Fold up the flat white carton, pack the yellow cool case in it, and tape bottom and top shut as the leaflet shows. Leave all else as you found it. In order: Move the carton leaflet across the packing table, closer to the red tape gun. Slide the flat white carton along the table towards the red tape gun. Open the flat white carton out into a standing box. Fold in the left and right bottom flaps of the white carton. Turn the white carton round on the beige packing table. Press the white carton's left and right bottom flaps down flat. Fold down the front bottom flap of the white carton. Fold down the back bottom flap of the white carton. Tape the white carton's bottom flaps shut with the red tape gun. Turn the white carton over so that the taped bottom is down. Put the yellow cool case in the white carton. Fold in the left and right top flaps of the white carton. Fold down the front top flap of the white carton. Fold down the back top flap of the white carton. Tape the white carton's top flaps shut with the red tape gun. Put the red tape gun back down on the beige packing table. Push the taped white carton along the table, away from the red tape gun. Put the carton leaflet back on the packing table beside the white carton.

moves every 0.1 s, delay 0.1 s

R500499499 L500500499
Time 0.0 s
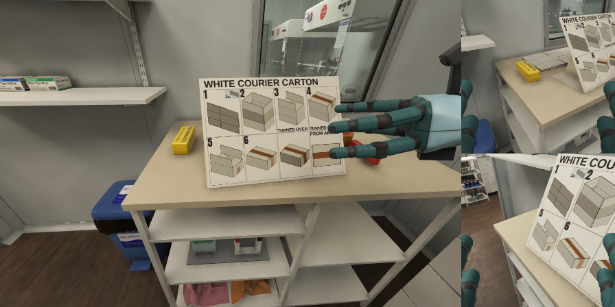C530 R546526315418528550553504585112t519434631i519566631m481566631r481434631e620576262 L411527284543511589590505456112t519566631i519434631m481434631r481566631e383596225 E494530

L500498499
R500496499e500496500 L500495499e500496500
R500491499e500492500 L500491499e500491500
R500485499e500486500 L500486499e501487500
R500480498e500481500 L500481499e501482500
R501475498e500476500 L500475498e500476500
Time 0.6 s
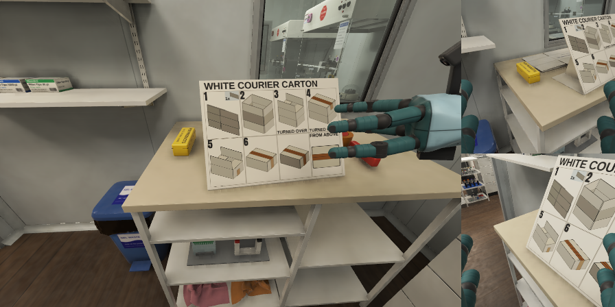C530 R545525316418528550553504585112t519434631i519566631m481566631r481434631e621575262 L411527284543511589590505456112t519566631i519434631m481434631r481566631e383595225 E494530

R501470499e501471500 L501470498e499471500
R500466499e502465499 L501465498e497466500
R500464499e502463499 L501464499e497465500
R500465499e501465499 L500465499e498465500
R500466499e501466500 L500466499e499467500
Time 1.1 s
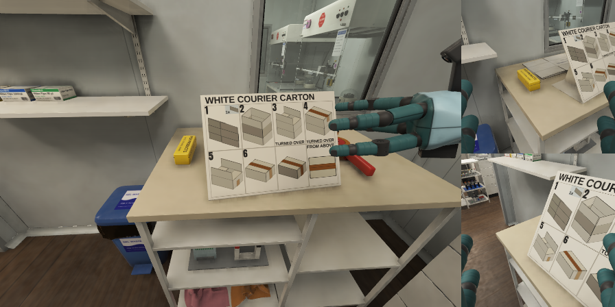C530 R546524315418528550553504585112t519434631i519566631m481566631r481434631e621573262 L411526284543511589590505456112t519566631i519434631m481434631r481566631e382593225 E494530

R500467499e500468500 L500467499e499468500
R500468499e500469500 L500468499e499469500
R500470498e500471500 L500470499e500471500
R500471498e500473500 L500472499e501472500
R500471498e500472500 L500471499e501472500
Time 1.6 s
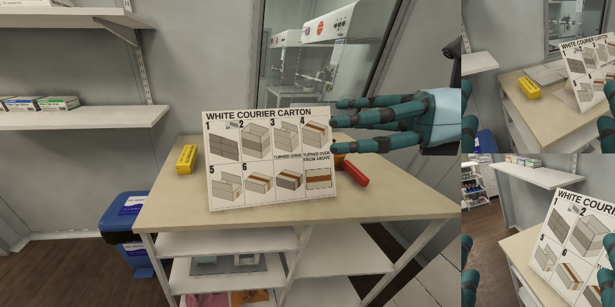C530 R546524315418528550553504585112t519434631i519566631m481566631r481434631e621572262 L411525284543511589590505456112t519566631i519434631m481434631r481566631e382593225 E494530

R501469499e500470500 L500469498e500470500
R501469499e500470500 L500469498e500470500
R501470499e500471500 L501470498e501471500
R500470499e500470500 L501470499e501471500
R500469499e500469500 L501469499e500469500
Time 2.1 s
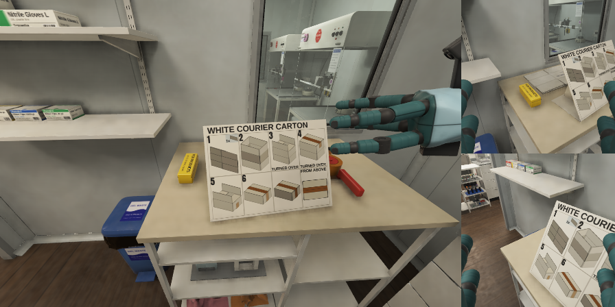C530 R546524315418528550553504585112t519434631i519566631m481566631r481434631e621572262 L411525284543511589590505456112t519566631i519434631m481434631r481566631e382593225 E494530

R500469499e500470500 L500469499e500470500
R500469498e500469500 L500469499e500469500
R500468498e500469500 L500469499e500469500
R500468498e500469500 L500468498e500469500
R500468499e500469500 L500468498e500469500
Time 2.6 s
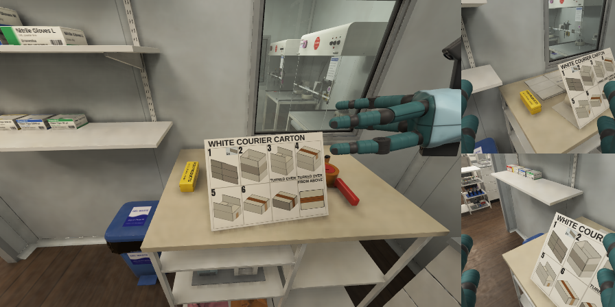C530 R546524315418528550553504585112t519434631i519566631m481566631r481434631e621572262 L411525284543511589590505456112t519566631i519434631m481434631r481566631e382593225 E494530

R500469499e500470500 L500469498e500470500
R500470499e500471500 L500470499e500471500
R500471499e500472500 L500471499e501472500
R501469499e500470500 L500469499e500470500
R501470498e500471500 L500470498e501470500
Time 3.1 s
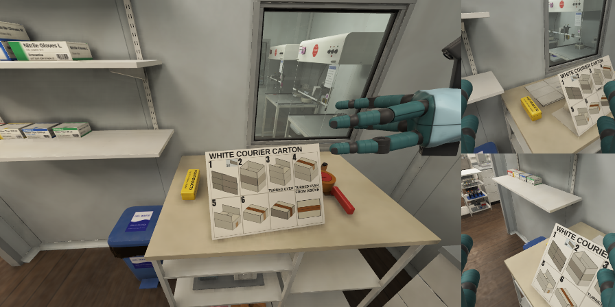C530 R545524316418528550553504585112t519434631i519566631m481566631r481434631e621572262 L411525284543511589590505456112t519566631i519434631m481434631r481566631e382593225 E494530

R501469498e500469500 L501469498e500469500
R500469498e500470500 L501469498e500470500
R500470499e500471501 L501470499e500471500
R500472499e499474501 L500472499e501473500
R500476499e498479501 L500476499e504477500
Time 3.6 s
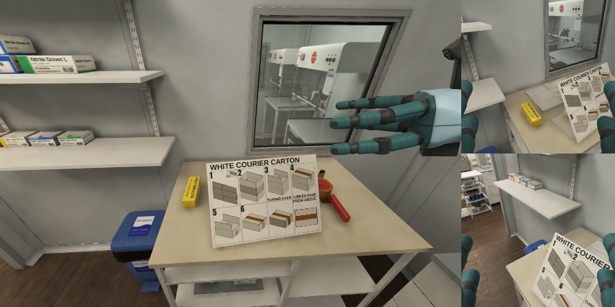C530 R546524315418528550553504585112t519434631i519566631m481566631r481434631e621573262 L411525284543511589590505456112t519566631i519434631m481434631r481566631e382594225 E494530

R500481498e498483501 L500481499e504482500
R500487498e498489501 L500487498e503488500
hold
hold
hold
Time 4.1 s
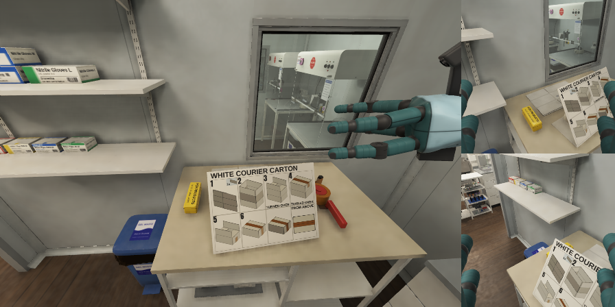C530 R546526315418528550553504585112t519434631i519566631m481566631r481434631e620576262 L411527284543511589590505456112t519566631i519434631m481434631r481566631e383596225 E494530

hold
E497500
E481503
E453508
E419514
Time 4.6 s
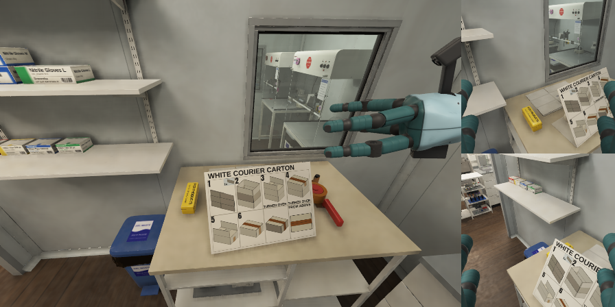C531 R540525318415528544547504588112t519434631i519566631m481566631r481434631e618576270 L407527278537511592592505462112t519566631i519434631m481434631r481566631e384596217 E490530

E388519
E366523
R501499499 E356525
E361524
E379521
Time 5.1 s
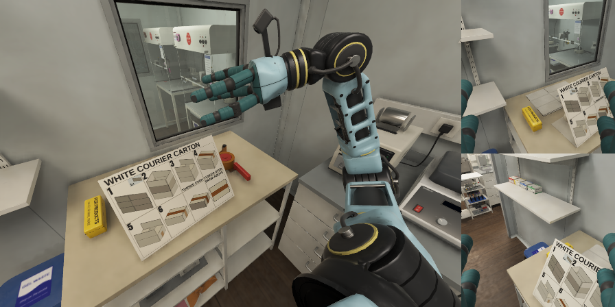C537 R475523324405528483483504599112t519434631i519566631m481566631r481434631e567573334 L396524212473511596596505526112t519566631i519434631m481434631r481566631e414593149 E452537

E409515
E446509
hold
hold
hold
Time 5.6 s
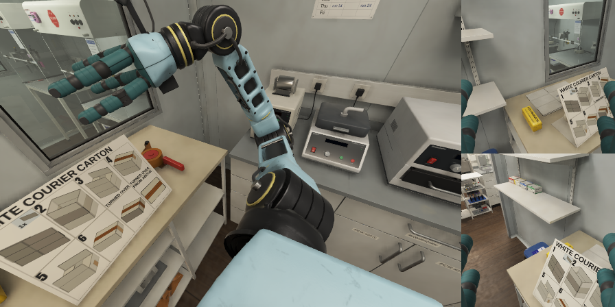C540 R447522312416528454453504588112t519434631i519566631m481566631r481434631e530572350 L406523180445511582583505555112t519566631i519434631m481434631r481566631e443592126 E434540

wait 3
E502501
E519504
E549510
E584518
E615524
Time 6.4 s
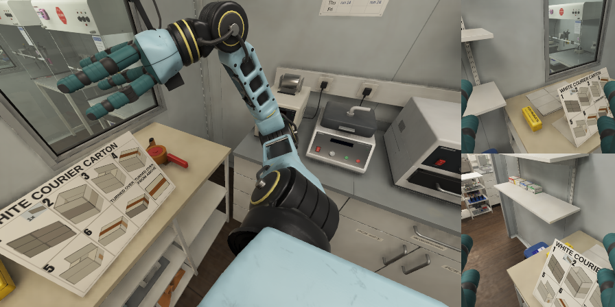C541 R455521318411528463463504593112t519434631i519566631m481566631r481434631e543571346 L401522190453511588588505546112t519566631i519434631m481434631r481566631e433592133 E440541

E634528
E639529
E628527
E603522
E567514
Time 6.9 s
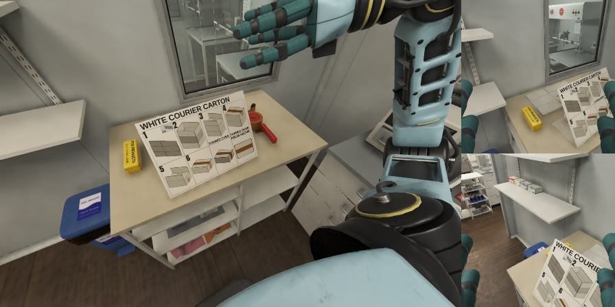C550 R520518328408528526528504596112t519434631i519566631m481566631r481434631e607568296 L399520262518511598598505481112t519566631i519434631m481434631r481566631e388589197 E479549

hold
hold
hold
hold
hold
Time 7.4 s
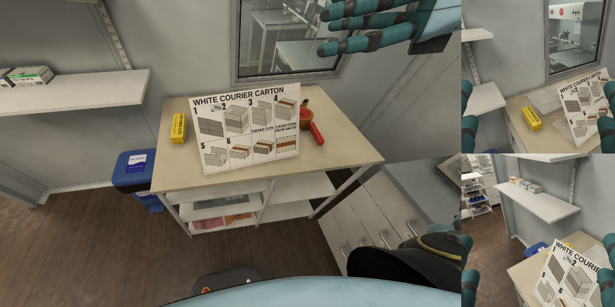C552 R537517323413528542544504590112t519434631i519566631m481566631r481434631e617568277 L406519279534511593593505465112t519566631i519434631m481434631r481566631e384588217 E489552

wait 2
R499498497500499501500
R496495494497498504500
R490490488493495510500e500499500
R484482481488491517500e500500500
R479473473482487524500e500498500
R477463467474482531500e500497500
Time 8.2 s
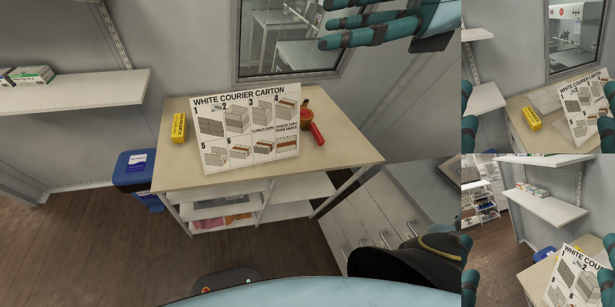C552 R533514320409521535538515591112t519434631i519566631m481566631r481434631e617567277 L406519279534511593593505465112t519566631i519434631m481434631r481566631e384588217 E489552

R478452462465478537500e500498501
R484441461455474543500e500498501
R493432465445471547500e499500503
R505425477434468550500e499499503
R517423494423464552500e498499504
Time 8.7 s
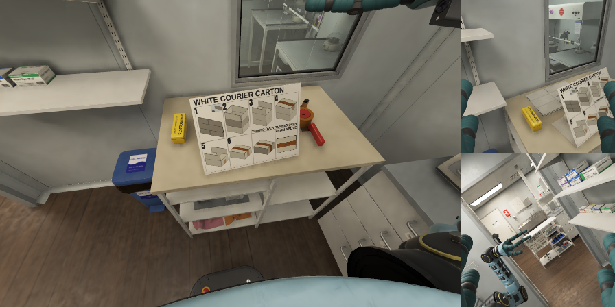C552 R526493306402482505491569572112t519434631i519566631m481566631r481434631e617565277 L406519279534511593593505465112t519566631i519434631m481434631r481566631e384588217 E489552

R528428518413461553500e498500504
R535442546404459553500e498499504
R537464574397458553500
R534495599390458554500
R528532618384458555500e495502508
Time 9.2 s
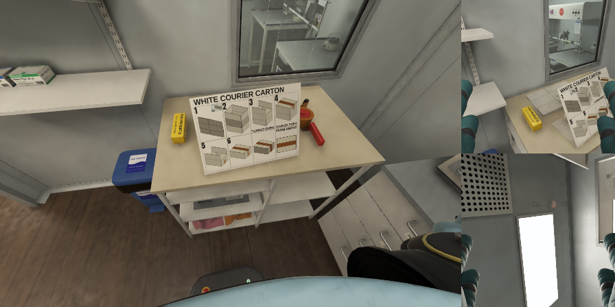C552 R537468318431430519430557456112t519434631i519566631m481566631r481434631e617563278 L406519279534511593593505465112t519566631i519434631m481434631r481566631e384588217 E489552

R518571629377460558500e490506515
R503609630372461559500
R477641617367462559500
R442659590364464554500e458511550
R408658551365465544500e446503559
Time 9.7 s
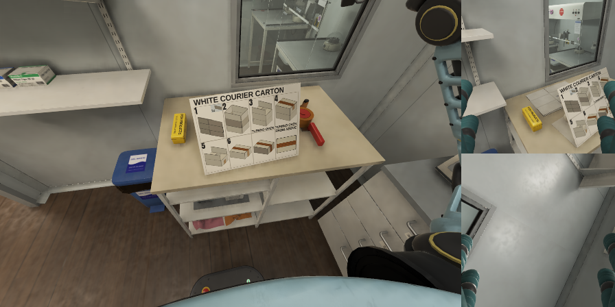C552 R542500368445476580482410460112t519434631i519566631m481566631r481434631e609568288 L406519279534511593593505465112t519566631i519434631m481434631r481566631e384588218 E489552

R384639506372466529500e437491561
R379611466383468513500e432479558
R390580438396471498500e430472550
R411554424410474487500e433465541
R434532423424477480500e437461532
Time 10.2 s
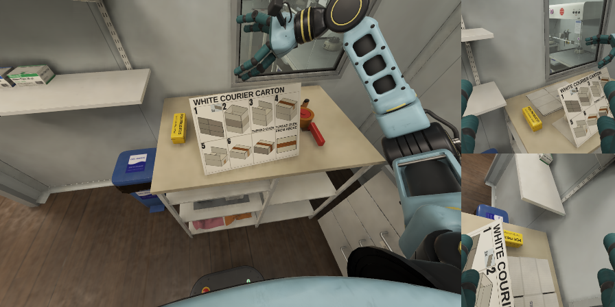C552 R501550366416551519497461592112t519434631i519566631m481566631r481434631e586562308 L406519279534511593594505465112t519566631i519434631m481434631r481566631e384588217 E489552

R454516430439481476500e443462523
R471505442452485476500e451466516
R482499454464489478500e459470510 Le501500500
R490496466474492482500e469476506
R495496478483495487500
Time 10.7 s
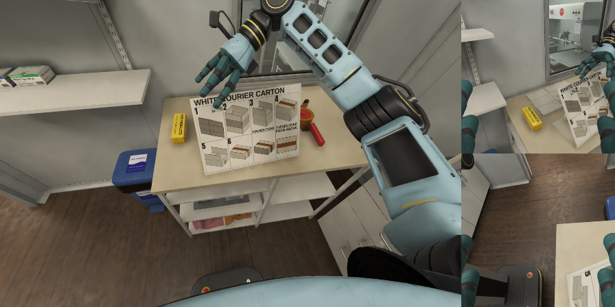C552 R485557341436564457476536590112t519434631i519566631m481566631r481434631e569551314 L406519279534511593593505465112t519566631i519434631m481434631r481566631e385589217 E489552

R499497487491497492500 L502499499
hold
hold
hold
hold
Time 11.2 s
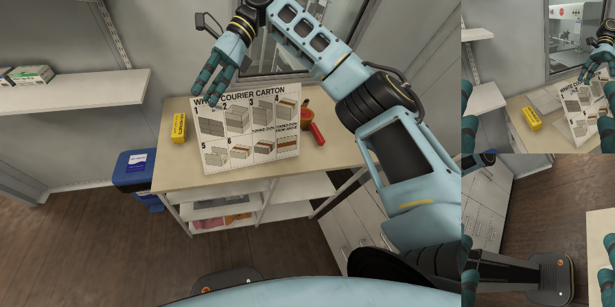C552 R484555337444564448477548584112t519434631i519566631m481566631r481434631e566548315 L406519279534511593593505465112t519566631i519434631m481434631r481566631e384588217 E489552

hold
hold
hold
R502499498
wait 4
B503496500
B510488500
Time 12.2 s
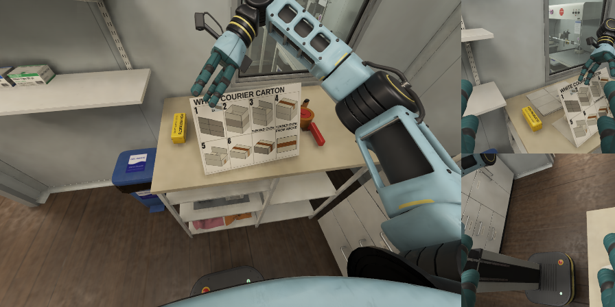C552 R484555337444564448477548584112t519434631i519566631m481566631r481434631e566548315 L406519279535511593593505465112t519566631i519434631m481434631r481566631e385588218 E489552

B519478499
B527468499
B534460499
B539454499
B541451498
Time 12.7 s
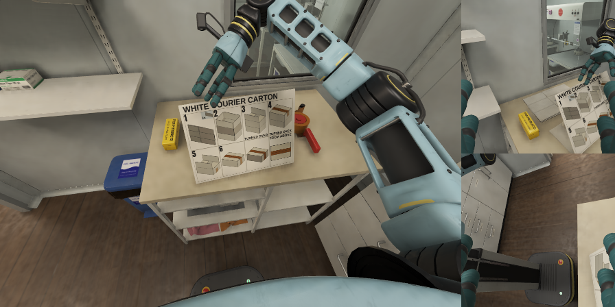C552 R485555337444564448477548584112t519434631i519566631m481566631r481434631e569548318 L407519279535511593593505465112t519566631i519434631m481434631r481566631e386588221 E489552

B542450499
B541451499
B539454499
B534460499
B528468499
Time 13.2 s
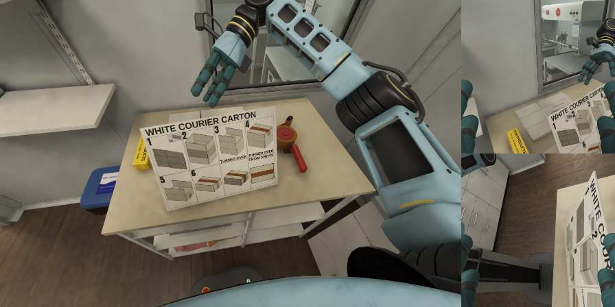C552 R484555337444564448477548584112t519434631i519566631m481566631r481434631e567548316 L406519279534511593593505465112t519566631i519434631m481434631r481566631e385588219 E489552

B520476499
B511486499
hold
hold
R498499496
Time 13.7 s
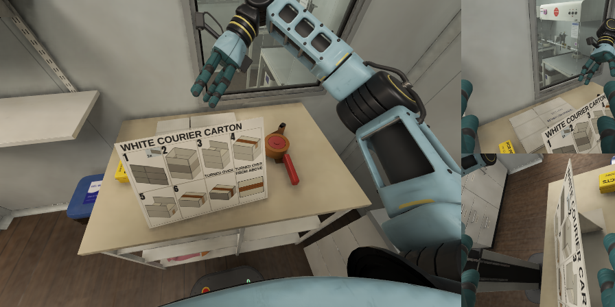C552 R484555336444564448477548584112t519434631i519566631m481566631r481434631e565548314 L406518278534511593593506465112t519566631i519434631m481434631r481566631e383588216 E489552

hold
hold
hold
hold
hold
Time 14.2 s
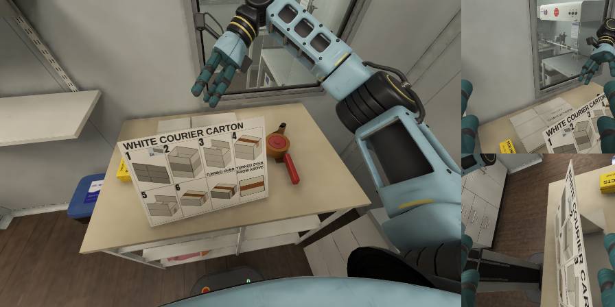C552 R484555337444564448477548584112t519434631i519566631m481566631r481434631e566548314 L406519279535511593593505465112t519566631i519434631m481434631r481566631e384588217 E489552

hold
hold
hold
hold
hold
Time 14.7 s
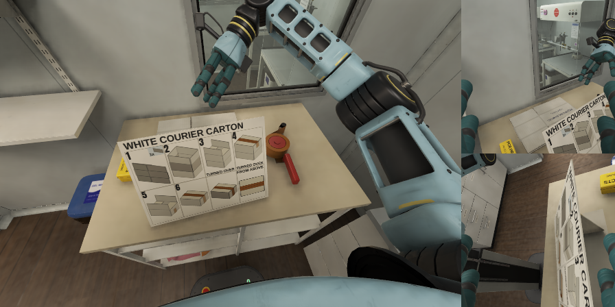C552 R484555337444564448477548584112t519434631i519566631m481566631r481434631e566548315 L406519279535511593593505465112t519566631i519434631m481434631r481566631e384588217 E489552

hold
R502514507t500511500i500489500m500489500r500511500
R503528516t500512500i500488500m500488500r500512500
R504541524t500511500i500489500m500489500r500511500
R505545527t500511499i500490499m500490499r500510499
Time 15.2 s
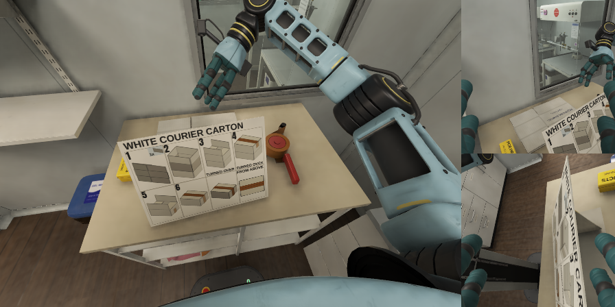C552 R485561341444564448477548584094t519445631i519555631m481555631r481445631e565550315 L406519279534511593593505465112t519566631i519434631m481434631r481566631e384588217 E489552

R503546522t500511500i500489500m500489500r500511500
R502544515t500511500i500489500m500489500r500511500
R498540502t500512500i500488500m500488500r500512500
R496536492t500512500i500489500m500489500r500511500
R495532485t500505500i500490500m500489500r500510500e511515498
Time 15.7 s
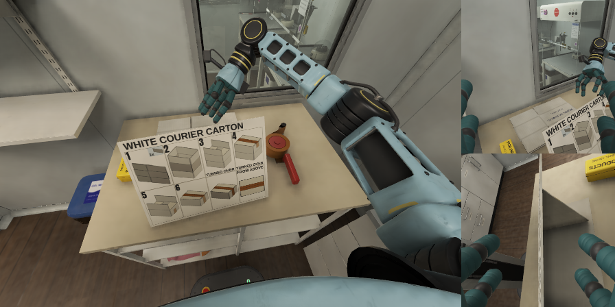C552 R484578346444564448477549584061t519463631i519540631m481540631r481460631e562557315 L406519279534511593593505465112t519566631i519434631m481434631r481566631e384588217 E489552

R495529483t500504500i500495500m500495500r500505500e512515497
R495525483t500501500i500499500m500499500r500501500
R495523484t500507499i500492499m500493499r500507499
R496516488t500501500i500499500m500499500r500501500
Rt500506499i500490499m500490499r500510499
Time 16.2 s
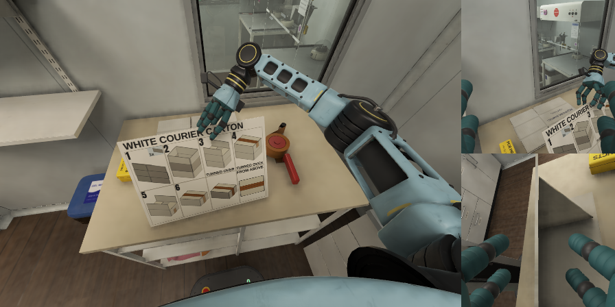C552 R482588340444564448477548584047t519469631i519532631m481532631r481468631e566562314 L406519279535511593593505465112t519566631i519434631m481434631r481566631e384588217 E489552

Rt500498500i500501500m500501500r500499500
Rr500499500
hold
hold
Rt500505500i500495500m500495500r500505500
Rt500505500i500495500m500495500r500505500
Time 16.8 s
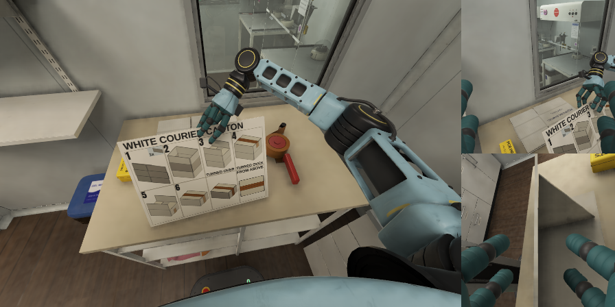C552 R482589339444564448477548584048t519468631i519532631m481532631r481468631e566563314 L406519279535511593593505465112t519566631i519434631m481434631r481566631e384588217 E489552

Ri500495500m500495500r500505500
Rt500504500i500495500m500495500r500505500
Rt500504500i500495500m500495500r500505500
Rt500504500i500495500m500495500r500505500
Rt500504500i500495500m500495500r500505500
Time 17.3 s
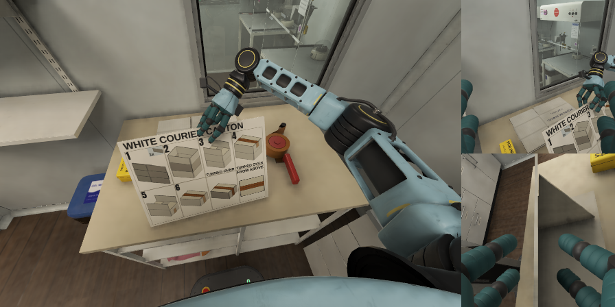C552 R482589339444564448477548584033t519475631i519524631m481524631r481476631e566563314 L406519279535511593593505465112t519566631i519434631m481434631r481566631e384588217 E489552

Rt500504500i500495500m500495500r500505500
Rt500504500i500495500m500495500r500505500
Rt500504500i500495500m500495500r500505500
Rt500504500i500495500m500495500r500505500
Rt500504500i500495500m500495500r500505500
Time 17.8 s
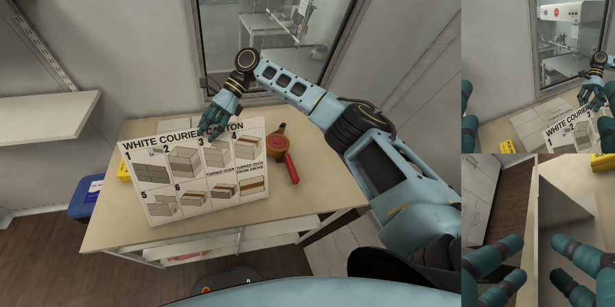C552 R482589339444564448477548584020t519481631i519517631m481518631r481483631e566563314 L406519279535511593593505465112t519566631i519434631m481434631r481566631e384588217 E489552

Rt500504500i500495500m500495500r500505500
Rt500504500i500495500m500495500r500505500
Rt500504500i500495500m500495500r500505500
Rt500504500i500495500m500495500r500505500
Rt500504500i500495500m500495500r500505500
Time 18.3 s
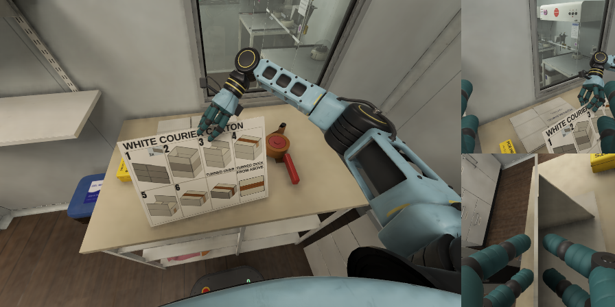C552 R482589339444564448477548584007t519487631i519510631m481511631r481489631e566563314 L406519279535511593593505465112t519566631i519434631m481434631r481566631e384588217 E489552

Rt500504500i500495500m500495500r500500499
Rt500504500i500495500m500495500r500500499
Rt500504500i500498500
Rt500505498i500491496m500492496r500510496
Rt500517491i500474484m500475484r500528485
Rt500527482i500462468m500463469r500540470
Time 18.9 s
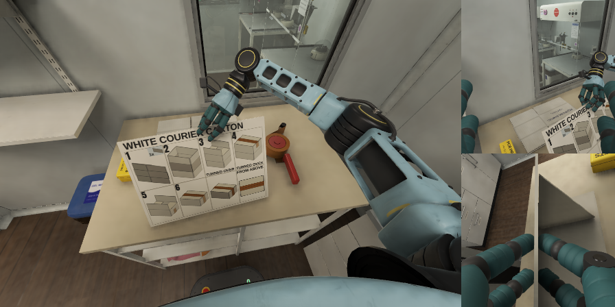C552 R482589339444564448477548584000t519492630i519505631m481505630r481492630e566563314 L406519279535511593593505465112t519566631i519434631m481434631r481566631e384588217 E489552

Rt500528479i500460463m500460464r500542465
R502499499t500527481
Rr500540466
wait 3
R501495499
R501489499
R501478499
R502468499
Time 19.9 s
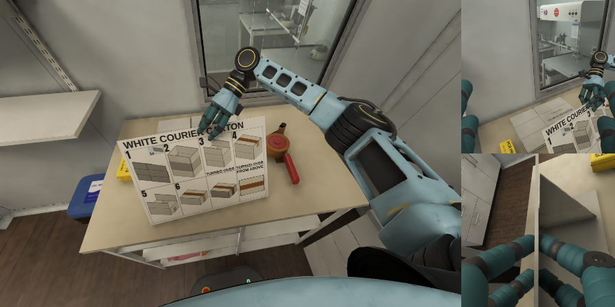C552 R482587339444564448477548585000t519493630i519505630m481505630r481492630e566562314 L406519279534511593593505465112t519566631i519434631m481434631r481566631e384588217 E489552

R502458498
R502451498
R501449499
R501453499
R501466499e494482501
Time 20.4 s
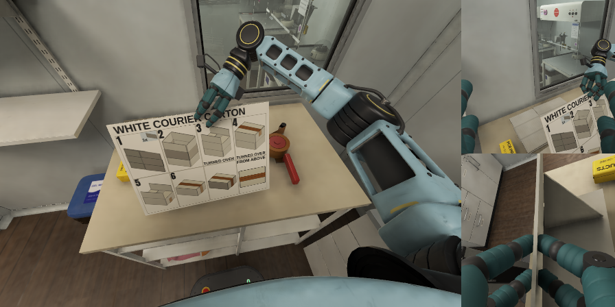C552 R482571339444565448477548585000t519493630i519504630m481504630r481492630e565555315 L406519279534511593593505465112t519566631i519434631m481434631r481566631e384588217 E489552

hold
hold
hold
hold
hold
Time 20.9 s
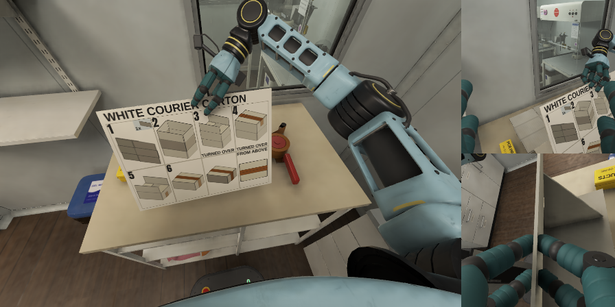C552 R482565339444564448477548585000t519493630i519504630m481504630r481492630e564552315 L406519279535511593593505465112t519566631i519434631m481434631r481566631e384588217 E489552

R514497503499504500500
R526495508499508500500
R538493513499512501500
R543492515499514501500
R544492515499515500500
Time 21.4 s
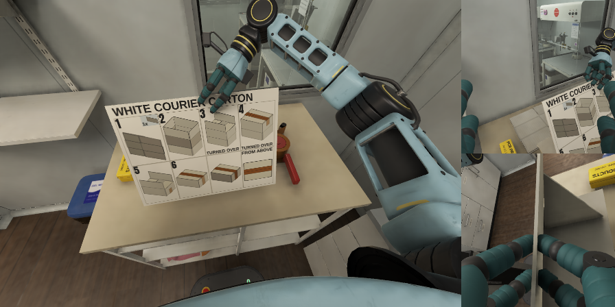C552 R489564342439564453484548586000t519492630i519504630m481504630r481492630e573553314 L406519279535511593593505465112t519566631i519434631m481434631r481566631e384588217 E489552

R544492515499515500500
R548493517500517500500e540497486
R554494520500519500500
R560496522500521500500
R564497523499522500500
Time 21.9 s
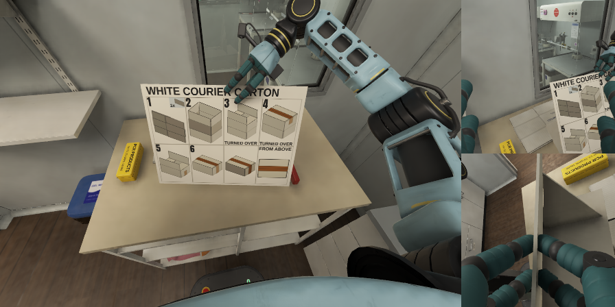C552 R506561350430564467504548587000t519493630i519504630m481504630r481492630e588552308 L406519279535511593593505465112t519566631i519434631m481434631r481566631e384588217 E489552

R565498523499522500500
R564499523499522500500
R563499523500522500500
R563499523500522500500i500461465m500461463
R563499522500522500500
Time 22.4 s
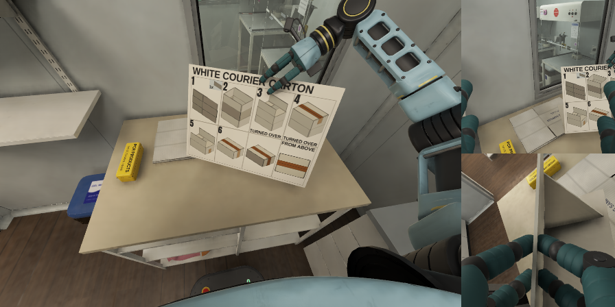C552 R530561360424564489529549582000t519493630i519504630m481504630r481492630e602553299 L406519279535511593593505465112t519566631i519434631m481434631r481566631e384588217 E489552

R563498523500523500500e523496478
R562499523500523500500e520495480
R562499523500523500500
R562499523500523500500
R562499523500523500500
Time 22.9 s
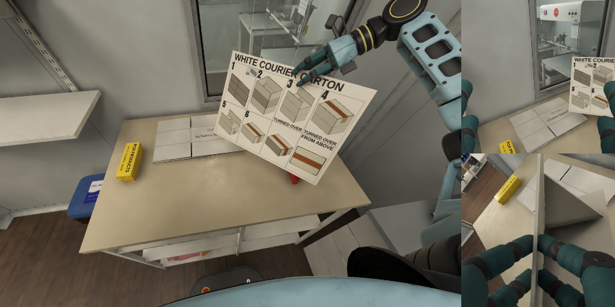C552 R553561370424564512552549570000t519492630i519504630m481504630r481492630e609551292 L406519279535511593593505465112t519566631i519434631m481434631r481566631e384588217 E489552

R562498523500523500500
R562498523500523500500
R562498523500522500500
R561499523500522499500
R561501523500523499500
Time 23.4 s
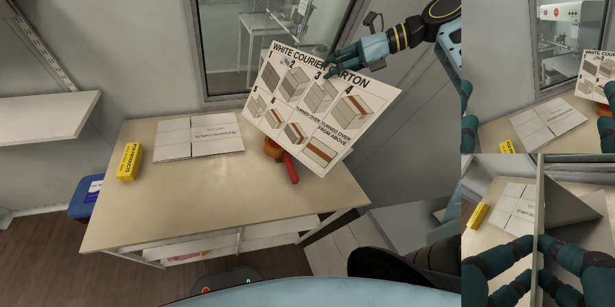C552 R577561380430564533570549552000t519492630i519504630m481504630r481492630e611551289 L406518279535511593593505465112t519566631i519434631m481434631r481566631e383588217 E489552

R560502523500523500500
R560505523500523500500
R559507522500523500500
R554511521500521499500
R547516518501519499500
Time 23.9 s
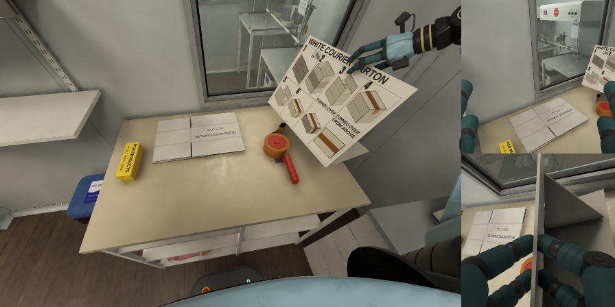C552 R601563390443564552582549529000t519492630i519504630m481504630r481492630e609549291 L406518279534511593593505465112t519566631i519434631m481434631r481566631e383588217 E489552

R533525513501514499500e497503503
R519533507e503509498
R509539503e504511496
R503540500
R501530499
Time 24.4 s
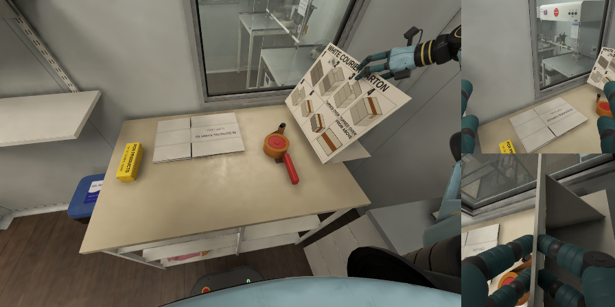C552 R612574394452564560586548517000t519492630i519504630m481504630r481492630e609552291 L406519279534511593593505465112t519566631i519434631m481434631r481566631e384588217 E489552

R499517498
hold
hold
hold
R499499498500500501500
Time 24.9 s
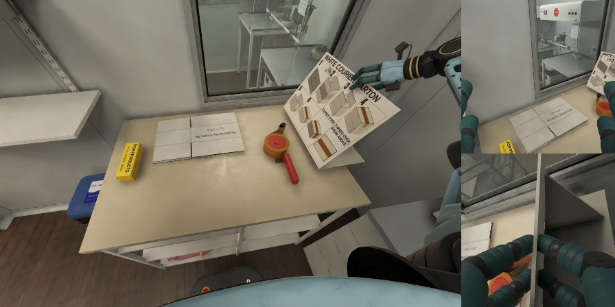C552 R612581394452564560586548517000t519492630i519504630m481504630r481492630e610554291 L406519279534511593593505465112t519566631i519434631m481434631r481566631e384588217 E489552

hold
hold
hold
hold
hold
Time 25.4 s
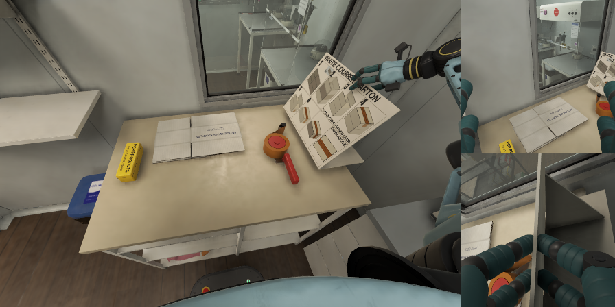C552 R612581394452564560586549517000t519492630i519504630m481504630r481492630e609554291 L406519279534511593593505465112t519566631i519434631m481434631r481566631e384588217 E489552

R499497498
R497497498
hold
hold
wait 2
R501506496501499504500
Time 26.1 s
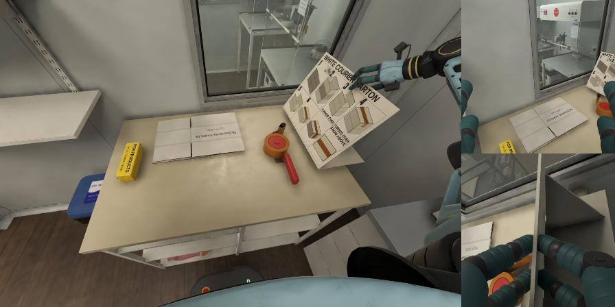C552 R611581394452564560586549517000t519492630i519504630m481504630r481492630e610554290 L406519279534511593593505465112t519566631i519434631m481434631r481566631e384588217 E489552

R501513496502499507500
R501518496502499507500
R501518497
R500514497
R500510498
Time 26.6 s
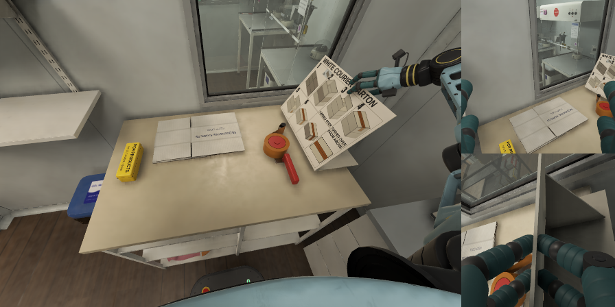C552 R612586394448560560582554518000t519492630i519504630m481504630r481492630e609557290 L406519279535511593593505465112t519566631i519434631m481434631r481566631e383588217 E489552

R499506498
R499502498
hold
hold
hold
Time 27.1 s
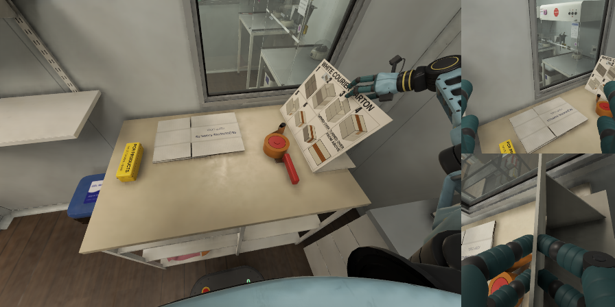C552 R612588394447560560582554518000t519492630i519504630m481504630r481492630e609557290 L406519279534511593593505465112t519566631i519434631m481434631r481566631e384588217 E489552

R499499498500500500500t500515493i500477486m500477485r500523487 Lt500488500i500512500m500512500r500488500
Rt500499500i500499500m500501500r500501500
Rt500498500i500502500m500502500r500498500 Lt500489500i500511500m500511500r500489500
Rt500496500i500504500m500504500r500496500 Lt500489499i500510499m500510499r500490499
Rt500490500i500513500m500513500r500490500 Lt500489500i500511500m500511500r500489500
Rt500476500i500528499m500528499r500476499 Lt500489500i500511500m500511500r500489500
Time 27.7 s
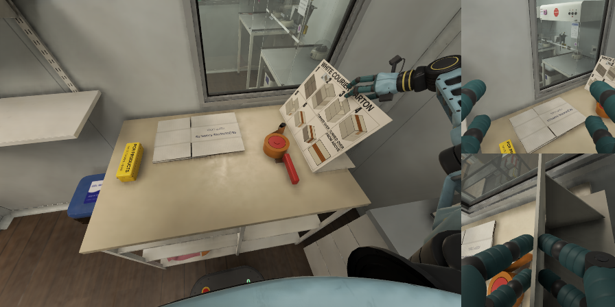C552 R612588394447560560582554518003t519489630i519508631m481508631r481489631e610557291 L406519279534511593593505465085t519550631i519449631m481449631r481551631e384588217 E489552

Rt500467501i500536499m500537500r500468500 Lt500488500i500512500m500512500r500488500
Rt500462501i500539500m500539500r500462500 Lt500488500i500511500m500511500r500489500
Rt500470501i500534500m500534500r500466500 Lt500488500i500511500m500511500r500489500
Rt500480500 Lt500488500i500512500m500512500r500488500
Rt500491499 Lt500488500i500512500m500512500r500488500
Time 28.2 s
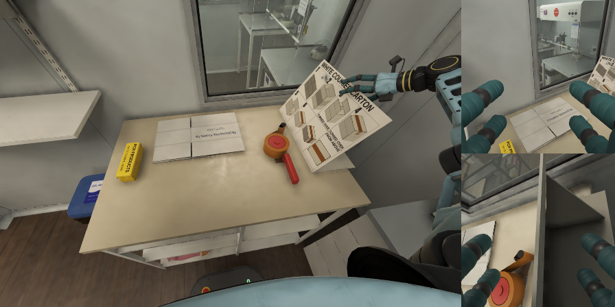C552 R612588394447560560582554518096t519443632i519555632m481555632r481445632e610557291 L406519279534511593593505465051t519532631i519464631m481464631r481536631e384588217 E489552

Lt500488500i500512500m500512500r500488500
Lt500488500i500513500m500513500r500487500
Lt500495500i500513500m500513500r500487500
Rr500499500 Lt500494500i500506500m500506500r500494500
Li500506500m500506500r500494500
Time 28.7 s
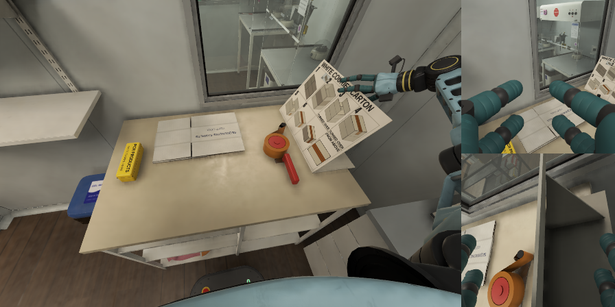C552 R612588394447560560582554518109t519437631i519563631m481563631r481438631e610557291 L406519279534511593593505465018t519517631i519482631m481482631r481518631e384588217 E489552

Lt500495499i500505498m500505498r500495498
Lt500491496i500515494m500515494r500485494
Lt500499500i500502500m500502500r500498500
Lt500502501
R504492497500500499500 L501506501499502501500
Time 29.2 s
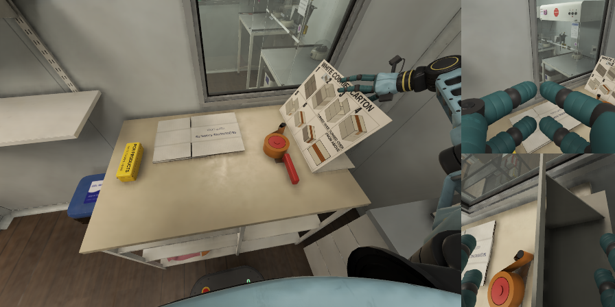C552 R612588394447560560582554518109t519437631i519563631m481563631r481437631e610557291 L406519279534511593593505465002t519510630i519491629m481491629r481509629e384588217 E489552

R511479493500502497500 L502518506498505502500
R515467490499503496500 L504529511497508503500
R514459488499504495500 L505536513496510504500
R501455489500502494500 L506539514495511505500
R483452492502500494500 L506540515495511505500
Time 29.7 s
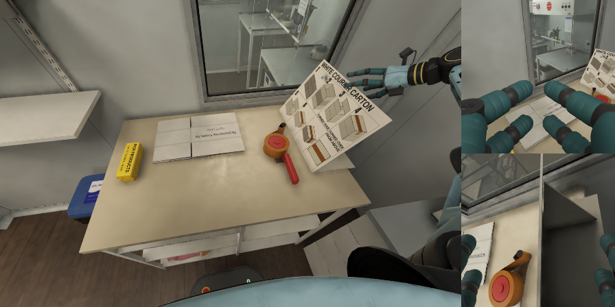C552 R616579391452563561585550515109t519437631i519563631m481563631r481437631e612553287 L407527282541515590590507457009t519513631i519488631m481488631r481512631e388594218 E489552

R462450495503497494500 L506541515495511505500
R447449497504495495500 L506540515495511505500
R437452498504494495500 L506541515494512505500
R430459498504493495500 L506540515494512506500
R424468499505493494500e496493505 L506541515494511506500
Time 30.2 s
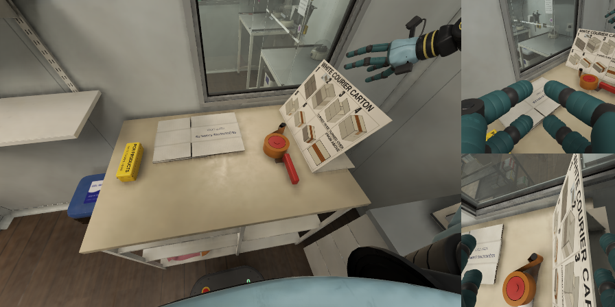C552 R600561390454564562588543521109t519437631i519563631m481563631r481437631e614550285 L410543289553524581582510444009t519513631i519487631m481488631r481513631e394600217 E489552

R420477499505493494500 L506540515495511505500
R418488499505492494500 L506540515495511505500
R417497499505492494500 L506540515495511505500
R417507499505492494500 L506540515495511505500
R418515499505492494500 L506541516495511505500
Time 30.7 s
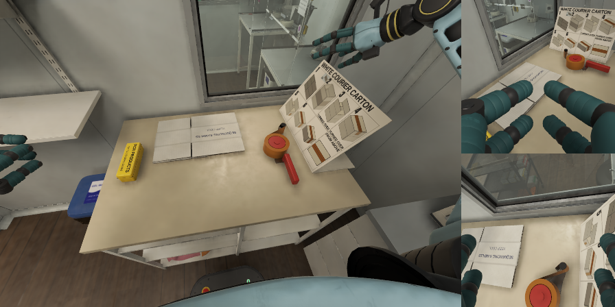C552 R570555391454564561589533531109t519437631i519563631m481563631r481437631e611550289 L413559295563533571572511431009t519513631i519487631m481487631r481513631e397603216 E489552

R418520499505492494500e483505521 L507540515495511505500
R418523499505492494500e480505523 L507540516495511506500
R418524499506493494500e476503525 L507540515495511506500
R419525499506493494500 L507540515495511506500
R420527499506493494500 L507540515494511505500
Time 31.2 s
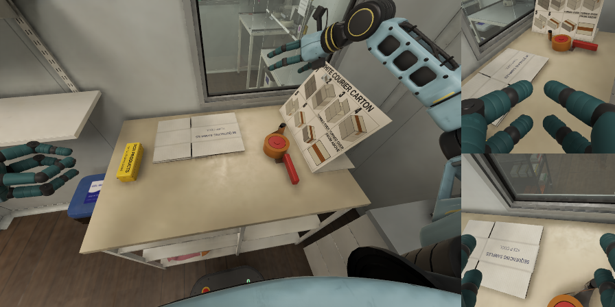C552 R539563391454565561588523541109t519437631i519563631m481563631r481437631e603551297 L416575301570542558560510420009t519513631i519487631m481487631r481513631e396603216 E489552

R423531498505493494500 L507540516495511505500
R425537498505493494500 L507540516495511505500
R429542499505493495500 L507540516495511506500
R432548499504494495500e459514522 L507540515495511506500
R435552499504494495500e458516519 L507540515495510506500
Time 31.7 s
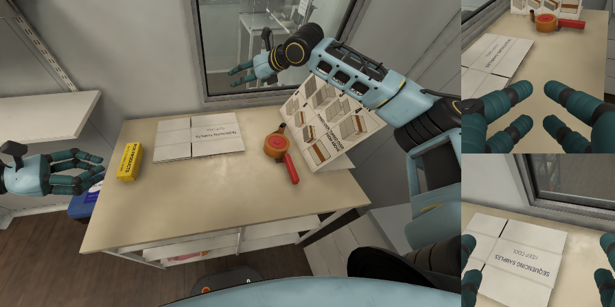C552 R510576391454564561585513551109t519437631i519563631m481563631r481437631e589555307 L419590307575550543546508412009t519513631i519487631m481487631r481513631e394601220 E489552

R439557499504495495500e456518517 L507540515495510506500
R443561499504495496500e455522514 L508540516495510506500
R447564499504495496500 L508540516495511505500
R450567499504495496500 L508540516495511505500
R452569499504496496500 L508540516495511505500
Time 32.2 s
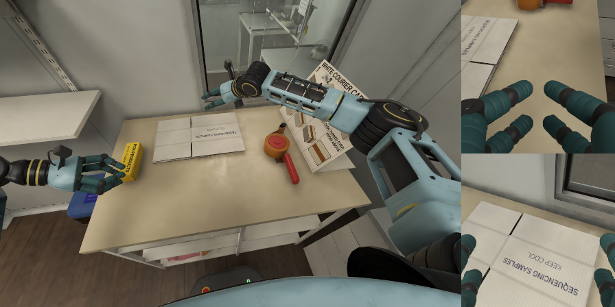C552 R487598391453564561582506557109t519437631i519563631m481563631r481437631e573563312 L422606314576558528532504405009t519513631i519487631m481487631r481513631e394600228 E489552

R452569499503496496500 L508540516495511506500
R461559499503497497500 L507533513496509505500
R475539498e467515497 L505521508
R489519499502499499500 L503510503
hold
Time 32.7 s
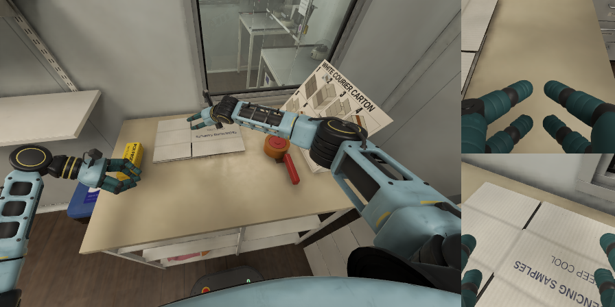C552 R471620391453564560579501561109t519437631i519563631m481563631r481437631e558572312 L424619318576563516520500402009t519513631i519487631m481487631r481513631e395600235 E489552

L502500499500500501500
hold
hold
R504518507500505500500
R506534513500509500500
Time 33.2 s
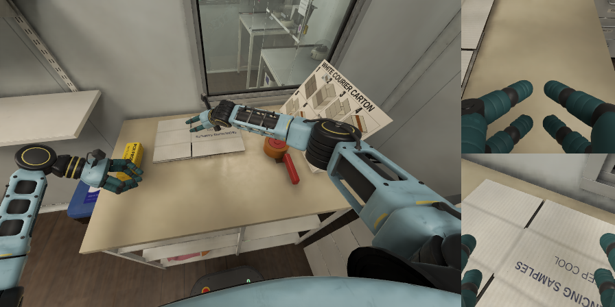C552 R470621391453564561579500561109t519437631i519563631m481563631r481437631e556572312 L424620319575564515520500402009t519513631i519487631m481487631r481513631e395600236 E489552

R507546514499509500500
R506547511500507499500
R505540506
R504531502
R503520499
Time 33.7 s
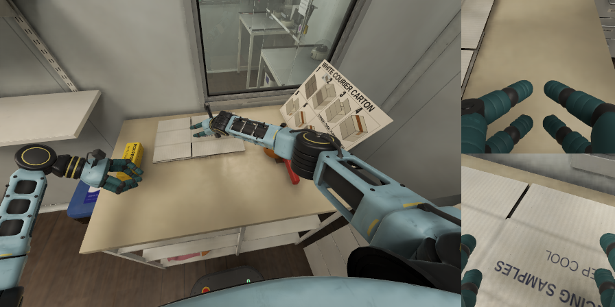C552 R472637396459565564584500554109t519437631i519563631m481563631r481437631e546579308 L424620319575564515520500402009t519513631i519487631m481487631r481513631e395600236 E489552

hold
hold
hold
R501500498500500500500
hold
R501501499
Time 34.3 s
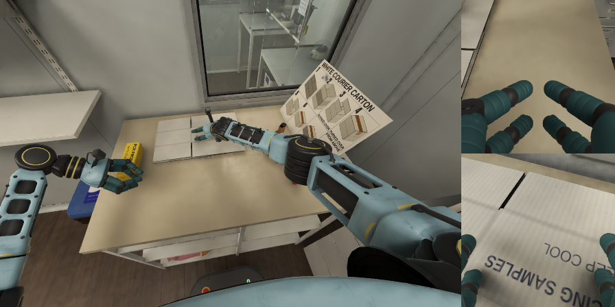C552 R472641396459565565585500553109t519437631i519563631m481563631r481437631e544580308 L424620319575564515520500402009t519513631i519487631m481487631r481513631e395600236 E489552

hold
R502503498
R503503494
R504504488
R506504480
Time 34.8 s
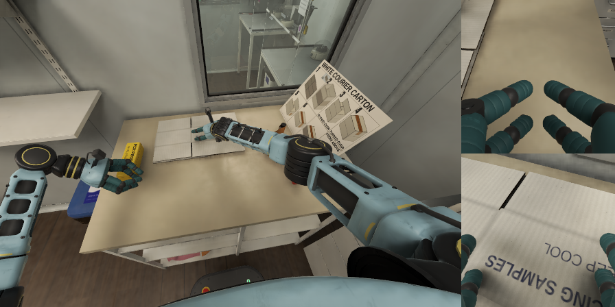C552 R472641396459564565585500553109t519437631i519563631m481564631r481437631e546580308 L424620319575564515520500402009t519513631i519487631m481487631r481513631e395600236 E489552

R509504473
R511504467
R512504462
R512504460m500498501
R512504459
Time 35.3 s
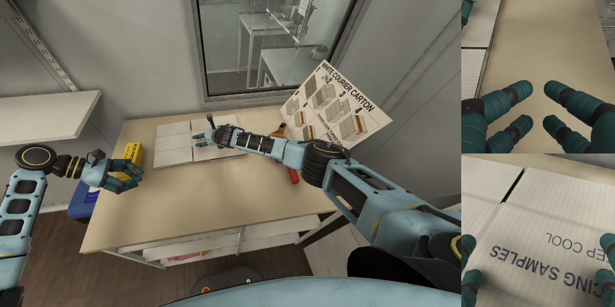C552 R475641384459564565585500553109t519437631i519563631m481564631r481437631e559584307 L424620319575564515520500402009t519513631i519487631m481487631r481513631e395600237 E489552

R512504459
R512504459m500498501
R512504459
R512504459m500498501
R512505459
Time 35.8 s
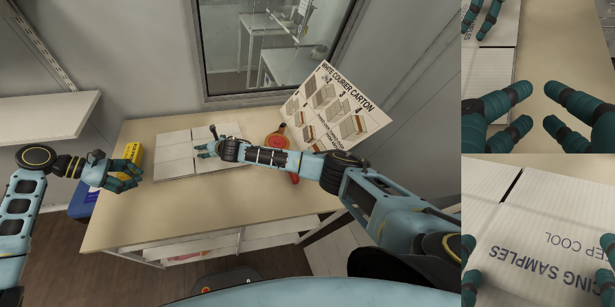C552 R479641369459564565585500553109t519437631i519563631m481564631r481437631e570589303 L424620319575564515520500402009t519513631i519487631m481487631r481513631e395600237 E489552

R512504459
R512504459m500497501
R512504459
R512504459
R512504459r500501500
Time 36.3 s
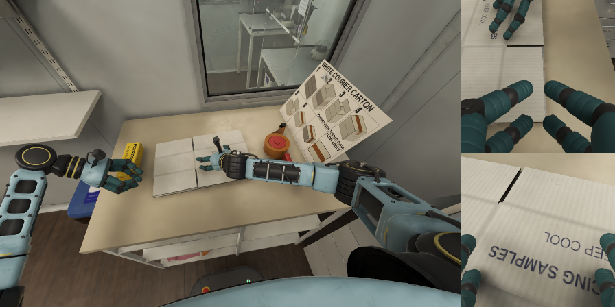C552 R483641354459564565585500553109t519437631i519563631m481563631r481436631e578592298 L424620319575564515520500402009t519513631i519487631m481487631r481513631e395600237 E489552

R512504459
R512504459
R512504459
R511504459r500502500
R511504461
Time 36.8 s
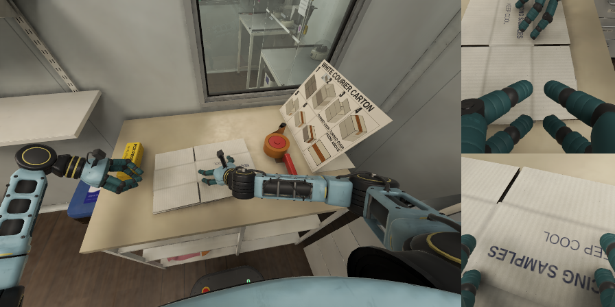C552 R487641339459564565585500553109t519437631i519563631m481563631r481436630e585595292 L424620319575564515520500402009t519513631i519487631m481487631r481513631e395600237 E489552

R510504464r500502501
R509504470
R507504476m500497500
R505504484r500502501
hold
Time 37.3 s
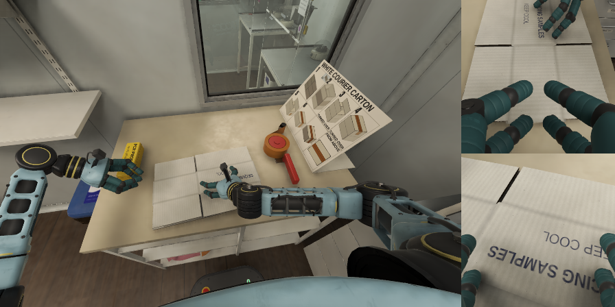C552 R490641329459564565585500553109t519437631i519563631m481563631r481436631e588597287 L424620319575564515520500402009t519513631i519487631m481487631r481513631e395600237 E489552

Rr500503501
hold
hold
R506486497499498499500t500506500i500494500m500491501r500508501e507497497 L500504498500499500500
R512470499499494499500t500512500i500488500m500486501r500513501e517488499 L499509497500498500500
R524464506500484499500t500511500m500486501r500512500 L499514496500497500500
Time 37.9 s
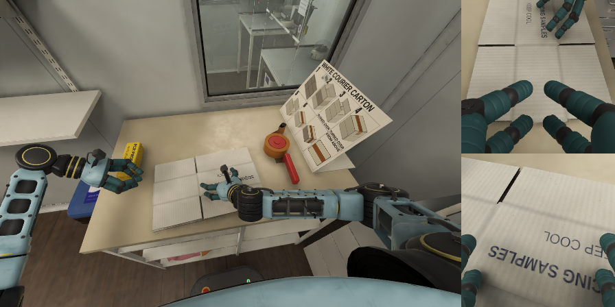C552 R491640327459565564584500554103t519440631i519560631m481560631r481440631e590597286 L424620319575564516520500402009t519513631i519487631m481487631r481513631e395600236 E489552

R535469511500474499500t500511500i500489500m500488500r500511500 L499516495501496501500
R544478515500467500500t500511500i500489500m500489500r500510500 L499516495501496501500
R548483517499463500500t500511500i500489500m500489500r500511500 L499516495500496501500
R547484518499465501500t500511500i500489500m500489500r500511500 L499514496500497500500
R544484519499469502500t500511500i500489500m500489500r500510500 L499512497
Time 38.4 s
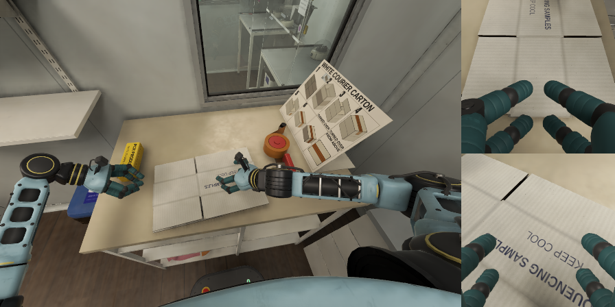C552 R503631331440567544559499581069t519458631i519543631m481542631r481457632e609575285 L423626318574564519525500403009t519513631i519487631m481487631r481513631e396601232 E489552

R541484520500472503500t500511500i500489500m500489500r500511500 L499509498
R541484521500473503500t500512500i500488500m500488500r500511500 L500508498
R541484522501471503500t500512500i500488500m500488500r500512500 L500508498
R542483521500467503500t500513500i500487500m500487500r500513500 L501509498500499501500
R543483520500464503500t500513499i500487499m500487499r500513499 L500509498
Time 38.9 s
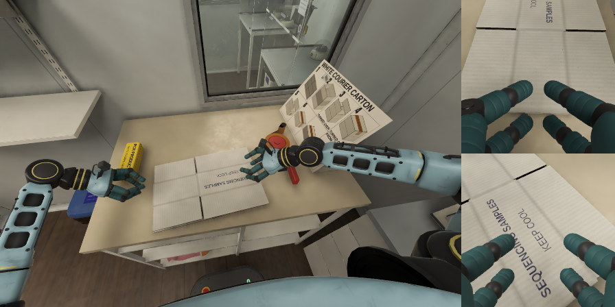C552 R519627338428567518525500597035t519476632i519527632m481526632r481472632e615564282 L422630317574564520526500403009t519513631i519487631m481487631r481513631e396602231 E489552

R541487518500464504500t500506499i500488499m500494499r500513499 L501509499
R537495516500467503500t500505500i500494500m500494500r500506500 L501508499
R525512511500475503500i500495500m500496500r500505500 L501508499
R512529505t500504499i500494498m500493498r500506498 L501508499
R502538500t500501500i500498500m500498500r500503500 L501507499
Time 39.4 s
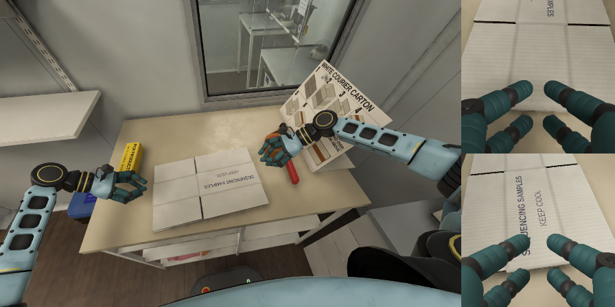C552 R533625344425565487484501599012t519486631i519515631m481515631r481485631e610567287 L423633317573565521527500404009t519513631i519487631m481487631r481513631e397603230 E489552

R497537498r500501500 L502507499
R497527497
L501503499
hold
hold
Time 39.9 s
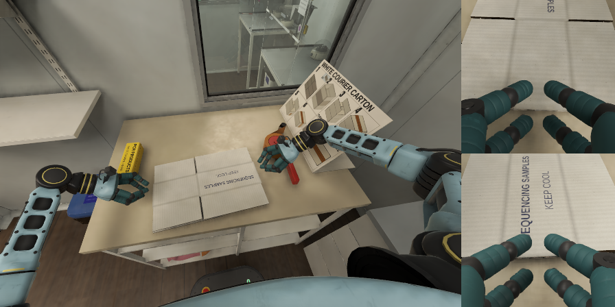C552 R533636344425564484480501598010t519487631i519513631m481513631r481487631e607572289 L423636317573565521527500404009t519513631i519487631m481487631r481513631e398603230 E489552

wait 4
R501500500 L500499498
hold
hold
hold
R497506501500499500500 L500507499500499499500
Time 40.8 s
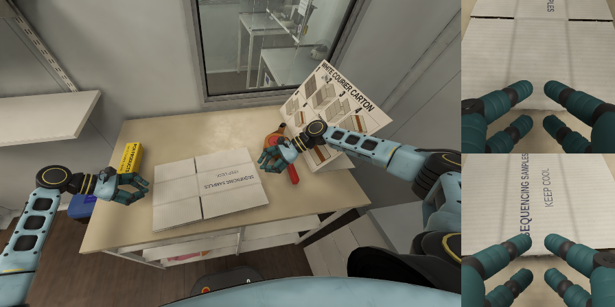C552 R533637344425565484480501598010t519487631i519513631m481513631r481487631e607572289 L423636317573565521527500404009t519513631i519487631m481487631r481513631e398603230 E489552

R494511502501499500500 L501515500
R494515502 L501519500
R496515501 L500518500
R499512500e494504505 L500514499
R499509499e495502504 L500510499
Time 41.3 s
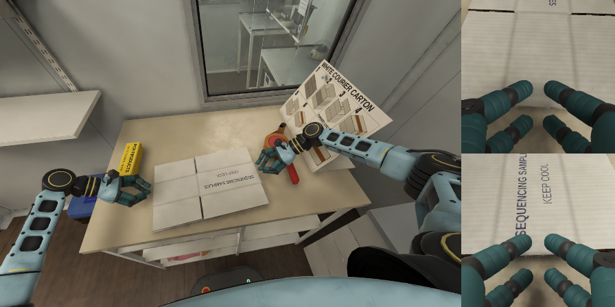C552 R531641344425565484479500598010t519487631i519513631m481513631r481487631e604575291 L423641317574564521528500404009t519513631i519487631m481487631r481513631e399605230 E489552

L501506499
R500503500
hold
hold
hold
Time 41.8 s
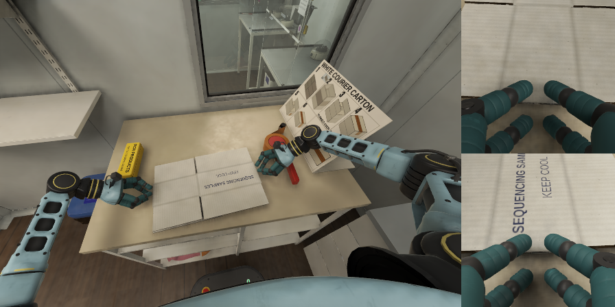C552 R531644345425565484479500598010t519487631i519513631m481513631r481487631e603575291 L423643317574564521528500404009t519513631i519487631m481487631r481513631e400605231 E489552

hold
R500501499 L500501499
R500502499 L500503499
hold
hold
hold
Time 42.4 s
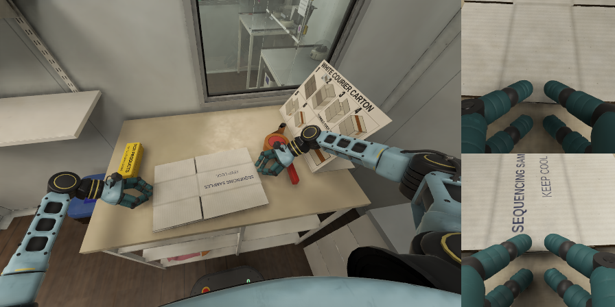C552 R531644345425565484479500598010t519487631i519513631m481513631r481487631e603575292 L423644318574564522528500404009t519513631i519487631m481487631r481513631e400605231 E489552

R498500498 L503501500m500499500
R496497498 L507501501r500501500
R492497497m500499500 L511501502
R488497496 L513501502
R487498495 L510501501
R487498495500500501500 L507501500500500499500
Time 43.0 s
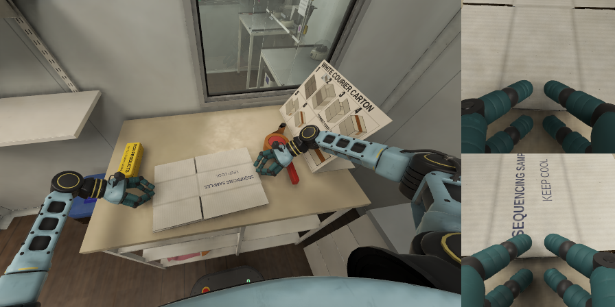C552 R529643344425565484479500598010t519487631i519513631m481513631r481487631e603575292 L426644318574564521528500404009t519513631i519487631m481488631r481512631e401606231 E489552

R488499496499500504500 L503501499501500496500m500498501r500502501
R490499497498500508500 L500501498502500492500
R490499497497500512500m500501500 L500502498504500487500
R489498497497500515500 L500503498505500483500
R489498496497500517500 L500503499505500481500r500504502
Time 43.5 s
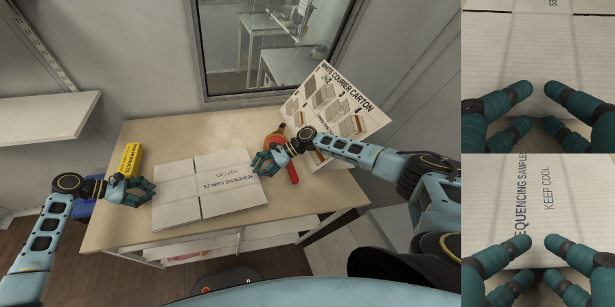C552 R526643344421559483479500598010t519487631i519513631m481513631r481489630e602578292 L426644318578558523528500404009t519513631i519487631m481487631r481511630e401606231 E489552

R488497495497500517500r500497502 L501503499506500480500
R487495495497499513500r500496503 L502503499506500480500r500505502
R487492495 L503503499506500481500r500505503
R488488495499499504500m500499501r500495503 L505503500504500485500r500506503
R490483496r500494503 Lm500498502
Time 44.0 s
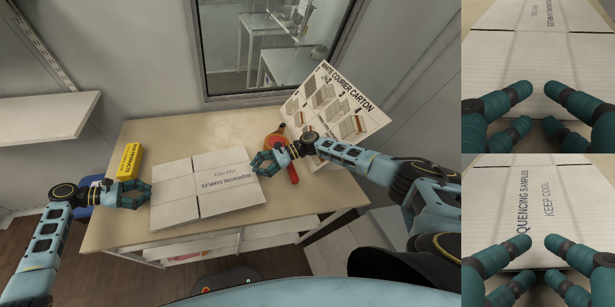C552 R525641343413547482479500598010t519487631i519513631m481514630r481490629e601580291 L423644317589537526528500404009t519513631i519487631m481487630r481511630e404608234 E489552

R491477496500500500500r500493504 Lr500507504
R492471496e508485502 Lr500508504
R489463496500499499500m500499501r500492504e509483501 L509501501
R486457495500499499500m500499501e509481501 L509500501r500509504
R479452494500499498500r500491504e507482502 Lm500497502
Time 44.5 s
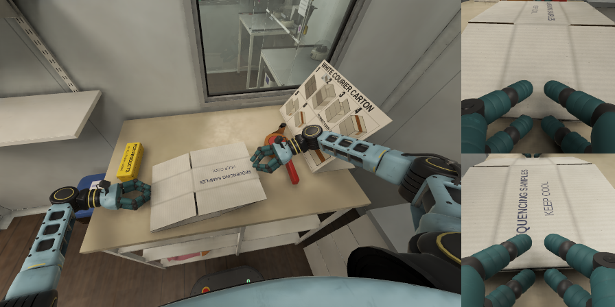C552 R524631343414548482479500598010t519487631i519513631m481513631r481489630e605574290 L424644318591532527528500404009t519513631i519487631m481488631r481511630e405608235 E489552

R474452492e506482502 Lr500509504
R477463493500500499500r500491503e503488502 Lr500510504
hold
Rm500501500r500491503 Lr500510504
Lm500497501
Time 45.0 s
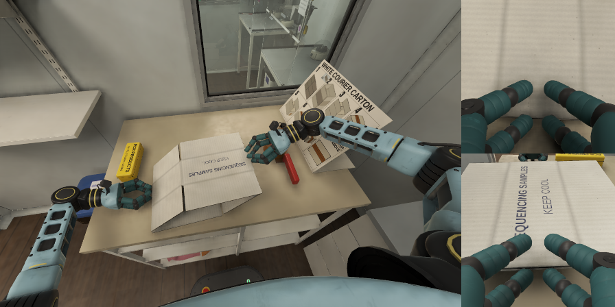C552 R518617342416551482479500598010t519487631i519513631m481512632r481487631e607569291 L425644318591531527528500404009t519513631i519487631m481487632r481512631e405608235 E489552

Lr500510503
Lm500497500r500510503
R495499497 Lm500498500
R483489494r500493502 Lr500510503
R468479490 L504499499500498499500m500501499r500511503
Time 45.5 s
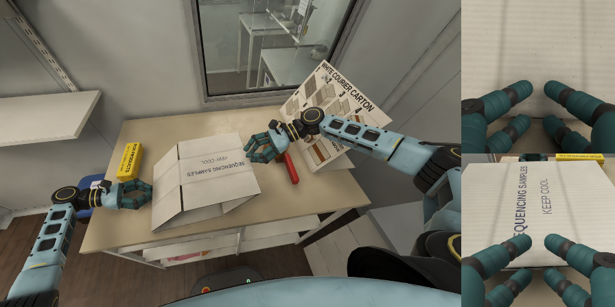C552 R517615341416551482479500598010t519487631i519513631m481513632r481487631e607569291 L424644318591531527528500404009t519513631i519487631m481485632r481512631e405608235 E489552

R451473486 L503499499500494499500
R439474483 L502499499499490498500m500502499
R431482481e476502522 L498500498498486497500
R429493480e472503524 L494500498497483496500
R435495483r500498501 L488500496497482497500r500505501
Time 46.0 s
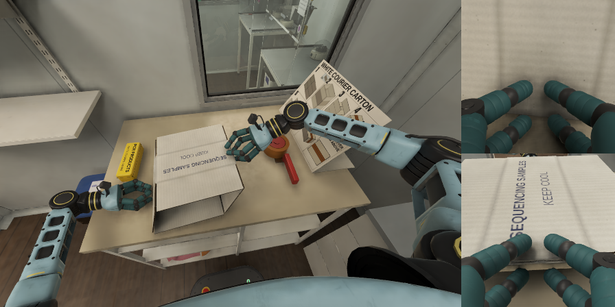C552 R496607336416551481478500598009t519487631i519513631m481513632r481482633e600569297 L424644318588530537539497408009t519512631i519487631m481486631r481519633e406610229 E489552

R442498483 L486499494498483497500r500501500
R449502484r500501500 L486499493498485498500r500493498
R455507486r500502500 L486499494499488498500t500502501r500492498
R459514489r500503499 L486499495499492498500r500493498
R463519490r500503499 L486499496499495499500t500503501
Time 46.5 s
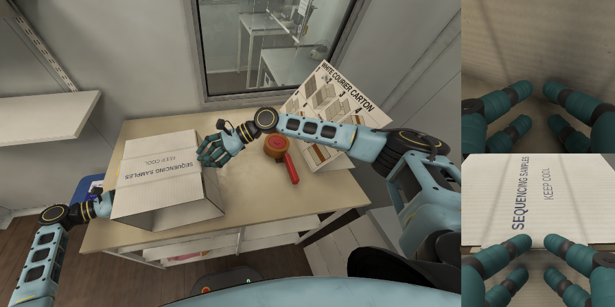C552 R476608331416550481478500598010t519487631i519513631m481513632r481484632e589571304 L418644316580529552556494417008t518512631i519487631m481487631r481515632e408611221 E489552

R467522491r500503499 L485499495r500498499
R471524491 L483499495500498500500t501503501
R473526491r500502500 L480499494
R476526492r500501500 L478499494
R483520494e483508503 L483499495
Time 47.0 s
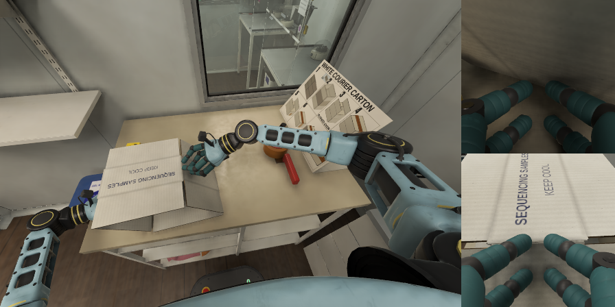C552 R464617328416550481478501598010t519487631i519513631m481513632r481488631e580576307 L411644314579529554558493419011t519514632i519487631m481487631r481513631e406610221 E489552

R492511497 L489498496
R503501499 L491494497t501501500
R513492502m500501500r500498501 L488490497
R525480505r500497501 L485487496
R536470508 L484486495501501500500
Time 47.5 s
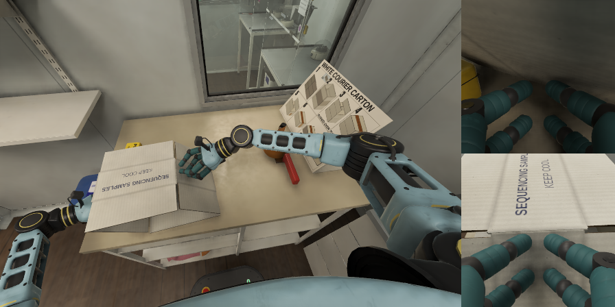C552 R465618328416550482479500598010t519487631i519513631m481513631r481488631e581575306 L406642313579529554558493419011t519514631i519487631m481487631r481513631e404608221 E489552

R546468510 L488485495507503502500t500499500
R554470512r500498500 L492485496516506505500
R560479514r500499500 L499485499527509509500t499499500
R565488515r500501500e538491478 L504486500535512512500
R568502516r500501500e534492478 L508486502541514513500
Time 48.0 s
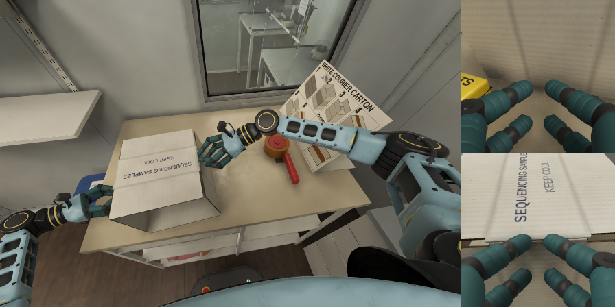C552 R485608333415550482479500598010t519487631i519513631m481513631r481486631e595571301 L403636312581523553551516415010t519513631i519487631m481487631r481513631e403608223 E489552

R568512516502498501500 L510486501543515514500
R561515514512492506500 L510487502541514513500
R552514512524485512500 L509489502536513512500
R543512510534480516500 L507490502533512511500
R538510509539477519500 L507490502531511510500
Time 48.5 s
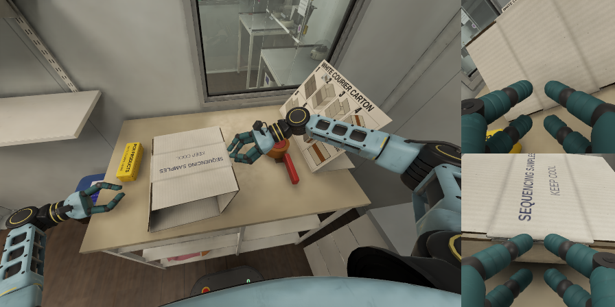C552 R506612338413545481469480593009t519487631i519513631m481513631r481487631e604572292 L406631313588511546529564429010t518513631i519487631m481487631r481513631e404608229 E489552

R532509507541478520500 L507490501531511510500
R525511504542480521500 L507490501530511510500
R515513502543483523500e496520493 L507490501530511510500
R506516500543486525500 L507490501530511509500
R499518499543488526500e486532492 L507489501530511509500e493492512
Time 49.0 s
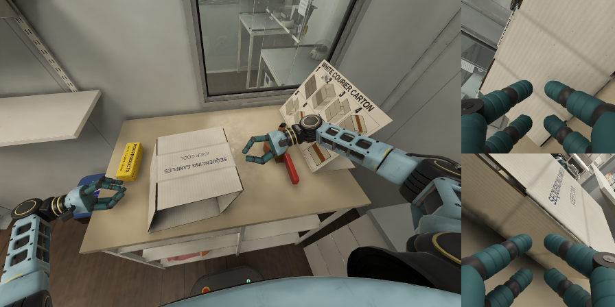C552 R515616341407531479463427557010t519487631i519513631m481513631r481487631e604579289 L408628314593506536510590458010t518513631i519487631m481487631r481513631e404607235 E489552

R496518498543489527500e479538492 L507489501530510509500e491490511
R494519498543490527500e471542492 L507490501530510510500e488488508
R494518497541490526500 L506490501529510509500e490490509
R496514497531493520500 L505493501521507507500e492493508
hold
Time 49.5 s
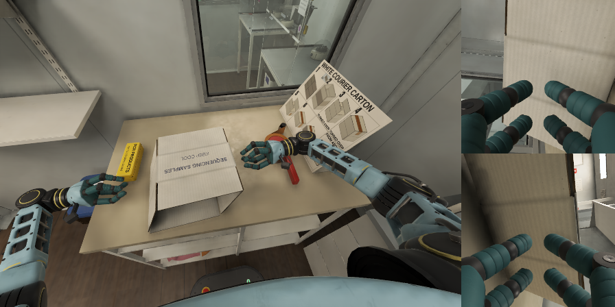C552 R513623340403510476489401505010t519487631i519513631m481513631r481487631e595593286 L411624314596506526496600494010t518513631i519487631m481487631r481513631e401604238 E489552

R499503498 L501498499505502502500
hold
hold
L501499499
hold
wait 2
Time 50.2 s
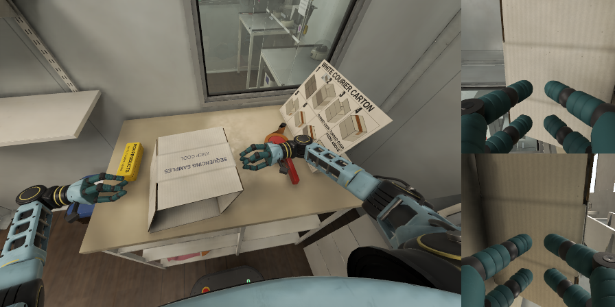C552 R513624340403507476493400498010t519487631i519513631m481513631r481487631e593594286 L412624314597507524494600498010t518513631i519487631m481487631r481513631e400604239 E489552

L501499499
hold
L501499499
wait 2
R494499499t500488500i500512500m500512500r500488500 L505499500t500511500i500488500m500489500r500511500
R488499499500499500500t500487500i500513500m500513500r500487500 L509499501t500513500i500487500m500487500r500513500
R482499499 L513499502i500488500
R480500498 L514499503
R480499497 L515499503
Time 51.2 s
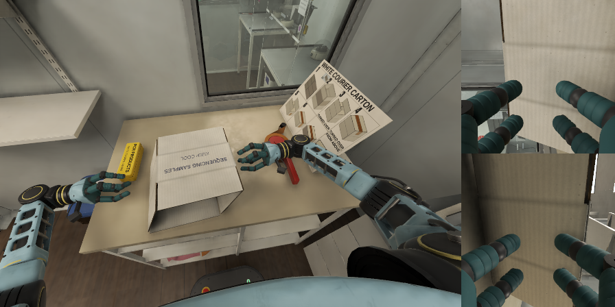C552 R509624340403507475493400498033t519475631i519525631m481525631r481475631e591595287 L414624315597507525494600498034t518525631i519476631m481475631r481525631e402605238 E489552

R481499496 L515499503500499500500
R481499495 L515500503
R482499494 L515500503
R481499494 L515499503
R481499494 L515499503
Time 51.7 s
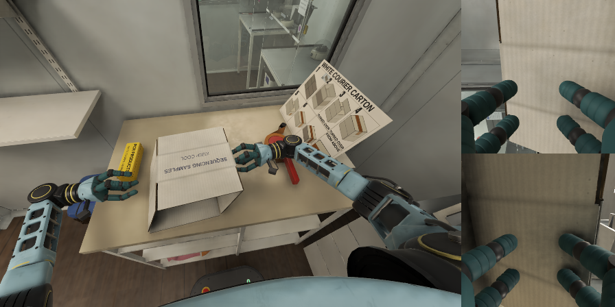C552 R502624339404507475493400498035t519474631i519526631m481526631r481474631e588597287 L420624317597507525494600498036t518526631i519474631m481474631r481526631e404607237 E489552

R481500494 L515499503
R481500494 L515499503
R481500493 L515500503
R482499494 L514499502
R486499495 L511500501
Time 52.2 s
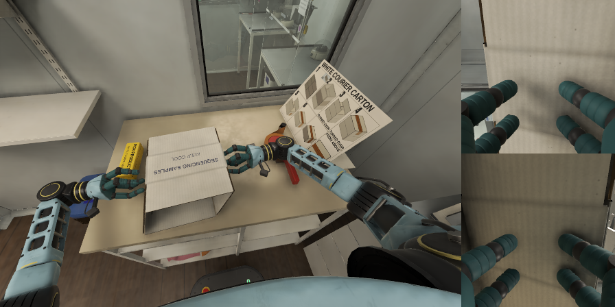C552 R495624337403507475493400498035t519474631i519525631m481526631r481474631e586598288 L425623318596507525494600498034t518524631i519474631m481474631r481524631e406608236 E489552

R491498496 L508499501
R496493498 L507494502t500504501r500504501
R497486499498500499500e505493504 L508486503498500500500
R499477500493500497500 L509477504493500498500t501504501r500504501
R500470500487500496500i500503502 L509470505487500497500
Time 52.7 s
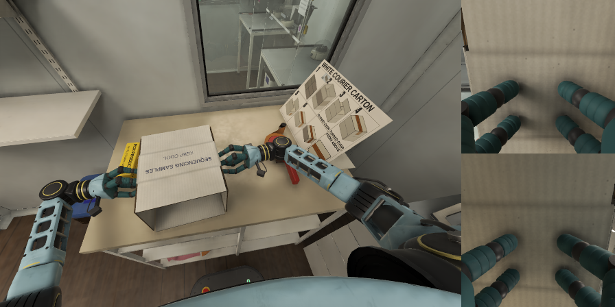C552 R493621337403506475494400500033t519474631i519523630m481523630r481474631e587597288 L426621319596507525494600497034t518526631i519477630m481477630r481526631e406608236 E489552

R502465501478500494500i500504502m500504502 L510465506478501494500m500496502r500500499
R503464503470501492500i500505502m500505502 L511463508470501492500t500501500i500495502m500495502r500499500
R504465504464501491500 L513465510464501491500i500494502m500494502
R506468505461501490500i500506502m500506502e506489507 L514468511461502490500t500500499r500499500
R506473505459501491500i500506502 L516473511460502489500t500500499i500493502m500493502
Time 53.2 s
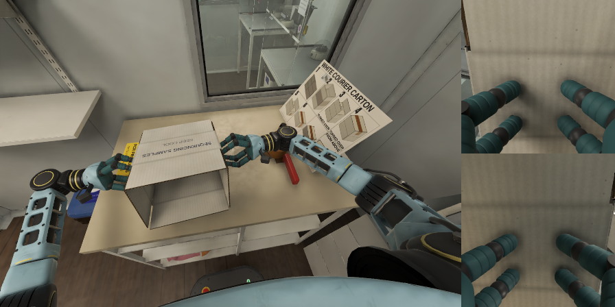C552 R496609339404506474486406532033t519474631i519524630m481524631r481474631e591592290 L428609321597506523503594465035t519528631i519477630m481477630r481527631e404606238 E489552

R507479505459502491500m500506502e500497503 L516479512459501489500i500493502
R507486506458502491500i500506502e499499502 L517486512459501489500t500499500i500493502m500493502
R506492505458502491500m500505501e496503500 L517493512459501489500
R506500505458502492500e495505500 L517501512459501489500
R505507505459503492500i500505501e493508498 L516507512459501490500i500494501
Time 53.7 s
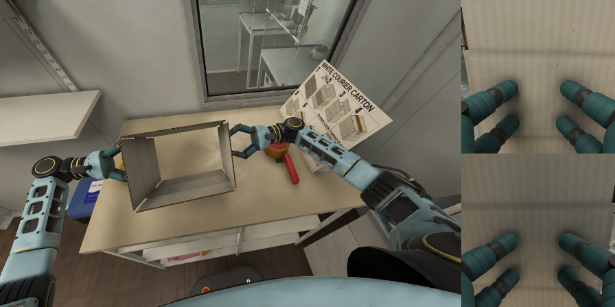C552 R500603342403502475479439576036t519474631i519527631m481527631r481474631e592591290 L432602326598502520515561423037t519527631i519474631m481474631r481525631e403604242 E489552

R505515504459503492500i500504501e493508498 L516514511459500490500
R504519503461502492500e491509498 L515518510461500491500i500495501
R503521502465502492500i500502501m500500501e490510498 L514520508466500492500i500496501r500502501
R502520501471501494500i500501501 L513520507472500494500
R500520500480500496500m500499501 L511520505481501496500i500497501m500498501
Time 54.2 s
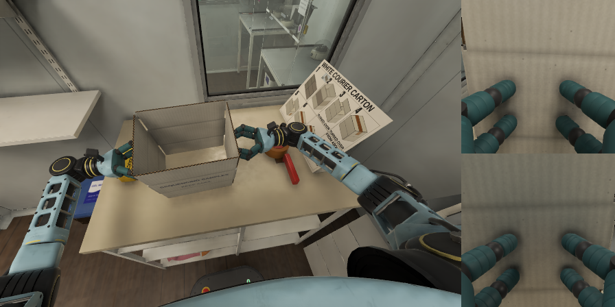C552 R503608345402500480480486597038t519474631i519529631m481529632r481474631e591594288 L436608330598500521521514403038t519526631i519472632m481472631r481525631e404604245 E489552

R499521499488500497500i500500501m500498500 L510520504488501498500m500499501r500503501
R497519498i500499500m500497500 L508518502i500498501
R496515498498499499500m500496500 L507515501498501499500m500500501
R495510497i500499500 Lt499500500i500499500r500504501
Ri500498500m500496500 Lm500501500
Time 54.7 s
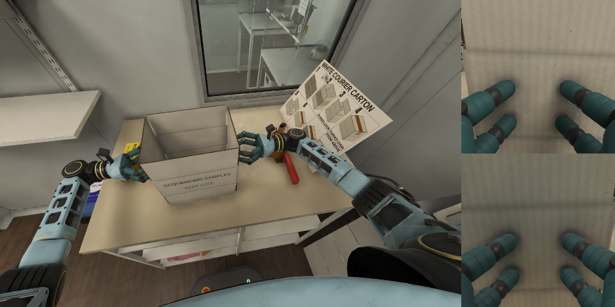C552 R505616345402500481481500598038t519474631i519528632m481529632r481474631e588596288 L437615331598500521521500402038t519526631i519472632m481472632r481525631e405604247 E489552

Rm500495500 Li500499500m500501500
Ri500498500m500495499 Li500499500m500501500
Ri500498500 Li500499500m500501500r500503501
Rm500495499 Lt501500500i500500499
R498498497i500497500r500501500 L504498499i500501500m500501500
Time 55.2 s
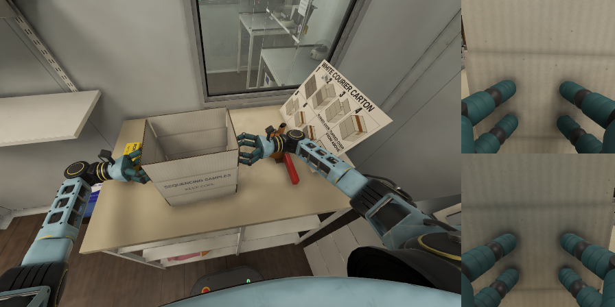C552 R505617345402500480480500598038t519474631i519528631m481525631r481473631e588596288 L437616331598500521521500402038t518526631i519473631m481473631r481526631e405604247 E489552

R511491499501499497500m500501500 L491491496500500502500
R523480501502499493500i500496500 L479481492499500507500t500499500i500501500m500502500r500501501
R524465500504500481500 L478466490496500519500m500501500r500499500e468481487
R514452495507500468500i500500499 L489453489494500532500m500500499
R502444490509500459500i500501500 L502444490492500541500m500499500r500498499
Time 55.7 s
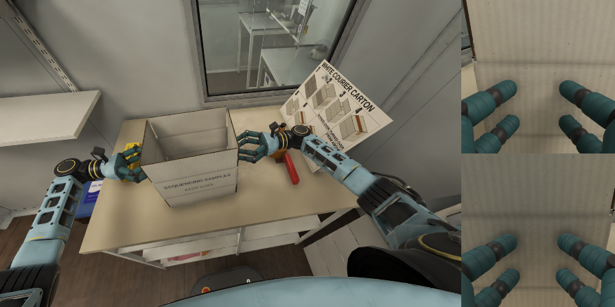C552 R510611346403511480480500598034t519474631i519524631m481525631r481474631e596589288 L432611330597511520521500402036t519526631i519474631m481475631r481528632e398600244 E489552

R495440487510500454500m500501500 L511440490491501545500
R492439487510500453500i500501500 L514439490490500547500r500499500
R491441488510501454500 L515440492491500546500
R486447490508502466500e482457532 L518448496494499534500
R478457491505502479500 L523457500497499521500
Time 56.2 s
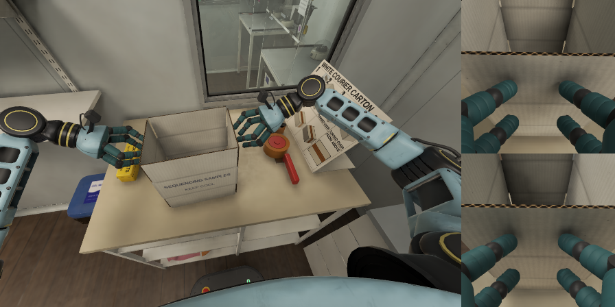C552 R508590341426565483478500598035t519474631i519526631m481526631r481474631e600569298 L436590327574565514519500402036t519526631i519474631m481474631r481526631e387583250 E489552

R465474490503501489500 L536474504498499511500t500501500
R453491488502500493500i500501500 L548491507499500507500
R447510488501500494500 L553510509499500506500
R448524488501500494500 L552524510499500506500
R456535489501500494500r500499500 L544535508499500506500
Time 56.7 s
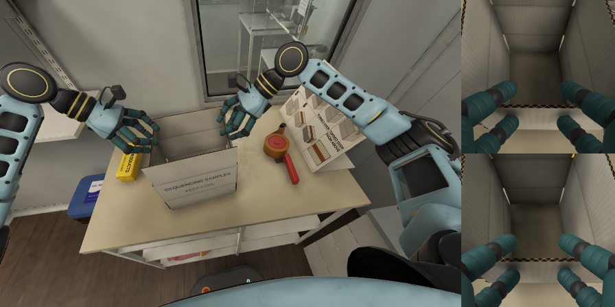C552 R494584338438577487480500598036t519474631i519526631m481526631r481475631e587566306 L450584329562577513520500402037t519526631i519474631m481474631r481526631e393581261 E489552

R466542491502500494500 L535542506499500506500
R478543493502500494500 L523542503499500506500
R487541495501500495500m500500501 L513540501499500505500
R494534498501500496500e495508500 L505533500499500504500m500501500
R499525499 L501525499
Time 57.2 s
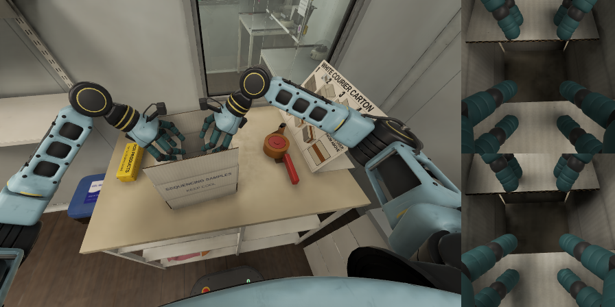C552 R483598336445583489480500598036t519474631i519526631m481526631r481474631e580570309 L461598331555582512520500402037t519527631i519474631m481473631r481526631e397585263 E489552

L500515499
R502504499 L499504498
R504479499499500503500m500501500 L497479498501500497500
R508454500498500505500 L492454498502500495500
R517437503498500507500m500501500 L483437496502500493500
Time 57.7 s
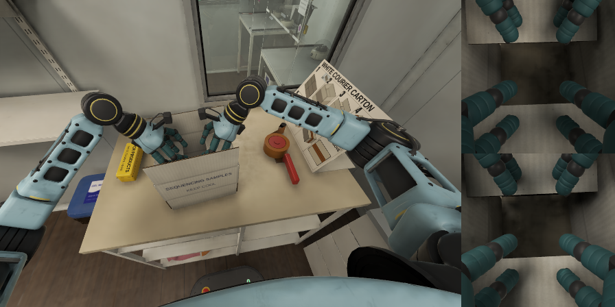C552 R483600336445583489480500598036t519474631i519526631m481526631r481473631e581569308 L461600331555583511520500402037t519527631i519474631m481474631r481526631e397584263 E489552

R526432504499500507500 L478432496502500494500
R531439501499503507500r500501500 L489437505
R532448498499506508500 L504445519
R533459495498509509500e534491483 L507459534500502498500
R535466495498512512500e539493477 L498471545500503498500
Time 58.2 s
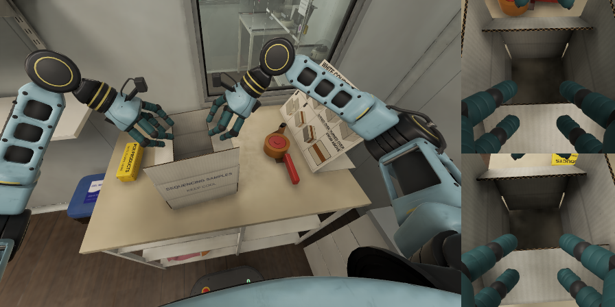C552 R493577337437577490484499599036t519474631i519526631m481526631r481474631e590563306 L457577334560579513520500402037t519527631i519474631m481474631r481526631e399575271 E489552

R537472494498514514500 L483481552501504497500
R535477493499515515500 L472488553501504497500
R526485493499511511500 L475493539
R515491495500507507500 L483497522
R506496497 L492499509
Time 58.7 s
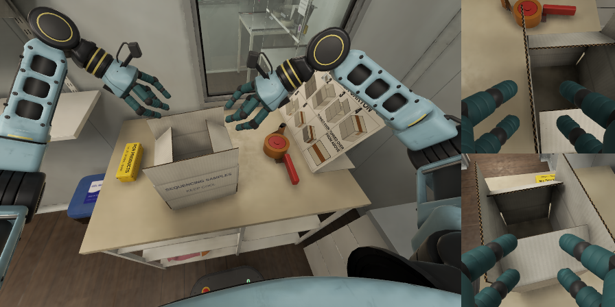C552 R504568335425566501501500600036t519474631i519526631m481526631r481474631e605562294 L450570352563577509515499401037t519527631i519474631m481474631r481526631e406564280 E489552

hold
hold
L499500499501500500500
hold
hold
B500499500
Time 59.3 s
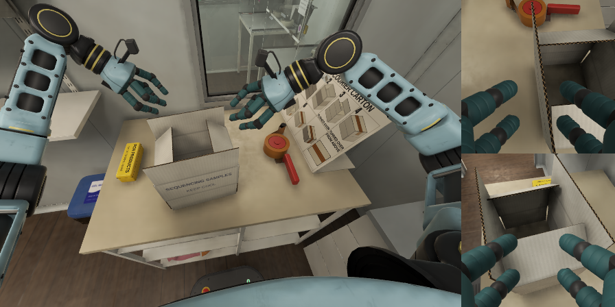C552 R505568335423564502502500600036t519474631i519526631m481526631r481474631e606562293 L449571353563577510515500401037t519527631i519474631m481474631r481526631e406564280 E489552

B499491503
B499477508
B498463512
B498456514
B497456514
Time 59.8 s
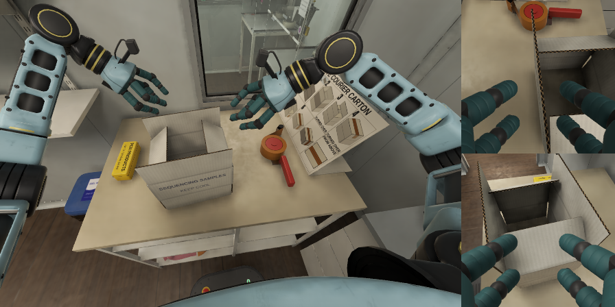C552 R506568335424565502502500600036t519474631i519526631m481526631r481474631e607562293 L450571353564577510515500401037t519527631i519474631m481474631r481526631e407564281 E489552

B498465512
L495500498 B499480507
hold
hold
hold
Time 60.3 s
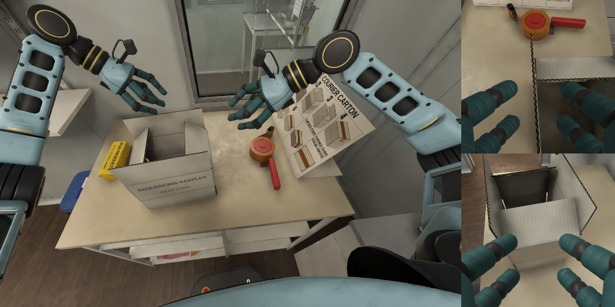C552 R504568335424565502502500600036t519474631i519526631m481526631r481474631e605562294 L448571353564577510515500401037t519527631i519474631m481474631r481526631e406564280 E489552

hold
hold
hold
hold
hold
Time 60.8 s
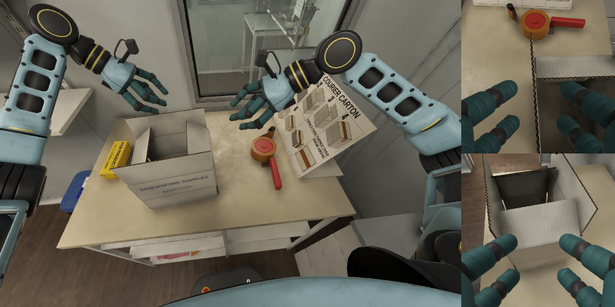C552 R505568335423564502502500600036t519474631i519526631m481526631r481474631e605562293 L449570353563577510515500401037t519527631i519474631m481474631r481526631e406564280 E489552

hold
hold
hold
L501501498t500501500i500498500m500498500r500502500
L499511498500498500500t500504500i500495500m500495500r500505500
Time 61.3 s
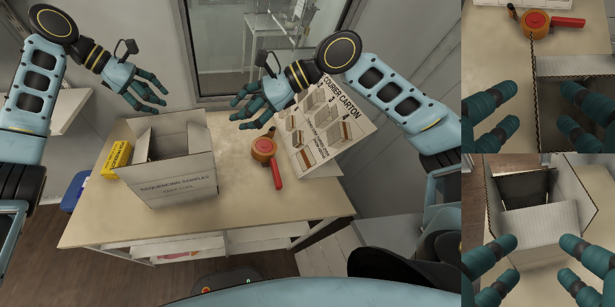C552 R505568335423564502502500600036t519474631i519526631m481526631r481474631e606562294 L449571353563577510515500401037t519527631i519474631m481474631r481526631e406564280 E489552

L497521498500497500500i500496500
L496531498500495500500i500497500
L497535498500495500500
L498537498
L499535498
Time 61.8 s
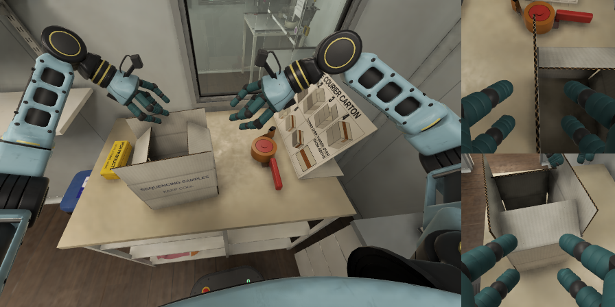C552 R505568335424564502502500600036t519474631i519526631m481526631r481474631e606562294 L448581353563577513520500402044t519530631i519470631m481470631r481530631e404571277 E489552

L499526498
hold
hold
hold
hold
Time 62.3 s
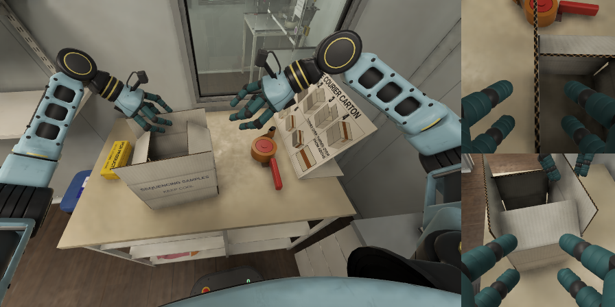C552 R505568335424564502502500600036t519474631i519526631m481526631r481474631e606562294 L448588353563577513521500402044t519530631i519470631m481470631r481531631e403574275 E489552

hold
hold
hold
L499500498
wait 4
Lt500495500i500505500m500505500r500495500
hold
Lr500495500
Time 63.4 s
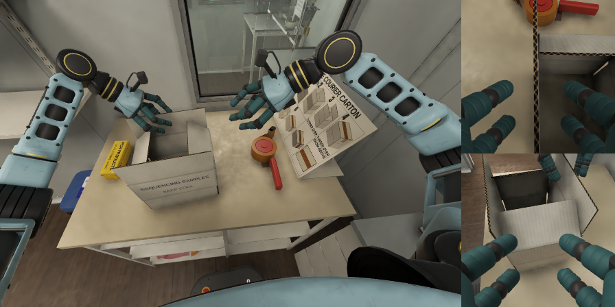C552 R505568335424564502502500600036t519474631i519526631m481526631r481474631e606562294 L448588353563577513521500402038t519527631i519473631m481473631r481528631e403574275 E489552

Lt500496500i500505500m500504500r500495500
Lt500496500i500505500m500504500r500495500
Lt500496500m500504500r500495500
Lt500496500i500505500m500504500r500495500
Lt500496500i500505500m500504500r500495500
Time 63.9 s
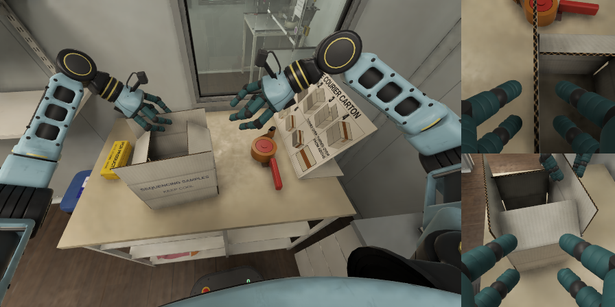C552 R505568335424564502502500600036t519474631i519526631m481526631r481474631e606562294 L448588353563577513521500402027t519521631i519479631m481478631r481521631e403574275 E489552

Lt500496500m500504500r500495500
Lt500496500i500505500m500504500r500495500
Lt500496500i500504500m500504500r500495500
Lt500496500i500504500m500504500r500495500
Lt500496500i500504500m500504500r500495500
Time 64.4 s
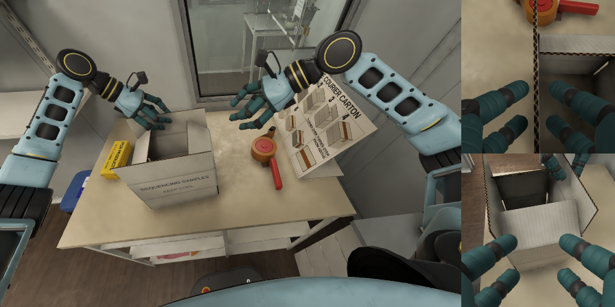C552 R505568335424564502502500600036t519474631i519526631m481526631r481474631e606562294 L448588353563577513521500402014t519515631i519485631m481484631r481514631e403574275 E489552

Lt500496500i500504500m500499500r500495500
Lt500496500i500504500r500495500
Lt500496500i500504500r500495500
Lt500496500i500504500r500495500
Lt500496500i500505500r500499500
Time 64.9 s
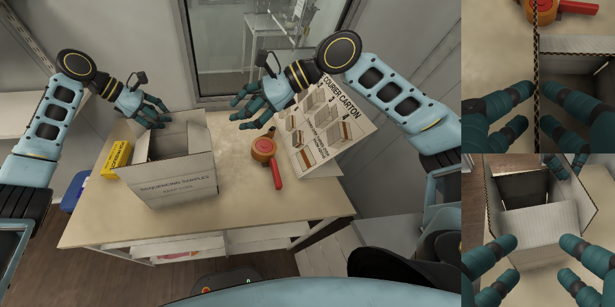C552 R505568335424564502502500600036t519474631i519526631m481526631r481474631e606562294 L448588353563577513521500402004t519509631i519490631m481483631r481508632e403574275 E489552

Lt500496500i500499500
Lt500499500i500502499m500501500r500496499
Lt500493497i500514494m500513496r500484493
Lt500486492i500526486m500524489r500474485
Lt500482489i500532479m500529484r500470480
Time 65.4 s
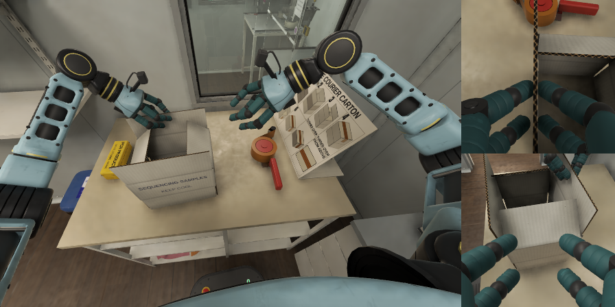C552 R505568335424564502502500600036t519474631i519526631m481526631r481474631e606562294 L448588353563577513521500402000t519506630i519491631m481489629r481504630e403574275 E489552

Lm500524486r500474482
L499499498500498500500i500530480r500475483
L499498497500494500500
L498498495500489500500
L497498492500483500500
L497498489500478500500
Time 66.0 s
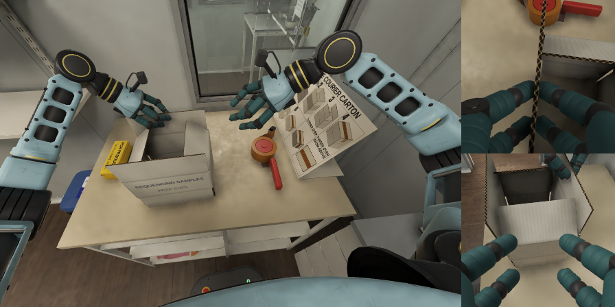C552 R505568335423564502502500600036t519474631i519526631m481526631r481474631e606562293 L448588352562577517527500404000t518505630i519492631m481489629r481503630e401576272 E489552

L497498487500473500500
L497498485500470500500
L498499483500469500500
L500500481500469500500
L502500480500469499500
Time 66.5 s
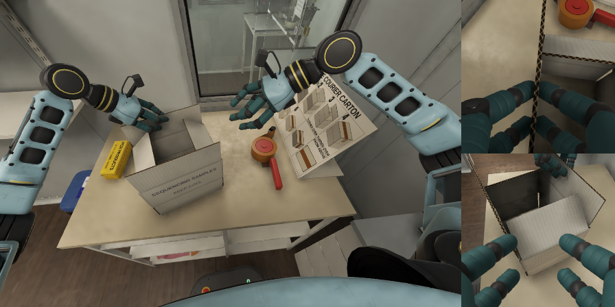C552 R505568335423564502502500600036t519474631i519526631m481526631r481474631e606562294 L446587348551577538560500420000t518505630i519492631m481489629r481503630e394581263 E489552

L503499480500469499500
L505499479500469500500
L507499478500468500500
L509499477500468500500
L510500477500469500500e502503500
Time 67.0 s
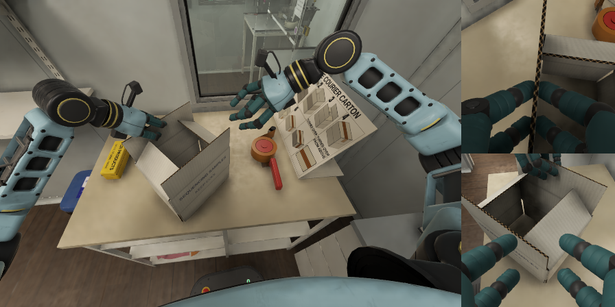C552 R505568335424564502502500600036t519474631i519526631m481526631r481474631e606562294 L447587341531577556587500451000t518505630i519492631m481489629r481503630e392584257 E489552

L511500478500471500500
L510501481500475500500
L509501484500480500500m500524486r500476484
L506500488500486500500
L504500493500491500500
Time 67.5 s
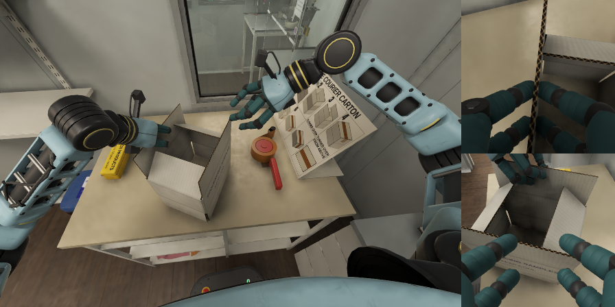C552 R505568335424564502502500600036t519474631i519526631m481526631r481474631e606562294 L450588334511576564599500483000t518505629i519492631m481489629r481503630e394585259 E489552

hold
hold
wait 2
Lt500486492i500526484m500521488r500480488
Lt500498499i500516492m500511496r500491496
Lt500529507i500478506m500475507r500529507
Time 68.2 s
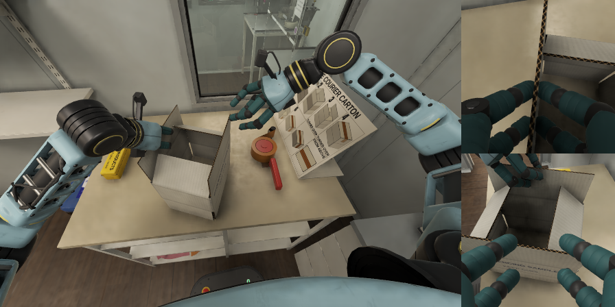C552 R505568335424564502502500600036t519474631i519526631m481526631r481474631e606562294 L451588333507576564599500489000t518505629i519492631m481489629r481503630e395586259 E489552

Lt500568498i500439499m500442501r500562501
Lt500581485i500422488m500422487r500587483
Lt500560478i500437483m500442484
Lm500467484
Lt500511490i500479485m500482486r500517486
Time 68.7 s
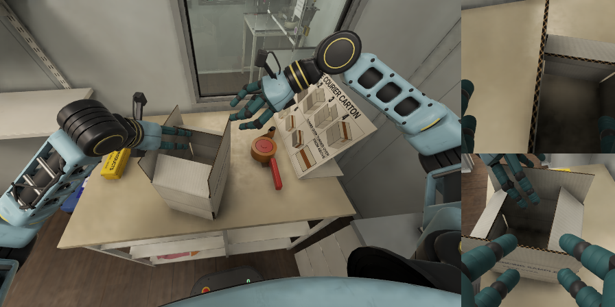C552 R505568335424564502502500600036t519474631i519526631m481526631r481474631e606562294 L451588333507576564599500489112t518588619i519421624m481419624r481584622e395586259 E489552

Lr500507494
Rt500494500i500506500m500506500r500494500 L500496498
R500501497500501502500t500482500i500517500m500518500r500482500 L500481499500502500500i500497497
R500503495500503504500t500471500i500529500m500529500r500471500 L502467499499505501500
R501504494501504506500t500468500i500533500m500534499r500466500 L505467499497515503500
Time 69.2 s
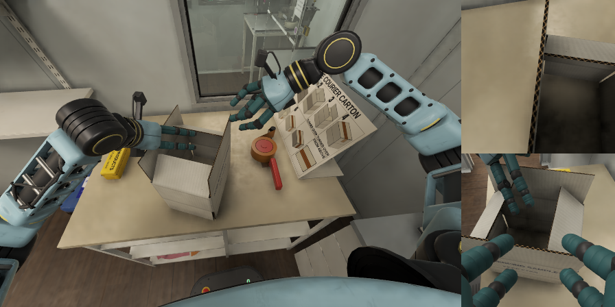C552 R505568335423564502503500600055t519463632i519535631m481536632r481465631e607562293 L451586333507577564599500488112t518593614i519406613m481406613r481595613e395584261 E489552

R501504493501505507500i500526500r500474500 L509477498496527506500
R501504493501504507500t500487499m500515499r500484499 L512489498495536507500
R501505493501504507500 L513496498494541508500
R501505493501504507500 L513500498494543508500
R501505494501505507500 L514501498494544508500
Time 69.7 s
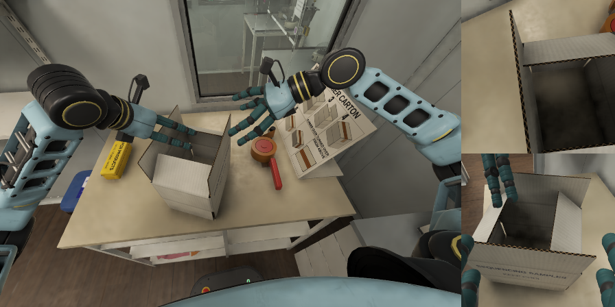C552 R506570333418557508509499600112t519434631i519566631m481566631r481434631e611562287 L455579333523582553588506452112t518593614i519406613m481405613r481595613e396580266 E489552

R500506494500504506500 L514502498494544508500
R499506495500504506500 L515501498494543508500
R498506495500504506500 L516502498493543509500e513483521
R498506495501504506500 L516502499493543509500e512476522
R498506495501503505500 L516502498493544509500e511470522
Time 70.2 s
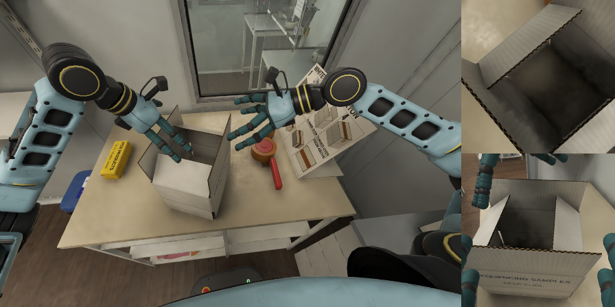C552 R505572331414550513515500599112t519434631i519566631m481566631r481434631e615562282 L461580332536589527546508412112t518593614i519406613m481405613r481594613e400574272 E489552

R498506495501503505500 L516501498494544508500e513465523
R498506495501503505500 L515501498494543508500e514461522
R497506496500503505500 L514504499494541508500e517462521
R496507497500503504500 L505516500496530510500e512475513
R494508498 L496530501499518510500e505491505
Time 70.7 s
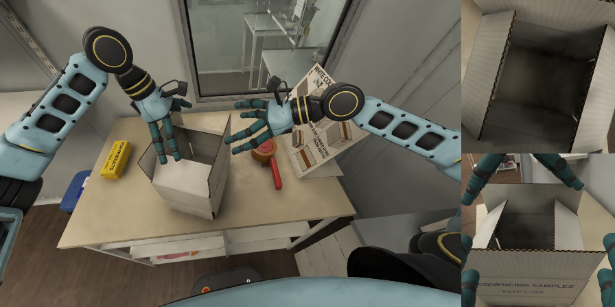C552 R504574330412544517519500598112t519434631i519566631m481566631r481434631e617562279 L467582331533595498490501401112t518593614i519406613m481405613r481594613e405561280 E489552

R492509499 L490540501501507509500
R490509499 L490545500501502507500
R490509500 L492544499
R491509500 L496541499
R491509500 L498537499
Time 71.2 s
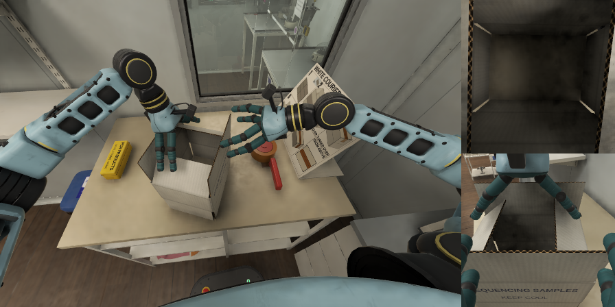C552 R502578330411542518520500598112t519434631i519566631m481566631r481434631e615564281 L465597332523597495480499402112t518593614i519406613m481405613r481594613e404565279 E489552

R492509500 L500532499
L500524498
R496504500 Lm500504504
hold
R498501500 Lm500506506r500495504
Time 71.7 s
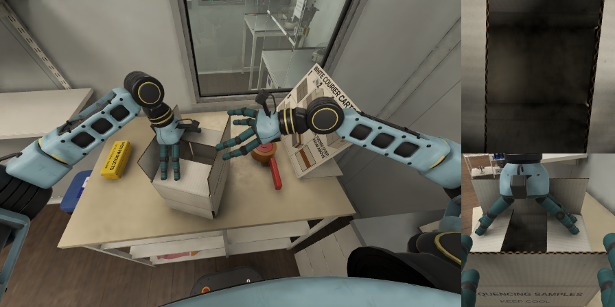C552 R499581331411542518520500598112t519434631i519566631m481566631r481434631e613566283 L465605333521598495480500402112t518593614i519406613m481401608r481598609e404568279 E489552

Lm500508507r500494505
Lm500508507r500493506
Lm500509507r500494505
Lm500508506
Lr500494505
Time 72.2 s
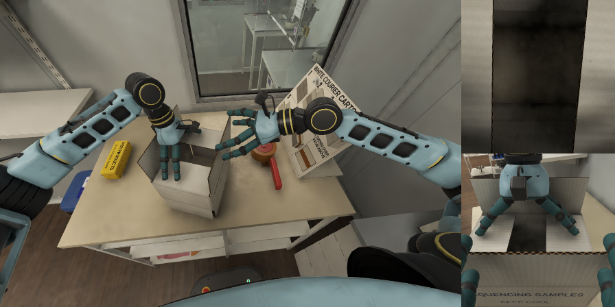C552 R499581331411542518520500598112t519434631i519566631m481566631r481434631e613566283 L464605333521598496480500402112t518593614i519406613m481405612r481596611e404568279 E489552

Lr500493505
R495499501
R488499503 Lm500502501
R482500504 Lm500501500r500494504
R479501505 Lm500500499
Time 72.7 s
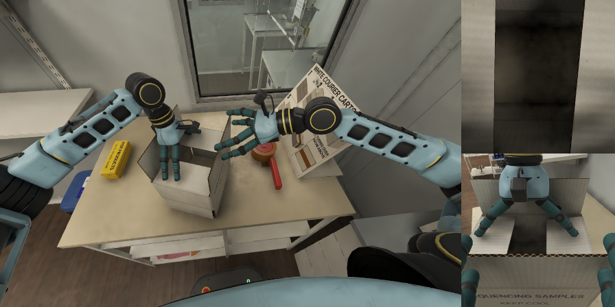C552 R497581332411542518520500598112t519434631i519566631m481566631r481434631e611568286 L464606333521598495480499402112t518593614i519406613m481409616r481594613e404568279 E489552

R478502505501500500500 Lm500499499
R476504505 Lm500498498
R474508505 Lm500497498r500497502
R472512505 Lm500497497r500498501
R472516505 Lm500497497
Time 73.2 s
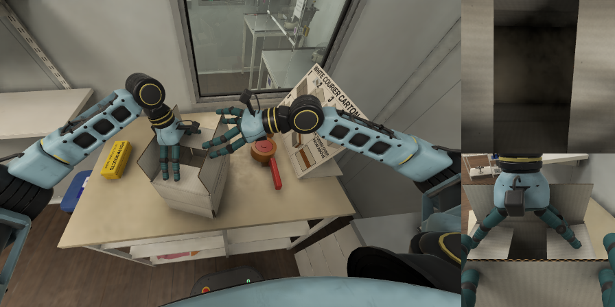C552 R489582334411542519520500598112t519434631i519566631m481567631r481434631e605572292 L464606332521598494480499402112t518593614i519406613m481408614r481592615e404568279 E489552

R474520504 Lr500499500
R478523504m500498501 Lm500497497r500500499
R482525503 Lm500496496
R486525502 L501503500r500501499
R490523501 L501501500m500496496
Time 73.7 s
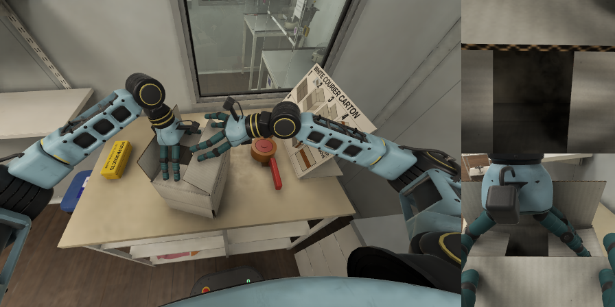C552 R481589335411542518520500598112t519434631i519566631m481567631r481434631e598577295 L464606332521598494479499402112t518593614i519406613m481407614r481592615e404568279 E489552

R493521501m500497501 L501493500m500495496r500502498
R495520500r500501500 L501481500501500500500r500502498
R497518499 L500466500501500501500m500496496r500502498
R499514499 L500452499m500500499
L500451499m500502502
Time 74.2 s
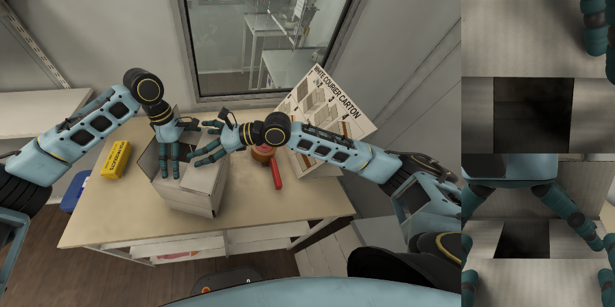C552 R478596335411542518520500598112t519434631i519566631m481566631r481433630e597580294 L465600332521598495479499402112t518593614i519406613m481403610r481592615e405565279 E489552

R500506498 L500465498
Rr500502501 Lr500502498
Lm500501500
Rr500502501
R500503499500500499500m500497501
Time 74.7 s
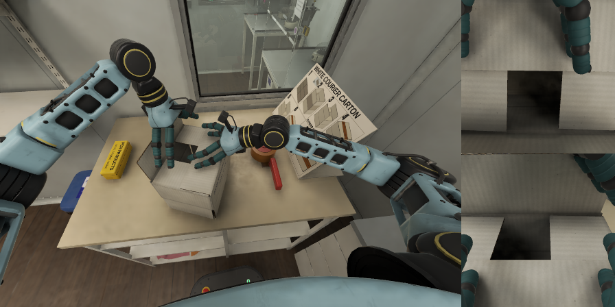C552 R478597335411542518520500598112t519434631i519566631m481566631r481433631e597581294 L465589332520598495480500402112t518593614i519406613m481407614r481592614e405561281 E489552

hold
Rr500502501
Lm500495496
L496489498500500496500t500487509i500513509m500513508r500487509e495494498
L489469497498500489500e487487493
L481454495497500481500t500487508i500513508m500513508r500487508e478483487
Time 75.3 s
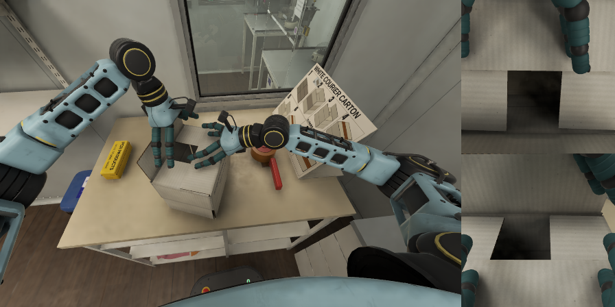C552 R478597335411542518520500598112t519434631i519566631m481566631r481433631e597581294 L464588332522597495480500402112t518587618i519411617m481413619r481588618e404560280 E489552

Rr500503501 L473449492496499475500t500490506i500511507m500510506r500490506e474488483
L465458487495499471500t500490506i500510506m500513508r500492505e469499476
L456475482494500467500t500487507i500513508m500512507r500487508
L450490478493500464500t500488505i500513507m500512505r500487506
L446501475492500463500t500488503i500512505m500512502r500487504
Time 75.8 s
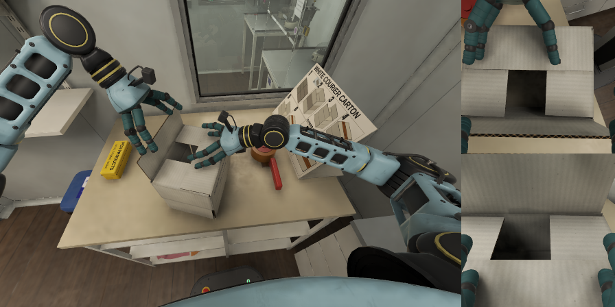C552 R478597335411542518520500598112t519434631i519566631m481566631r481434631e597581294 L454573328553584490480501402112t518569629i519428628m481432630r481572628e392560270 E489552

Rm500497502 L455512476493500467500t500488501i500511502m500511501r500488502
Rr500503502 L474526479494500475500t500487500i500513501m500512500r500487501
L497530484496501484500t500488500i500512500m500511500r500488500
L515523488t500488500i500512500m500511500r500489500
Rm500496501 L525513491t500488500i500511500m500511500r500489500
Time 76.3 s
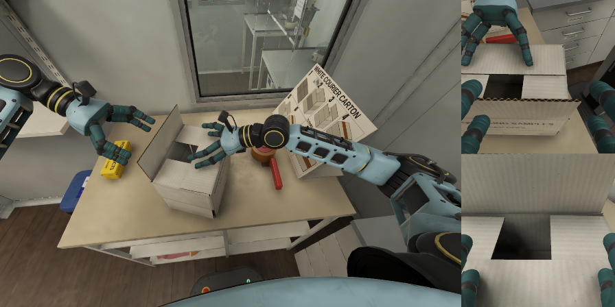C552 R479597335411542518520500598112t519434631i519566631m481567631r481434632e597580294 L443579320579559484480501402088t518550631i519446631m481448631r481553631e385570257 E489552

L527506492t500490500i500511500m500511500r500489500
L528506493t500495500i500511500m500504500r500489500
Rm500496501r500503500 L529508493t500497500i500504500m500505500r500496500
L532512492i500504500m500505500r500496500
L533518492i500503500m500505500
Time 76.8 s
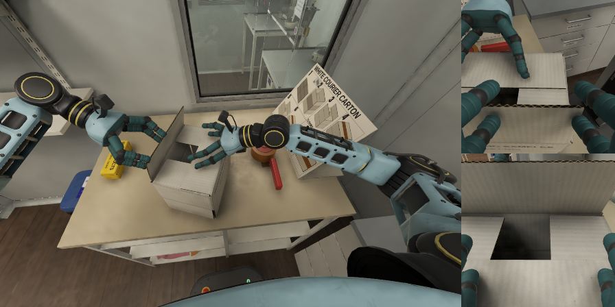C552 R479597335411542518520500598112t519434631i519566631m481566631r481434631e597580294 L453582318580558484480501402064t518539631i519459631m481456631r481540631e386573257 E489552

L531524492m500506500
L527528494r500500499
L521531495t500499500i500502500m500503501r500498500
L515530496t500495499i500507499m500509500r500492499
Rr500504502 L510527497t500491499i500513498m500515500r500485499
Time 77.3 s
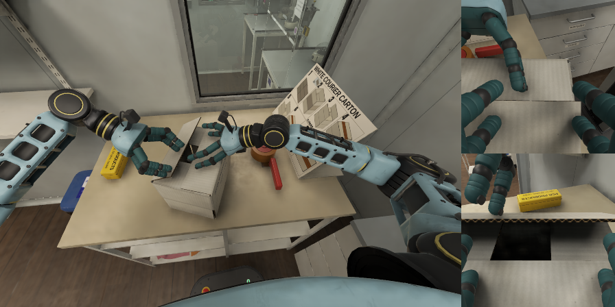C552 R479597336411542518520500598112t519434631i519566631m481566631r481433630e597580294 L462591316580558484480501402060t518538631i519462631m481457631r481541631e388578257 E489552

L506521498t500501500i500499500m500506500r500497500
L505515499496496500500m500505500r500497500
Rm500495502 L505507500492489501500m500503500r500497500
L508502501490480501500r500496500
L510500500491471501500t500501500m500503501r500498500
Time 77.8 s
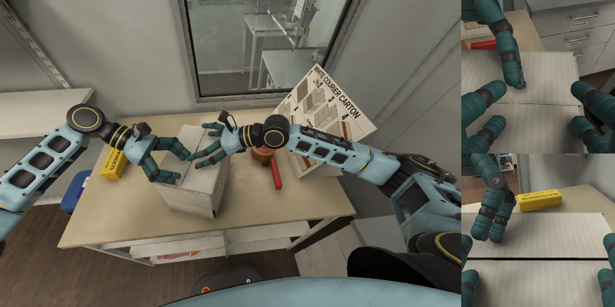C552 R479597336411542518520500598112t519434631i519566631m481566631r481434631e597580294 L465596316581557487486498401058t518537631i519463631m481461630r481539631e387580255 E489552

L511501500493464500500
L511502500496461500500r500501500
L511503500499462500500
Rr500504502 L510504500502466500500
L508506500504474501500m500500501
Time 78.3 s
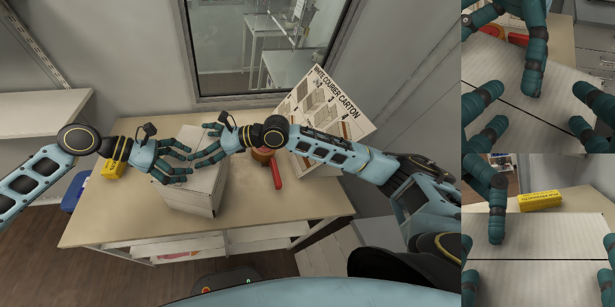C552 R478597336411542518520500598112t519434631i519566631m481566631r481434631e597581295 L469596318579558521531493405060t518538631i519462631m481464631r481538631e381577244 E489552

L505508499506484501500m500499501
Rm500496502 L503509498505492502500m500498501
L501508498503497501500
Rr500503501 Lm500497500
hold
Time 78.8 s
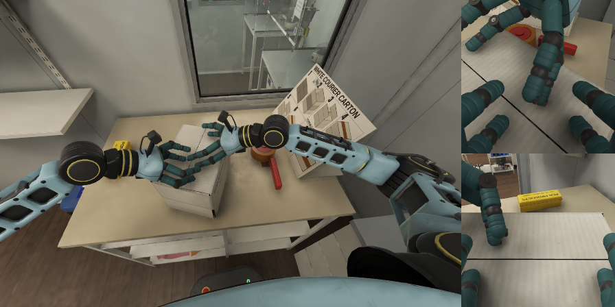C551 R478597336411542518520500598112t519434631i519566631m481566631r481435632e596581295 L470597318572557540547501412060t518538631i519462631m481464631r481538631e379576241 E489552

Lm500497500
Rm500496501
Rr500503500
R500503500e501497501
R500500500e501494501 Lr500502501e500497500
R500496500e501491501 L500507501m500497500e501494499
R500490500m500497501r500502501e500487500 Le501491498
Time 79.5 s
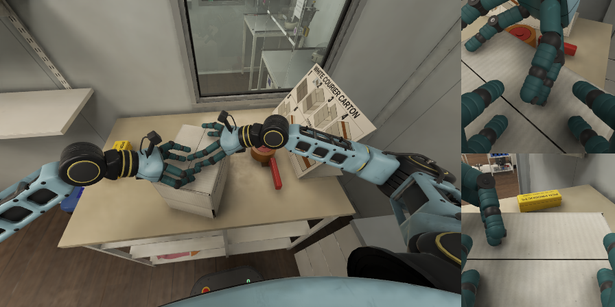C551 R478597336411542518520500598112t519434631i519566631m481565631r481435631e597580295 L471597318573556539547501412060t518538631i519462631m481463631r481537631e379575240 E489552

R500484500e500483500 L500508500e502489497
R500479500m500501499r500499500e500479500 Lm500496501r500502501e502487497
R501476500m500503499r500498500e500476500 Le503485496
R500474500e500473500 Lm500495501e503483496
R500472500e500472500 Lr500503501e504483497
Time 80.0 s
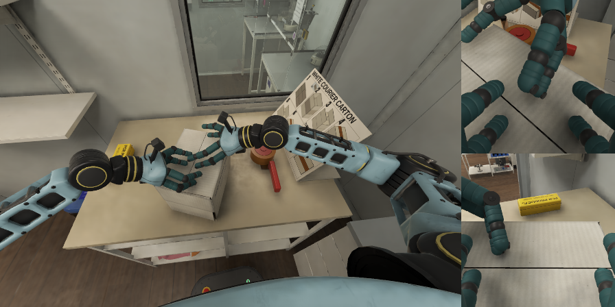C552 R478598336411543518520500598112t519434631i519566631m481564631r481435631e597579295 L471604318573556539547501412060t518538631i519462631m481463631r481537631e380576239 E489552

R500472500e500472500 Le504483497
R500472500e500472500 Lm500495500e504483497
R501473500e500473500 Le505484497
R501476500e500475500 L500507500e504485498
R500479500e500479500 Lm500494500e504488498
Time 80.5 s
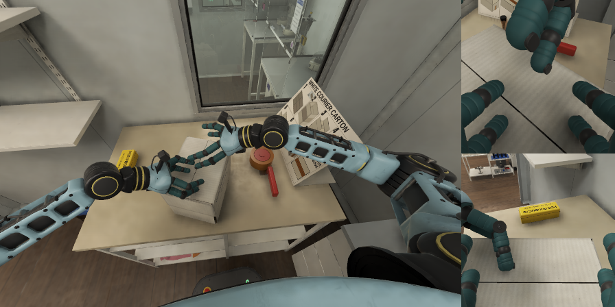C551 R478598336411543518520500598112t519434631i519566631m481566631r481434631e597579295 L471615318573556539547500412060t518538631i519462631m481463631r481538631e381580238 E489552

R500483500e500483500 Lr500503501e503490499
R500488500e500488500
R500493500 Lm500494500
Lr500504500
Lm500493500
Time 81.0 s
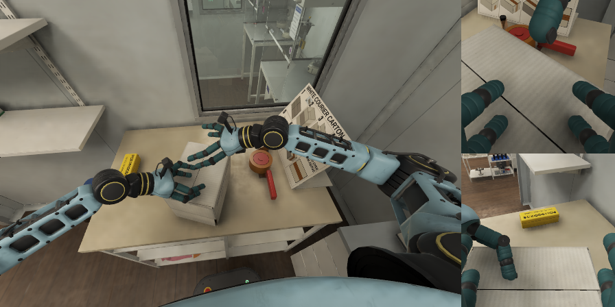C551 R478598336411543518520500598112t519434631i519566631m481566631r481434631e597580295 L471620318573556539547500412060t518538631i519462631m481463631r481537631e382582238 E489552

hold
hold
R512507502507495492500t500511500i500489500m500489500r500510500
R523515504513490484500t500512500i500488500m500488500r500512500 Lr500505501
R533522506518486477500t500511500m500489500
R537525506520483474500t500511499i500491499m500490499r500510499 Lm500492501
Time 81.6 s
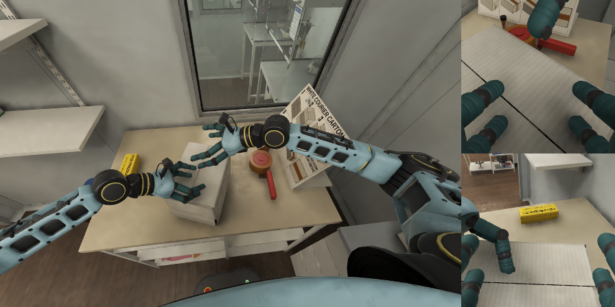C552 R482600337414549517514491599096t519444631i519557632m481557632r481443632e599578295 L471620318573556539547500412060t518538631i519462631m481463631r481537631e382582238 E489552

R538526506519480473500t500512500i500490500m500489500r500510500
R538526507518478473500t500512500i500489500m500489500r500511500
R539526508516476473500t500512500i500489500m500488500r500511500 Lr500505500
R539527508514475473500t500505500i500490500m500489500r500511500
R539527508512473474500t500505500i500496500m500496500r500504500 Lm500491500
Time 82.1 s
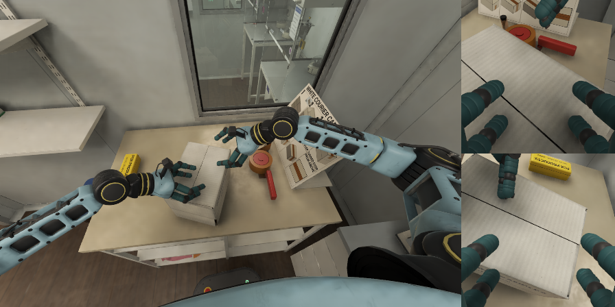C551 R497611339432572511480467592065t519461631i519543632m481542631r481457632e601573296 L471620318573556539547500412060t518538631i519462631m481463631r481537631e382582238 E489552

R539528507510472475500i500496500m500495500r500504500 Lr500506500
R540528507508470476500t500501500i500500499m500499500r500501500
R540528508506469477500t500506499i500491499m500490499r500510499
R540529508504468478500t500501500i500497500m500498500r500503500
R540529508502467479500t500505499i500492499m500492499r500508499 Lm500490500
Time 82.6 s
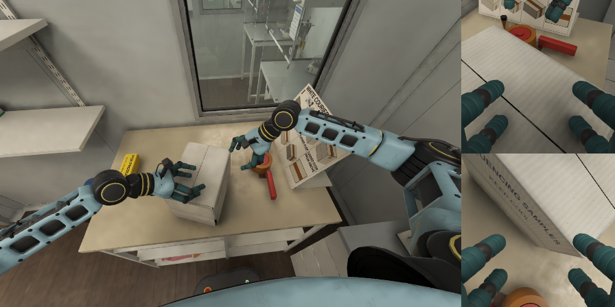C552 R513622342455589500438469572054t519466631i519536631m481534631r481465631e599571298 L471620318573556539547501412060t518538631i519462631m481463631r481538631e382582238 E489552

R540529508500465481500t500498500i500501500m500503500r500498500e487497511
R541530508497464483500
R541530509495464485500
R541531509492464487500
R541531509490464489500 Lm500489500
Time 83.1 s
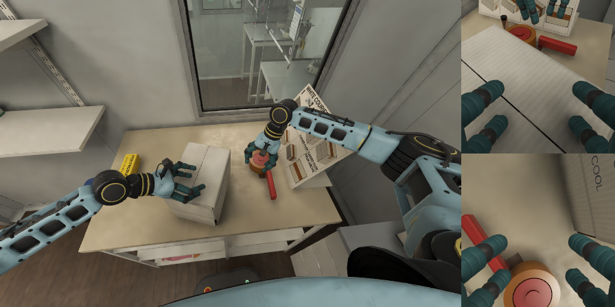C552 R529634345480597484407487535054t519465631i519535631m481535631r481465631e594571302 L471620318572556539547501412060t518538631i519462631m481463631r481538631e382582238 E489552

R541533508489465491500
R534540507490471493500 L499507500r500507501
R525545504492478495500
R515537502495487496500 Lm500489499
R507524501
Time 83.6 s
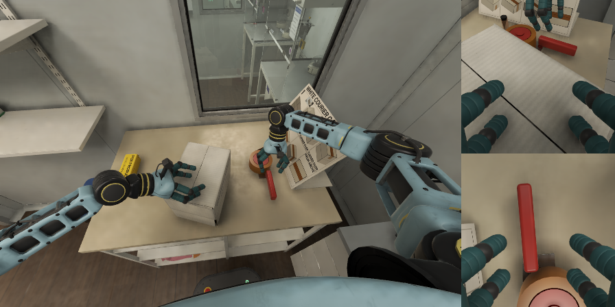C552 R542648347499594467400498498054t519465631i519536631m481536631r481465631e584576305 L471620318573556539547500412060t518538631i519462631m481462631r481538631e382582238 E489552

R503511500 Lr500506500
hold
Lm500494500
Lm500495500
hold
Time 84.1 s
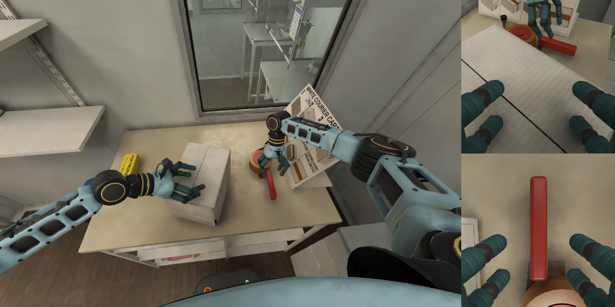C552 R544652347502594466400500494054t519465631i519536631m481536631r481465631e583577305 L471620318573556539547500412060t518538631i519462631m481458631r481538631e382582238 E489552

Lm500497501
R499500500
R499500501 Lm500498501
Lm500498501
Lm500499501
Lr500505500
Lm500500501
Lr500504500
hold
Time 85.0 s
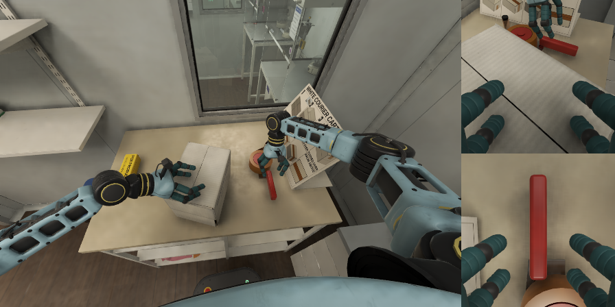C552 R543652347502594466400500494054t519465631i519536631m481536631r481465631e582577305 L470620318572556540548501412060t518538631i519462631m481460631r481539631e382582237 E489552

R500507498 Lm500501500r500503500
R500520497
R500529496 Lm500502500
R500531497
R500528498 Lm500503500r500502500
R499524499
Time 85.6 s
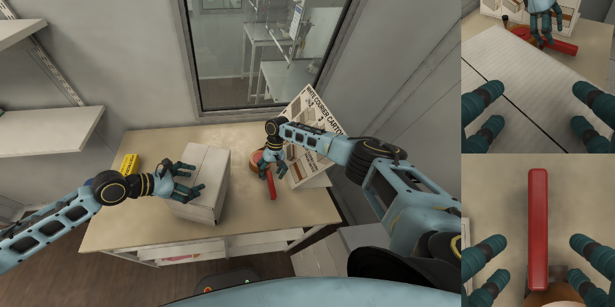C552 R544660346502594465400500494054t519465631i519536631m481536631r481465631e579581305 L470620318572556540548501412060t518538631i519462631m481460631r481540631e382582237 E489552

R500519499 Lm500503500
Lm500504500r500501501
hold
R500502499 Lm500505501r500500501
hold
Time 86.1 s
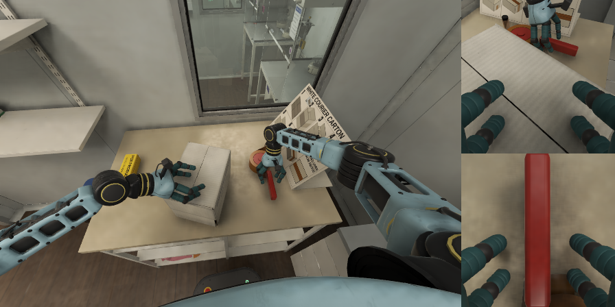C552 R543666346502594466400500494054t519465631i519536631m481536631r481465631e577583305 L471620318573556540548500412060t518538631i519462631m481460631r481540631e382582237 E489552

hold
Lm500506500r500499500
Rt500505500i500495500m500495500r500505500
Lm500507500
Ri500495500m500495500r500505500
Rt500505500i500495500m500495500r500505500 Lm500507500r500498500
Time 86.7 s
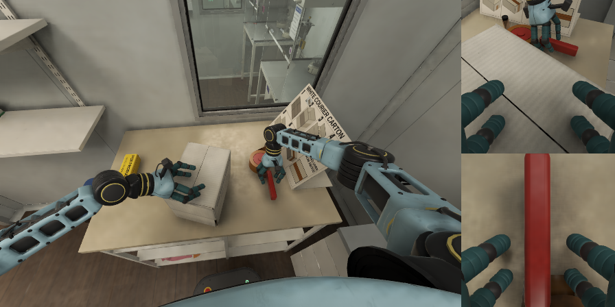C552 R543666346502594466400500494046t519469631i519532631m481532631r481469631e577583305 L471620318572556540548501412060t518538631i519462631m481460631r481540631e382582237 E489552

Ri500495500m500495500r500505500 Lm500508500
Rt500504500i500495500m500495500r500505500 Lr500497500
Rt500504500i500495500m500495500r500505500
Rt500504500i500495500m500495500r500506500 Lm500509500
Rt500504500i500495500m500495500r500506500 Lr500496501
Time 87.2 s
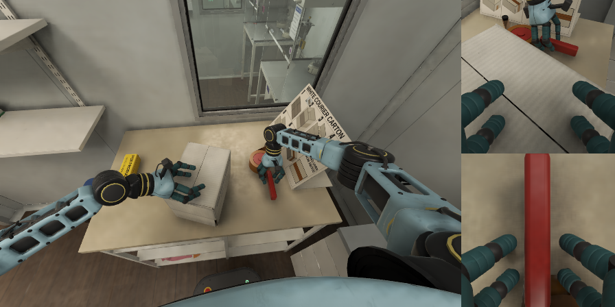C552 R543666346502594466400500494033t519475631i519525631m481525631r481475631e577583305 L471620318572556540548501412060t518538631i519462631m481460631r481540631e382582237 E489552

Rt500504500i500495500m500495500r500506500
Rt500504500i500495500m500495500r500506500 Lm500510500
Rt500504500i500495500m500495500r500506500 Lr500495500
Rt500504500i500495500m500495500r500506500 Lm500510499
Rt500504500i500495500m500495500r500501499 Lm500510499
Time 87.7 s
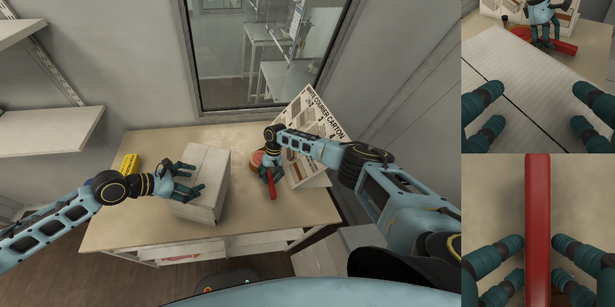C552 R543666346502594466400500494021t519481631i519518631m481518631r481482632e577583305 L471620318573556540548500412060t518538631i519462631m481461631r481539631e382582237 E489552

Rt500504500i500499500m500499500r500500499 Lm500511499
Rt500499500i500498499m500498499r500504499 Lr500495500
Rt500511496i500480492m500480492r500523491
Rt500523488i500464479m500464479r500538478 Lm500509500r500494500
Rt500530482i500456467m500456467r500546466
hold
R497497500499503500500
R492493499496507500500t500528484 Lm500508500r500493500
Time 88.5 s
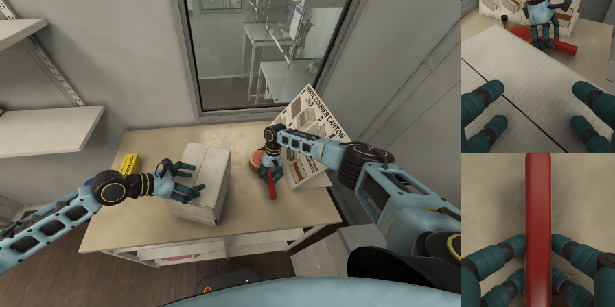C552 R543666346502594466400500494015t519485629i519516631m481516631r481485631e577583305 L471620318573556540548500412060t518538631i519462631m481463631r481539631e382582237 E489552

R483486498492513501500
R474479498488518501500
R470476497487521502500e477495509
R471477497488520502500e479496509
R473478497488520502500e483495506 Lr500492499
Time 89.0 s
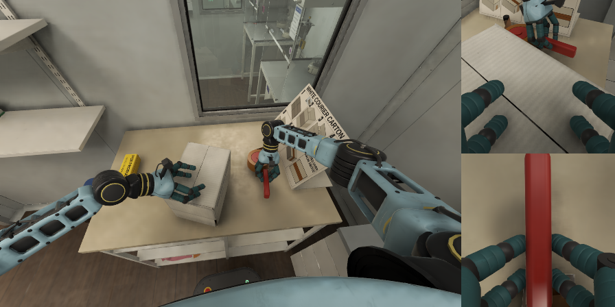C552 R536660345494589456401500514015t519485629i519516631m481516631r481485631e571582307 L471621318573556540548500412060t518538631i519462631m481463631r481539631e382582237 E489552

R472477497487522503500 Lm500507500
R471474497486525505500
R472472497485527507500
R475472497485527508500
R480472497486528509500 Lm500507501
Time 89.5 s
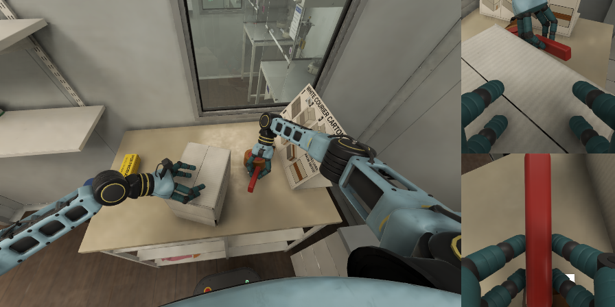C552 R525651344474580446410500543015t519485629i519516631m481516631r481485631e568581308 L471620317572556540548501412060t518538631i519462631m481463631r481538631e382582237 E489552

R485473498486528510500
R490474498487528511500 Lr500493500
R495475498488528512500 Lm500506500
R499476498489528513500
R502477499490529514500
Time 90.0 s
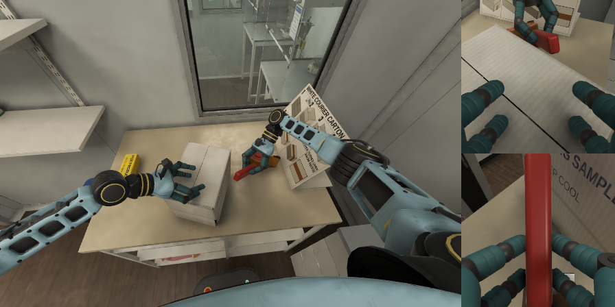C552 R519641343445565447431500573015t519485629i519516631m481516631r481485631e578584303 L471620317572556540548501412060t518538631i519462631m481463632r481537631e382582237 E489552

R503478499491529515500e543506474 Lm500505500r500494501
R503479499492529515500
R503479498493528516500 Lr500495501
R503481497494528516500
R502482497495528517500
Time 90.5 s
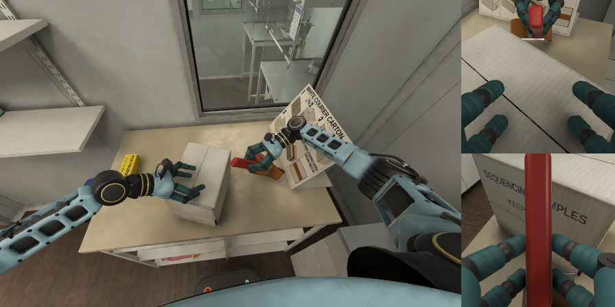C552 R518633343417546467463500593015t519485629i519516631m481516631r481485631e594587293 L470621317573556539547501412060t518538631i519462631m481463632r481537631e382582237 E489552

R502483497496528517500 Lr500496500
R502485497498528517500 Lm500505499
R501486497499529517500 Lm500504499
R500488497500529517500e521511456
R500489497502529516500e513518452 Lr500497500
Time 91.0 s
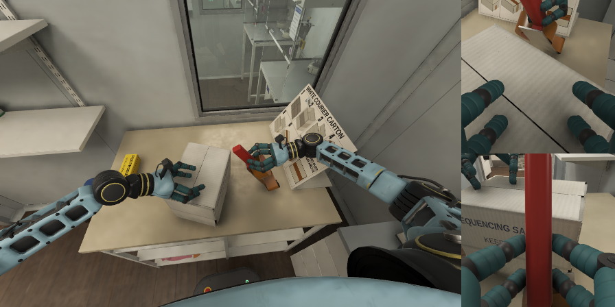C552 R518627343403524499499500600015t519485629i519516631m481516631r481485631e605589278 L471621318573556539547500412060t518538631i519462631m481462631r481537631e381582238 E489552

R500490496503528516500e504527448
R500491497504528516500e493535443
R500493497505528516500e481541439 Lm500504500r500498501
R501492498505525513500e476537445
R502489499e482524461 Lr500499501
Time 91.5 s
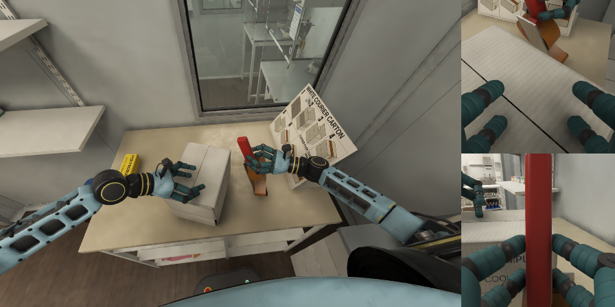C552 R518622343406502535535501594015t519485629i519516631m481516631r481485631e603601257 L471620318573556539547500412060t518538631i519462631m481462631r481536631e381582238 E489552

R502483501t500527485m500457467e490511478
R501476504e497503492
R500471511502500502500 Lm500504501
R499467522503498503500 Lr500500501
R497464533504496504500 Lm500503501
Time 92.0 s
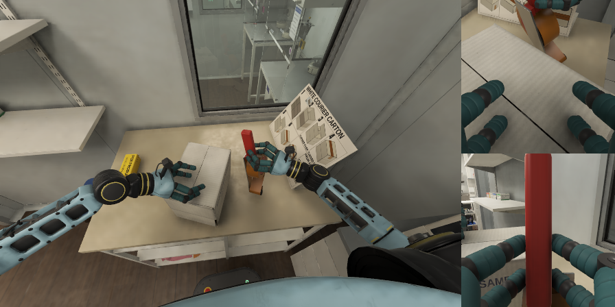C552 R519615345411496544544500590015t519485629i519516631m481516631r481485631e600604254 L471620318573556539547500412060t518538631i519462631m481463631r481537631e382582238 E489552

R494464542504495505500
R489462546504494506500 Lr500501500
R482461545505493507500
R475459541505493507500 L500507499m500502500
R469457537505493507500
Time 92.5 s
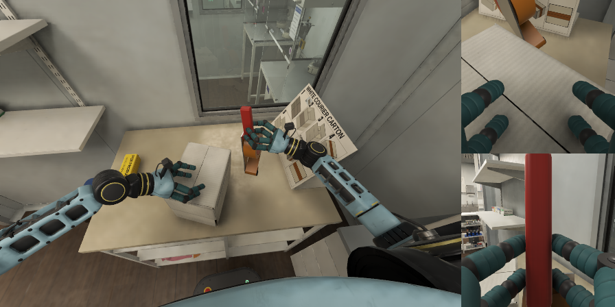C552 R515601361408486537537499593015t519485629i519516631m481516631r481485631e592605272 L470620318572556539547501412060t518538631i519462631m481464631r481538631e381582238 E489552

R464456532505493507500e467492548 Lm500501500
R461456529506493507500e465490546
R458457524506492507500e463488542 Lm500501500r500501500
R455459518506493507500e461488538 Lm500499500
R453461511505493507500
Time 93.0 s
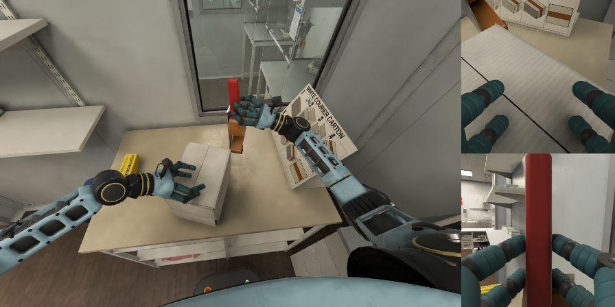C552 R501585373407475526528495596015t519485629i519516631m481516631r481485631e579601288 L471620318573556539547501412060t518538631i519462631m481464631r481538631e382582237 E489552

R452465503504494506500
R457470499504495505500
R464477496503496504500
R475484496 Lm500498501
R485490497
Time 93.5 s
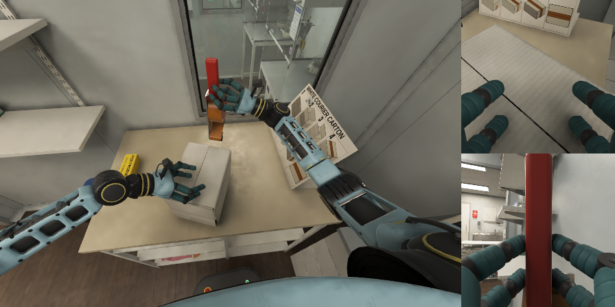C552 R485573374407467517521492598015t519485629i519516631m481515631r481485631e568599295 L471621317573556539547501412060t518538631i519462631m481463631r481538631e382582237 E489552

hold
Lr500502501
Lm500498500
hold
R500499499501500500500 Lm500497500
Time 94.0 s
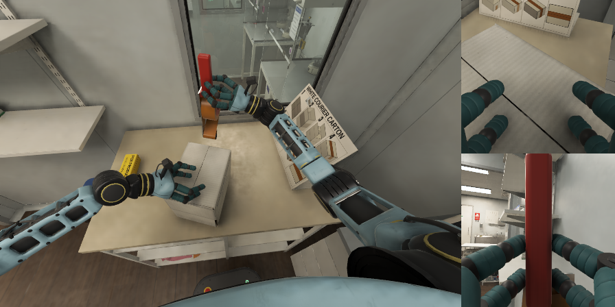C552 R483572374407466517520492598015t519485629i519516631m481516631r481485631e567599296 L471621317573556539547501412060t518538631i519462631m481463631r481537631e382582237 E489552

hold
Lr500503501
R500507500500500501500i500456466m500457466
R501522501498500502500
R501535501496500502500 Lr500504501
R500542499496500502500 Lm500497501
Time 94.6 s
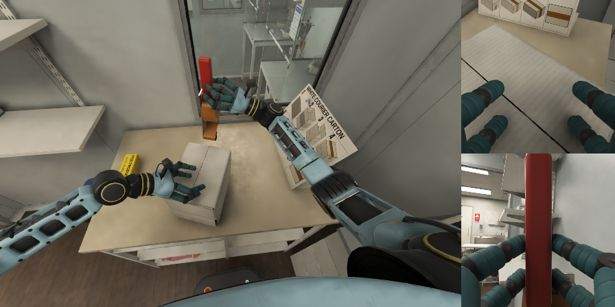C552 R483577374408465517520494598015t519485629i519516631m481515631r481485631e565600295 L471621317573556539547500412060t518538631i519462631m481463631r481537631e382582237 E489552

R499539496497500501500 Lm500496501
R498532491e496508492 Lr500505500
R497522488496500501500
R498512487492499502500t500526486
R498506488487499503500 Lm500495500
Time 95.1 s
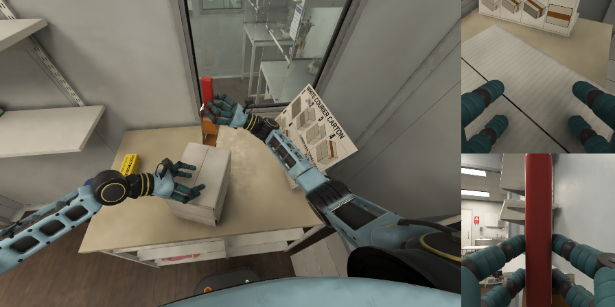C552 R482589371408465519521500598015t518485629i519516631m481516631r481485631e564604291 L471620317573556539547501412060t518538631i519462631m481463631r481537631e382582237 E489552

R498501491484499503500
R499500493485499503500r500542469
R499499495 Lm500494500
Rm500452465r500538472 Lr500505500
hold
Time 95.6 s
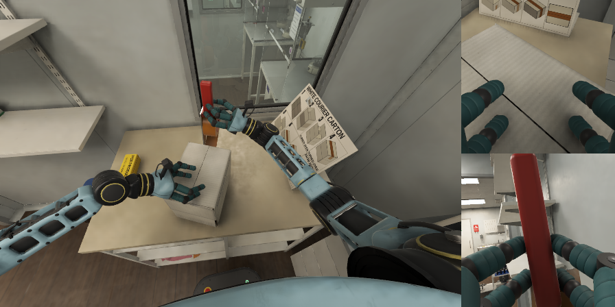C552 R482589369409465523520512597015t517485629i519516631m481521632r481490630e566606287 L471620317573556539547500412060t518538631i519462631m481463631r481538631e382582237 E489552

hold
Lm500493501r500505501
hold
R499495498
R499489498m500451463r500536473 Lm500492500
R499483498
R500478498 Lr500506501
R499475496
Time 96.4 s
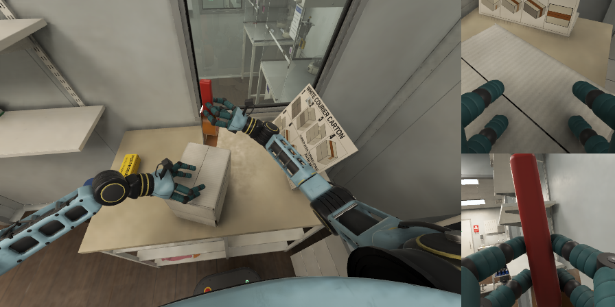C552 R482586369409465523520513597015t517485629i519516631m481521632r481490630e567605288 L471620317573556539547500412060t518538631i519462631m481463631r481537631e382582237 E489552

R499475495499500501500 Lm500492500
R498475493502500500500
R498475492506500499500 Lm500491500r500507500
R497477487510499498500
R496481480515499498500
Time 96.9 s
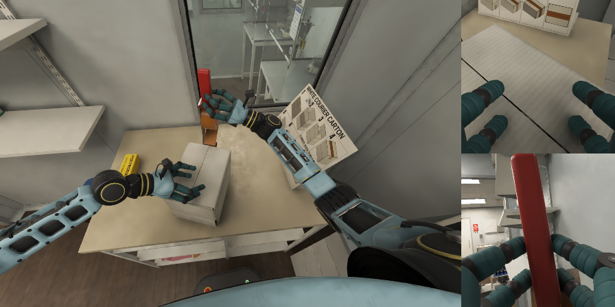C552 R482578368409465522521507598015t517485629i519516631m481520632r481489630e569604289 L471620317573556539547500412060t518538631i519462631m481463631r481537631e382582237 E489552

R494488472518499497500
R493495465520500497500i499456465m499452463r499538472 Lr500508500
R492501460519500496500t501526487i499456465m499452462r499539471
R491504456517500497500
R490506453514500497500i499456465m499454464r499540471 Lm500491501
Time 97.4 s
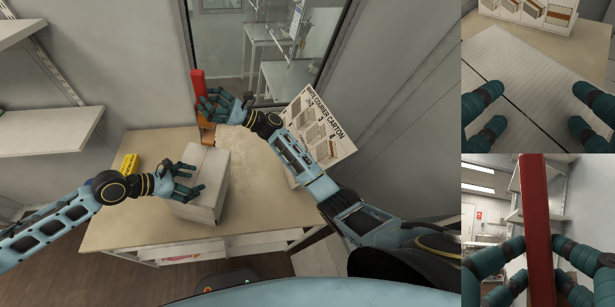C552 R479574357407465514521482596015t518485629i519516631m481518631r481487630e571607284 L471621317573556539547500412060t518538631i519462631m481462631r481537631e382582238 E489552

R489507450511499498500 Lr500509500
R489507448509499498500e513511474
R490507449508499498500i499456466m499454464r499539472
R492506458506499499500i499456466m499453464r499539472 Lm500492500
R495505473i499456465m499453464r499539472
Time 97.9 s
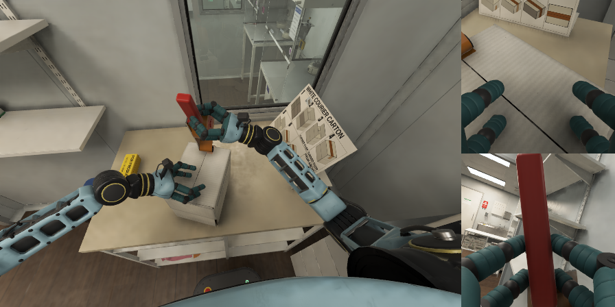C551 R475576338406467508520466592015t518485629i519516631m481518631r481487630e575611276 L471621318573556540547501412060t518538631i519462631m481461632r481539631e382582238 E489552

hold
R499503496
hold
R500502501498500500500 Lm500493500r500506501
R500502501
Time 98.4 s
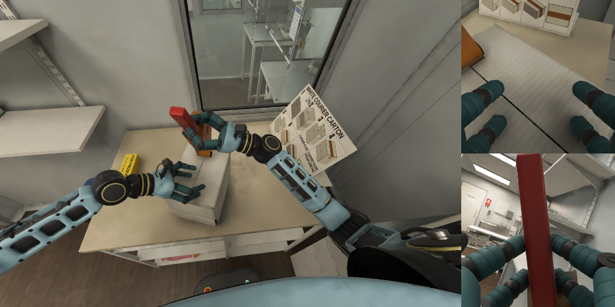C551 R474577333406467506519463591015t518484630i519515631m481518631r481487630e575612274 L471621318572556540547501412060t518538631i519462631m481462631r481539631e382582238 E489552

hold
Lr500505501
L500503500
L500497500
Ri499457465m499453463r499539472 L495493506499505501500r500505500
Ri499457465m499453463r499539472 L487490517499516500500m500494499
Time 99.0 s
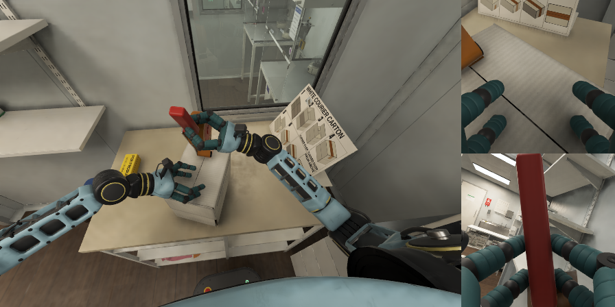C552 R474576333406467506519463591015t518484630i519516631m481518631r481487630e576612274 L471620317572557539547500412060t518538631i519462631m481459632r481542632e382582238 E489552

Ri499457465m499453463r499539472 L478489528500528499500m500501499r500498499
Ri499456465m499453463r499539472 L473491535500537498500m500505500r500495499
Ri499457465m499453463r499539473 L471492538500542497500m500506500
Ri499457465m499453463r499539473 L472493537500542496500
Ri499457465m499453463r499539473 L477499530500536496500
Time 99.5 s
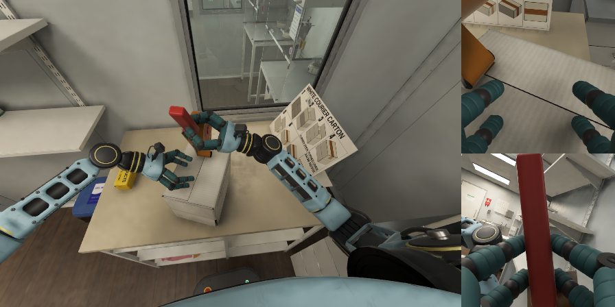C552 R474576332406467507519463591015t518484630i519516631m481518631r481487630e576612273 L462618328582557508510499401060t518538631i519462631m481460631r481539631e391584255 E489552

Ri499456465m499453463r499539473 L485509520500526497500
Ri499456465m499453463r499539473 L492515510500515499500
Ri499456465m499453463r499539473 L496515504
R500503495i499456465m499453463r499539473 L498511501
R498503489499500500500i499456465m499453463r499539473 L499507500500501502500
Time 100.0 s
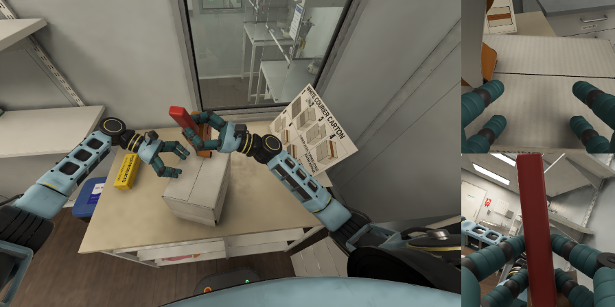C552 R474576332406467507519463591015t518484630i519515631m481518631r481487630e576612273 L456621334583554484482499402060t518538631i519462631m481462631r481539631e400584267 E489552

R496504479500500500500i499457465m499453463r499539473 L499507499
R493505468502500499500i499457465m499453463r499539473
R491506458503500499500i499456465m499453463r499539473 Lr500499500
R489506451504500499500i499457465m499453463r499539474 Lm500499501
R488507446505500499500i499457465m499453463r499539474e510505473
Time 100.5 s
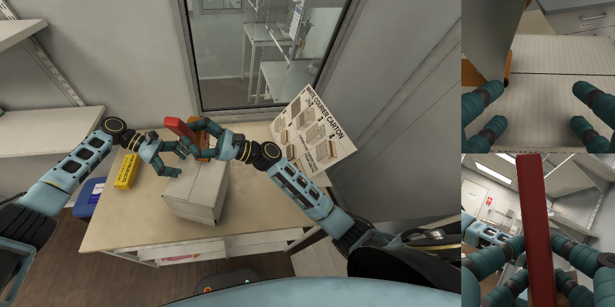C552 R472577322406468506519459589015t518484630i519515631m481518631r481487630e578614267 L456621335582554484481500402060t518538631i519462631m481462630r481539631e400584268 E489552

R488508444505499499500i499457465m499453463r499539474e510504473 Lr500498501
R487509443506499499500i499457465m499453463r499539474e510503473
R487509442507499498500i499457465m499453462r499539473 Lm500499501
R487510442508500498500t501527486i499457465m499453462r499538473
R488510442508500498500i499457465m499453462r499538473 Lm500499501
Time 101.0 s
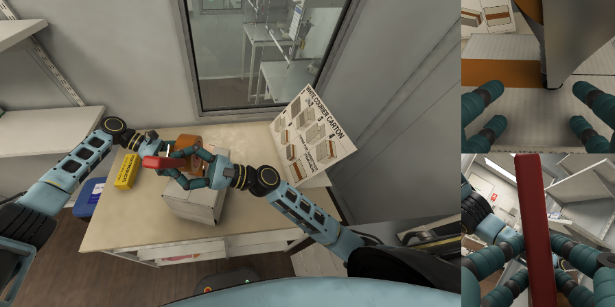C551 R467580301405469502518449584015t518484630i519515631m481518631r481487630e582614257 L456621335582555484481500402060t518538631i519462631m481462631r481539631e400584269 E489552

R488510443508499498500i499457465m499453462r498538473
R488509444508499498500i499457465m499453462r498538473
R489509449508499498500i499457465m499453462r498538473 Lr500498500
R491508457508500498500i499457465m499453462r498538473
R493506464509500498500i499457465m499453462r498539473
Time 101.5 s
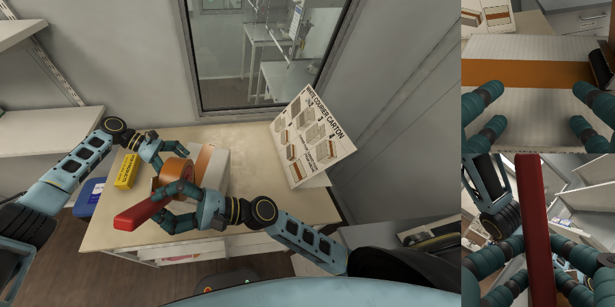C551 R463583280404472499517438577015t519484630i519515630m481518631r481487630e583615248 L456621335582555484481500402060t518538631i519462631m481462631r481538631e400584269 E489552

R494503468512499497500i499457465m499453462r498539473
R494504471513499497500i499457465m499453462r498539473 Lm500499501
R495507475511499498500i499457465m499454461r499540472
R496508482i499458466m499456463r499542470
R498505489504500499500i499460469m499460467r499546468
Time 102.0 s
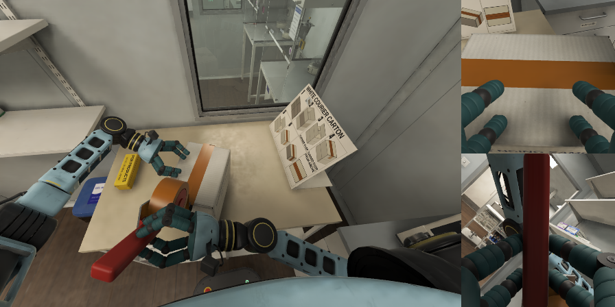C551 R461586268403476495515427567015t519482631i519513629m481512628r481482632e585614246 L456621335582554484481500402060t518538631i519462631m481462631r481539631e400584269 E489552

Rt500530483i499462471m499461469r499547466 Lr500498499
Ri499463472m499462470r499547466
Ri499463472m499462470r499547466
Rt499531483i499463472m499462470r499547466 Lm500498500r500498500
Ri499463473m499462471r499548466
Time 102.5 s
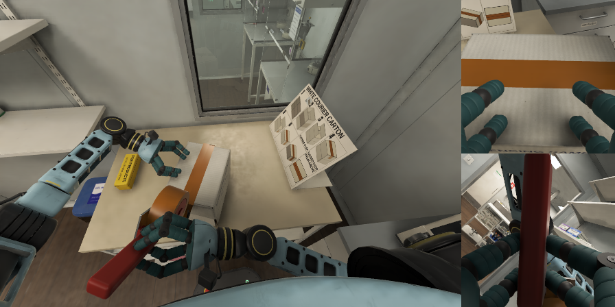C551 R460587266403476494514426565015t519481631i519512628m481512628r481481633e585614245 L456621335582555484481500402060t518538631i519462631m481462631r481538631e400584269 E489552

R500499501502500500500
R500501501
R499507501501499500500i499463473m499462471r499548465
R498514501499498500500
R499518503i499463474m499462472r499548465
R499518505500499500500
R501515507502500500500
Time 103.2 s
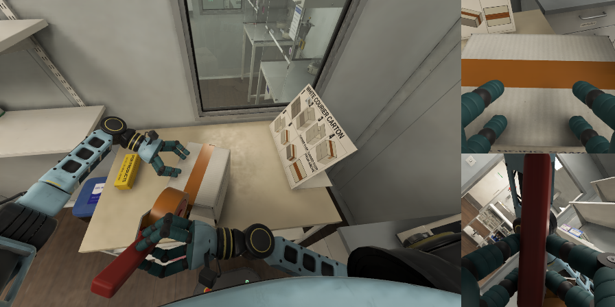C551 R460591266403476493513426566015t519481631i519512628m481512628r481481633e584614243 L456621335582555484481500402060t518538631i519462631m481462631r481538631e401584269 E489552

R501510508505500499500 Lr500498501
R502505508509500498500
R501501507514500497500t500532482i499463474m499463472r499548464
R501500507517500497500
R501499506518500497500
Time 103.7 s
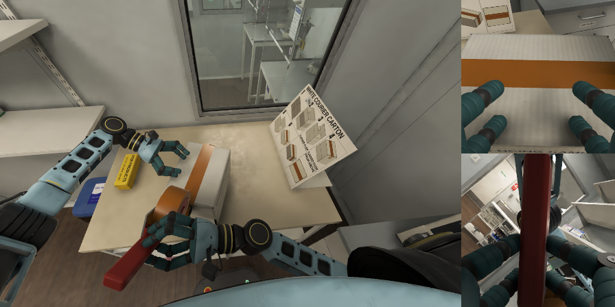C551 R460594269403478491512421560015t519481631i519512628m481511628r481481633e584614245 L456621335582555484480500402060t518538631i519462631m481462631r481538631e401583269 E489552

R501499505514501497500i499463474m499464474r499549464
R502499504510501498500i499463474m499466475r499550463 Lr500499500
Ri499463474m499468476r499552462
Lr500501500
Rt498532482i499463475m499469478
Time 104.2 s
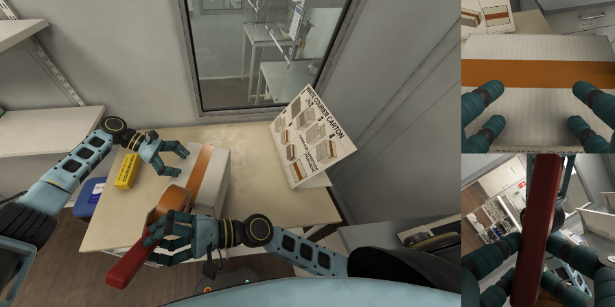C551 R460594269402481488510414551015t520481631i519512628m481508627r481477633e584614248 L456621335582555484481500402060t518538631i519462631m481460631r481536631e401584269 E489552

Lm500501500
Lr500502500
R501500504507501499500
R501500505509501498500 Lm500502501
R501500505510501498500m500469479r500552461 Lr500503501
hold
R501500504t498532481m500471480r500553460 Lm500503500
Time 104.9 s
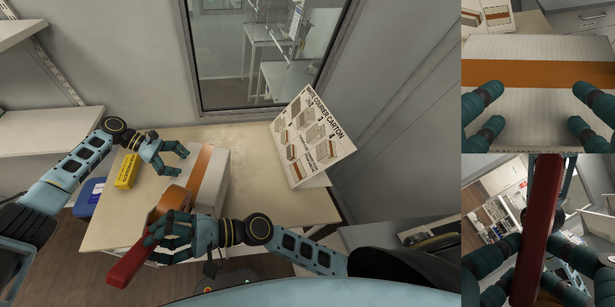C551 R460594270402482487509413548015t520481631i519512628m481507627r481476633e584614249 L456621335582555484481500402060t518538631i519462631m481460631r481536631e401584269 E489552

Lr500504501
Lm500504500r500505500
hold
R501501504i500463476m500472481r500554459
R502504507504501500500 Lm500504500r500506500
R502508510502501500500 Lm500505500
R503514512501501500500
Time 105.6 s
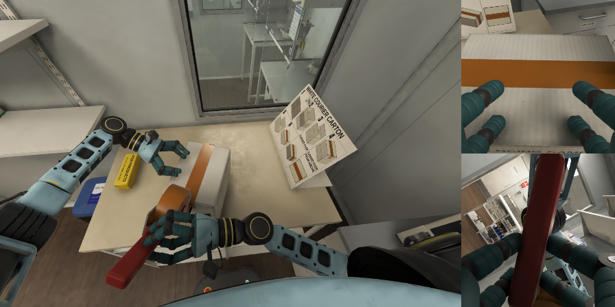C551 R460594270402482487509413548015t520481631i519512628m481507627r481476633e584614249 L456621335582555484481500402060t518538631i519462631m481461631r481536631e401583269 E489552

R503517513500502500500i500464477m500472483 Lr500506500
R503512516498502500500 Lm500505500r500507500
R504503519496502500500
R504495521495502501500 Lm500505500
R505492521494502501500
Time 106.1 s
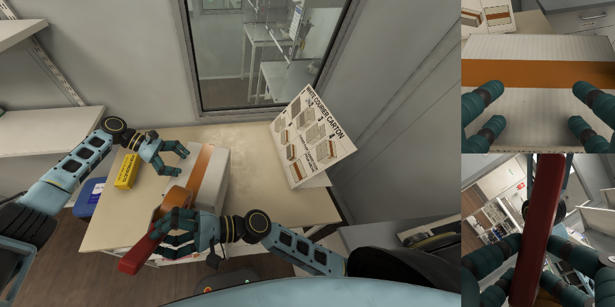C551 R461598274403479488511418556015t520482631i519513628m481507628r481476633e583615247 L456621335582555484481500402060t518538631i519462631m481461631r481537631e401583269 E489552

R504493521494502501500e501500509 Lm500506500
R504493520494502501500t498532481m500472482r500554458e501500509 Lr500508501
R503496517
Lm500507500
Lr500509500
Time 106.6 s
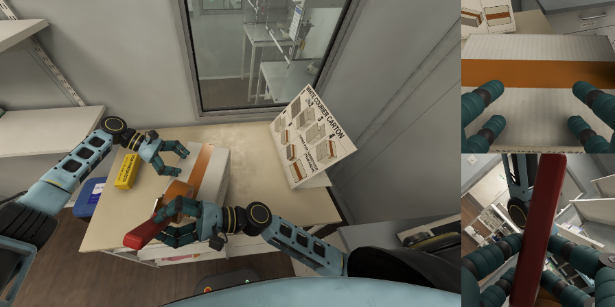C551 R462594279403475491513427567015t520482631i519513628m481507628r481476633e582615249 L456621336582555484481500402060t518538631i519462631m481461631r481536631e401583269 E489552

hold
Ri501463478m501473483r500554457 Lr500510500
Lm500508500
R502502505503501499500
R503500506490501501500 Lr500510500
R503499507478501503500
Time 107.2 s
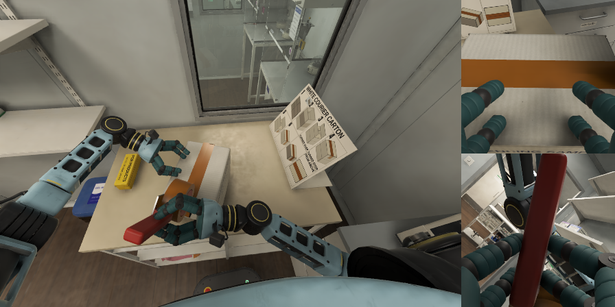C551 R462594280404475492513428568015t520482631i519514629m481508628r481477633e582615248 L456621336582555484481500402060t518538631i519462631m481461631r481537631e401583269 E489552

R503498505474501504500
R502498501478501504500t499532480i501463477m501470481r501552456 L499506498
R505495497484500502500t499530481i501460475m501466478r501550457 L495501497499499501500
R510490495489500502500t499528482i501458472m501462474r501548457 L489495496499497502500
R518484492491501501500t499527484i501456470m501460472r501547459 L480486495499494503500r500506500
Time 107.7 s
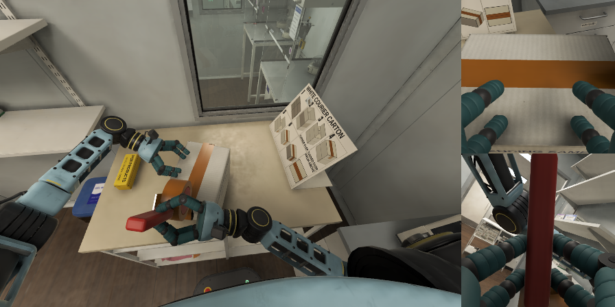C552 R463593280405469501516452586015t519487628i519518631m481515632r481484630e582615242 L455620335582555484481500402060t518538631i519462631m481463631r481543631e400583268 E489552

R527482489492501501500t500525485i501455468m501458470r501545460 L472478493499491504500r500498500
R539488486492502500500 L463475489501486506500m500498500r500493500
R550497486493503500500e539469463 L456477485503483508500m500495500r500492500e461483461
R557506488493504499500t500525486i501455469m501457470r501545461e540461455 L454480485507488507500m500494500
R560511492493505498500e536456454 L456482487512496505500
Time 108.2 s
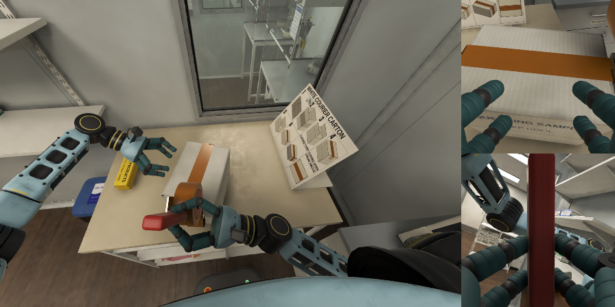C552 R476589277405470507518462591014t519487628i519518632m481516632r481485630e596606231 L443613332580561498497501400060t518538631i519462631m481465631r481540631e388579255 E489552

R560515499492506498500e531455457 L461484491517507502500
R559517507491506498500 L467486494520515501500
R555520517490507497500 L473489497522520500500
R551521526490508497500 L479492499523522499500
R548522533489508497500e501486483 L484496501524522499500
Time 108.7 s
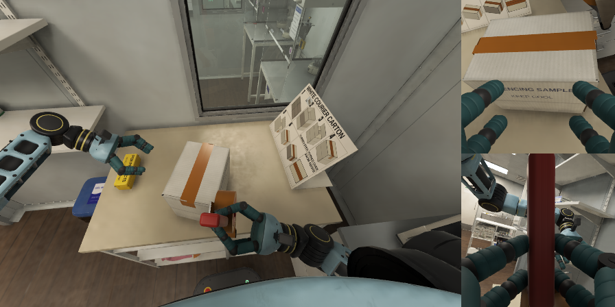C552 R498596279405475517524473593014t519487628i519518632m481516632r481485630e606590219 L429608330578562503485524404060t518538631i519462631m481462631r481538631e384576252 E489552

R545522538489509497500i501455468m501457469r501545462e492497484 L489499502523522498500
R540522543488509497500e487507488 L493501503523522498500
R535522546488509496500e487513497 L496503503523523497500
R527521551488509496500t499524487i501455468m501457468r501545462e493517512 L498504504524523497500
R520520555489508496500e499519526 L499505504524522496500
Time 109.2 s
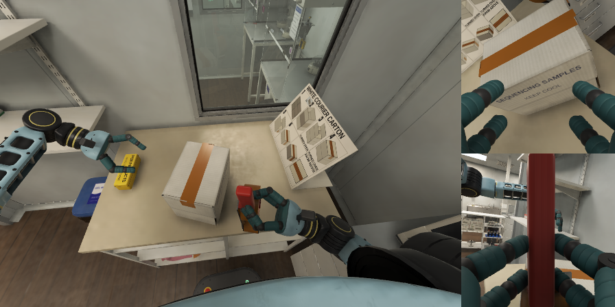C552 R514604295406484530532486594014t519487628i519518632m481516632r481485630e604592216 L425608331580560498460551424060t518538631i519462631m481462631r481538631e387577256 E489552

R510518559490508497500i501455467m501457468r501545462e502521539 L500506505524522495500
R501516560492507497500 L502507505523522495500
R495515559492506497500 L505509506523522494500
R492515555493506497500 L508512507523521494500
R492516545494505497500 L513515508524521493500
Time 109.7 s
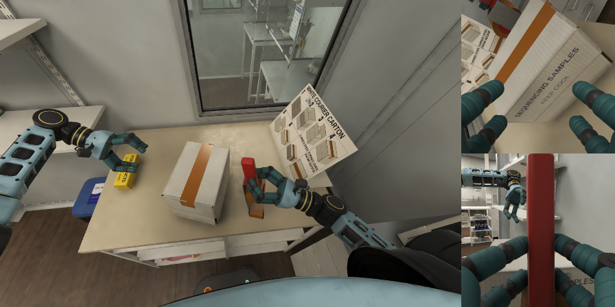C552 R516611317408491539539496592014t518487628i519518632m481516632r481485630e603600232 L425610333583555492447573458060t518538631i519462631m481462631r481538631e392579262 E489552

R493519534 L517517509524520493500
R495521522 L521518509523519493500
R497521512 L522519509521518493500
R499519505t500524488i501454466m501456467r501544463 L520517508517515494500
R500515502 L517514506513511495500
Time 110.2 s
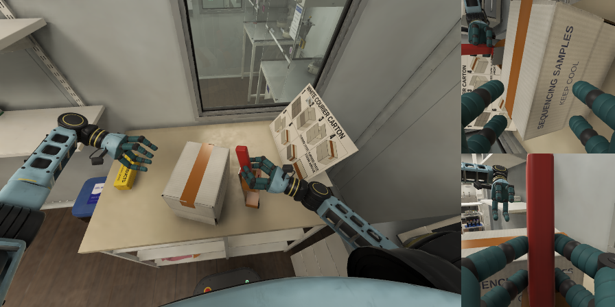C552 R513619328410495542542499591014t518487628i519518632m481516632r481485630e599605239 L432617337585550486449586496060t518538631i519462631m481462631r481538631e401580270 E489552

R500510500 L511509503509507497500
hold
hold
hold
hold
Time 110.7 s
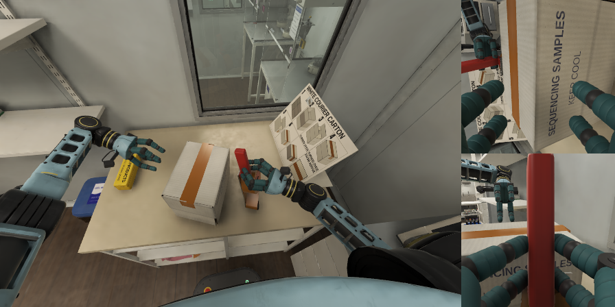C552 R513622329410495543543500590015t518487628i519518632m481516632r481485630e598606240 L435620338586549483452587508060t518538631i519462631m481462631r481538631e405580273 E489552

L501499499
R501500499500499499500t500523488i501454465m501456466r501544464
R502501503499492496500e513491524
R503503508497484491500
R505504514497477487500
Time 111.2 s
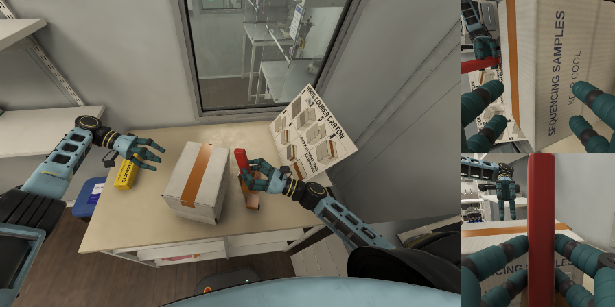C552 R513623330407499537537500593015t519487628i519518632m481516632r481485630e601604245 L435620338586549484452587508060t518538631i519462631m481462631r481538631e405580274 E489552

R506506516497474484500
R507507517498473483500
R507509516499472482500
R506510515500472482500
R505511514501472481500
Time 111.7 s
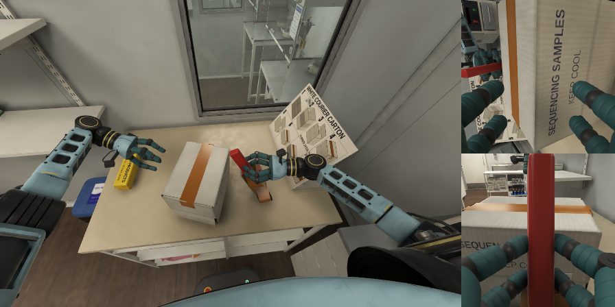C552 R514626334402520502502500600015t519487628i519518632m481516631r481485630e604597267 L435620338586549484452587508060t518538631i519462631m481462631r481538631e405580273 E489552

R505512514503472481500t500523489i501455466m501457466r501545465
R505513514505472482500
R503514513506472483500i501454465
R502515512507472484500
R501516510508472484500
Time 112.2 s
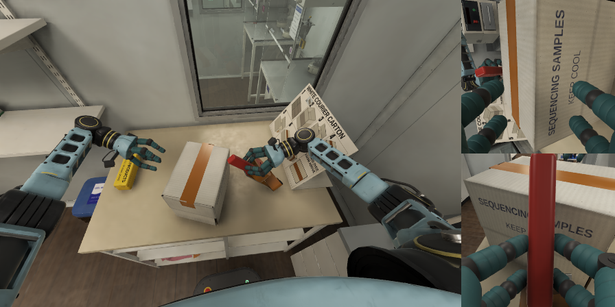C552 R516633339415542469466500594015t519487629i519518632m481515631r481485630e593594286 L435620338586549484452587508060t518538631i519462631m481462631r481538631e405580273 E489552

R500517509509471485500
R500518508511471485500t499523488i501454464m501457466r501545465
R499519508512471486500
R500520507513471487500
R501521506513471488500
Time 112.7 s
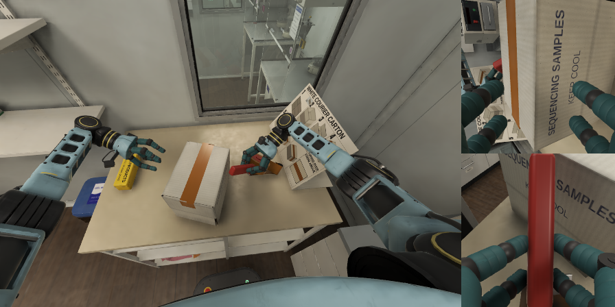C552 R517641342440562449434499575015t518487629i519518631m481515631r481485630e577589300 L435620338586549484452587508060t518538631i519462631m481462631r481538631e405580273 E489552

R504522506514471489500
R508522505514471490500
R514523505515471491500
R519525505516471492500
R524526505517471493500
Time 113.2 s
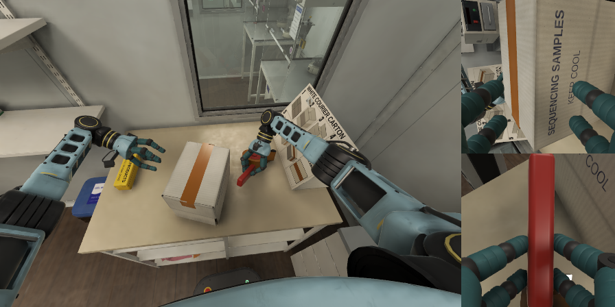C552 R522650345471578444411499546015t518487629i519518631m481516631r481485630e563584306 L435620338586549484452587508060t518538631i519462631m481462631r481538631e405580273 E489552

R528526505517472494500
R527523503515475496500
R525520502513478498500
R527520502513478499500
R530522502514477499500i501454463r501544466e518502497
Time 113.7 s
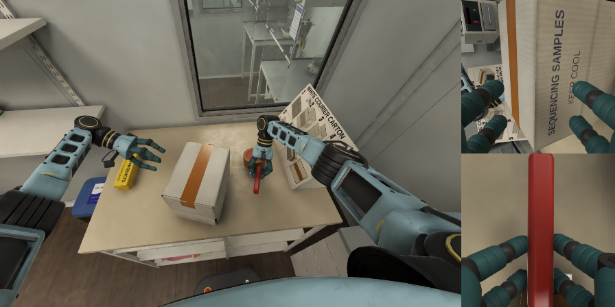C552 R532660347492589455401499515015t518486629i519517631m481516631r481485630e565585305 L435620338586549484452587508060t518538631i519462631m481462631r481538631e405580273 E489552

R529521502513478499500e519503496
R524518501511482500500e517503496
R515511500507488500500e510502497
R509506499
Ri500456465
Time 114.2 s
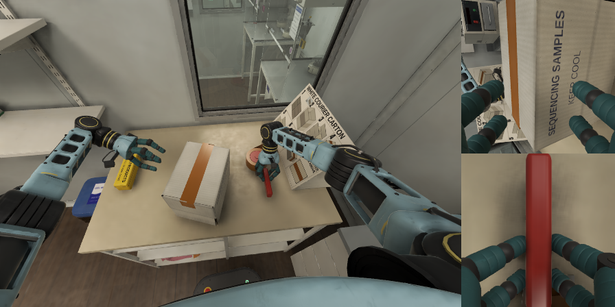C552 R540666349501594467400499493015t518485630i519516630m481515631r481484630e572586304 L435620338586549484452587508060t518538631i519462631m481462631r481538631e405580273 E489552

hold
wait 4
L502499498
L503499498
hold
hold
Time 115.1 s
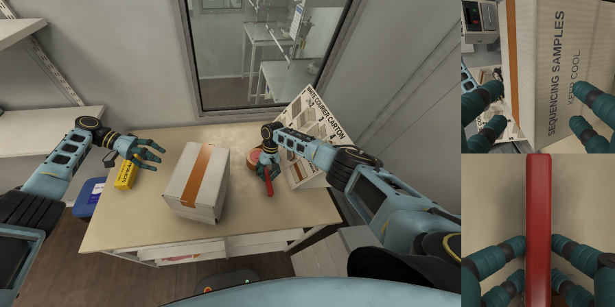C552 R541666349502594467400499492015t518485630i519516630m481515631r481484630e573586304 L436621338586549484452587508060t518538631i519462631m481462631r481538631e405580273 E489552

hold
hold
R501499499501500500500
hold
hold
hold
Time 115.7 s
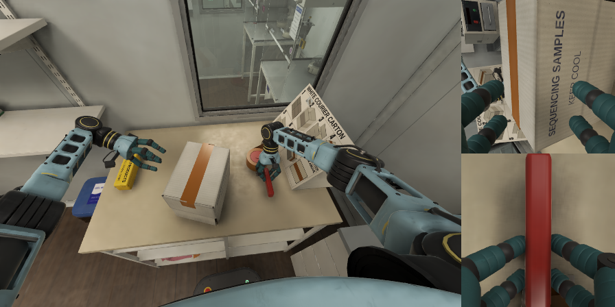C552 R541666349501595467400499491015t518485630i519516630m481515631r481484630e573586303 L436621338586549484452587508060t518538631i519462631m481462631r481538631e405580273 E489552

R501499499501500500500
hold
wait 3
R500499498500500500500t500513495i500474487m500475487r500526487
Rt500501500i500501500m500499500r500499500
Rt500498500i500502500m500502500r500498500
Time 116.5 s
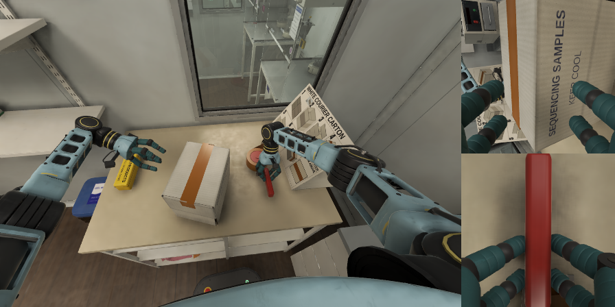C552 R541666349501595468400498491016t518484630i519516631m481516631r481483631e574586303 L436621338586549484452587508060t518538631i519462631m481462631r481538631e405580272 E489552

Rt500496500i500504500m500504500r500496500
Rt500489500i500510500m500512500r500490500
Rt501479500i500520499m500521499r500481499
Rt501485501i500516500m500516500r500485500
Ri500510500r500491500
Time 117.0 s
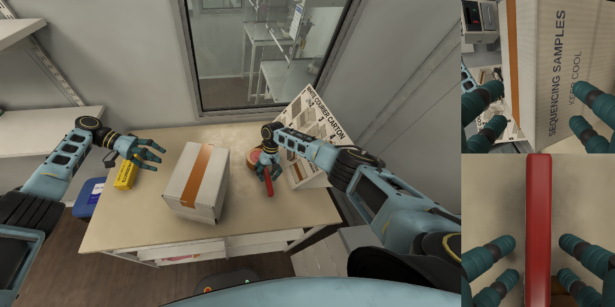C552 R541666349501595468400498491051t518466630i519533631m481533631r481467631e574586303 L436621338586549484452587508060t518538631i519462631m481462631r481538631e405580272 E489552

Ri500503500m500503500
hold
R502492497499501499500
R505480494498502499500
R508467492498502499500
R510458490498502499500
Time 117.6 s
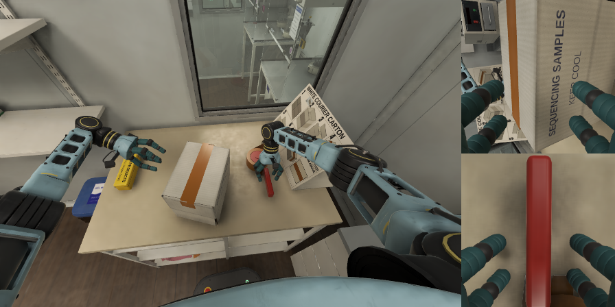C552 R542663348502594467400499492055t519464631i519536631m481536631r481465631e577584303 L436621338586549484452587508060t518538631i519462631m481462631r481538631e405580272 E489552

R509461491
R506472493499501499500
hold
hold
hold
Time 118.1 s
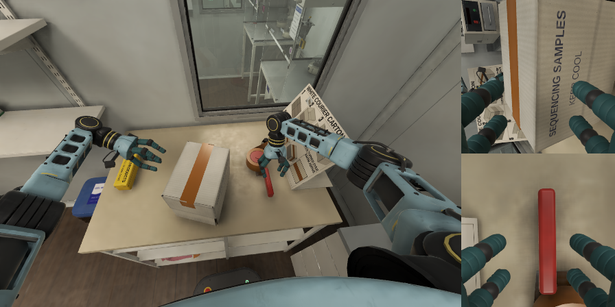C552 R544652346502594466400500494055t519464631i519536631m481536631r481465631e583581302 L436620338586549484452587508060t518538631i519462631m481462631r481538631e405580273 E489552

R500499499
hold
R494494494502502507500t500512500i500488500m500488500r500512500 Lt500488500i500512500m500512500r500488500
R483483486507505520500
R472472478512508531500t500512500i500488500m500488500r500512500 Lt500488500i500512500m500512500r500488500
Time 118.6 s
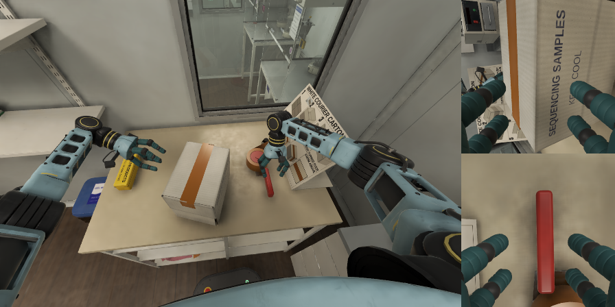C552 R542651345496594467400494495040t519472631i519529631m481529631r481472631e587581300 L436621338586549484452587508045t518530631i519469631m481469631r481531631e405580272 E489552

R465464473515510539500t500512500i500488500m500488500r500512500 Lt500488500i500512500m500512500r500488500
R462459470516512542500t500512500i500488500m500488500r500512500e558491454 Lt500488500i500513500m500512500r500487500
R459457468516514543500t500504499i500494499m500494499r500506499e553487453 Lt500489500i500512500m500512500r500488500
R457456468515516542500t500514494i500479491m500478491r500522491 Lt500492497i500514496m500513496r500487496
R455456467514517542500t500504499i500495498m500495498r500505498 L500499499t500497500i500504500m500504500r500495500
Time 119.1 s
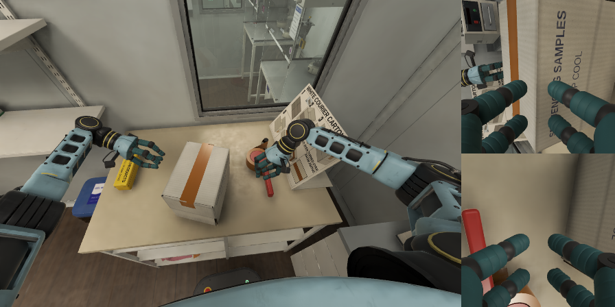C552 R526637335446584491416446503011t519486630i519514630m481513630r481487630e607578284 L436620338586549483452587508012t518514631i519486631m481486631r481515631e405580273 E489552

R455456467512518541500t500513495i500483492m500482492r500518492 Lt500492497i500513495m500512495r500487495
R454457466510519540500t500496503i500506504m500506504r500494504 Lt500485494i500522489m500522489r500478489
R462463471507517533500t500502499i500495499m500494498r500506498 Lt500498500i500505499m500504499r500496499
R475475480t500494503i500508504m500506503r500494503 Lt500506502i500492503m500493503r500507503
R487486490502506512500i500505503m500505502r500494502
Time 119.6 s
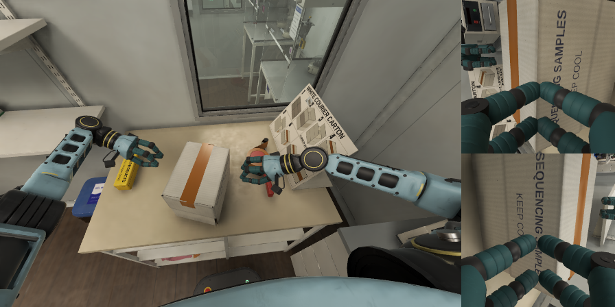C552 R510621325416551516450414509000t519491629i519507628m481507629r481493628e617574273 L436620338586549484452587508000t518509630i519494629m481492629r481507629e405580273 E489552

Lt500504501r500506502
R498498498
Lm500499501
Ri500501500 Lt500500501
hold
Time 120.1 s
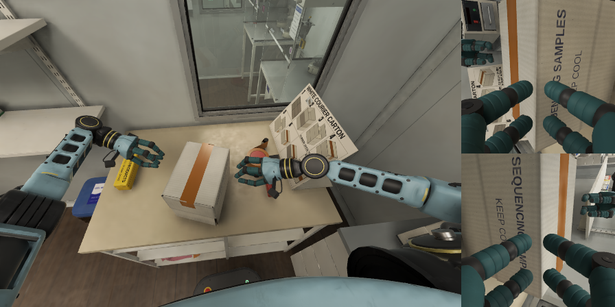C552 R509620324413547518454412510009t519487631i519513631m481513631r481487631e617574272 L436620338586549484452587508010t518513631i519487631m481487631r481513631e405580273 E489552

hold
hold
R500499498 L499500498
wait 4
R500502499 L500501498
R500507499e499507501 L500506498e502506502
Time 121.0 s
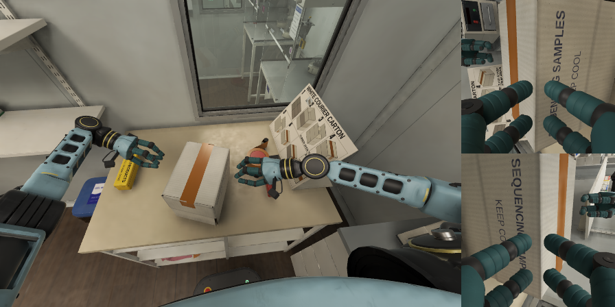C552 R509620324413547518454412510010t519487631i519513631m481513631r481487631e617574272 L435621338586549484452587508010t518513631i519487631m481487631r481513631e405580273 E489552

R500516498e499516501 L500515498e502514502
R500525498e499524501 L500525498e503522503
R500532499e499530501 L500532498e504526504
R500532499e499531501 L500532498e504527503
R500530499e499530501 L500530498e503527503
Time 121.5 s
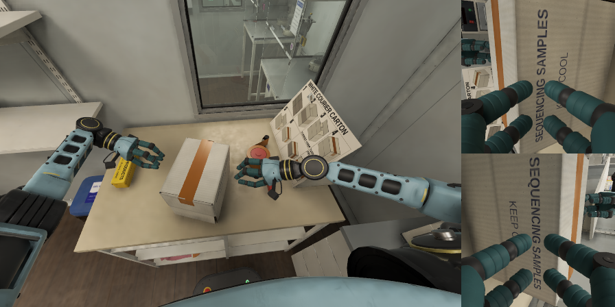C552 R509622324413547518454412510010t519487631i519513631m481513631r481487631e617574272 L435622338586549484452587508010t518513631i519487631m481487631r481513631e406580274 E489552

R500527499e499529500 L500527498e502527502
R500525499e500528501 L500525498e501526502
R500526499e499529501 L501526498e501527502
R500526499e500529501 L501526499e501527502
R500525499e500529501 L500525499e500528501
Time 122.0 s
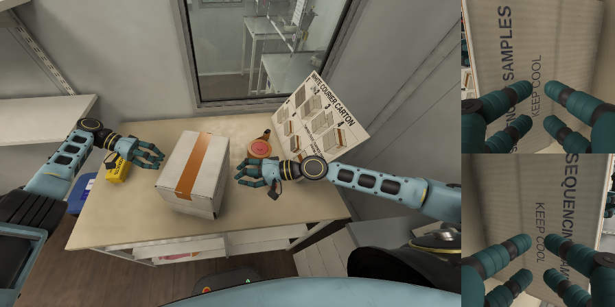C552 R509622324413547518454412510010t519487631i519513631m481513631r481487631e617574272 L435622338586549483452587508010t518513631i519487631m481487631r481513631e406580274 E489552

R500520499e501525501 L500520499e498526500
L500512498
hold
hold
hold
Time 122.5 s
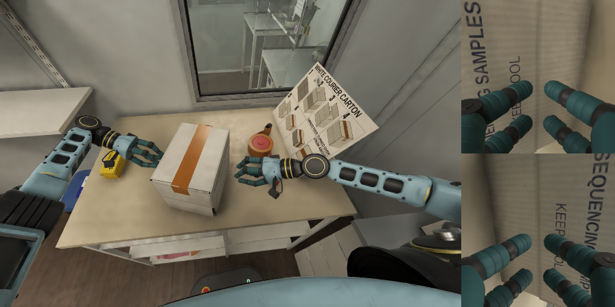C552 R509620324413547518454412510010t519487631i519513631m481513631r481487631e617573272 L435620338586549484452587508010t518513631i519487631m481487631r481513631e404580273 E489552

hold
R498501500 L502500498
R490502503500499500500 L511500498500500499500
R480502506 L521500497500501498500
R476502506 L525500496
R476501505500499499500 L524499496
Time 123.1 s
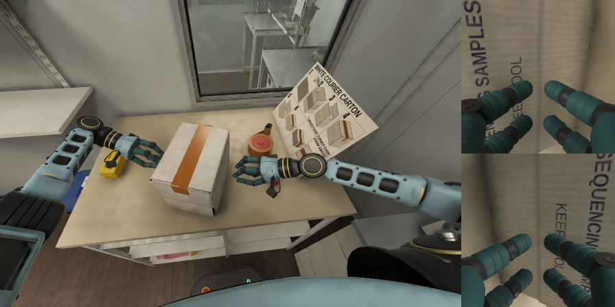C552 R505620325413547517454412509010t519487631i519513631m481513631r481487631e614577274 L439620338586548483453588508010t518513631i519487631m481487631r481513631e405582272 E489552

R479500504 L521499495500500499500
R481499502 L518499495
R486499502 L513499495
R492498500 L508498497
R496493500 L504493498
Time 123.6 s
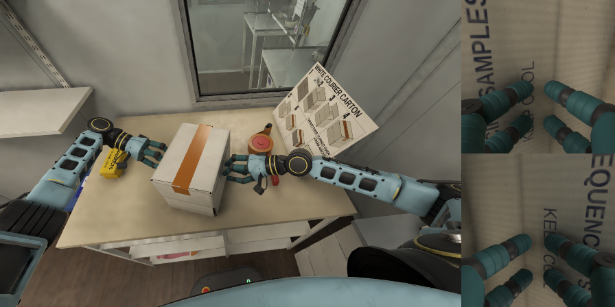C552 R498620327414547516453412509008t519487631i519511630m481511630r481487631e610581278 L446620337586547483453588508009t518513631i519488630m481489631r481513631e404585270 E489552

R498487501499499501500 L504487498499499500500m500497501
R498480502496498501500i500504502m500504502 L503480497496499500500i500496502
R499476502491498502500 L502476496491498500500m500494502
R499474503485497504500i500506503m500506503 L502474496484497500500i500494503m500493502
R500474504479497506500i500507503m500507503 L502474497478496498500i500493503
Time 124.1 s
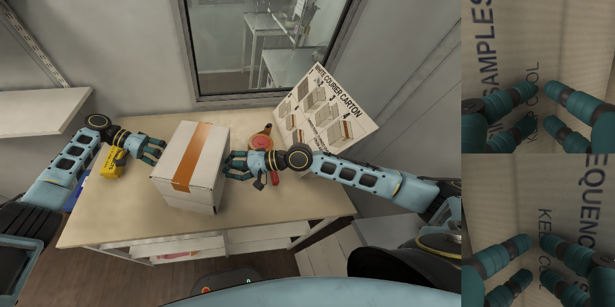C552 R498615327413547513454412513006t519487631i519509629m481509630r481487631e610580279 L446615336587547482453588503006t518513631i519491630m481491630r481513631e403583269 E489552

R499472506471496508500i500508503m500508503 L502474497470494495500i500492503m500492503
R499472506465497511500i500509503m500508503 L503475497463491490500i500492503m500491503
R499474506460499513500i500510503m500509503 L503478496457487485500i500491503
R498478505458501515500m500509503 L504482495453483480500m500491503
R497486503456504517500i500511503m500510503 L505490494451478477500i500491503m500491503e496526478
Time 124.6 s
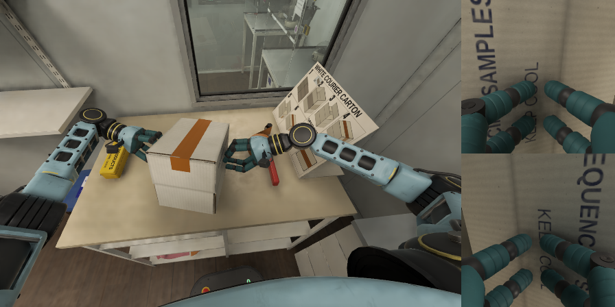C552 R499605329408538492463420547006t519487631i519510630m481511630r481487631e606583282 L446605335593528476464585460008t518513631i519489630m481489630r481513631e406583272 E489552

R497493502455508518500 L505497494451473476500i500491503e487535460
R496502500455512517500i500512504m500510503 L503505494451470478500i500491503e481538445
R496509499454515516500i500512504m500511503 L502511494451468481500m500493502e478536436
R495515498454518514500i500512504e495524478 L502514494451468487500i500496501m500499500
R495517497454520513500i500512504e495528471 L503515495452470492500t500503501i500504499m500504499r500501501e479520435
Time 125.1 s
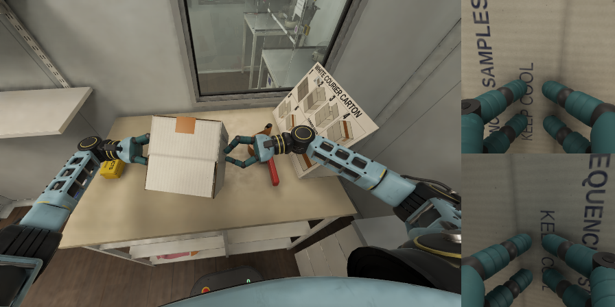C552 R499604330401511490486455588010t519487631i519513631m481514631r481487631e604590278 L447605335600494506508546412013t519510630i519481633m481481633r481512630e399595253 E489552

R495514497454522510500e496526466 L504510496452474497500t500505502i500506498m500506498e479507446
R496508497453523507500i500508503m500505502e500520466 L504504497453480501500t500507502i500506498r500504502e477493461
R497502497453523504500i500505502m500502501 L505499499454487503500t500508503e475480480
R499499497453522502500i500501501m500498500 L505497500454492504500t500509503r500506503
R499498498453521499500t500499500i500496499m500494498r500501500 L505497501453496504500r500507503
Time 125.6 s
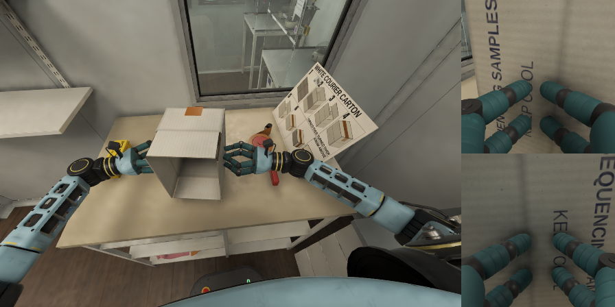C552 R498608331401502516516514598018t519489630i519523634m481521633r481488630e606595268 L446608335593507536536488408007t519509629i519486631m481486631r481509629e389593240 E489552

R499498498453519497500t500502500i500487496m500487496r500504499 L505497502454498505500t500510504
R499499499458516496500t500504499i500482493m500484494r500508497 L504499501458499504500t500510504r500509504
R500501499463513495500i500486494m500488495r500505498 L504501501464500504500t500511504r500510504
R501503499467511495500t500496502i500494497m500495498r500499501 L504504501468500504500
R502506500468509495500t500493504i500498500m500499500r500496503 L504507501469500504500t500510503r500509503
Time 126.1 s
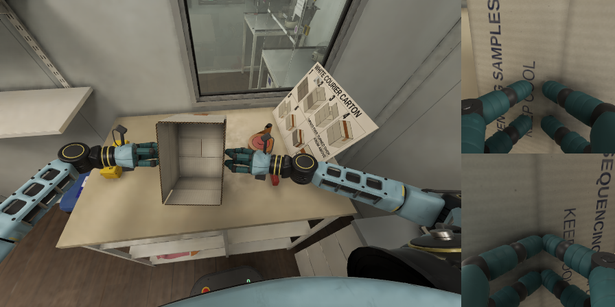C552 R498608331407520531536561570000t519498626i519510629m481509629r481497626e613576277 L446608336591530527540443428009t519512631i519487631m481486631r481511631e386584245 E489552

R503510501467508495500t500492504i500499500r500494503 L505511501467500504500r500509503
R504515503465507495500t500492504i500500501m500500501 L505515501465500504500t500510503
R504521504462505495500m500501500r500493503e486466530 L506520502462500504500r500509502
R503526504460504495500t500492503e485480525 L506525502461501504500
R501528503462502497500i500501500m500501500r500494503e485495520 L505527502463501504500
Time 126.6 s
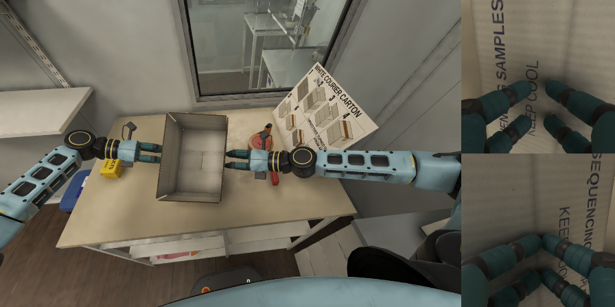C552 R499613331411538526545583533000t519495628i519511631m481510630r481495627e611561288 L447614336590542511543419460012t519515632i519487631m481486631r481514632e390582256 E489552

R500526503467501498500t500493503r500494503e486504516 L505526501468501504500
R499522501474501499500e488509512 L505522500475500504500t500506501r500504501
R498518500480500500500e491511508 L504518500481500503500t500505501
R498517499r500494503e492515505 L504517499488500502500r500503501
R498518499493500500500t500494503m500501500 L504518499t500504501r500502501
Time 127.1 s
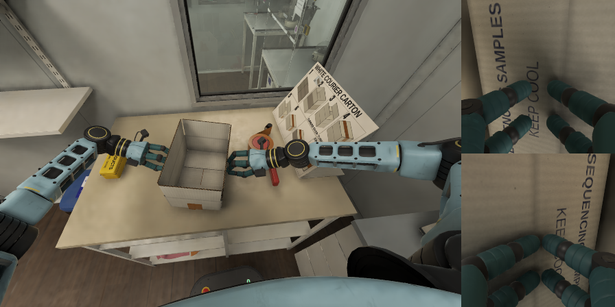C552 R500622332412547510547588499001t519494628i519511631m481511630r481494628e608564291 L447623337588546494546411492013t519515632i519487631m481486631r481516632e397582265 E489552

R498517499 L504517499497500501500
R498515499t500497502r500497502 L504515499t500504501
Rr500500501 Lr500504502
R498510499t500505499i500498499m500498499r500505499 Lr500505502
R497509499499500499500t500507498i500496499m500495499r500509498 Lt500505502
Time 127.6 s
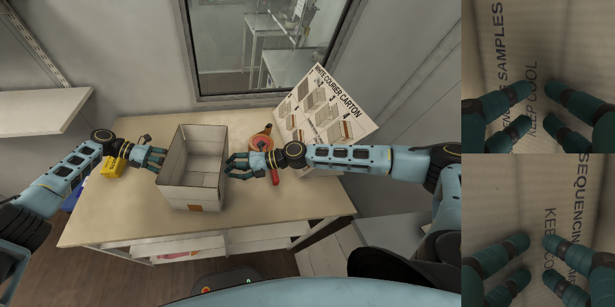C552 R500626333412546509546589496010t519485632i519512630m481512630r481485631e607567292 L446628338588546493546411496011t519514631i519487631m481486631r481513631e400583268 E489552

Ri500495498r500510497 Lt500499500i500504498m500504498r500498499
Rt500509498m500496499 Lt500495499i500509497m500509497r500492497
Ri500498499 Lt500493497i500513495m500513495r500487495
R500507499t500507498i500501500m500501500r500509498 L502500500t500497499i500510496m500510496r500491497
R512499498t500504498i500505501m500505501r500505498 L486492501t500510503i500495501m500495501r500506502
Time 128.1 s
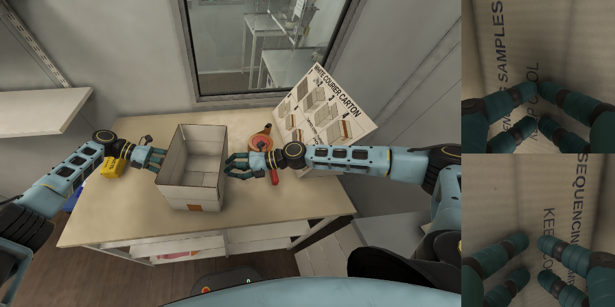C551 R500626333411545509545589496007t519484632i519507629m481507629r481484632e607567292 L447628337588547492546411496000t519506628i519494629m481493629r481505628e399583268 E489552

R524489497499500496500t500497499i500512502m500512502r500498499 L471481503500501503500t500529505i500473504m500474504r500528505
R532473496498500489500t500494499i500514502m500515502r500494499 L464463503501501511500t500533504i500460503m500461503r500540503e481472498
R531459496500499483500t500492500i500512501r500492500 L464452503503500521500t500530500i500465501m500465501r500535501
R525454497505495480500 L462454504505497529500i500478499
R518457500512491479500t500498500 L456465507508494532500
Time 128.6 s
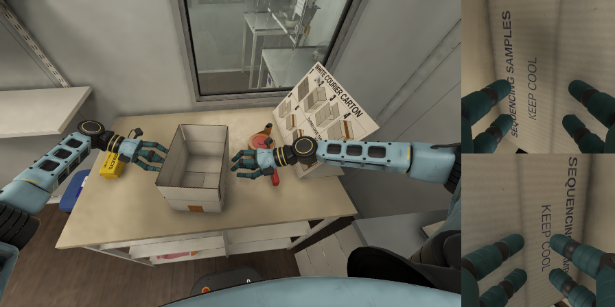C552 R508618331417555507555584496027t519478631i519521631m481521631r481479631e613556286 L437618338582557492557418494067t519542632i519459632m481459632r481541632e393574265 E489552

R511464503520486482500 L447481513511491534500
R506470506527481485500 L440494518513490534500
R502475507532476488500 L436502520515489534500r500501500
R500478507535473490500 L435505520516488534500
R499480507537472490500 L435506520517488534500
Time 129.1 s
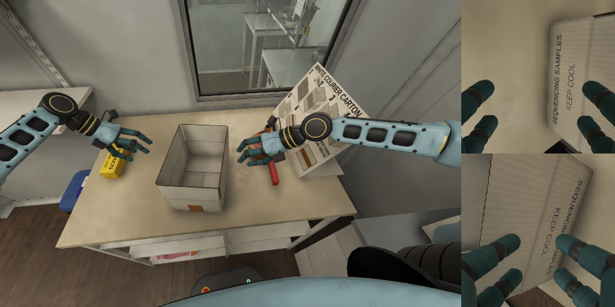C552 R512606333428569510568566532030t519477631i519523631m481523631r481477631e614550285 L416614344549586511587451494078t519547631i519453631m481453631r481547631e386565260 E489552

R499480507537472490500 L435507520517488535500
R499480507538473489500 L435507520517488535500e492491490
R498481507538474489500 L439512519516488533500e495495494
R498480508538474488500 L451524515513491526500e498500497
R498482507536477488500 L467535510509494518500e502508500
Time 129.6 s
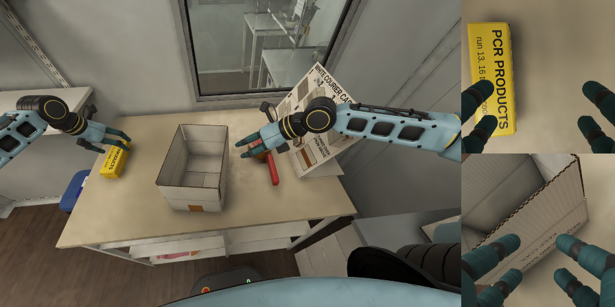C552 R512599336433571520554529579030t519477631i519523631m481523631r481477631e614548286 L390617353505594535600494503078t519547631i519453631m481453631r481547631e383562257 E489552

R499487505526483491500 L482531505505497511500e503509501
L492520501
hold
hold
hold
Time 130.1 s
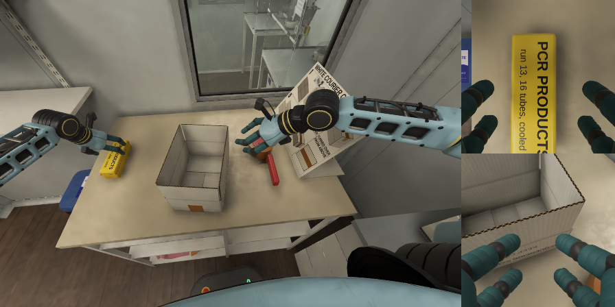C552 R512595338435571528539500592030t519477631i519523631m481523631r481477631e614548285 L383626355492591540600506507078t519547631i519453631m481453631r481547631e383564257 E489552

hold
R500499499
hold
L501500500
hold
L501500500
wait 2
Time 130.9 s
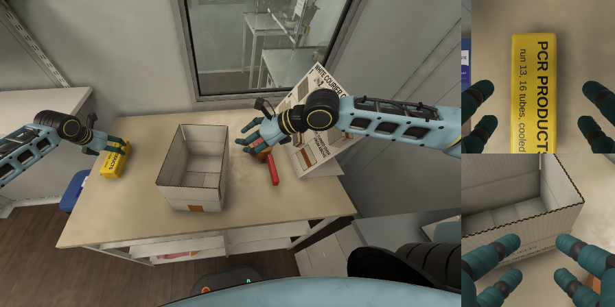C552 R511595338435571528539500592030t519477631i519523631m481523631r481477631e614548286 L383626355492591540600506507078t519547631i519453631m481453631r481547631e383564257 E489552

L497510501500499500500
L495521502500498500500
L494529502
L495531502
L497531500501499500500
L498528499
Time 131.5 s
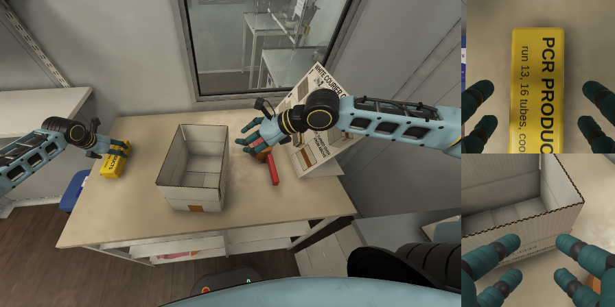C552 R511595338435571528539500592030t519477631i519523631m481523631r481477631e614548286 L382635356491591540599506508078t519547631i519453631m481453631r481547631e386568259 E489552

L500520499
L500511499
hold
hold
hold
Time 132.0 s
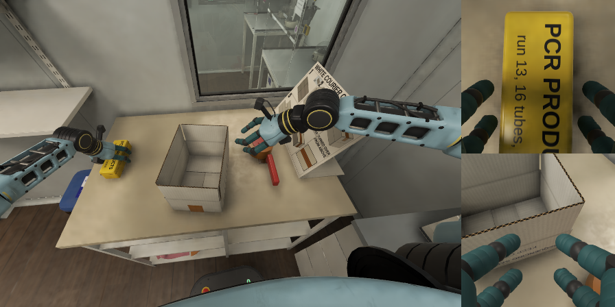C552 R511595338435571528539500592030t519477631i519523631m481523631r481477631e614548286 L381641356491591540599506509078t519547631i519453631m481453631r481547631e387570260 E489552

hold
Lt500495500i500505500m500505500r500495500
hold
Lt500495500m500505500
Lt500495500i500505500m500505500r500495500
Lt500495500i500505500m500505500r500495500
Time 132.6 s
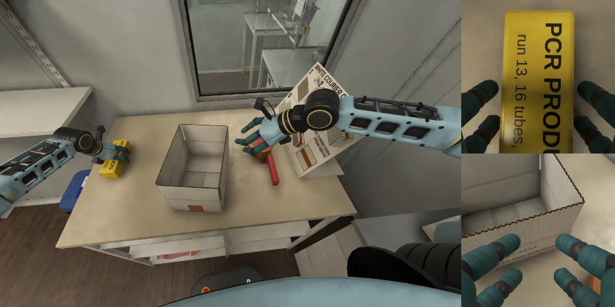C552 R511595338435571528539500592030t519477631i519523631m481523631r481477631e614548286 L381641356491591540599506509067t519541631i519458631m481458631r481542631e387570260 E489552

Lt500495500i500505500m500505500r500495500
Lt500495500i500505500m500505500r500495500
Lt500495500i500505500m500505500r500495500
Lt500495500i500505500m500505500r500495500
Lt500501500i500501500m500505500r500495500
L500491499t500494499i500510499m500510499r500491499
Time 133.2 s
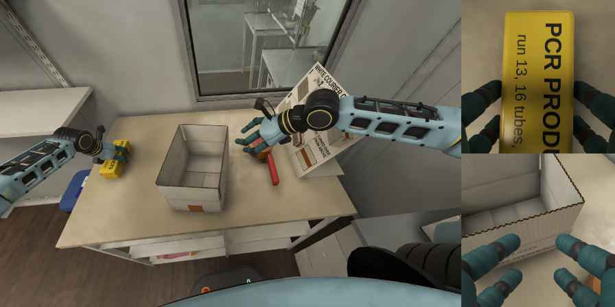C552 R511595338435571528539500592030t519477631i519523631m481523631r481477631e614548286 L381641356491591540599506509056t519535631i519464631m481464631r481535631e387570260 E489552

L500477499t500480495i500530492m500530492r500471492
L502463499t500467489i500546480m500546480r500454480
L504454498t500465487i500550476m500550476r500450475
L512448496r500451476
L524445494500501500500e492479495
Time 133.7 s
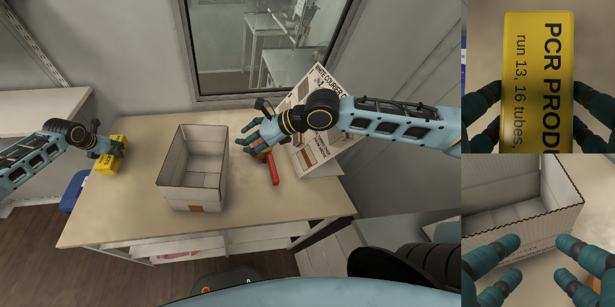C552 R511595338435571527539500592030t519477631i519523631m481523631r481477631e614548285 L382629356491591540599506509051t519533630i519466631m481466631r481533631e385566258 E489552

L536443492500502500500t500467488
L546443490499503500500
L553445488499503500500
L558448487499503500500
L562452486500503500500
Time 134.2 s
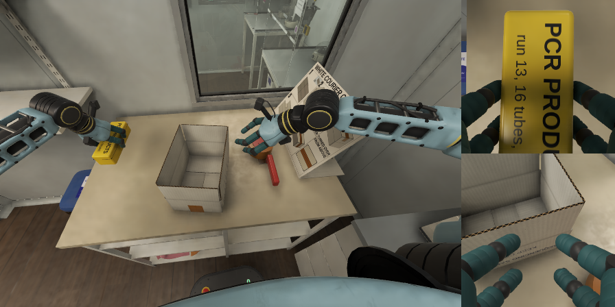C552 R511595338435571527539500592030t519477631i519523631m481523631r481477631e614548286 L398609353492591540600506506051t519533630i519466631m481466631r481533631e382559256 E489552

L565456486500503500500e506485513
L568460485500503499500
L570464485499504499500
L572467484499504500500
L573469484499504500500
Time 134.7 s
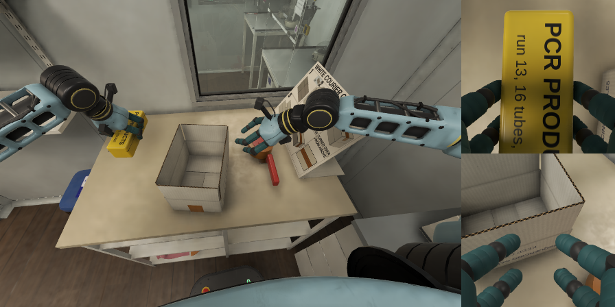C552 R511595338435571527539500592030t519477631i519523631m481523631r481477631e614548286 L423594348494591541600506502051t519533630i519466631m481466631r481533631e385554262 E489552

L573472484500504500500
L574476483500504500500
L575482483500504500500e531490533
L576489483500504500500e534492532
L575499483500504500500e537495532
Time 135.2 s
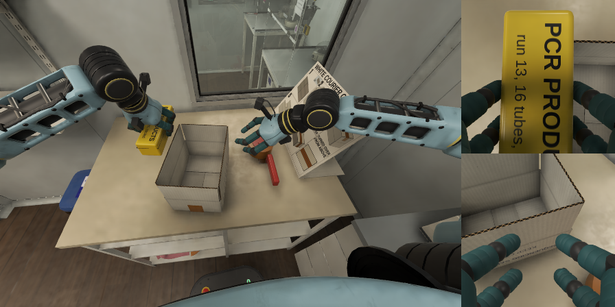C552 R511595338435571528539500592030t519477631i519523631m481523631r481477631e614548285 L452586342495591541600506497051t519533630i519466631m481466631r481533631e395551274 E489552

L574508483500504499500e540500530
L562511485
L541509489500502499500
hold
hold
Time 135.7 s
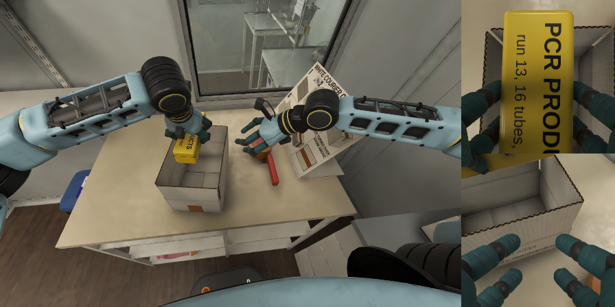C552 R511595338435571527539500592030t519477631i519523631m481523631r481477631e613548285 L473589338497591541600506494051t519533630i519466631m481466631r481533631e406551282 E489552

hold
hold
hold
hold
hold
L498498499
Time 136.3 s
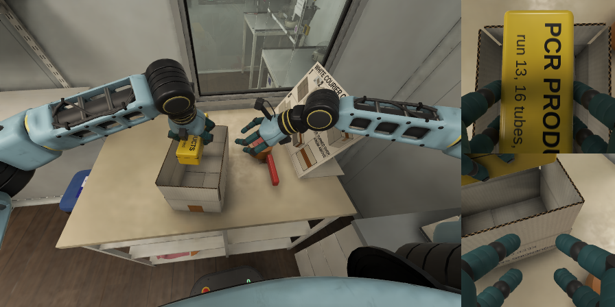C552 R511595338435571527539500592030t519477631i519523631m481523631r481477631e613548285 L473589338497591541600506494051t519533630i519466631m481466631r481533631e407552282 E489552

hold
hold
hold
hold
L500519498
L500539497
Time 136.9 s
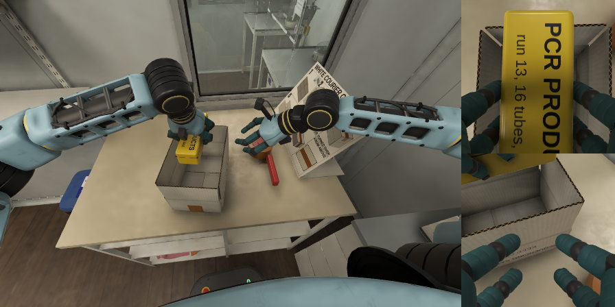C552 R511595338435571528539500592030t519477631i519523631m481523631r481477631e613548285 L473590338497591541600506494051t519533630i519466631m481466631r481533631e407552282 E489552

L500557497
L500564496e498527496
L500567496500501500500
L501568496
L501566496
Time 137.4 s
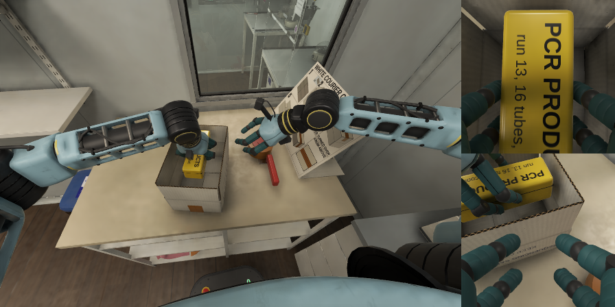C552 R511595338435571528539500592030t519477631i519523631m481523631r481477631e613548285 L473614338497591541600506493051t519533630i519466631m481466631r481533631e406562281 E489552

L501562496
L500554496e505523496
L499545497e504519496
L499535497e504514497
L500527498e503511498
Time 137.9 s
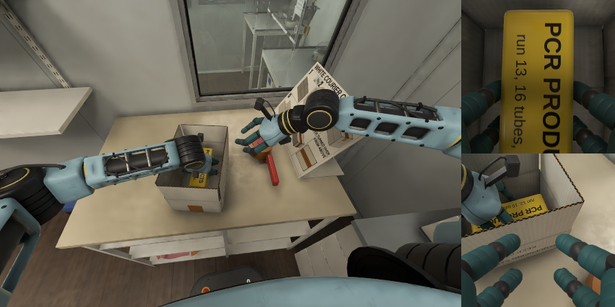C552 R511595338435571528539500592030t519477631i519523631m481523631r481477631e613548285 L474634337497591541600506493051t519533630i519466631m481466631r481533631e408572279 E489552

L500518497
hold
hold
hold
hold
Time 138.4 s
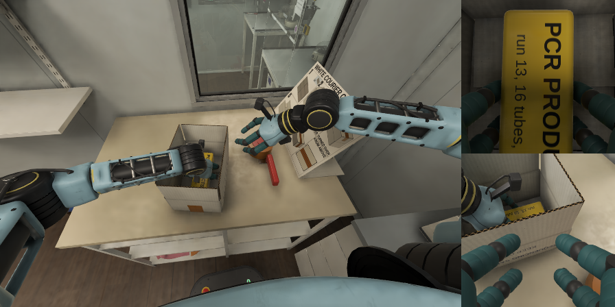C552 R511595338435571528539500592030t519477631i519523631m481523631r481477631e613548285 L474639337498591541600506493051t519533630i519466631m481466631r481533631e409573279 E489552

hold
Rt500505500i500490501m500494500r500506500 L500499499t500483496i500528492m500528492r500473492
Lt500499500i500499500m500499500r500500501
Rt500506500i500495500 Lt500502500i500498500m500498500r500502500
Rt500506500i500496500m500494500r500506500 L499499499t500504500i500496500m500496500r500504500
Rt500501499i500498499m500498499r500502499 Lt500510500i500491500m500491500r500510499
Rt500507497i500487495m500489496r500511496 Lt500514501i500487500m500487500r500513500
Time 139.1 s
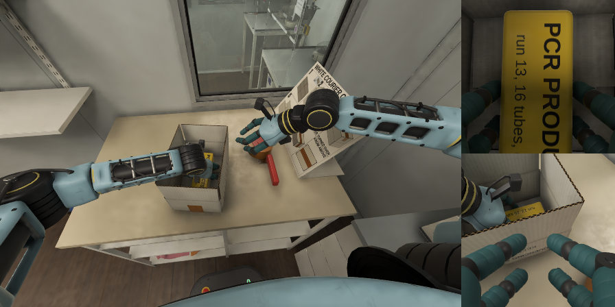C552 R511595338435571528539500592014t519484631i519515631m481516631r481484631e613548285 L474639337498591541600506493058t519536630i519462631m481462631r481537631e409573279 E489552

Rt500501500i500498500m500499500r500501500 Lt500510501i500491500m500491500r500510500
Rt500508498i500490496m500489496r500511496 Lt500504500i500496500m500496500r500505500
Rt500512495i500484491m500482491r500518491
Rt500498501i500503501m500502501r500498501
R492498506500498500500t500495502i500508503 L500493499
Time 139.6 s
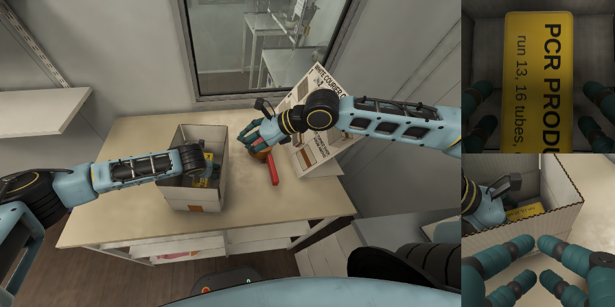C552 R511595338435571527539500592000t519492628i519504627m481506627r481494627e613548286 L474639337498591541600506493079t519547631i519452631m481453631r481547631e409573279 E489552

R478496521500495499500i500509504e477491528 L500481499
R465493536500492499500m500504502 L499469499
R456492545500490499500 L499460499
R452490549501489499500 L498453499
R451490549501488499500 L499447499e495477504
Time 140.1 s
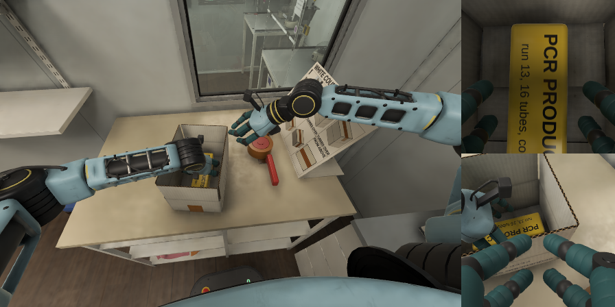C552 R502594349434572521532501595010t519487631i519513631m481513631r481487631e601545299 L474630337498591541600506493079t519547631i519452631m481453631r481547631e407569280 E489552

R451489550501488499500 L500441499e497474505
R451489550501488500500 L500437499e497470505
R451489550501488500500 L500435499
R450489550501489500500 L500434498
R458491540501491500500 L500444498
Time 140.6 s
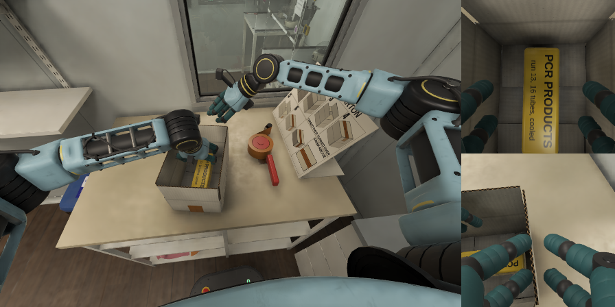C552 R484590368433573510515500599010t519487631i519513631m481513631r481487631e575548313 L474608337498591541600506493079t519547631i519452631m481453631r481547631e406559281 E489552

R472494525501494500500 L500462498
R486497511
hold
hold
hold
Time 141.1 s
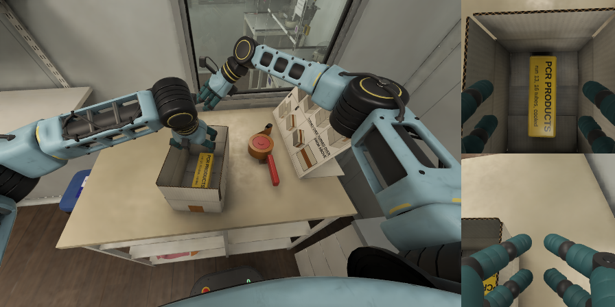C552 R475588377432573506508500600010t519487631i519513631m481513631r481487631e562549315 L474596337498591541600506493079t519547631i519452631m481453631r481547631e407555282 E489552

hold
R499501498 L498498485496514496500t500487501i500512500m500512500r500488500
R499503497 L497496471492528492500
R500504496 L496494458491540489500t500487500i500511500m500511500r500488500
R499504496 L496493452493545486500t500488500i500512500m500511500r500488500e457509464
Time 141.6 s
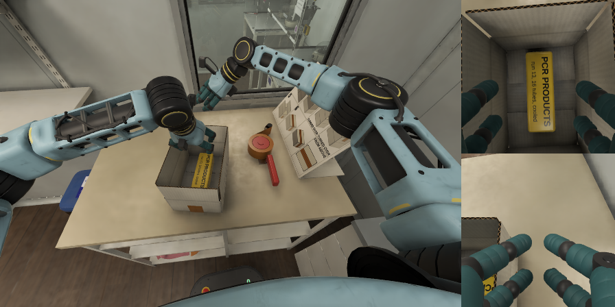C552 R475589376432573506509500600010t519487631i519513631m481513631r481487631e562549314 L474595332507593536597501477059t519536632i519461631m481462631r481538631e400557277 E489552

R500504496 L496493448497547485500t500488500i500512500m500512500r500488500
R500505497 L496492447500548484500t500488500i500512500m500512500r500488500
R500505497 L497493445505548483500t500487500i500513500m500513500r500488500
R500505497 L497493444509547483500t500492500i500513500m500513500r500488500
R500505496 L497493442514546483500t500494500i500511500m500511500r500489500
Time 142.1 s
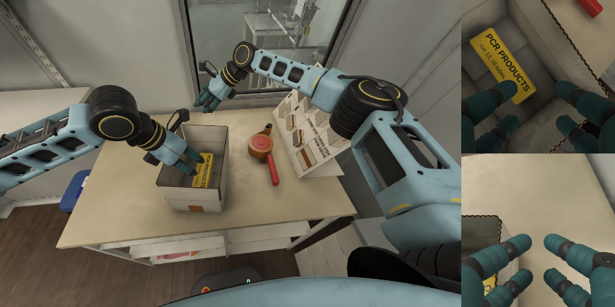C552 R475591376432573506509500600010t519487631i519513631m481513631r481487631e563550315 L473593313542589519565485426025t519518631i519478631m481478632r481522631e385561261 E489552

R501505496 L497494442517544483500t500496500i500506500m500506500r500494500
R501505496 L498501449518539485500t500497499i500504499m500504499r500497499
R501507496 L499510459517533487500t500491497i500511496m500511496r500490496
R500518489e506504499 L501524481512523491500t500499500i500501500m500502500r500499500
R499529479500500499500 L503533504507513496500r500500501
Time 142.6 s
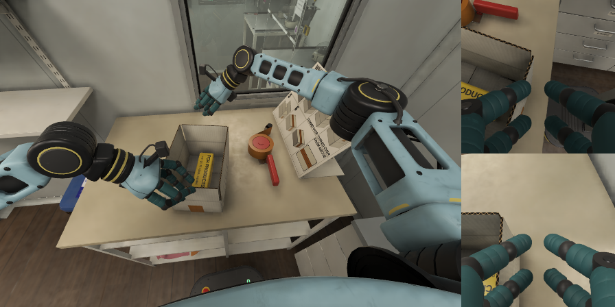C552 R475594375432573506509500600010t519487631i519513631m481513631r481487631e564552315 L473593294565575509517497401004t519510630i519490630m481490630r481511630e377564242 E489552

R496530464499500492500 L506532529502506506500
R494525452498500484500 L509526545499502516500e526512555
R492525447498500477500 L510526551498501524500t500501500i500499500e536505569
R491533448497500473500 L511531550498500528500m500498500
R493542458498500479500r500497502 L508539543499499522500m500496501
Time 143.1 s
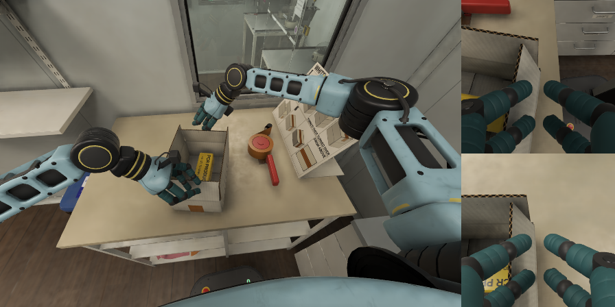C552 R472604361444583505509500600010t519487631i519513631m481513631r481490629e564547315 L475604306556583504508500400010t519513631i519487631m481490630r481513631e385568260 E489552

R495546469r500496503 L506543533500499514500m500495501
R498544479e491508501 L503542521m500493502
R499539487500500497500r500493503e492513501 L502538510m500491503
R500531494r500492503e492512501 L501530502m500489504
R500523498r500491503 L500523499
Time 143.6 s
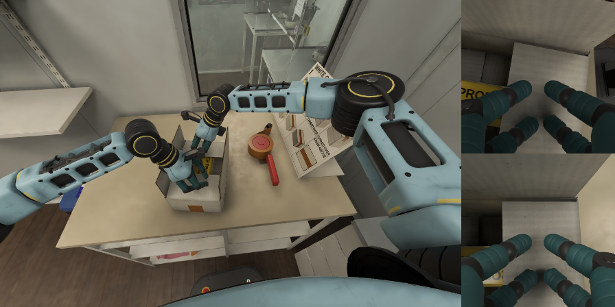C552 R471619351458590504509499600010t519487631i519513631m481514631r481489631e560549315 L476619316542591503508500400010t519513631i519487631m481488630r481514631e393572267 E489552

R501516500r500499500 L500516498m500499500
R501506501r500502499 L500505499m500503499
R501480503 L500480497
R501455506500500501500 L500454493r500503501
R502436515500500502500m500504502e505477498 L499437483500500498500r500505501
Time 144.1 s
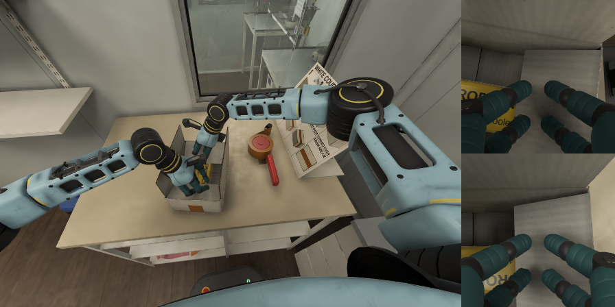C552 R471621351458591504509500600010t519487631i519513631m481510630r481486631e560548315 L476621315542591504509500400010t519513631i519487631m481486631r481510630e392572266 E489552

R503433521500500503500e501477498 L498434474500500497500r500505501
R503450519500500503500 L498450476r500501500
R502470512m500500499
Lr500499500
hold
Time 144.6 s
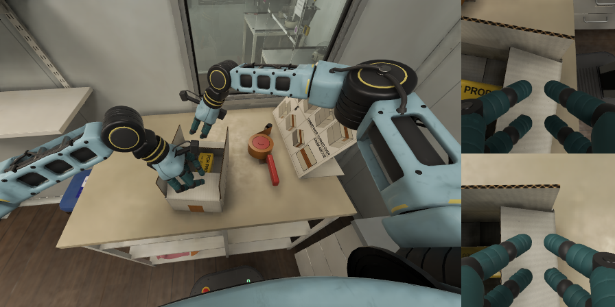C552 R472602358456589504509500600010t519487631i519513631m481513631r481487631e561542315 L475602309544589505509501400010t519513631i519487631m481487631r481514631e389566264 E489552

L501497498
L501498498
Rm500500501
hold
L501499499
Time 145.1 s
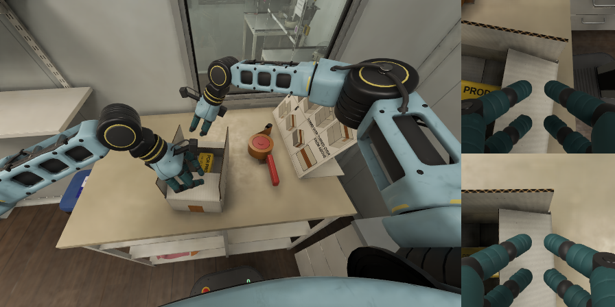C552 R472601358455589504509500600010t519487631i519513631m481513631r481487631e561542315 L475602308545589504509500400010t519513631i519487631m481487631r481513631e389566264 E489552

hold
L502499499
hold
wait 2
R504488500500500502500t500494501i500507500m500506500r500494500 L499487498500500499500t500506500i500494500m500494500r500506500
R509478501500500504500t500482501i500518500m500518500r500482500 L498477499500501498500t500518500i500482500m500482500r500518500
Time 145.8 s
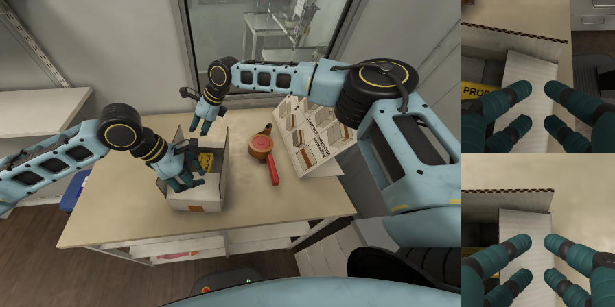C552 R472601358455589504509500600010t519487631i519513631m481513631r481486631e561542314 L476601308545589504509500400011t519513631i519487631m481487631r481513631e389566264 E489552

R515472499501500507500t500471501i500529500m500530500r500471500 L496475507501503500500t500529500i500471500m500471500r500529500
R521474494501499509500t500464500i500536500m500537500r500463500 L495482518500505503500t500536500i500464500m500464500r500536500
R529480488501499511500t500465499i500538499m500539499r500461499 L494492531500507506500t500535500i500461499m500461499r500539499
R535486483501499513500t500477499i500528499r500472499 L493500541500508508500t500537492i500459491m500459491r500541491
R540491479501500514500t500486499 L493506545500508509500t500540483i500458483m500458483r500542483e525492527
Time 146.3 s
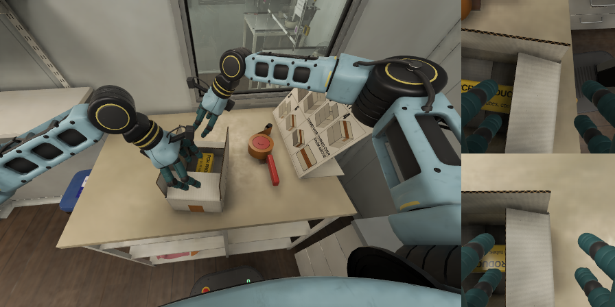C552 R478593356447584505509500600096t519443632i519555632m481555633r481444632e575541312 L474595314543590502503500400097t519558632i519445632m481445632r481555632e392563269 E489552

R542494476501500515500 L492510546501508509500t500531482i500467482m500467482r500533482e526492526
R542496474501499515500 L492515543501507509500t500519487i500475484
R540497471501499515500t499488496 L492520538501507508500i500478483
R540498473501499516500t500497499 L490531525501505509500t500502498i500493494r500503497
R538499473500499517500e547517463 L487540514502503510500
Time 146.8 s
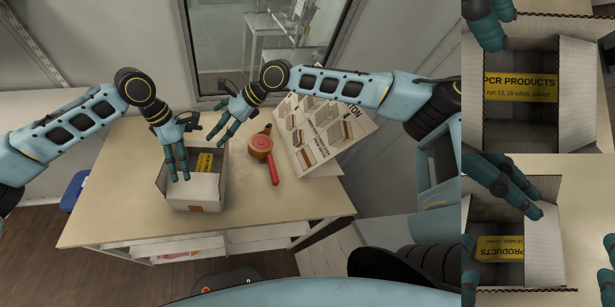C552 R493590348431572507509499600112t519434631i519566631m481566631r481434631e598546301 L470600331533594497493499400112t519595613i519405613m481407614r481594614e401561277 E489552

R533505473501499520500t500501500 L487546506502501509500i500501501
R526511472501499523500 L488547502502500507500
R516517476501500523500 L492545500
R507521480501500520500 L496542499
R496526487501500514500 L498538499
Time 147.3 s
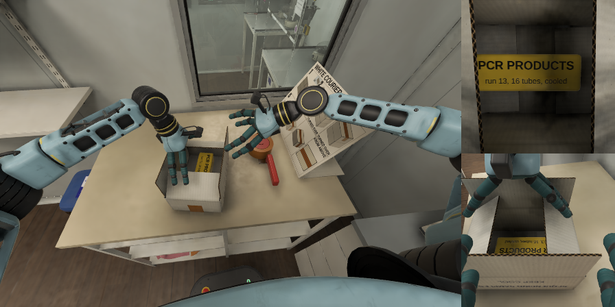C552 R503592338414551507508500600112t519434631i519566631m481566631r481434631e612555288 L466616334524597497491500400112t519594613i519406613m481406613r481594613e402567277 E489552

R487527492 L499532499
R487521496 L499523498
R490513498
Lm500504504
R498502499 L499506499500500500500r500498502
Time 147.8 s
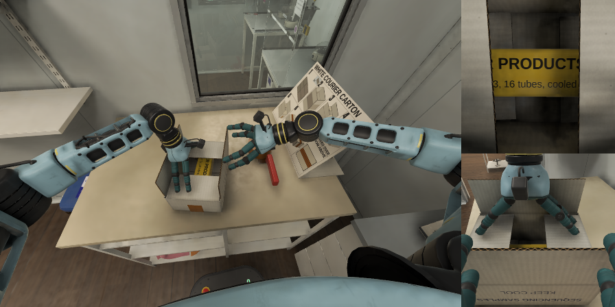C552 R500600336410542507508500600112t519434631i519566631m481566631r481434631e610559289 L466625334523597498491500400112t519594613i519406613m481403610r481596612e403570277 E489552

Lm500505504
L499504499m500505505
Lm500505504r500497502
Lr500497503
R498499499 Lm500505504r500497503
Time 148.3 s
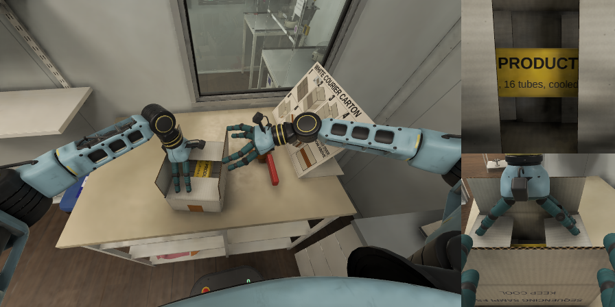C552 R500601336410543507508500600112t519434631i519566631m481566631r481434631e610559289 L466626334522598499491501400112t519594613i519406613m481405612r481595612e403570277 E489552

R498499500
Lr500496503
hold
Lr500495504
hold
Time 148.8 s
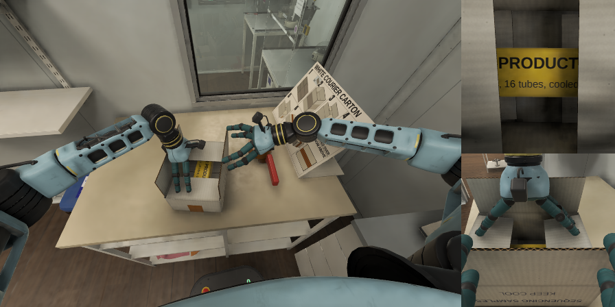C552 R500600336410543507508500600112t519434631i519566631m481566631r481434631e610559289 L466626334522598499491501400112t519594613i519406613m481406613r481594613e403570277 E489552

hold
R491500500 Lr500498502
R484500501500501501500 Lm500502502
R479500501
R477501501
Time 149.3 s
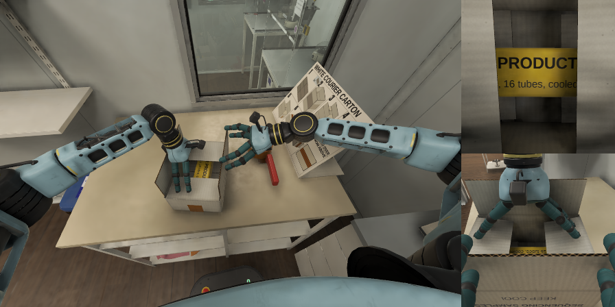C552 R497601337410542508509500600112t519434631i519566631m481566631r481434631e608560291 L466626334522598499491501400112t519594613i519406613m481406613r481595612e403570277 E489552

R476503501
R474505501 Lm500503502
R472509502e480501519
R471513501
R472518501
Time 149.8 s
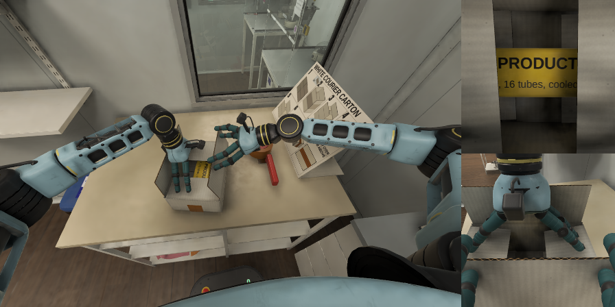C552 R488603338409542508509500600112t519434631i519566631m481566631r481433631e602560298 L465626334522598499491501400112t519594613i519406613m481407614r481595612e402570277 E489552

R474521501 Lm500501501
R478523501 Lr500496503
R482524501r500502500 Lm500501500
R486523500 L499501498m500501501r500496503
R490522500r500502501 L499498499
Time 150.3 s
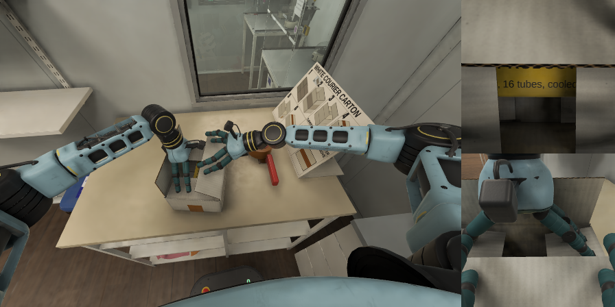C552 R480611338409542508509500600112t519434631i519566631m481567631r481433630e595565302 L465626334522598498491500400112t519594613i519406613m481406613r481593614e403570277 E489552

R493521500 L499487499500499500500r500498502e499492502
R495519500m500498501 L500474500500499501500m500501501r500499501e499485504
R497515499 L500459500
R498511499 L500449499r500501499
L499458498m500499499r500502498
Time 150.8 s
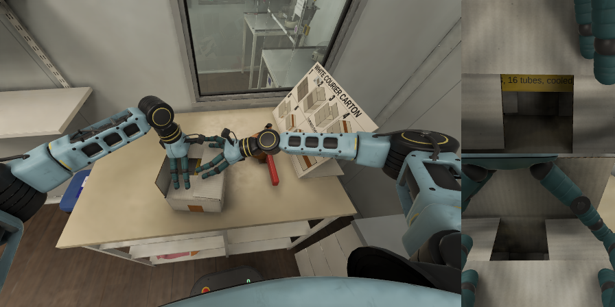C552 R479617338409542508509500600112t519434631i519566631m481567631r481433631e594569302 L466616334521598499492500400112t519594613i519406613m481406614r481592615e402565278 E489552

Rr500503501 L499473498
hold
hold
hold
Rm500497501
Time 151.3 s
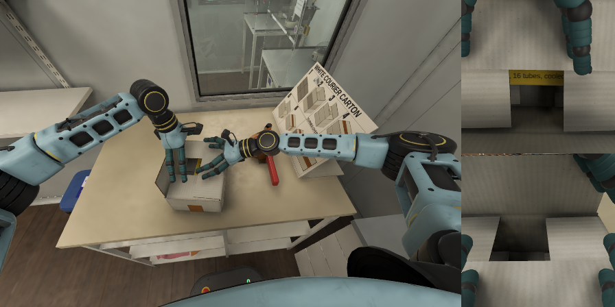C552 R479617338409542508509500600112t519434631i519566631m481567631r481433631e594569302 L466609334521598498492500400112t519594613i519406613m481406613r481593614e402562278 E489552

L500500499
hold
L496489498500501496500t500487509i500513509m500513509r500487509
L489469496499501489500
L480454493498501481500t500487508i500512508m500513508r500487508
Rr500504501 L473449489498500476500t500489507i500511507m500511507r500490506
Rm500497502r500504502 L466459484497500471500t500490506i500510506m500511506r500491505
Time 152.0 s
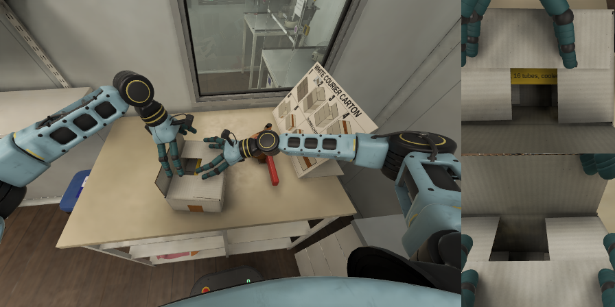C552 R479617338409542508509500600112t519434631i519566631m481567631r481433631e594569302 L462599332535594497491500400112t519579623i519419622m481419622r481580623e396561274 E489552

L459476477497500467500t500487508i500509505m500513508r500487508
Rm500496502 L452491473496500463500t500487506i500514507m500512507r500487507
L448500469496500462500t500488504i500513506m500511505r500488505e465518442
Rm500496501 L457511472497500466500t500489501i500511504m500511502r500488502
L476525477498500474500t500488500i500510502m500510501r500487501
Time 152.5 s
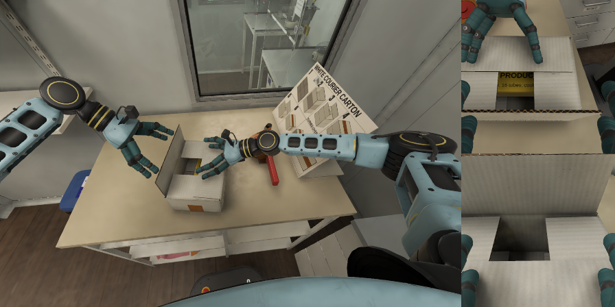C552 R479617338409542508509500600112t519434631i519566631m481567631r481433631e594569302 L446593322572569494491500400109t519561631i519435631m481436631r481563631e382567254 E489552

L498530484498500483500t500489500i500513500m500513500r500488500
Rr500504501 L516523490t500488500i500512500m500512500r500489500
Rm500495501 L524513494t500488500i500511500m500512500r500489500
L527506496t500489500i500511500m500512500r500489500
L527505496t500496500i500511500m500512500r500489500
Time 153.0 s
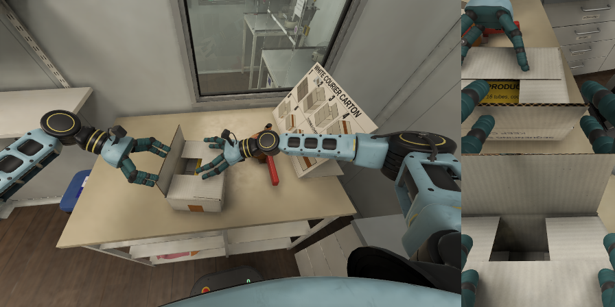C552 R479617339409542508509500600112t519434631i519566631m481567631r481433631e594570302 L450601318581557493491500400075t519542631i519452631m481452631r481546632e381572250 E489552

Rm500495502r500505502 L530507496t500496500i500510500m500505500r500496500
L532512496i500504500m500505500r500496500
L533518496i500504500m500505500r500496500
L531523496
Rr500505502 L528529496i500501500m500502501r500499500
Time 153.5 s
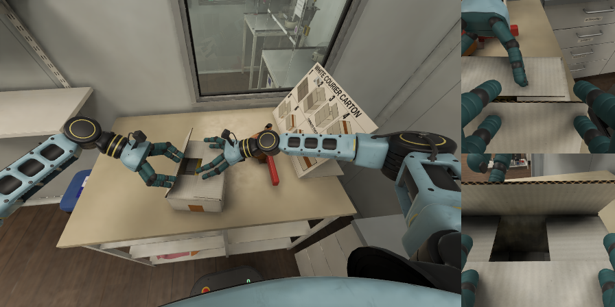C552 R479617339410542508509500600112t519434631i519566631m481567631r481434631e594570302 L461605317581558493491500400062t519539631i519461631m481457631r481542631e384575252 E489552

L522530497t500494499i500508499m500510500r500491500e508511505
L516530497t500488499i500516498m500519499r500482499
Rm500494503 L510526498t500484497i500524495m500527496r500474496
L506521498t500505500i500495500m500501500r500501500
L504515499497496500500t500510501
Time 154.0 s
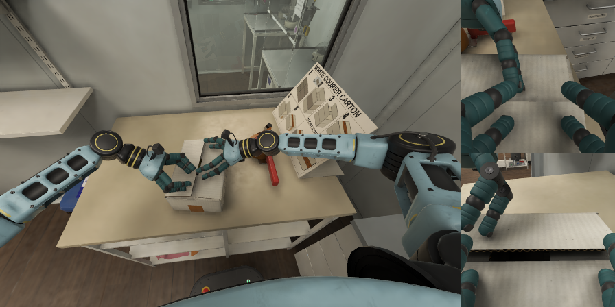C552 R479617339409542508509500600112t518434631i519566631m481566631r481434631e594570302 L467615317582557492491500400033t519527630i519478629m481474629r481525630e386579253 E489552

Rr500506502 L505507501493489501500i500483502m500485501r500516501
L507504502490480501500i500484502m500487501r500513500
Rt502498500 L510503503491471501500i500486502m500488501r500504500
Rt501499500m500494502 L511502503494464500500i500494501m500489501r500499500
L511503503496461500500i500501500
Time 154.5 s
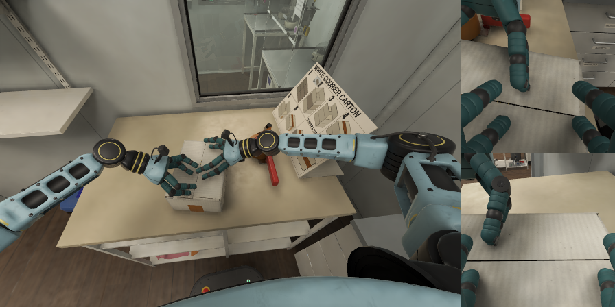C552 R479617339409542508509500600112t519434631i519566631m481566631r481434631e593570302 L469616318581558509517492402064t519538631i519458631m481466630r481540631e384579249 E489552

L510504503499462500500m500488501
L509505503502466500500m500487501
Rr500504502 L507506502505474501500i500502500m500486501
Rm500495501 L505508500506484501500m500485501
L503509500506492502500m500484501
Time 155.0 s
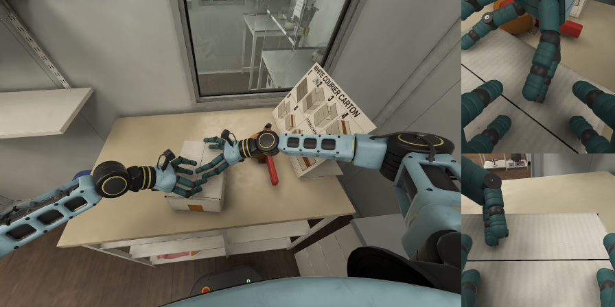C551 R479617339409542508509500600112t519434631i519566631m481565632r481435631e593570303 L472617320569558543555497416061t519538631i519461631m481466631r481538631e380576243 E489552

Lm500484500e500501500
L500508501m500483500
hold
Rm500496501r500503501
Rm500497501 Lm500491500r500500501
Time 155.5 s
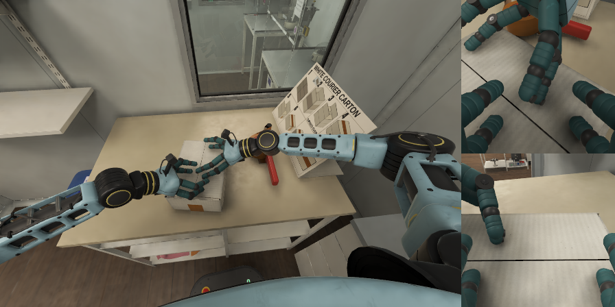C551 R479617339409542508509500600112t519434631i519566631m481565631r481435632e593570303 L473617320567557547557501418060t519538631i519462631m481458631r481538630e380576243 E489552

Lm500492500
R505494500t500512500i500488500m500487500r500512500
R516478501500500499500 Lm500493500
R532468505500499495500t500511500i500489500 Lm500494500
R547468511500496486500t500510500i500489500m500490500r500509499e524459491 Lm500495500r500500501
R557477516499494478500t500511500i500489500m500489500r500509499e520456492
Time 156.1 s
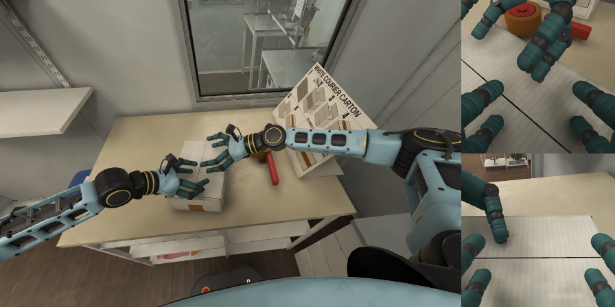C551 R486610340411546507508500600089t519448632i519553631m481552631r481447632e599563301 L473617320568557547557501418060t519538631i519462631m481459631r481538631e380576243 E489552

R562486521498493473500t500511500i500489500m500489500r500510500e514459494 Lm500496500
R560493520501490472500t500510500i500489500m500489500r500511500
R553499517506484474500t500509500i500490500m500496500r500511500 Lm500497500
R545503512511477477500t500504500i500496500m500496500r500504500 Lm500497500r500499501
R537506507514472481500t500504500i500496500m500496500r500504500 Lm500498500
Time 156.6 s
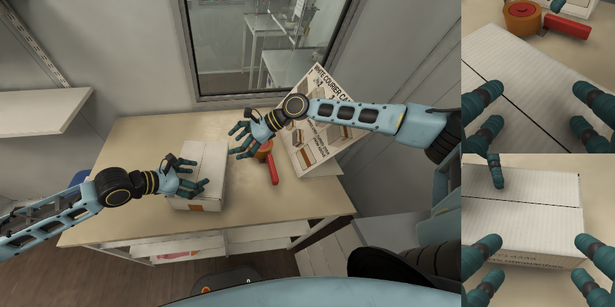C551 R508608346430572498491494599059t519463632i519538631m481540631r481461632e603552299 L473616320568557547556501417060t519538631i519462631m481459631r481539631e380576243 E489552

R532508504515469483500t500503499i500496499m500495499r500504499
R529509502515467484500t500510498i500485498m500485498r500515498 Lm500499500
R528509502514466485500t500504499i500495499m500495499r500505499 Lm500499500r500498501
R528509501512465485500t500498500i500502500m500501500r500499500e490495508 Lm500499500
R528510501510464486500e489495509 Lm500501500
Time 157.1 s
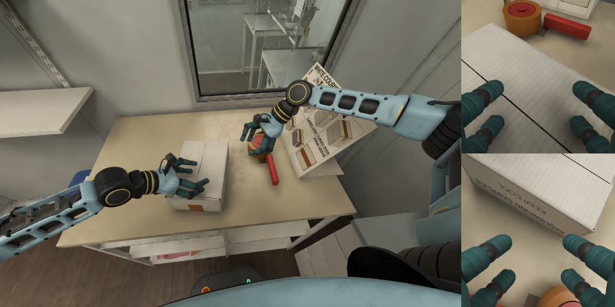C551 R519611347450586488449482584046t519468630i519531630m481531630r481469630e601551301 L473616320568557546556500417060t519538631i519462631m481459631r481539631e380575243 E489552

R528510501508463487500e487495510
R528510501507462488500e487497510 Lr500497501
R528510501505462488500e486498510 Lm500502500
R528510501503461489500e485498510
R529511501501461489500e483497511
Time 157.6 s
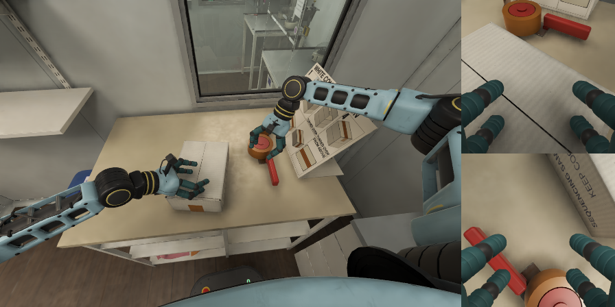C552 R530616347472593477414486549055t519465631i519536631m481535631r481465631e596550304 L473617319568557546556500417060t519538631i519462631m481459631r481539631e380576243 E489552

R529511501499461490500e483500511 Lm500503501
R529511501497461490500e482502511 Lm500504501r500496501
R526517501496465492500e482506511
R521530501496472493500e482510510 Lm500504500r500496500
R514534500497481495500 Lm500505500r500495500
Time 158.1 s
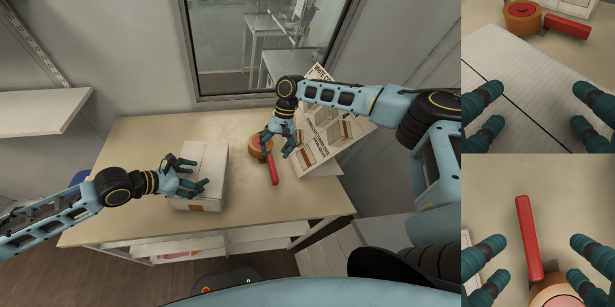C552 R541621347496594467400497503055t519465631i519536631m481535631r481465631e590550308 L473616320568557547556500417060t519538631i519462631m481460631r481539632e380575243 E489552

R508525500
R504514500 Lm500506500
hold
Lm500506500r500494500
hold
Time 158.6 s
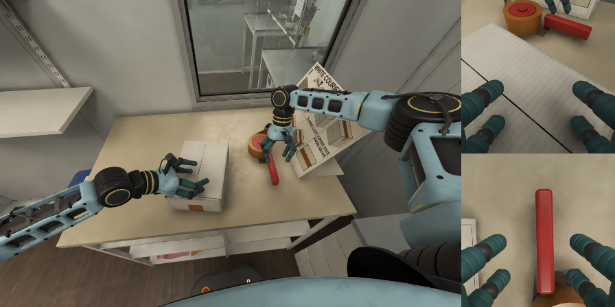C552 R543627347502594466400500494055t519465631i519536631m481535631r481465631e588553309 L473616320568557547557501418060t519538631i519462631m481460631r481540631e380575243 E489552

Lm500507500r500493500
hold
Lm500508500
R501500500 Lr500492500
R501501501
Lm500509500
hold
Lr500491500
Lm500510500
hold
R500502501 Lm500510499r500490500
R495510506500499500500 Lm500511499
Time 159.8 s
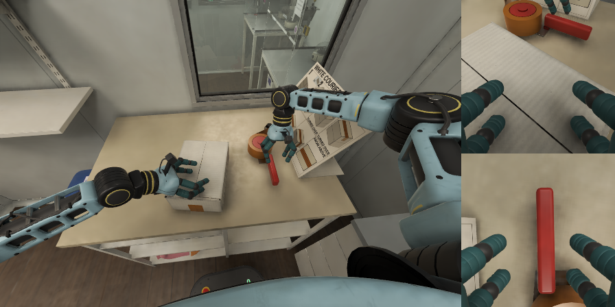C552 R543628347502594466400500494055t519465631i519536631m481535631r481465631e587553309 L473616320568557547557501418060t519538631i519462631m481460631r481540631e380575243 E489552

R490520511
R490527510 Lr500490500
R493530507500499500500 Lr500490500
R497529503 Lr500489500
R500525501 Lm500509500
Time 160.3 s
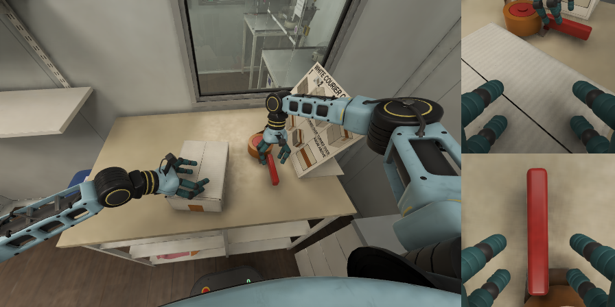C552 R541637350502594465400500493055t519465631i519536631m481535631r481465631e581558311 L473616319568557547557500418060t519538631i519462631m481462631r481539631e380575243 E489552

R500517500
R501510500
hold
Lr500488500
Lm500509501
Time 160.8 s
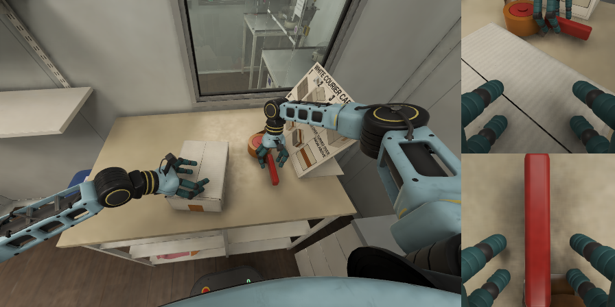C552 R541641350502594466400500493055t519465631i519536631m481535631r481465631e580560311 L473616319568557547557500418060t519538631i519462631m481462631r481539631e380575243 E489552

hold
Rt500505500i500495500m500495500r500505500
Lm500508500r500488499
Rt500505500i500495500r500505500
Rt500505500i500495500m500495500r500505500
Rt500505500i500495500m500495500r500505500
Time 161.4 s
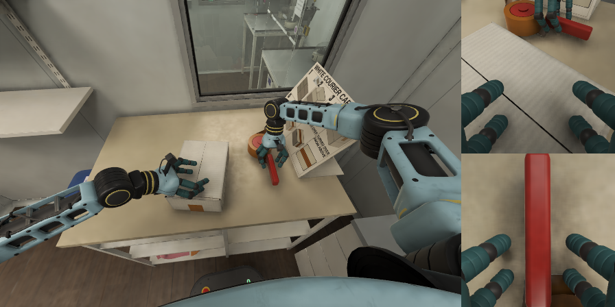C552 R541641350502594466400500493046t519470631i519531631m481531631r481469631e580560312 L473616320567557547557501418060t519538631i519462631m481463631r481537631e380576243 E489552

Rt500505500i500495500m500495500r500505500 Lm500507500
Rt500505500i500495500m500495500r500505500 Lr500490499
Rt500504500i500495500m500495500r500505500
Rt500504500i500495500m500495500r500505500
Rt500504500i500495500m500495500r500505500 Lm500506500r500491500
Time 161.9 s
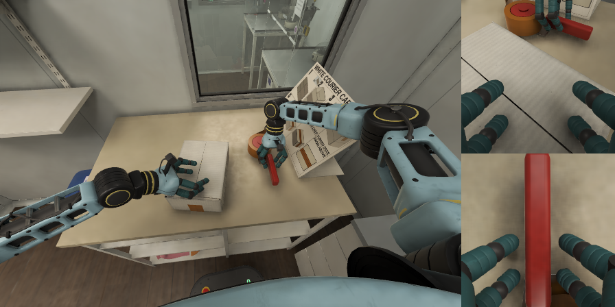C552 R541641350502594466400500493031t519477631i519524631m481524631r481476631e580560312 L473616320567557547557501418060t519538631i519462631m481463631r481536631e380576243 E489552

Rt500504500i500495500m500496500r500505500
Rt500504500i500495500m500495500r500505500 Lr500492500
Rt500504500i500495500m500496500r500505500
Rt500504500i500495500m500496500r500505500 Lr500493500
R499500500t500499500i500499500m500499500r500501500 Lm500505499
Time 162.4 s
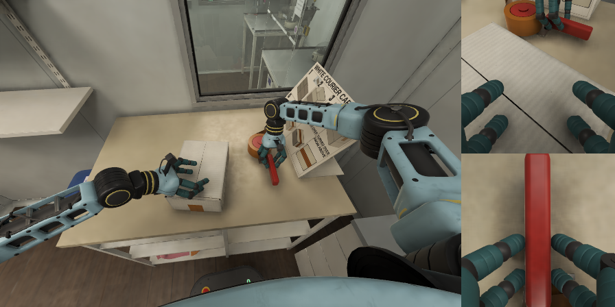C552 R541641350502594466400500493019t519482631i519518631m481518631r481482631e580560312 L473616320567557547557501418060t519538631i519462631m481463631r481536631e380576243 E489552

R497496500497504500500t500511495i500482492m500482492r500518492 Lr500494500
R494491500495509500500t500523488i500466480m500465480r500535479
R488483499490516501500t500531482i500457468m500457468r500544467 Lm500505500
R481477499488521501500 Lr500495500
R478477498487521502500t500528484m500457468r500541469e483497505
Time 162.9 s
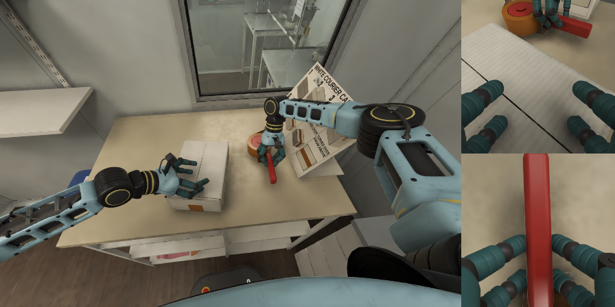C552 R538637350497591459400500506015t519485629i519516630m481516630r481485630e578560312 L473616319568557547557500418060t519538631i519462631m481463631r481536631e380575242 E489552

R477478498488519502500t500527485r500541470e484497504 Lr500496501
R475477498488520503500
R472475498487523504500 Lm500504501r500496501
R471473497486526505500 Lr500497501
R473473497485527507500
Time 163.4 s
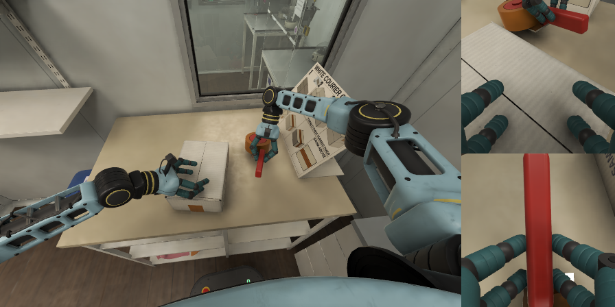C552 R527628349480582447406500534015t519485629i519516630m481516630r481485630e573560313 L473617319568557547557500418060t519538631i519462631m481463631r481536631e380576242 E489552

R477473497485528508500 Lm500503500r500497500
R483473498486528509500
R488473499486529510500 Lr500498500
R493474499487529511500 Lm500502500
R497476499488529513500e537501487
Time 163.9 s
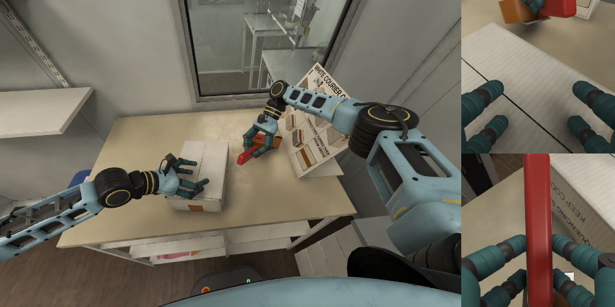C552 R519618348452568445425500566015t519485629i519516630m481516630r481485630e579562311 L473617319568557547557500418060t519538631i519462631m481463631r481537631e380576242 E489552

R500476499489528513500e541501482 Lr500499501
R502478499490528514500e544506476 Lm500501501
R503478498491528515500e545512472
R503479498492529515500e544515469
R503480498493529516500e543514465 Lr500500501
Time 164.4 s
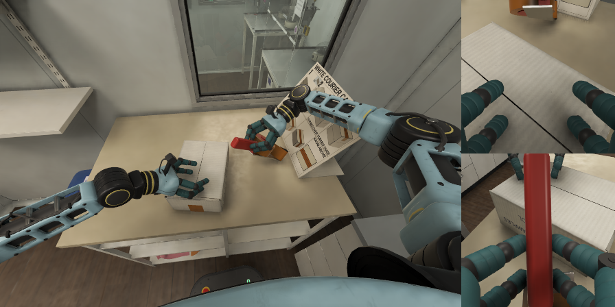C552 R518609347423549460454500589015t519485629i519516630m481516630r481485630e595564303 L473616319568557547557500418060t519538631i519462631m481463631r481536631e380575242 E489552

R503481498495529516500e540514463 Lr500501500
R503483498496528516500e537514460
R503484498498528516500e534513459 Lm500500501
R503485498499528517500e530513459 Lr500501500
R502486498500529517500e527511459 Lr500502500
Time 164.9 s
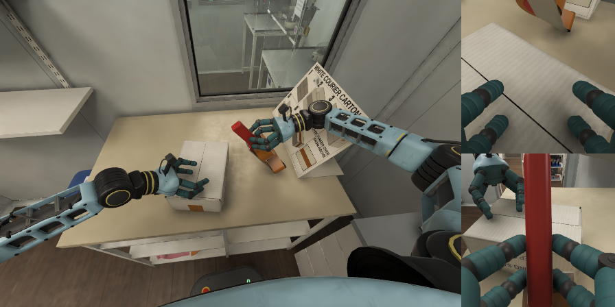C552 R518603348405529490490500599015t519485629i519516630m481516630r481485630e608570289 L473617320567557547557501418060t519538631i519462631m481463631r481537631e380576242 E489552

R501488497501529517500e523510460 Lm500499500
R500490497502529517500t500526486i500457467m500457467e518516459
R499491496503528516500e512527456
R500493497504528516500e504539453 Lr500503501
R501493497505527514500e496546451 Lm500498501
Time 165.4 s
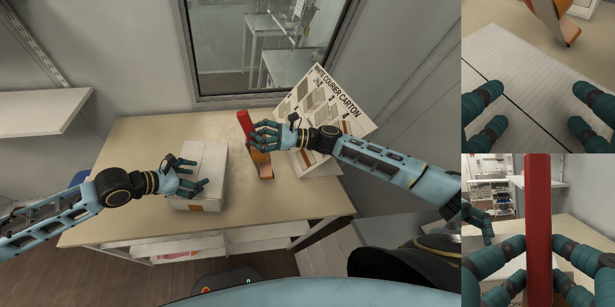C552 R518598347404506526526500596015t519485629i519516630m481516630r481485630e615578273 L473617320567557547557501418060t519538631i519462631m481463631r481537630e380576243 E489552

R503491499504521510500
R503487500503513506500 Lr500504501
R502480501e500505490
R498473502e501498499 Lm500497500
R494464505501499502500e500497507 Lr500505501
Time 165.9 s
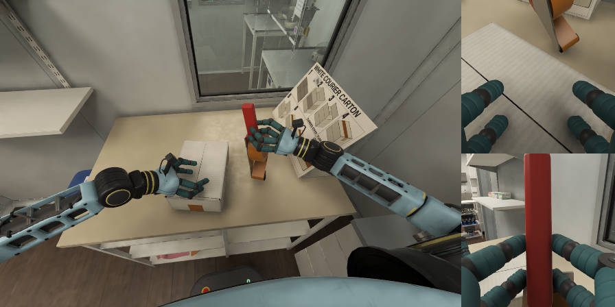C552 R518592348410496543543500590015t519485629i519516630m481516630r481485630e614586264 L473617320567557547557501418060t519538631i519462631m481463631r481537631e380576243 E489552

R489457508502497502500e496498515
R483453513502495504500e491502524
R478451517503494504500e485506530 Lm500497501r500506501
R473452520503493506500e476512536 Lm500496501
R470455524504492506500e468514540
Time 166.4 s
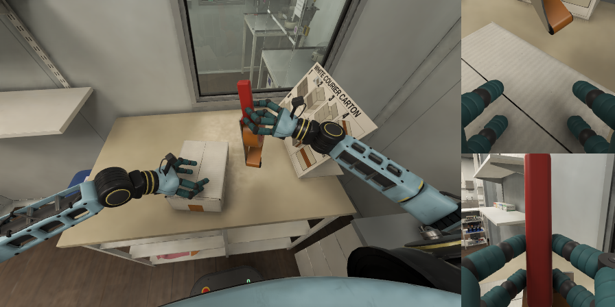C552 R512575353408491538538500592015t519485629i519516630m481516630r481485630e610587273 L473616320568557547557500418060t519538631i519462631m481463631r481537631e380576243 E489552

R465461527504491507500e460515544 Lr500507501
R461467530504489508500e452514547
R457472532504489509500e445512548
R455477533505488509500 Lm500495501r500507501
R454485533505488509500
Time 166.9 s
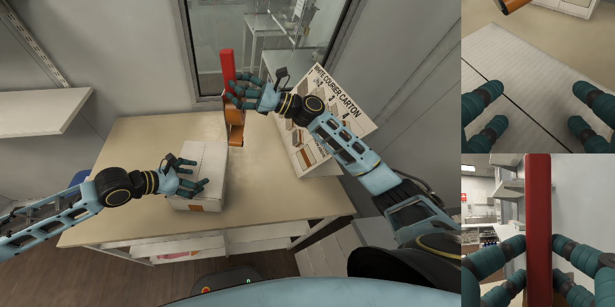C552 R498563364405479524525499597015t519485629i519516630m481516630r481485630e592592290 L473617320567557547557501418060t519538631i519462631m481463631r481537631e380575243 E489552

R454495533505488509500 Lr500508501
R457507530505489508500 Lm500494500
R461516526504491507500
R469519520503493506500t499526487 Lm500493500
R476518514502495505500
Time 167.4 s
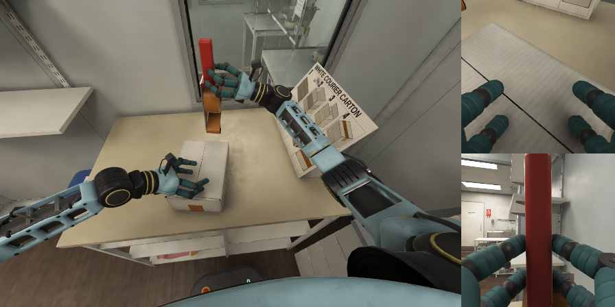C552 R483564375406468509511495599015t519485629i519516630m481516630r481485630e567592301 L473616319568557547557500418060t519538631i519462631m481464631r481537631e380575242 E489552

R485512508502497503500 Lm500492500r500508500
hold
Lr500509500
Lm500492500
Lm500491500
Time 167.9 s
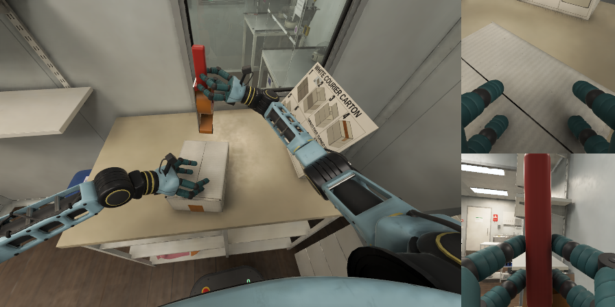C552 R479568377406466506508494599015t518485629i519516630m481516630r481485630e561590304 L473616319568557547557500418060t519538631i519462631m481463631r481537631e380575242 E489552

hold
Lr500510500
hold
hold
R502499499 Lm500490501r500511500
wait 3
Lr500511500
Lm500489500
Lr500512500
R500507501
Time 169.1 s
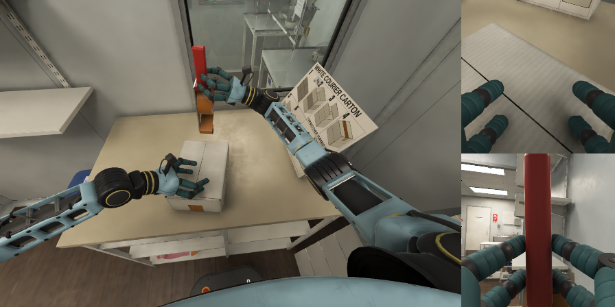C552 R479568377406466506508494599015t518485629i519516630m481516630r481485630e561590303 L473616319567557547557501418060t519538631i519462631m481463631r481537631e380576242 E489552

R500522502499499500500
R500535502498499500500
R500542500497499500500 Lm500489500
R499540496 Lr500512500
R499533491t501526487i500457466m500457466
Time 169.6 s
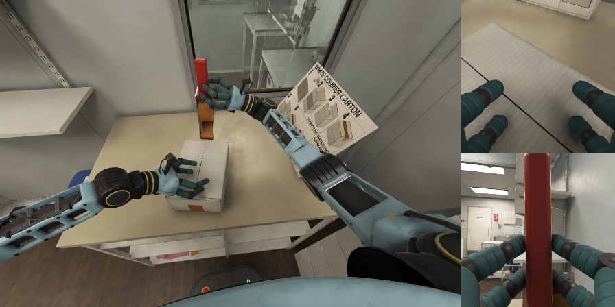C552 R479579377406466506507497600015t518485629i519516630m481516630r481485630e557591303 L473616319568557547557501418060t519538631i519462631m481463631r481538631e380576242 E489552

R499522487496500501500
R499512486491500501500 Lm500488499
R500505488487500501500e508519484
R500501491484500501500
R500500493485499501500
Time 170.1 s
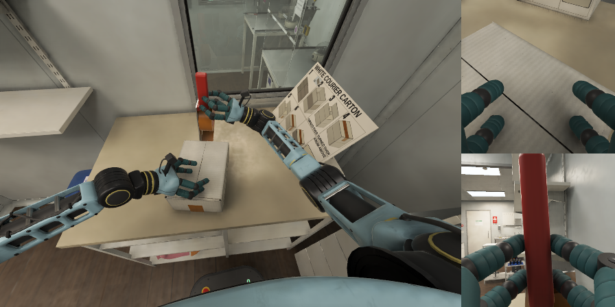C552 R478585373407466510508507599015t518484629i519515630m481518631r481487630e559598297 L473616319568557547557500418060t519538631i519462631m481459631r481539631e380575242 E489552

Ri500458467r500538472 Lm500493500
Rr500536474
R500499497495499501500 Lm500494501
Lm500495501
R500499498
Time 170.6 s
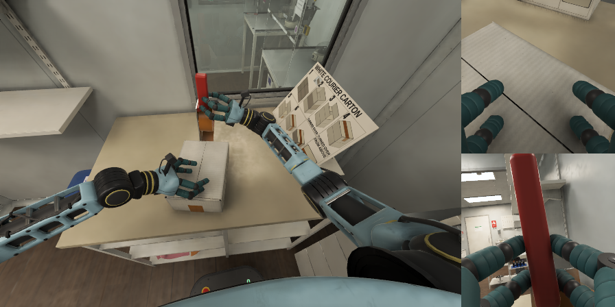C552 R478585373407466512508513599015t518484629i519515630m481520631r481489629e560599295 L473616319568557547557500418060t519538631i519462631m481459631r481539631e380575242 E489552

Lm500496501
R500496498 Lr500510501
R500490498m500452464r499535475 Lm500497501
R500483498 Lm500497500r500509501
R500478498 Lm500498500r500509500
R500475497497499500500 Lr500508500
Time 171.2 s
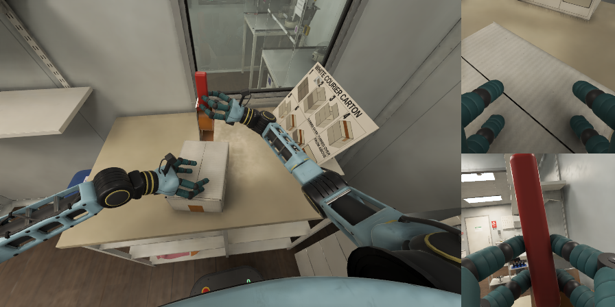C552 R479582373407466512508513599015t518484629i519515630m481520631r481489629e561599296 L473616319568557547557500418060t519538631i519462631m481460632r481539632e380575242 E489552

R500474495499499500500
R500475493502499500500 Lm500499500
R500475492506500500500
R500478487510500500500i499458467m499452464r499535476 Lm500501500
R499482480515500499500 Lr500507500
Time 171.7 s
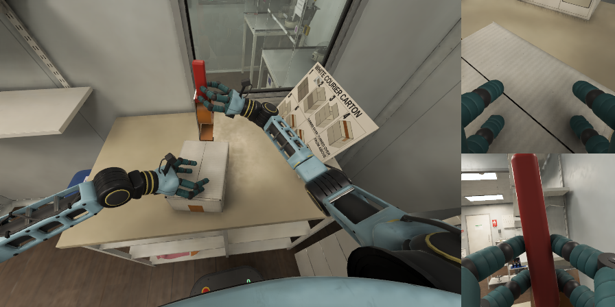C552 R478574371407466510508507599015t518484629i519516630m481520631r481489629e563598296 L473616319568557547557500418060t519538631i519462631m481459631r481539631e380575242 E489552

R499488471518499499500t501526487i499457466m499453462r499536474
R498495464520499499500 Lm500502500
R498500459519499499500i499458467m499454463r499538473e511513484
R497504455517500499500i499458466m499455464r499539472e514515480 Lm500503500
R497506452514499499500 Lr500506500
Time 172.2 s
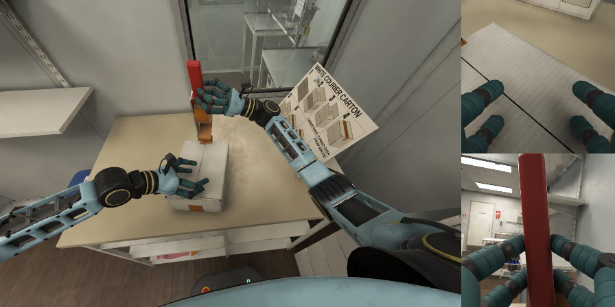C552 R477570360406466502508482598015t519484630i519515630m481518630r481487630e567602292 L473616319568557547557500418060t519538631i519462631m481459631r481539631e380575242 E489552

R497507448512499500500 Lm500504500
R497507447509499500500i499458467m499455464r499538473
R497508448507499500500 Lm500505501
R497506457505499500500 Lm500506501r500506500
R499505472 Lm500507501
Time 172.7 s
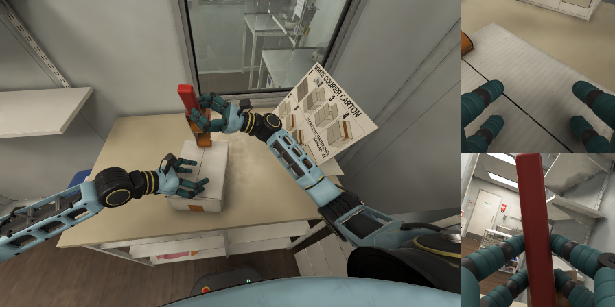C552 R476572341406467496508466594015t518484630i519515630m481518630r481487630e572608282 L473617320568557547557500418060t519538631i519462631m481459631r481539631e380576243 E489552

Lm500507500
R500503495499500500500 Lm500508500r500505500
hold
Lm500508500
Lm500508500
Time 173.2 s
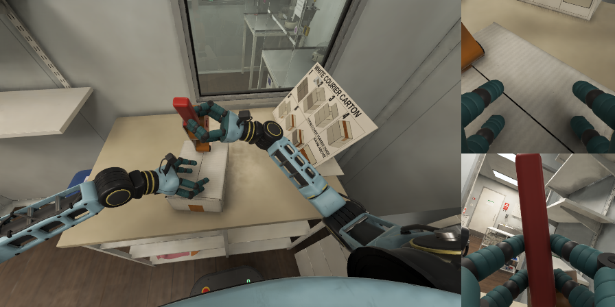C552 R475573335405468495507463593015t519484630i519515630m481518630r481487630e573609280 L473617320567557547557501418060t519538631i519462631m481460631r481540631e380576243 E489552

L501504498m500509500r500503501
L501497498
L497493503499506500500
L488491512499516500500m500508500e502498508
R501502500 L479490523500526499500m500501500r500499500e507503516
L472491531500536497500m500496500r500497500
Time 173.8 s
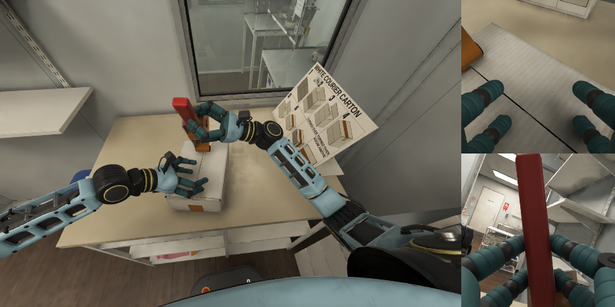C552 R475572335405468495507463593015t519484630i519515630m481518630r481487630e573609280 L471615321570558541550500414060t519538631i519462631m481468631r481542632e380575244 E489552

L470491535501541495500m500494500r500496499
L471491536502543493500
L475495531502539493500
L483505521502529495500
L490513511501518497500
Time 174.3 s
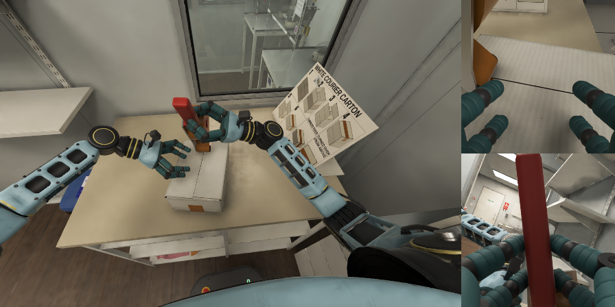C552 R476572335405468495507463593015t519484630i519515630m481518630r481487630e574609279 L460614333584554502502499400060t519538631i519462631m481463631r481538631e392579261 E489552

L496515504
R500502497 L498512501
R500502490499500500500
R499503481
R498504469501500500500e512505483 Lm500499500
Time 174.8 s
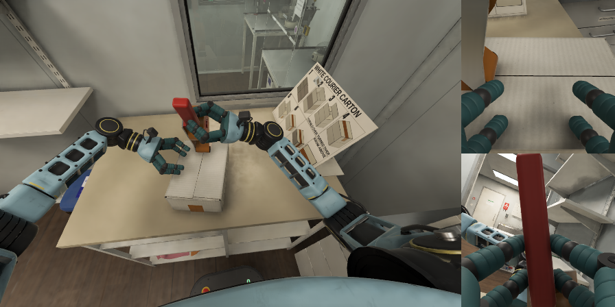C552 R475572334406468494507462592015t519484630i519515630m481518630r481487630e574610279 L458617336585552493491501400060t519538631i519462631m481463631r481538631e395581265 E489552

R496505459502500500500 Lr500500501
R496506450504500499500t501526487i499458466m499455463r499538473 Lm500498500
R495506446505500499500i499458466m499455463r499538473
R495507444506499499500i499458467m499455463r499538473
R495508442507499500500i499458467m499455463r499538473
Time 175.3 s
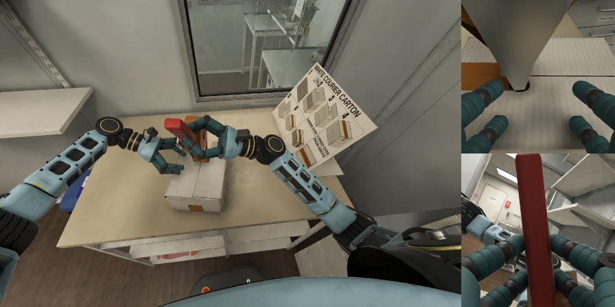C552 R474574317405469493508457590015t519484630i519515630m481518630r481487630e580612269 L458617336585552492491500400060t519538631i519462631m481463631r481538631e396581266 E489552

R495509441508499500500i499458467m499455463r499538473 Lm500497501
R495510440508499500500i499458467m499455463r499538473e515502467
R495510441508499499500i499458467m499455463r499538473
R495509442508499499500i499458467m499454463r499538473 Lm500497500
R495509443508500499500i499458467m499455463r499538473
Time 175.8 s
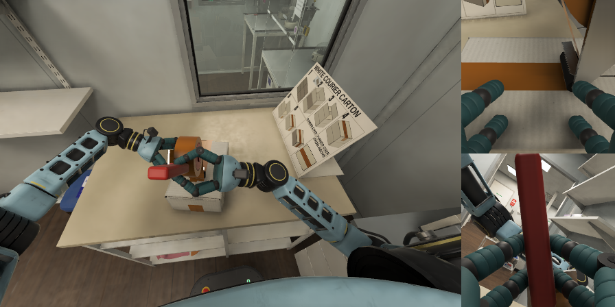C551 R472577295405471489507445583015t519484630i519515630m481518630r481487630e585613257 L458617336585552492491500400060t519538631i519462631m481463631r481538631e396581266 E489552

R496509446508499499500i499459467m499455463r499538473 Lm500496500
R496508454508499499500i499459467m499455463r499538473
R497506462509499499500
R497504467512500499500
R498505470514500499500 Lm500496500r500501500
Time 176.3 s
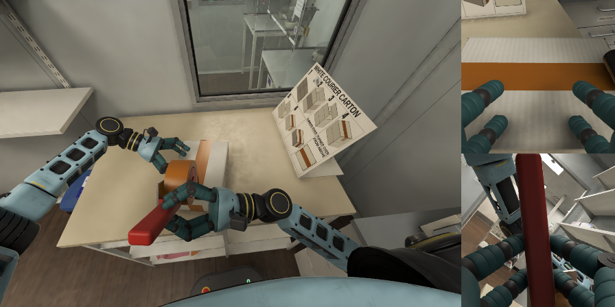C551 R471580276405474485506435575015t519484630i519515630m481517630r481486630e589612249 L458617336585552492491500400060t519538631i519462631m481463631r481538631e396581266 E489552

R498508472513500499500
R498510477509499499500i499459468m499457465r499541471
R499507485t499529485i499462471m499461469r499544469 Lm500495500
R499504492i499463473m499463471r499546467
hold
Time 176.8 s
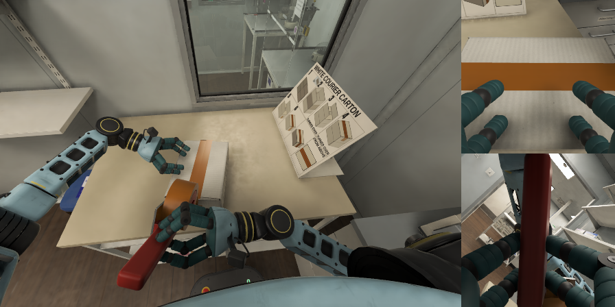C551 R470583267404477482505426567014t520481631i519512628m481512627r481481632e590611245 L458617336585552492491500400060t519538631i519462631m481463631r481538631e396581266 E489552

Ri499464474m499463472r499546467
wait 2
R500500500502500500500 Lm500494501
Rt499531483i499464474m499463472r499546466
R500505501501500500500
R500512501500500500500
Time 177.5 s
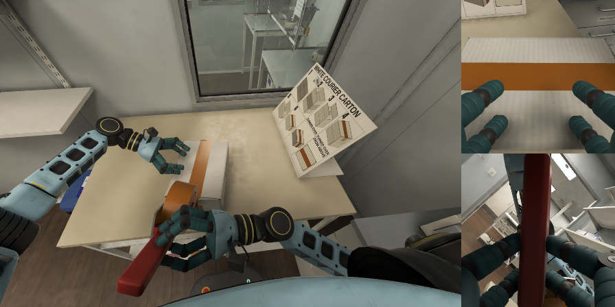C551 R470584267404477481505425566014t519481631i519512628m481512627r481481632e590611245 L458617336585552492491500400060t519538631i519462631m481463631r481538631e396581266 E489552

R500516503t500531484i499464475m499463473r499546466
R500517504
R500515507502500500500 Lm500493500
R501511508504500500500
R501506508508500499500t499532483i499464476m499464474r499546465
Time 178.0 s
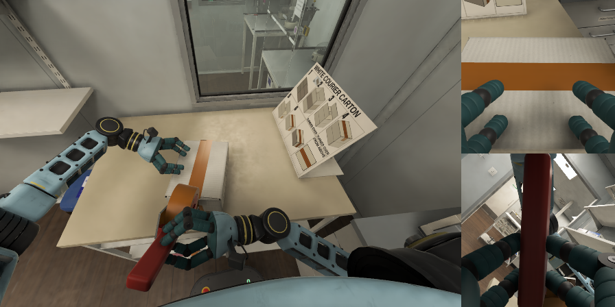C551 R470590268404477481505425566014t520481631i519512628m481512627r481481632e589611243 L458617336585552493491500400060t519538631i519462631m481463631r481538631e396581266 E489552

R501502507513500499500
R500500507516500499500
R500499506518501499500 Lr500502501
R500499506516501499500 Lm500493500
Rt499531483i499463475m499467477r499549464
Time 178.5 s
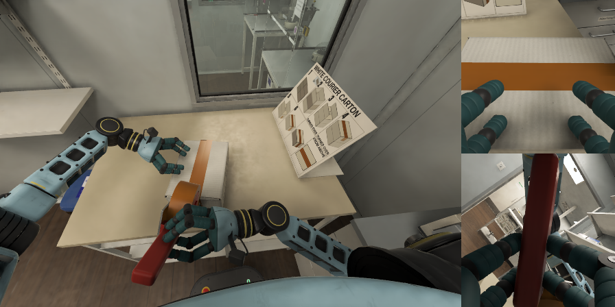C551 R470590270404481478504416554015t520482631i519512628m481508627r481478632e589612246 L458617336585552492491500400060t519538631i519462631m481460631r481536631e396581266 E489552

Lr500504500
Rm499470478r500551463 Lm500496500r500505500
Lr500506500
Lm500497500r500507500
Rm500470479
R501503504504501499500 Lm500498500r500508500
R501507506502501500500t498531482m500471480r500551462 Lm500498500r500508500
R501513508501501500500 Lr500509500
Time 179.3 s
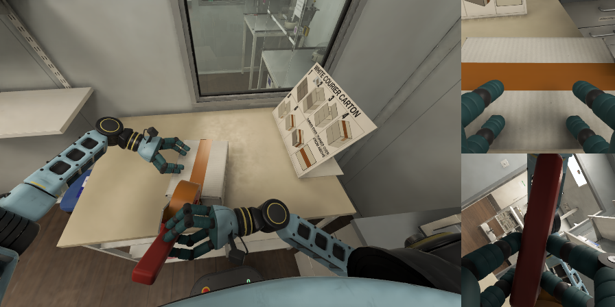C551 R471590271404482478504414552015t520482631i519512628m481508627r481477632e589612247 L458617336585552493491500400060t519538631i519462631m481460631r481535631e396581266 E489552

R500517510500501500500 Lm500499500
R501512513499501500500 Lr500510500
R501503516497501500500i500464476m500471481
R502495519495501500500
R502492521493501500500 Lm500499501r500511501
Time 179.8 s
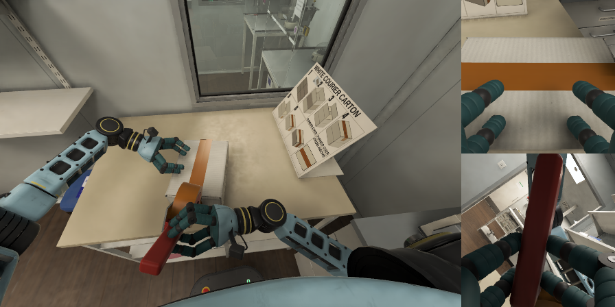C551 R471594274404480479504419558015t520482631i519513628m481508627r481477632e588613246 L458617336585552493491500400060t519538631i519462631m481460631r481536631e396581266 E489552

R502492521493501501500 Lm500500501
R501492520493501501500m500472482r500551461 Lm500501501
R501494516496501501500 Lr500511500
R501496511499502500500 Lr500511500
Lm500501500
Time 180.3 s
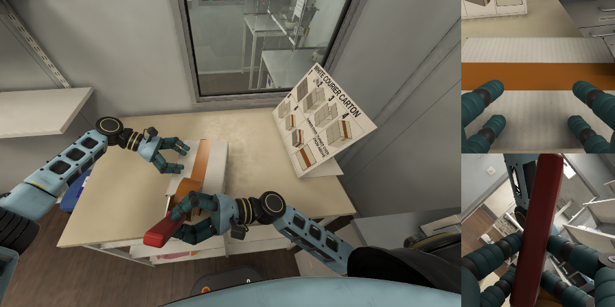C551 R471591280405476481505428569015t520482631i519513628m481508627r481477632e587613248 L458617336585552493491500400060t519538631i519462631m481461632r481537631e396581266 E489552

Lr500511500
Rt498532481i500464477m500473483r500551460
Lr500512500
hold
R500499505496501500500 Lr500512499
R501498507485501501500e501500498 Lm500501499
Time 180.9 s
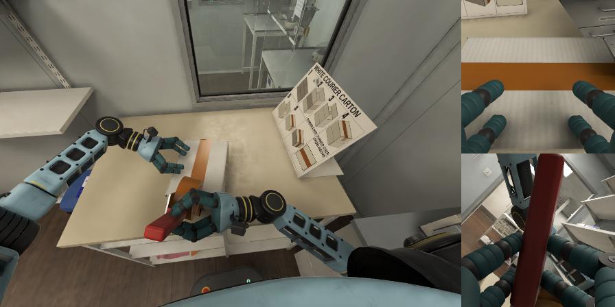C551 R471591280405475483505430572015t520482631i519513628m481508627r481477632e587613248 L458617336585552493491500400060t519538631i519462631m481461631r481538631e396581266 E489552

R501497505480501501500
R501497501481501501500 Lm500502500
R500498499487501501500m501468480r500549459 Lm500502500e503507499
Rt499529483i501461474m501465477 Lr500507500e507514497
Ri501460473m501462475r500546461 Le512522496
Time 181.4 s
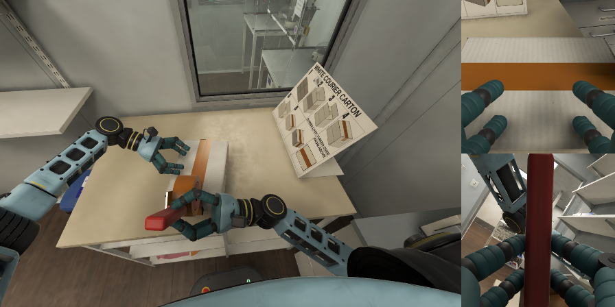C552 R472590281405471490506449586015t519485629i519516630m481515631r481484630e587613245 L458617336585552493491500400060t519538631i519462631m481462631r481542631e396582265 E489552

Rt500527485i501459472m501461474 Lr500505501e515525496
R500498498 L500505497e517525496
R504495498498500500500m501461473r500545463 L496502497m500501501r500504501e511518495
R511490498495500500500 L491497497500497501500r500504500
R520486497491501500500 L482491497500495501500r500503500
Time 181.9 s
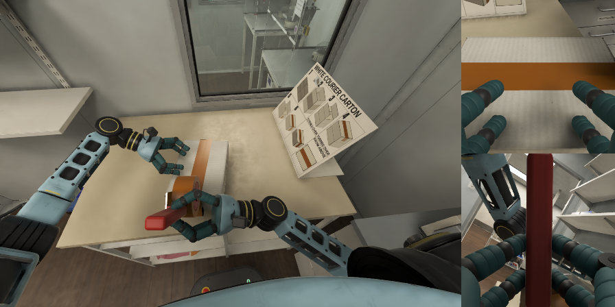C552 R473589281405470491507451587015t519485629i519516630m481515631r481484629e588612244 L457617336585553492491500400060t519538631i519462631m481461631r481542632e401589263 E489552

R529485497488503500500 L474486496500491501500
R540494497487506499500 L466489493500485500500r500496500
R551505497487508498500 L461497488500478500500m500499500r500495500
R558514499488510497500 L459505484500473500500r500495500
R561518502488511497500 L461509479500471499500
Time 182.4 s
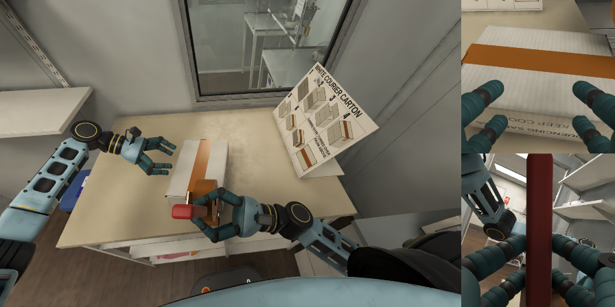C552 R488587281404472503512466593015t519485629i519516630m481515631r481484629e601602231 L445614333584553510512500401060t519538631i519462631m481462631r481540631e392589251 E489552

R560519509488512496500t499527485i501458471m501461473e522455454 L466513474501470498500
R558518517487513495500e516459461 L472515469501470497500
R554514527486513495500e505471467 L478516465502470497500
R551511536486513495500e492487470 L482517463502470497500
R547508543487513495500e485500478 L486517461502470497500
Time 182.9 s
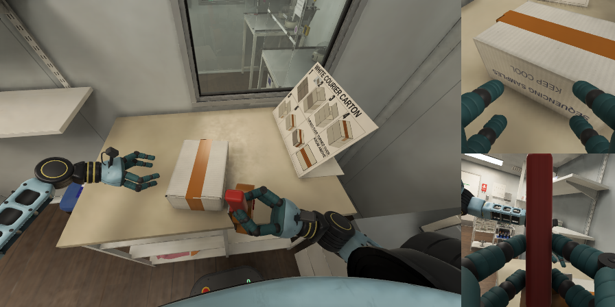C552 R510594289404481522525482595015t519485629i519516630m481515631r481484629e607588216 L433620323574550544551501414060t519538631i519462631m481462631r481539631e382585224 E489552

R543506549488513495500e485510490 L490518460502470497500
R538504553489512496500i501458471m501460472e491514504 L498520458502471497500
R533502556490511497500e501514520 L506522456503471497500
R525498560491509497500e510513535 L514524455503471497500
R517494563493508497500e517510548 L519524453503470497500
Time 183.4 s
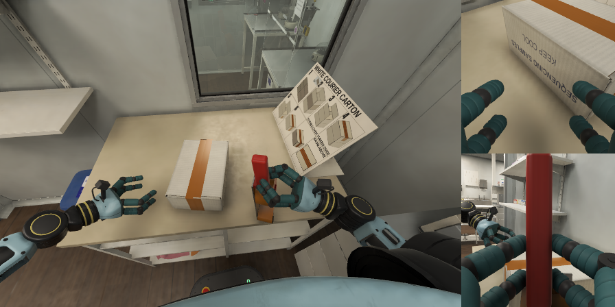C552 R524596309408491537537494593015t519485629i519516631m481515631r481484629e605592219 L432627309554545571580501440060t519538631i519462631m481462631r481539631e378570205 E489552

R506489564495506498500 L525522455503470498500
R497486564496505498500 L529520458503471498500e513517481
R489485561 L536517467502475499500
R486486557498504498500 L545515474501480500500
R487492547t500526486i501458470m501459471r501544464 L555511482500484500500
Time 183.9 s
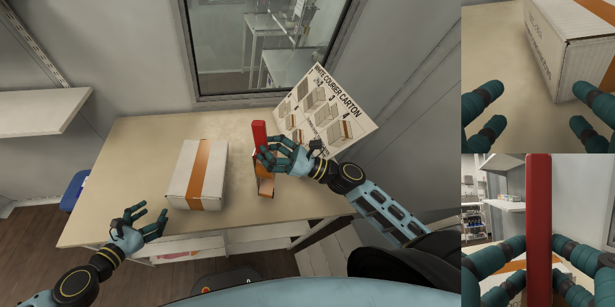C552 R522592333409495542542499591015t519485629i519516631m481515631r481484629e610595243 L442635295525541588596500472060t519538631i519462631m481462631r481539631e383576196 E489552

R490500536499503499500 L561509488500487500500
R494508524 L562506492500489499500
R497514514 L559504494500491499500
R498515506 L550502496500493499500
R499514502 L539501497500495500500
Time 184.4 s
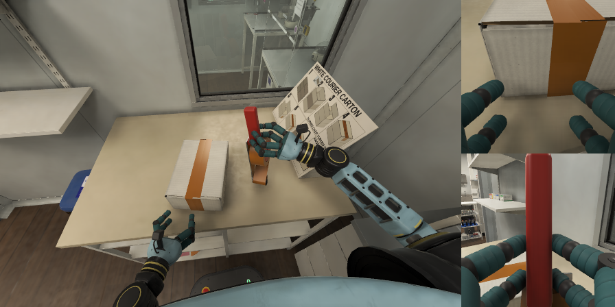C552 R519595343410495544544500590015t519485629i519516631m481515631r481484629e607598252 L464638292511541591599500488060t519538631i519462631m481462631r481539631e405598189 E489552

L524500498500497500500
R499505499
hold
R499500499500500499500
L500500499
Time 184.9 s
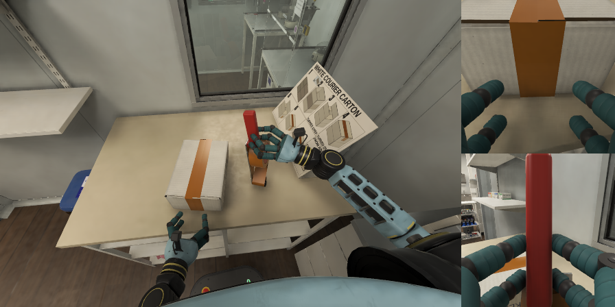C552 R519597343410496544544500590015t519485629i519516631m481515631r481484629e606599252 L470638291508541591600501491060t519538631i519462631m481462631r481539631e411602189 E489552

hold
R500499499500499499500m501459470r501544465
R500500500498492495500
R500502500497483491500
R500504501496477486500e513473542
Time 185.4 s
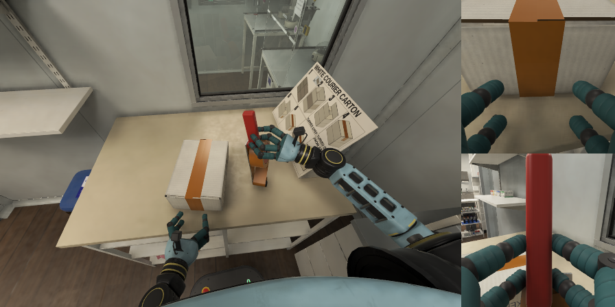C552 R519597343408500538538500592015t519485629i519516631m481515631r481484629e608597256 L470638292508541591600500491060t519538631i519462631m481462631r481539631e411602189 E489552

R501505502496474484500e508473547
R502507502497473483500e501477548
R502508502498472482500
R502509502499472482500
R501510502501472482500t499526487i501457469m501459469
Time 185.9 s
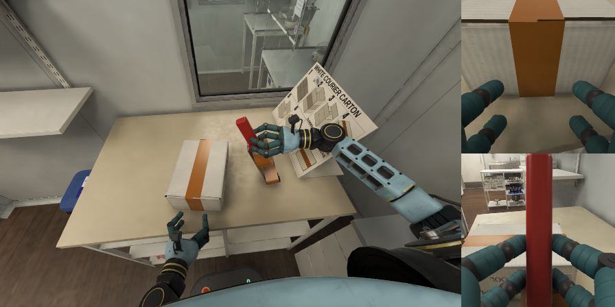C552 R519601343402521503503500600015t519485629i519516631m481515631r481484629e608589273 L470638291508541591600500491060t519538631i519462631m481462631r481539631e411602189 E489552

R500511502502472482500
R499513502504472482500
R499514501505472483500
R498515501506472483500
R498516500507472484500
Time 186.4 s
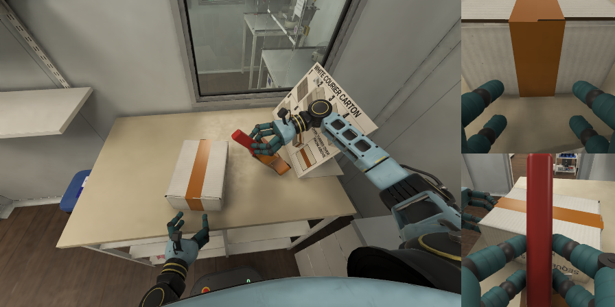C552 R519607343415542470467500594015t518485629i519516631m481515631r481484629e597587290 L470638291508541591600500491060t519538631i519462631m481462631r481539631e411602189 E489552

R498517500509472485500
R497518500510472486500
R497519500511472486500
R498521500512471487500
R501522500512471488500
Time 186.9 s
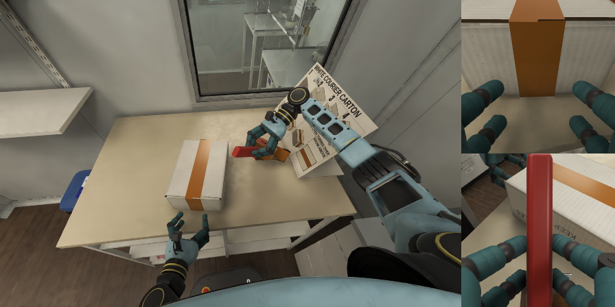C552 R519615343440562449435500576015t518485629i519517631m481515631r481484629e584583301 L470638291508541591600500491060t519538631i519462631m481462631r481539631e412602188 E489552

R505523500513471489500
R509523501514472490500t500525487i500457467m500459468r500543466
R514524501515472491500
R519526501516471492500
R524527502516471493500
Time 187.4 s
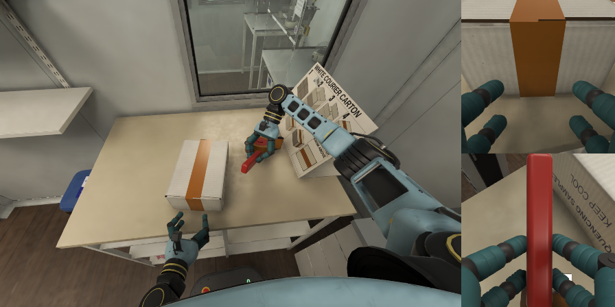C552 R524625344471578444412500547015t518485629i519516631m481515631r481484629e576580306 L470638291508541591600500491060t519538631i519462631m481462631r481539631e412602188 E489552

R528527502516472494500
R528523502514475496500
R526520501512479498500
R528520501512479499500
R532522502514477499500e522498492
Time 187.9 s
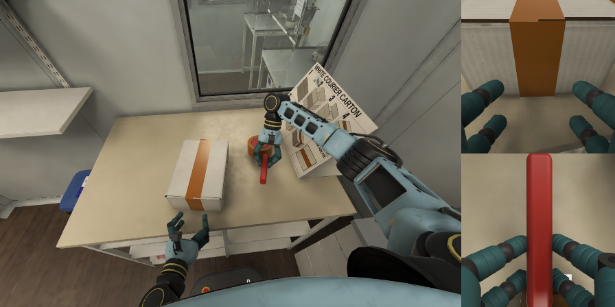C552 R535635345492589454401500516015t518485629i519516631m481515631r481484629e579580305 L470638291508541591600500491060t519538631i519462631m481462631r481539631e412602188 E489552

R531521502513478499500
R527517501511481500500
R518511500507488500500
hold
hold
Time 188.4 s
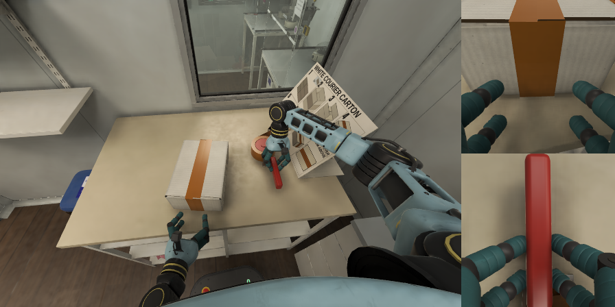C552 R544641346502594466400499494015t518485629i519516630m481515630r481485629e586579302 L470638291508541591600500491060t519538631i519462631m481462631r481539631e411602189 E489552

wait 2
Rt501526487i500458468m500458468r500543467
hold
L500500499
L500501499
hold
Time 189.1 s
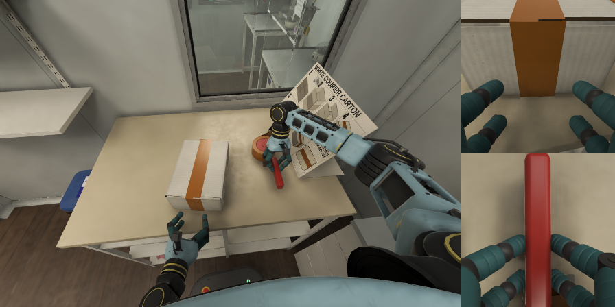C552 R545641346502594466400499493015t519485630i519516630m481515630r481484629e587579302 L470638291508541591600500491060t519538631i519462631m481462631r481539631e412602189 E489552

hold
hold
R500499499500500500500
hold
hold
hold
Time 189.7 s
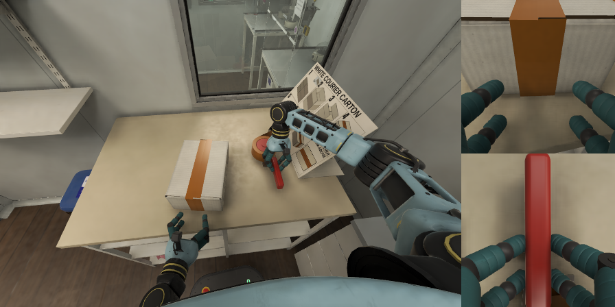C552 R545641346501594466400499493015t519485630i519516630m481515630r481484629e587579302 L470639291508541591600500491060t519538631i519462631m481462631r481539631e412602188 E489552

R500499499
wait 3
Rt500525487i500459470m500460470r500541470 L500500500t500502500i500499500m500499500r500501500
R500500499500500500500t500513495i500478489m500478489r500523489 L501499506500499500500t500513500i500487500m500487500r500513500
R500496499t500499500i500501500m500501500r500499500 L502499513t500515500i500485500m500485500r500514500
R501479499500500499500t500498500i500502500m500502500r500498500 L503498518500499499500
R502458500500502499500t500496500i500504500m500504500r500496500 L502498519
R506441502500508500500t500488500i500512500m500513500r500488500e513477503 L502499518500499499500
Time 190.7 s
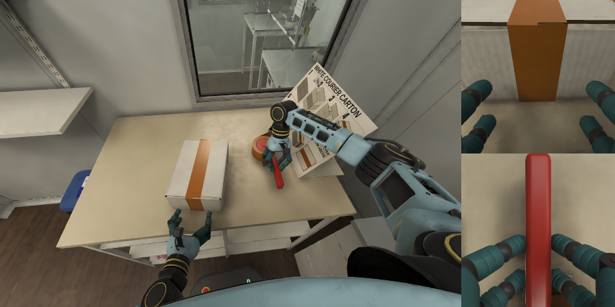C552 R545639346502594466400499493020t518482630i519518631m481518631r481482630e587578302 L470638295507541591600500492088t519552631i519449632m481448632r481551632e414605191 E489552

R511433505500517500500t500481501i500519500m500520500r500481501e517471502 L502499518
R517432508501526501500t500485501i500515500m500515500r500485501e521469499 L502499524500498500500
R522434510501533501500e524466496 L503499531500498500500
R525436512501537502500t500498500i500503500r500497500e524469493 L503500539500497500500
R526439512501538502500e522471492 L503500544500496500500
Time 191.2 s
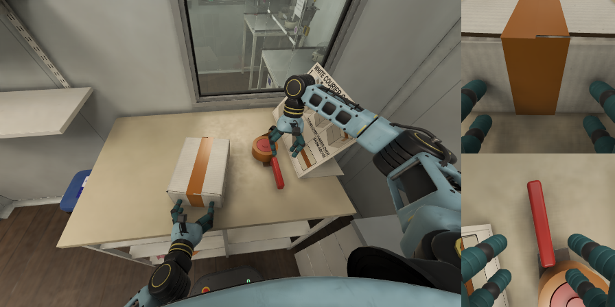C552 R550614349492595469402499520054t518464631i519535631m481535631r481465631e596567302 L471638305506541591600500494091t519553631i519446631m481447632r481552631e418611199 E489552

R526443512500539503500e519477491 L504500547500496500500
R526449512499539503500 L504499548500496500500
R526454512499539503500 L504499548500496500500
R526458512499539503500 L503499548500496500500
R526462512499539503500 L503499548500496500500
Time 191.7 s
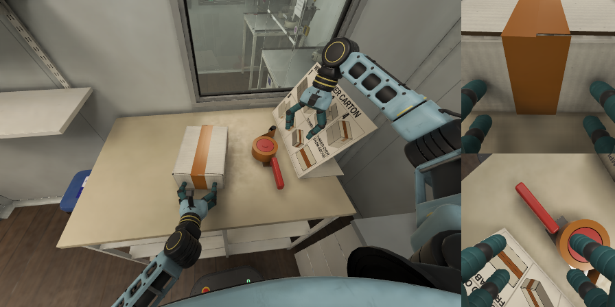C552 R559594354475594478425496566055t518464631i519536631m481535631r481464631e602559298 L472639323500541591600500500091t519553631i519447631m481447632r481552631e426617214 E489552

R525465512498539504500 L503499548500495500500
R525469511498539505500 L503499548500495499500
R525472511497539506500 L503498548500495499500
R525475511497538506500 L504498548500496500500
R525476512497538506500 L504499547500496500500
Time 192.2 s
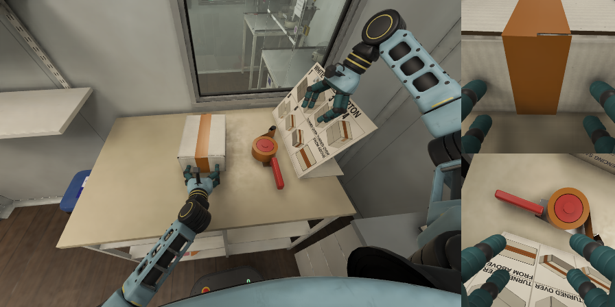C552 R569582360461592492468495595055t518464631i519536631m481535631r481464631e607556293 L474639342494540591600500506091t519553631i519447631m481447632r481552631e435619229 E489552

R525478512496538507500 L503499545500496500500
R525478512496538507500 L502499541
R525478511496538508500 L502499534500497499500
R525478511496538509500 L502498523
R525479511496538510500 L502495501
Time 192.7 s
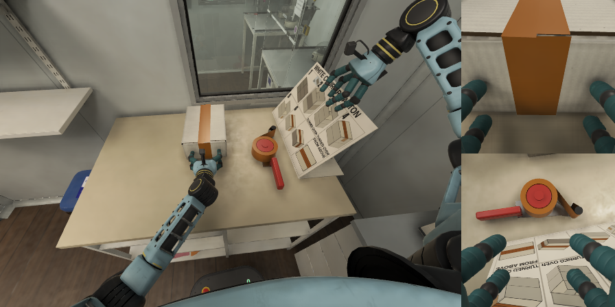C552 R578573365453588509518500598055t518464631i519536631m481535631r481464631e611554289 L475639358490541591599500511091t519553631i519447631m481447632r481552631e441617243 E489552

R525480511496538511500 L500491479500499500500
R525483511496537512500 L492488466500498500500
R525487511496537513500 L479487462501497501500
R525491512497536514500 L462486465502495501500
R525494513497536514500 L447486469503493501500
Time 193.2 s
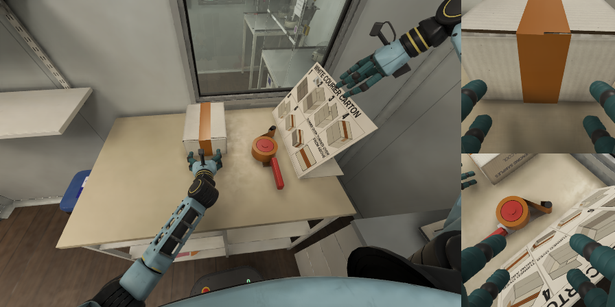C552 R588567371449581528562512578055t518464631i519536631m481535631r481464631e614553284 L472635351488540591599500513091t519553631i519447631m481447631r481552631e437619234 E489552

R526499513497536515500 L436486472503491501500
R526504512497535516500 L430486474503490501500
R526511512497535517500 L428486475503490501500
R526516512498534519500 L427486476503491501500
R527521512499534519500 L426487477503492501500
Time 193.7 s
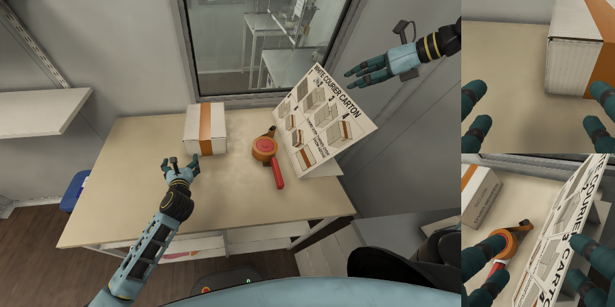C552 R598568377451572548586531541055t518464631i519536631m481535631r481464631e618553277 L448630341478537590597500524091t519553631i519447631m481447631r481552631e424618222 E489552

R525522511499533519500 L426487478502493501500
R519516508499524514500 L425488479502494501500
R511509504500515508500 L425488480502494501500
R504504501 L425488480502494501500
L425488480502494501500
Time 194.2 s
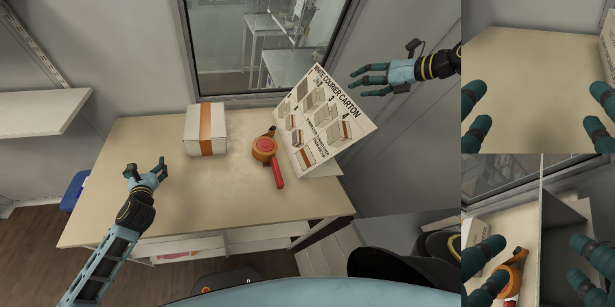C552 R606574381456564563587549511055t518464631i519536631m481535631r481464631e621552271 L420626333471535589595500531091t519553631i519447631m481447631r481552631e408610211 E489552

L426487480502495501500
R499499499500500500500 L426487480502495501500
L427487480502495501500e473469476
L426488480502495501500e472465479
L426488480502494501500e468457482
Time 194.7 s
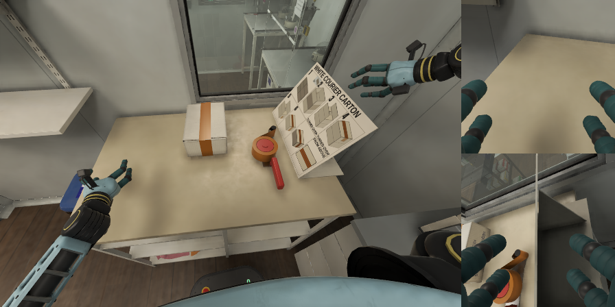C552 R607575381457564564587549510055t518464631i519536631m481535631r481464631e621552271 L392621326465533588593499537091t519553631i519447631m481447631r481552631e396598201 E489552

L429489481e467452487
L448491486501496501500e475462493
hold
L487497496
hold
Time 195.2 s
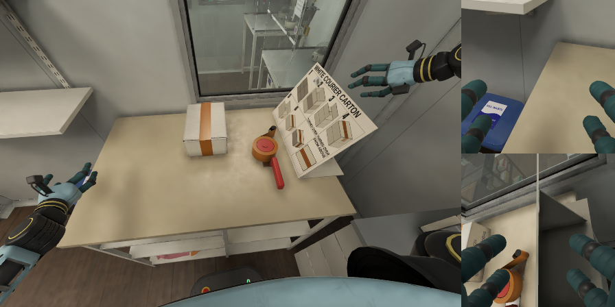C552 R607574381457564564587549510055t518464631i519536631m481535631r481464631e621552271 L371618320461531587591499541091t519553631i519447631m481447631r481552631e388585198 E489552

hold
R500499498
hold
hold
R493511501t500503500i500496500m500496500r500504500
R486521504500501499500t500509498i500486498m500486498r500514498
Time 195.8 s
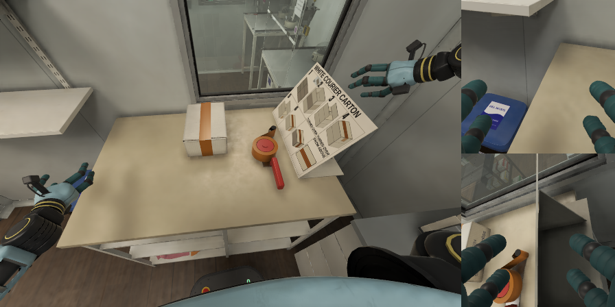C552 R607575381457564564587549510055t518464631i519536631m481535631r481464631e621552271 L371618320460531586591500542091t519553631i519447631m481447631r481552631e387585198 E489552

R482529506t500504500i500494500m500494500r500506500
R481529507t500500501i500501500m500501500r500499500
R482528507t500497501m500506501
R484525507
R489518505
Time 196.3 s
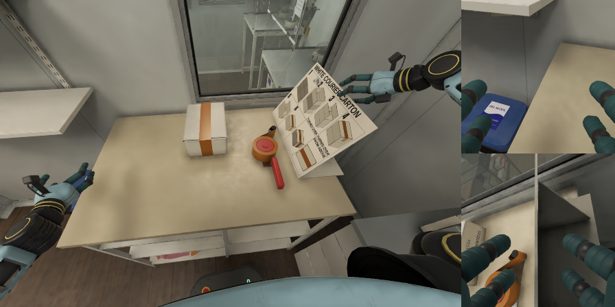C552 R600585384458564564587548509047t518468631i519531631m481532631r481468631e621554272 L371618320460531586591500542091t519553631i519447631m481447631r481552631e387585197 E489552

hold
hold
hold
hold
R499499499
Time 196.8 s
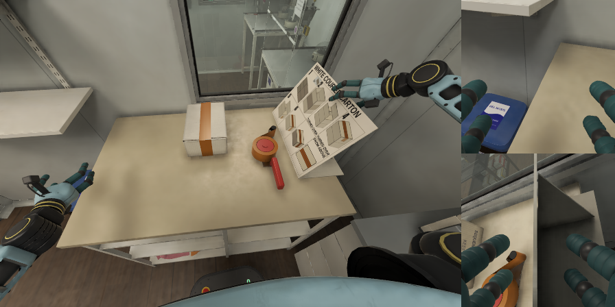C552 R598589385458564564587548509049t518467631i519533631m481533631r481467631e620555273 L371618320460531586591500542091t519553631i519447631m481447631r481552631e387585197 E489552

Rt500505500i500495500m500495500r500505500
hold
Rt500505500m500495500
Rt500505500i500496500m500495500r500505500
Rt500505500i500496500m500495500r500504500
Rt500505500i500496500m500495500r500504500
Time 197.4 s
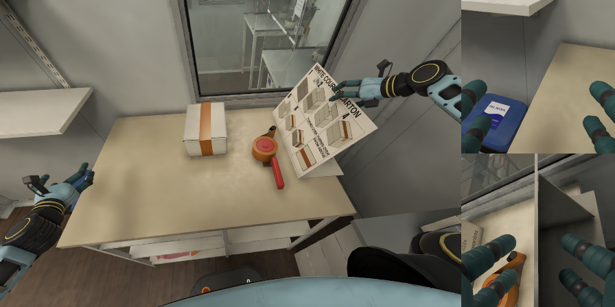C552 R598588385458564564587548509036t518475631i519527631m481526631r481474631e620555273 L371618320460531586591500542091t519553631i519447631m481447631r481552631e387585197 E489552

Rt500505500i500496500m500495500r500504500
Rt500505500i500496500m500495500r500504500
Rt500505500i500496500m500495500r500504500
Rt500505500i500496500m500495500r500504500
Rt500505500i500496500m500495500r500504500
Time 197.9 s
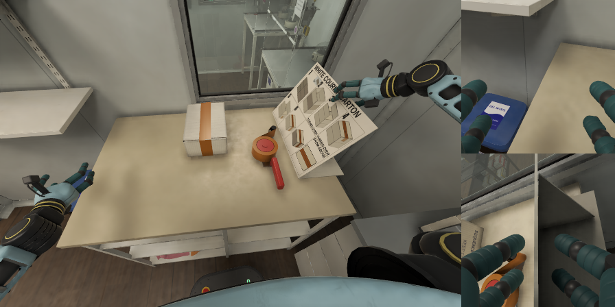C552 R598588385458564564587548509023t518482631i519521631m481519631r481479631e620555273 L371618320460531586591500542091t519553631i519447631m481447631r481552631e387585197 E489552

Rt500505500i500496500m500495500r500504500
Rt500505500i500496500m500495500r500504500
Rt500505500i500496500m500495500r500504500
Rt500505500i500496500m500495500r500504500
Rt500505500i500501500m500495500r500499500
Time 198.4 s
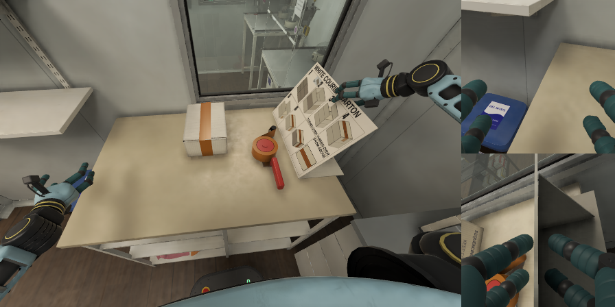C552 R598588385458564564587548509010t518490631i519516631m481512631r481485631e620555273 L371618320460531586591500542091t519553631i519447631m481447631r481552631e387585197 E489552

Rt500501500m500495500
Rm500495500
Rm500495500
Rt500502499i500499500m500499499r500501500
Rt500514494i500481493m500483491r500519493
Rt500525485i500465480m500469477r500535480
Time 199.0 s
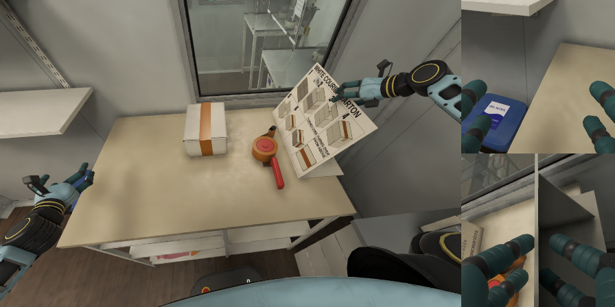C552 R598588385458564564587548509010t518490631i519517631m481507631r481483631e620555273 L371618320460531586591500542091t519553631i519447631m481447631r481552631e387585197 E489552

Rt500530479i500459469m500461465r500541469
Ri500468475m500460464r500533474
Rt500527481m500461465r500532475
hold
R500498498
R500492498
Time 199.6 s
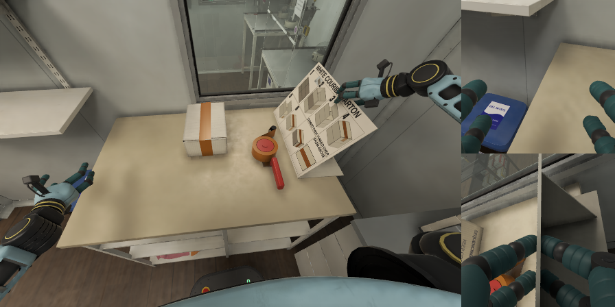C552 R598589385458564564587548509000t518494629i519507627m481505630r481493628e620555273 L371618320460531586591500542091t519553631i519447631m481447631r481552631e387585197 E489552

R500484498
R500469499
R500455499
R499440498
R499430498
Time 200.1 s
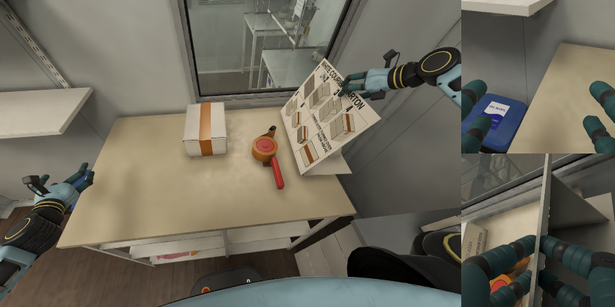C552 R598578385458565564587548509000t518495629i519507627m481505629r481492628e620554274 L371618320460531586591500542091t519553631i519447631m481447631r481552631e387585197 E489552

R499428498e493493518
R499433498e491492519
R499452498
R499471498
hold
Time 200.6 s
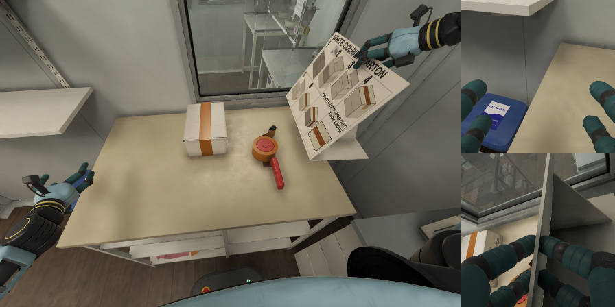C552 R598556385458565564587548509000t518495629i519507627m481505629r481492628e617552280 L371618320460531586591500542091t519553631i519447631m481447631r481552631e387585197 E489552

hold
Rt500526482m500462466r500533473
R500498498501500501500
hold
hold
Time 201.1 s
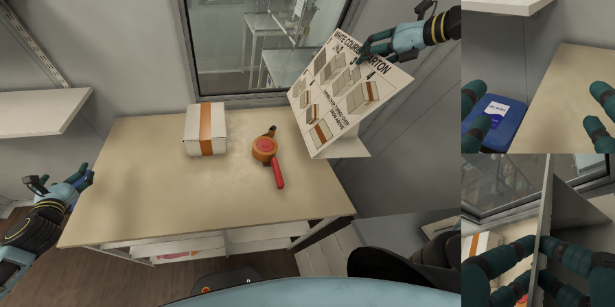C552 R598555385458564564587548509000t518495629i519506627m481505629r481492628e617552280 L371618320460531586591500542091t519553631i519447631m481447631r481552631e387585197 E489552

hold
hold
hold
R498498498
hold
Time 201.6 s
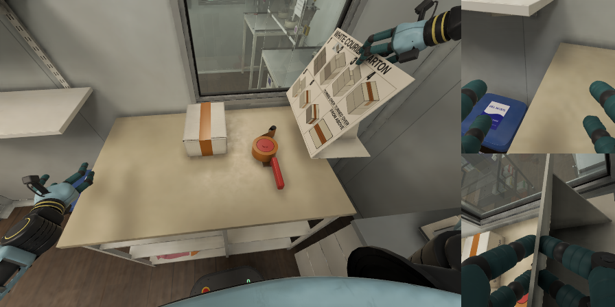C552 R598555385458564564587548509000t518495629i519507627m481505629r481492628e617552280 L371618320460531586591500542091t519553631i519447631m481447631r481552631e387585197 E489552

hold
hold
hold
R488497490501495502500
R477495482501491503500
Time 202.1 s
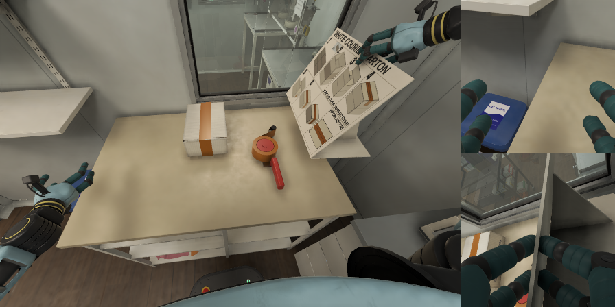C552 R597554385457564564587549510000t518495629i519506627m481505629r481492628e617552280 L371618320460531586591500542091t519553631i519447631m481447631r481552631e387585197 E489552

R468493475502487504500
R465492472502486504500
R463492472502485505500
R462492471502484505500
R457493469501482505500
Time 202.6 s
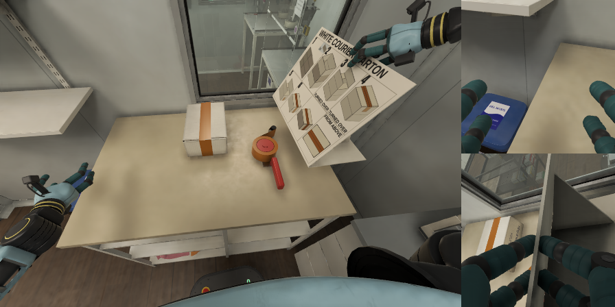C552 R584552375444560557581552526000t518495629i519506627m481505629r481492628e620551274 L371618320460531586591500542091t519553631i519447631m481447631r481552631e387585197 E489552

R450493467501479504500
R444495465500477503500
R441496465500475502500
R439498466500475502500
R438499468500474501500
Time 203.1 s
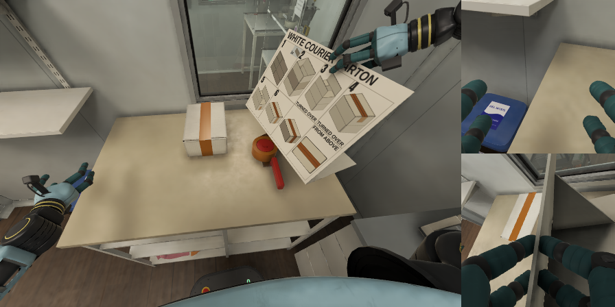C552 R564551363428558539570554547000t518494629i519506627m481505629r481492628e620551274 L371618320460531586591500542091t519553631i519447631m481447631r481552631e387585197 E489552

R437499470500474501500t500526483i500468474m500462467r500534472e490507522
R436498471500474501500
R435498473500474501500
R435498474500474501500
R434498476500474501500
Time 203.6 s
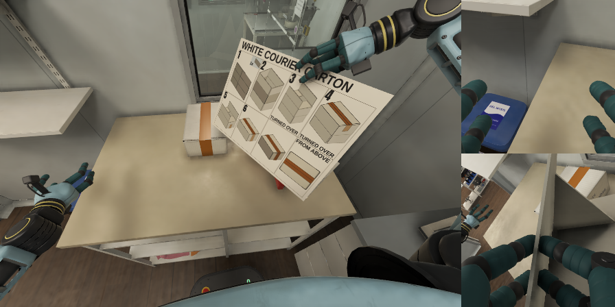C552 R539551352420558513550554568000t518494629i519506627m481505629r481492628e615554284 L371618320460531586591500542091t519553631i519447631m481447631r481552631e387585197 E489552

R434499478500474501500
R433499479500474501500
R433499481500474501500
R432498482500474501500e449502542
R432498484500474501500e444498540
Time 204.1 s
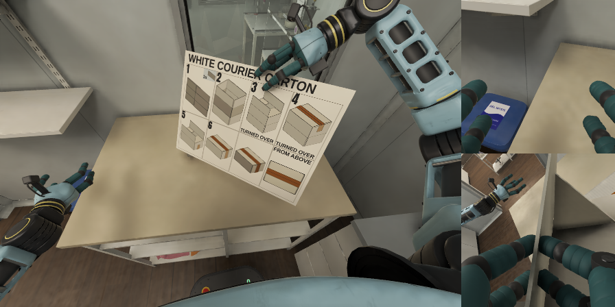C552 R514551344420558485524554580000t518494629i519506627m481505629r481492628e599558300 L371618320460531586591500542091t519553631i519447631m481447631r481552631e387585197 E489552

R431498484500474500500
R431500485500474500500
R431502486500475500500
R432505487500475501500
R432508487500475501500
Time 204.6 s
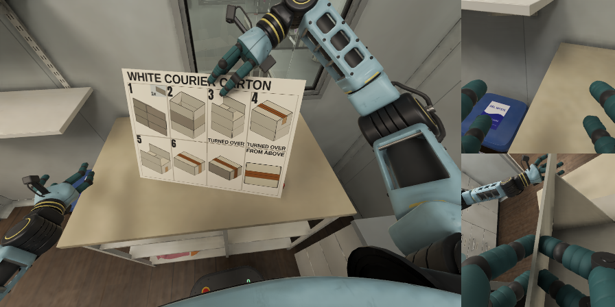C552 R488552339430558458495555584000t518494630i519506627m481505629r481492628e574555313 L371618320460531586591500542091t519553631i519447631m481447631r481552631e388585197 E489552

R434512488500476501500
R441517489500479501500
R452523491501482500500
R469532493
R484539496501494500500
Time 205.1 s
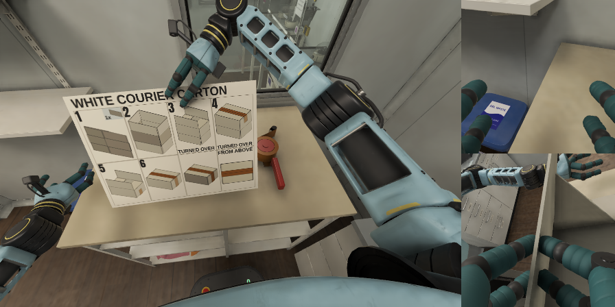C552 R467559335444558440472555579000t518494630i519506627m481505629r481492628e548552315 L371618320460531586591500542091t519553631i519447631m481447631r481552631e388585197 E489552

R496544498e498519499
R501545499e504522499
R502546499e506521499
R502544499
R502533499
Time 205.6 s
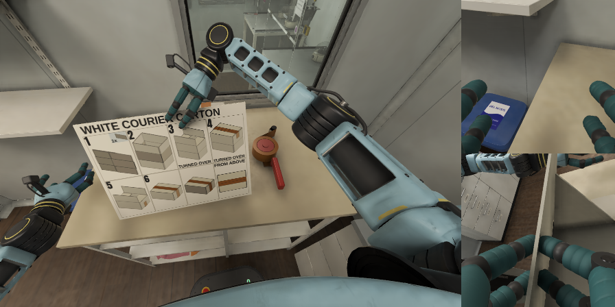C552 R465576335445558440470554579000t518494630i519506627m481505629r481492628e548560314 L371618320460531586591500542091t519553631i519447631m481447631r481552631e388585197 E489552

hold
hold
hold
hold
R501499499499500500500
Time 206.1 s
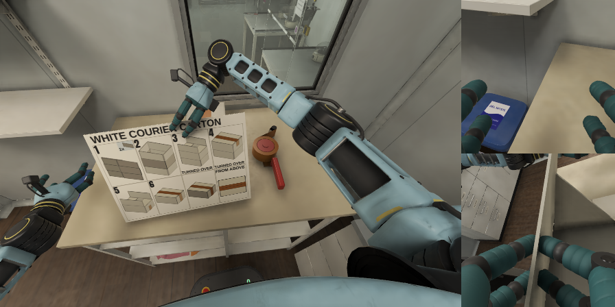C552 R465581335445558440471554579000t518494630i519506627m481505629r481492628e548562314 L371618320460531586591500542091t519553631i519447631m481447631r481552631e388585197 E489552

Rt500525483m500463468r500534471
hold
hold
R502504506497499502500
R503509512496498503500
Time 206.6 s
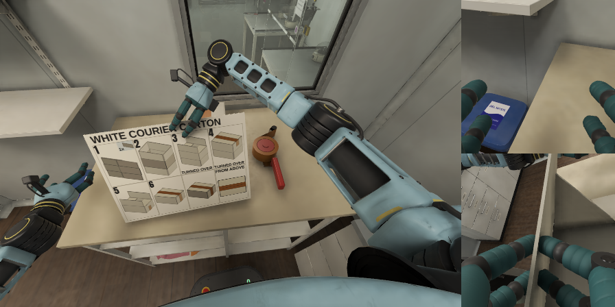C552 R465581335445558439470555578000t518494629i519506627m481505629r481492628e548562314 L371618320460531586591500542091t519553631i519447631m481447631r481552631e388585197 E489552

R503514512
R502515508
R502513502
R503510500499500500500
hold
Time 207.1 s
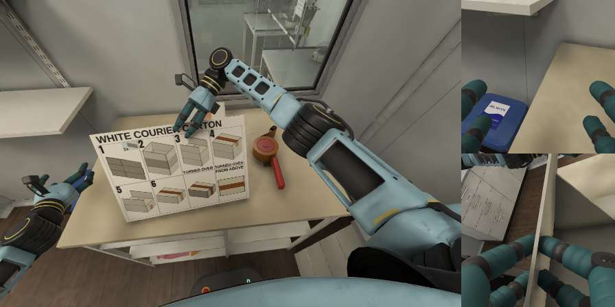C552 R465587338445555437468556576000t518494629i519506627m481505629r481492628e543562313 L371618320460531586591500542091t519553631i519447631m481447631r481552631e388585197 E489552

hold
hold
hold
hold
R502499498
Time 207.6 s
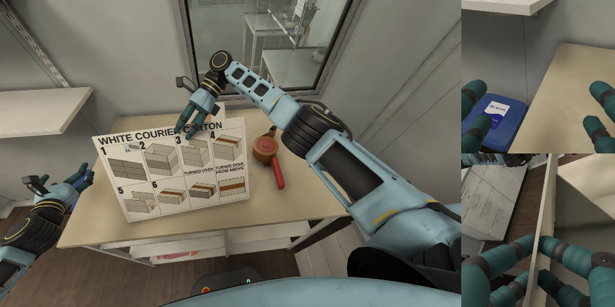C552 R465588339445554436468557576000t518494629i519506627m481505629r481492628e542562312 L371618320460531586591500542091t519553631i519447631m481447631r481552631e388585197 E489552

hold
Rt500514493i500482489m500478487r500520487
R501499498t500501500i500501500m500499500r500501500
Rt500498500i500502500m500502500r500498500
Rt500496499i500504500m500504500r500496500
R502499498t500487500i500512502m500513500r500489501
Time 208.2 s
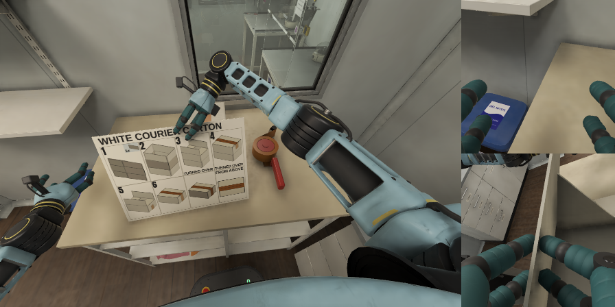C552 R465588339445554436468557576002t518492630i519509627m481508630r481489629e542562312 L371618320460531586591500542091t519553631i519447631m481447631r481552631e388585197 E489552

Rt500473500i500529503m500529500r500474502
Rt500468501i500543501m500540498r500468502
Ri500529501m500527500r500477501
Ri500512500m500513500r500487500
Ri500499500
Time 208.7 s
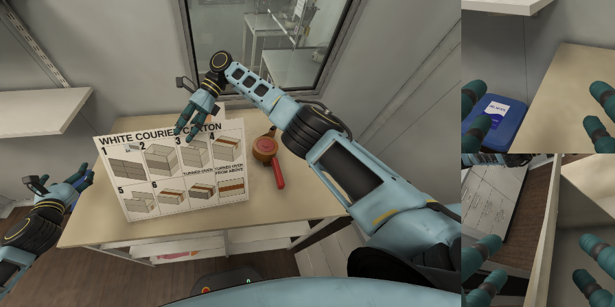C552 R465588338445554436468557576072t518458631i519546630m481544630r481459631e542562313 L371618320460531586591500542091t519553631i519447631m481447631r481552631e388585197 E489552

Ri500497501
R501499499501500500500
hold
hold
R504493502502502499500
R508482509505505498500
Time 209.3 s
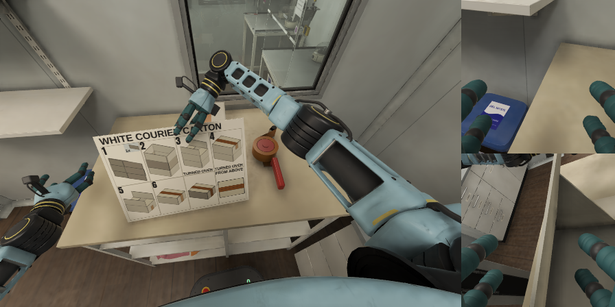C552 R465587339445555437468556576070t518457631i519543631m481543631r481458631e542562313 L371618320460531586591500542091t519553631i519447631m481447631r481552631e388585197 E489552

R513470513508509497500
R517463514510511496500
R522461508509510496500
R527461499
R532462489e538492502
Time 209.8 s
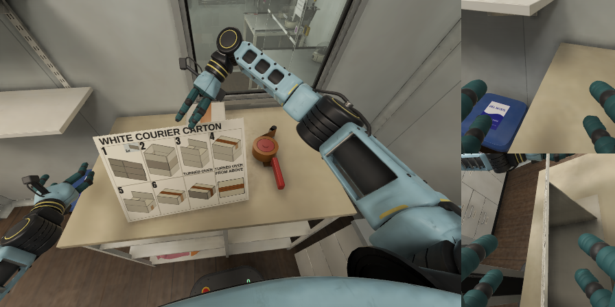C552 R471575343442564450480549585070t518457631i519543631m481543631r481458631e553558315 L371618320460531586591500542091t519553631i519447631m481447631r481552631e388585197 E489552

R536463480e542494500
R539464474e543496498
R542464471e543496496
R542464469e541495494
R542464469
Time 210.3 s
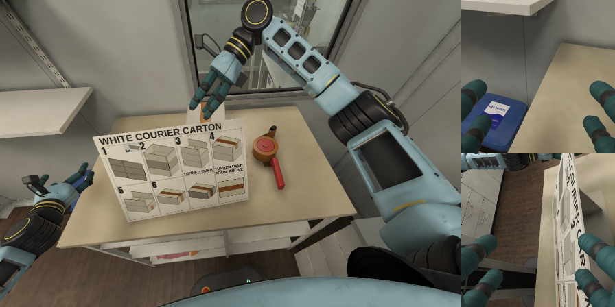C552 R485561335441565452482548586070t518457631i519543631m481543631r481457631e570556314 L371618320460531586591500542091t519553631i519447631m481447631r481552631e388585197 E489552

R535470473
R524480482
hold
hold
R502498498
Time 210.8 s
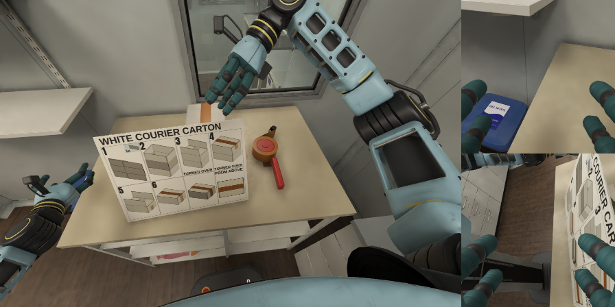C552 R493554329441564451482548586070t518457631i519543631m481543631r481457631e577555312 L371618320460531586591500542091t519553631i519447631m481447631r481552631e388585197 E489552

hold
hold
hold
hold
hold
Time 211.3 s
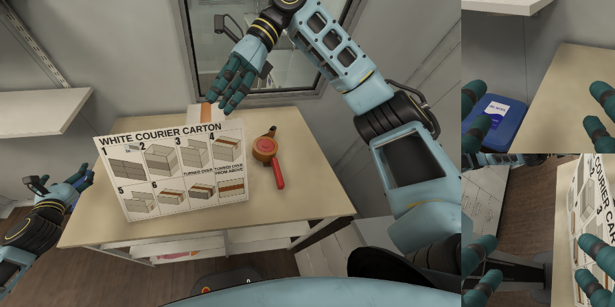C552 R494554328441564451481549585070t518457631i519543631m481543631r481457631e577555312 L371618320460531586591500542091t519553631i519447631m481447631r481552631e388585197 E489552

hold
hold
hold
hold
hold
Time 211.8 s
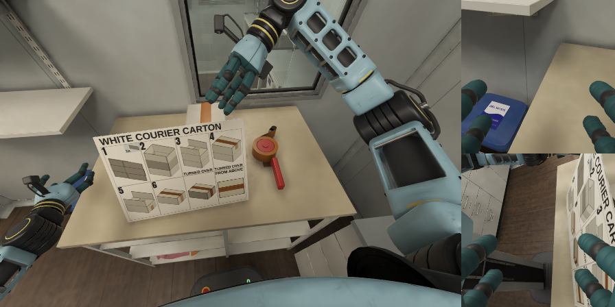C552 R494554328441564451481549585070t518457631i519543631m481543631r481457631e578555312 L371618320460531586591500542091t519553631i519447631m481447631r481552631e388585197 E489552

done
